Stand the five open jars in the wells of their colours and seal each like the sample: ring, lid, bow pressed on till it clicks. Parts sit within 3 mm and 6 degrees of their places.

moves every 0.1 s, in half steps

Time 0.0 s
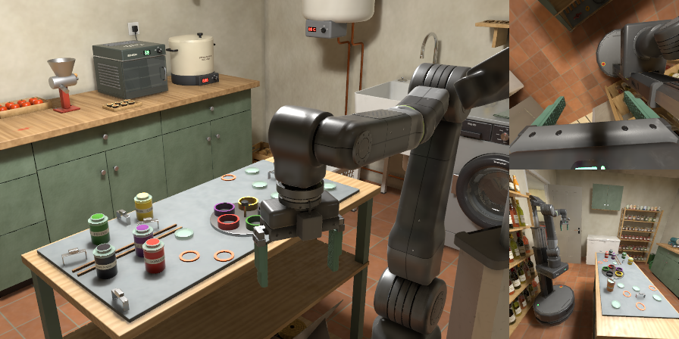C522 R516613421500600500594500534110e586554481

R500500503
R500496503
R502484501e500484500
R502468501e500468500
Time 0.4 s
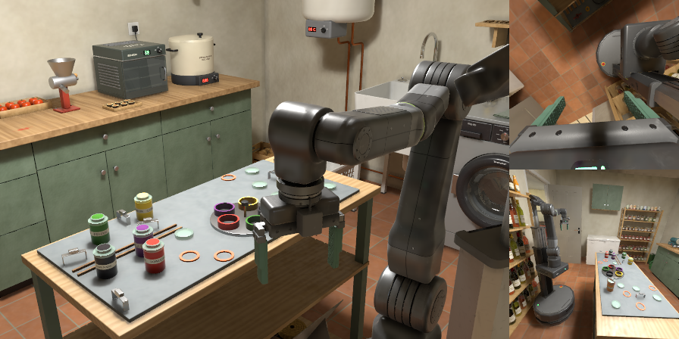C522 R516611421500600500594500534110e586553481

R500456503e500458500
R500448503e500458500
R500448503e500458500
R502456501e500458500
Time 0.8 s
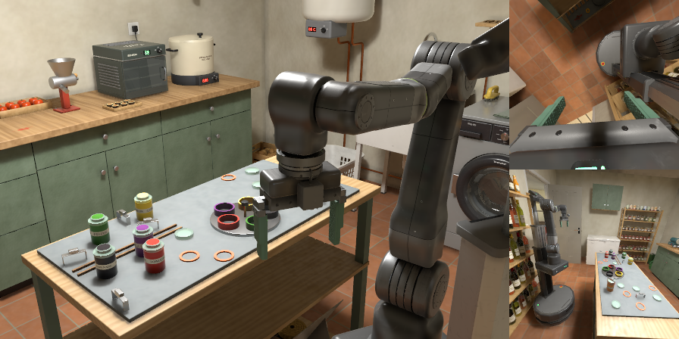C522 R516600421500600500594500534110e586544482

R500458503e500458500
R500460503e500458500
R500460503e500458500
R502460501e500458500
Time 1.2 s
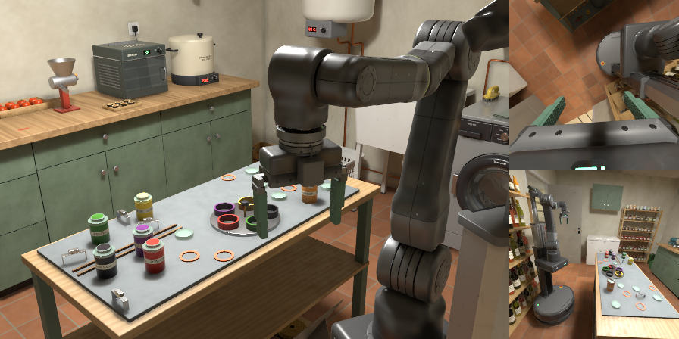C522 R516591421500600500594500534110e586535482

R502458501e500458500
R500464503e500458500
R500474503e500462500
hold
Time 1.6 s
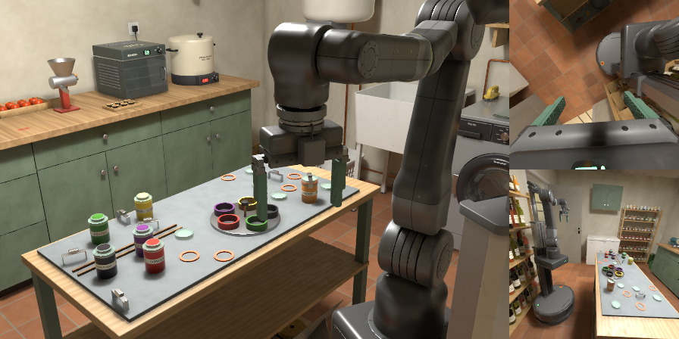C522 R516584421500600500594500534110e586526482

hold
hold
hold
hold
B503500500
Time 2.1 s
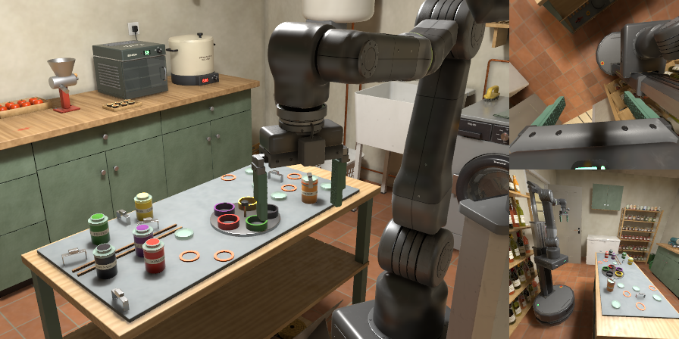C522 R516584421500600500594500534110e586526482

B511499500
R499498504 B523497500
B536496500
B546495499
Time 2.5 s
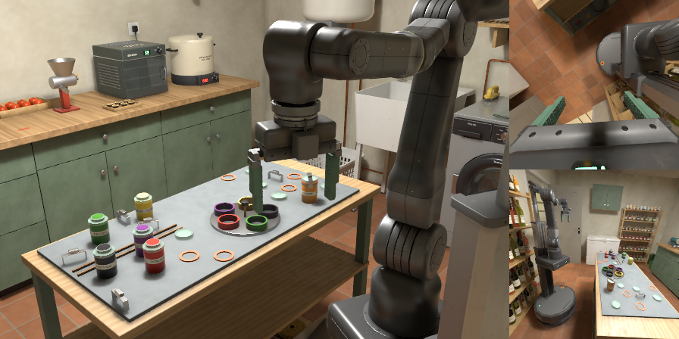C522 R514584429500600500594500534110e584526490

B554494499
B560493500
B564493500
B564492499
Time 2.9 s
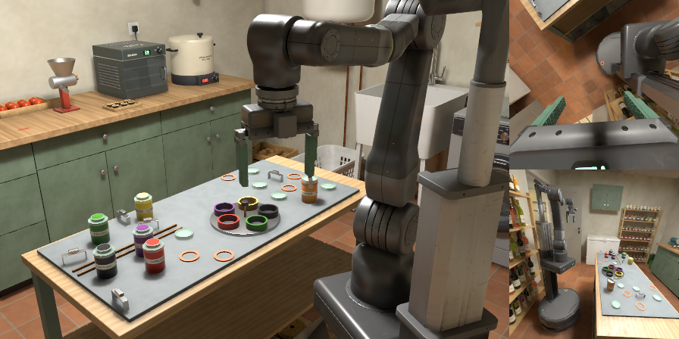C522 R508584455500600500594500534110e578526515

B562493499
B558493500
B552494500
B544495499
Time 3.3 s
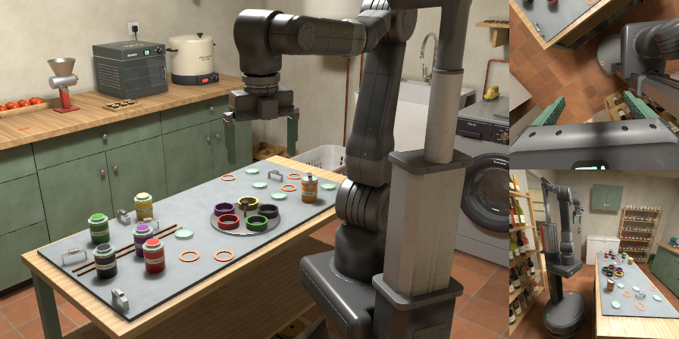C522 R502584480500600500594500534110e572526540

B533497499
B521498500
B509499500
hold
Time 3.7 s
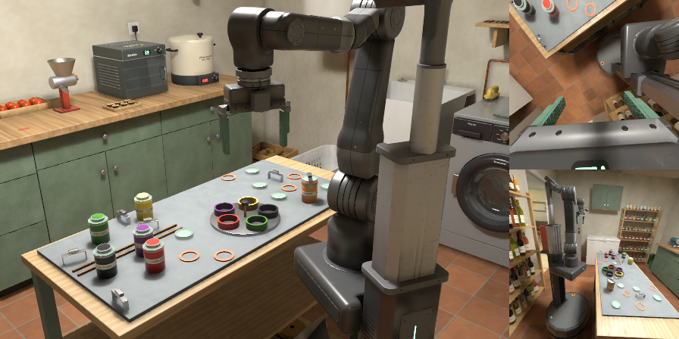C522 R499584491500600500594500533110e570526550

hold
hold
hold
hold
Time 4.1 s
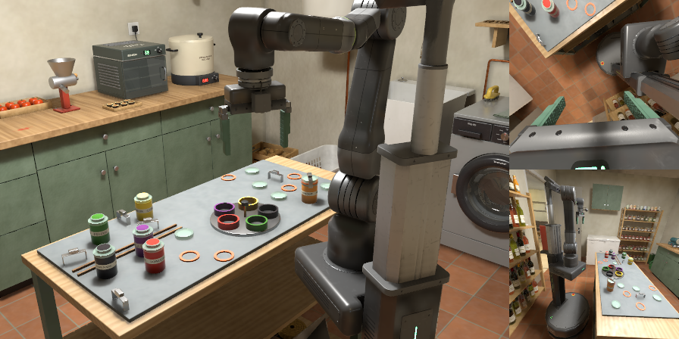C522 R499584490500600500594500533110e570526550

hold
hold
R498502506
R491510513500498500500
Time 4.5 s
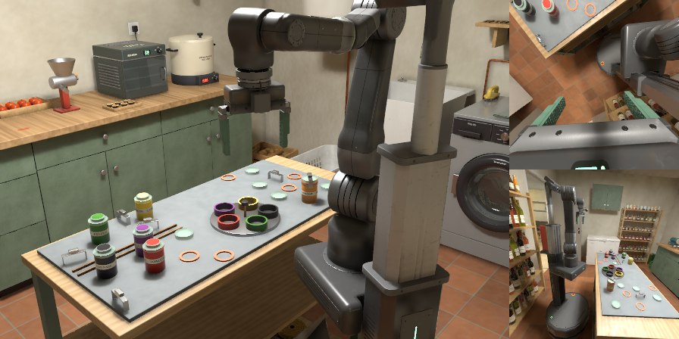C522 R499585490500600500594500533110e570526550

R477522525500494500500
R464536540500490500500
R452546554500488500500
R443554562500486500500
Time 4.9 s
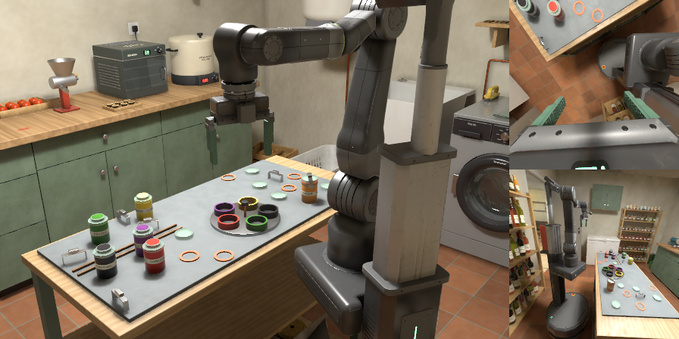C522 R490593500500600500591500541110e569526548

R439558565500484500500
R439560565500484500500
R439558565500484503500
R438558566500486503500
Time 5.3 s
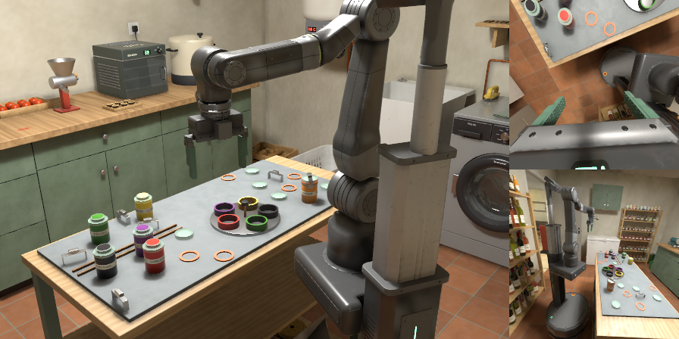C522 R477606513500600500586500551110e563525542

R439558567502486501468
R439560565502484501500
R439560565500484500500
R439558565500484500500
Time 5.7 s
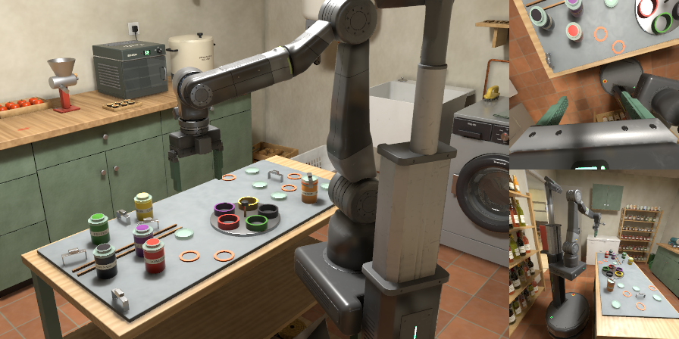C522 R463619527501600499579500561089e550526538

R439558565500484503500
R441558566500486503500
R441558566502486501500
R439560565502484501500
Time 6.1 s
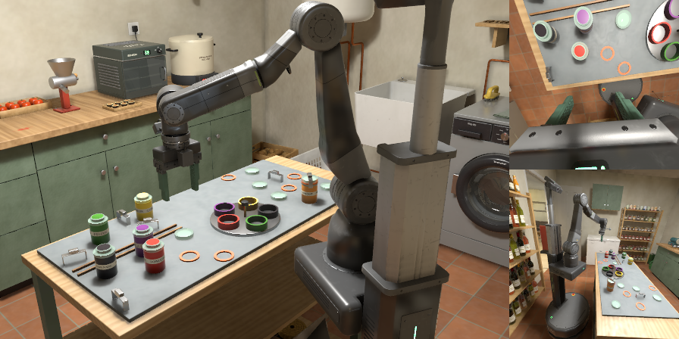C522 R450632541501600500572500569078e534530537

R440560563502484501500
R442560564500486500500
R440560563500486500500
R440560563500484503500
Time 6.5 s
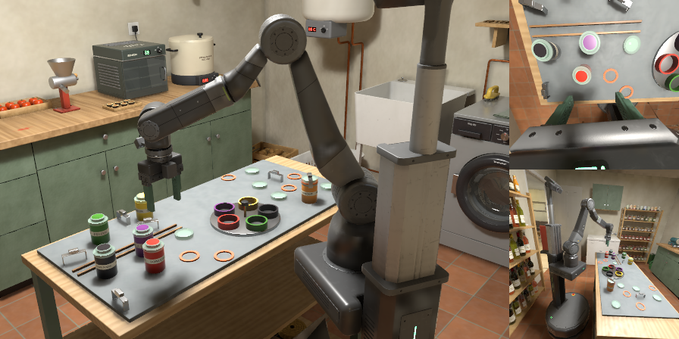C522 R436646554501600500564500577078e515536540

R443562562500484503500
R444562561502484501500
R448562556502486501500
R453556548500488503500
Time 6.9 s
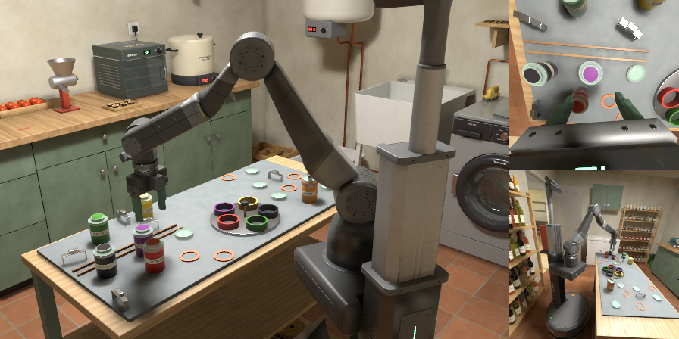C522 R424660567500600500554500584078e499546546

R466546537499490502500
R479534522500492500500
R492520511
hold
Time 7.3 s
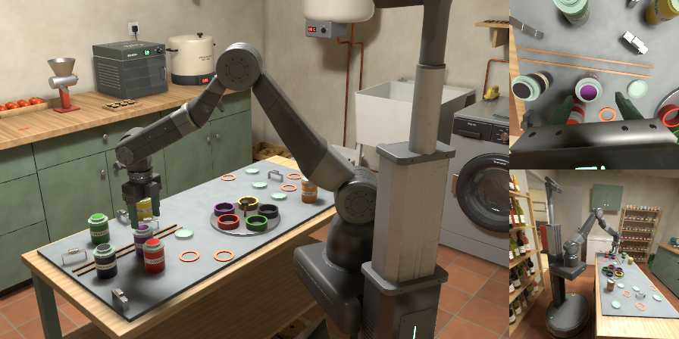C522 R420666572501600500550500586078e491553549

hold
hold
hold
R498504496
R489512492
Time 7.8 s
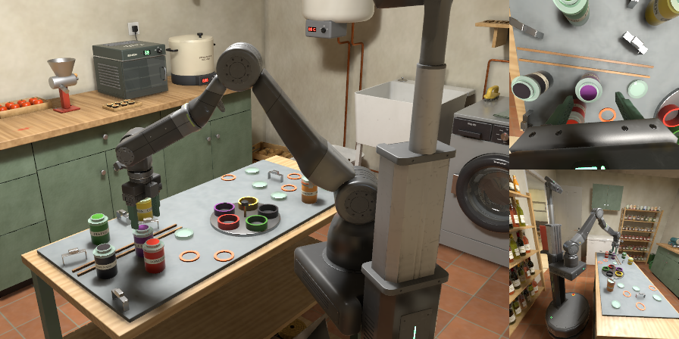C522 R420667571500600500551500586078e491553549

R485520490
R492526494
R500532497
R503540500
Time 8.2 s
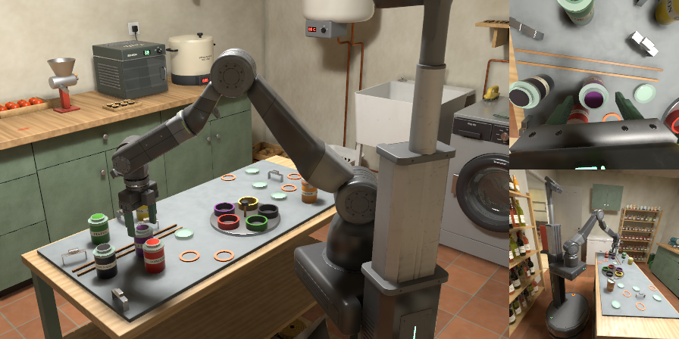C522 R417672570501600500551500586078e487557548

R503538500500500500466
R502522501
R502508501
R503502500
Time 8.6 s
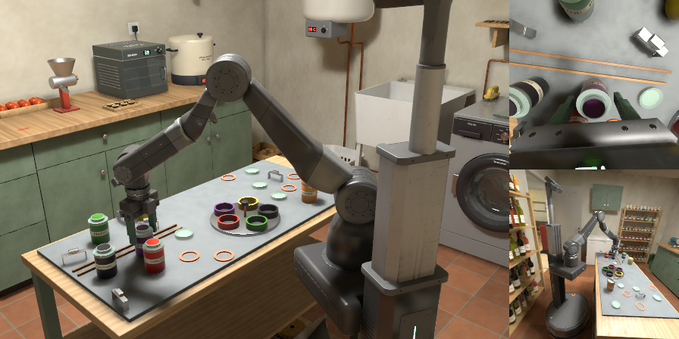C522 R417678570501600500551500586061e485559548

hold
hold
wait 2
R504494501
R507484505
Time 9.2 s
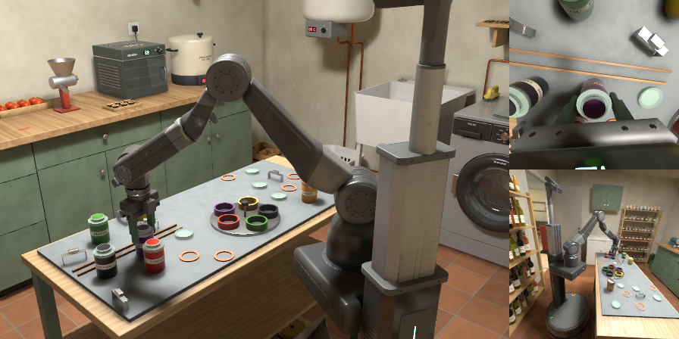C522 R418678570501600500551500586057e485559548

R519474518499502502500
R541472542500506500500
R559472562500512500500
R569474572500518500500
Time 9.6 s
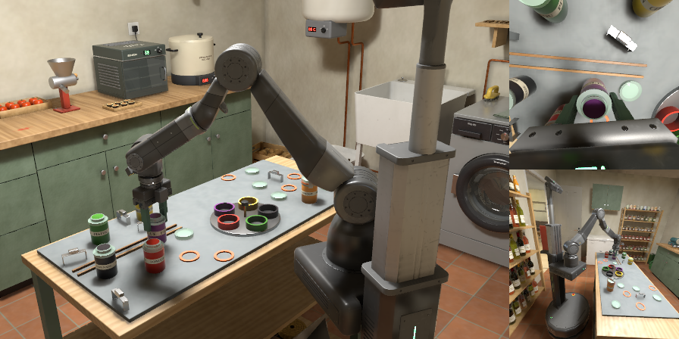C522 R427672580500600499556500583057e491554553

R573476577502522501500
R573478577502522501500
R574480575500522500500
R574482578500522500500
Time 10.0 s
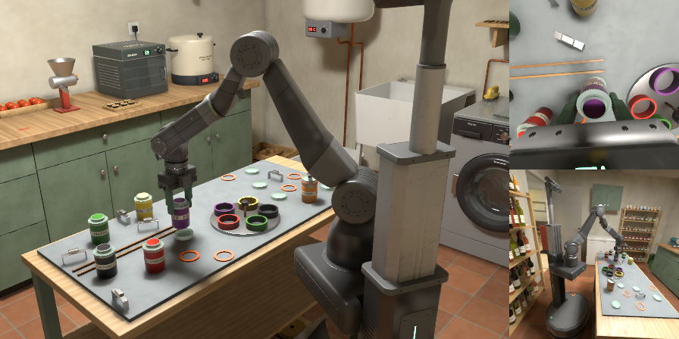C522 R443668597500600499569501572057e500548561

R574482578501522498500
R574482578501522498500
R576484576500522500500
R574486578500522500500
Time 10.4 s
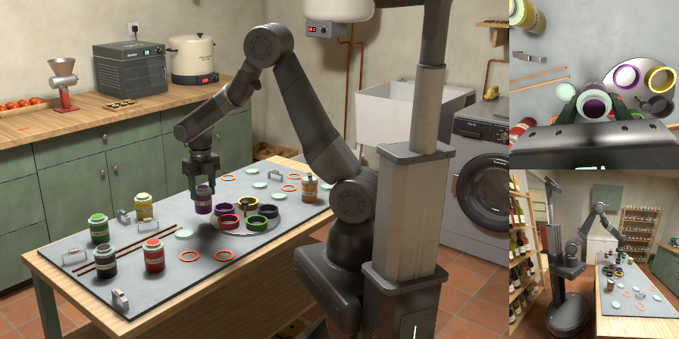C522 R459666614500600499580501560057e509544569

R571490573501522498500
R564496565501520498500
R550502551500514500500
R532508531500510500500
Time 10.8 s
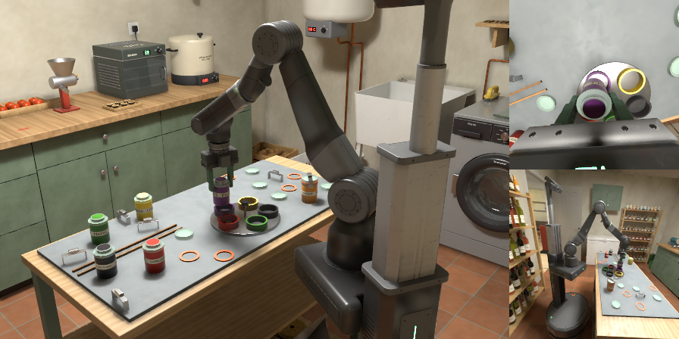C522 R471666628500600499587500549057e514543576

R517508514
R508504503
hold
hold
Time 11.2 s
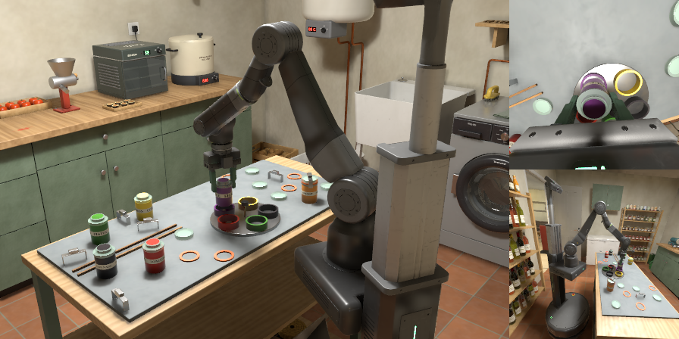C522 R472667629500600500588500548057e514544578

hold
R501502498
R501512498
R502522497
R502526497
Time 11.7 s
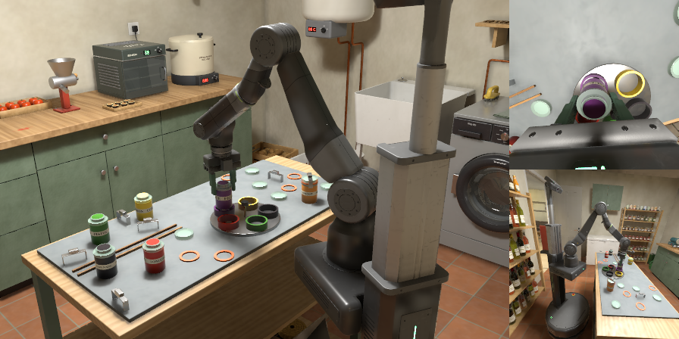C522 R472670629500600499588500548057e513545579

R502526497
R503522500
R503512500
R503504500
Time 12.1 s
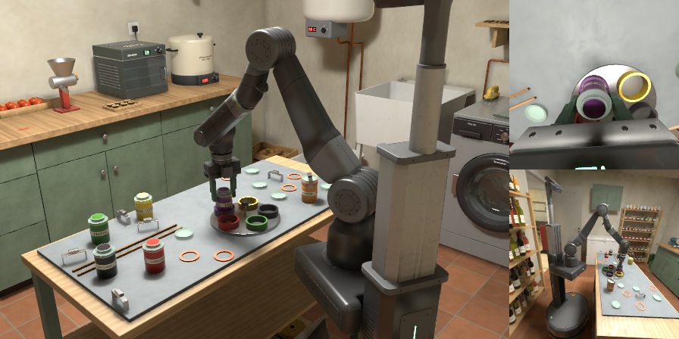C522 R472675628500600499588500548057e510547581

hold
hold
R501498498502500501513
hold
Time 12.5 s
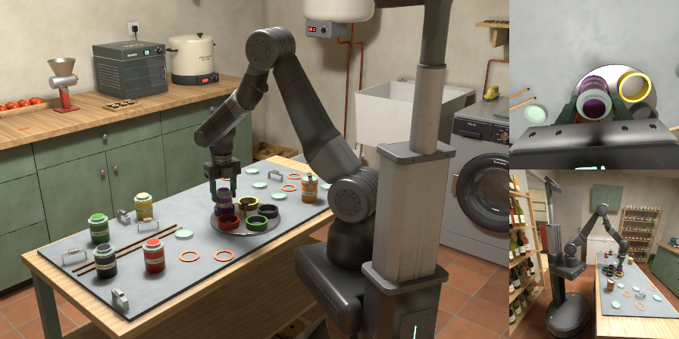C522 R472676628500600500588500548057e510547580

hold
hold
hold
hold
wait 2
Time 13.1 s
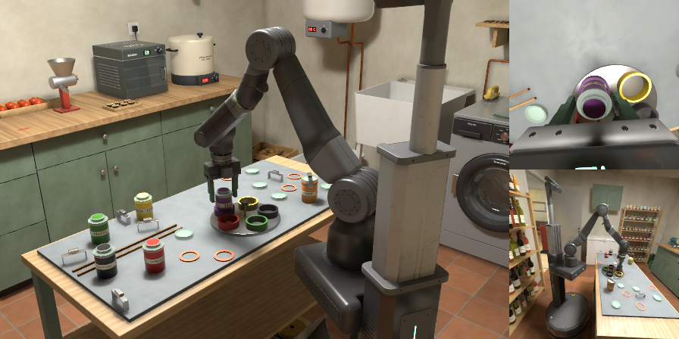C522 R471676628500600500588500548070e510547580

R503494500
R503482500
R498462499
R487438498500498500500
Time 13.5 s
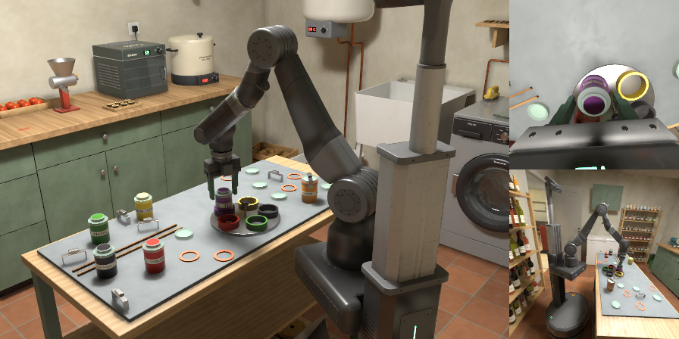C522 R471672629500600500588500548070e512546579

R468426497500496500500
R444432496500492500500
R422448496500490500508
R407468495498492499500
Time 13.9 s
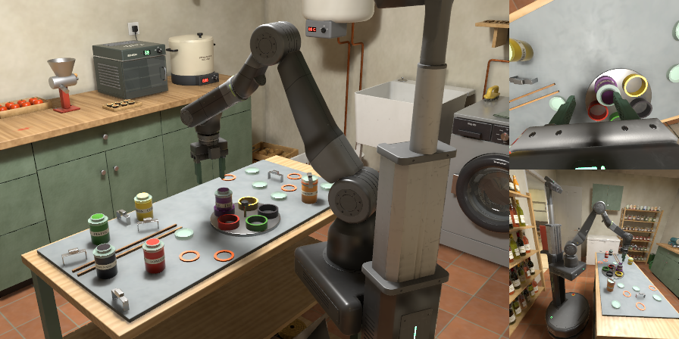C522 R459658628500600500585500552070e512544575

R401486493500492500500
R400498495499490502500
R400504495499490502500
R400508495500490500500
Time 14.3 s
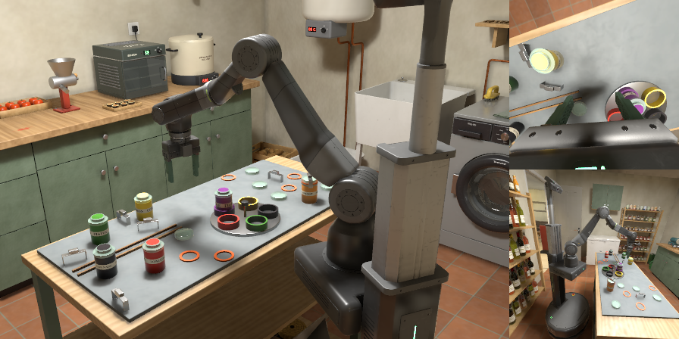C522 R437657627501600499582500558078e499553576

R403512494502490501500
R403516494500492503500
R407518495499492502500
R419522496500492500500
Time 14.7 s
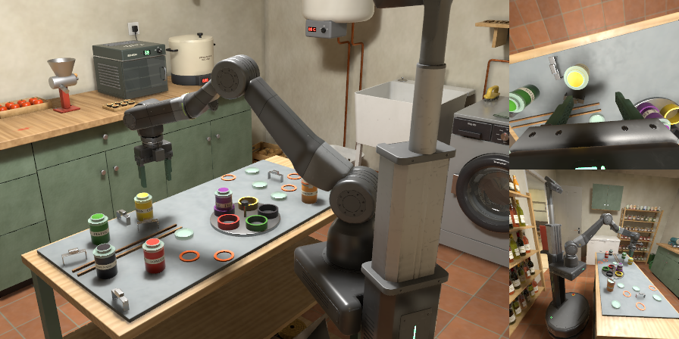C522 R416660626501600499577500563078e486566577

R439522496502494501500
R465520497500496503500
R487514498
R497504500
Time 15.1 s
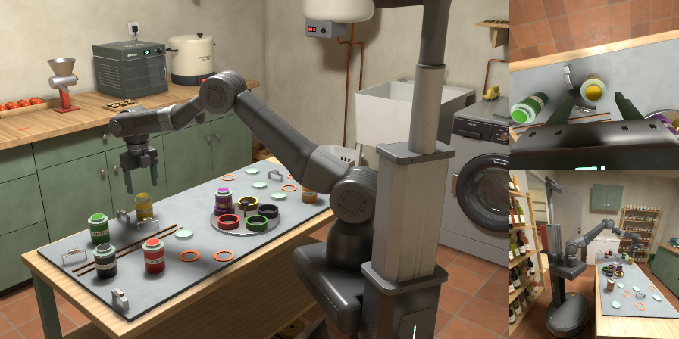C522 R406665626500600500575500566078e479575577

R501500498500498500500
hold
hold
R503508500
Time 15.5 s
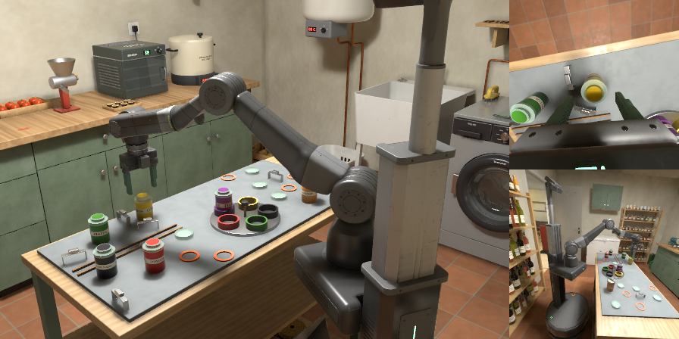C522 R406665626500600500575500566078e479575577

R503530500
R504548498
R504554498
R503544500502500501466
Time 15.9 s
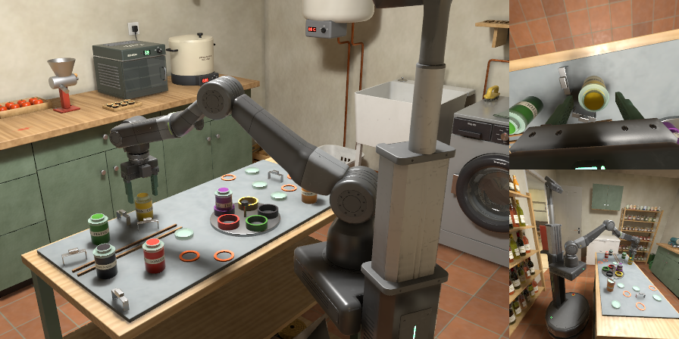C522 R406674626501600500575500566078e477579578

R503524500
R502506497
R502500497
hold
R503500500
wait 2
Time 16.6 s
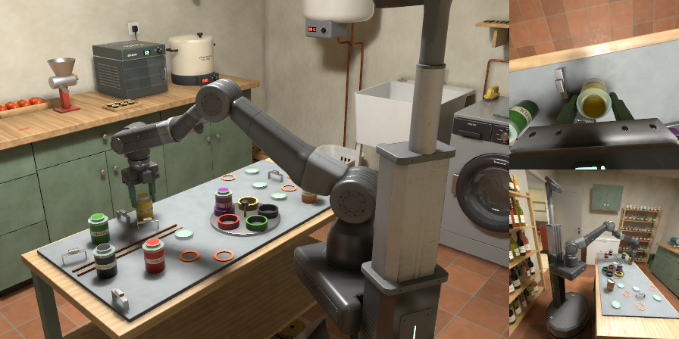C522 R406678626500600500575500566057e476580578

hold
R503494500
R504482498
R517464500500502500500
R541446505500504500500
R566436511499506502500
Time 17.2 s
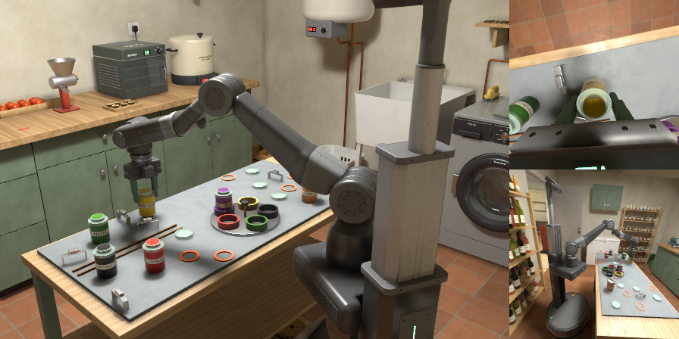C522 R410672626500600500576500565057e480575578

R584440513499510502500
R594448513500512500500
R598454514501512498500
R600456515501514498500
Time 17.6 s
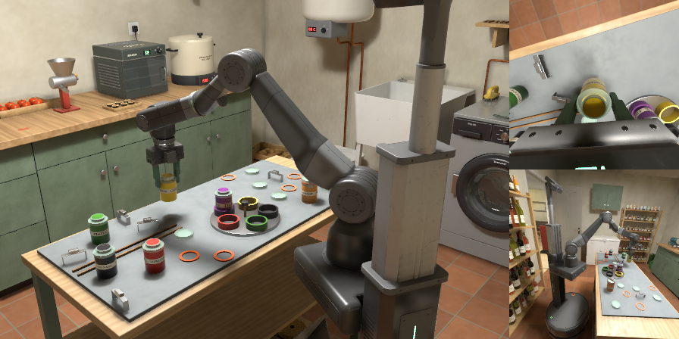C522 R429661629500600500581500559057e494559578

R603460515500514500500
R603462515500512500500
R603464515498512499500
R603466515498512499500
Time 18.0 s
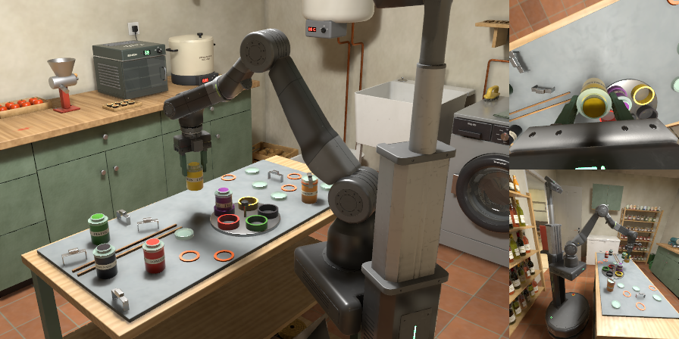C522 R448654632500600500586500552057e508547577

R604472516500512500500
R604480516501512498500
R606490514501512498500
R603506515500512500500
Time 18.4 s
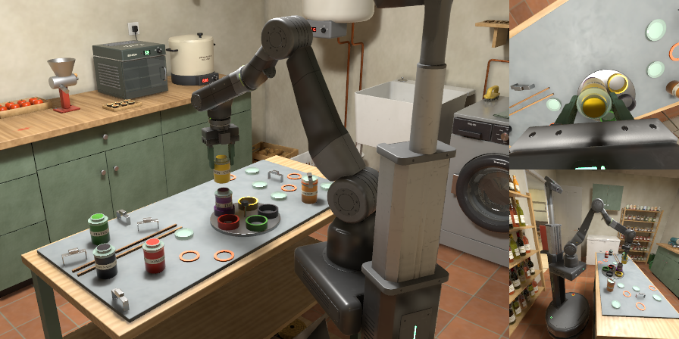C522 R470650636500600500590500544057e522540576

R597530513500514500500
R579550510500514500500
R551564507501510498500
R528562503501508498500
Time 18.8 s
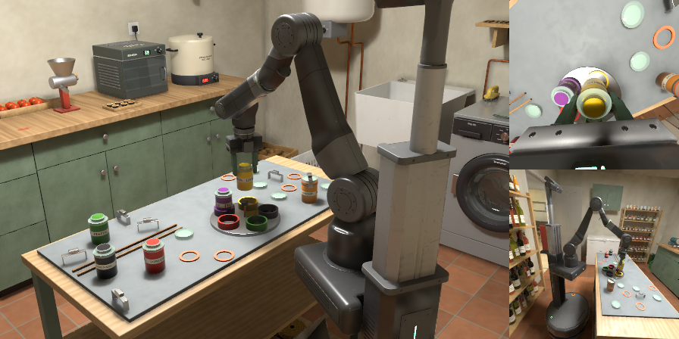C522 R490660639500600500594500534057e526539580

R512544501500506500500
R506522499
R502506497
hold
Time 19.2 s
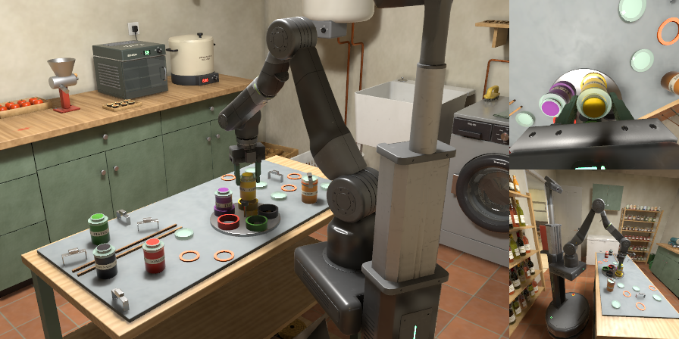C522 R491667639500600500595500532057e523542583

hold
hold
R503502500
R501512498
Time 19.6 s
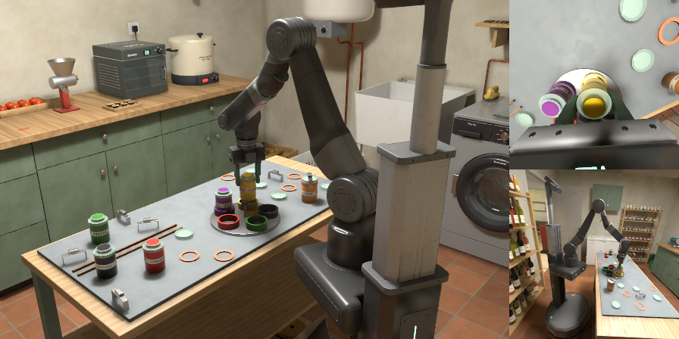C522 R491667639500600500595500532057e523542583

R501522498
R501528498
R501528498
R502522497
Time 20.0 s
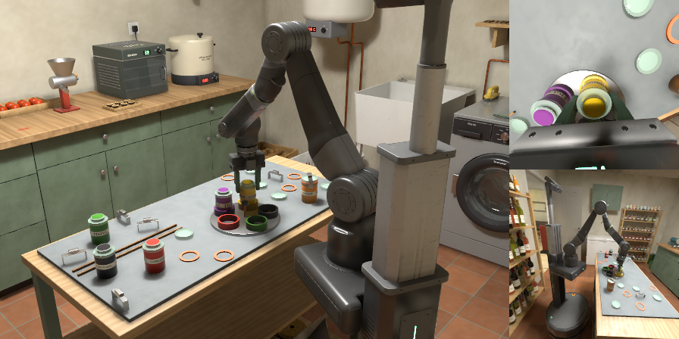C522 R491674639500600500595500532057e520544586

R502512497
R503504500
hold
hold
R501500498500500500513
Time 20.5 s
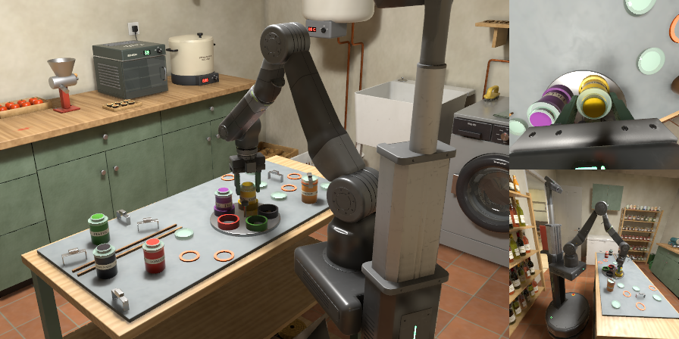C522 R491675639500600500595500532057e519545587

hold
hold
hold
hold
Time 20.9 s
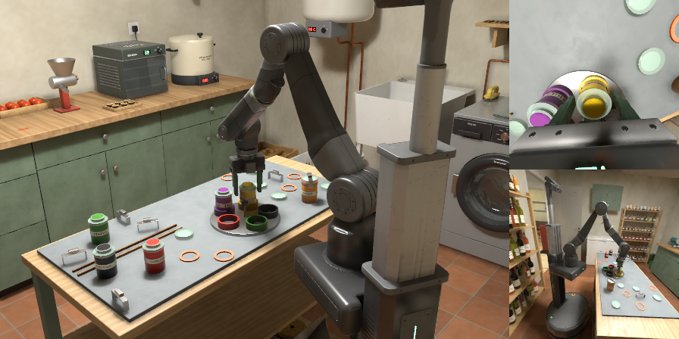C522 R491676639500600500595500532070e519546587

R503498500
hold
hold
hold
R501492498
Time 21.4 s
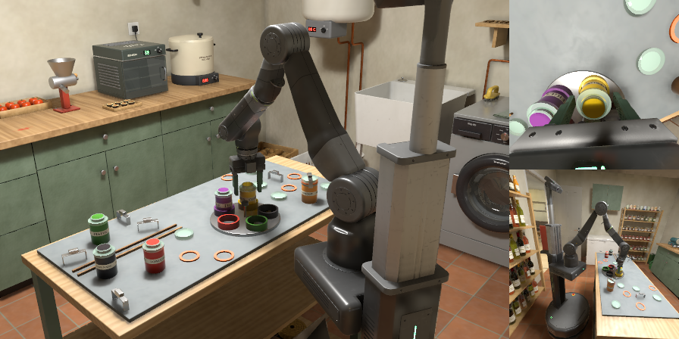C522 R491675639500600500595500532070e519546587

R501480498
R498460496
R490436493500496500500
R475422487500492500500
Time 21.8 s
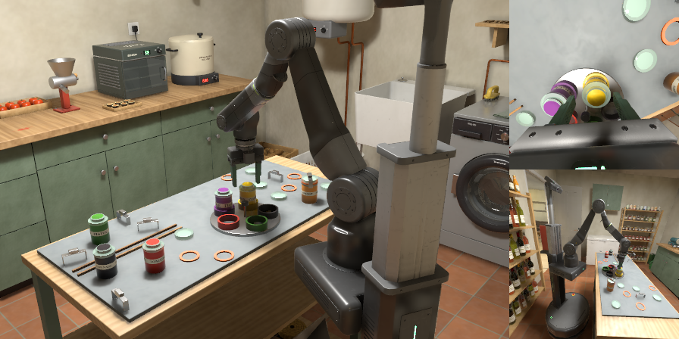C522 R489665638500600500594500534070e522542583

R455422477500488500500
R434436468500486500500
R419456462500486500500
R410474458500486500500
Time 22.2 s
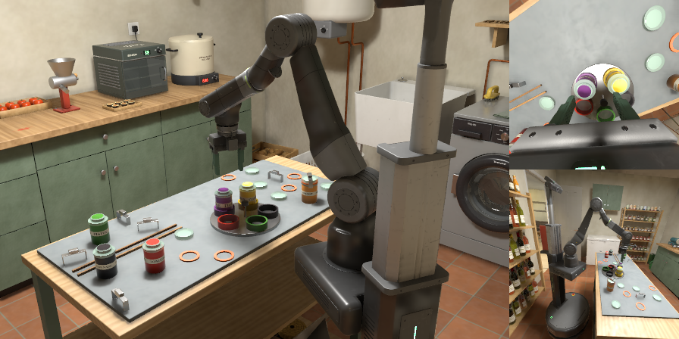C522 R477654633500600500591500542070e522539575

R408488456500486500500
R408498456500486500508
R408504456499486502500
R407508455499484502500
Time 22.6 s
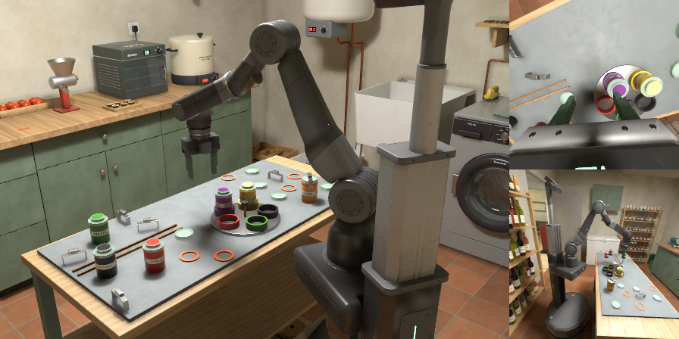C522 R456653623500600500586500551070e513542571

R407508455500484500500
R408508456500486500500
R408508456499486502500
R409508455499486502500
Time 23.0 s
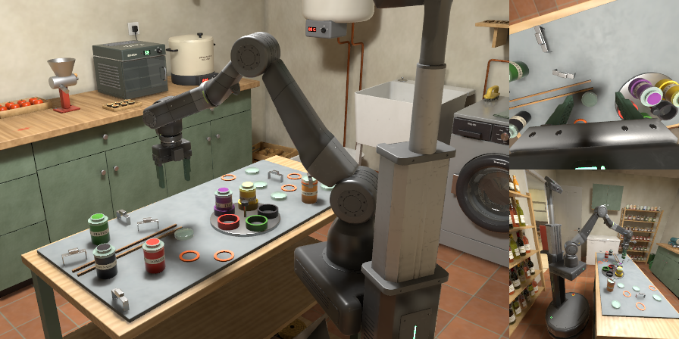C522 R433655613501600500579500562078e501549568

R408508456500486503500
R408508456500484503500
R408508456499484502500
R408510456500486500500
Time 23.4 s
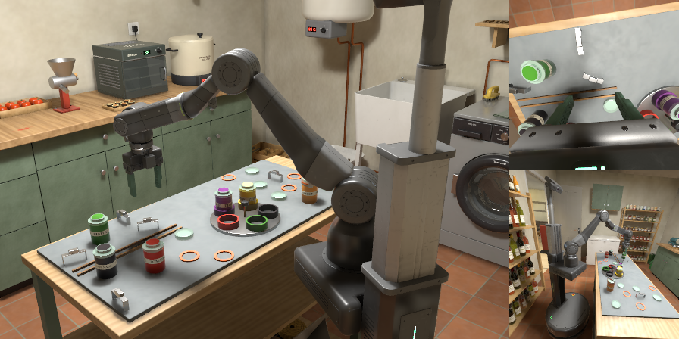C522 R412657603501600500571500570078e488559565

R408510456500486500500
R408512456499486502500
R410514458500486503500
R416516459502486501500
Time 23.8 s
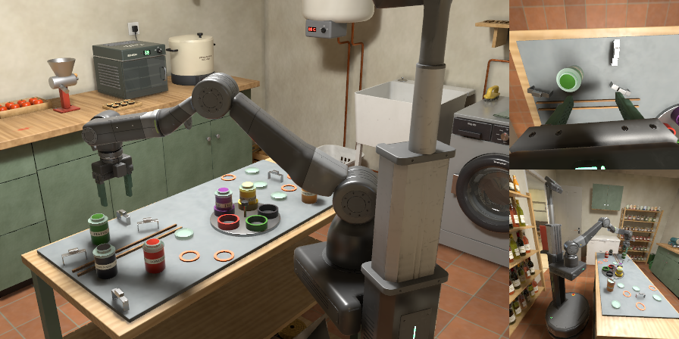C522 R392661594501600500563500577078e475573561

R424518462500486500500
R441518470499490502500
R464516482500494503500
R484510491
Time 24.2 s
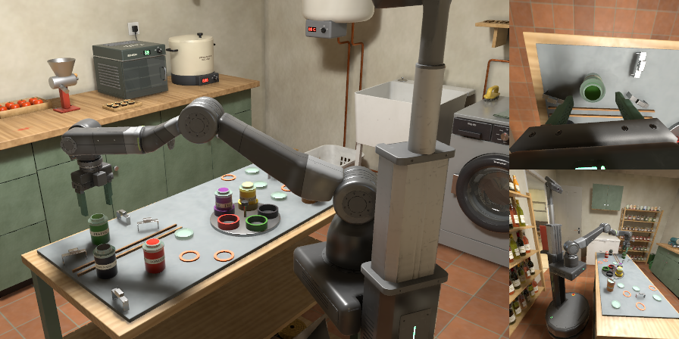C522 R381664589501600500558500581078e466587558

hold
R501500498
hold
hold
R503508500
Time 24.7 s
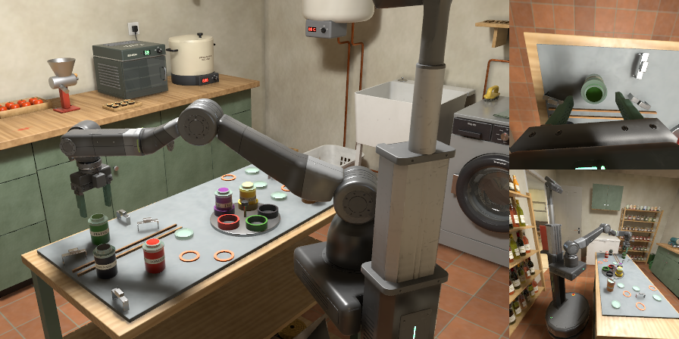C522 R380665589500600500558500581078e466589558

R506530499
R506548499
R503554500
R503544500500498500466
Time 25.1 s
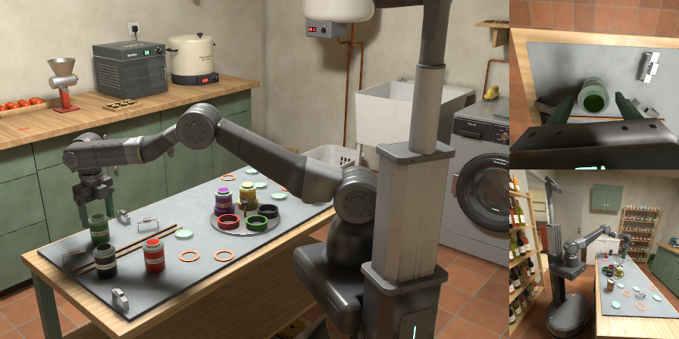C522 R380676589500600500558500582078e465592558

R503524500
R504508498
hold
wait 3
R504494498
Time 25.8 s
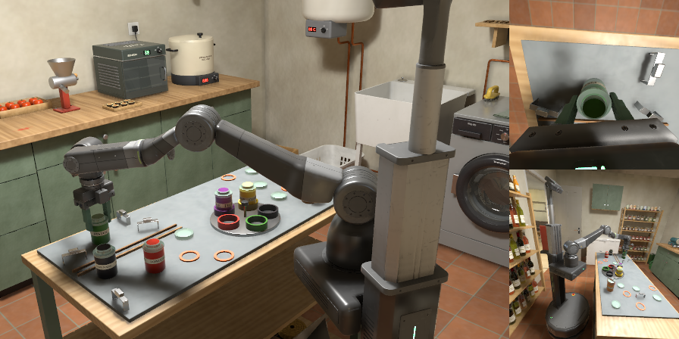C522 R380678589500600500557500582057e464593558

R506482499
R516466502500502500500
R541450505500504500500
R569446507499506502500
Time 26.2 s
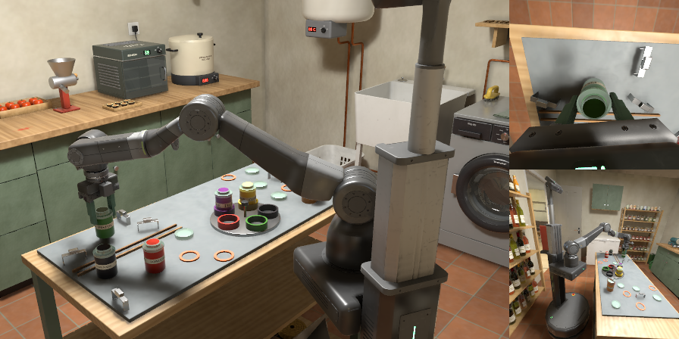C522 R386671589500600500559500581057e467586558

R591456511500508500500
R599468512500510500500
R602478512500510500500
R605482511500510500500
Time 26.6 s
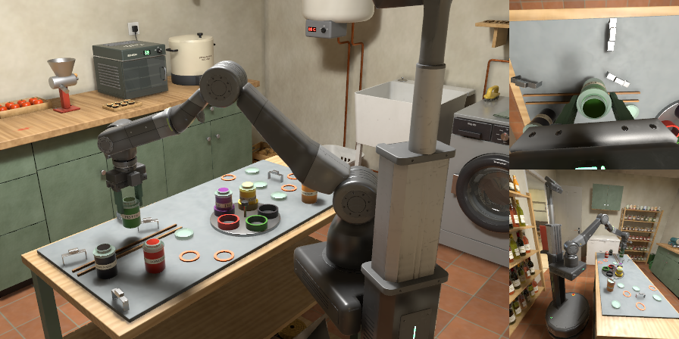C522 R404666592499600500564501577057e481565559

R605486511501512498500
R604486513501512498500
R605490511498510499500
R607490513498510499500
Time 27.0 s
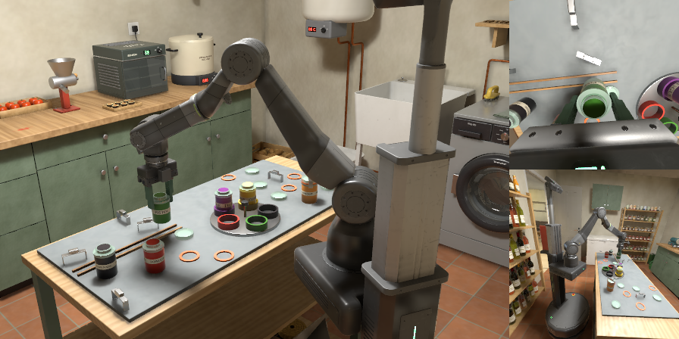C522 R429664595500600499571501571057e495552560

R606492514500510500500
R604494513501510498500
R605494511501510498500
R605494511500512500500
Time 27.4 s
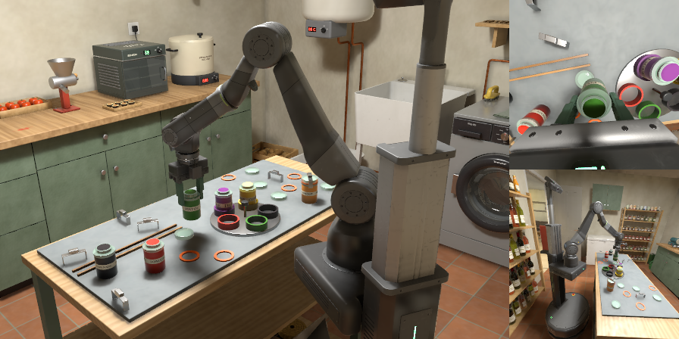C522 R449663598500600500575500566057e508542561

R605496511500512500500
R604498513500510500500
R604498513501510498500
R605498511500510497500
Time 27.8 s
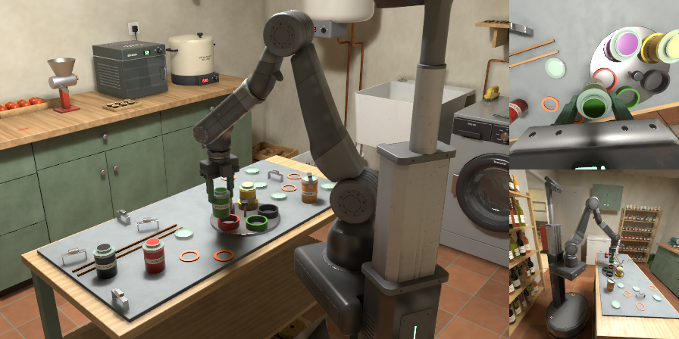C522 R474663601500600500581500559057e520536561

R605500511498510499500
R599504512500510500500
R588508511500510500500
R569510507501508498500
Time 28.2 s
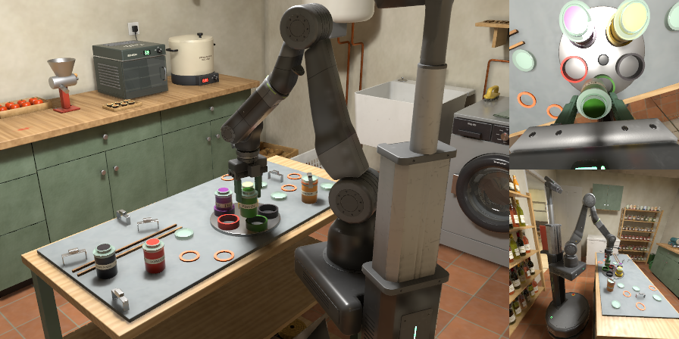C522 R494665603500600499585501552057e531532562

R544512504
R523510502500502500500
R509504501
hold
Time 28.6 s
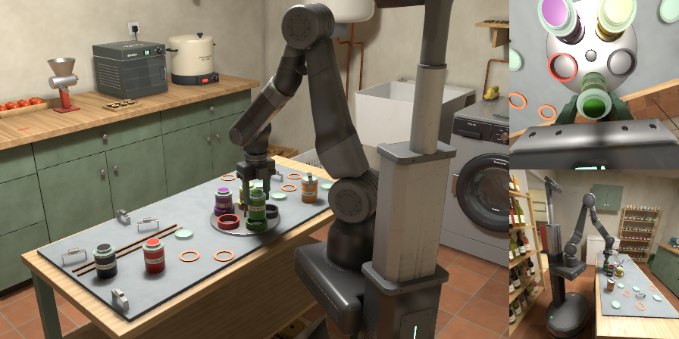C522 R499667604500600500586500551057e532532563

hold
hold
R500508500
R500518500
R501526498
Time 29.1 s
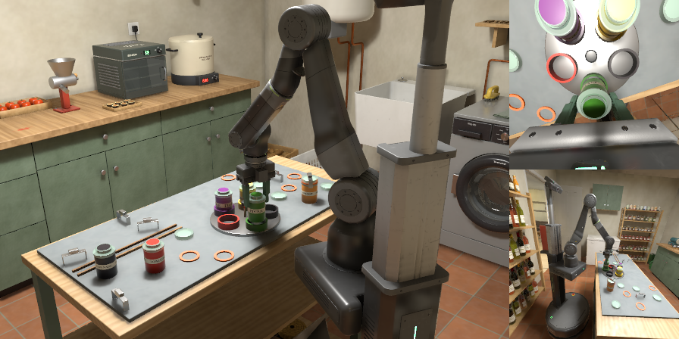C522 R498669604500600500586500551057e530533564

R501530498
R501526498
R501520498
hold
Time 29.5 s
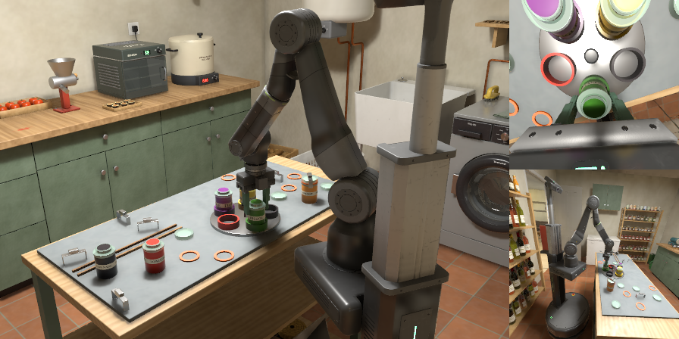C522 R498675604500600500586500551057e525535567

R503502500
hold
hold
R502500501500500500513
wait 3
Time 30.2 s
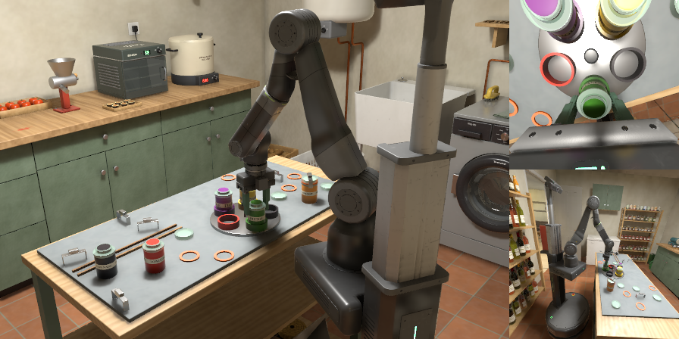C522 R498675604500600499586500551057e524536568

hold
hold
R501498498
hold
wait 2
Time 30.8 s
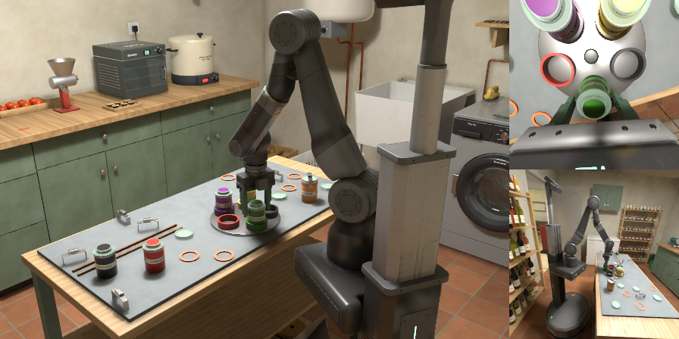C522 R498675604500600500586500551070e524536567

R503494500
R501482498
R498462496500498500500
R490438490500494500500
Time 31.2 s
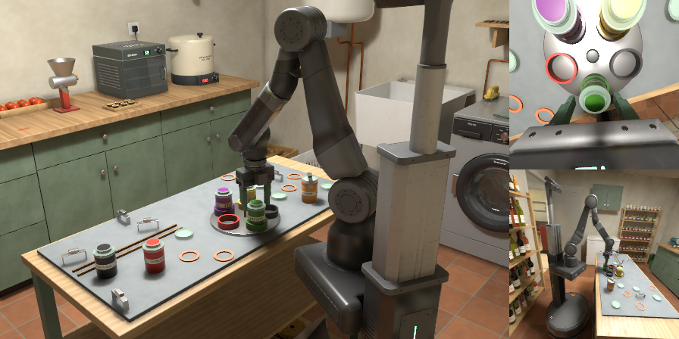C522 R498670603500600500585500552070e528534565

R476426478500490500500
R455430463500484500500
R437444450500482500500
R426462442500480500500
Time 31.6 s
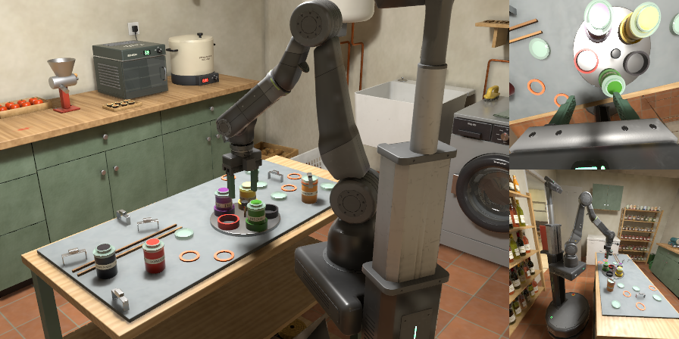C522 R487656595500600500579500562070e535530555

R424478438500480500508
R422490437500480500500
R419498437499480502500
R419504437499480502500
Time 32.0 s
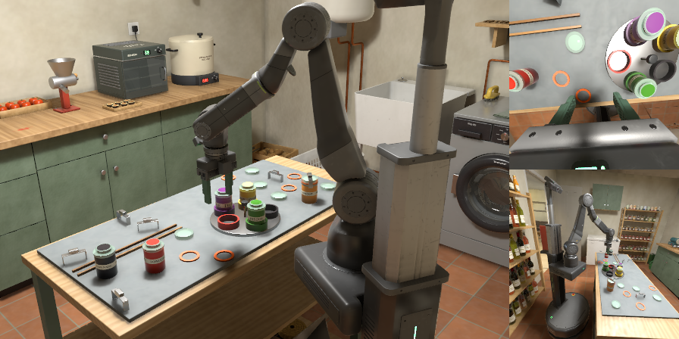C522 R469654581500600500568499573070e530531551

R421510436499480502500
R421512436497480500500
R421512438497480500500
R421514438499480502500
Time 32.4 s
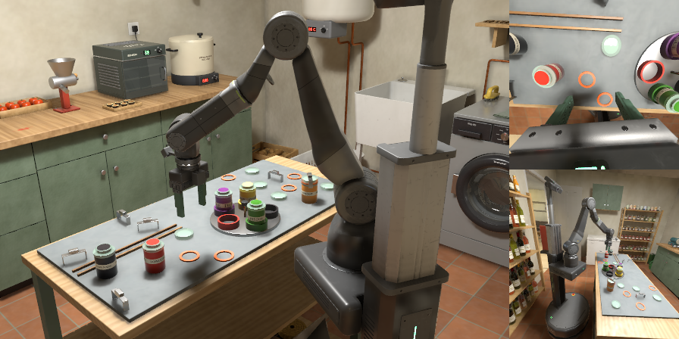C522 R451657567501600500556500583078e518535546

R422516437500480500500
R422518437500478500500
R426520442499480502500
R436522449499484502500
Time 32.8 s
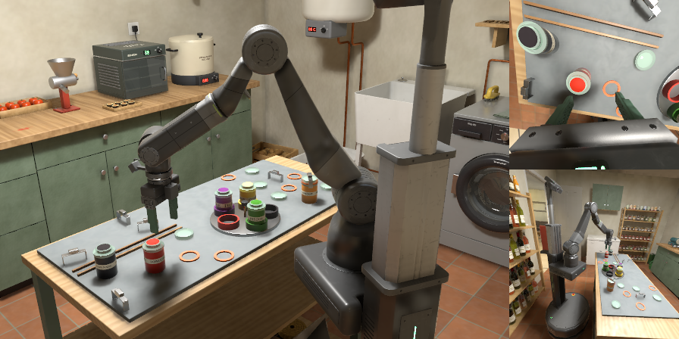C522 R436660555501600500545500590078e505542541

R452522461499486502500
R470520476499490502500
R487514488
hold
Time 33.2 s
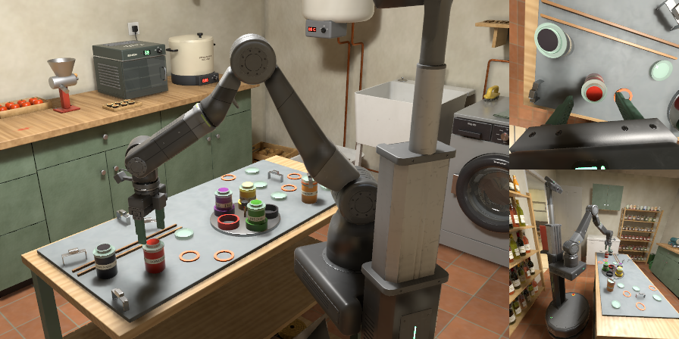C522 R428665549501600500538500592078e499547538

hold
hold
R502510501
R503532502500498500500
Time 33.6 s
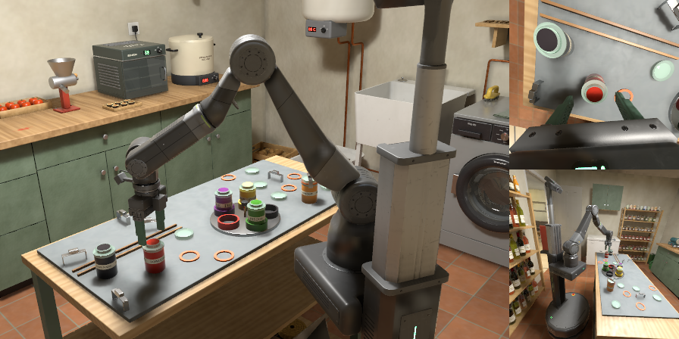C522 R429667549500600500538500593078e498547538

R503550502
R503556502
R502544501502500501466
R502524501
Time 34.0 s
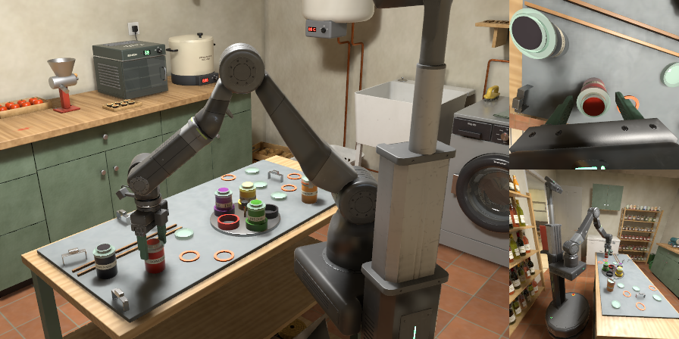C522 R429677549500600500537500593077e492552537

R503510500
hold
hold
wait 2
R503496502
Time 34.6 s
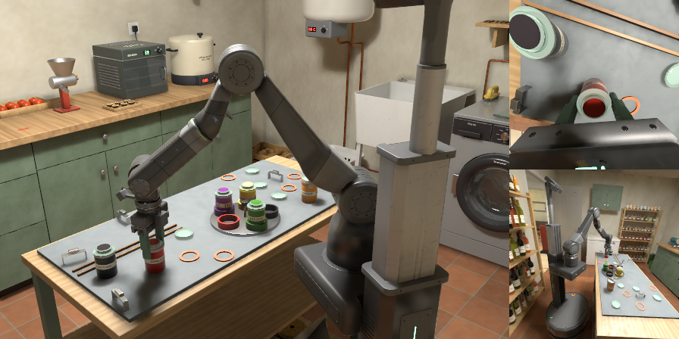C522 R429678549500600501537499593057e492552537

R507486505
R517476517499502502500
R535472540499506502500
R550472561500512500500
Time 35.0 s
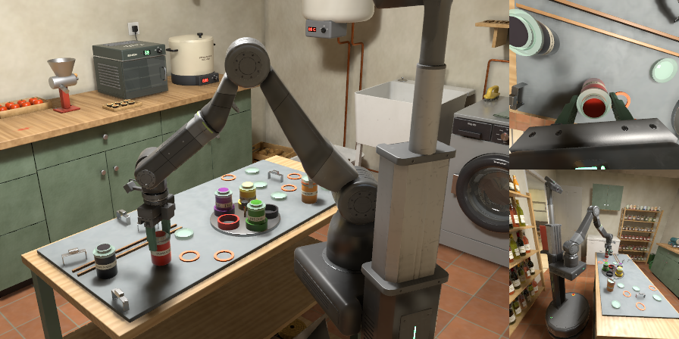C522 R434674555500600500540500592057e496549540

R559474572500518500500
R564476575500522500500
R566478577501524498500
R566480577501522498500
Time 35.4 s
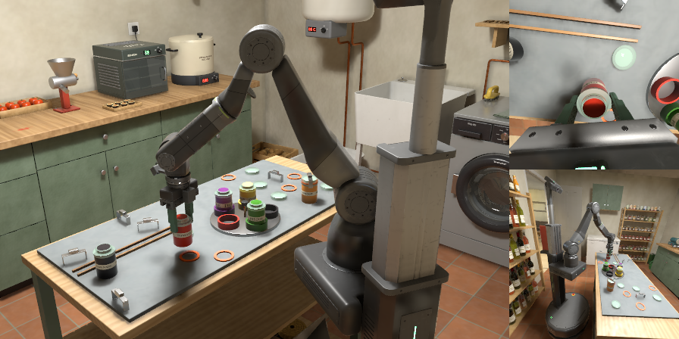C522 R447669572500600500555500584057e505543548

R566482577500522500500
R566482577500524500500
R564482575500524500500
R564484575501522498500
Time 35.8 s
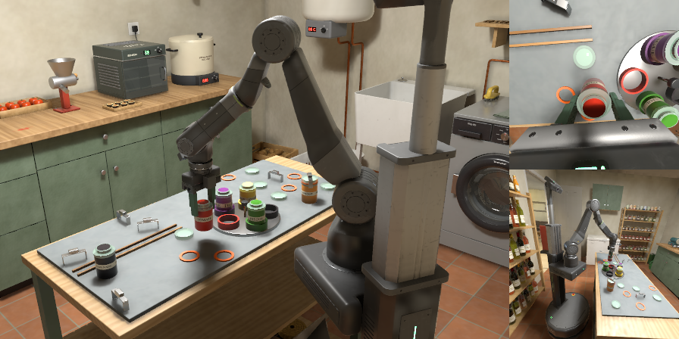C522 R461666588500600499568501573057e513539556

R566486577501522498500
R564490573500522500500
R557496565500520500500
R544504551501514498500
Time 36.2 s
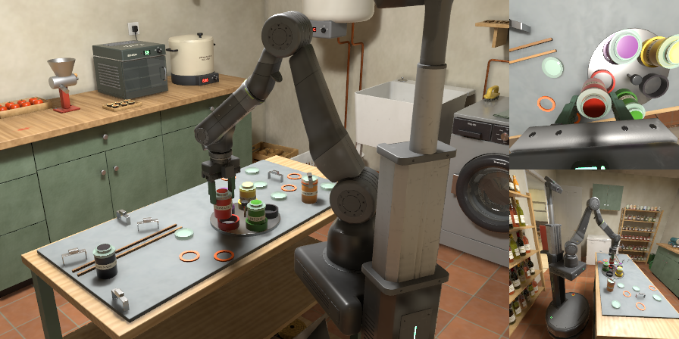C522 R472665602500600499578501563057e519537563

R528508533501510498500
R515508513
R506504502502502501500
R503500500
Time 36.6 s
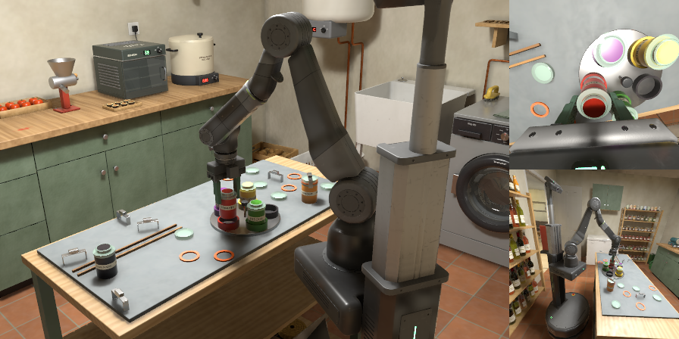C522 R476667607500600500581500559057e519537565

hold
hold
R501502498
R501512498
R502522497
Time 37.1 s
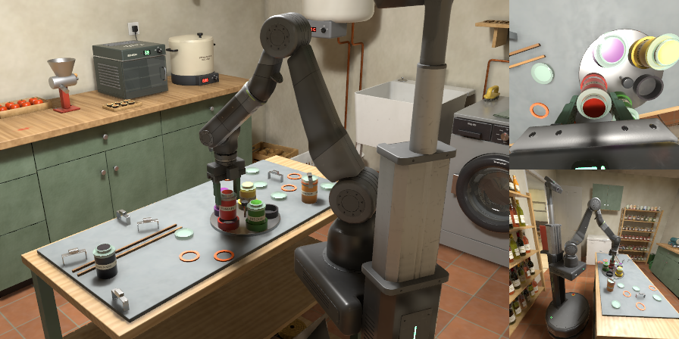C522 R476668607500600500581500559057e518538566

R501528498
R501528498
R503522500
R503512500
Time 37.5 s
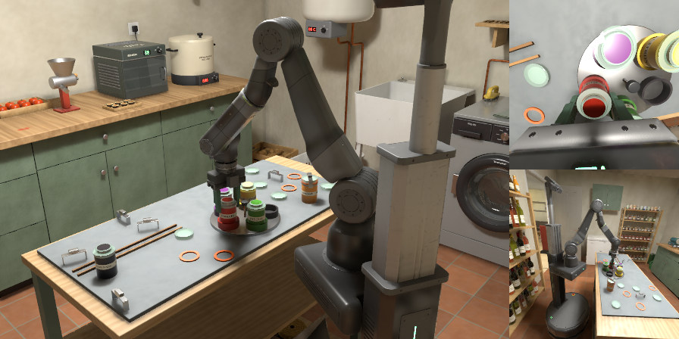C522 R476674606500600500581500559057e514541568

R503504500
hold
hold
R503500500500500500513
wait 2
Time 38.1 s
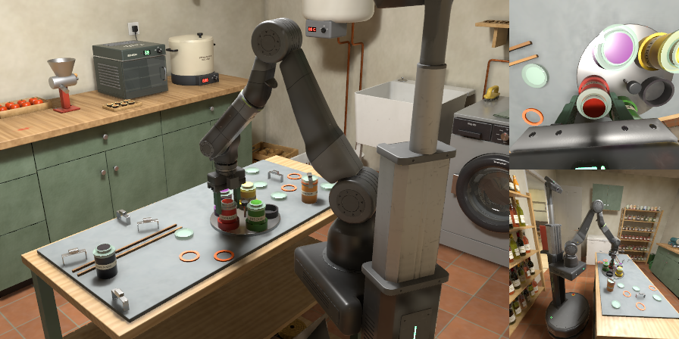C522 R476675606500600500581500559057e513541568

hold
hold
hold
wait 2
R501492498
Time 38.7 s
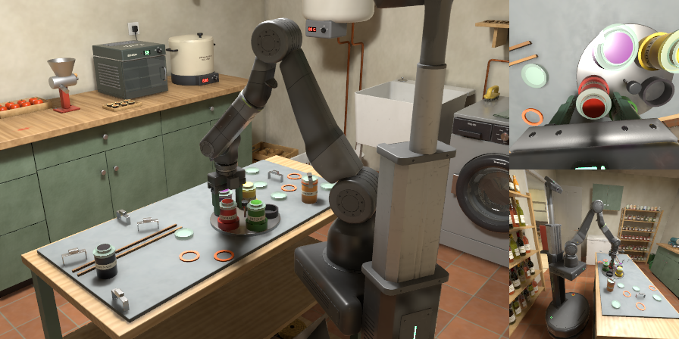C522 R476675606500600500581500559070e513541568

R501480498
R498460496
R491436491500496500500
R478424479500490500500
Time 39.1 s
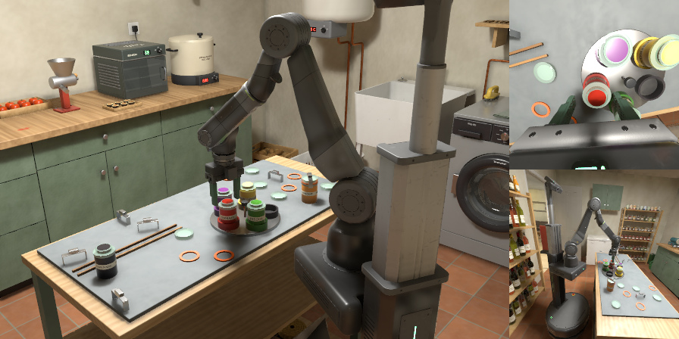C522 R474665605500600500580500561070e519538565

R458428462500486500500
R440444450500486500500
R427466440500484500500
R422484437498484499500
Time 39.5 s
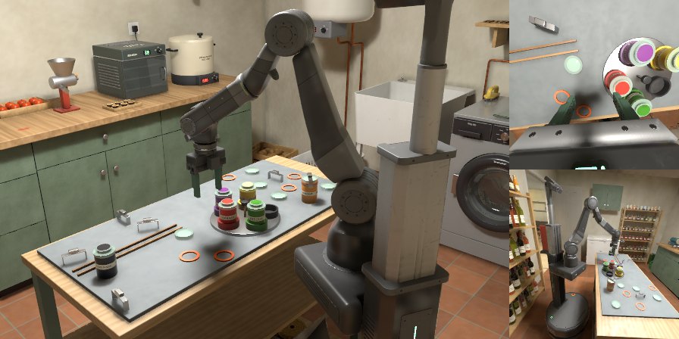C522 R460655594500600501572499569070e521535557

R421498436497484500500
R421504436499484502508
R422506434499484502500
R420506433499484502500
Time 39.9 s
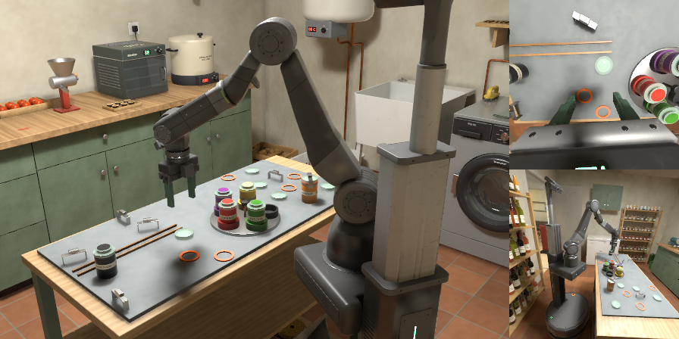C522 R443656580500600500563500577075e511539552

R422506434500484500500
R421508436500484500500
R421508436499484502500
R421508436499484502500
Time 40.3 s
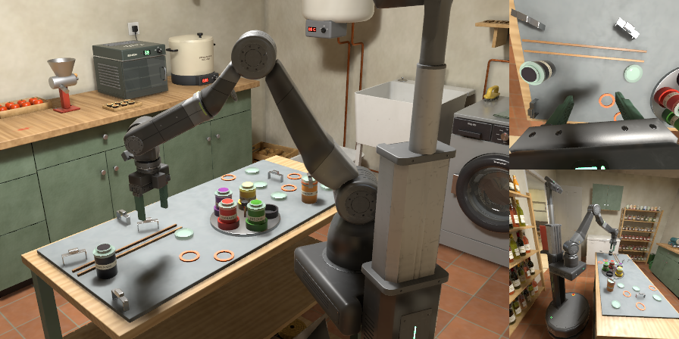C522 R425658565501600500553500585078e500546546

R422510434499484502500
R421512436499484502500
R421512436499484502500
R425514439500484500500
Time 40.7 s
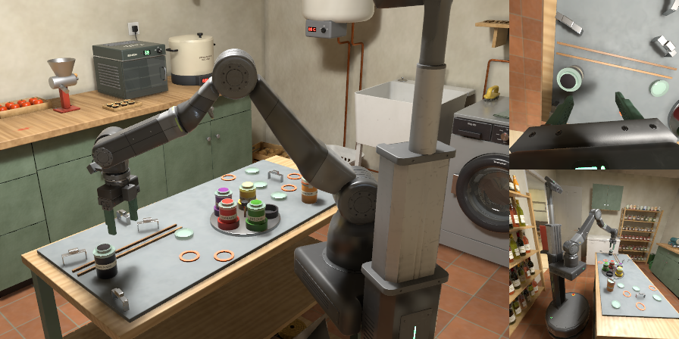C522 R407660551501600500543500590078e489555540

R435518446500486500500
R450520459500488503500
R470518473500492503500
R487512488
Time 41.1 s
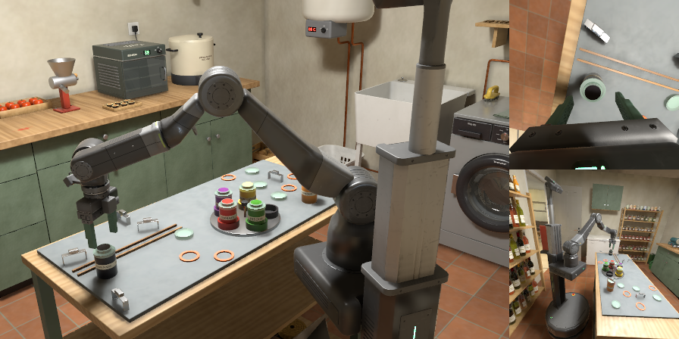C522 R397665543500600500536499593078e480564535

hold
hold
R503498500
hold
R502510501
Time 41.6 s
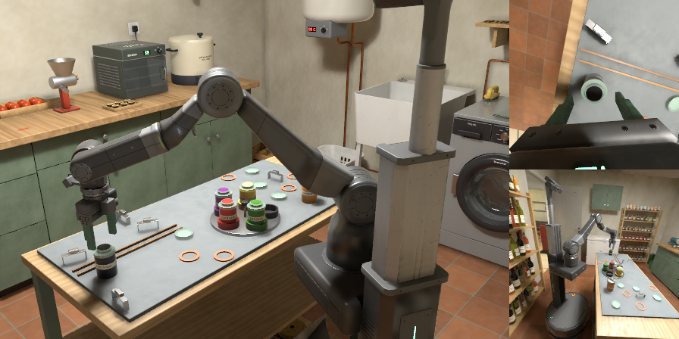C522 R397665543500600500536500593078e480565534

R502532501
R503550502
R503554500
R502544501500500500466
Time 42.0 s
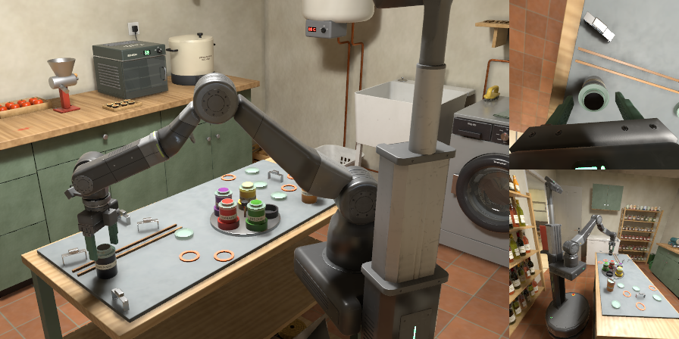C522 R397674543500600500536500593078e477569534

R502524501
R504510501
R503502500
hold
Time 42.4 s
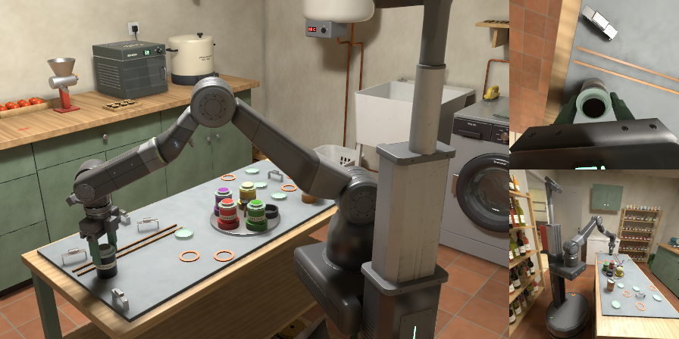C522 R397678543500600500536500593057e476570534

hold
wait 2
R503494502
R507482505
R521472515
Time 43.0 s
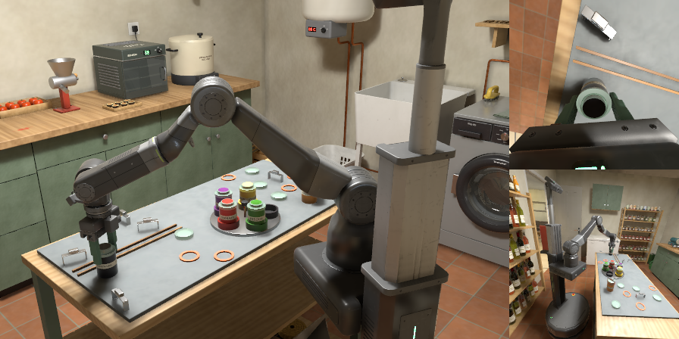C522 R398677544500600500536500593057e476569534

R546468533500504500500
R567464548500510500500
R580462557500516500500
R583464559500518500500
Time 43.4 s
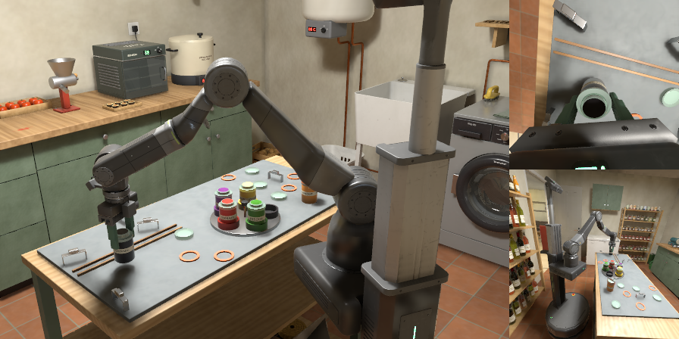C522 R410670553500600500542500591057e485558539

R585468561500520500500
R586468559500520500500
R586468559500520500500
R585468561501518498500
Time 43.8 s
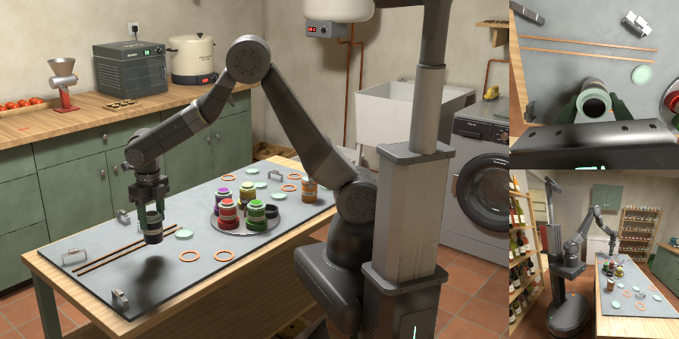C522 R426664564499600500554500584057e498547546

R585468561501518498500
R585470561498520499500
R585470561500520500500
R585470561500518500500
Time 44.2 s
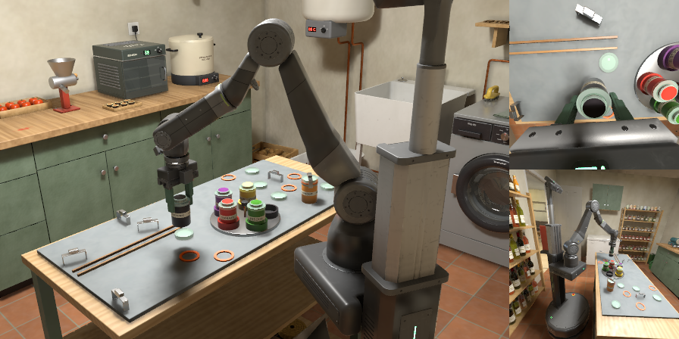C522 R446658579500600500567500575057e512539551

R586470559501518498500
R586470562501520498500
R586472562500520500500
R586476562500518500500
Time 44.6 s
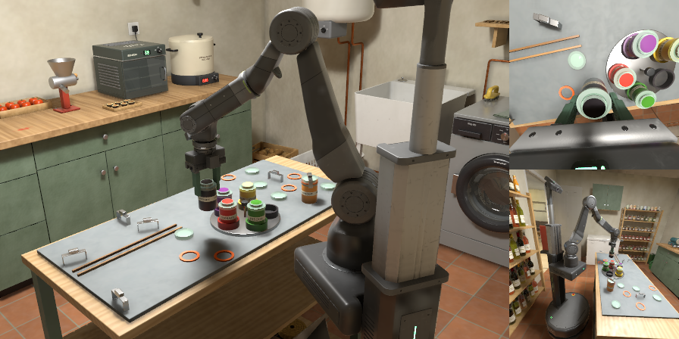C522 R463652591500600500576500565057e525533555

R586480562501518498500
R586484562501520498500
R588488563500520500500
R588494563500518500500
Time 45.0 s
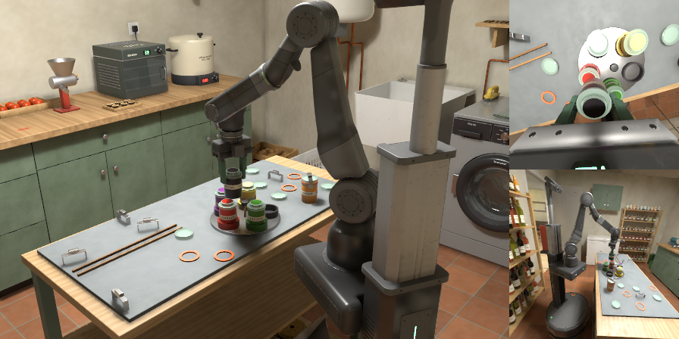C522 R481649604500600499584500554057e535530558

R588504563501518498500
R583518562501520498500
R577536558501520498500
R565554547501518498500
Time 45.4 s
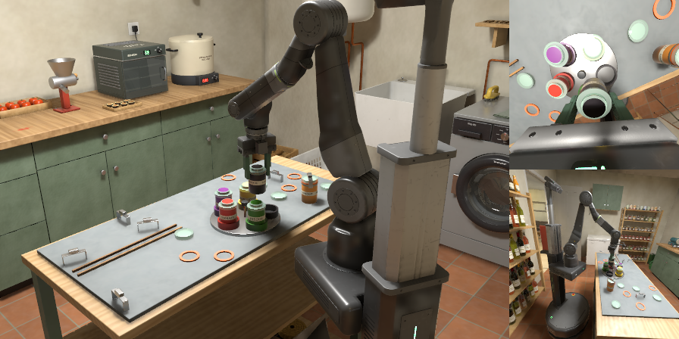C522 R501653619500600499592500539057e539530564

R544564531500516500500
R524562517500512500500
R511544508503508500500
R506524502503506500500
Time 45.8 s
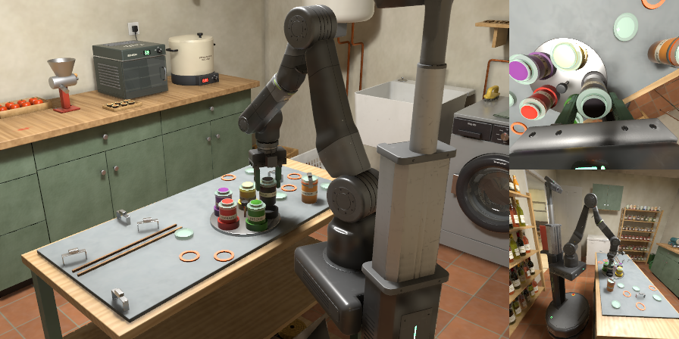C522 R508665624500600499595500531057e534534573

R501508498500502500500
hold
hold
hold
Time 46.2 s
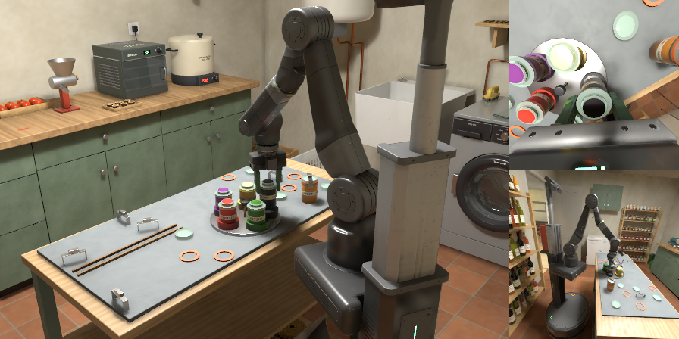C522 R508667624500600500596500530057e533535574

R501502498
R501512498
R498522499
R498528499
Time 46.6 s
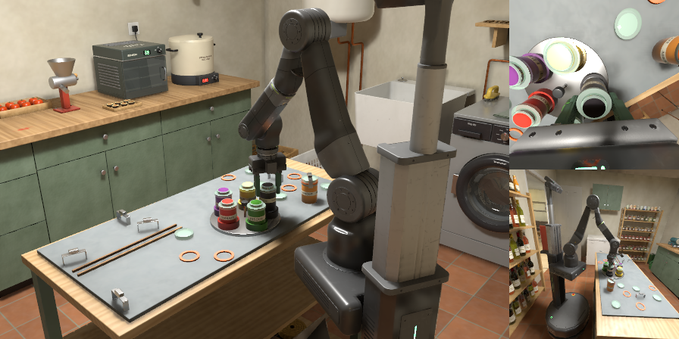C522 R507671624500600500596500530057e531536576

R501528498
R504522498
R503514500
hold
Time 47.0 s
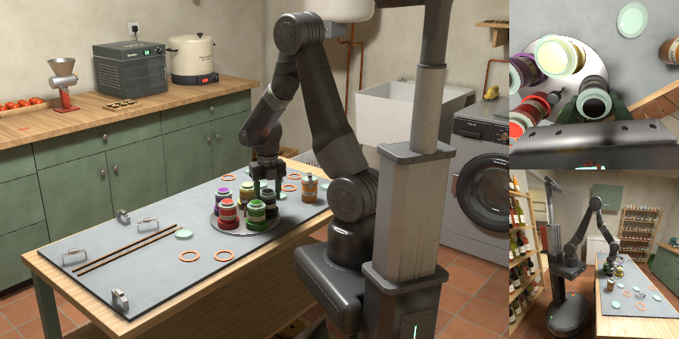C522 R508675624500600500596500530057e528538579

R501500498
hold
hold
R501500498500500500513
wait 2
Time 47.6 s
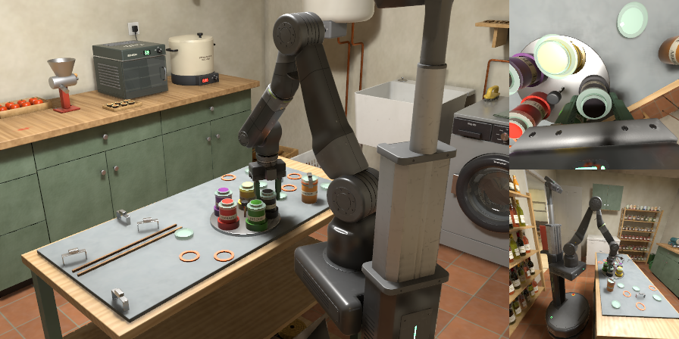C522 R507676624501600500596500530057e527538579

hold
hold
hold
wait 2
R501492498
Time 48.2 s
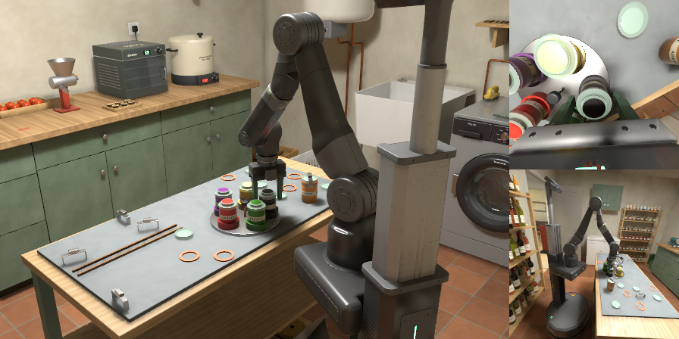C522 R507676624500600500596500530070e527539579

R503482500
R505466503500502500500
R508444516500504500500
R515442538500508500500
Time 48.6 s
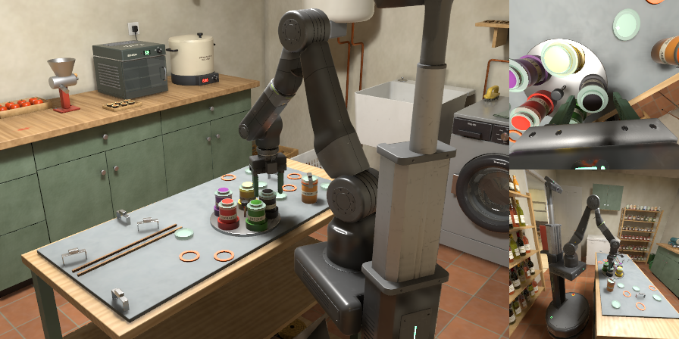C522 R508669626500600500596500528070e532536576

R523464564500512500500
R531492581500516500504
R533514588500516500500
R533526588500516500500
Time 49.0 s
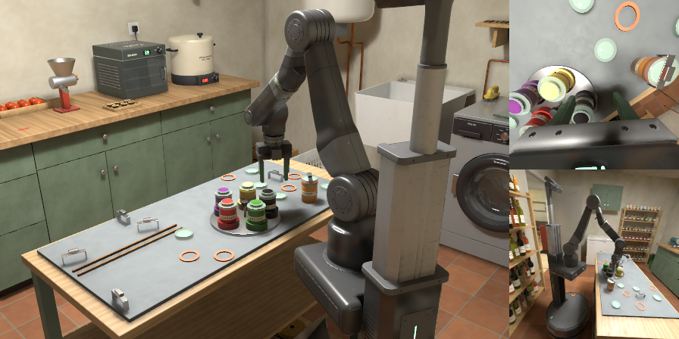C522 R514665642500600499598500518070e534538584

R531530587502518501500
R533530585503518500500
R533530585501516498500
R532532582500516500500
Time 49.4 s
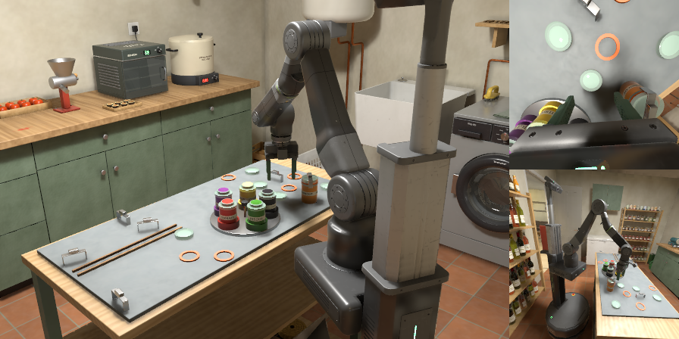C522 R521672661500600499600500505074e534546599

R532534582502516501500
R531536577503516500500
R525538567501514498500
R518534550500512500500
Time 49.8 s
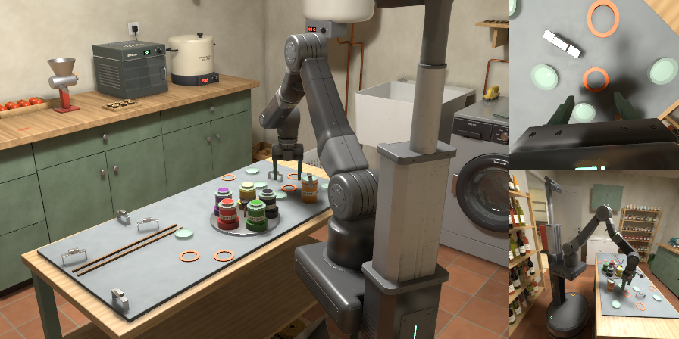C522 R527680678500600499600500493074e535556613

R512526528502508501500
R505516511
hold
hold
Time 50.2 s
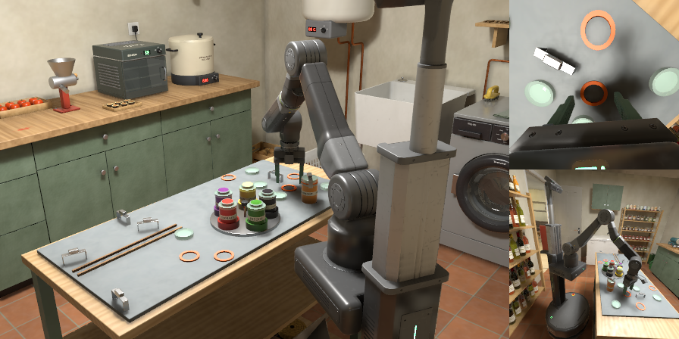C522 R529685682500600500599500490074e535560617

hold
R500506497
R500520497
R500528497
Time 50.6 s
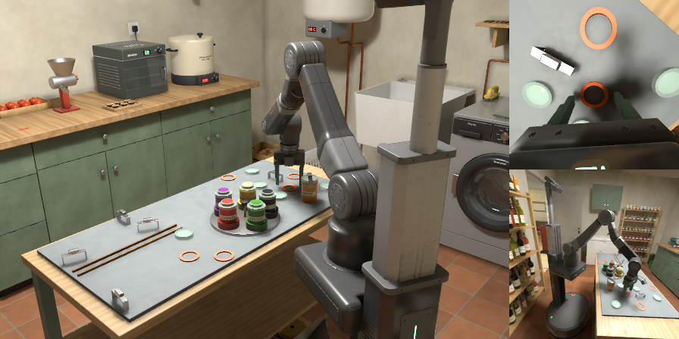C522 R528688682500600500599500490074e535561618

R500524497
R502514497500502500460
R501506498500502500460
R501502498500500500460
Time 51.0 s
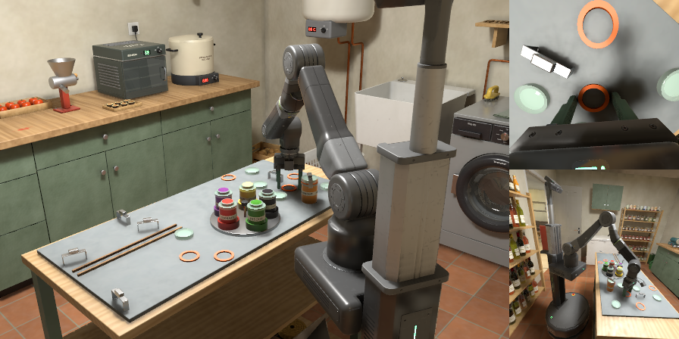C522 R529691682500600500599500489066e534563619

R500500497500500500460
R500498497500500500475
hold
hold
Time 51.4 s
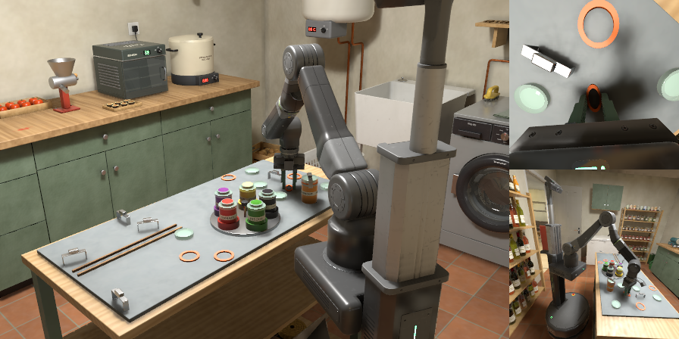C522 R528691681500600500599500489026e534563619

hold
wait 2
R501494498
R500482497
R494466484500498500500
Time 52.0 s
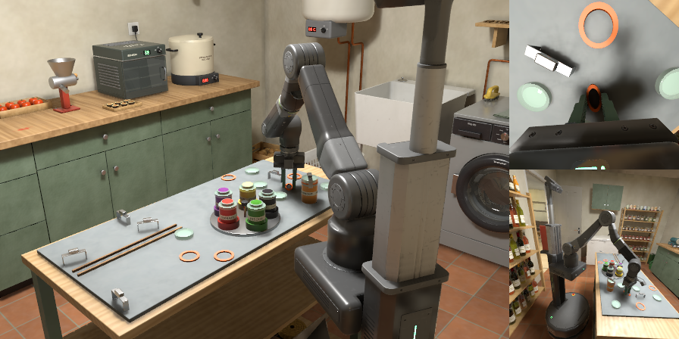C522 R528689681500600500599500489026e535563619

R486452458500494500500
R478448435500490500500
R471448417500484500500
R468452411500482500500
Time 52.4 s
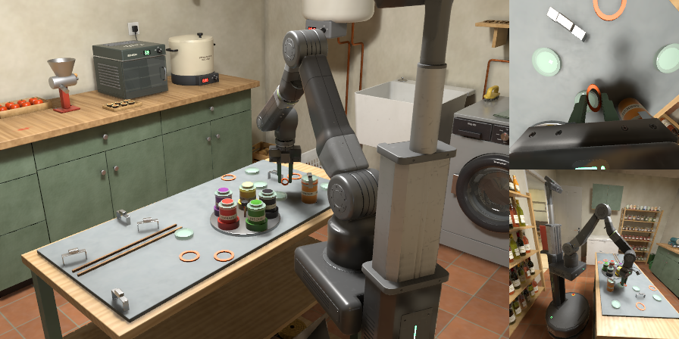C522 R523677667500600500600500499026e534552607

R468456408500480500500
R468458408500480500500
R468460408500480500500
R467462405497482500500
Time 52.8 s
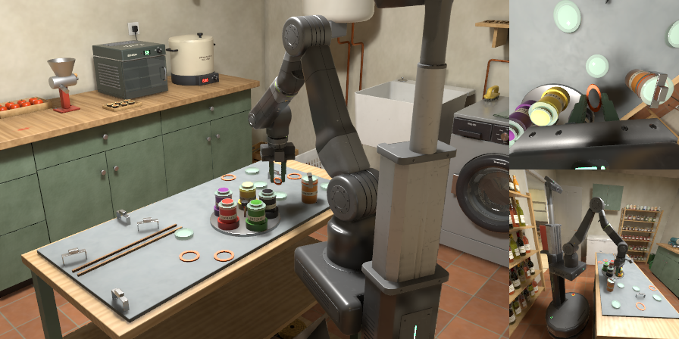C522 R516669647500600501599500513026e533541590

R467464405497480500500
R469468409500482500500
R471476417500484500500
R476488434499486502500
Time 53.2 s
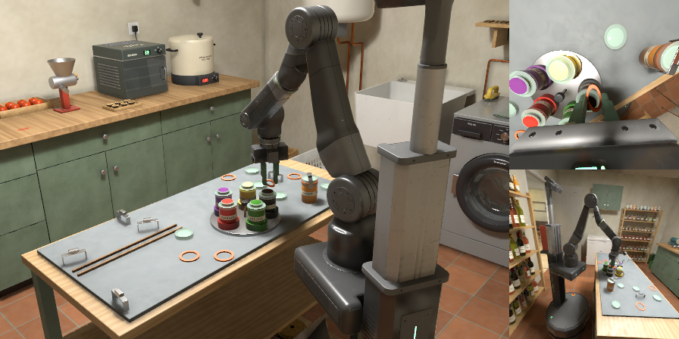C522 R509663628500600501596500526026e535534575

R486502458499490502500
R495508479
hold
R501500498
hold
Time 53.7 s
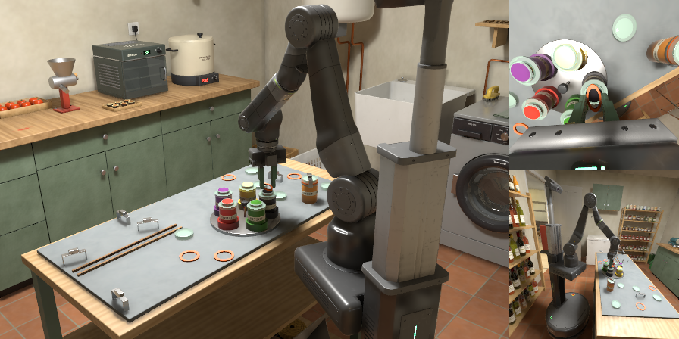C522 R507664624500600500596500529026e535534572

hold
R500504500
R500512500
R503516500500500500524
R503512500
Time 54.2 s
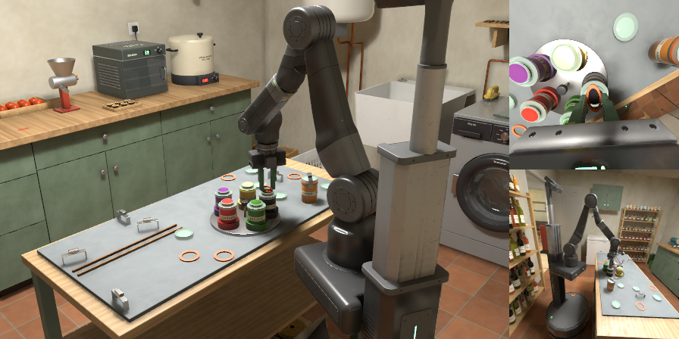C522 R507666624500600500596500529026e533534573

R501506498
hold
hold
hold
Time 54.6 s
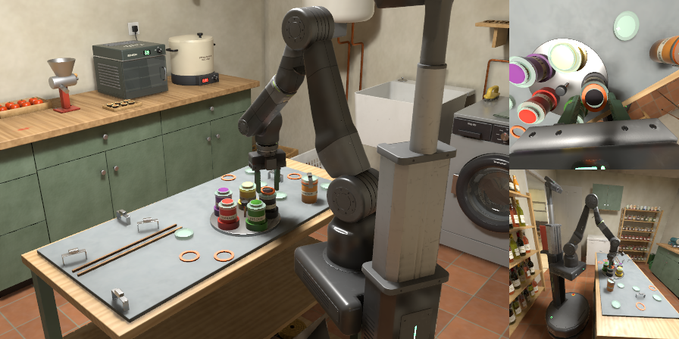C522 R507667624500600500596500529050e533535574

hold
hold
R502502501500500500507
R502508501
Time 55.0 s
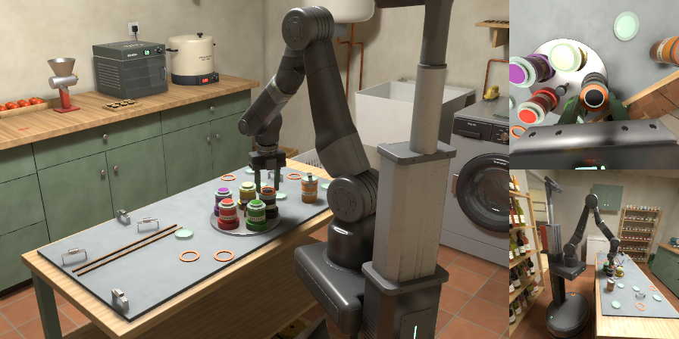C522 R507667624500600500596500529050e533535574

R501510498
R504510498
R503508500
hold
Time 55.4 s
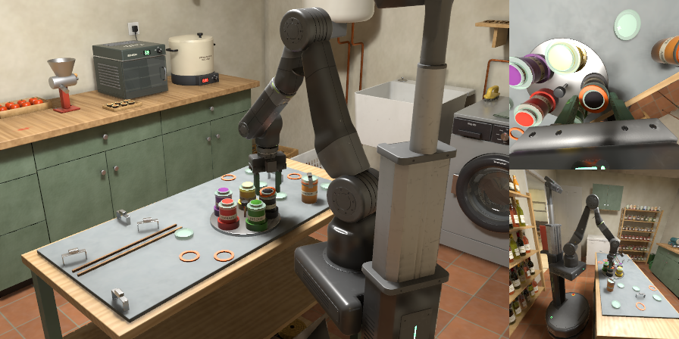C522 R507669624500600500596500529057e531536575

hold
hold
hold
R501496498500500500512
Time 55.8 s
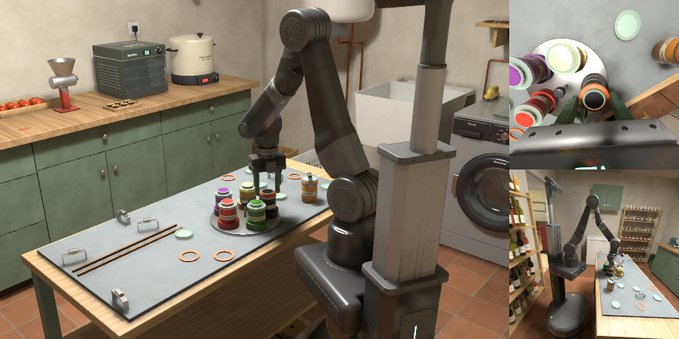C522 R507669624500600500596500529057e531536575

R504484501
R511474508
R532472531500504500500
R554474551500508500500
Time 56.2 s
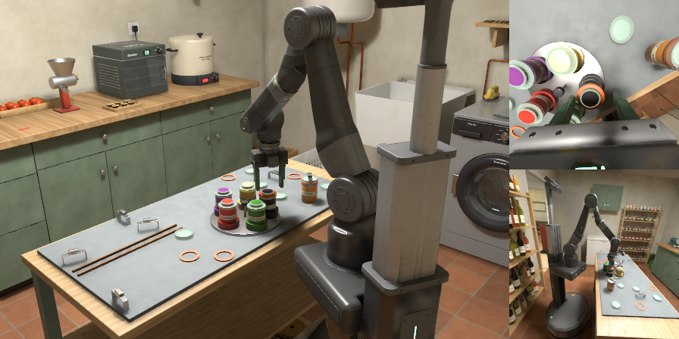C522 R510665627500600500596500528069e535534575

R570480567500514500500
R575486574500518500500
R578490576500520500500
R578492576501520498504
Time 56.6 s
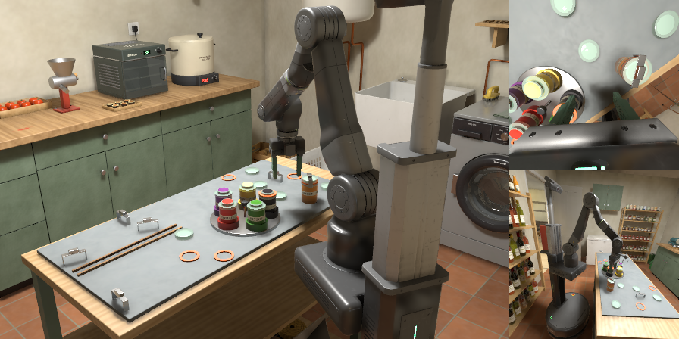C522 R526661643499600499599501516069e541535582

R578496576501520498500
R577498575501518498500
R577502575501518498500
R577508575501520498500
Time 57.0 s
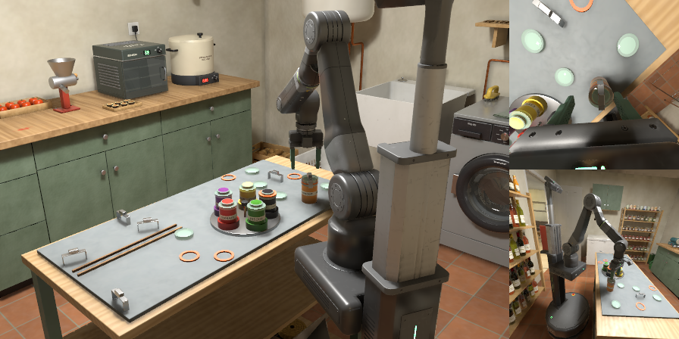C522 R543661660500600500600500502073e547539592

R575518574500520500500
R572528571500520500500
R568544566501520498500
R558560556503518500500
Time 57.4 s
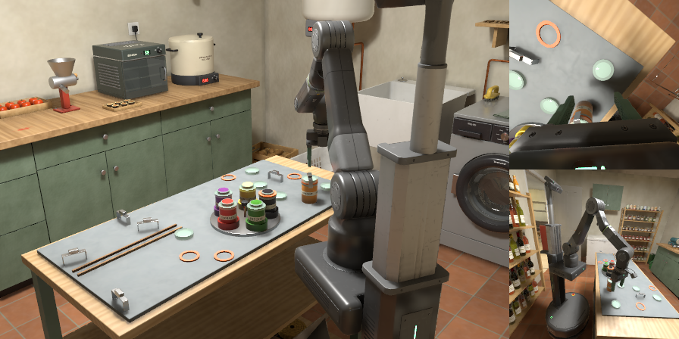C522 R559668676500600499599500487073e553548607

R541570539503516500500
R524568522501514498500
R510552507501510498500
R503532500500506500500
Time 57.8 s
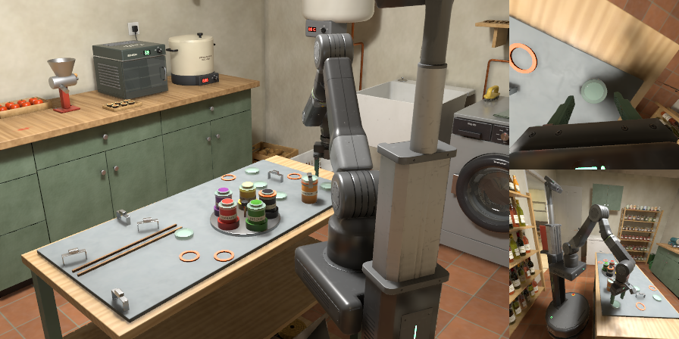C522 R565682682500600500597500477073e555557618

R500512497500504500500
hold
hold
hold
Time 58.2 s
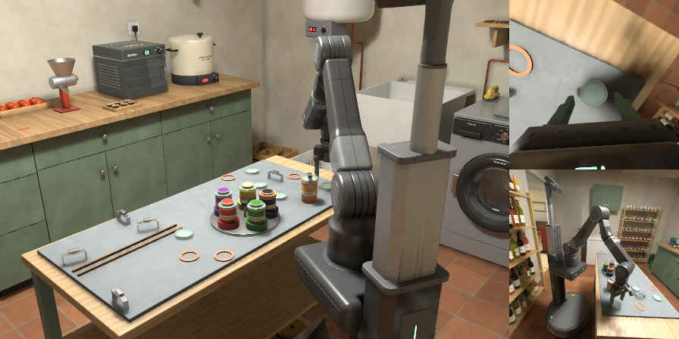C522 R565684682500600499597500475073e555558619

R500502497
R500516497
R500530497
R500530497
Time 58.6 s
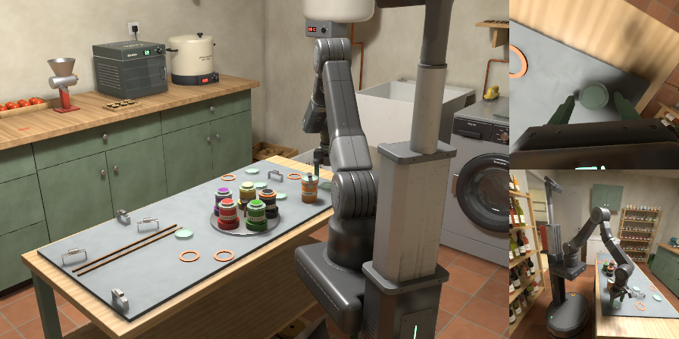C522 R565688682500600499597500475073e555560621

R500520497502500501470
R500508497
R500502497
R500500497
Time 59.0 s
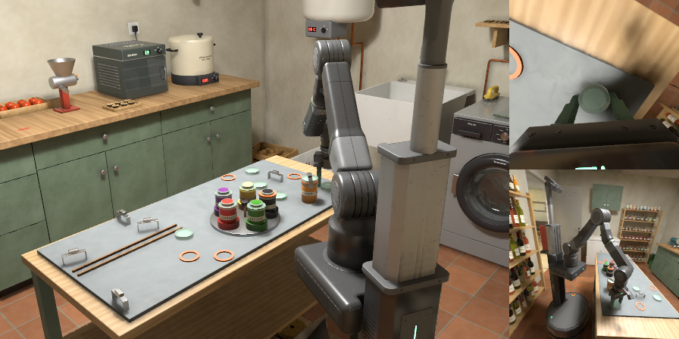C522 R565690682500600500597500475056e555561622

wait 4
R500498497
R500488497
R497470498
R495442494500496500500
R489420487500490500500
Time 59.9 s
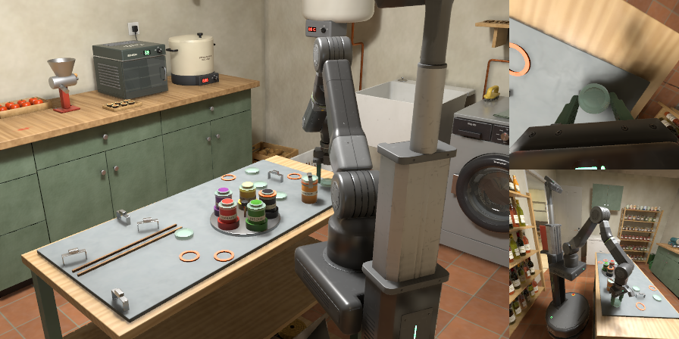C522 R564684681500600500597500476056e555557618

R477412476500484500500
R466414466500482500500
R453426452500480500500
R443440442498480499500
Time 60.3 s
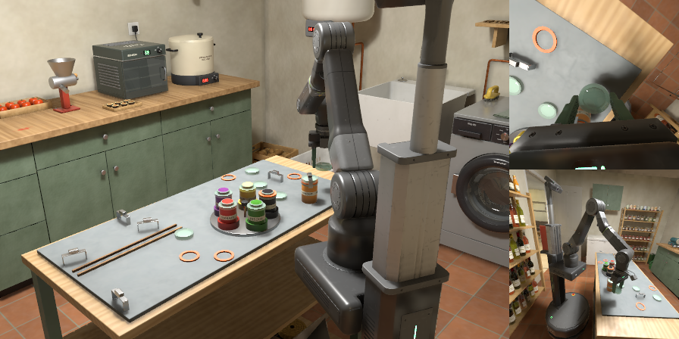C522 R557666674500600500599500489056e553546605

R435454433498480499500
R431468431500480500500
R431480428500480500500
R429488427499480502500
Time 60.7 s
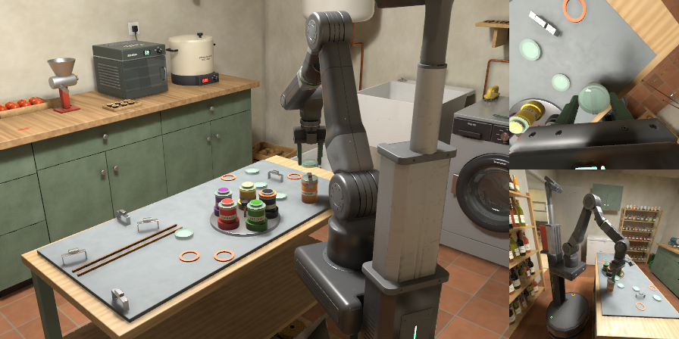C522 R543659660501600500600499504056e547538591

R428494426499478502500
R428498426500478500500
R428500426500480500500
R429500427499480502500
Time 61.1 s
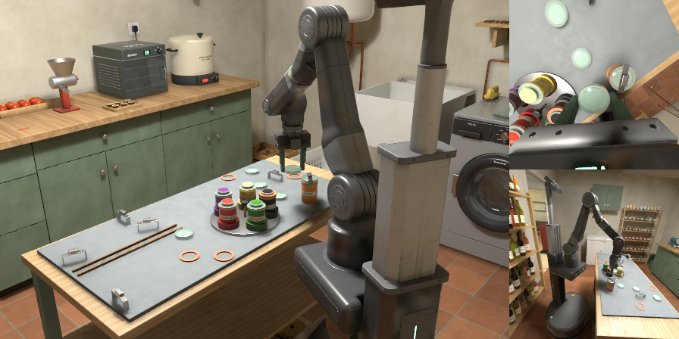C522 R527658644501600500598499520056e542534580

R430504425499480502500
R431508428499480502500
R438510436499482502500
R450514447500486500500
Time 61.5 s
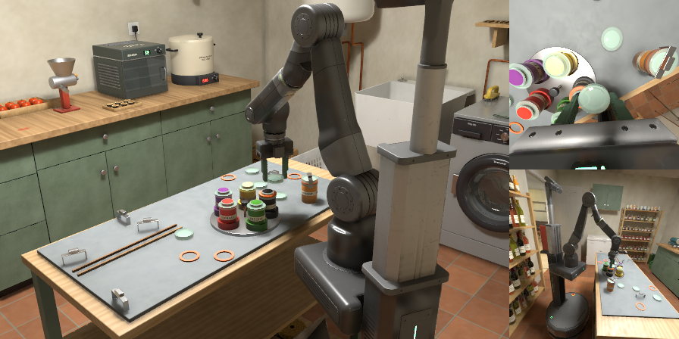C522 R512660629500600500594500534056e538533572

R467516467500490500500
R483514483499492502500
R495508494
hold
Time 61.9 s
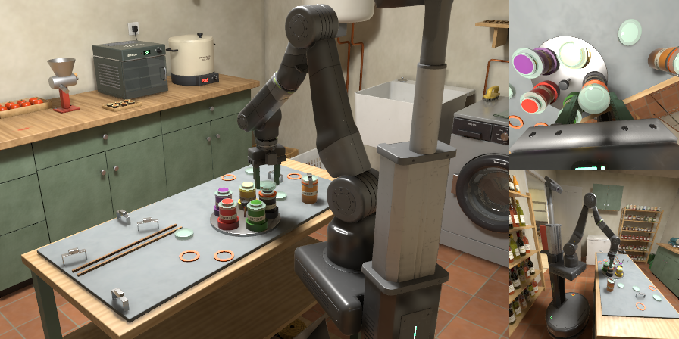C522 R507663624500600500592500540056e535533572

hold
hold
R503504500
R503516500
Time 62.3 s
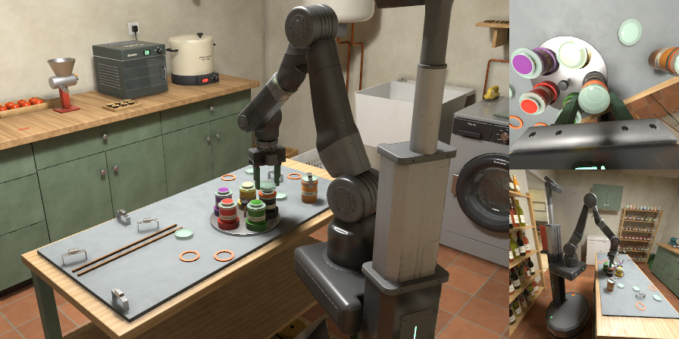C522 R507664624500600500592500540056e535534572

R503520500
R503516500
R503510500
R501508498
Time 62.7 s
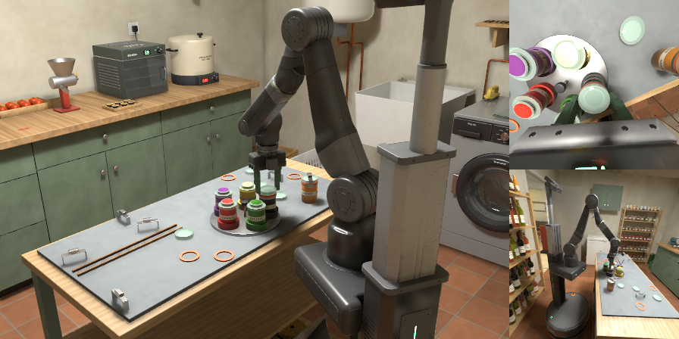C522 R507668624500600499592500540056e532535574

R501504498
hold
hold
R501500498500500500513
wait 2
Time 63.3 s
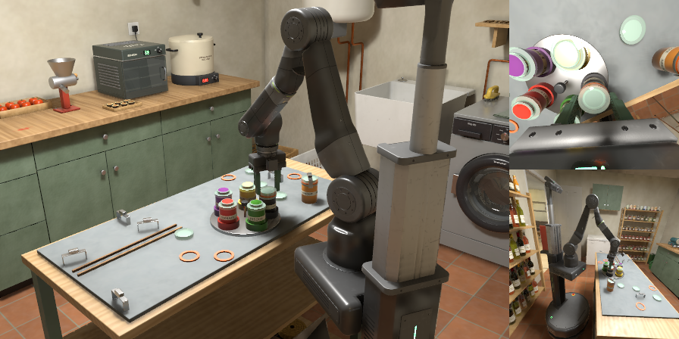C522 R507668624500600500592500540056e532535575

hold
hold
hold
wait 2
R502496501
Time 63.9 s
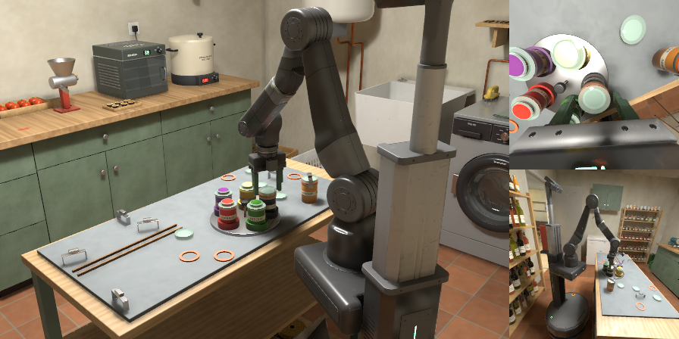C522 R507668624500600499592500540069e532535575

R502486504
R503476512
R507478542500496500500
R509486573500490500500
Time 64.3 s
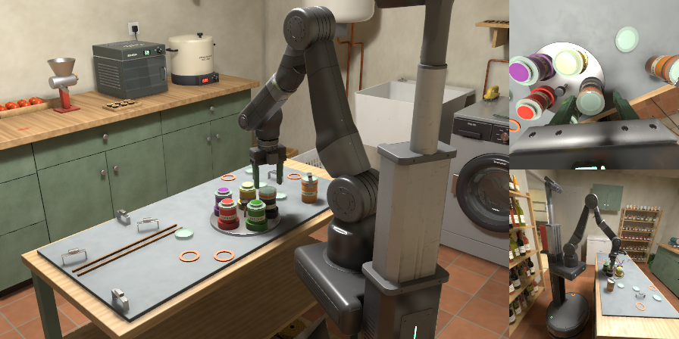C522 R508664631500600499591500542069e534535575

R511496594500486500500
R514504601500482500470
R514508604500480500500
R514512604503480500500
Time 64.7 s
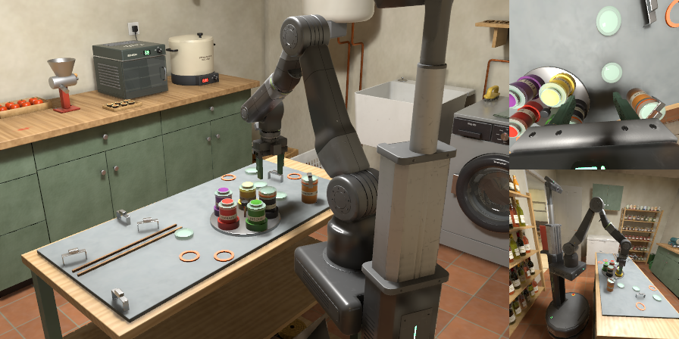C522 R511665653500600499584501554069e532541589

R514514604503480500500
R514514604502480501500
R514514604502482501500
R513516603500482500500
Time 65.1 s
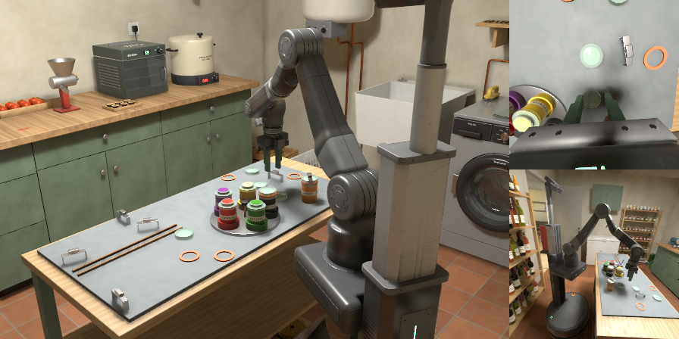C522 R514669676500600499576501565039e531551604

R513518603501480498500
R513522598503480500500
R511524587502482501500
R509524570502486501500
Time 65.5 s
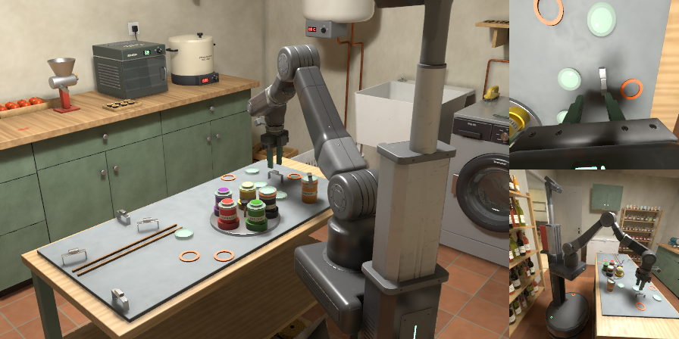C522 R516673694500600499567500574039e531564618

R506522546502490501500
R504518522
R503508507501498498500
hold
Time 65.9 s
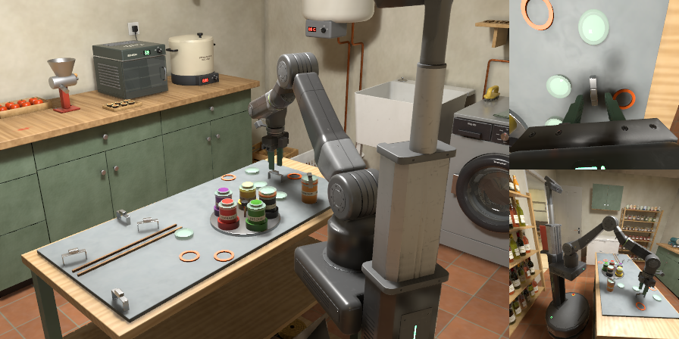C522 R517677701500600500563500578039e530570623

hold
hold
R500502497
R502518497500502500500
R502532497500504500460
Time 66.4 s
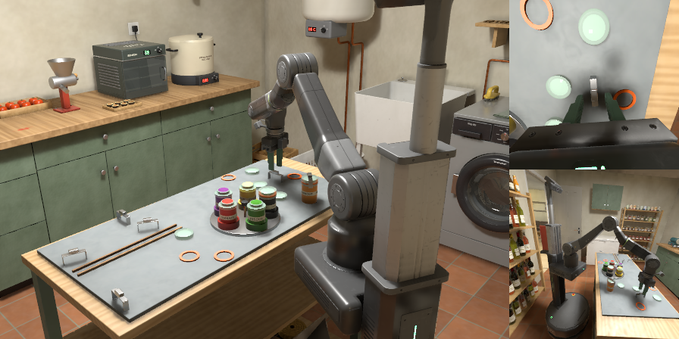C522 R517679701501600500563500577039e530571624

R502528497
R501514498502502501500
hold
hold
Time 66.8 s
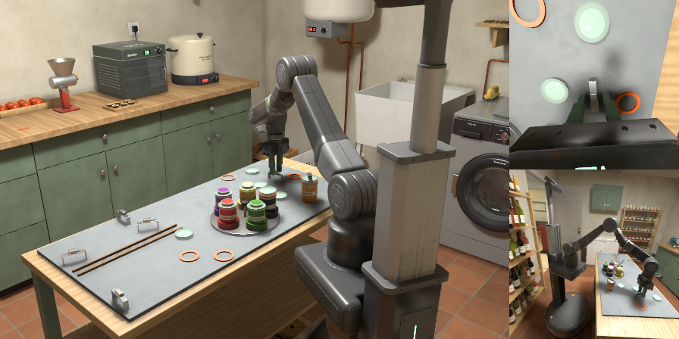C522 R517683701500600500565500576021e530572625

hold
hold
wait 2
R501496496
R500486493
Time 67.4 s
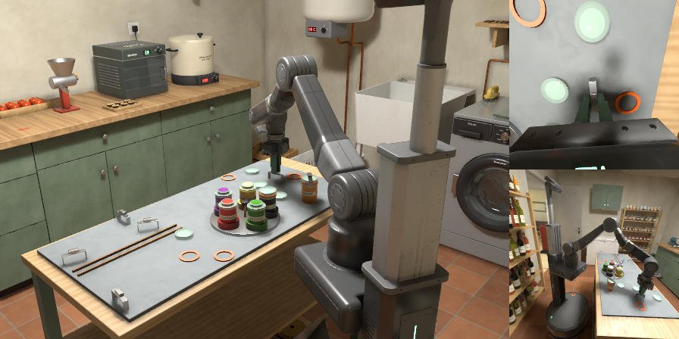C522 R517683701500600500565500576013e530572625

R498474482
R495464455
R491460427
R488458407
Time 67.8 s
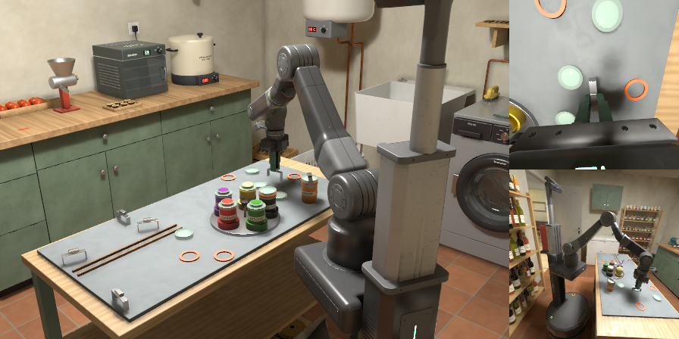C522 R515675690500600501565499576013e530563617

R488458400498502499500
R489458399
R489460396
R489460396499502502500
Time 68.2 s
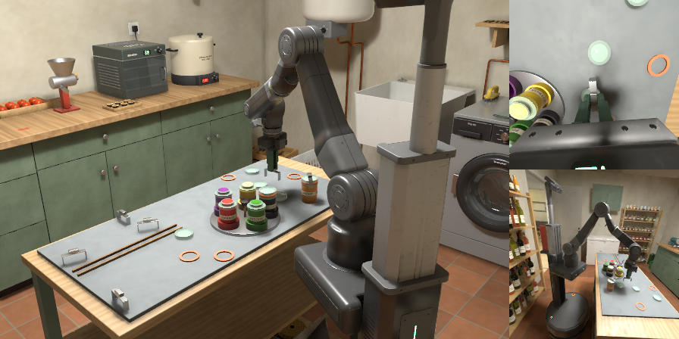C522 R513667667500600500566499575013e531549602

R489460396
R489460396
R489462396498502499500
R489466396
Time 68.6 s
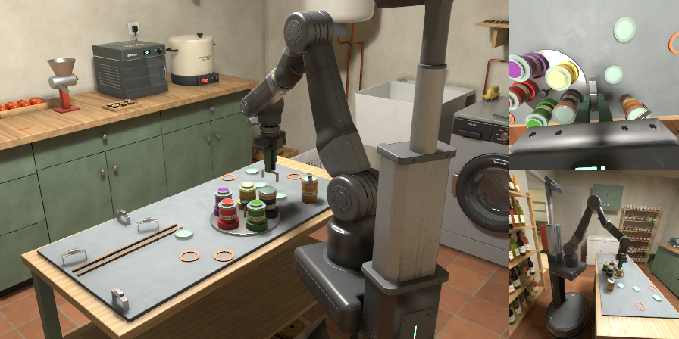C522 R510658645500600500567500574013e534538584

R487470397
R489476406499502502500
R493484421
R496496448
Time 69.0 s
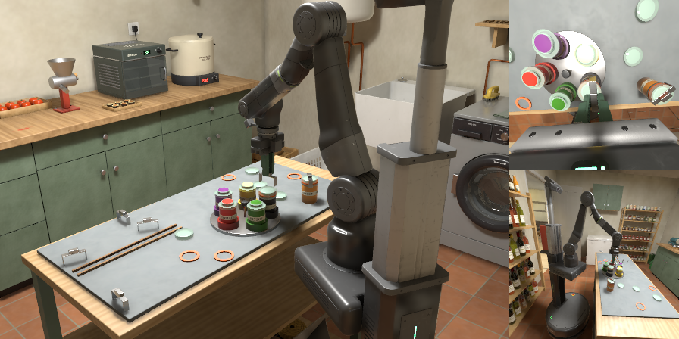C522 R508654626500600500568500574013e539532569

R497504470
R498506486
R501502496
hold
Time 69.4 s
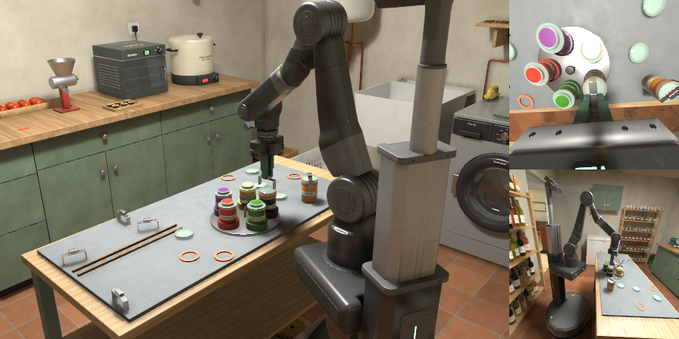C522 R507655624500600500567500574013e539531567

hold
R502500501
R502508501
R502518501
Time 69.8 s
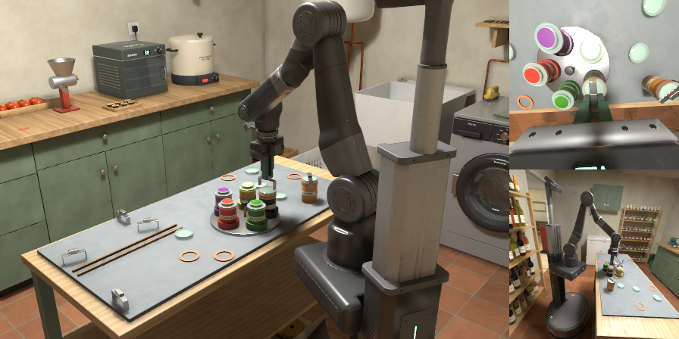C522 R507657624500600500568500574013e539531568

R503528500
R501532498
R500530500
R500526500
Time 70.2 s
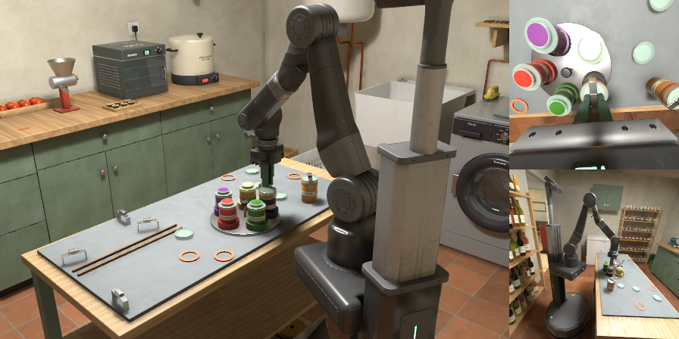C522 R507663624500600500568500574013e535533571

R503520500
R501516498
R501518498
R501520498
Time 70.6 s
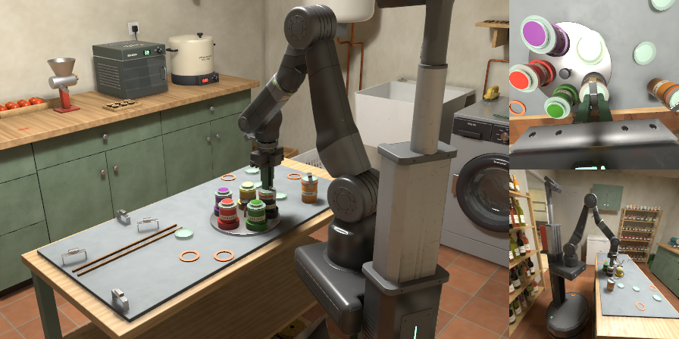C522 R507665624500600500567500574013e534534573

hold
R501520498
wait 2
R501518498
R501508498
R501502498500500500519
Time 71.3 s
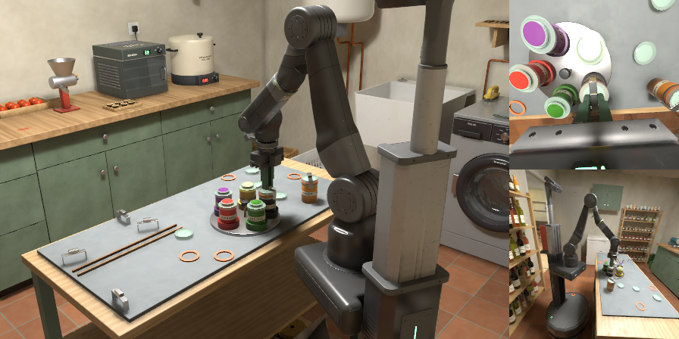C522 R507665624500600500567500574013e534534573

R501500498
hold
hold
hold
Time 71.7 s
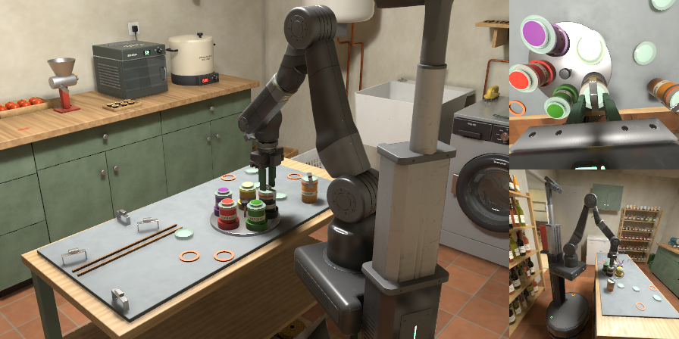C522 R507665624500600500567500574032e534534573

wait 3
R503496500
R503484502
R506476512500502500500
R515480540500504500500
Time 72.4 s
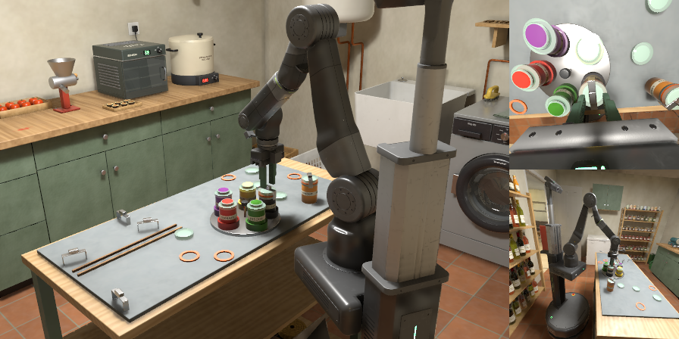C522 R508662625500600500568500573032e536533572

R525492572500508500500
R532506592500512500500
R534518600500516500500
R534522600500518500500
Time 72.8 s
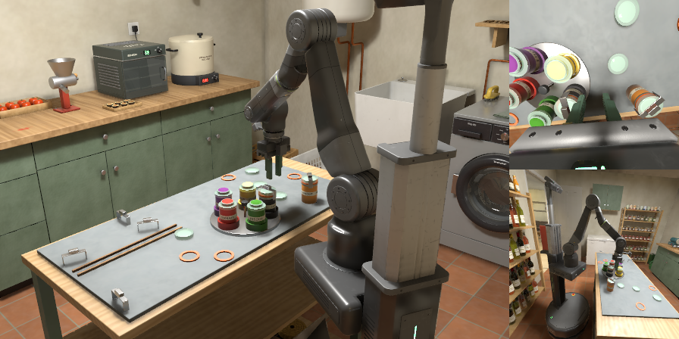C522 R514663644500600500574500567032e535537583

R534524601500518500540
R534526601501518498540
R534526601501518498540
R535526599502518501540
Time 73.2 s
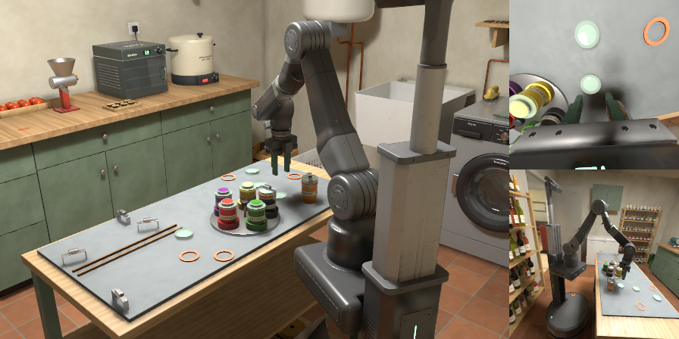C522 R521668666500600499582500557053e535547600

R535526599502516501521
R535526599501516498500
R533528598501518498500
R533530598502518501500
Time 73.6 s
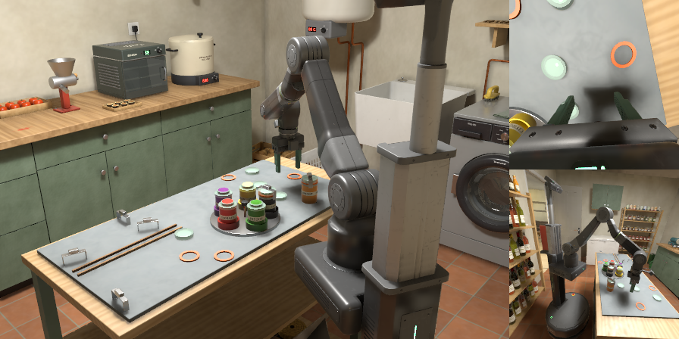C522 R528675688500600499589500545074e537559616

R533532595502518501500
R528532584503516500500
R523532568503512500500
R516526543501508498500
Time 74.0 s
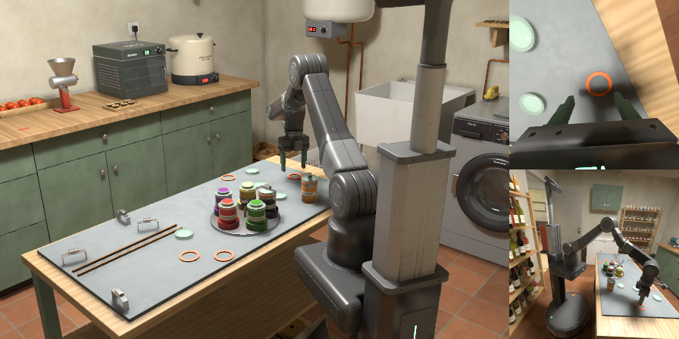C522 R534681705500600500593500536074e539573629

R508520520500506500500
R503508507
hold
R500498497
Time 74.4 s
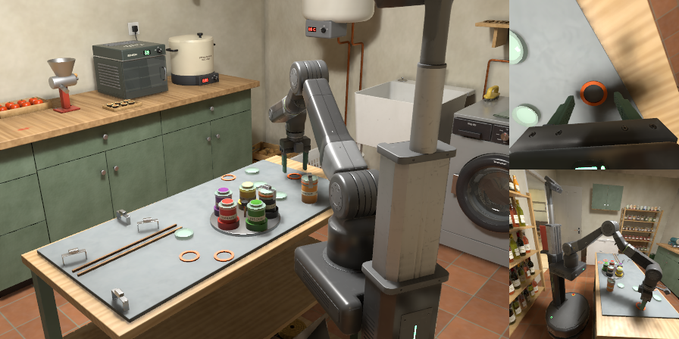C522 R536685710500600499595500532074e540577631

hold
R500502497
R500516497
R501528496
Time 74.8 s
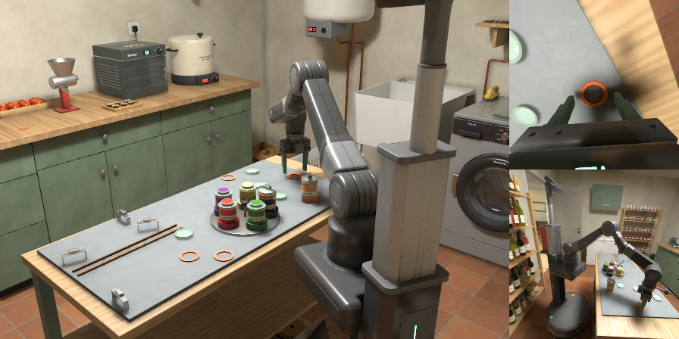C522 R536686710500600499595500532074e540578632

R501528496
R500518497500500500460
R498506499500500500460
R498500499502500501460
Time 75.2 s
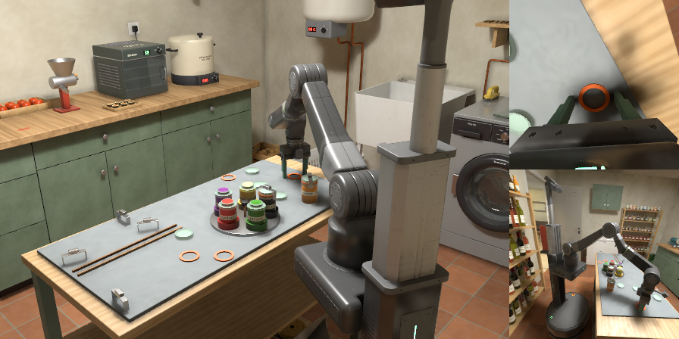C522 R536691710500600499595500532074e539580633

R501500498
R501500498500500500500
R500500497500500500466
R498500496500500500500
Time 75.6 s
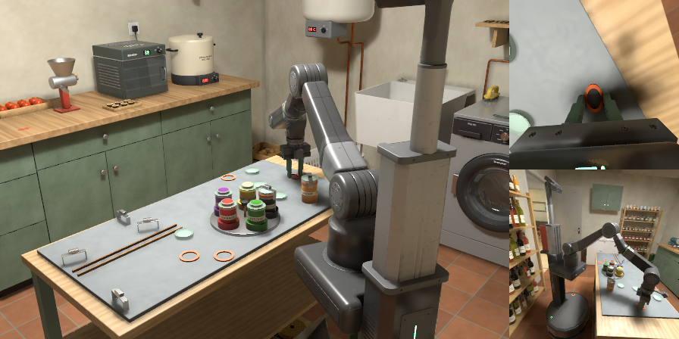C522 R536691710500600500595500532034e539580633

R500498497
hold
hold
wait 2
R500496497
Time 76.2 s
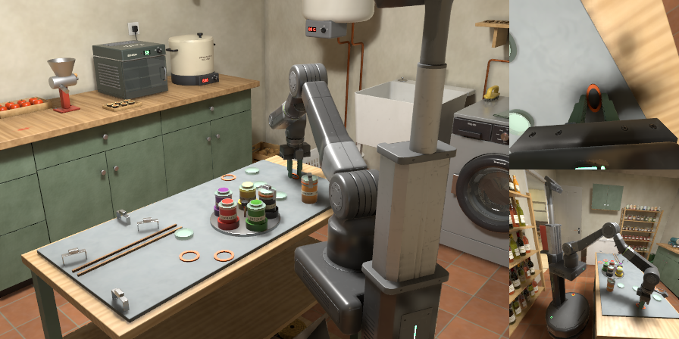C522 R536691709500600500595500532027e539580633

R498486496
R492476487
R478468462500496500500
R464466440500492500500
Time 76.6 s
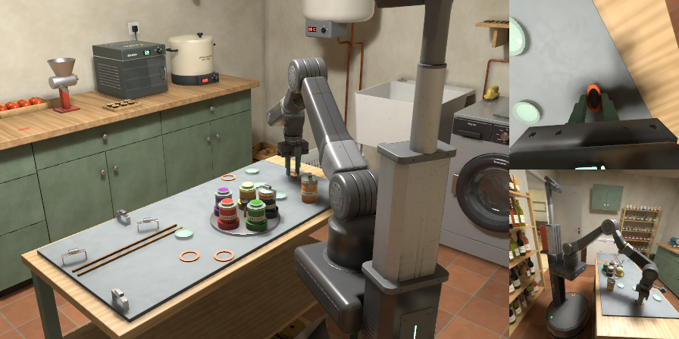C522 R532686704500600500594500534027e538575630

R453462425500486500500
R449464419500484500500
R449464417500482500500
R449466417498482499500
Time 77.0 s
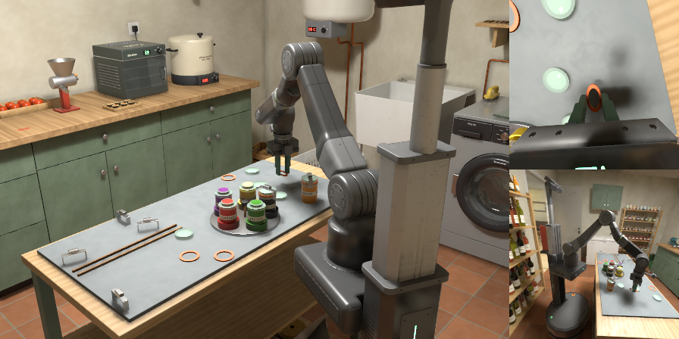C522 R522678687500600500589500545027e534562618

R449466417498482499500
R449466417500482500500
R449466417499482502500
R449466417499482502500
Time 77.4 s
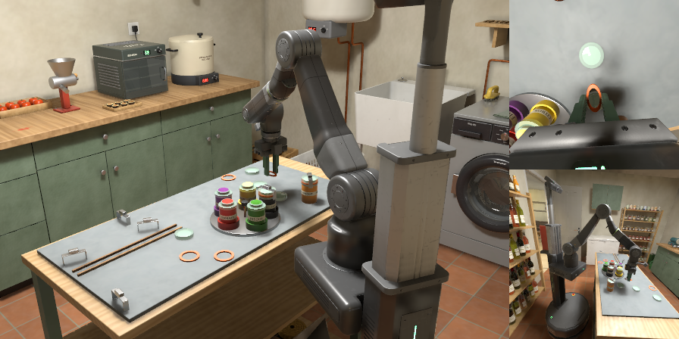C522 R510671669500600500582500557027e529552604

R449468417500482500500
R449470417500482500500
R449472417500480500500
R451474418499482502500
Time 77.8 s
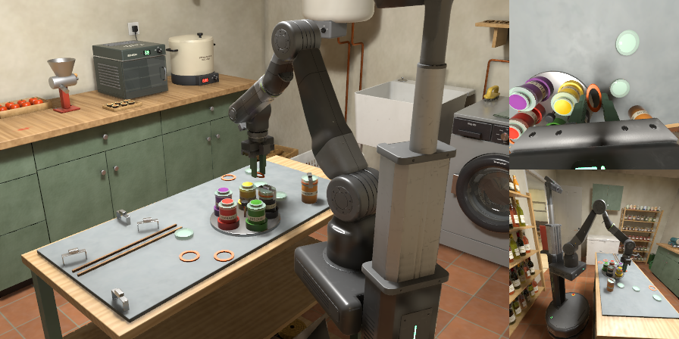C522 R500666654500600501574499567027e527544591

R456480424497484500500
R462490436498486499500
R474500457500490500500
R486506475
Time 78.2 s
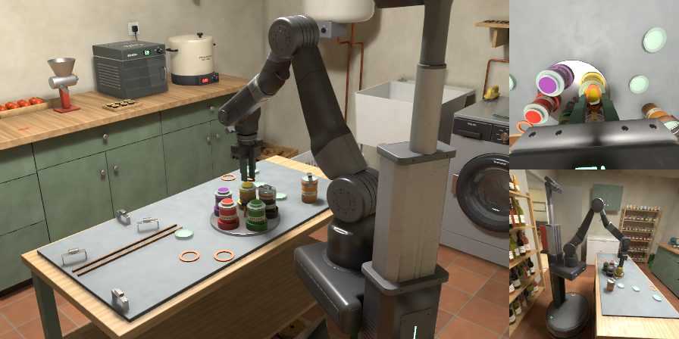C522 R491664640501600500567499574027e525541582

R495504489499498502500
hold
hold
R503500500
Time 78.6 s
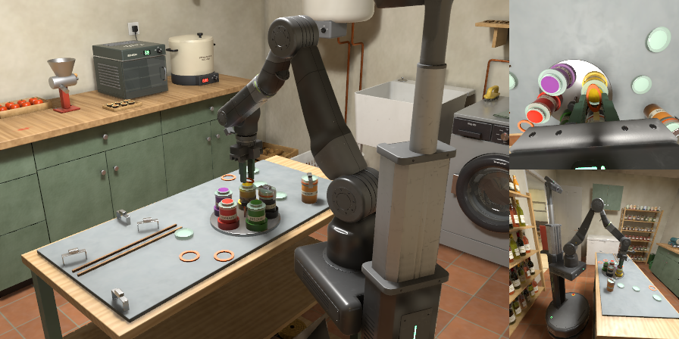C522 R491664639500600500566500575027e524541582

R503510500
R504516501500500500523
R503512500
R503506500
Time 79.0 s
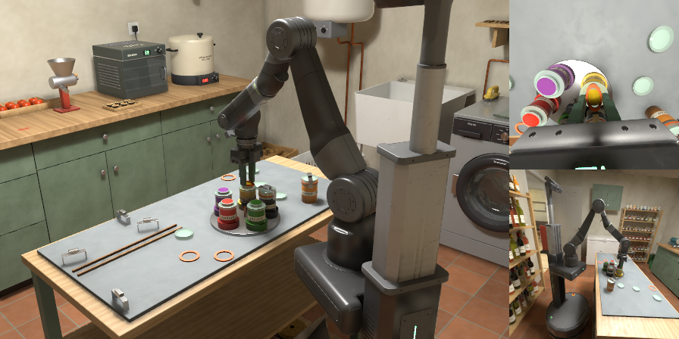C522 R491667639500600500566500575041e523542583

hold
hold
hold
hold
R501500498500500500508
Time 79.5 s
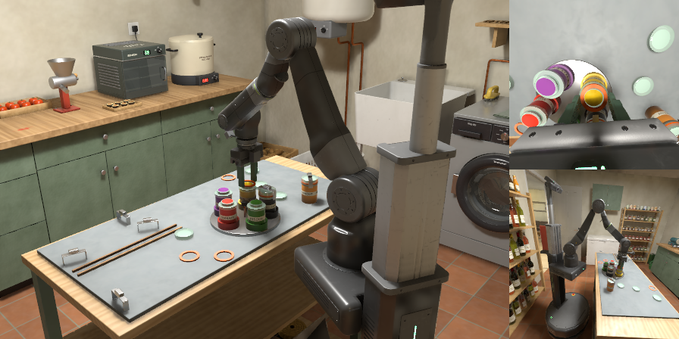C522 R491667639500600500566500575050e523542583

R501506498
R501512498
R502510497
R502504497
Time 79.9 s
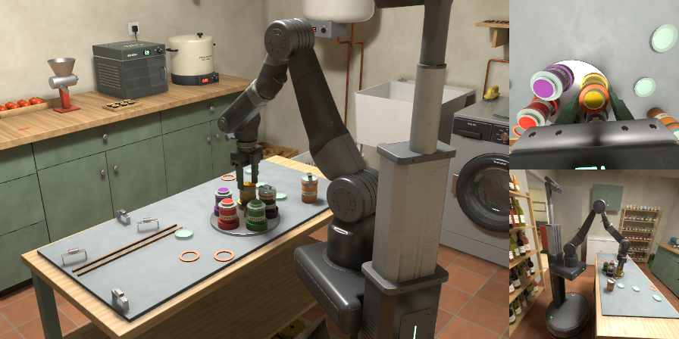C522 R491669639500600499566500575058e522543584

hold
hold
hold
hold
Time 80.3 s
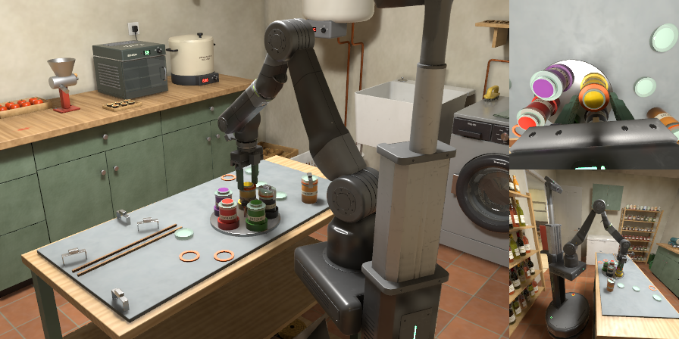C522 R491669639500600499566500575058e522543584

R501498498502500501512
R502488501
R504476505500500500500
R509474531500502500500
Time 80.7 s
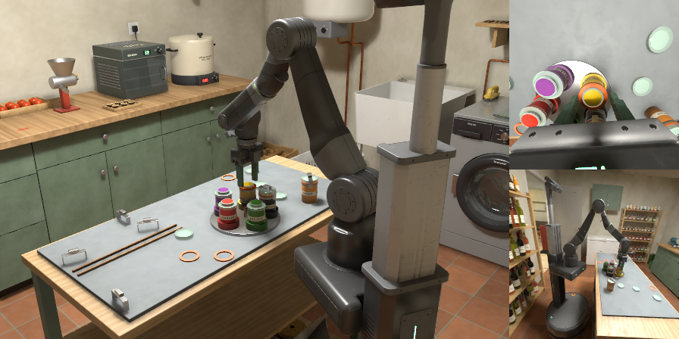C522 R491666640500600500566500575069e523542583

R515480565500506500500
R521492591500510500500
R523504602500514500504
R525514606500516500500
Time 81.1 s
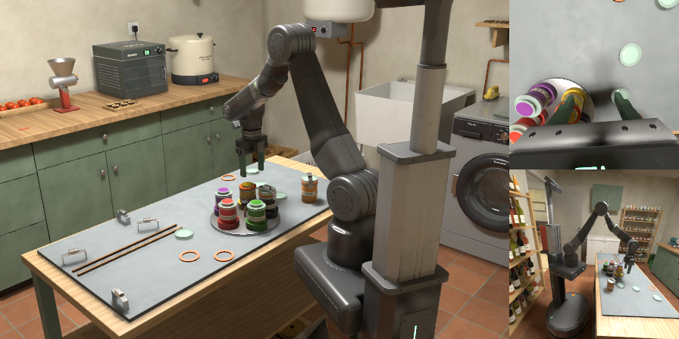C522 R496665661500600499573500569074e524547593

R523518605500516500500
R524528601500516500500
R521540594503516500500
R518554574503514500500
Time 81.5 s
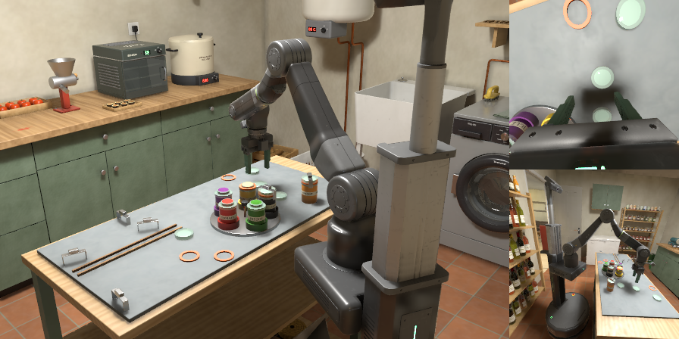C522 R500673682500600499580500560074e523558609

R513562551502512501500
R507554527502510501500
R503536510
R500516500
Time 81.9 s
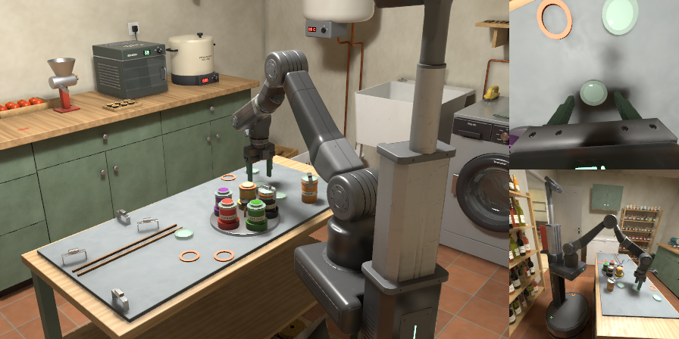C522 R501683688500600500583500555074e522567617

hold
R501500498500502500500
hold
hold
hold
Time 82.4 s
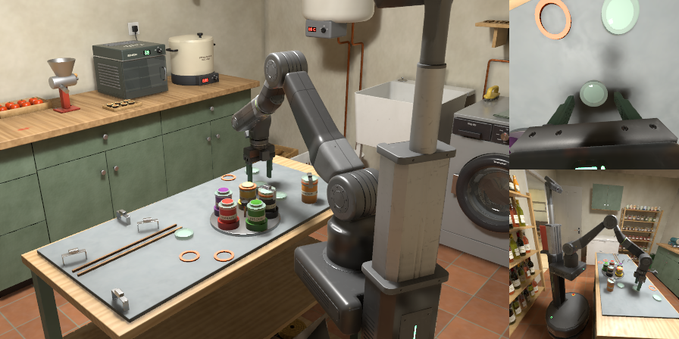C522 R501684688500600500584500554074e522568617

R501510498
R502526497
R502530497
R501522498500500500470
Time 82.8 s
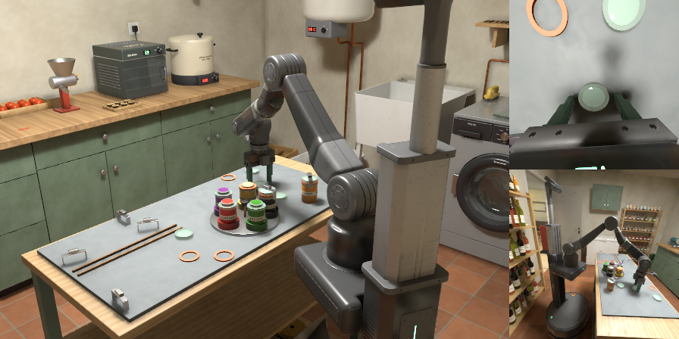C522 R501689687500600500584500554074e521570619

R501512498
R501506498
hold
hold
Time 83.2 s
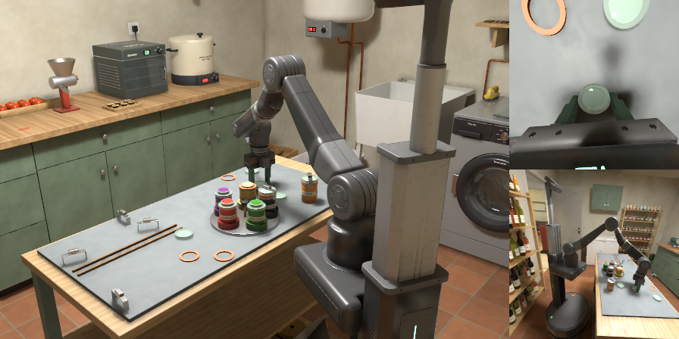C522 R501690687500600499584500554057e520571620

hold
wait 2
R500492497
R500480497
R500462490500498500500
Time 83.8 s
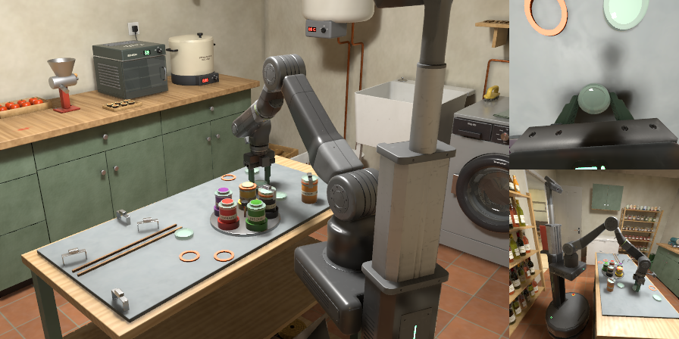C522 R501689687500600500584500554057e521570619

R497440473500496500500
R491428451500492500500
R485428428500488500500
R481438410500484500500
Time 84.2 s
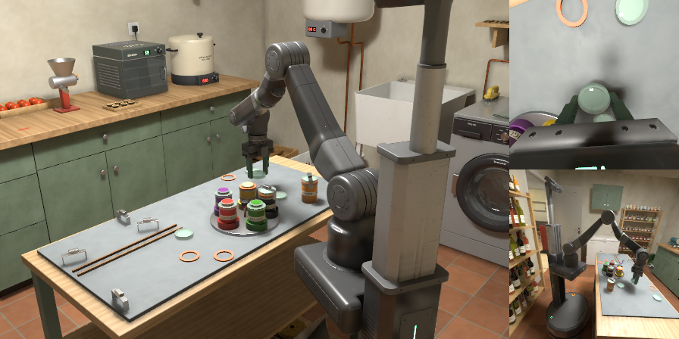C522 R499675678500600500581500559057e522559609

R481448403500484500500
R482456398500484500500
R481460396498484499500
R479466399498484499500
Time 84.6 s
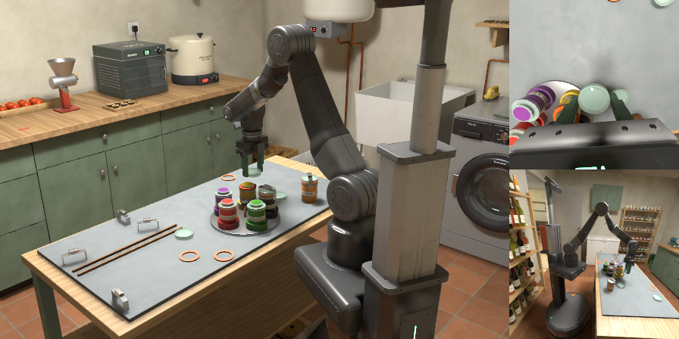C522 R495665656500600500573499569057e524546592

R482476408499486502500
R488488425499490502500
R492502453500494500500
R496508475500496500500
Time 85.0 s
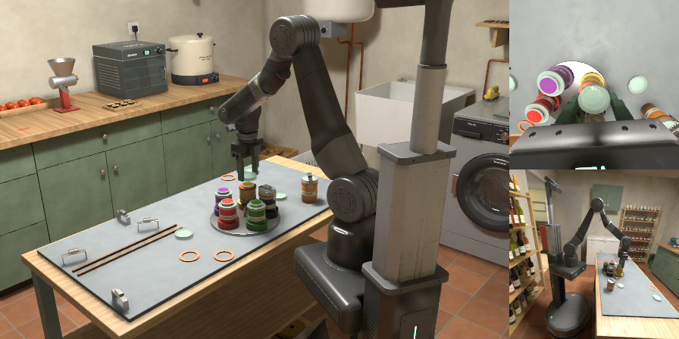C522 R492662640500600500567500574057e525540582

R500506490
hold
hold
hold
R501508498
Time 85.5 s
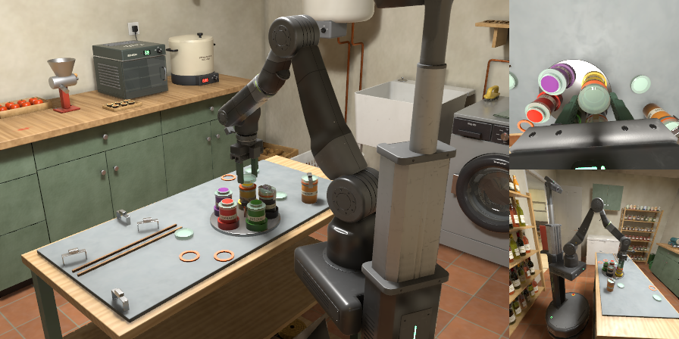C522 R491664639500600500566500575057e525540581

R501518498
R501518498
R503514500
R503510500
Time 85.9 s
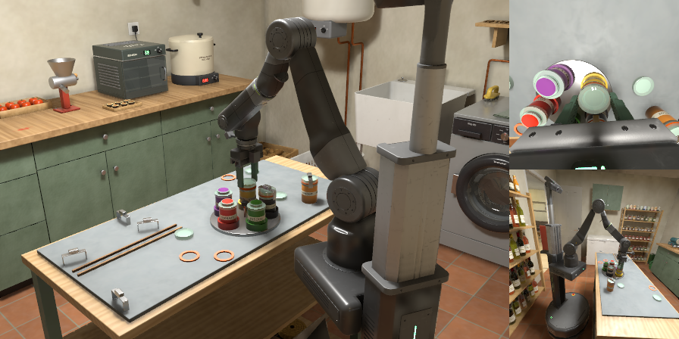C522 R491668639500600500566500575057e523542583

R501508498
hold
hold
R503500500500500500513
hold
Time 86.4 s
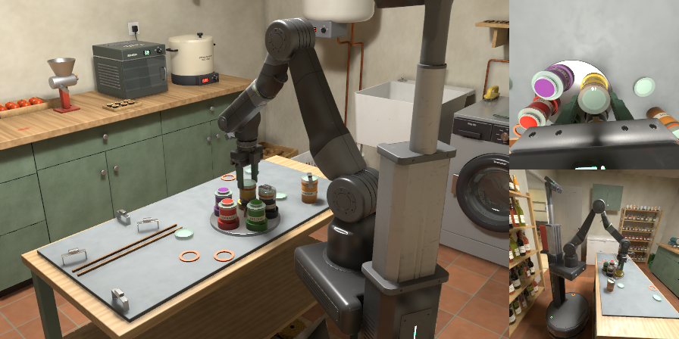C522 R491668639500600500566500575057e522542584

hold
hold
hold
hold
R502498497
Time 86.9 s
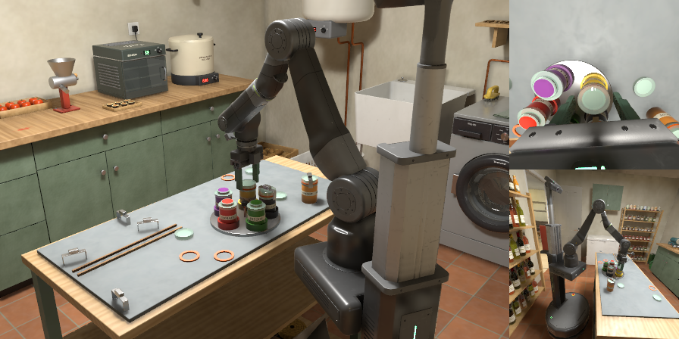C522 R491669639500600500566500575070e522542584

hold
hold
hold
R500490500
R498478499
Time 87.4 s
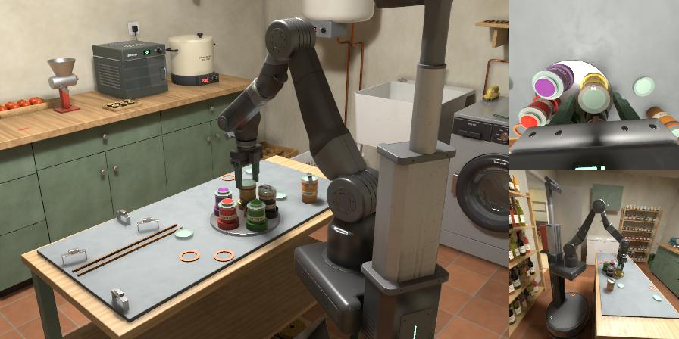C522 R491668639500600500566500575070e523542583

R476470493
R443470486
R417478482
R402490479500502500500
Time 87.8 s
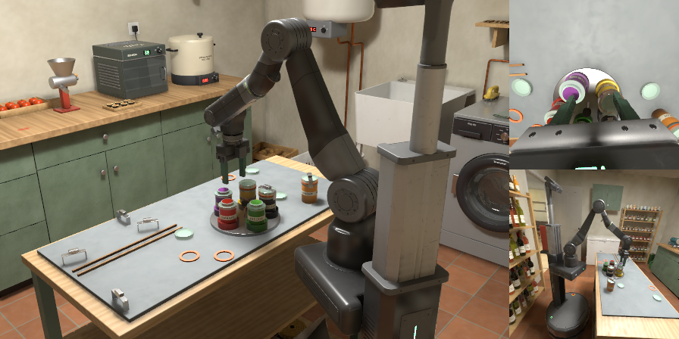C522 R477662636500600500567500575070e520542580

R395500479
R393504477500502500470
R395508479
R395510479499502502500
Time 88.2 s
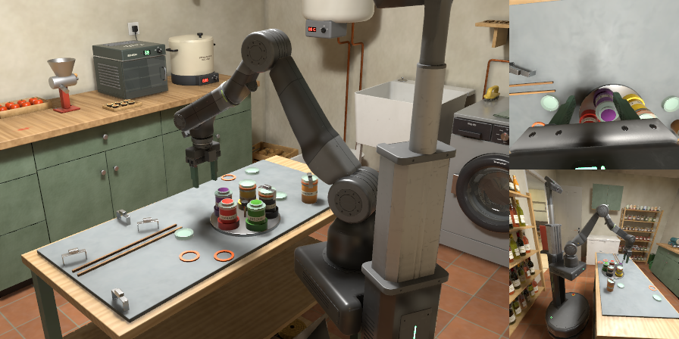C522 R454664632501600500568499574062e507549579

R395512479499504502500
R396512477
R398512478500502503500
R398512478500502503500
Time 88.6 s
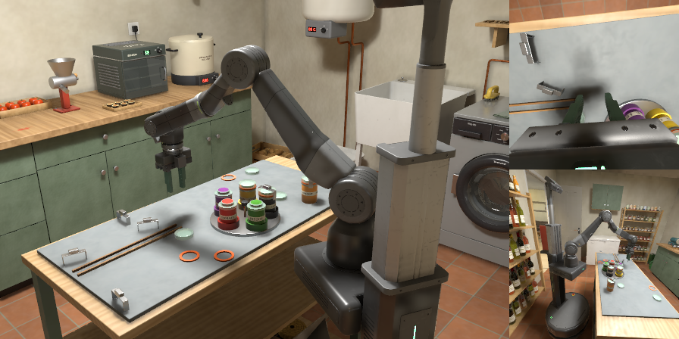C522 R430667628500600500569500572040e494558578

R398514478
R396516480500502500500
R396518480502504501500
R398520478
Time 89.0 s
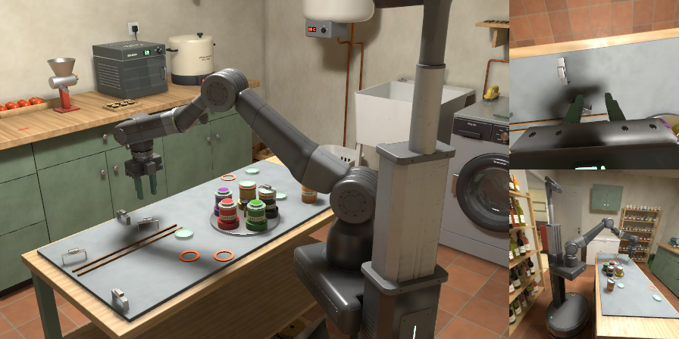C522 R410670624501600500571499571040e480573577

R406522480499502502500
R417524482499502502500
R439522488
R464518492
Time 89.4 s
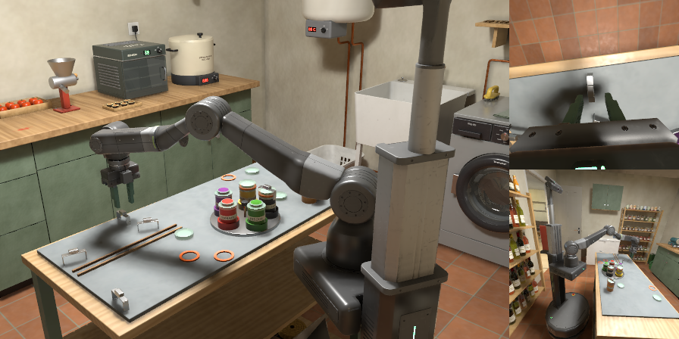C522 R391676620501600500572500570040e469591575

R486510495
R498504499
hold
R503498500
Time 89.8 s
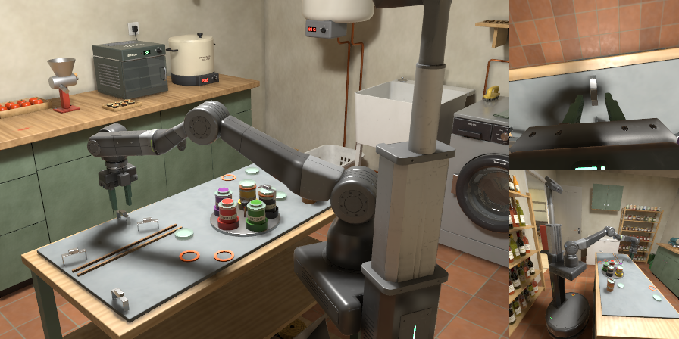C522 R390677620500600500572500570040e468594575

hold
R503508500
R503526500500502500460
R504530498
R504518498
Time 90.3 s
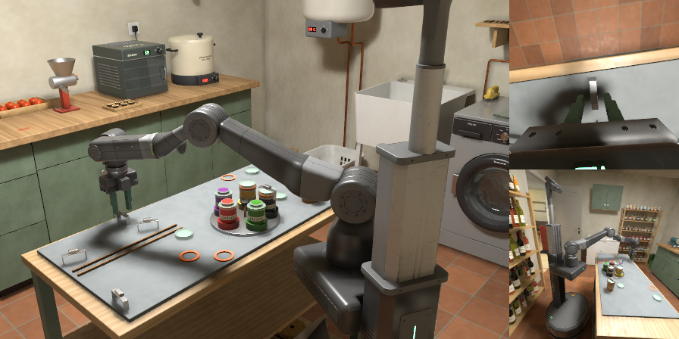C522 R390682620500600500572500569025e467596576

R503506500
hold
hold
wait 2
R503500500
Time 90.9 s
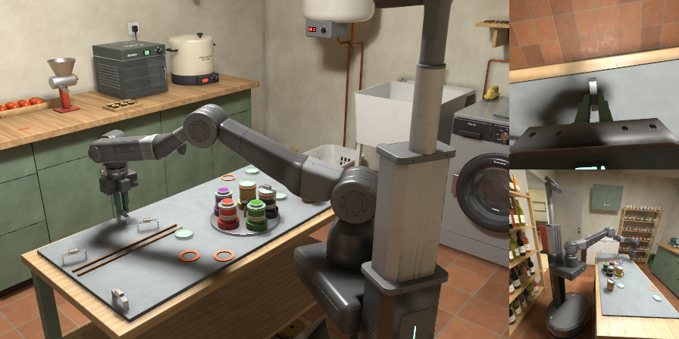C522 R390682620500600500572500569013e467597576

R504490501
R512474501
R534456504
R559446510502498501500
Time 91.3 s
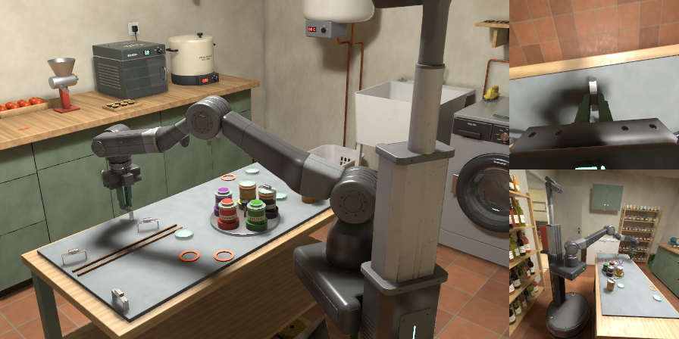C522 R394677621500600500572500569013e469591576

R581448514
R591454514500498500500
R594462516
R596464517
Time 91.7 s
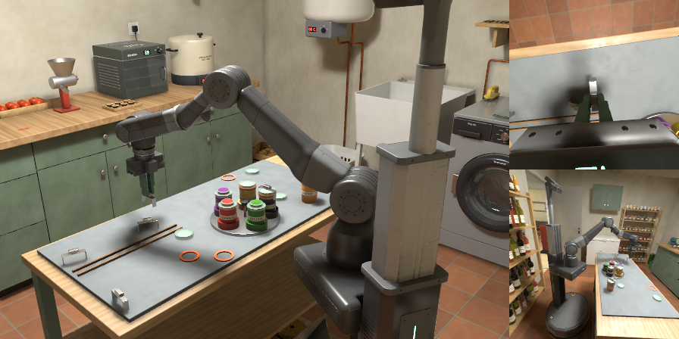C522 R414668624499600500571500570013e482571576

R599466517500498497500
R599468517
R598472518500498500500
R599472517500498500500
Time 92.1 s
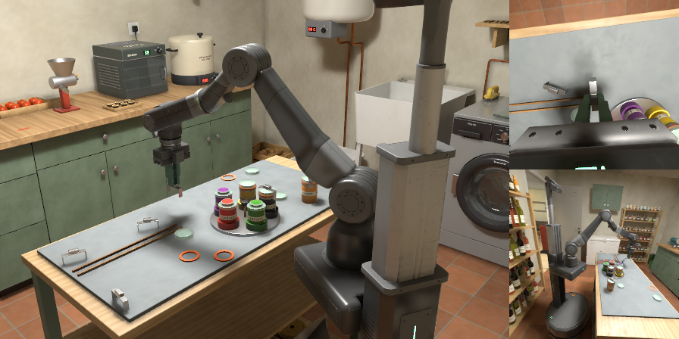C522 R432662628500600500570500571013e495557577

R600472518
R600472518500498500500
R600474518
R600476518
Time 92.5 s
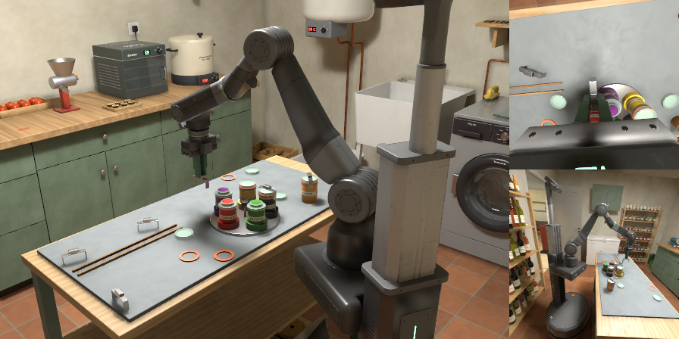C522 R456656632499600500569501572013e509547577

R600478518501498498500
R600480518
R600482518
R598486518498498499500
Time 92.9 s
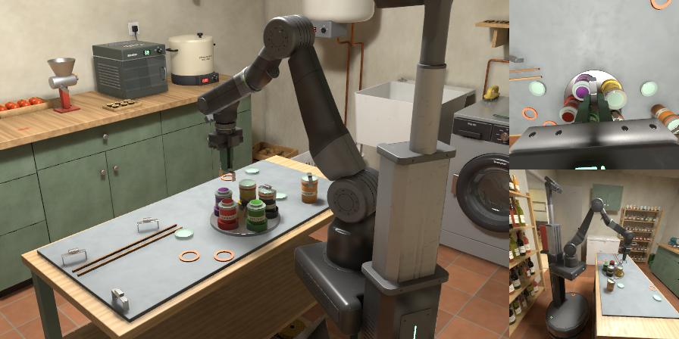C522 R477652637500600500569500573013e521540577

R590496515
R575504512501498498500
R549512508
R525514503
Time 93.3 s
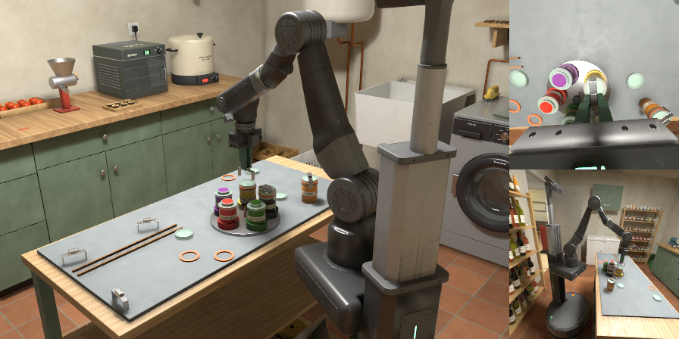C522 R491654639500600500568500574013e528537577

R510510500
hold
hold
R500500497
R500508497
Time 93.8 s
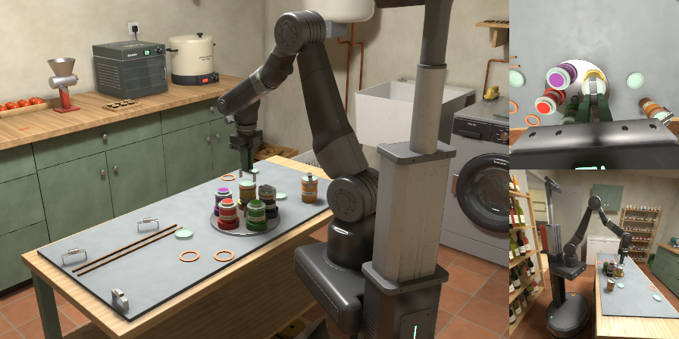C522 R491655639500600500568500574013e528538578

R500518497
R501526498
R501532498
R501530498
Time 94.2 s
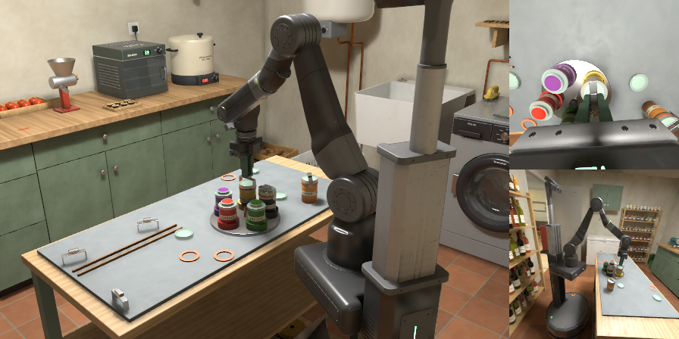C522 R491661639501600500568500574013e526539580

R501524498
R501520498
R501516498
R501518498
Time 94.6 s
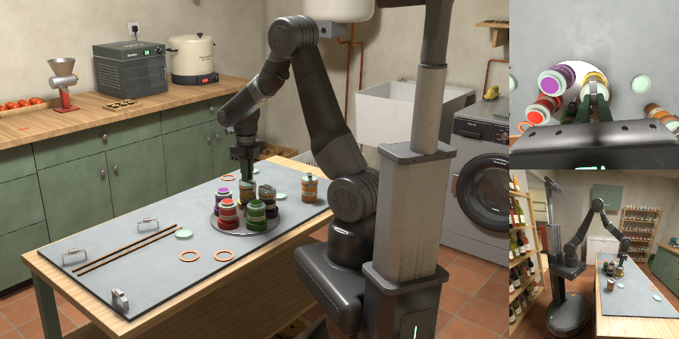C522 R491664639500600500568499574013e524541582

R501520498
R500520500
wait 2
R501518498
R501508498
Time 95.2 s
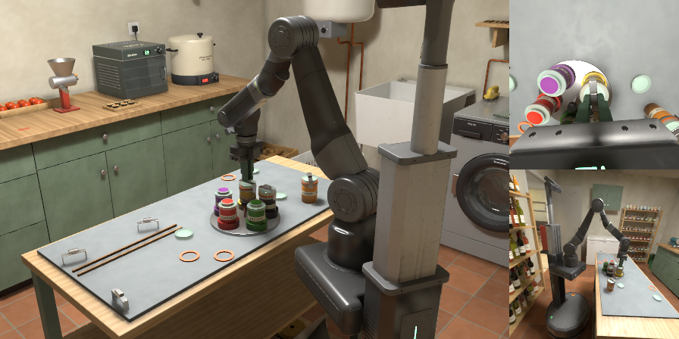C522 R491664639500600500568500574013e524541582

R500500500499500502519
R500498500
hold
hold
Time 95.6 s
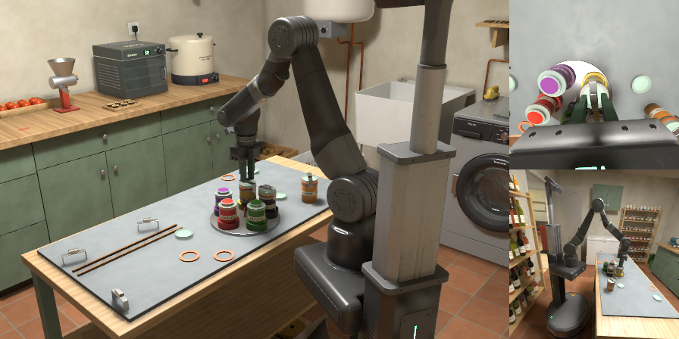C522 R491664639500600500568500574032e524541582

hold
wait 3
R501496498
R502486501
R499478512
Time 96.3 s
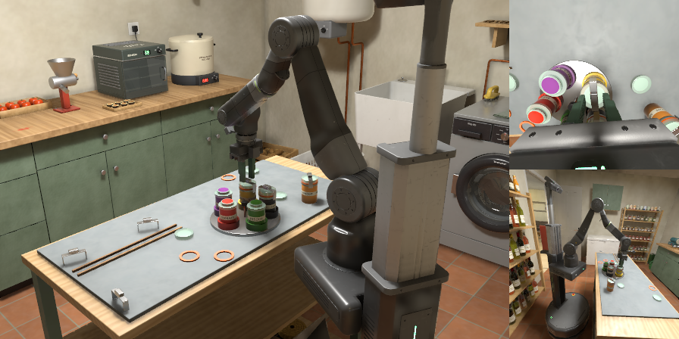C522 R491663639500600500568500574032e525540581

R491484540500502500500
R483500569
R476514589500506500500
R474520595500508500540
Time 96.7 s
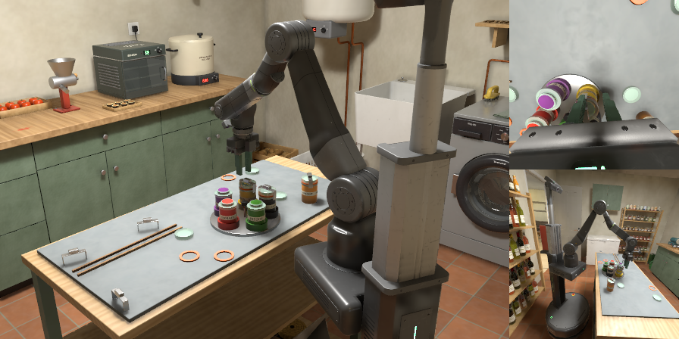C522 R487662653500600500569500572032e522546589

R474524595500508500540
R475526593501506498540
R475528593503506500540
R474530595502508501530
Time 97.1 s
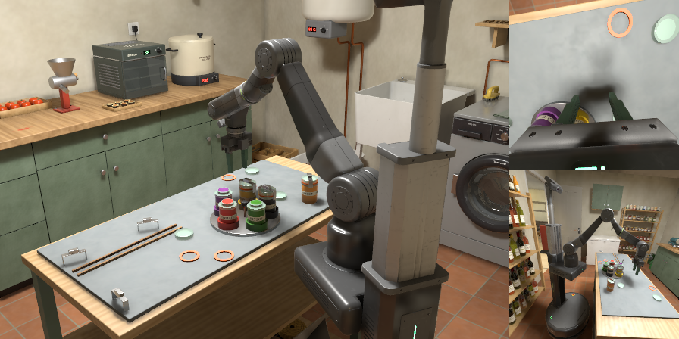C522 R481668674501600500573500568065e515559604

R477530594502508501500
R475532593502508501500
R475534593502508501500
R476538589502508501500
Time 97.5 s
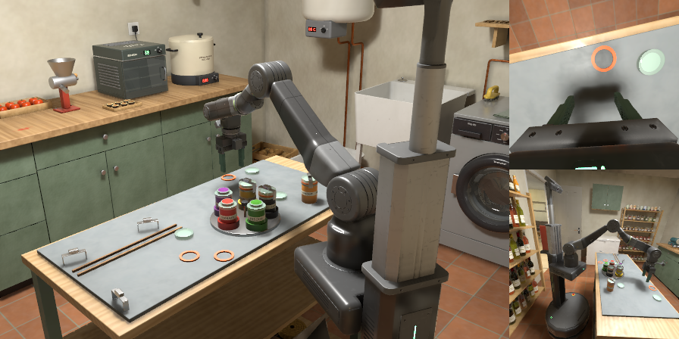C522 R476674692500600500577500564074e510578618

R478538578502506501500
R485534563500506500500
R491528540
R494520518502502501500
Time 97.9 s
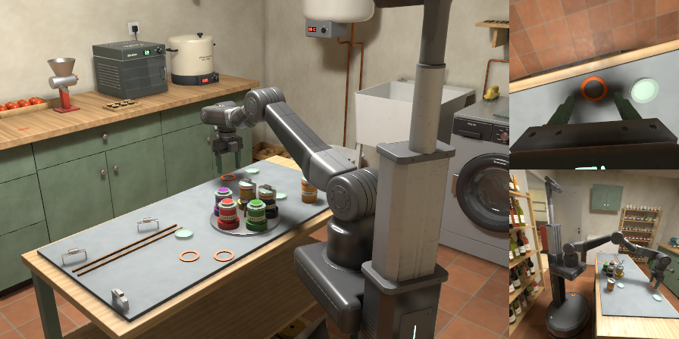C522 R472683708501600499580500560074e506598627

R498508506
hold
hold
hold
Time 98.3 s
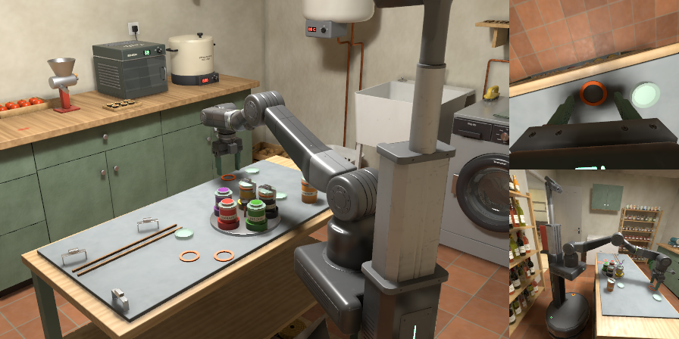C522 R471685709500600500580500560074e506600628

R501508496
R499522494
R501528496
R502522497500500500460
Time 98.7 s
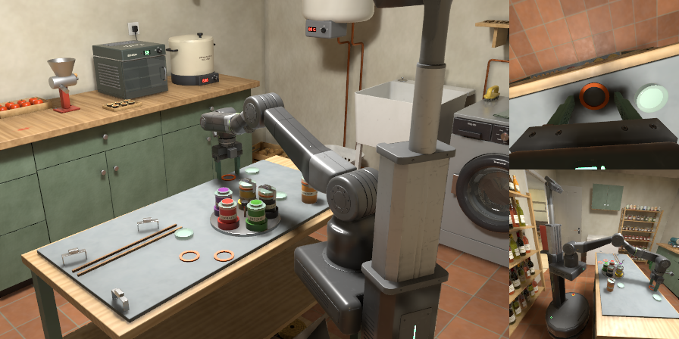C522 R471689709500600500580500560074e506601628

R501512498500500500460
R501504498500500500460
hold
hold
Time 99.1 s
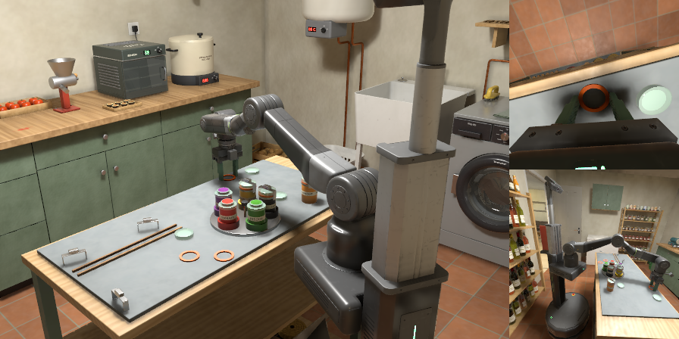C522 R471691709500600500580500560046e505602628

R501498498502500501466
R501500498
hold
hold
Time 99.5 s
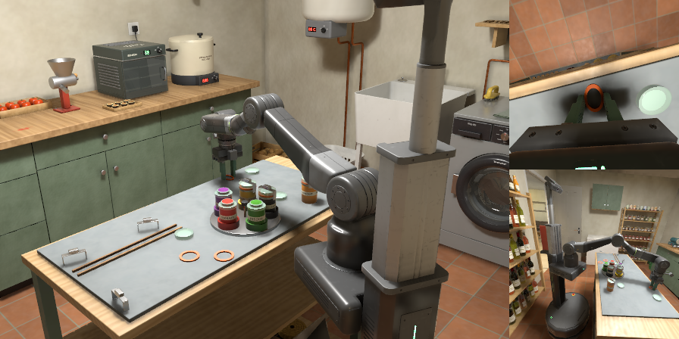C522 R471691709500600500580500560028e505602628

hold
hold
hold
R502496497
R502486494
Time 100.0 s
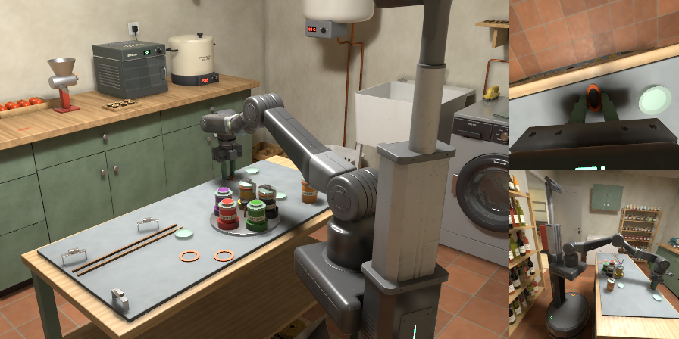C522 R471690709500600500580500560026e506602628

R503476485
R502466460500498500500
R502464432500494500500
R502462415500490500500
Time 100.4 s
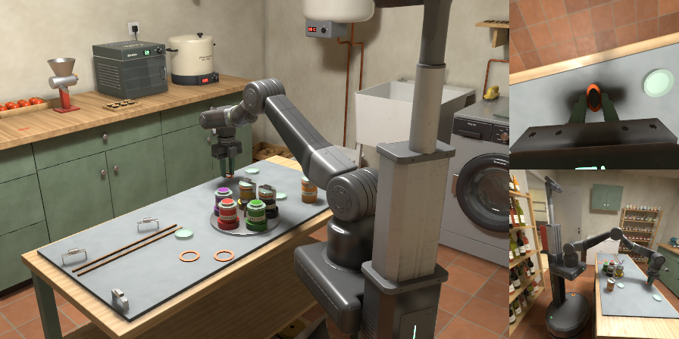C522 R471684698500600500578500563026e506589623

R504462409500488500500
R503464406498488499500
R502464405498488499500
R502466405498488499500
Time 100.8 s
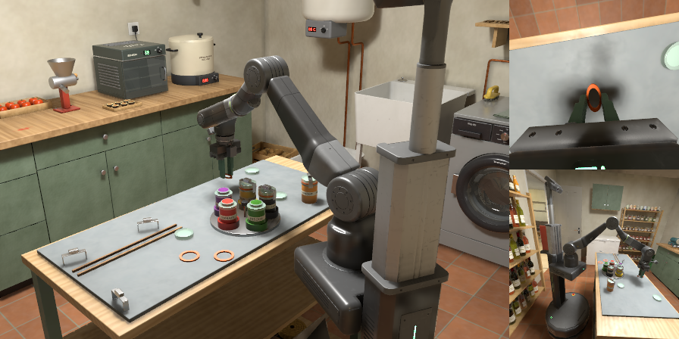C522 R471677681500600500573500569026e508570610

R504466405500488500500
R504466405499488502500
R502466405497488500500
R502468405498488499500
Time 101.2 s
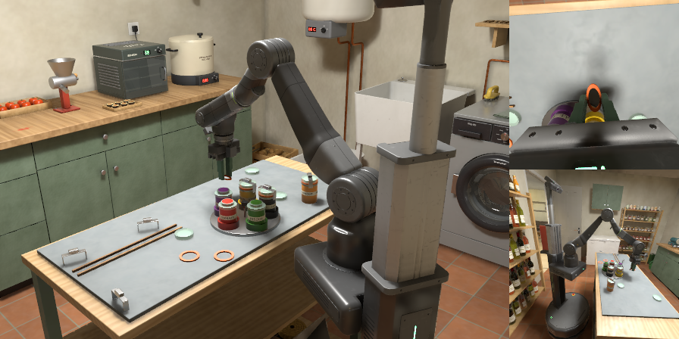C522 R471669658500600500565500576026e510556597

R503470404500486500500
R503470404500486500500
R503474406500488500500
R502480415500490500500
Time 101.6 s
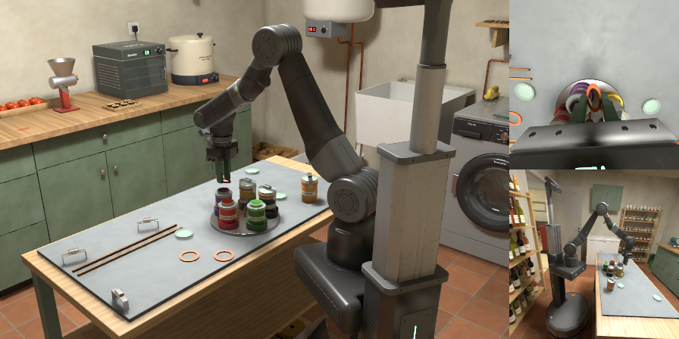C522 R471664637500600501558499582026e514546583

R504488426497490500500
R503498451
R503506472500496500500
R501506488
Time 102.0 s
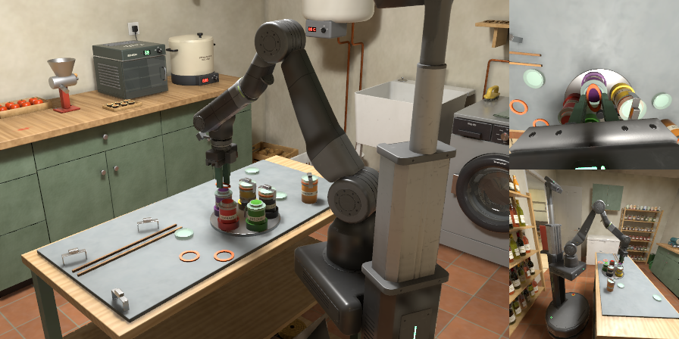C522 R472664628500600500554500584026e516542576

hold
R503498500
hold
R503500500
R503508500
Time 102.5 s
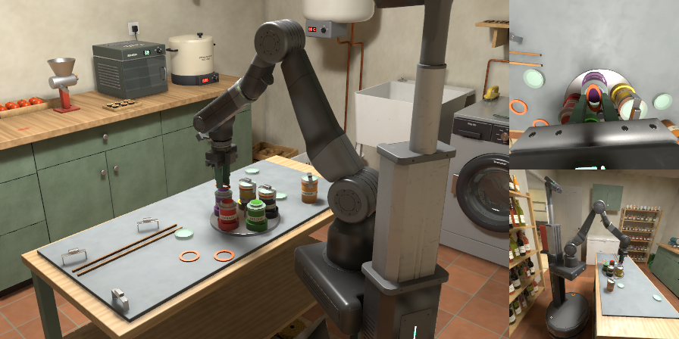C522 R471664628500600500554500584026e516542576

R504516501500500500524
R503514500
R503506500
hold
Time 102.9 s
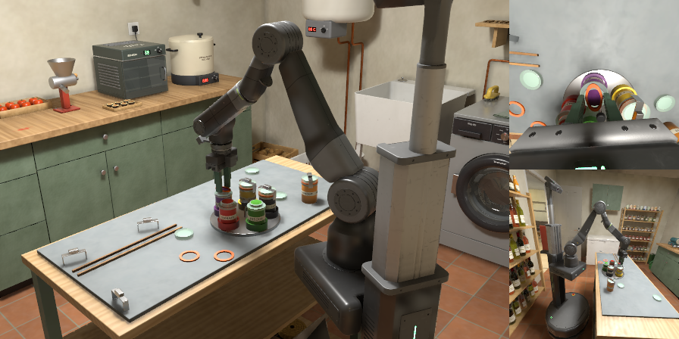C522 R472667628500600500554500584045e514544577

hold
hold
hold
hold
R501500498500500500508
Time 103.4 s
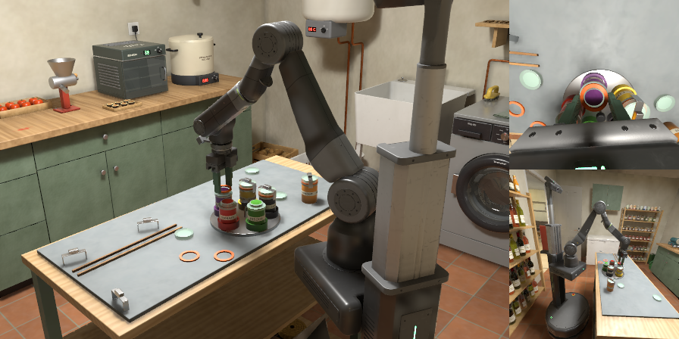C522 R472667628500600500554500584050e514544577

R501506498
R503510500
R504510498
R504506498
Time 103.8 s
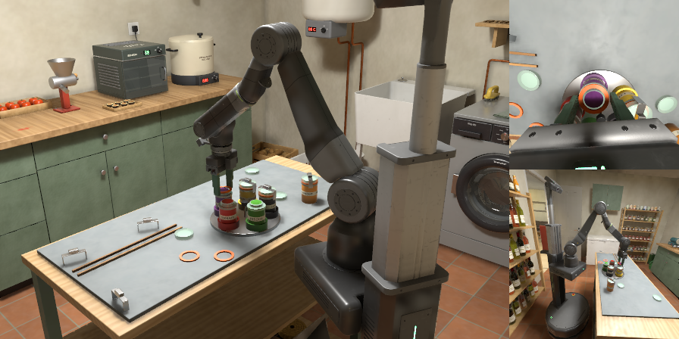C522 R472669628500600500554500584058e513544578

hold
hold
hold
R501494498500500500512
R502484501
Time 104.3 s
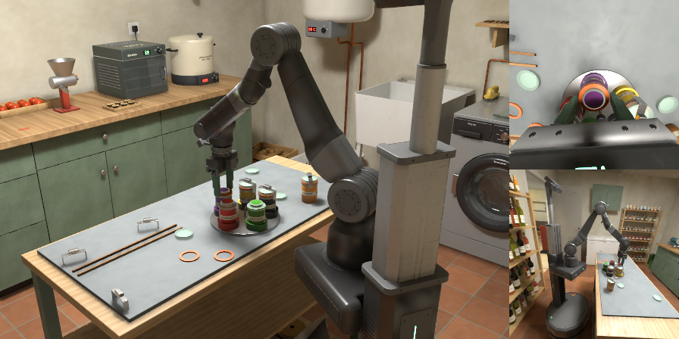C522 R472669628500600500554500584058e513544578

R504472508
R511464533500504500500
R517466562500508500500
R521480587499512502500
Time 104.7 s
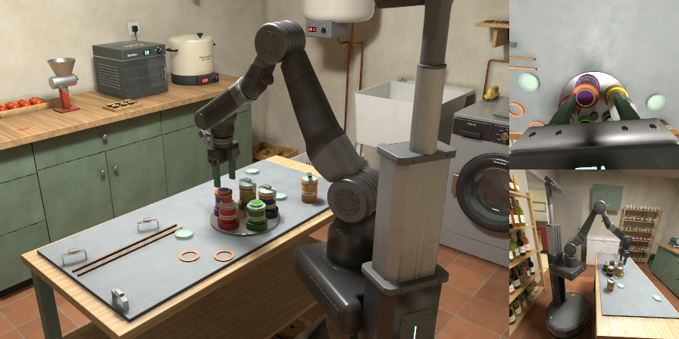C522 R473662635501600500556500583070e516544580

R525496599500514500500
R527508603500514500500
R528512601502516501504
R527516600502516501500
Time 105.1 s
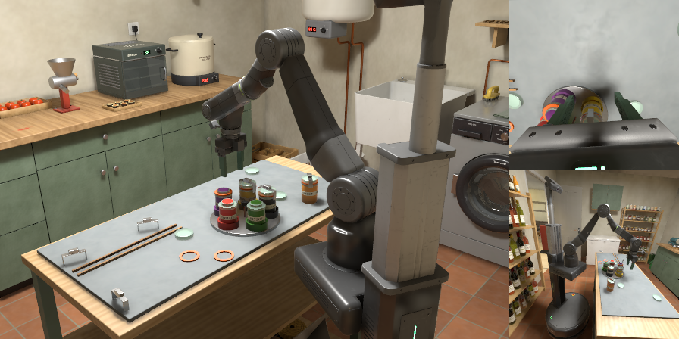C522 R478663655500600499564501577074e516550593

R527518600500516500500
R527522600501516498500
R525522599503514500500
R525522599502514501500
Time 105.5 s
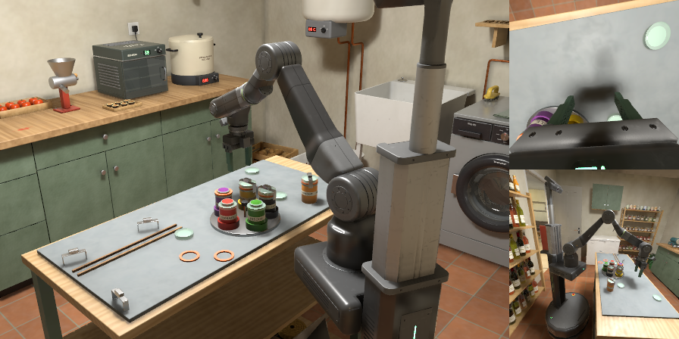C522 R484668680500600500573500568074e516561607

R525524599502516501500
R525526599500516500500
R526526597500516500500
R526528597502516501500
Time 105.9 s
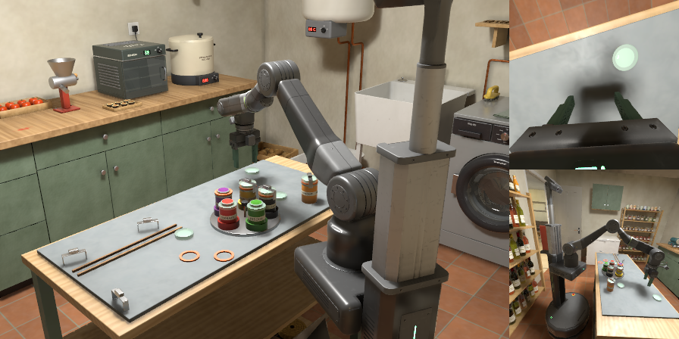C522 R489674702500600499581501559074e517577622

R524530594503514500500
R521532584503512500500
R517530569502512501500
R513524544502510501500
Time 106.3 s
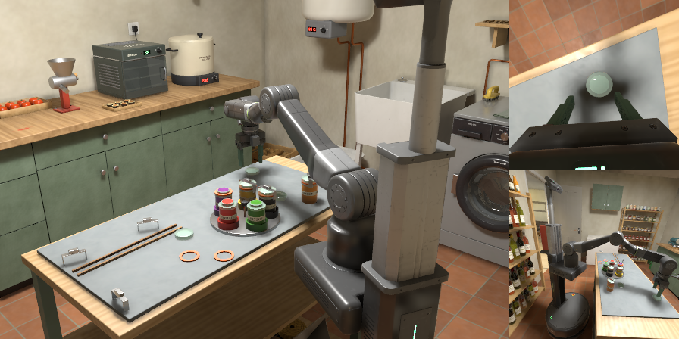C522 R494681720500600499586500550074e518598634

R506518522
R503508507
R502502501500500500500
hold
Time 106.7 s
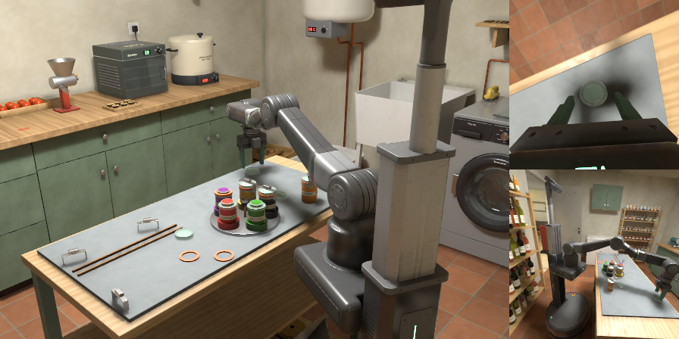C522 R494684723500600500588500548074e518604636

hold
R500500497
R501514496
R501528496
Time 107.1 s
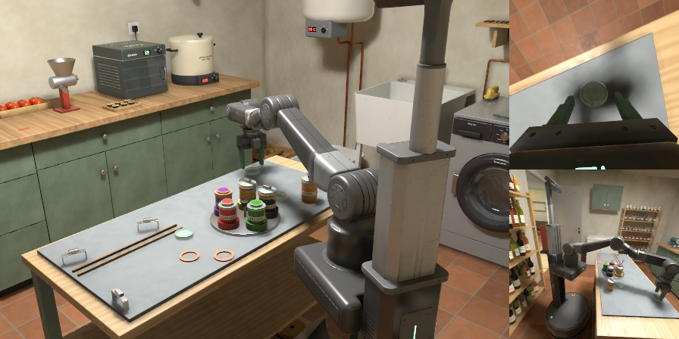C522 R494685723500600500588500548074e518605636

R501528496
R500520497500500500470
R501510498
R501504498
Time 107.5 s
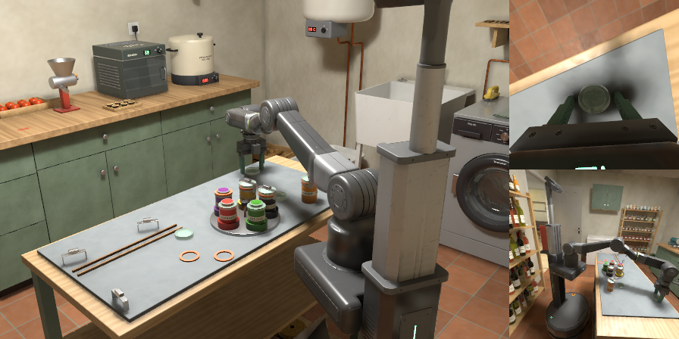C522 R494690723500600500588500548074e518607637

hold
hold
hold
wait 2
R501496496
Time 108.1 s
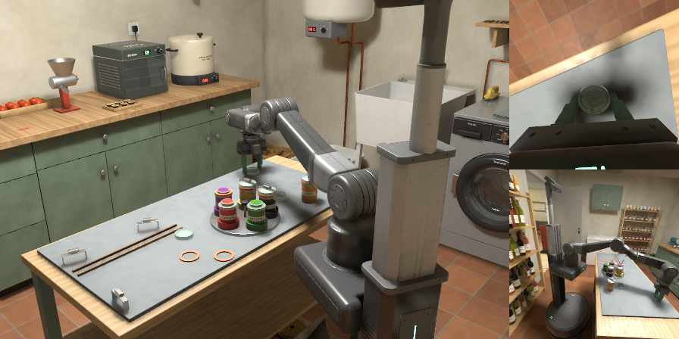C522 R494690723500600500588500548057e518607637

R500486493
R497474483
R491466457500496500500
R484460430500492500500
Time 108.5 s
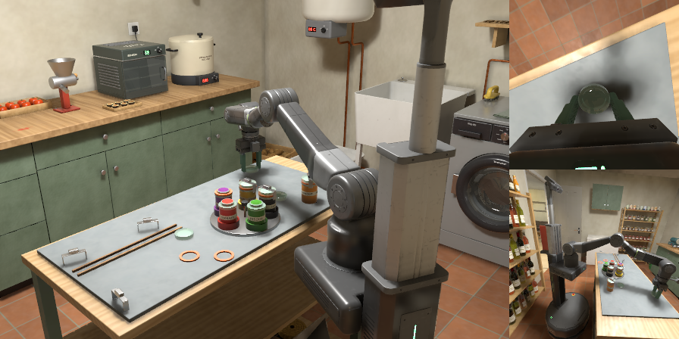C522 R493685717500600500587500550057e517599634

R479458409500490500500
R479458402500486500500
R478460400500484500500
R478462400500484500500
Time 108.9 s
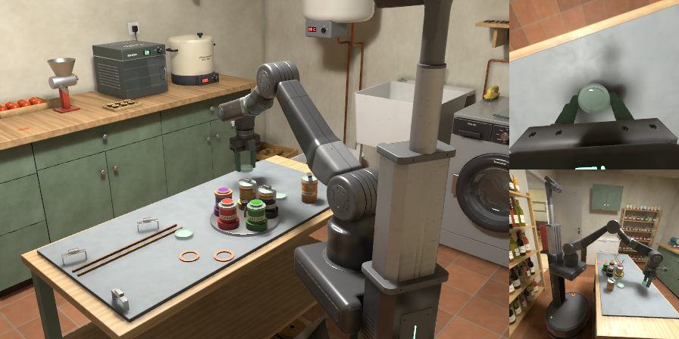C522 R488677699500600500582500558057e516576621

R478462400498486499500
R478462400498486499500
R478462400500484500500
R478462400500484500500
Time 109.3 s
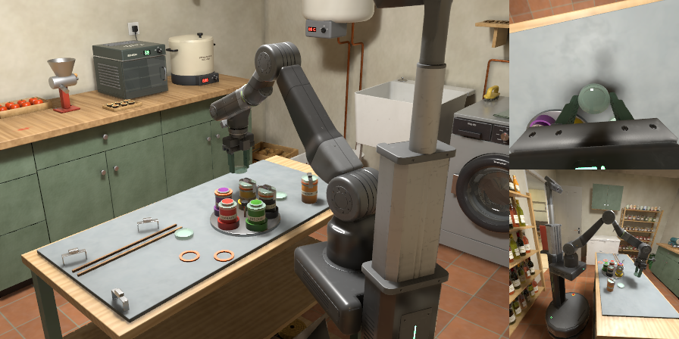C522 R483670677500600501575499567057e515560606

R479464399497484500500
R479466399497484500500
R478468400500484500500
R476470399500486500500
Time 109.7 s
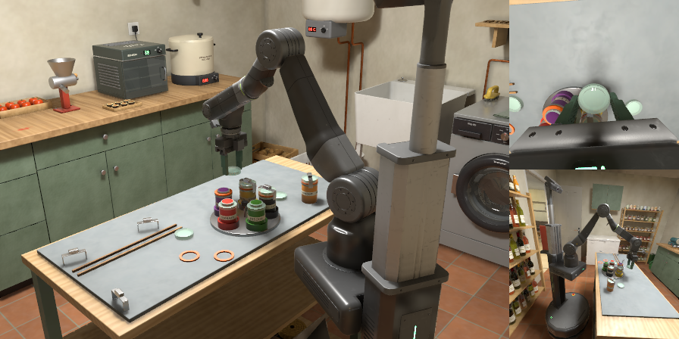C522 R477662653500600501565499576057e516549591

R477476398498486499500
R479482399499484502500
R482496408499486502500
R485510425500488500500
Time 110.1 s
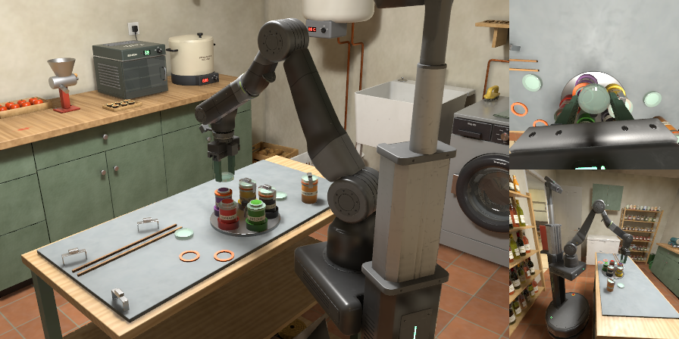C522 R473660632500600500557500582057e518542578

R490518456498492499500
R497518480
R502512494499498502500
hold
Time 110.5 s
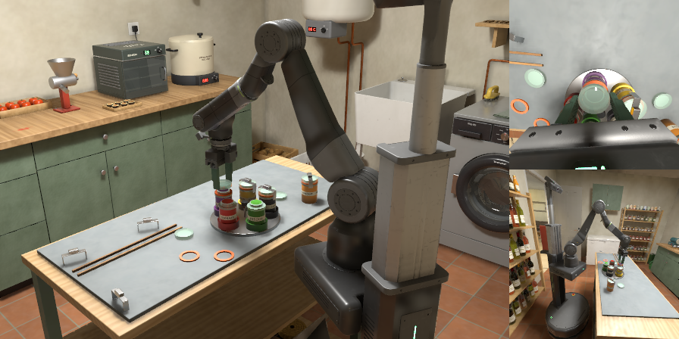C522 R471663628500600500554500584057e516542576

hold
hold
R503500500
R502510501
R502518501
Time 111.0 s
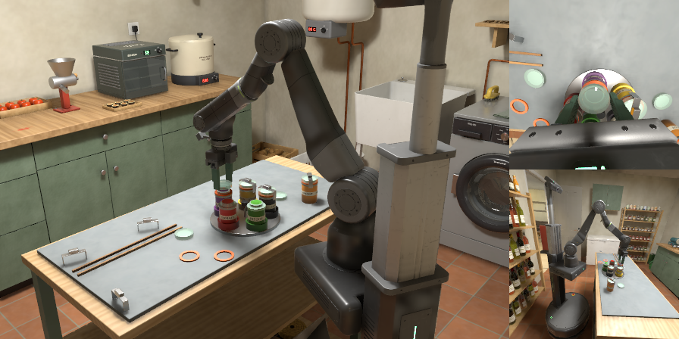C522 R471664628500600500554500584057e516543576

R503518500
R503514500
R503510500
R503506500
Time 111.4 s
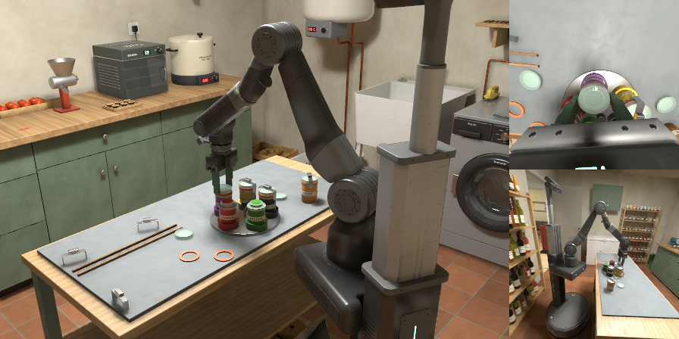C522 R471668628500600500554500584057e514544578

hold
hold
R502498497500500500513
hold
hold
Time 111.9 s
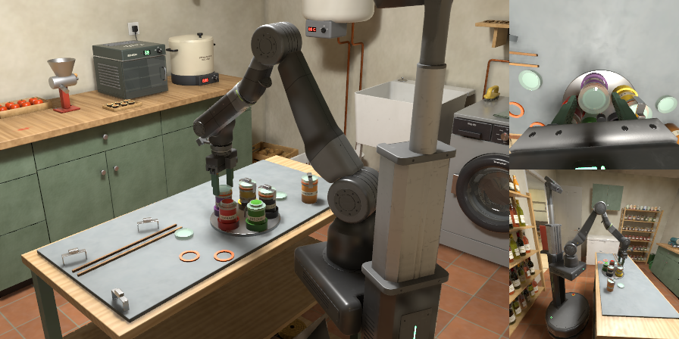C522 R471668628500600500554500584070e514544578

R503498500
hold
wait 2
R501492498
R501478498
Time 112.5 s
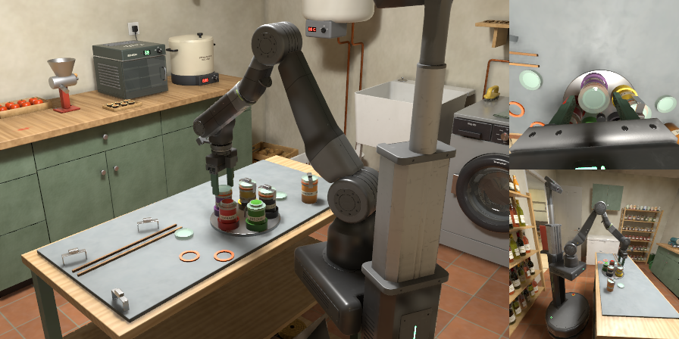C522 R471667628500600500554500584070e514544578

R483470493500496500500
R457470481500488500500
R434480472500478500500
R423492467500470500470
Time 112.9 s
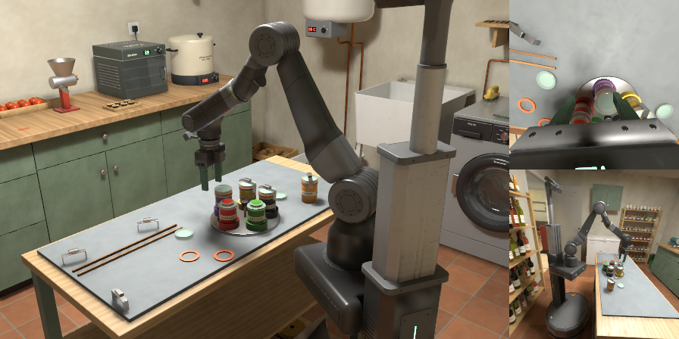C522 R461662624500600500543500590070e512544574

R420504467500464500500
R420512467502462501500
R420516467500462500500
R422516468499464502500
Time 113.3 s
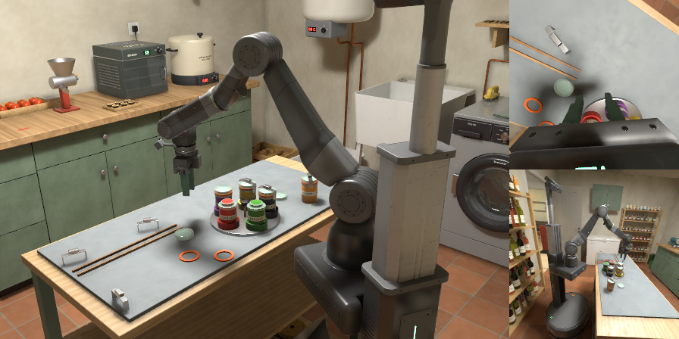C522 R442665617501600500517500599040e502550572

R422518468499464502500
R423520467500464503500
R423522467502462501500
R423524470500462500500
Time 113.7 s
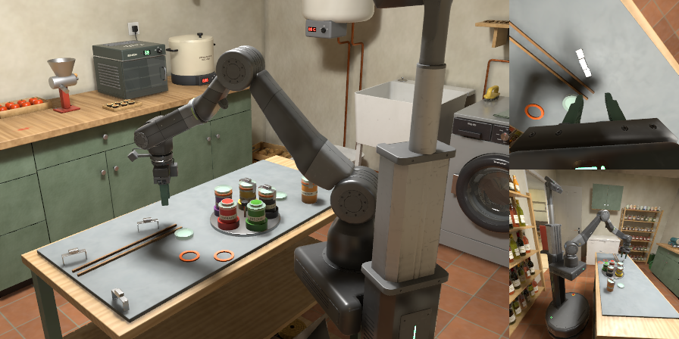C522 R425670610501600500489500599040e491558569

R429526472499466502500
R440528474499470502500
R460524481500476500500
R478520489502486501500
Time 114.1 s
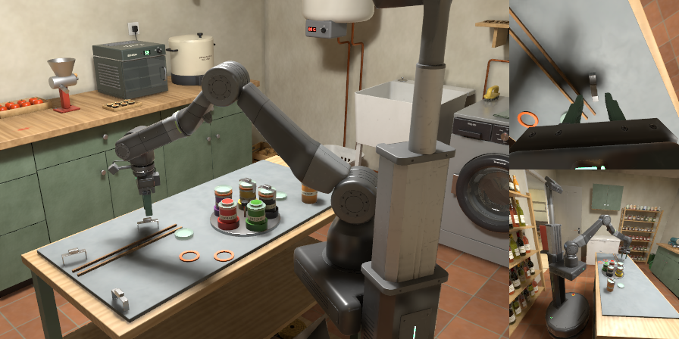C522 R413676606501600500468500595040e482567568

R492512497500494503500
hold
hold
R503498500500500500500
R503508500
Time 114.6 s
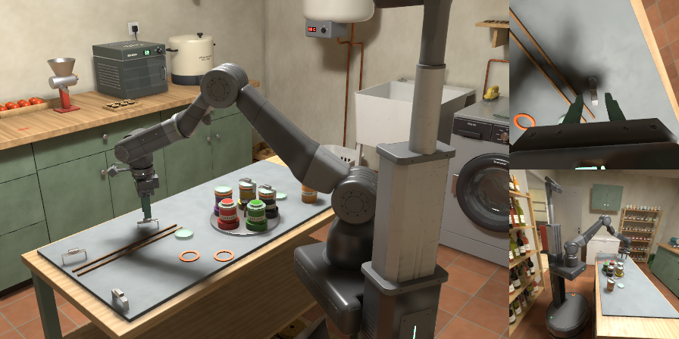C522 R413677606500600500467500594040e481568568

R503526500500500500460
R504530498
R504520498
R503508500
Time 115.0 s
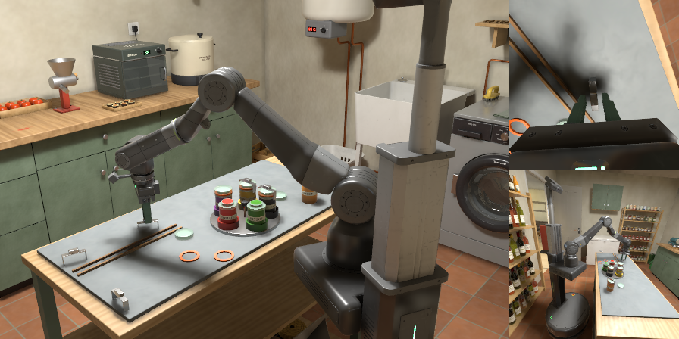C522 R413683606500600500467500594019e479571568

hold
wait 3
R503496500
R504486501
R510472503
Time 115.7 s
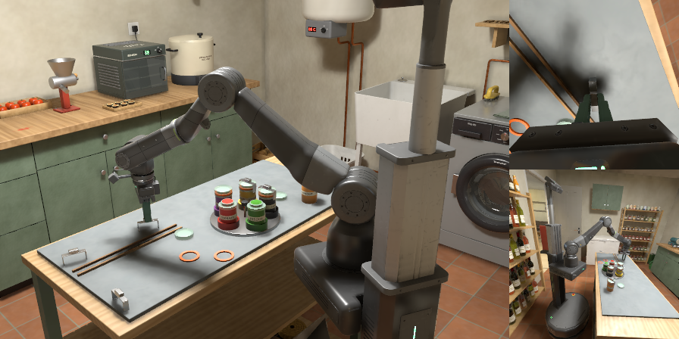C522 R413682606500600500467500594013e479570568

R530458509500508500500
R552452517500518500500
R564452521500528500500
R567458523500536500500
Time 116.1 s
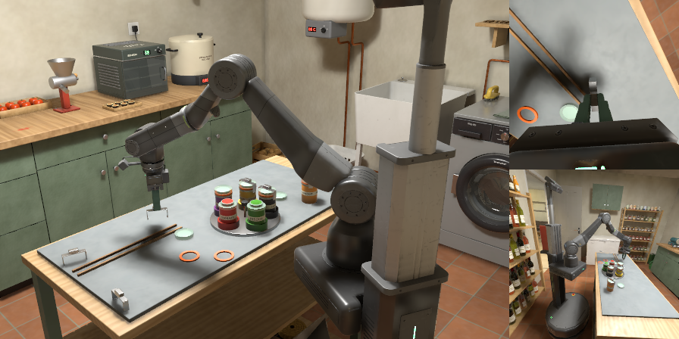C522 R422673609500600500479500598013e487561569

R569464525500538500500
R569464525500538500500
R570464526500538500500
R571466524501538498500
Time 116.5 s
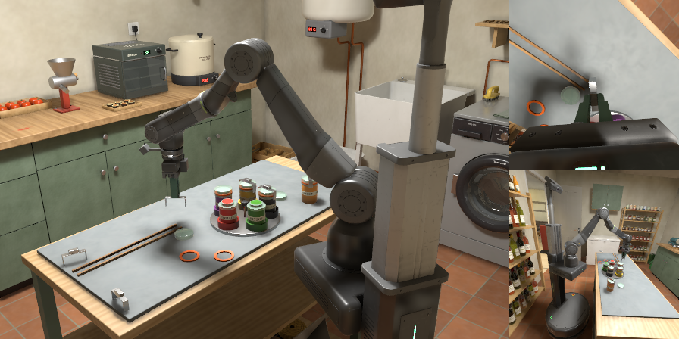C522 R437665615500600500508500600013e498552571

R571468524501538498500
R571470524500538500500
R572470527500538500500
R572470527500538500500
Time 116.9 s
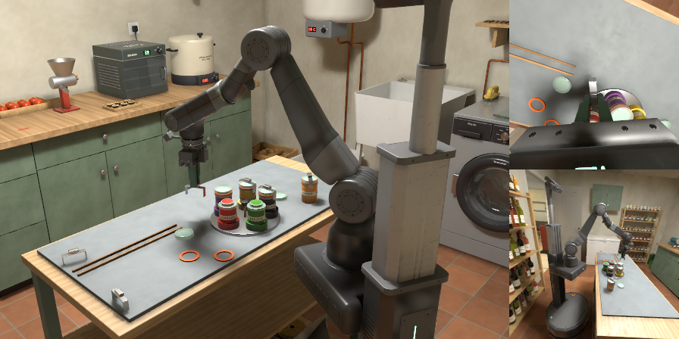C522 R452659621500600500536500593013e508545572

R573472525500538500500
R571476524500536500500
R565484522501532498500
R555492520500528497500
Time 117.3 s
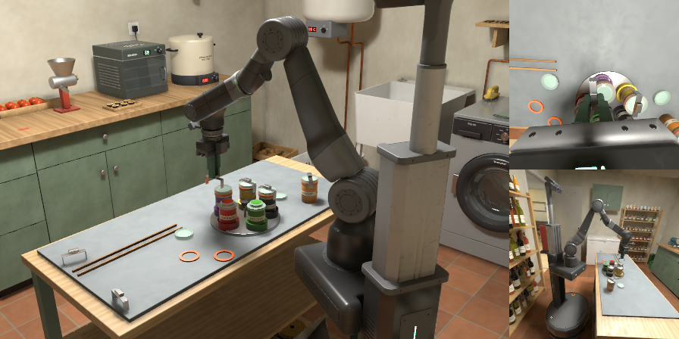C522 R467654626500600500559500580013e518540572

R538500512500520500500
R521506505500512500500
R509504501
hold
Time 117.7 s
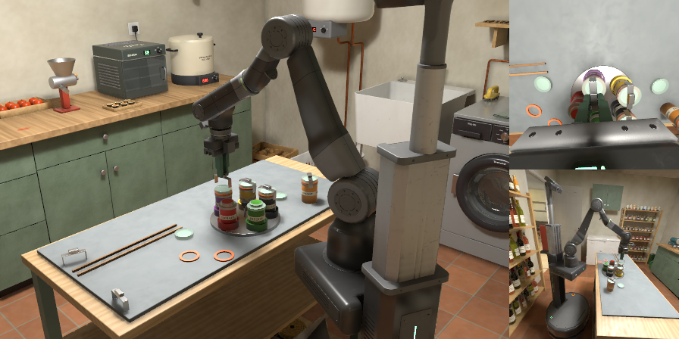C522 R472655628500600500568500574013e520539573

hold
hold
R501504498
R501512498
R501522498
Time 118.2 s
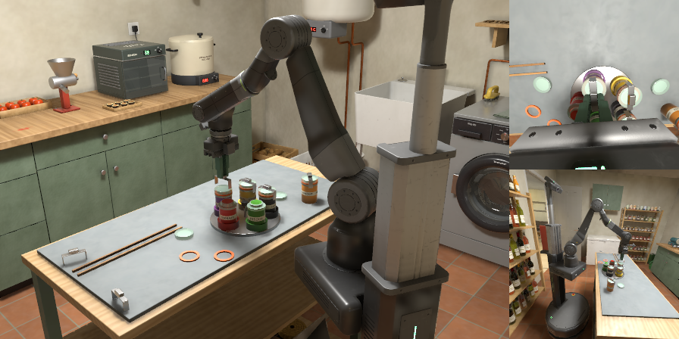C522 R472656628500600500567500574013e519540574

R503530500
R503532500
R503526500
R501522498
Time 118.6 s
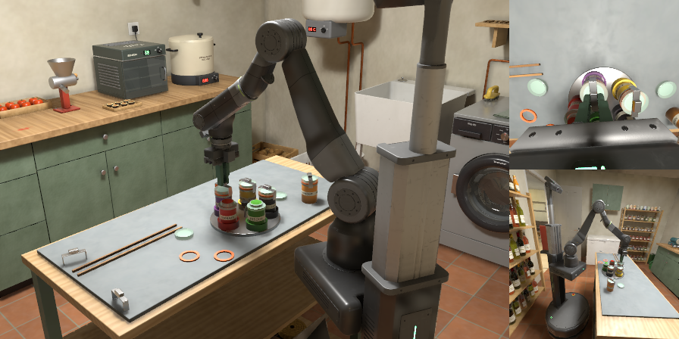C522 R472663628500600500567500574013e516542576

R502518497
R502514497
R503518500
R503520500
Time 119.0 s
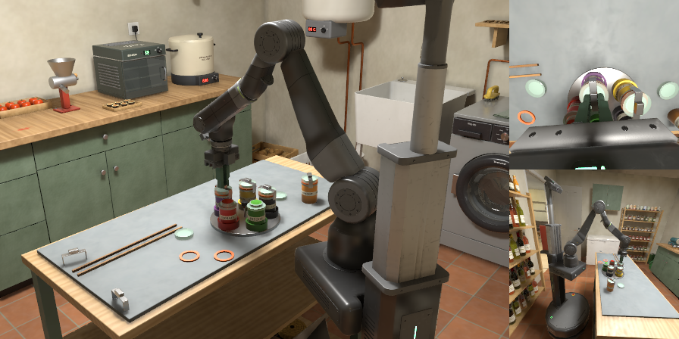C522 R472664628500600500567500574013e515543577

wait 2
R501518498
R501508498
R503500500500500500519
R503498500
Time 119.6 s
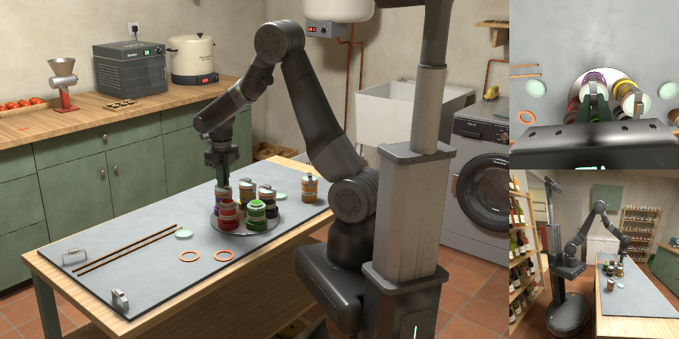C522 R472664628501600500567500574013e515543576

hold
hold
hold
hold
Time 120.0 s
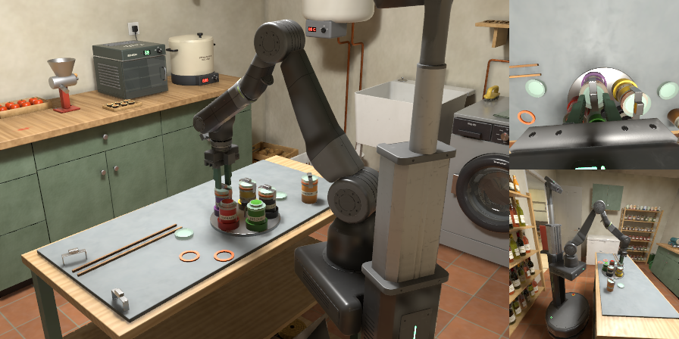C522 R472664628500600500567500574032e515543576

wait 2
R501496498
R501486496
R499476487
R490478459500496500500
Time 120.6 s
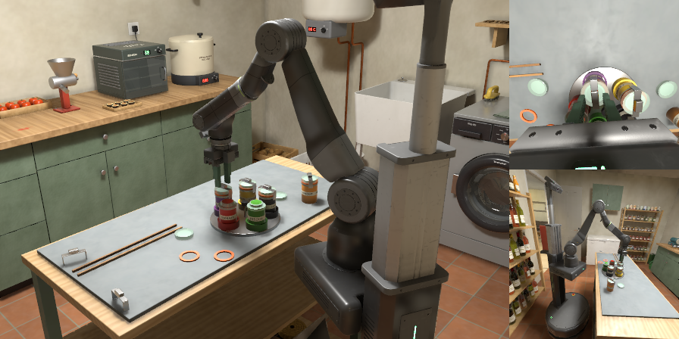C522 R471662627500600500567500574032e517541575

R480488429500490500500
R472498411500482500500
R470508405499478502540
R468512403499476502540
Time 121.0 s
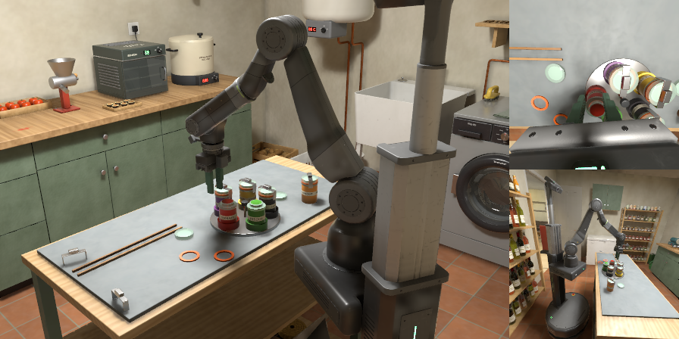C522 R465661610500600500558500581032e516539566

R471514403500476500540
R471518403500476500540
R470522405499476502521
R470526407499478502500
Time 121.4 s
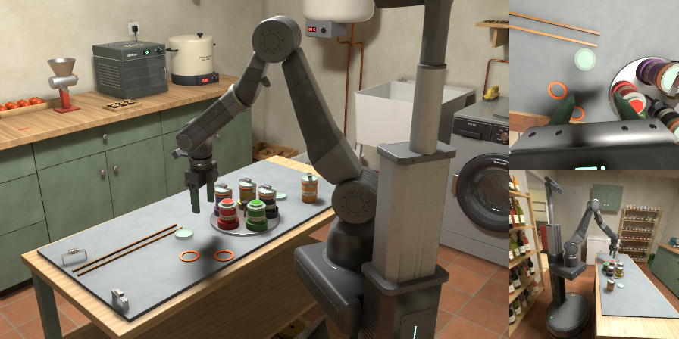C522 R459665591500600501545499589072e513539556

R472530409498478499500
R474540413498476499500
R477550419499476502500
R481556437499480502500
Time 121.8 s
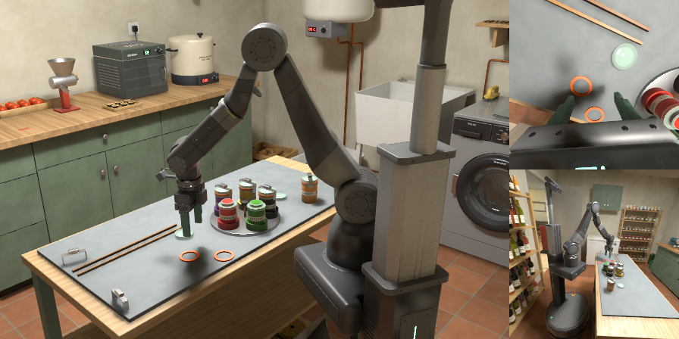C522 R452674570501600500526500596074e505543548

R489556457499482502500
R494544478499488502500
R499528492500494500500
R500512500500496500500
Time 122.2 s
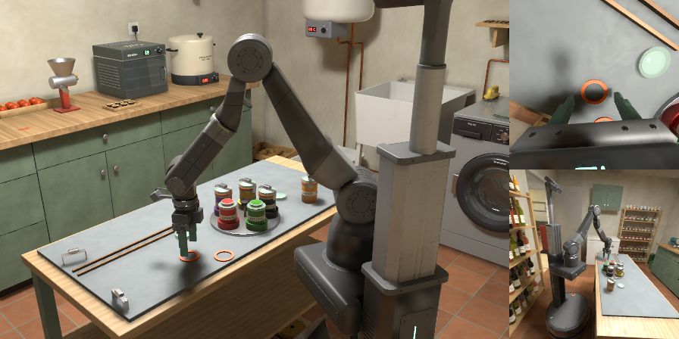C522 R450684564500600500517500598074e497548545

hold
hold
hold
R503508500
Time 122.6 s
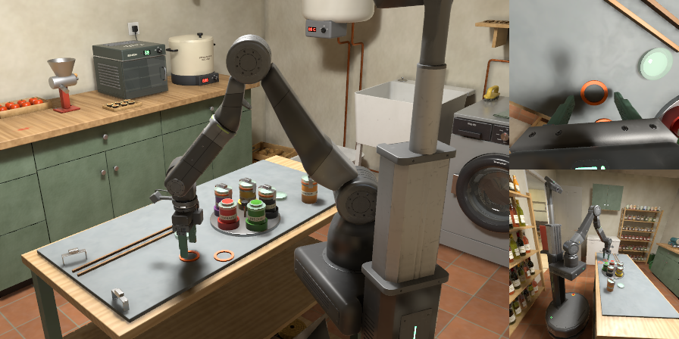C522 R450685564500600500516500599074e497548545

R504524501
R503530502
R502524501499500502460
R502512501500500500460
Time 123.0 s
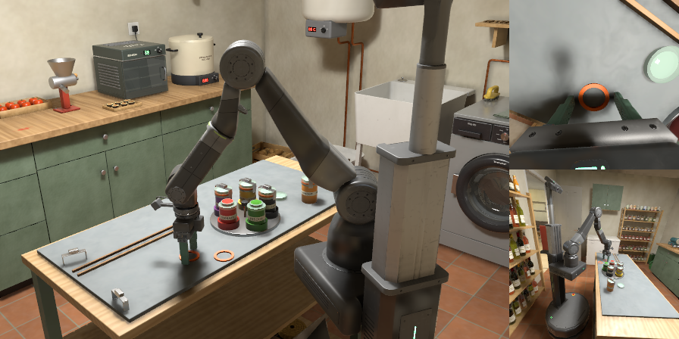C522 R450690564500600500516500599074e493551546

R502504501500500500460
hold
R503500500500500500468
hold
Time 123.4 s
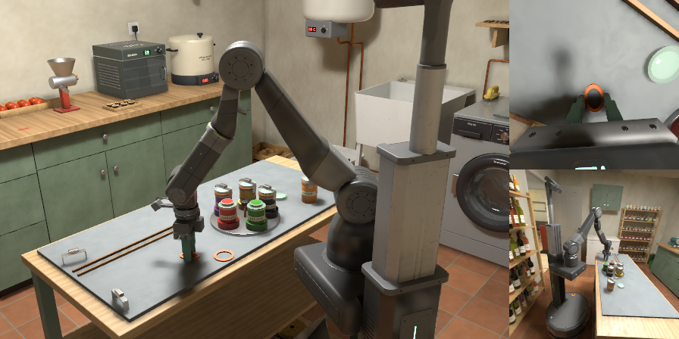C522 R450691564500600500516500599033e493552546

hold
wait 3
R500496500
R502484501
R505468506499502502500
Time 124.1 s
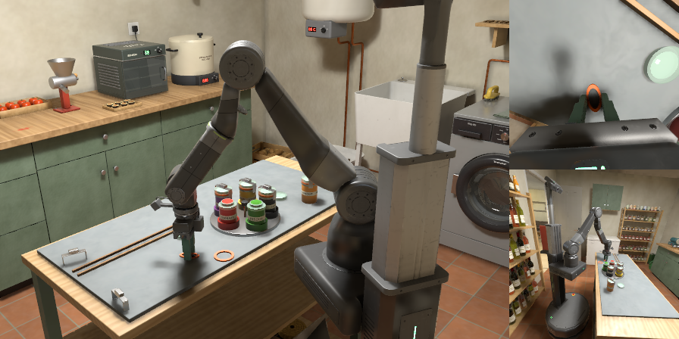C522 R450689564501600500516500599027e493551546

R517450524500506500500
R530438544500512500500
R541436564500518500500
R548440577500524500500
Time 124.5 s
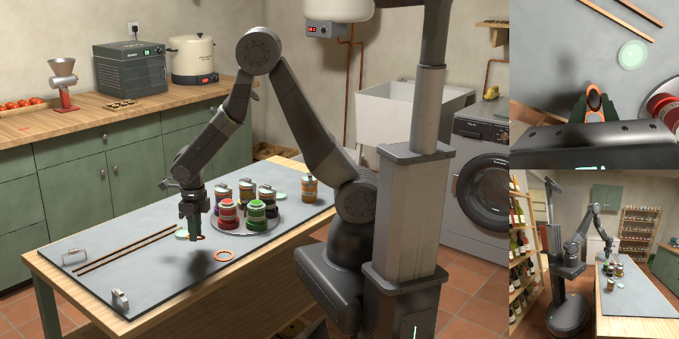C522 R456677573500600500524500597027e504543550

R552448582500526500500
R554454583501526498500
R554458586501526498500
R553462584501524498500
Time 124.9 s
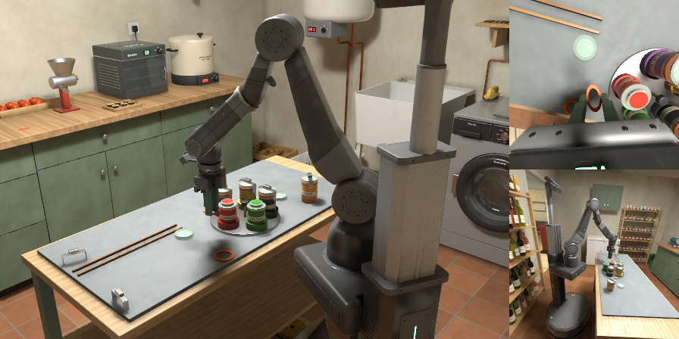C522 R467667591500600499543501590027e516537558

R549470579501522498500
R543482568503520500500
R529496545502514501500
R516506522500508500500
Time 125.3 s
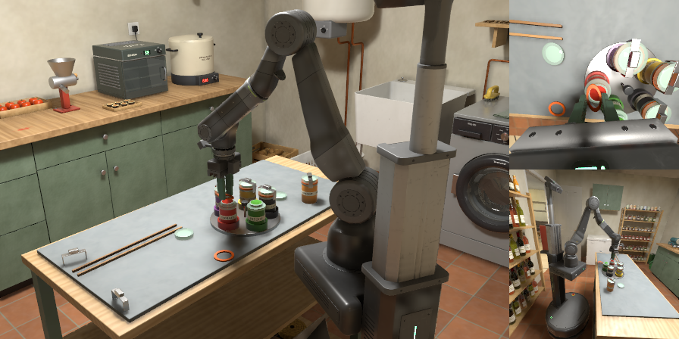C522 R476663605500600500555500583027e522536563

R507506507
R503502502
hold
hold
R501500498
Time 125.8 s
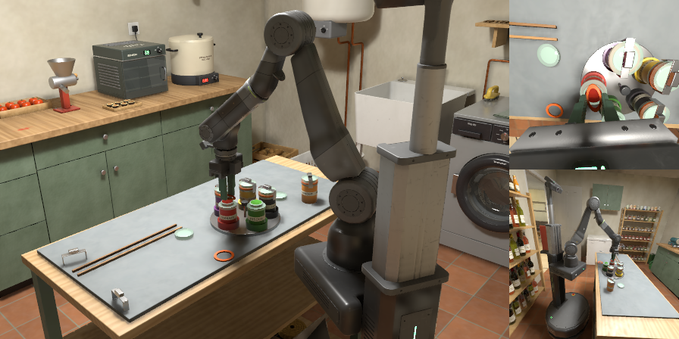C522 R476664607500600500557500582027e521536564

R501508498
R501516498500500500523
R501514498
R503508500
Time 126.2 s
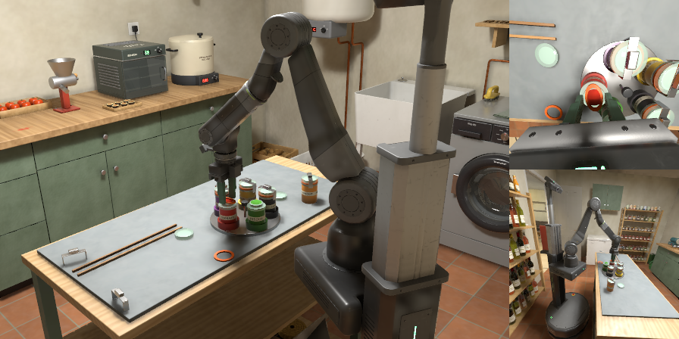C522 R476667606501600500557500582049e519537565

R503502500
hold
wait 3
R503500500502500501508
R503504500
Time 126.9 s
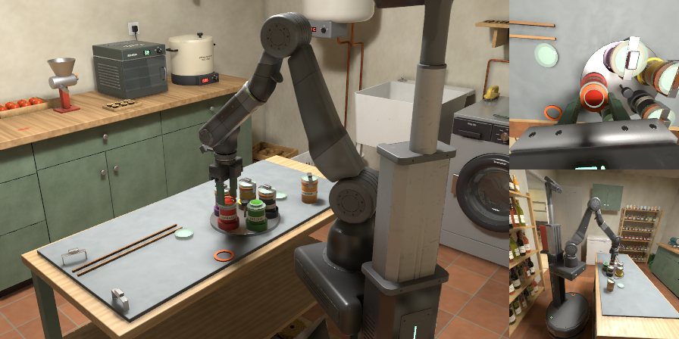C522 R476667606500600500557500582050e519537565

R503510500500500500500
R503512500
R501510498
hold
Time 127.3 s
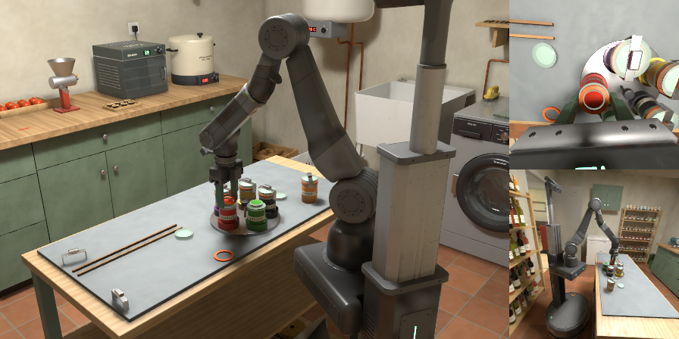C522 R476669606500600500557500582058e518538566

hold
hold
hold
hold
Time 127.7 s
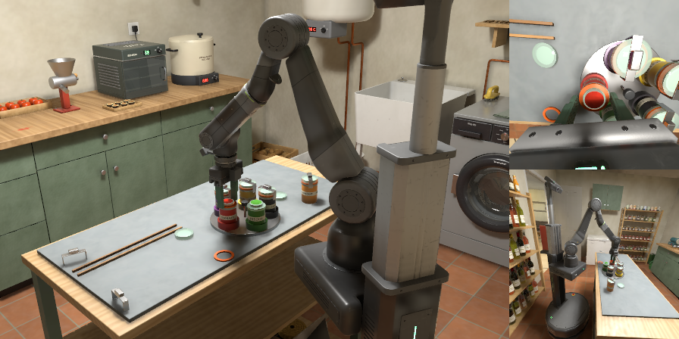C522 R476669606500600500557500582058e518538566

hold
R503496500500500500512
R503486500
R494478498
R471474489
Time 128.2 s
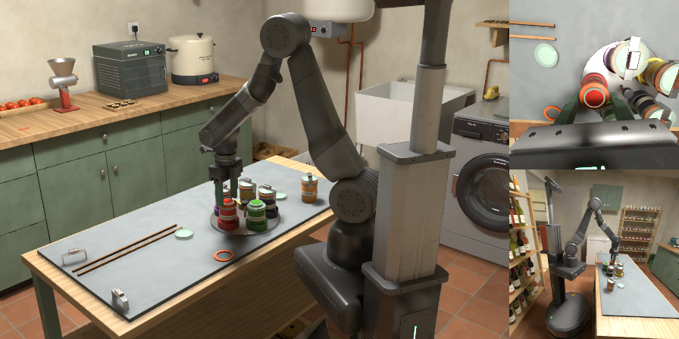C522 R476667606500600500557500582068e519537565

R445476480500498500500
R427486475500496500500
R419500472500494500504
R418514471499494502500
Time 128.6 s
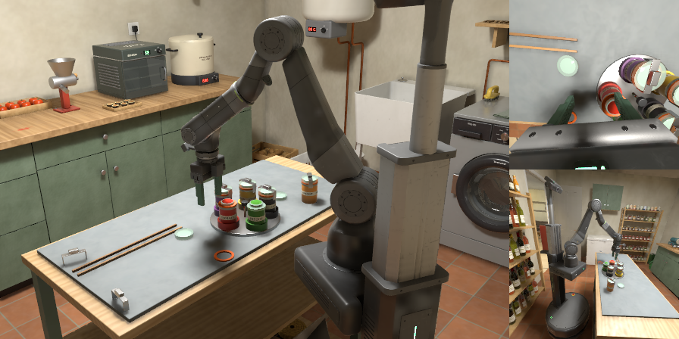C522 R461664601501600500554499584074e513540562

R421524473499494502500
R430542477499494502500
R445558480
R465564487502496501500
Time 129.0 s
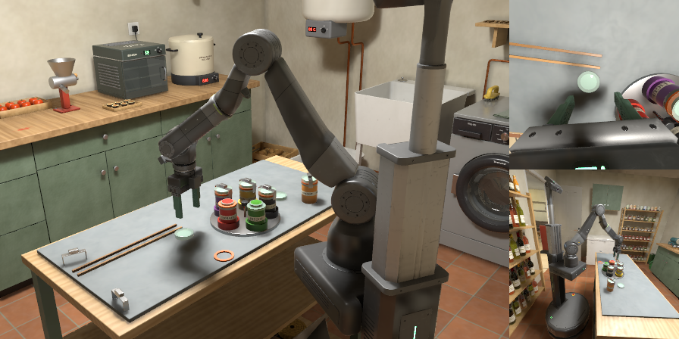C522 R445673596500600500551500586074e500548562

R481560492502496501500
R492544497499496502500
R498526499
R503510500
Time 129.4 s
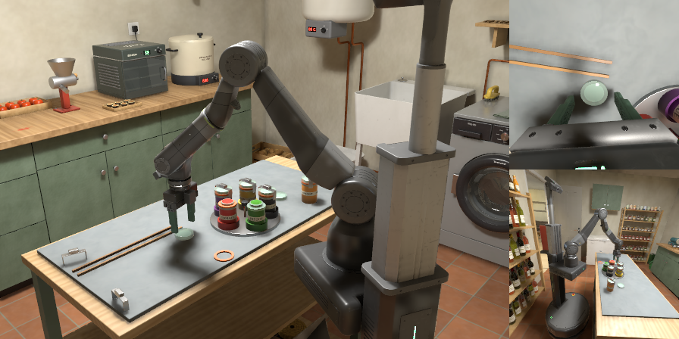C522 R442683595500600500549500587074e493554563

hold
hold
hold
R503508500
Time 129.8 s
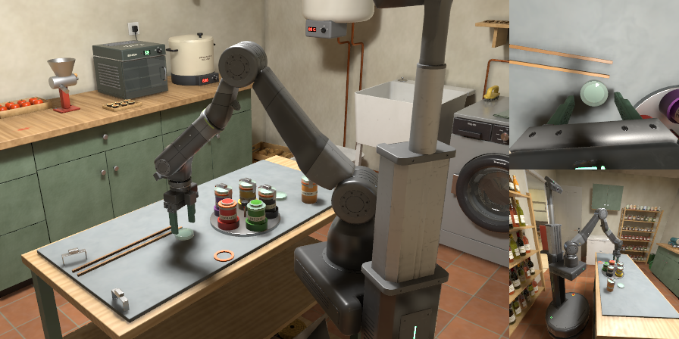C522 R442684595500600500549500587074e493554563

R503524500
R503530500
R501524498500500500470
R503514500
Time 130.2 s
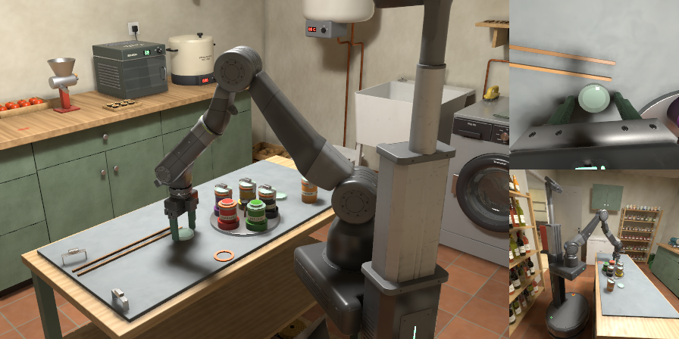C522 R442690595500600499549500587074e490557564

R503506500
hold
hold
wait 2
R501496498
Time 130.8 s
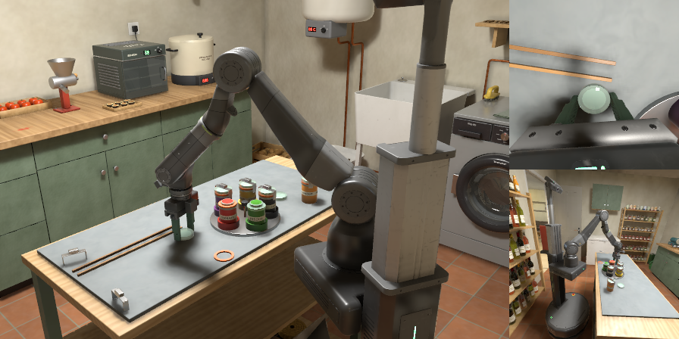C522 R442690595500600499549500587057e489558564

R501486498
R503470500
R509448501502502501500
R518428506500504500500
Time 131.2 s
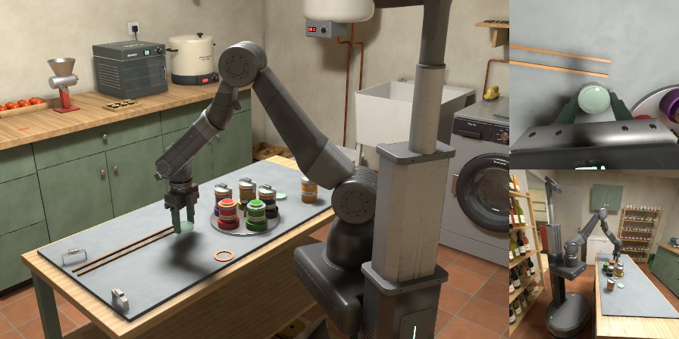C522 R443684595500600500549500587057e493554563

R535420510500508500500
R550424516500512500500
R566434521500512500500
R577446523500512500500
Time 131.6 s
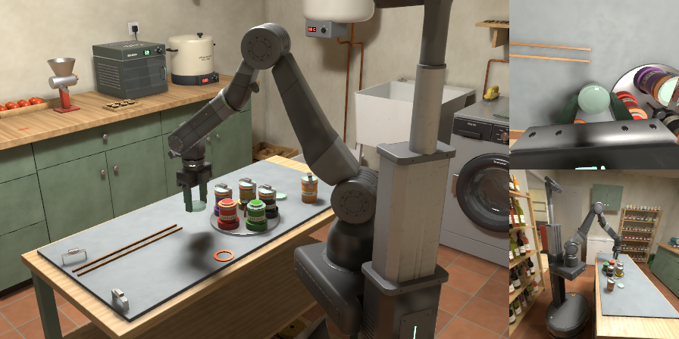C522 R455667599499600500556500583057e507543562

R583460528501512498500
R583470528501512498500
R579482524500510500500
R566494521500508500500
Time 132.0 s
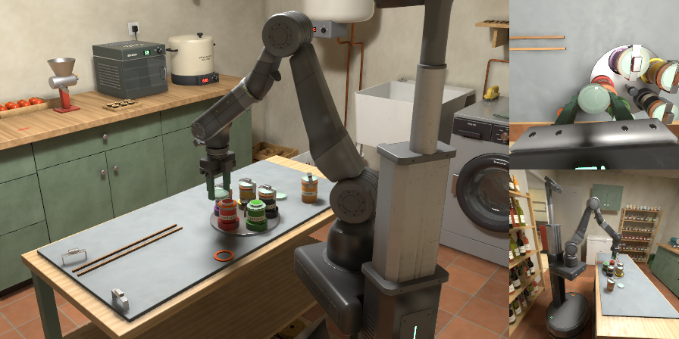C522 R472662605499600500563500578057e520537563

R544506514498506499500
R524510507
R509508501501502498500
R503502500
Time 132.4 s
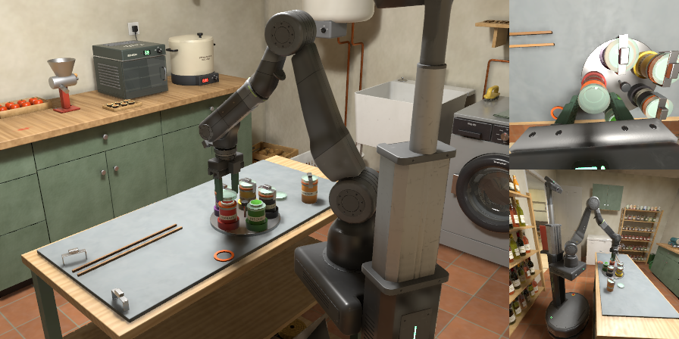C522 R476663606500600500565500576057e522536564

hold
hold
R503500500
R503510500
R501518498
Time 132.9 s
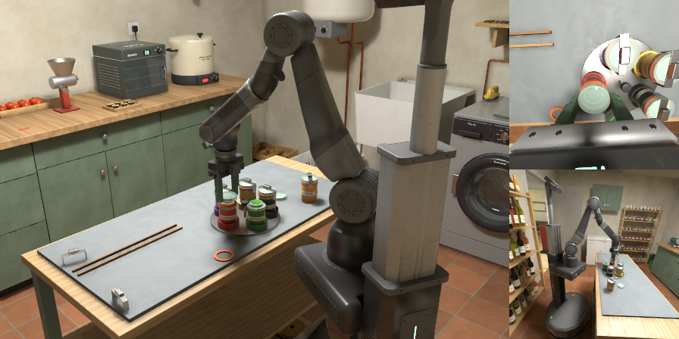C522 R476665606500600500565500576057e521536564

R500518500
R503514500
R503510500
hold
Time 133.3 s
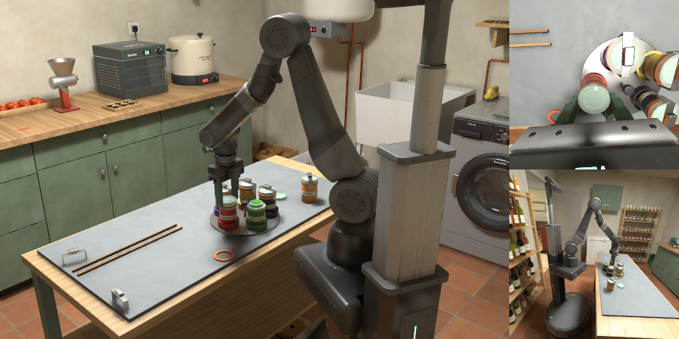C522 R476668606500600500565500576057e518538566

R503502500
R503500500
hold
hold
R503500500500500500513
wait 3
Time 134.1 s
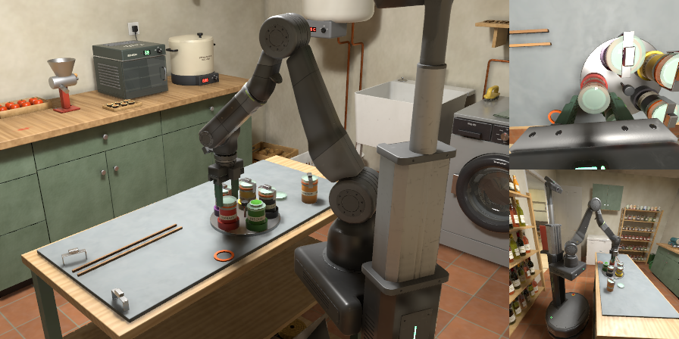C522 R476668606500600500565500576057e518538566

hold
hold
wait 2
R501496498
R500484497
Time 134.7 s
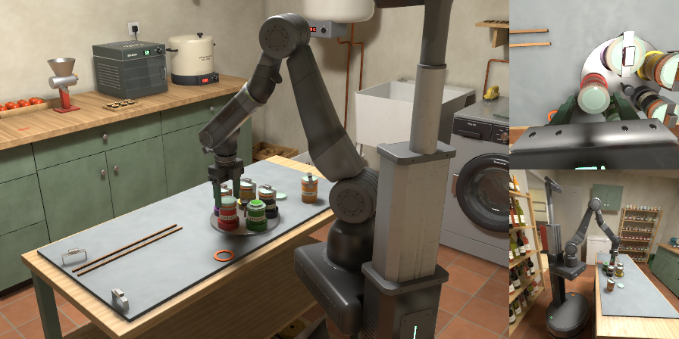C522 R476668606500600500565500576070e518538566

R492472494500498500500
R463470483500492500500
R433474469500484500500
R413484460500476500500
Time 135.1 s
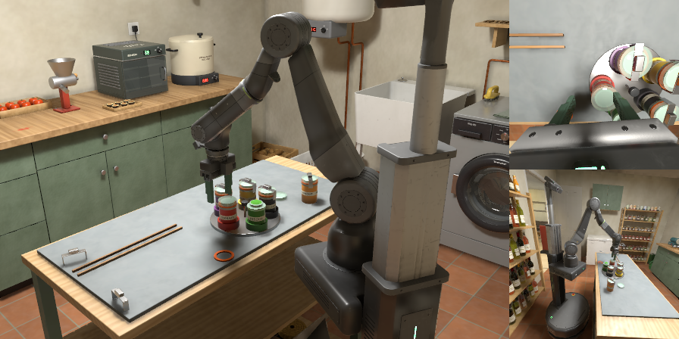C522 R468663603501600500560500580070e518537562

R404494456499470502500
R401502456499466502500
R401504456500466500500
R401506456500466500500
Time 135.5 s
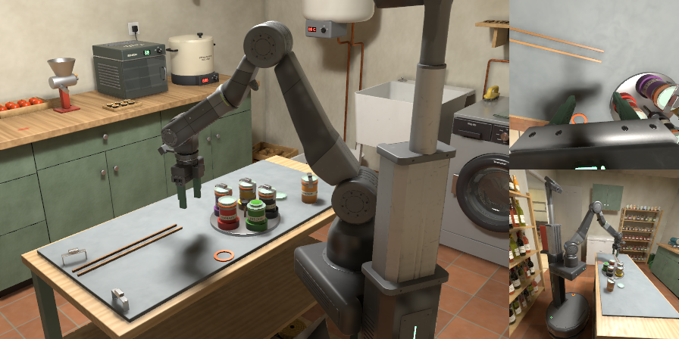C522 R449662595501600500542500591070e507543559

R402508454500466503470
R404510456500466503500
R404512456499468502500
R401512456499468502500
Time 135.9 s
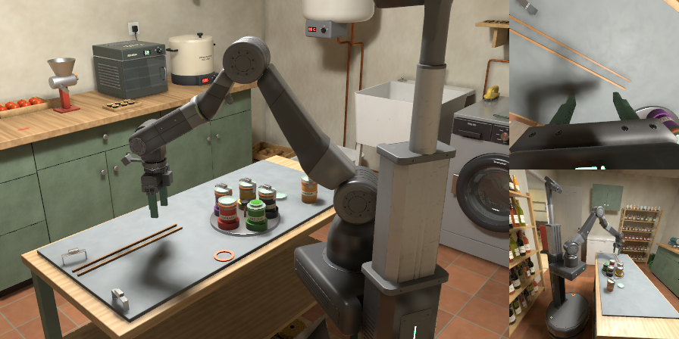C522 R425665584501600500515500599059e494552555

R401512456500466500500
R404512456500466500500
R404514456499468502500
R404514456499468502500
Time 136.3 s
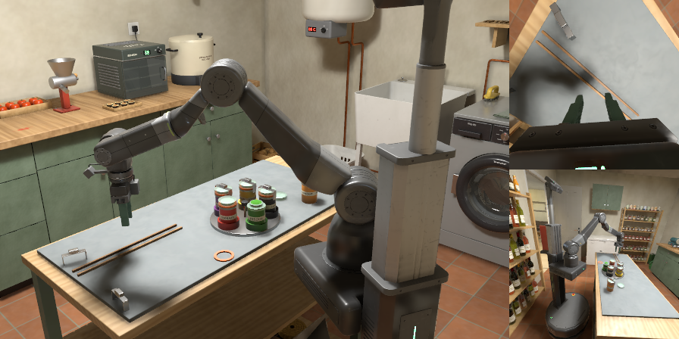C522 R403668574501600500490500599040e480564550

R402516454499466502500
R403518457500466503500
R405520457500468503500
R416522462499470502500
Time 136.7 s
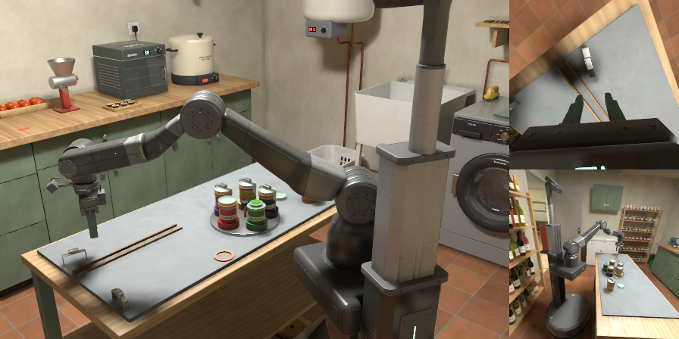C522 R384672566501600500468500595040e467584545

R432522468500474500500
R455520480500484503500
R477514488500490503500
R491504496
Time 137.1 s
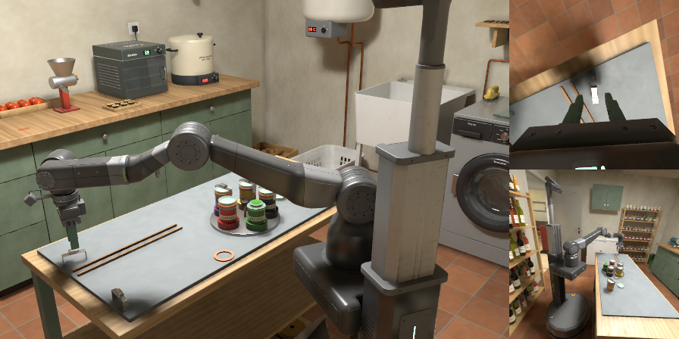C522 R370677560500600500453500588040e460600543

R498502499
R503498500
hold
R503502500
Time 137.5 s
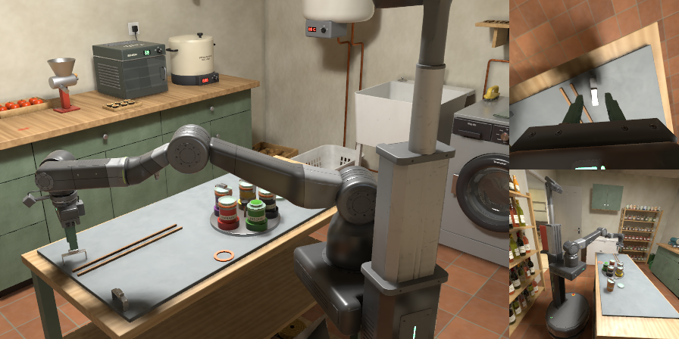C522 R370677559500600500452500588040e460601543

R503518500
R504530501500500500460
R504524501
R504512501
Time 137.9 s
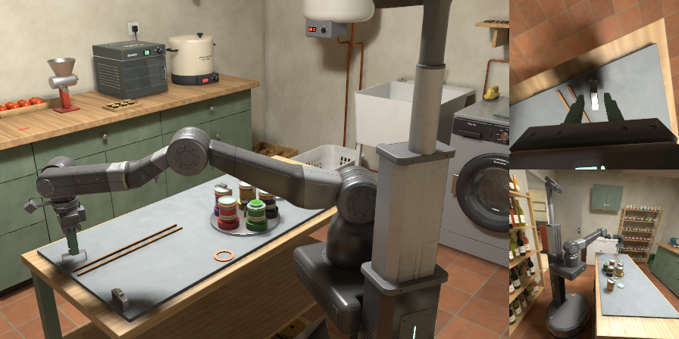C522 R370682560500600500452500588025e459603543

R503504500
hold
hold
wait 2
R504500501
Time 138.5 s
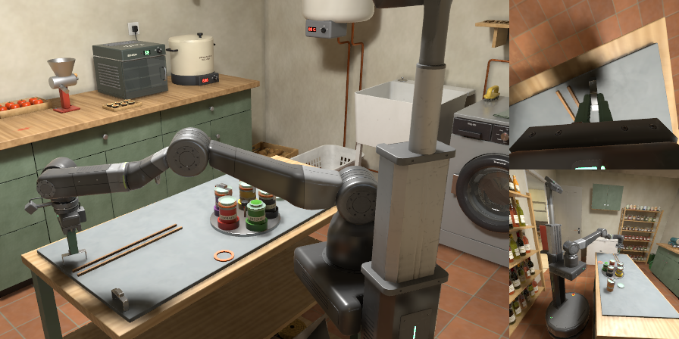C522 R370682560500600500452500588013e459603543

R509490501
R520478507500502500500
R545468520500508500500
R572466530500516500500
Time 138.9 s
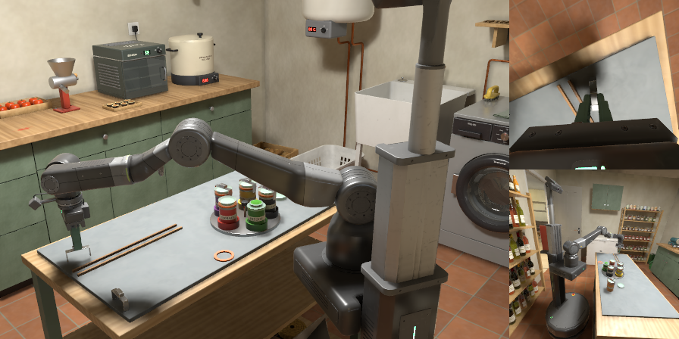C522 R375679562500600500454500589013e462594544

R591466538500524500500
R599466541500532500500
R600468542500534500500
R600470542500534500500
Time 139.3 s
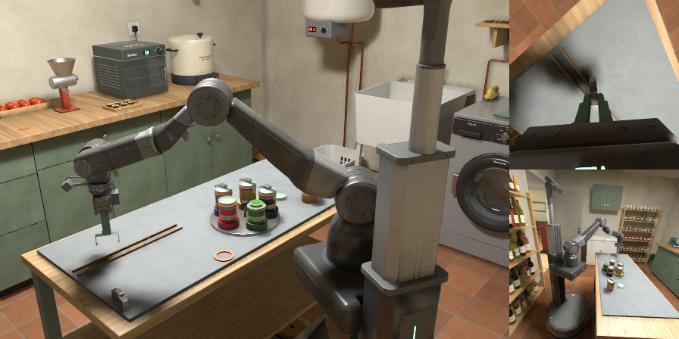C522 R395672570499600500475500597013e475571548

R600470542500534497500
R602470543500536497500
R600472542501534498500
R600472542500534500500
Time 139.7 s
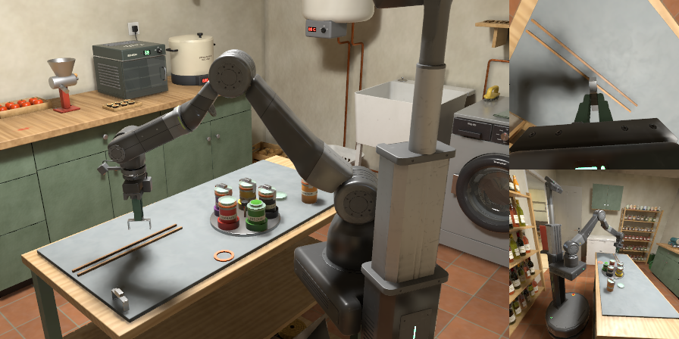C522 R416666580500600500501500600013e489556553

R600470542500534500500
R599470544500534500500
R600472542501534498500
R600474542501534498500
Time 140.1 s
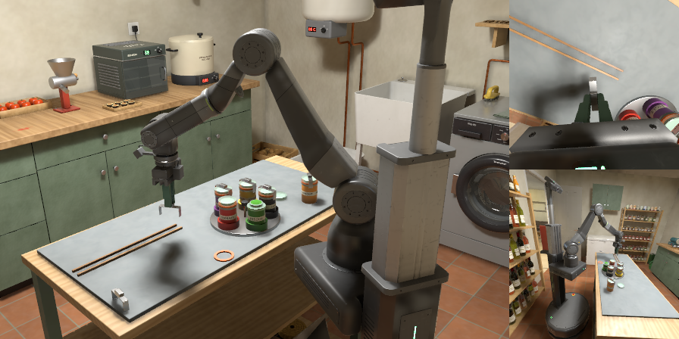C522 R437660589500600500526500596013e503545557

R600474542501534498500
R600476542500534500500
R602478543498534499500
R600480542498534499500
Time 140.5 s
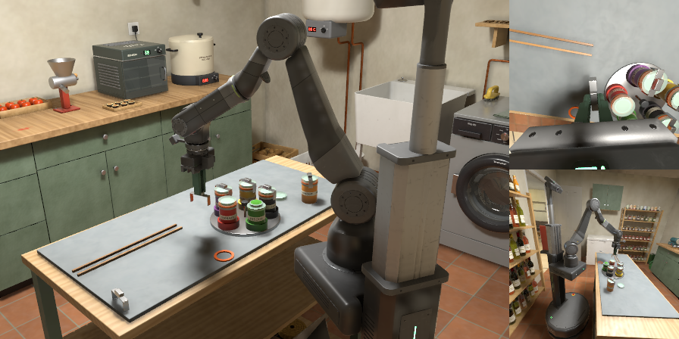C522 R456656597499600500547500588013e518537559

R590484540501530498500
R576490532501526498500
R551500522500518500500
R529506511500510500500
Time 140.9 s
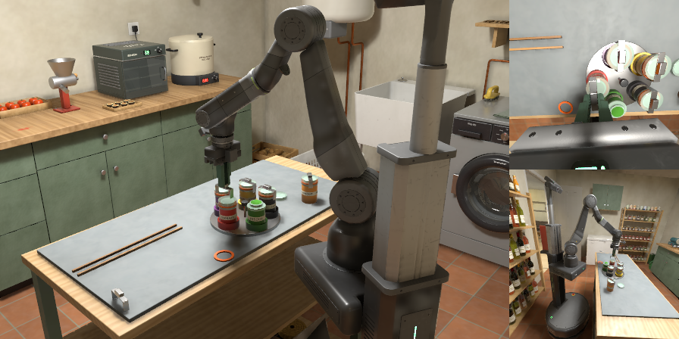C522 R475654606500600499566501575013e527533561

R514506505
hold
hold
hold
R501504498
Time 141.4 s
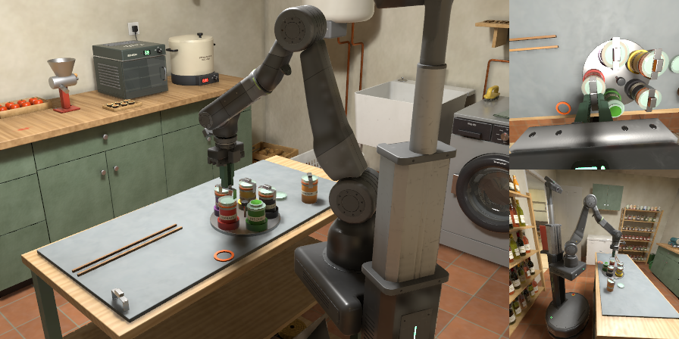C522 R476655606500600500567500574013e527533561

R498512499
R498522499
R501532498
R503534500
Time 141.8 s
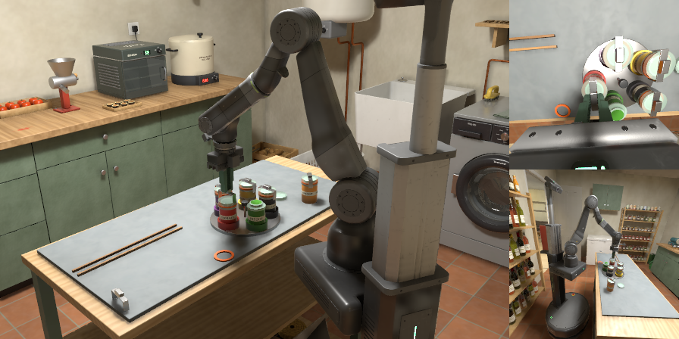C522 R476659606500600500567500574013e524535563

R503528500
R503522500
R503516500
R503514500
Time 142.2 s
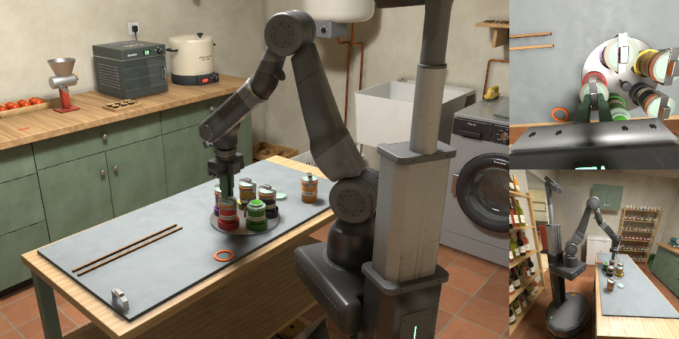C522 R476664606500600500567500574013e521536564

R503520500
hold
hold
hold
R501508498
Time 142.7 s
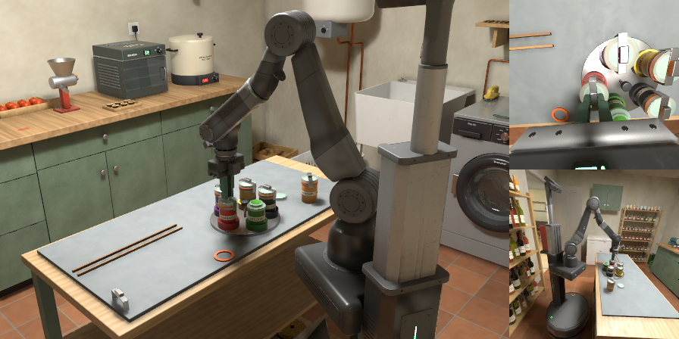C522 R476664606500600500567500574013e521536564

R501500498500502500519
R503498500
R503498500500500500500
hold
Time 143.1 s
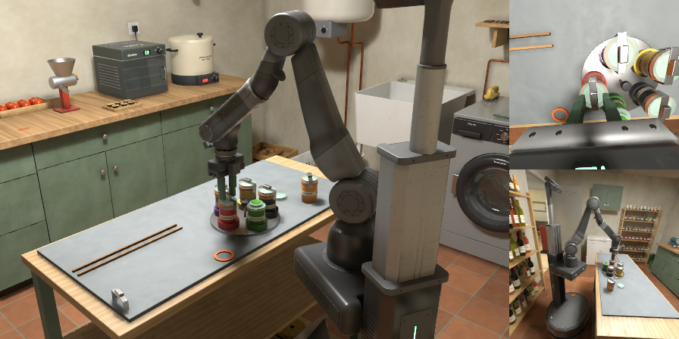C522 R476664606500600500568500574032e521536564

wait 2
R501496498
R501486498
R501478488
R500482458500494500500
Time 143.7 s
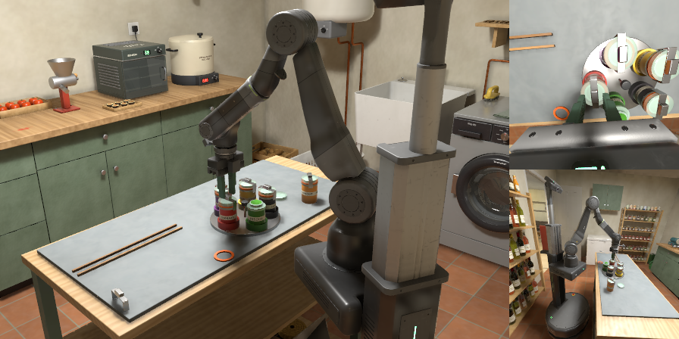C522 R476662605500600500568500574032e523535563

R500492428500488500500
R500508411500482500500
R500522404500478500540
R498530403500476500540
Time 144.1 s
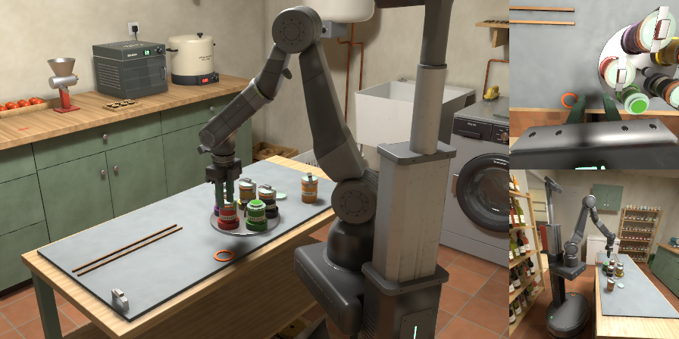C522 R475663588500600500558500582032e525533554

R499536406500474500540
R499548413499474502540
R500560424499476502526
R501566444498478499500
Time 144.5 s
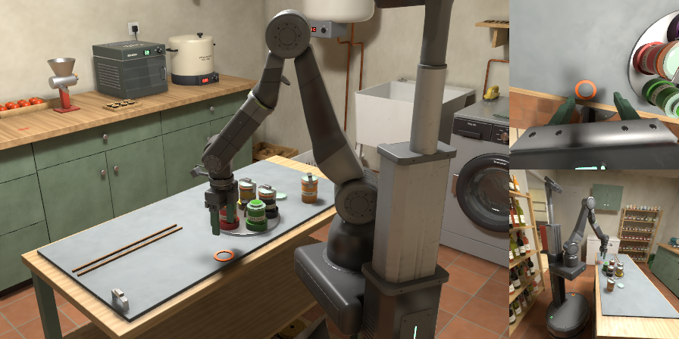C522 R475673569500600501541499591074e518535547

R500564466498480499500
R502548484499486502500
R503530495499492502500
R503512500
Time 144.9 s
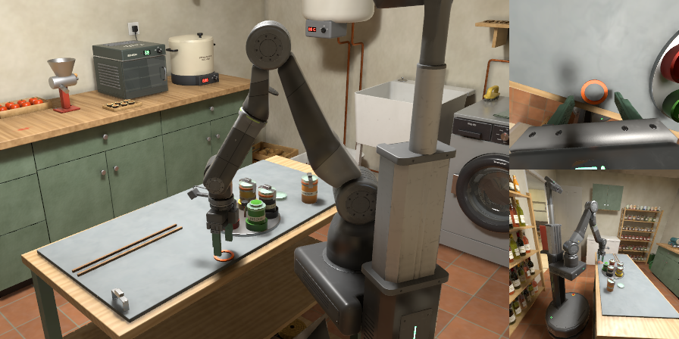C522 R475684564500600500531500595074e508541545

hold
hold
hold
R502508501
R502524501
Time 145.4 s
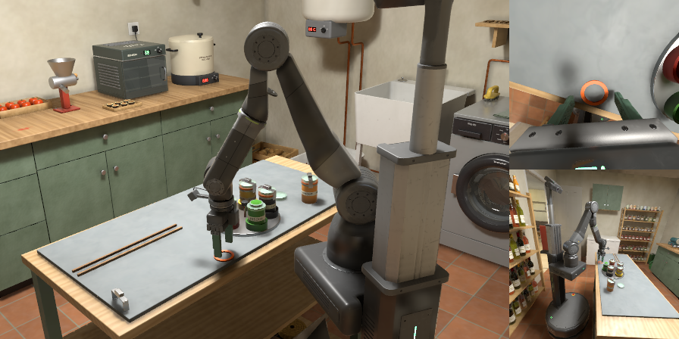C522 R475685564500600500531500595074e506541545

R502530501
R502524501500500500460
R503514502500500500460
R502506501500500500460
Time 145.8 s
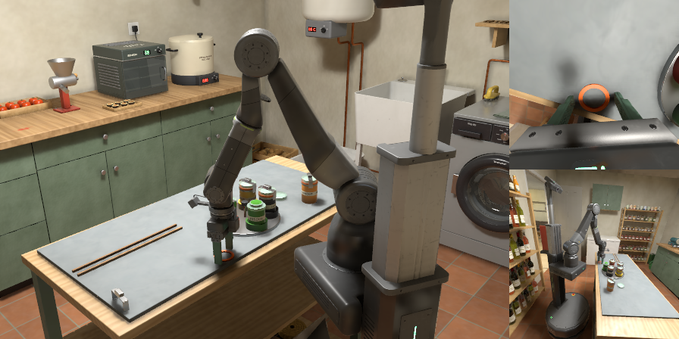C522 R475690564500600500531500595074e501545546

hold
R503498500500500500460
hold
hold
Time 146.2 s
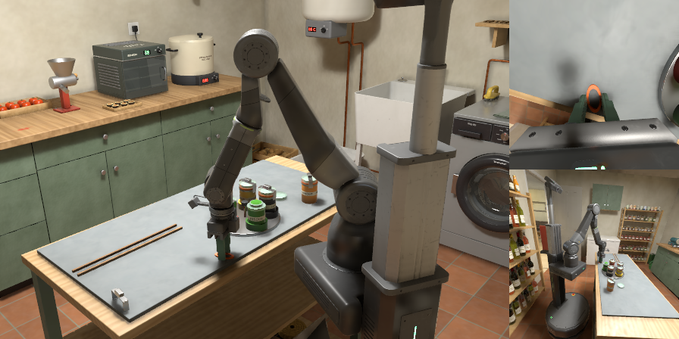C522 R475691564501600500531500595027e501545546

R500500500
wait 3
R502490501
R502478501
R507458510500504500500
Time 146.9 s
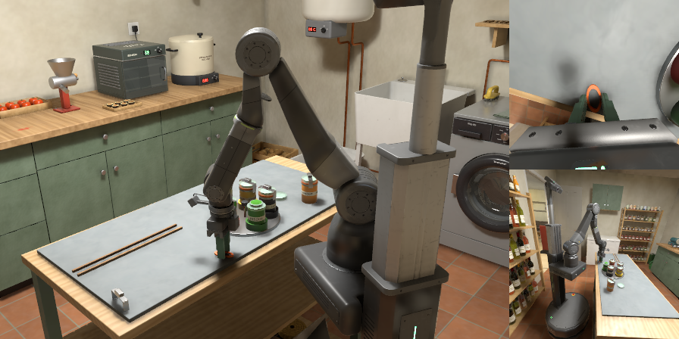C522 R475689564500600500531500595027e503544546

R517438524500510500500
R529430545500518500500
R539434562500526500500
R545442574500530500500
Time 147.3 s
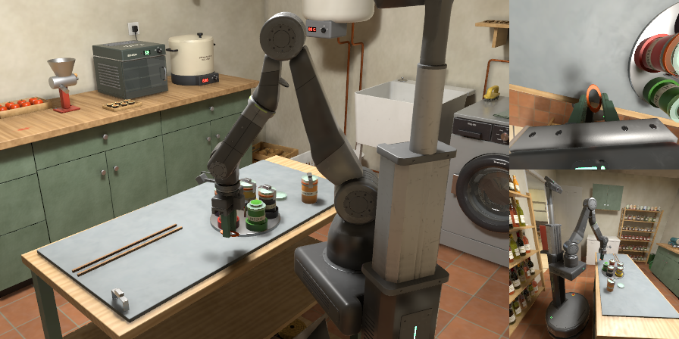C522 R479676571500600500540500591027e519535550

R549450582500530500500
R551458586501530498500
R551462586501530498500
R549470582503528500500
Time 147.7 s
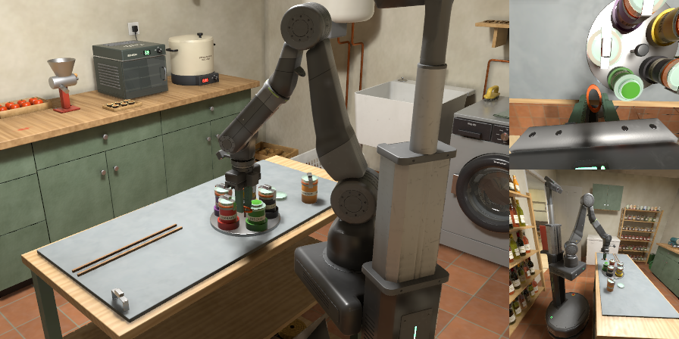C522 R489666589500600499560501580027e531531556

R544480576503526500500
R534494556501520498500
R520508534500512500500
R508512516500506500500
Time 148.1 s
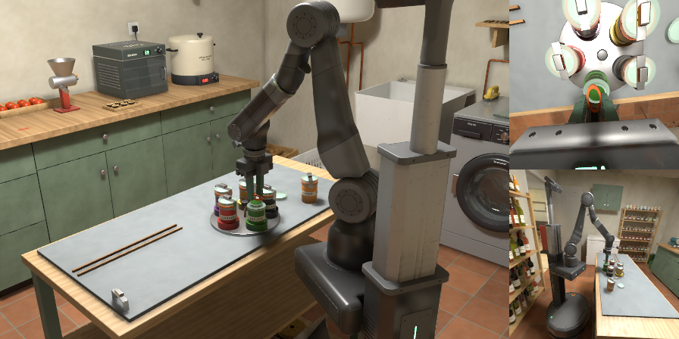C522 R498663603500600499573501568027e534531561

R504506505
hold
hold
hold
R501504498
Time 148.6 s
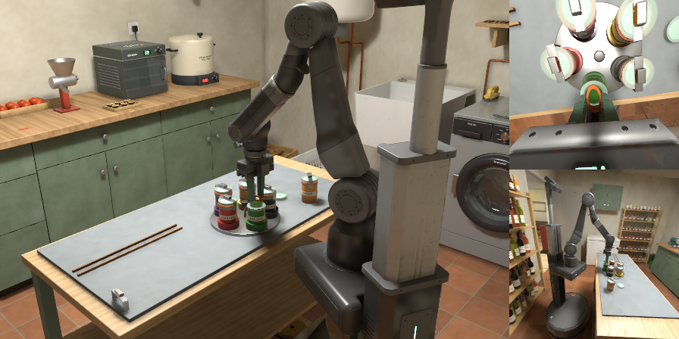C522 R498664604500600499574500567027e533531561

R501512498500500500523
R501516498
R500510500
R502504501
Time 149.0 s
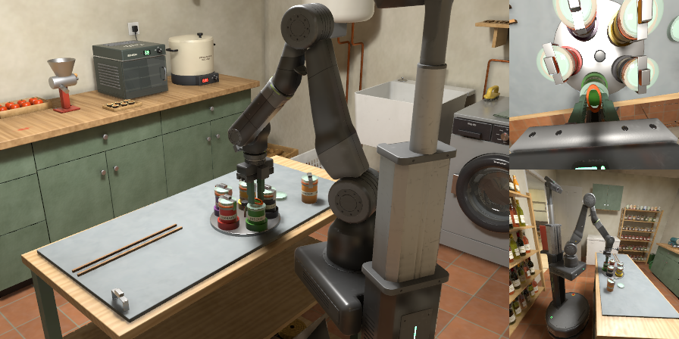C522 R498667604500600499574500567027e531532563

R503500500
hold
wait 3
R500500500500500500508
R500506500
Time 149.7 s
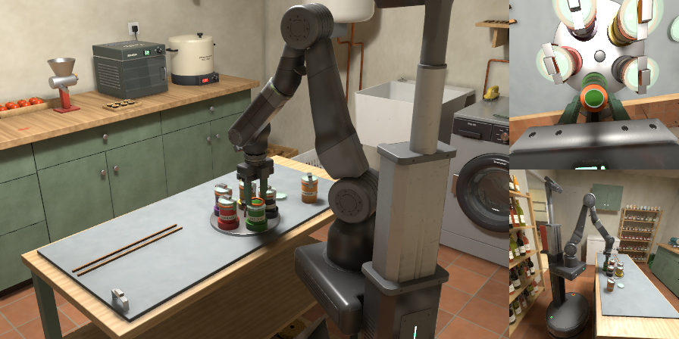C522 R498667604500600499574500567050e531532563

R501512498
R503512500
R503506500
hold
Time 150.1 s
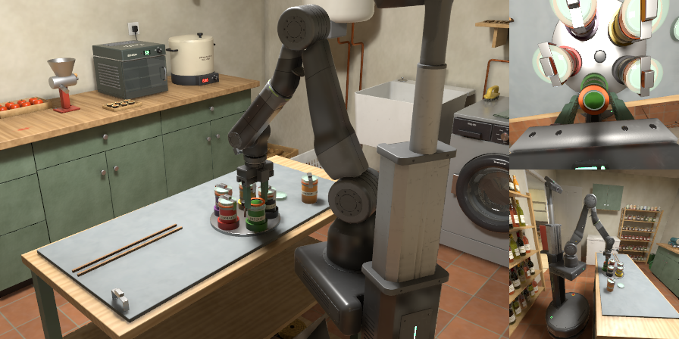C522 R498669604500600499574500567058e529533564

hold
hold
hold
R500500500502500501512
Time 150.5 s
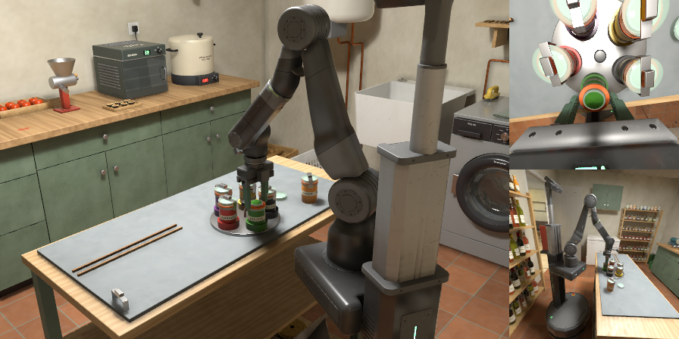C522 R498669604500600499574500567058e529533564

R502490501
R503476500500500500500
R508458513500502500500
R513444534500506500500
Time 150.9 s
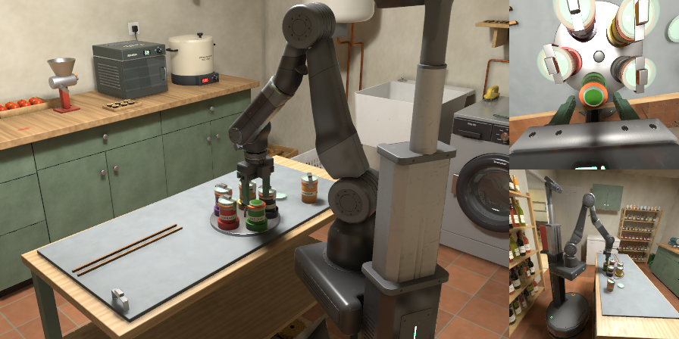C522 R498664605500600500574500567070e533531562

R523448561500510500500
R531466584500512500504
R535488599500514500500
R535502602500514500500
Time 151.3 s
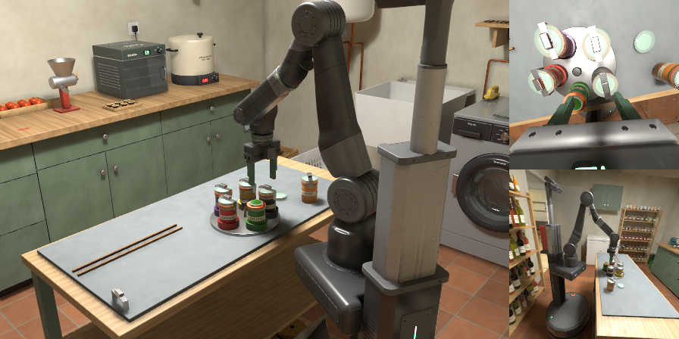C522 R504657622499600500580501560074e538531567

R535512599501514498500
R535520599501514498500
R534528596501514498500
R534536593500514500500
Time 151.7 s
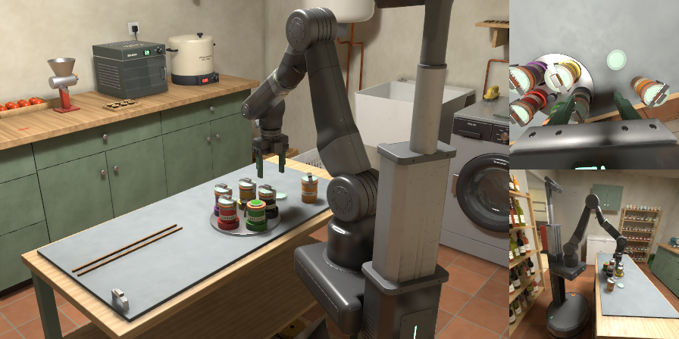C522 R512661643500600499586500551074e535537582

R530550585502514501500
R528564574503514500500
R522572555501514498500
R513574534500512500500
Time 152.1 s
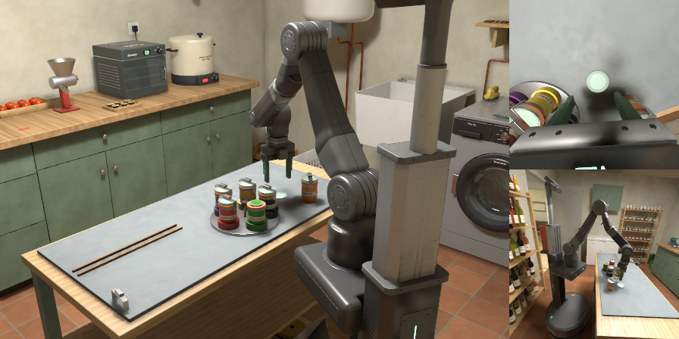C522 R517674660500600499591500542074e532547599

R506558516502508501500
R504538505503506500500
R503518500
hold
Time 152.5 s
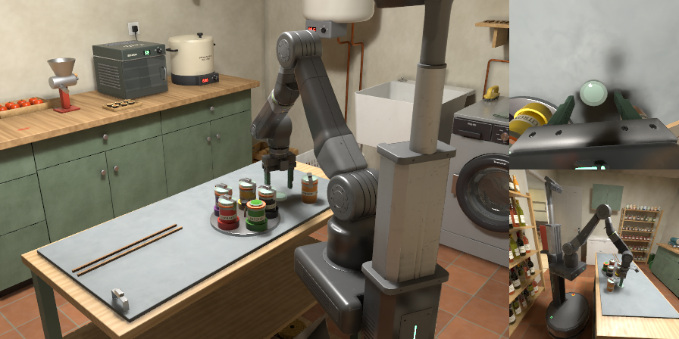C522 R518684662500600500593500538074e530552605

hold
hold
R500510497
R500526497
R500532497
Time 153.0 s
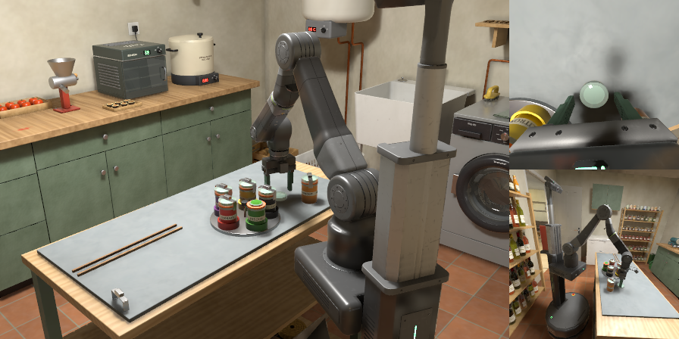C522 R518685662500600500593500538074e529554607

R501524498500500500470
R501514498
hold
R501500498
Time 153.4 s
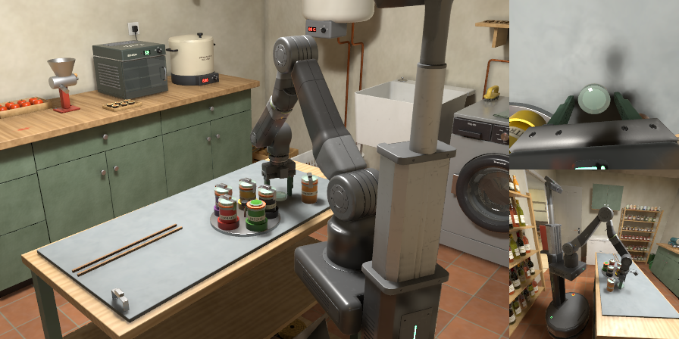C522 R518690662500600500593500538072e528556609

hold
hold
R501500498
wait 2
R501496498
R501484498
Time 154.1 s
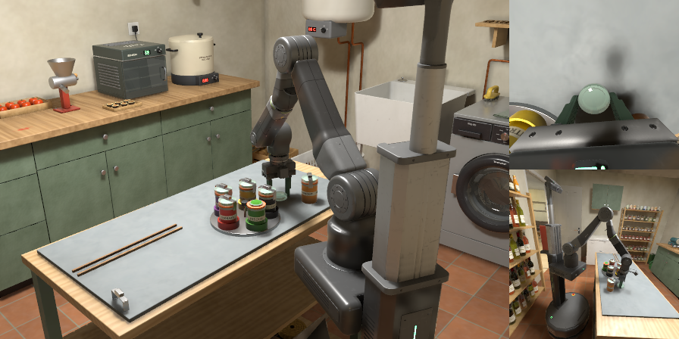C522 R518690662500600500593500538056e528556609

R501464496
R499436492500494500500
R496414485500490500500
R491402469500484500500
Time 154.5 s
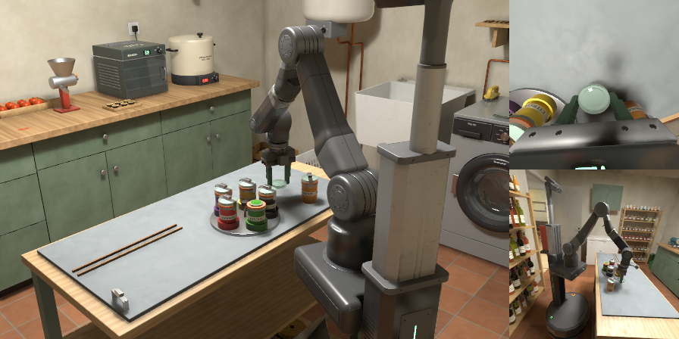C522 R517675660500600500591500542056e531549601

R483406451500480500500
R477420432500480500500
R473438417500480500500
R469456406499480502500
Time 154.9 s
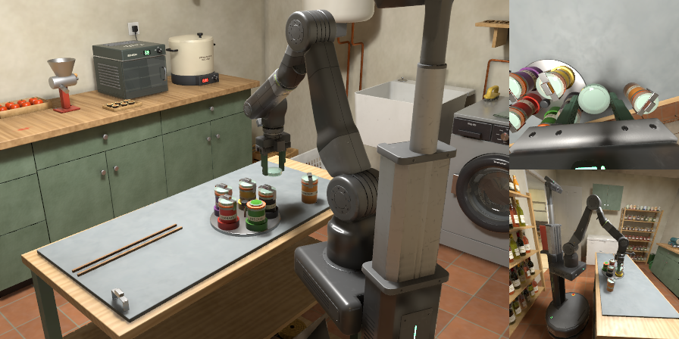C522 R512659644500600501583499556056e535537583

R466472399497480500500
R466484397498480499500
R464494396500478500500
R465502394499478502500
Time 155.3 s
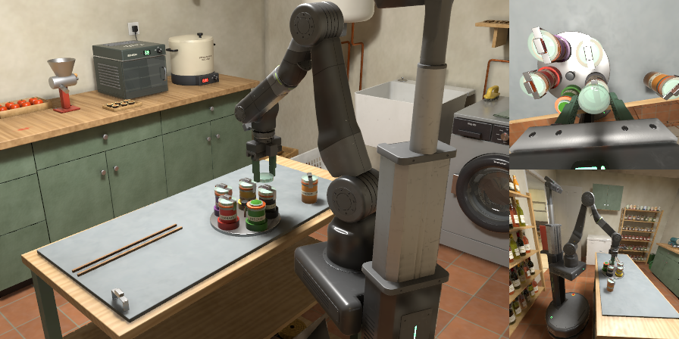C522 R504657622501600500573499569056e537532568

R467508398499480502500
R471518413499482502500
R477526432499486502500
R488528459500490500500
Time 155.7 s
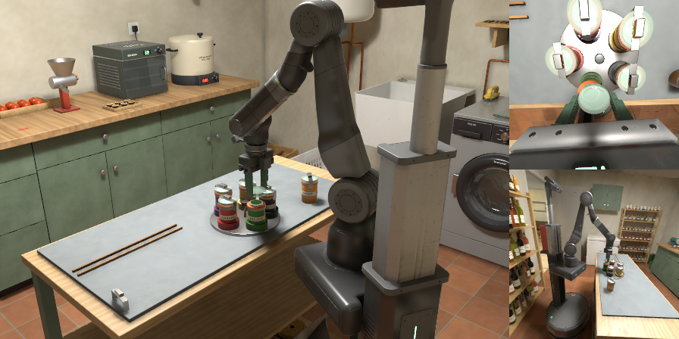C522 R499661605500600500564500577056e537530560

R496522482500494500500
R499512494
hold
hold
hold
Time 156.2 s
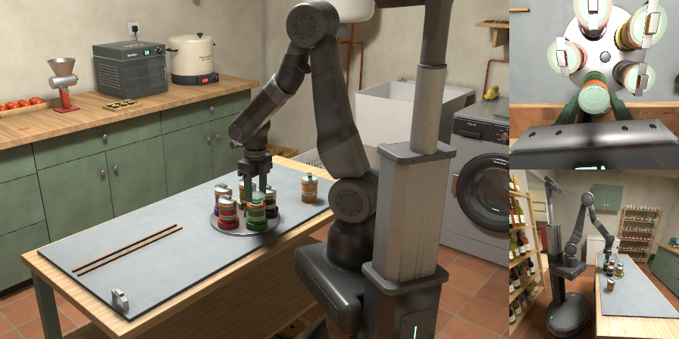C522 R498663603500600500563500578056e534531561

R502506501
R503516502
R502520501
R502516501
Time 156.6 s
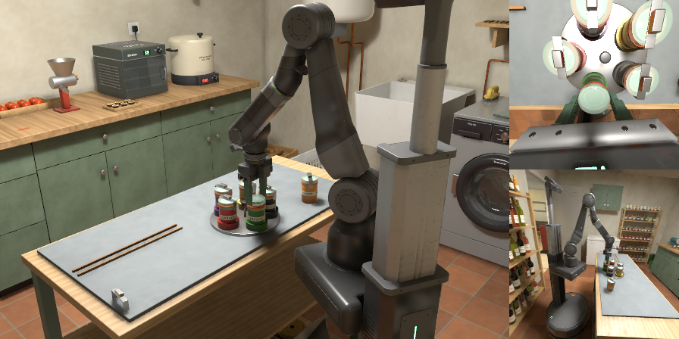C522 R498667604500600500563500578056e532532562

R502512501
R503508500
hold
hold
R501500498500500500513
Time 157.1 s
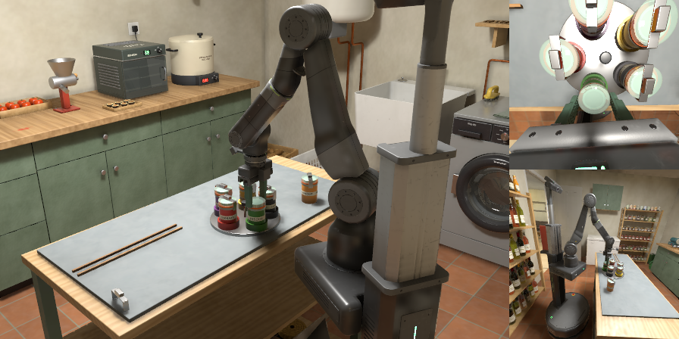C522 R498668604500600500563500578056e530533563

hold
hold
hold
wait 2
R501496498
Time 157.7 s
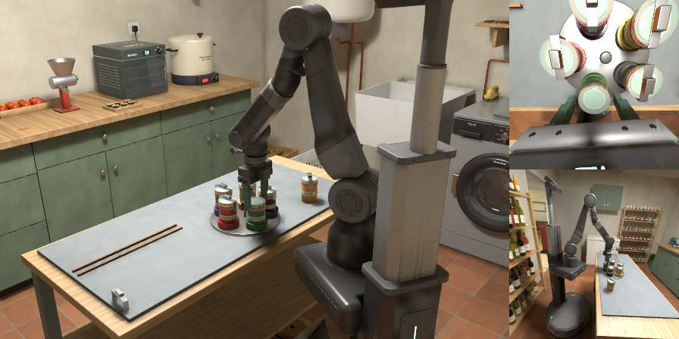C522 R498668604500600500563500578069e530533563

R500484497
R493474490
R472470467
R450474442500502500500
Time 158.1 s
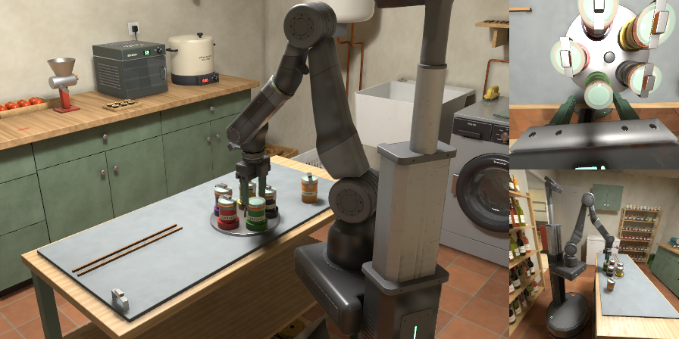C522 R495664601500600500563500578069e533531560

R436484427500504500500
R431494421499504502500
R431502418497504500500
R429504417499506502500
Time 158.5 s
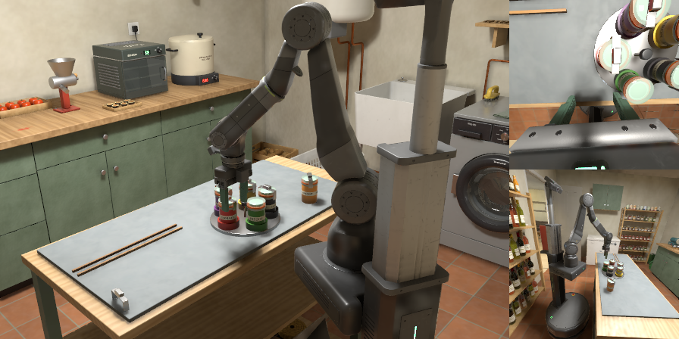C522 R481662584500600500565500576069e529531552

R428506419500506500500
R431508418500504500470
R429510420499504502500
R429510420499506502500
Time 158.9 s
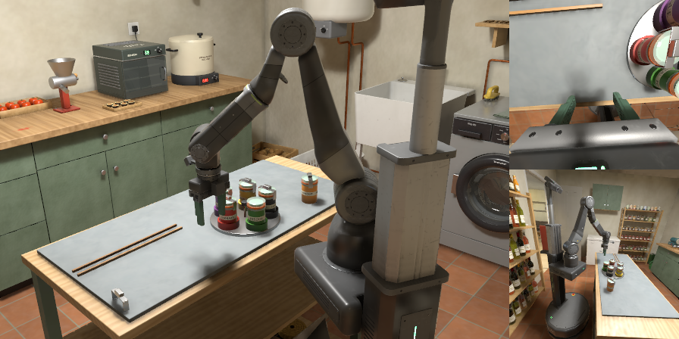C522 R465664566500600501568499574069e521534545

R429510420
R428512419499504502500
R429512420497506500500
R429512420497506500500
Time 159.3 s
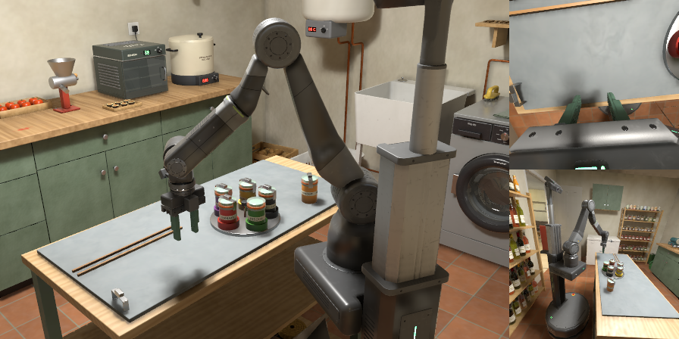C522 R449666549501600500571499571039e510539537

R429514420499504502500
R432514419499504502500
R432514419499504502500
R431516421500504500500
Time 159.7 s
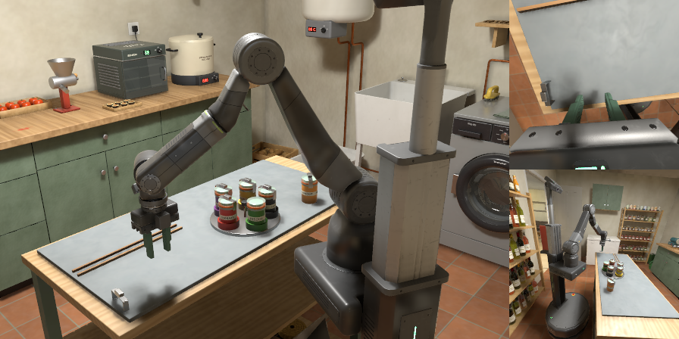C522 R436669533500600500573500569039e500546529

R430518423500506500500
R433518425499506502500
R443520432499504502500
R454520445499502502500
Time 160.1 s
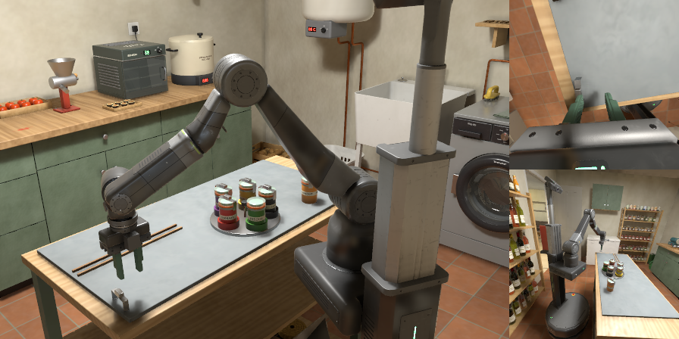C522 R419674514501600500575499566039e491556520

R468520465499502502500
R483514483
R496508495
hold
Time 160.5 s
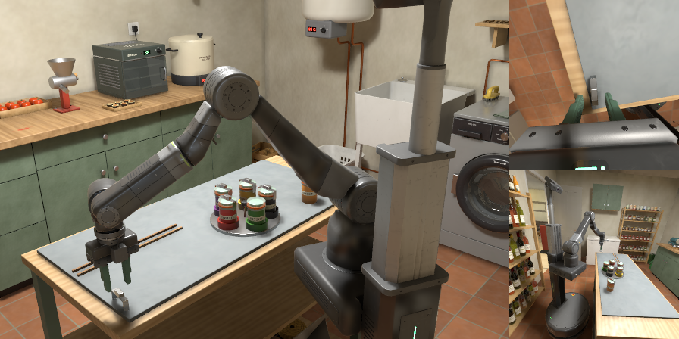C522 R414677509500600500576500565039e487561516

R502498501
hold
R500504503
R502520504500502500500
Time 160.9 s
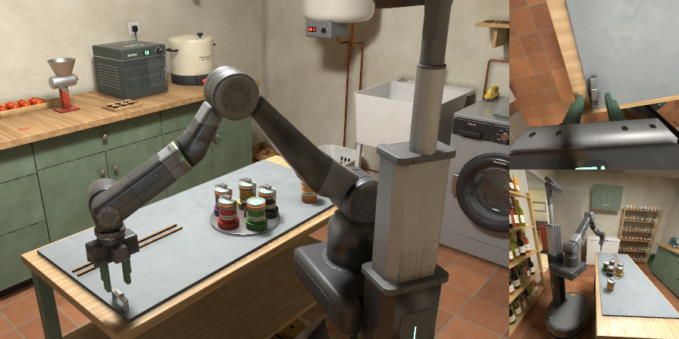C522 R414677509500600500576500565039e487561516

R502532504500502500460
R500526503
R502512501
hold
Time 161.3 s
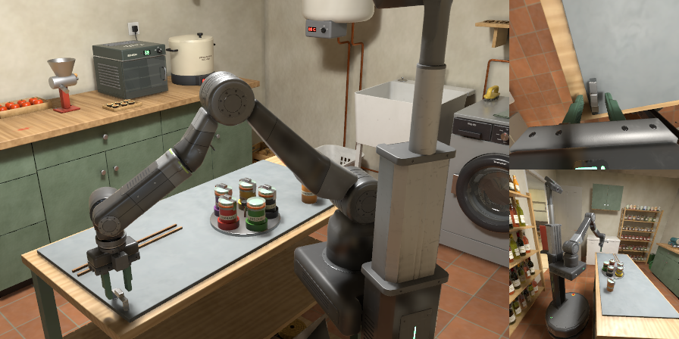C522 R414683509500600500577500564039e485564516

R502500501
hold
hold
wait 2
R503496502
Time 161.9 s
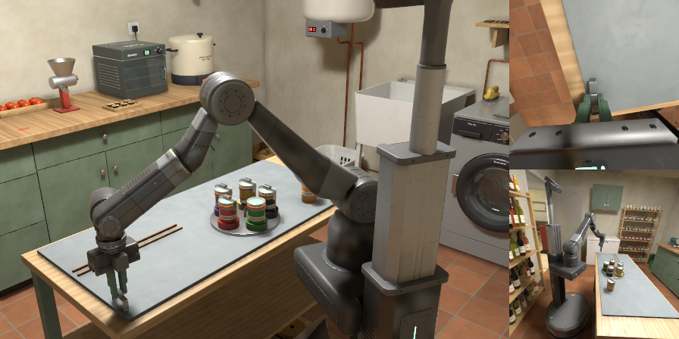C522 R414683509500600500577500564013e485564516

R505486506
R516476516
R534470539
R553468560500498500500
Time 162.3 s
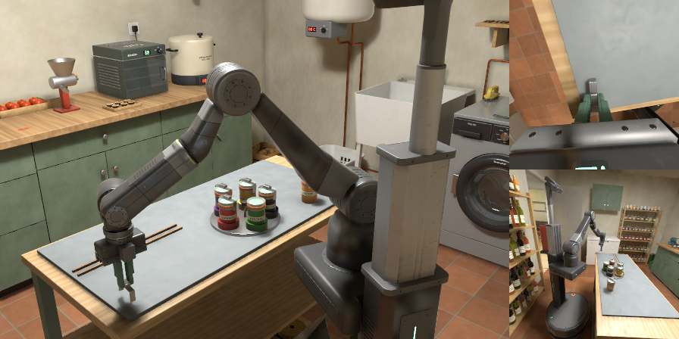C522 R419678515500600500576500564013e488559518

R565468574
R572468578500498500500
R573470580500496500500
R571470580501496498500
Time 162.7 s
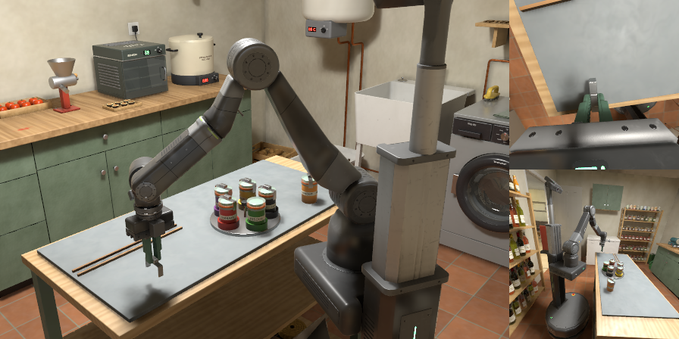C522 R435671532499600500575501566013e499548528

R571472580501496498500
R571472580
R572472581500498500500
R572472581500496500500
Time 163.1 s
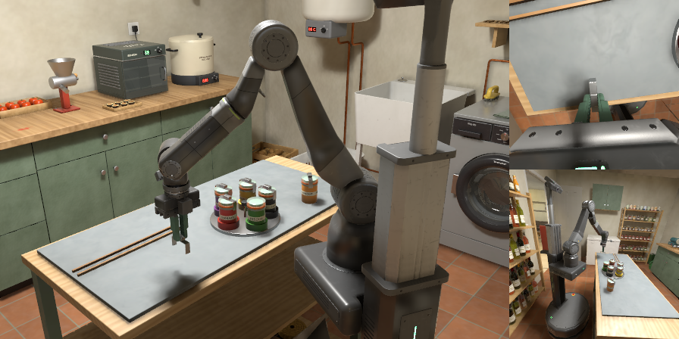C522 R450666549499600499573501568013e510539537

R573472580501496498500
R572472578
R571472580501498498500
R572474581500496500500
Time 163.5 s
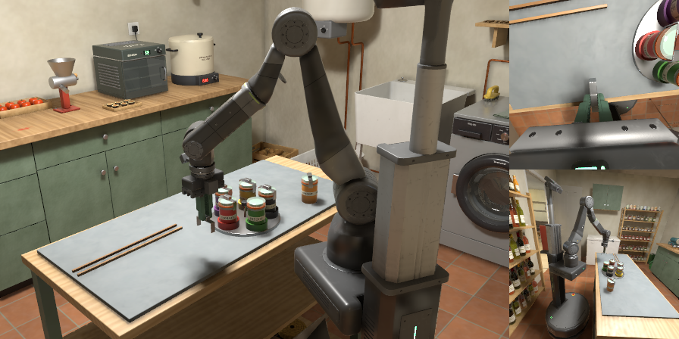C522 R465660567500600499572500570013e522533545

R572474581500496500500
R572476581501496498500
R572478581
R572480581503496500500
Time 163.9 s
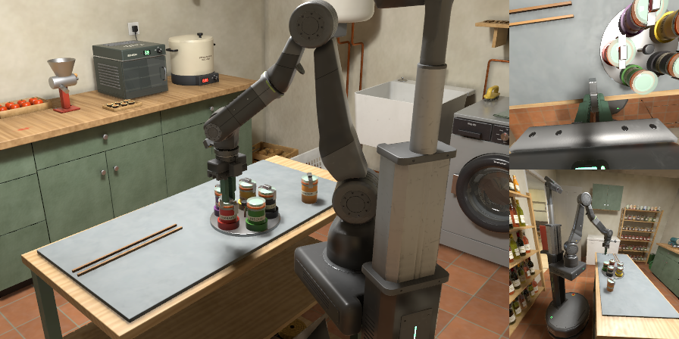C522 R480655584500600499570501572013e534530550

R572482581
R572486578501496498500
R564494573
R553504560
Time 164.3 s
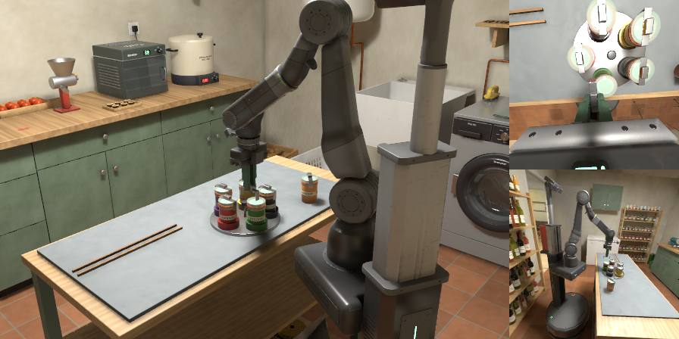C522 R495653600500600500568500573013e541528554

R534512539500498500500
R516514519
R505508506
hold
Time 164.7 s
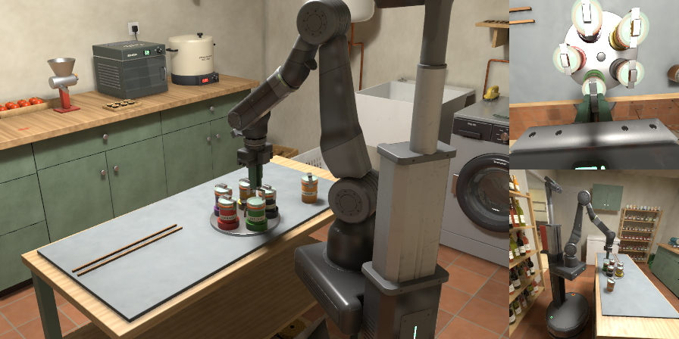C522 R498655604500600499567500574013e540529557

hold
R503502500
R501510498
R501518498
R500528500
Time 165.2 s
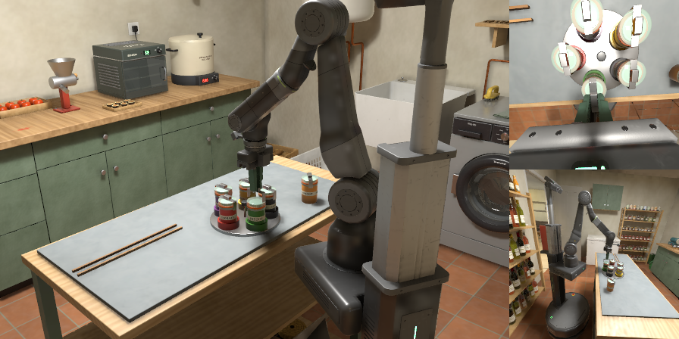C522 R498657604500600499567500574013e539529558

R500534500
R500530500
R501524498
R503520500
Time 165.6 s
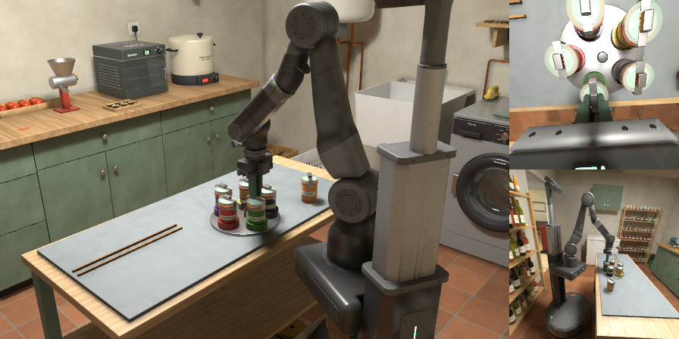C522 R498664604500600499567500574013e534531561

R503516500
R501516498
R500518500500500500500
R500520500
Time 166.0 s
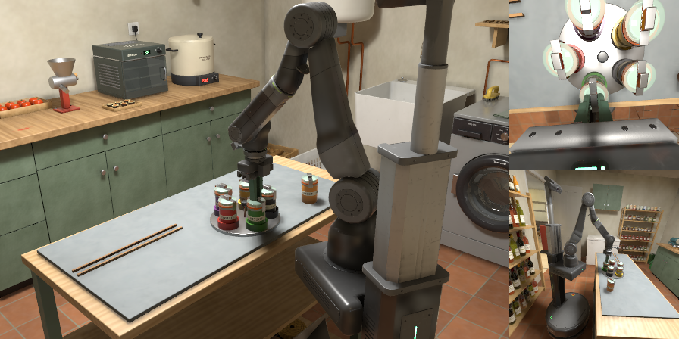C522 R498665604500600500567500574013e533531562

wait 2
R502516501
R502508501
R500500500500500500519
hold
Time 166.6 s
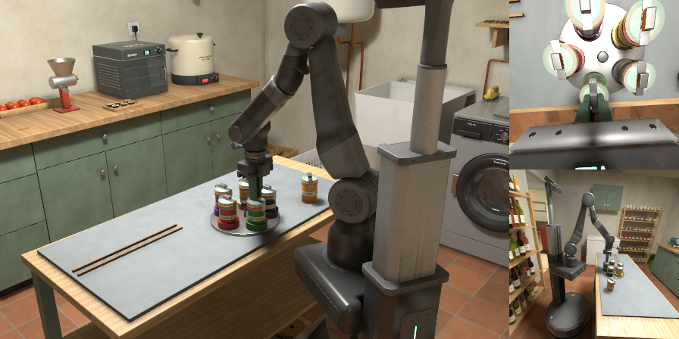C522 R498665604500600500568500574013e533532561

hold
hold
hold
R503498500
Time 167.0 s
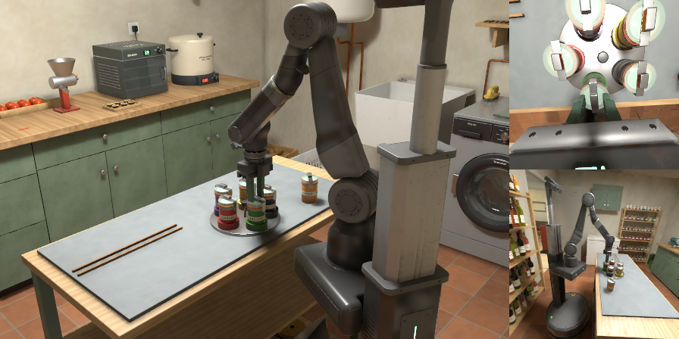C522 R498665604500600500567500574032e533532562

hold
hold
hold
R500496500
R501484498
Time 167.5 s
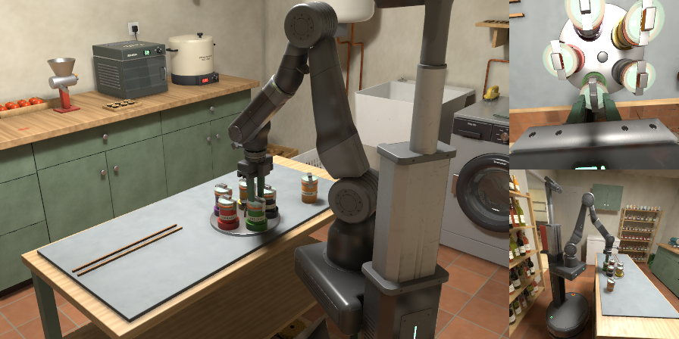C522 R498664604500600500567500574032e533531561

R501466498500500500540
R502438501500500500540
R502420501500500500540
R503414500500500500540
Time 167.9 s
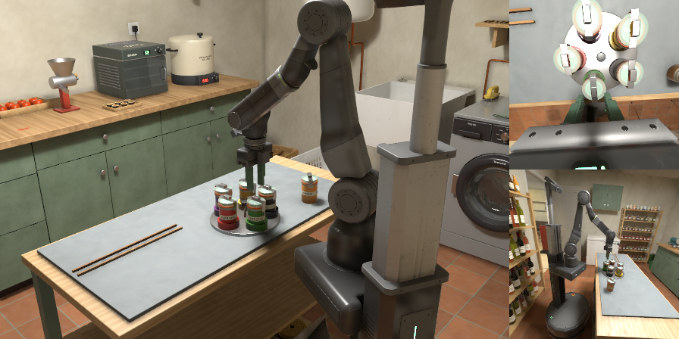C522 R498652604500600500567500574048e542528556

R501424498500500500540
R501446498500500500540
R501470498
R500488500
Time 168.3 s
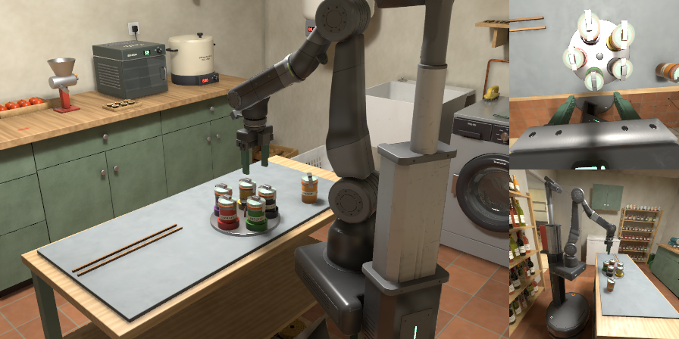C522 R498640604500600500567500574072e550526550

hold
R502500501
hold
hold
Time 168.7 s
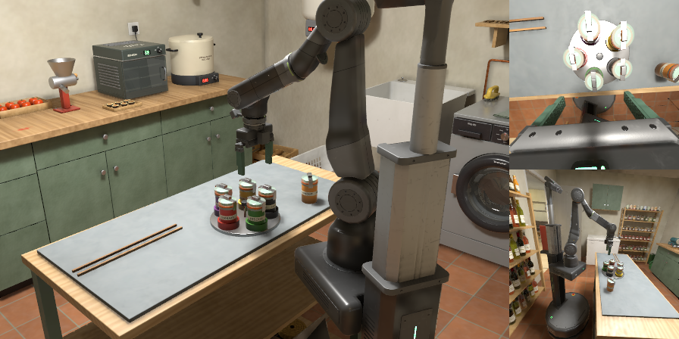C522 R498640604500600500567500574110e550526550

hold
hold
hold
hold
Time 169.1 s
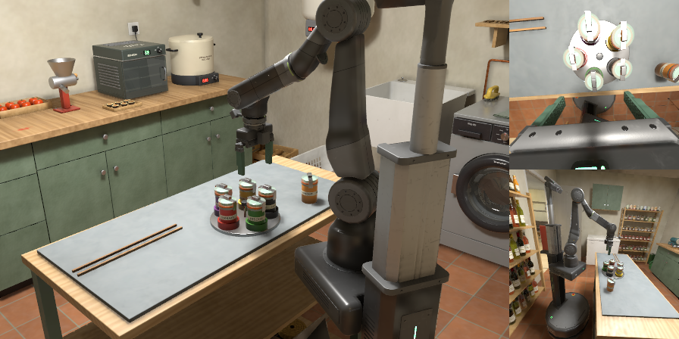C522 R498640604500600500567500574110e550526550

hold
hold
hold
hold
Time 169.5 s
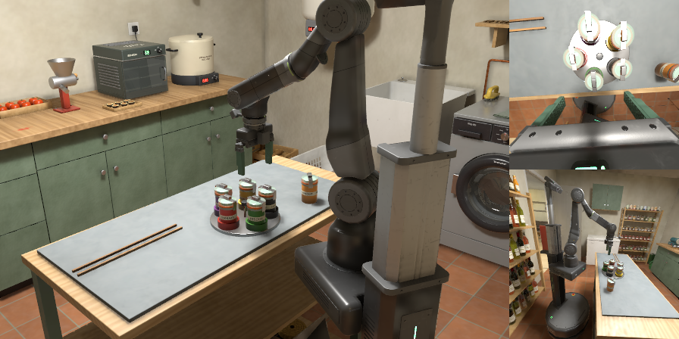C522 R498640604500600500567500574110e550526550

done
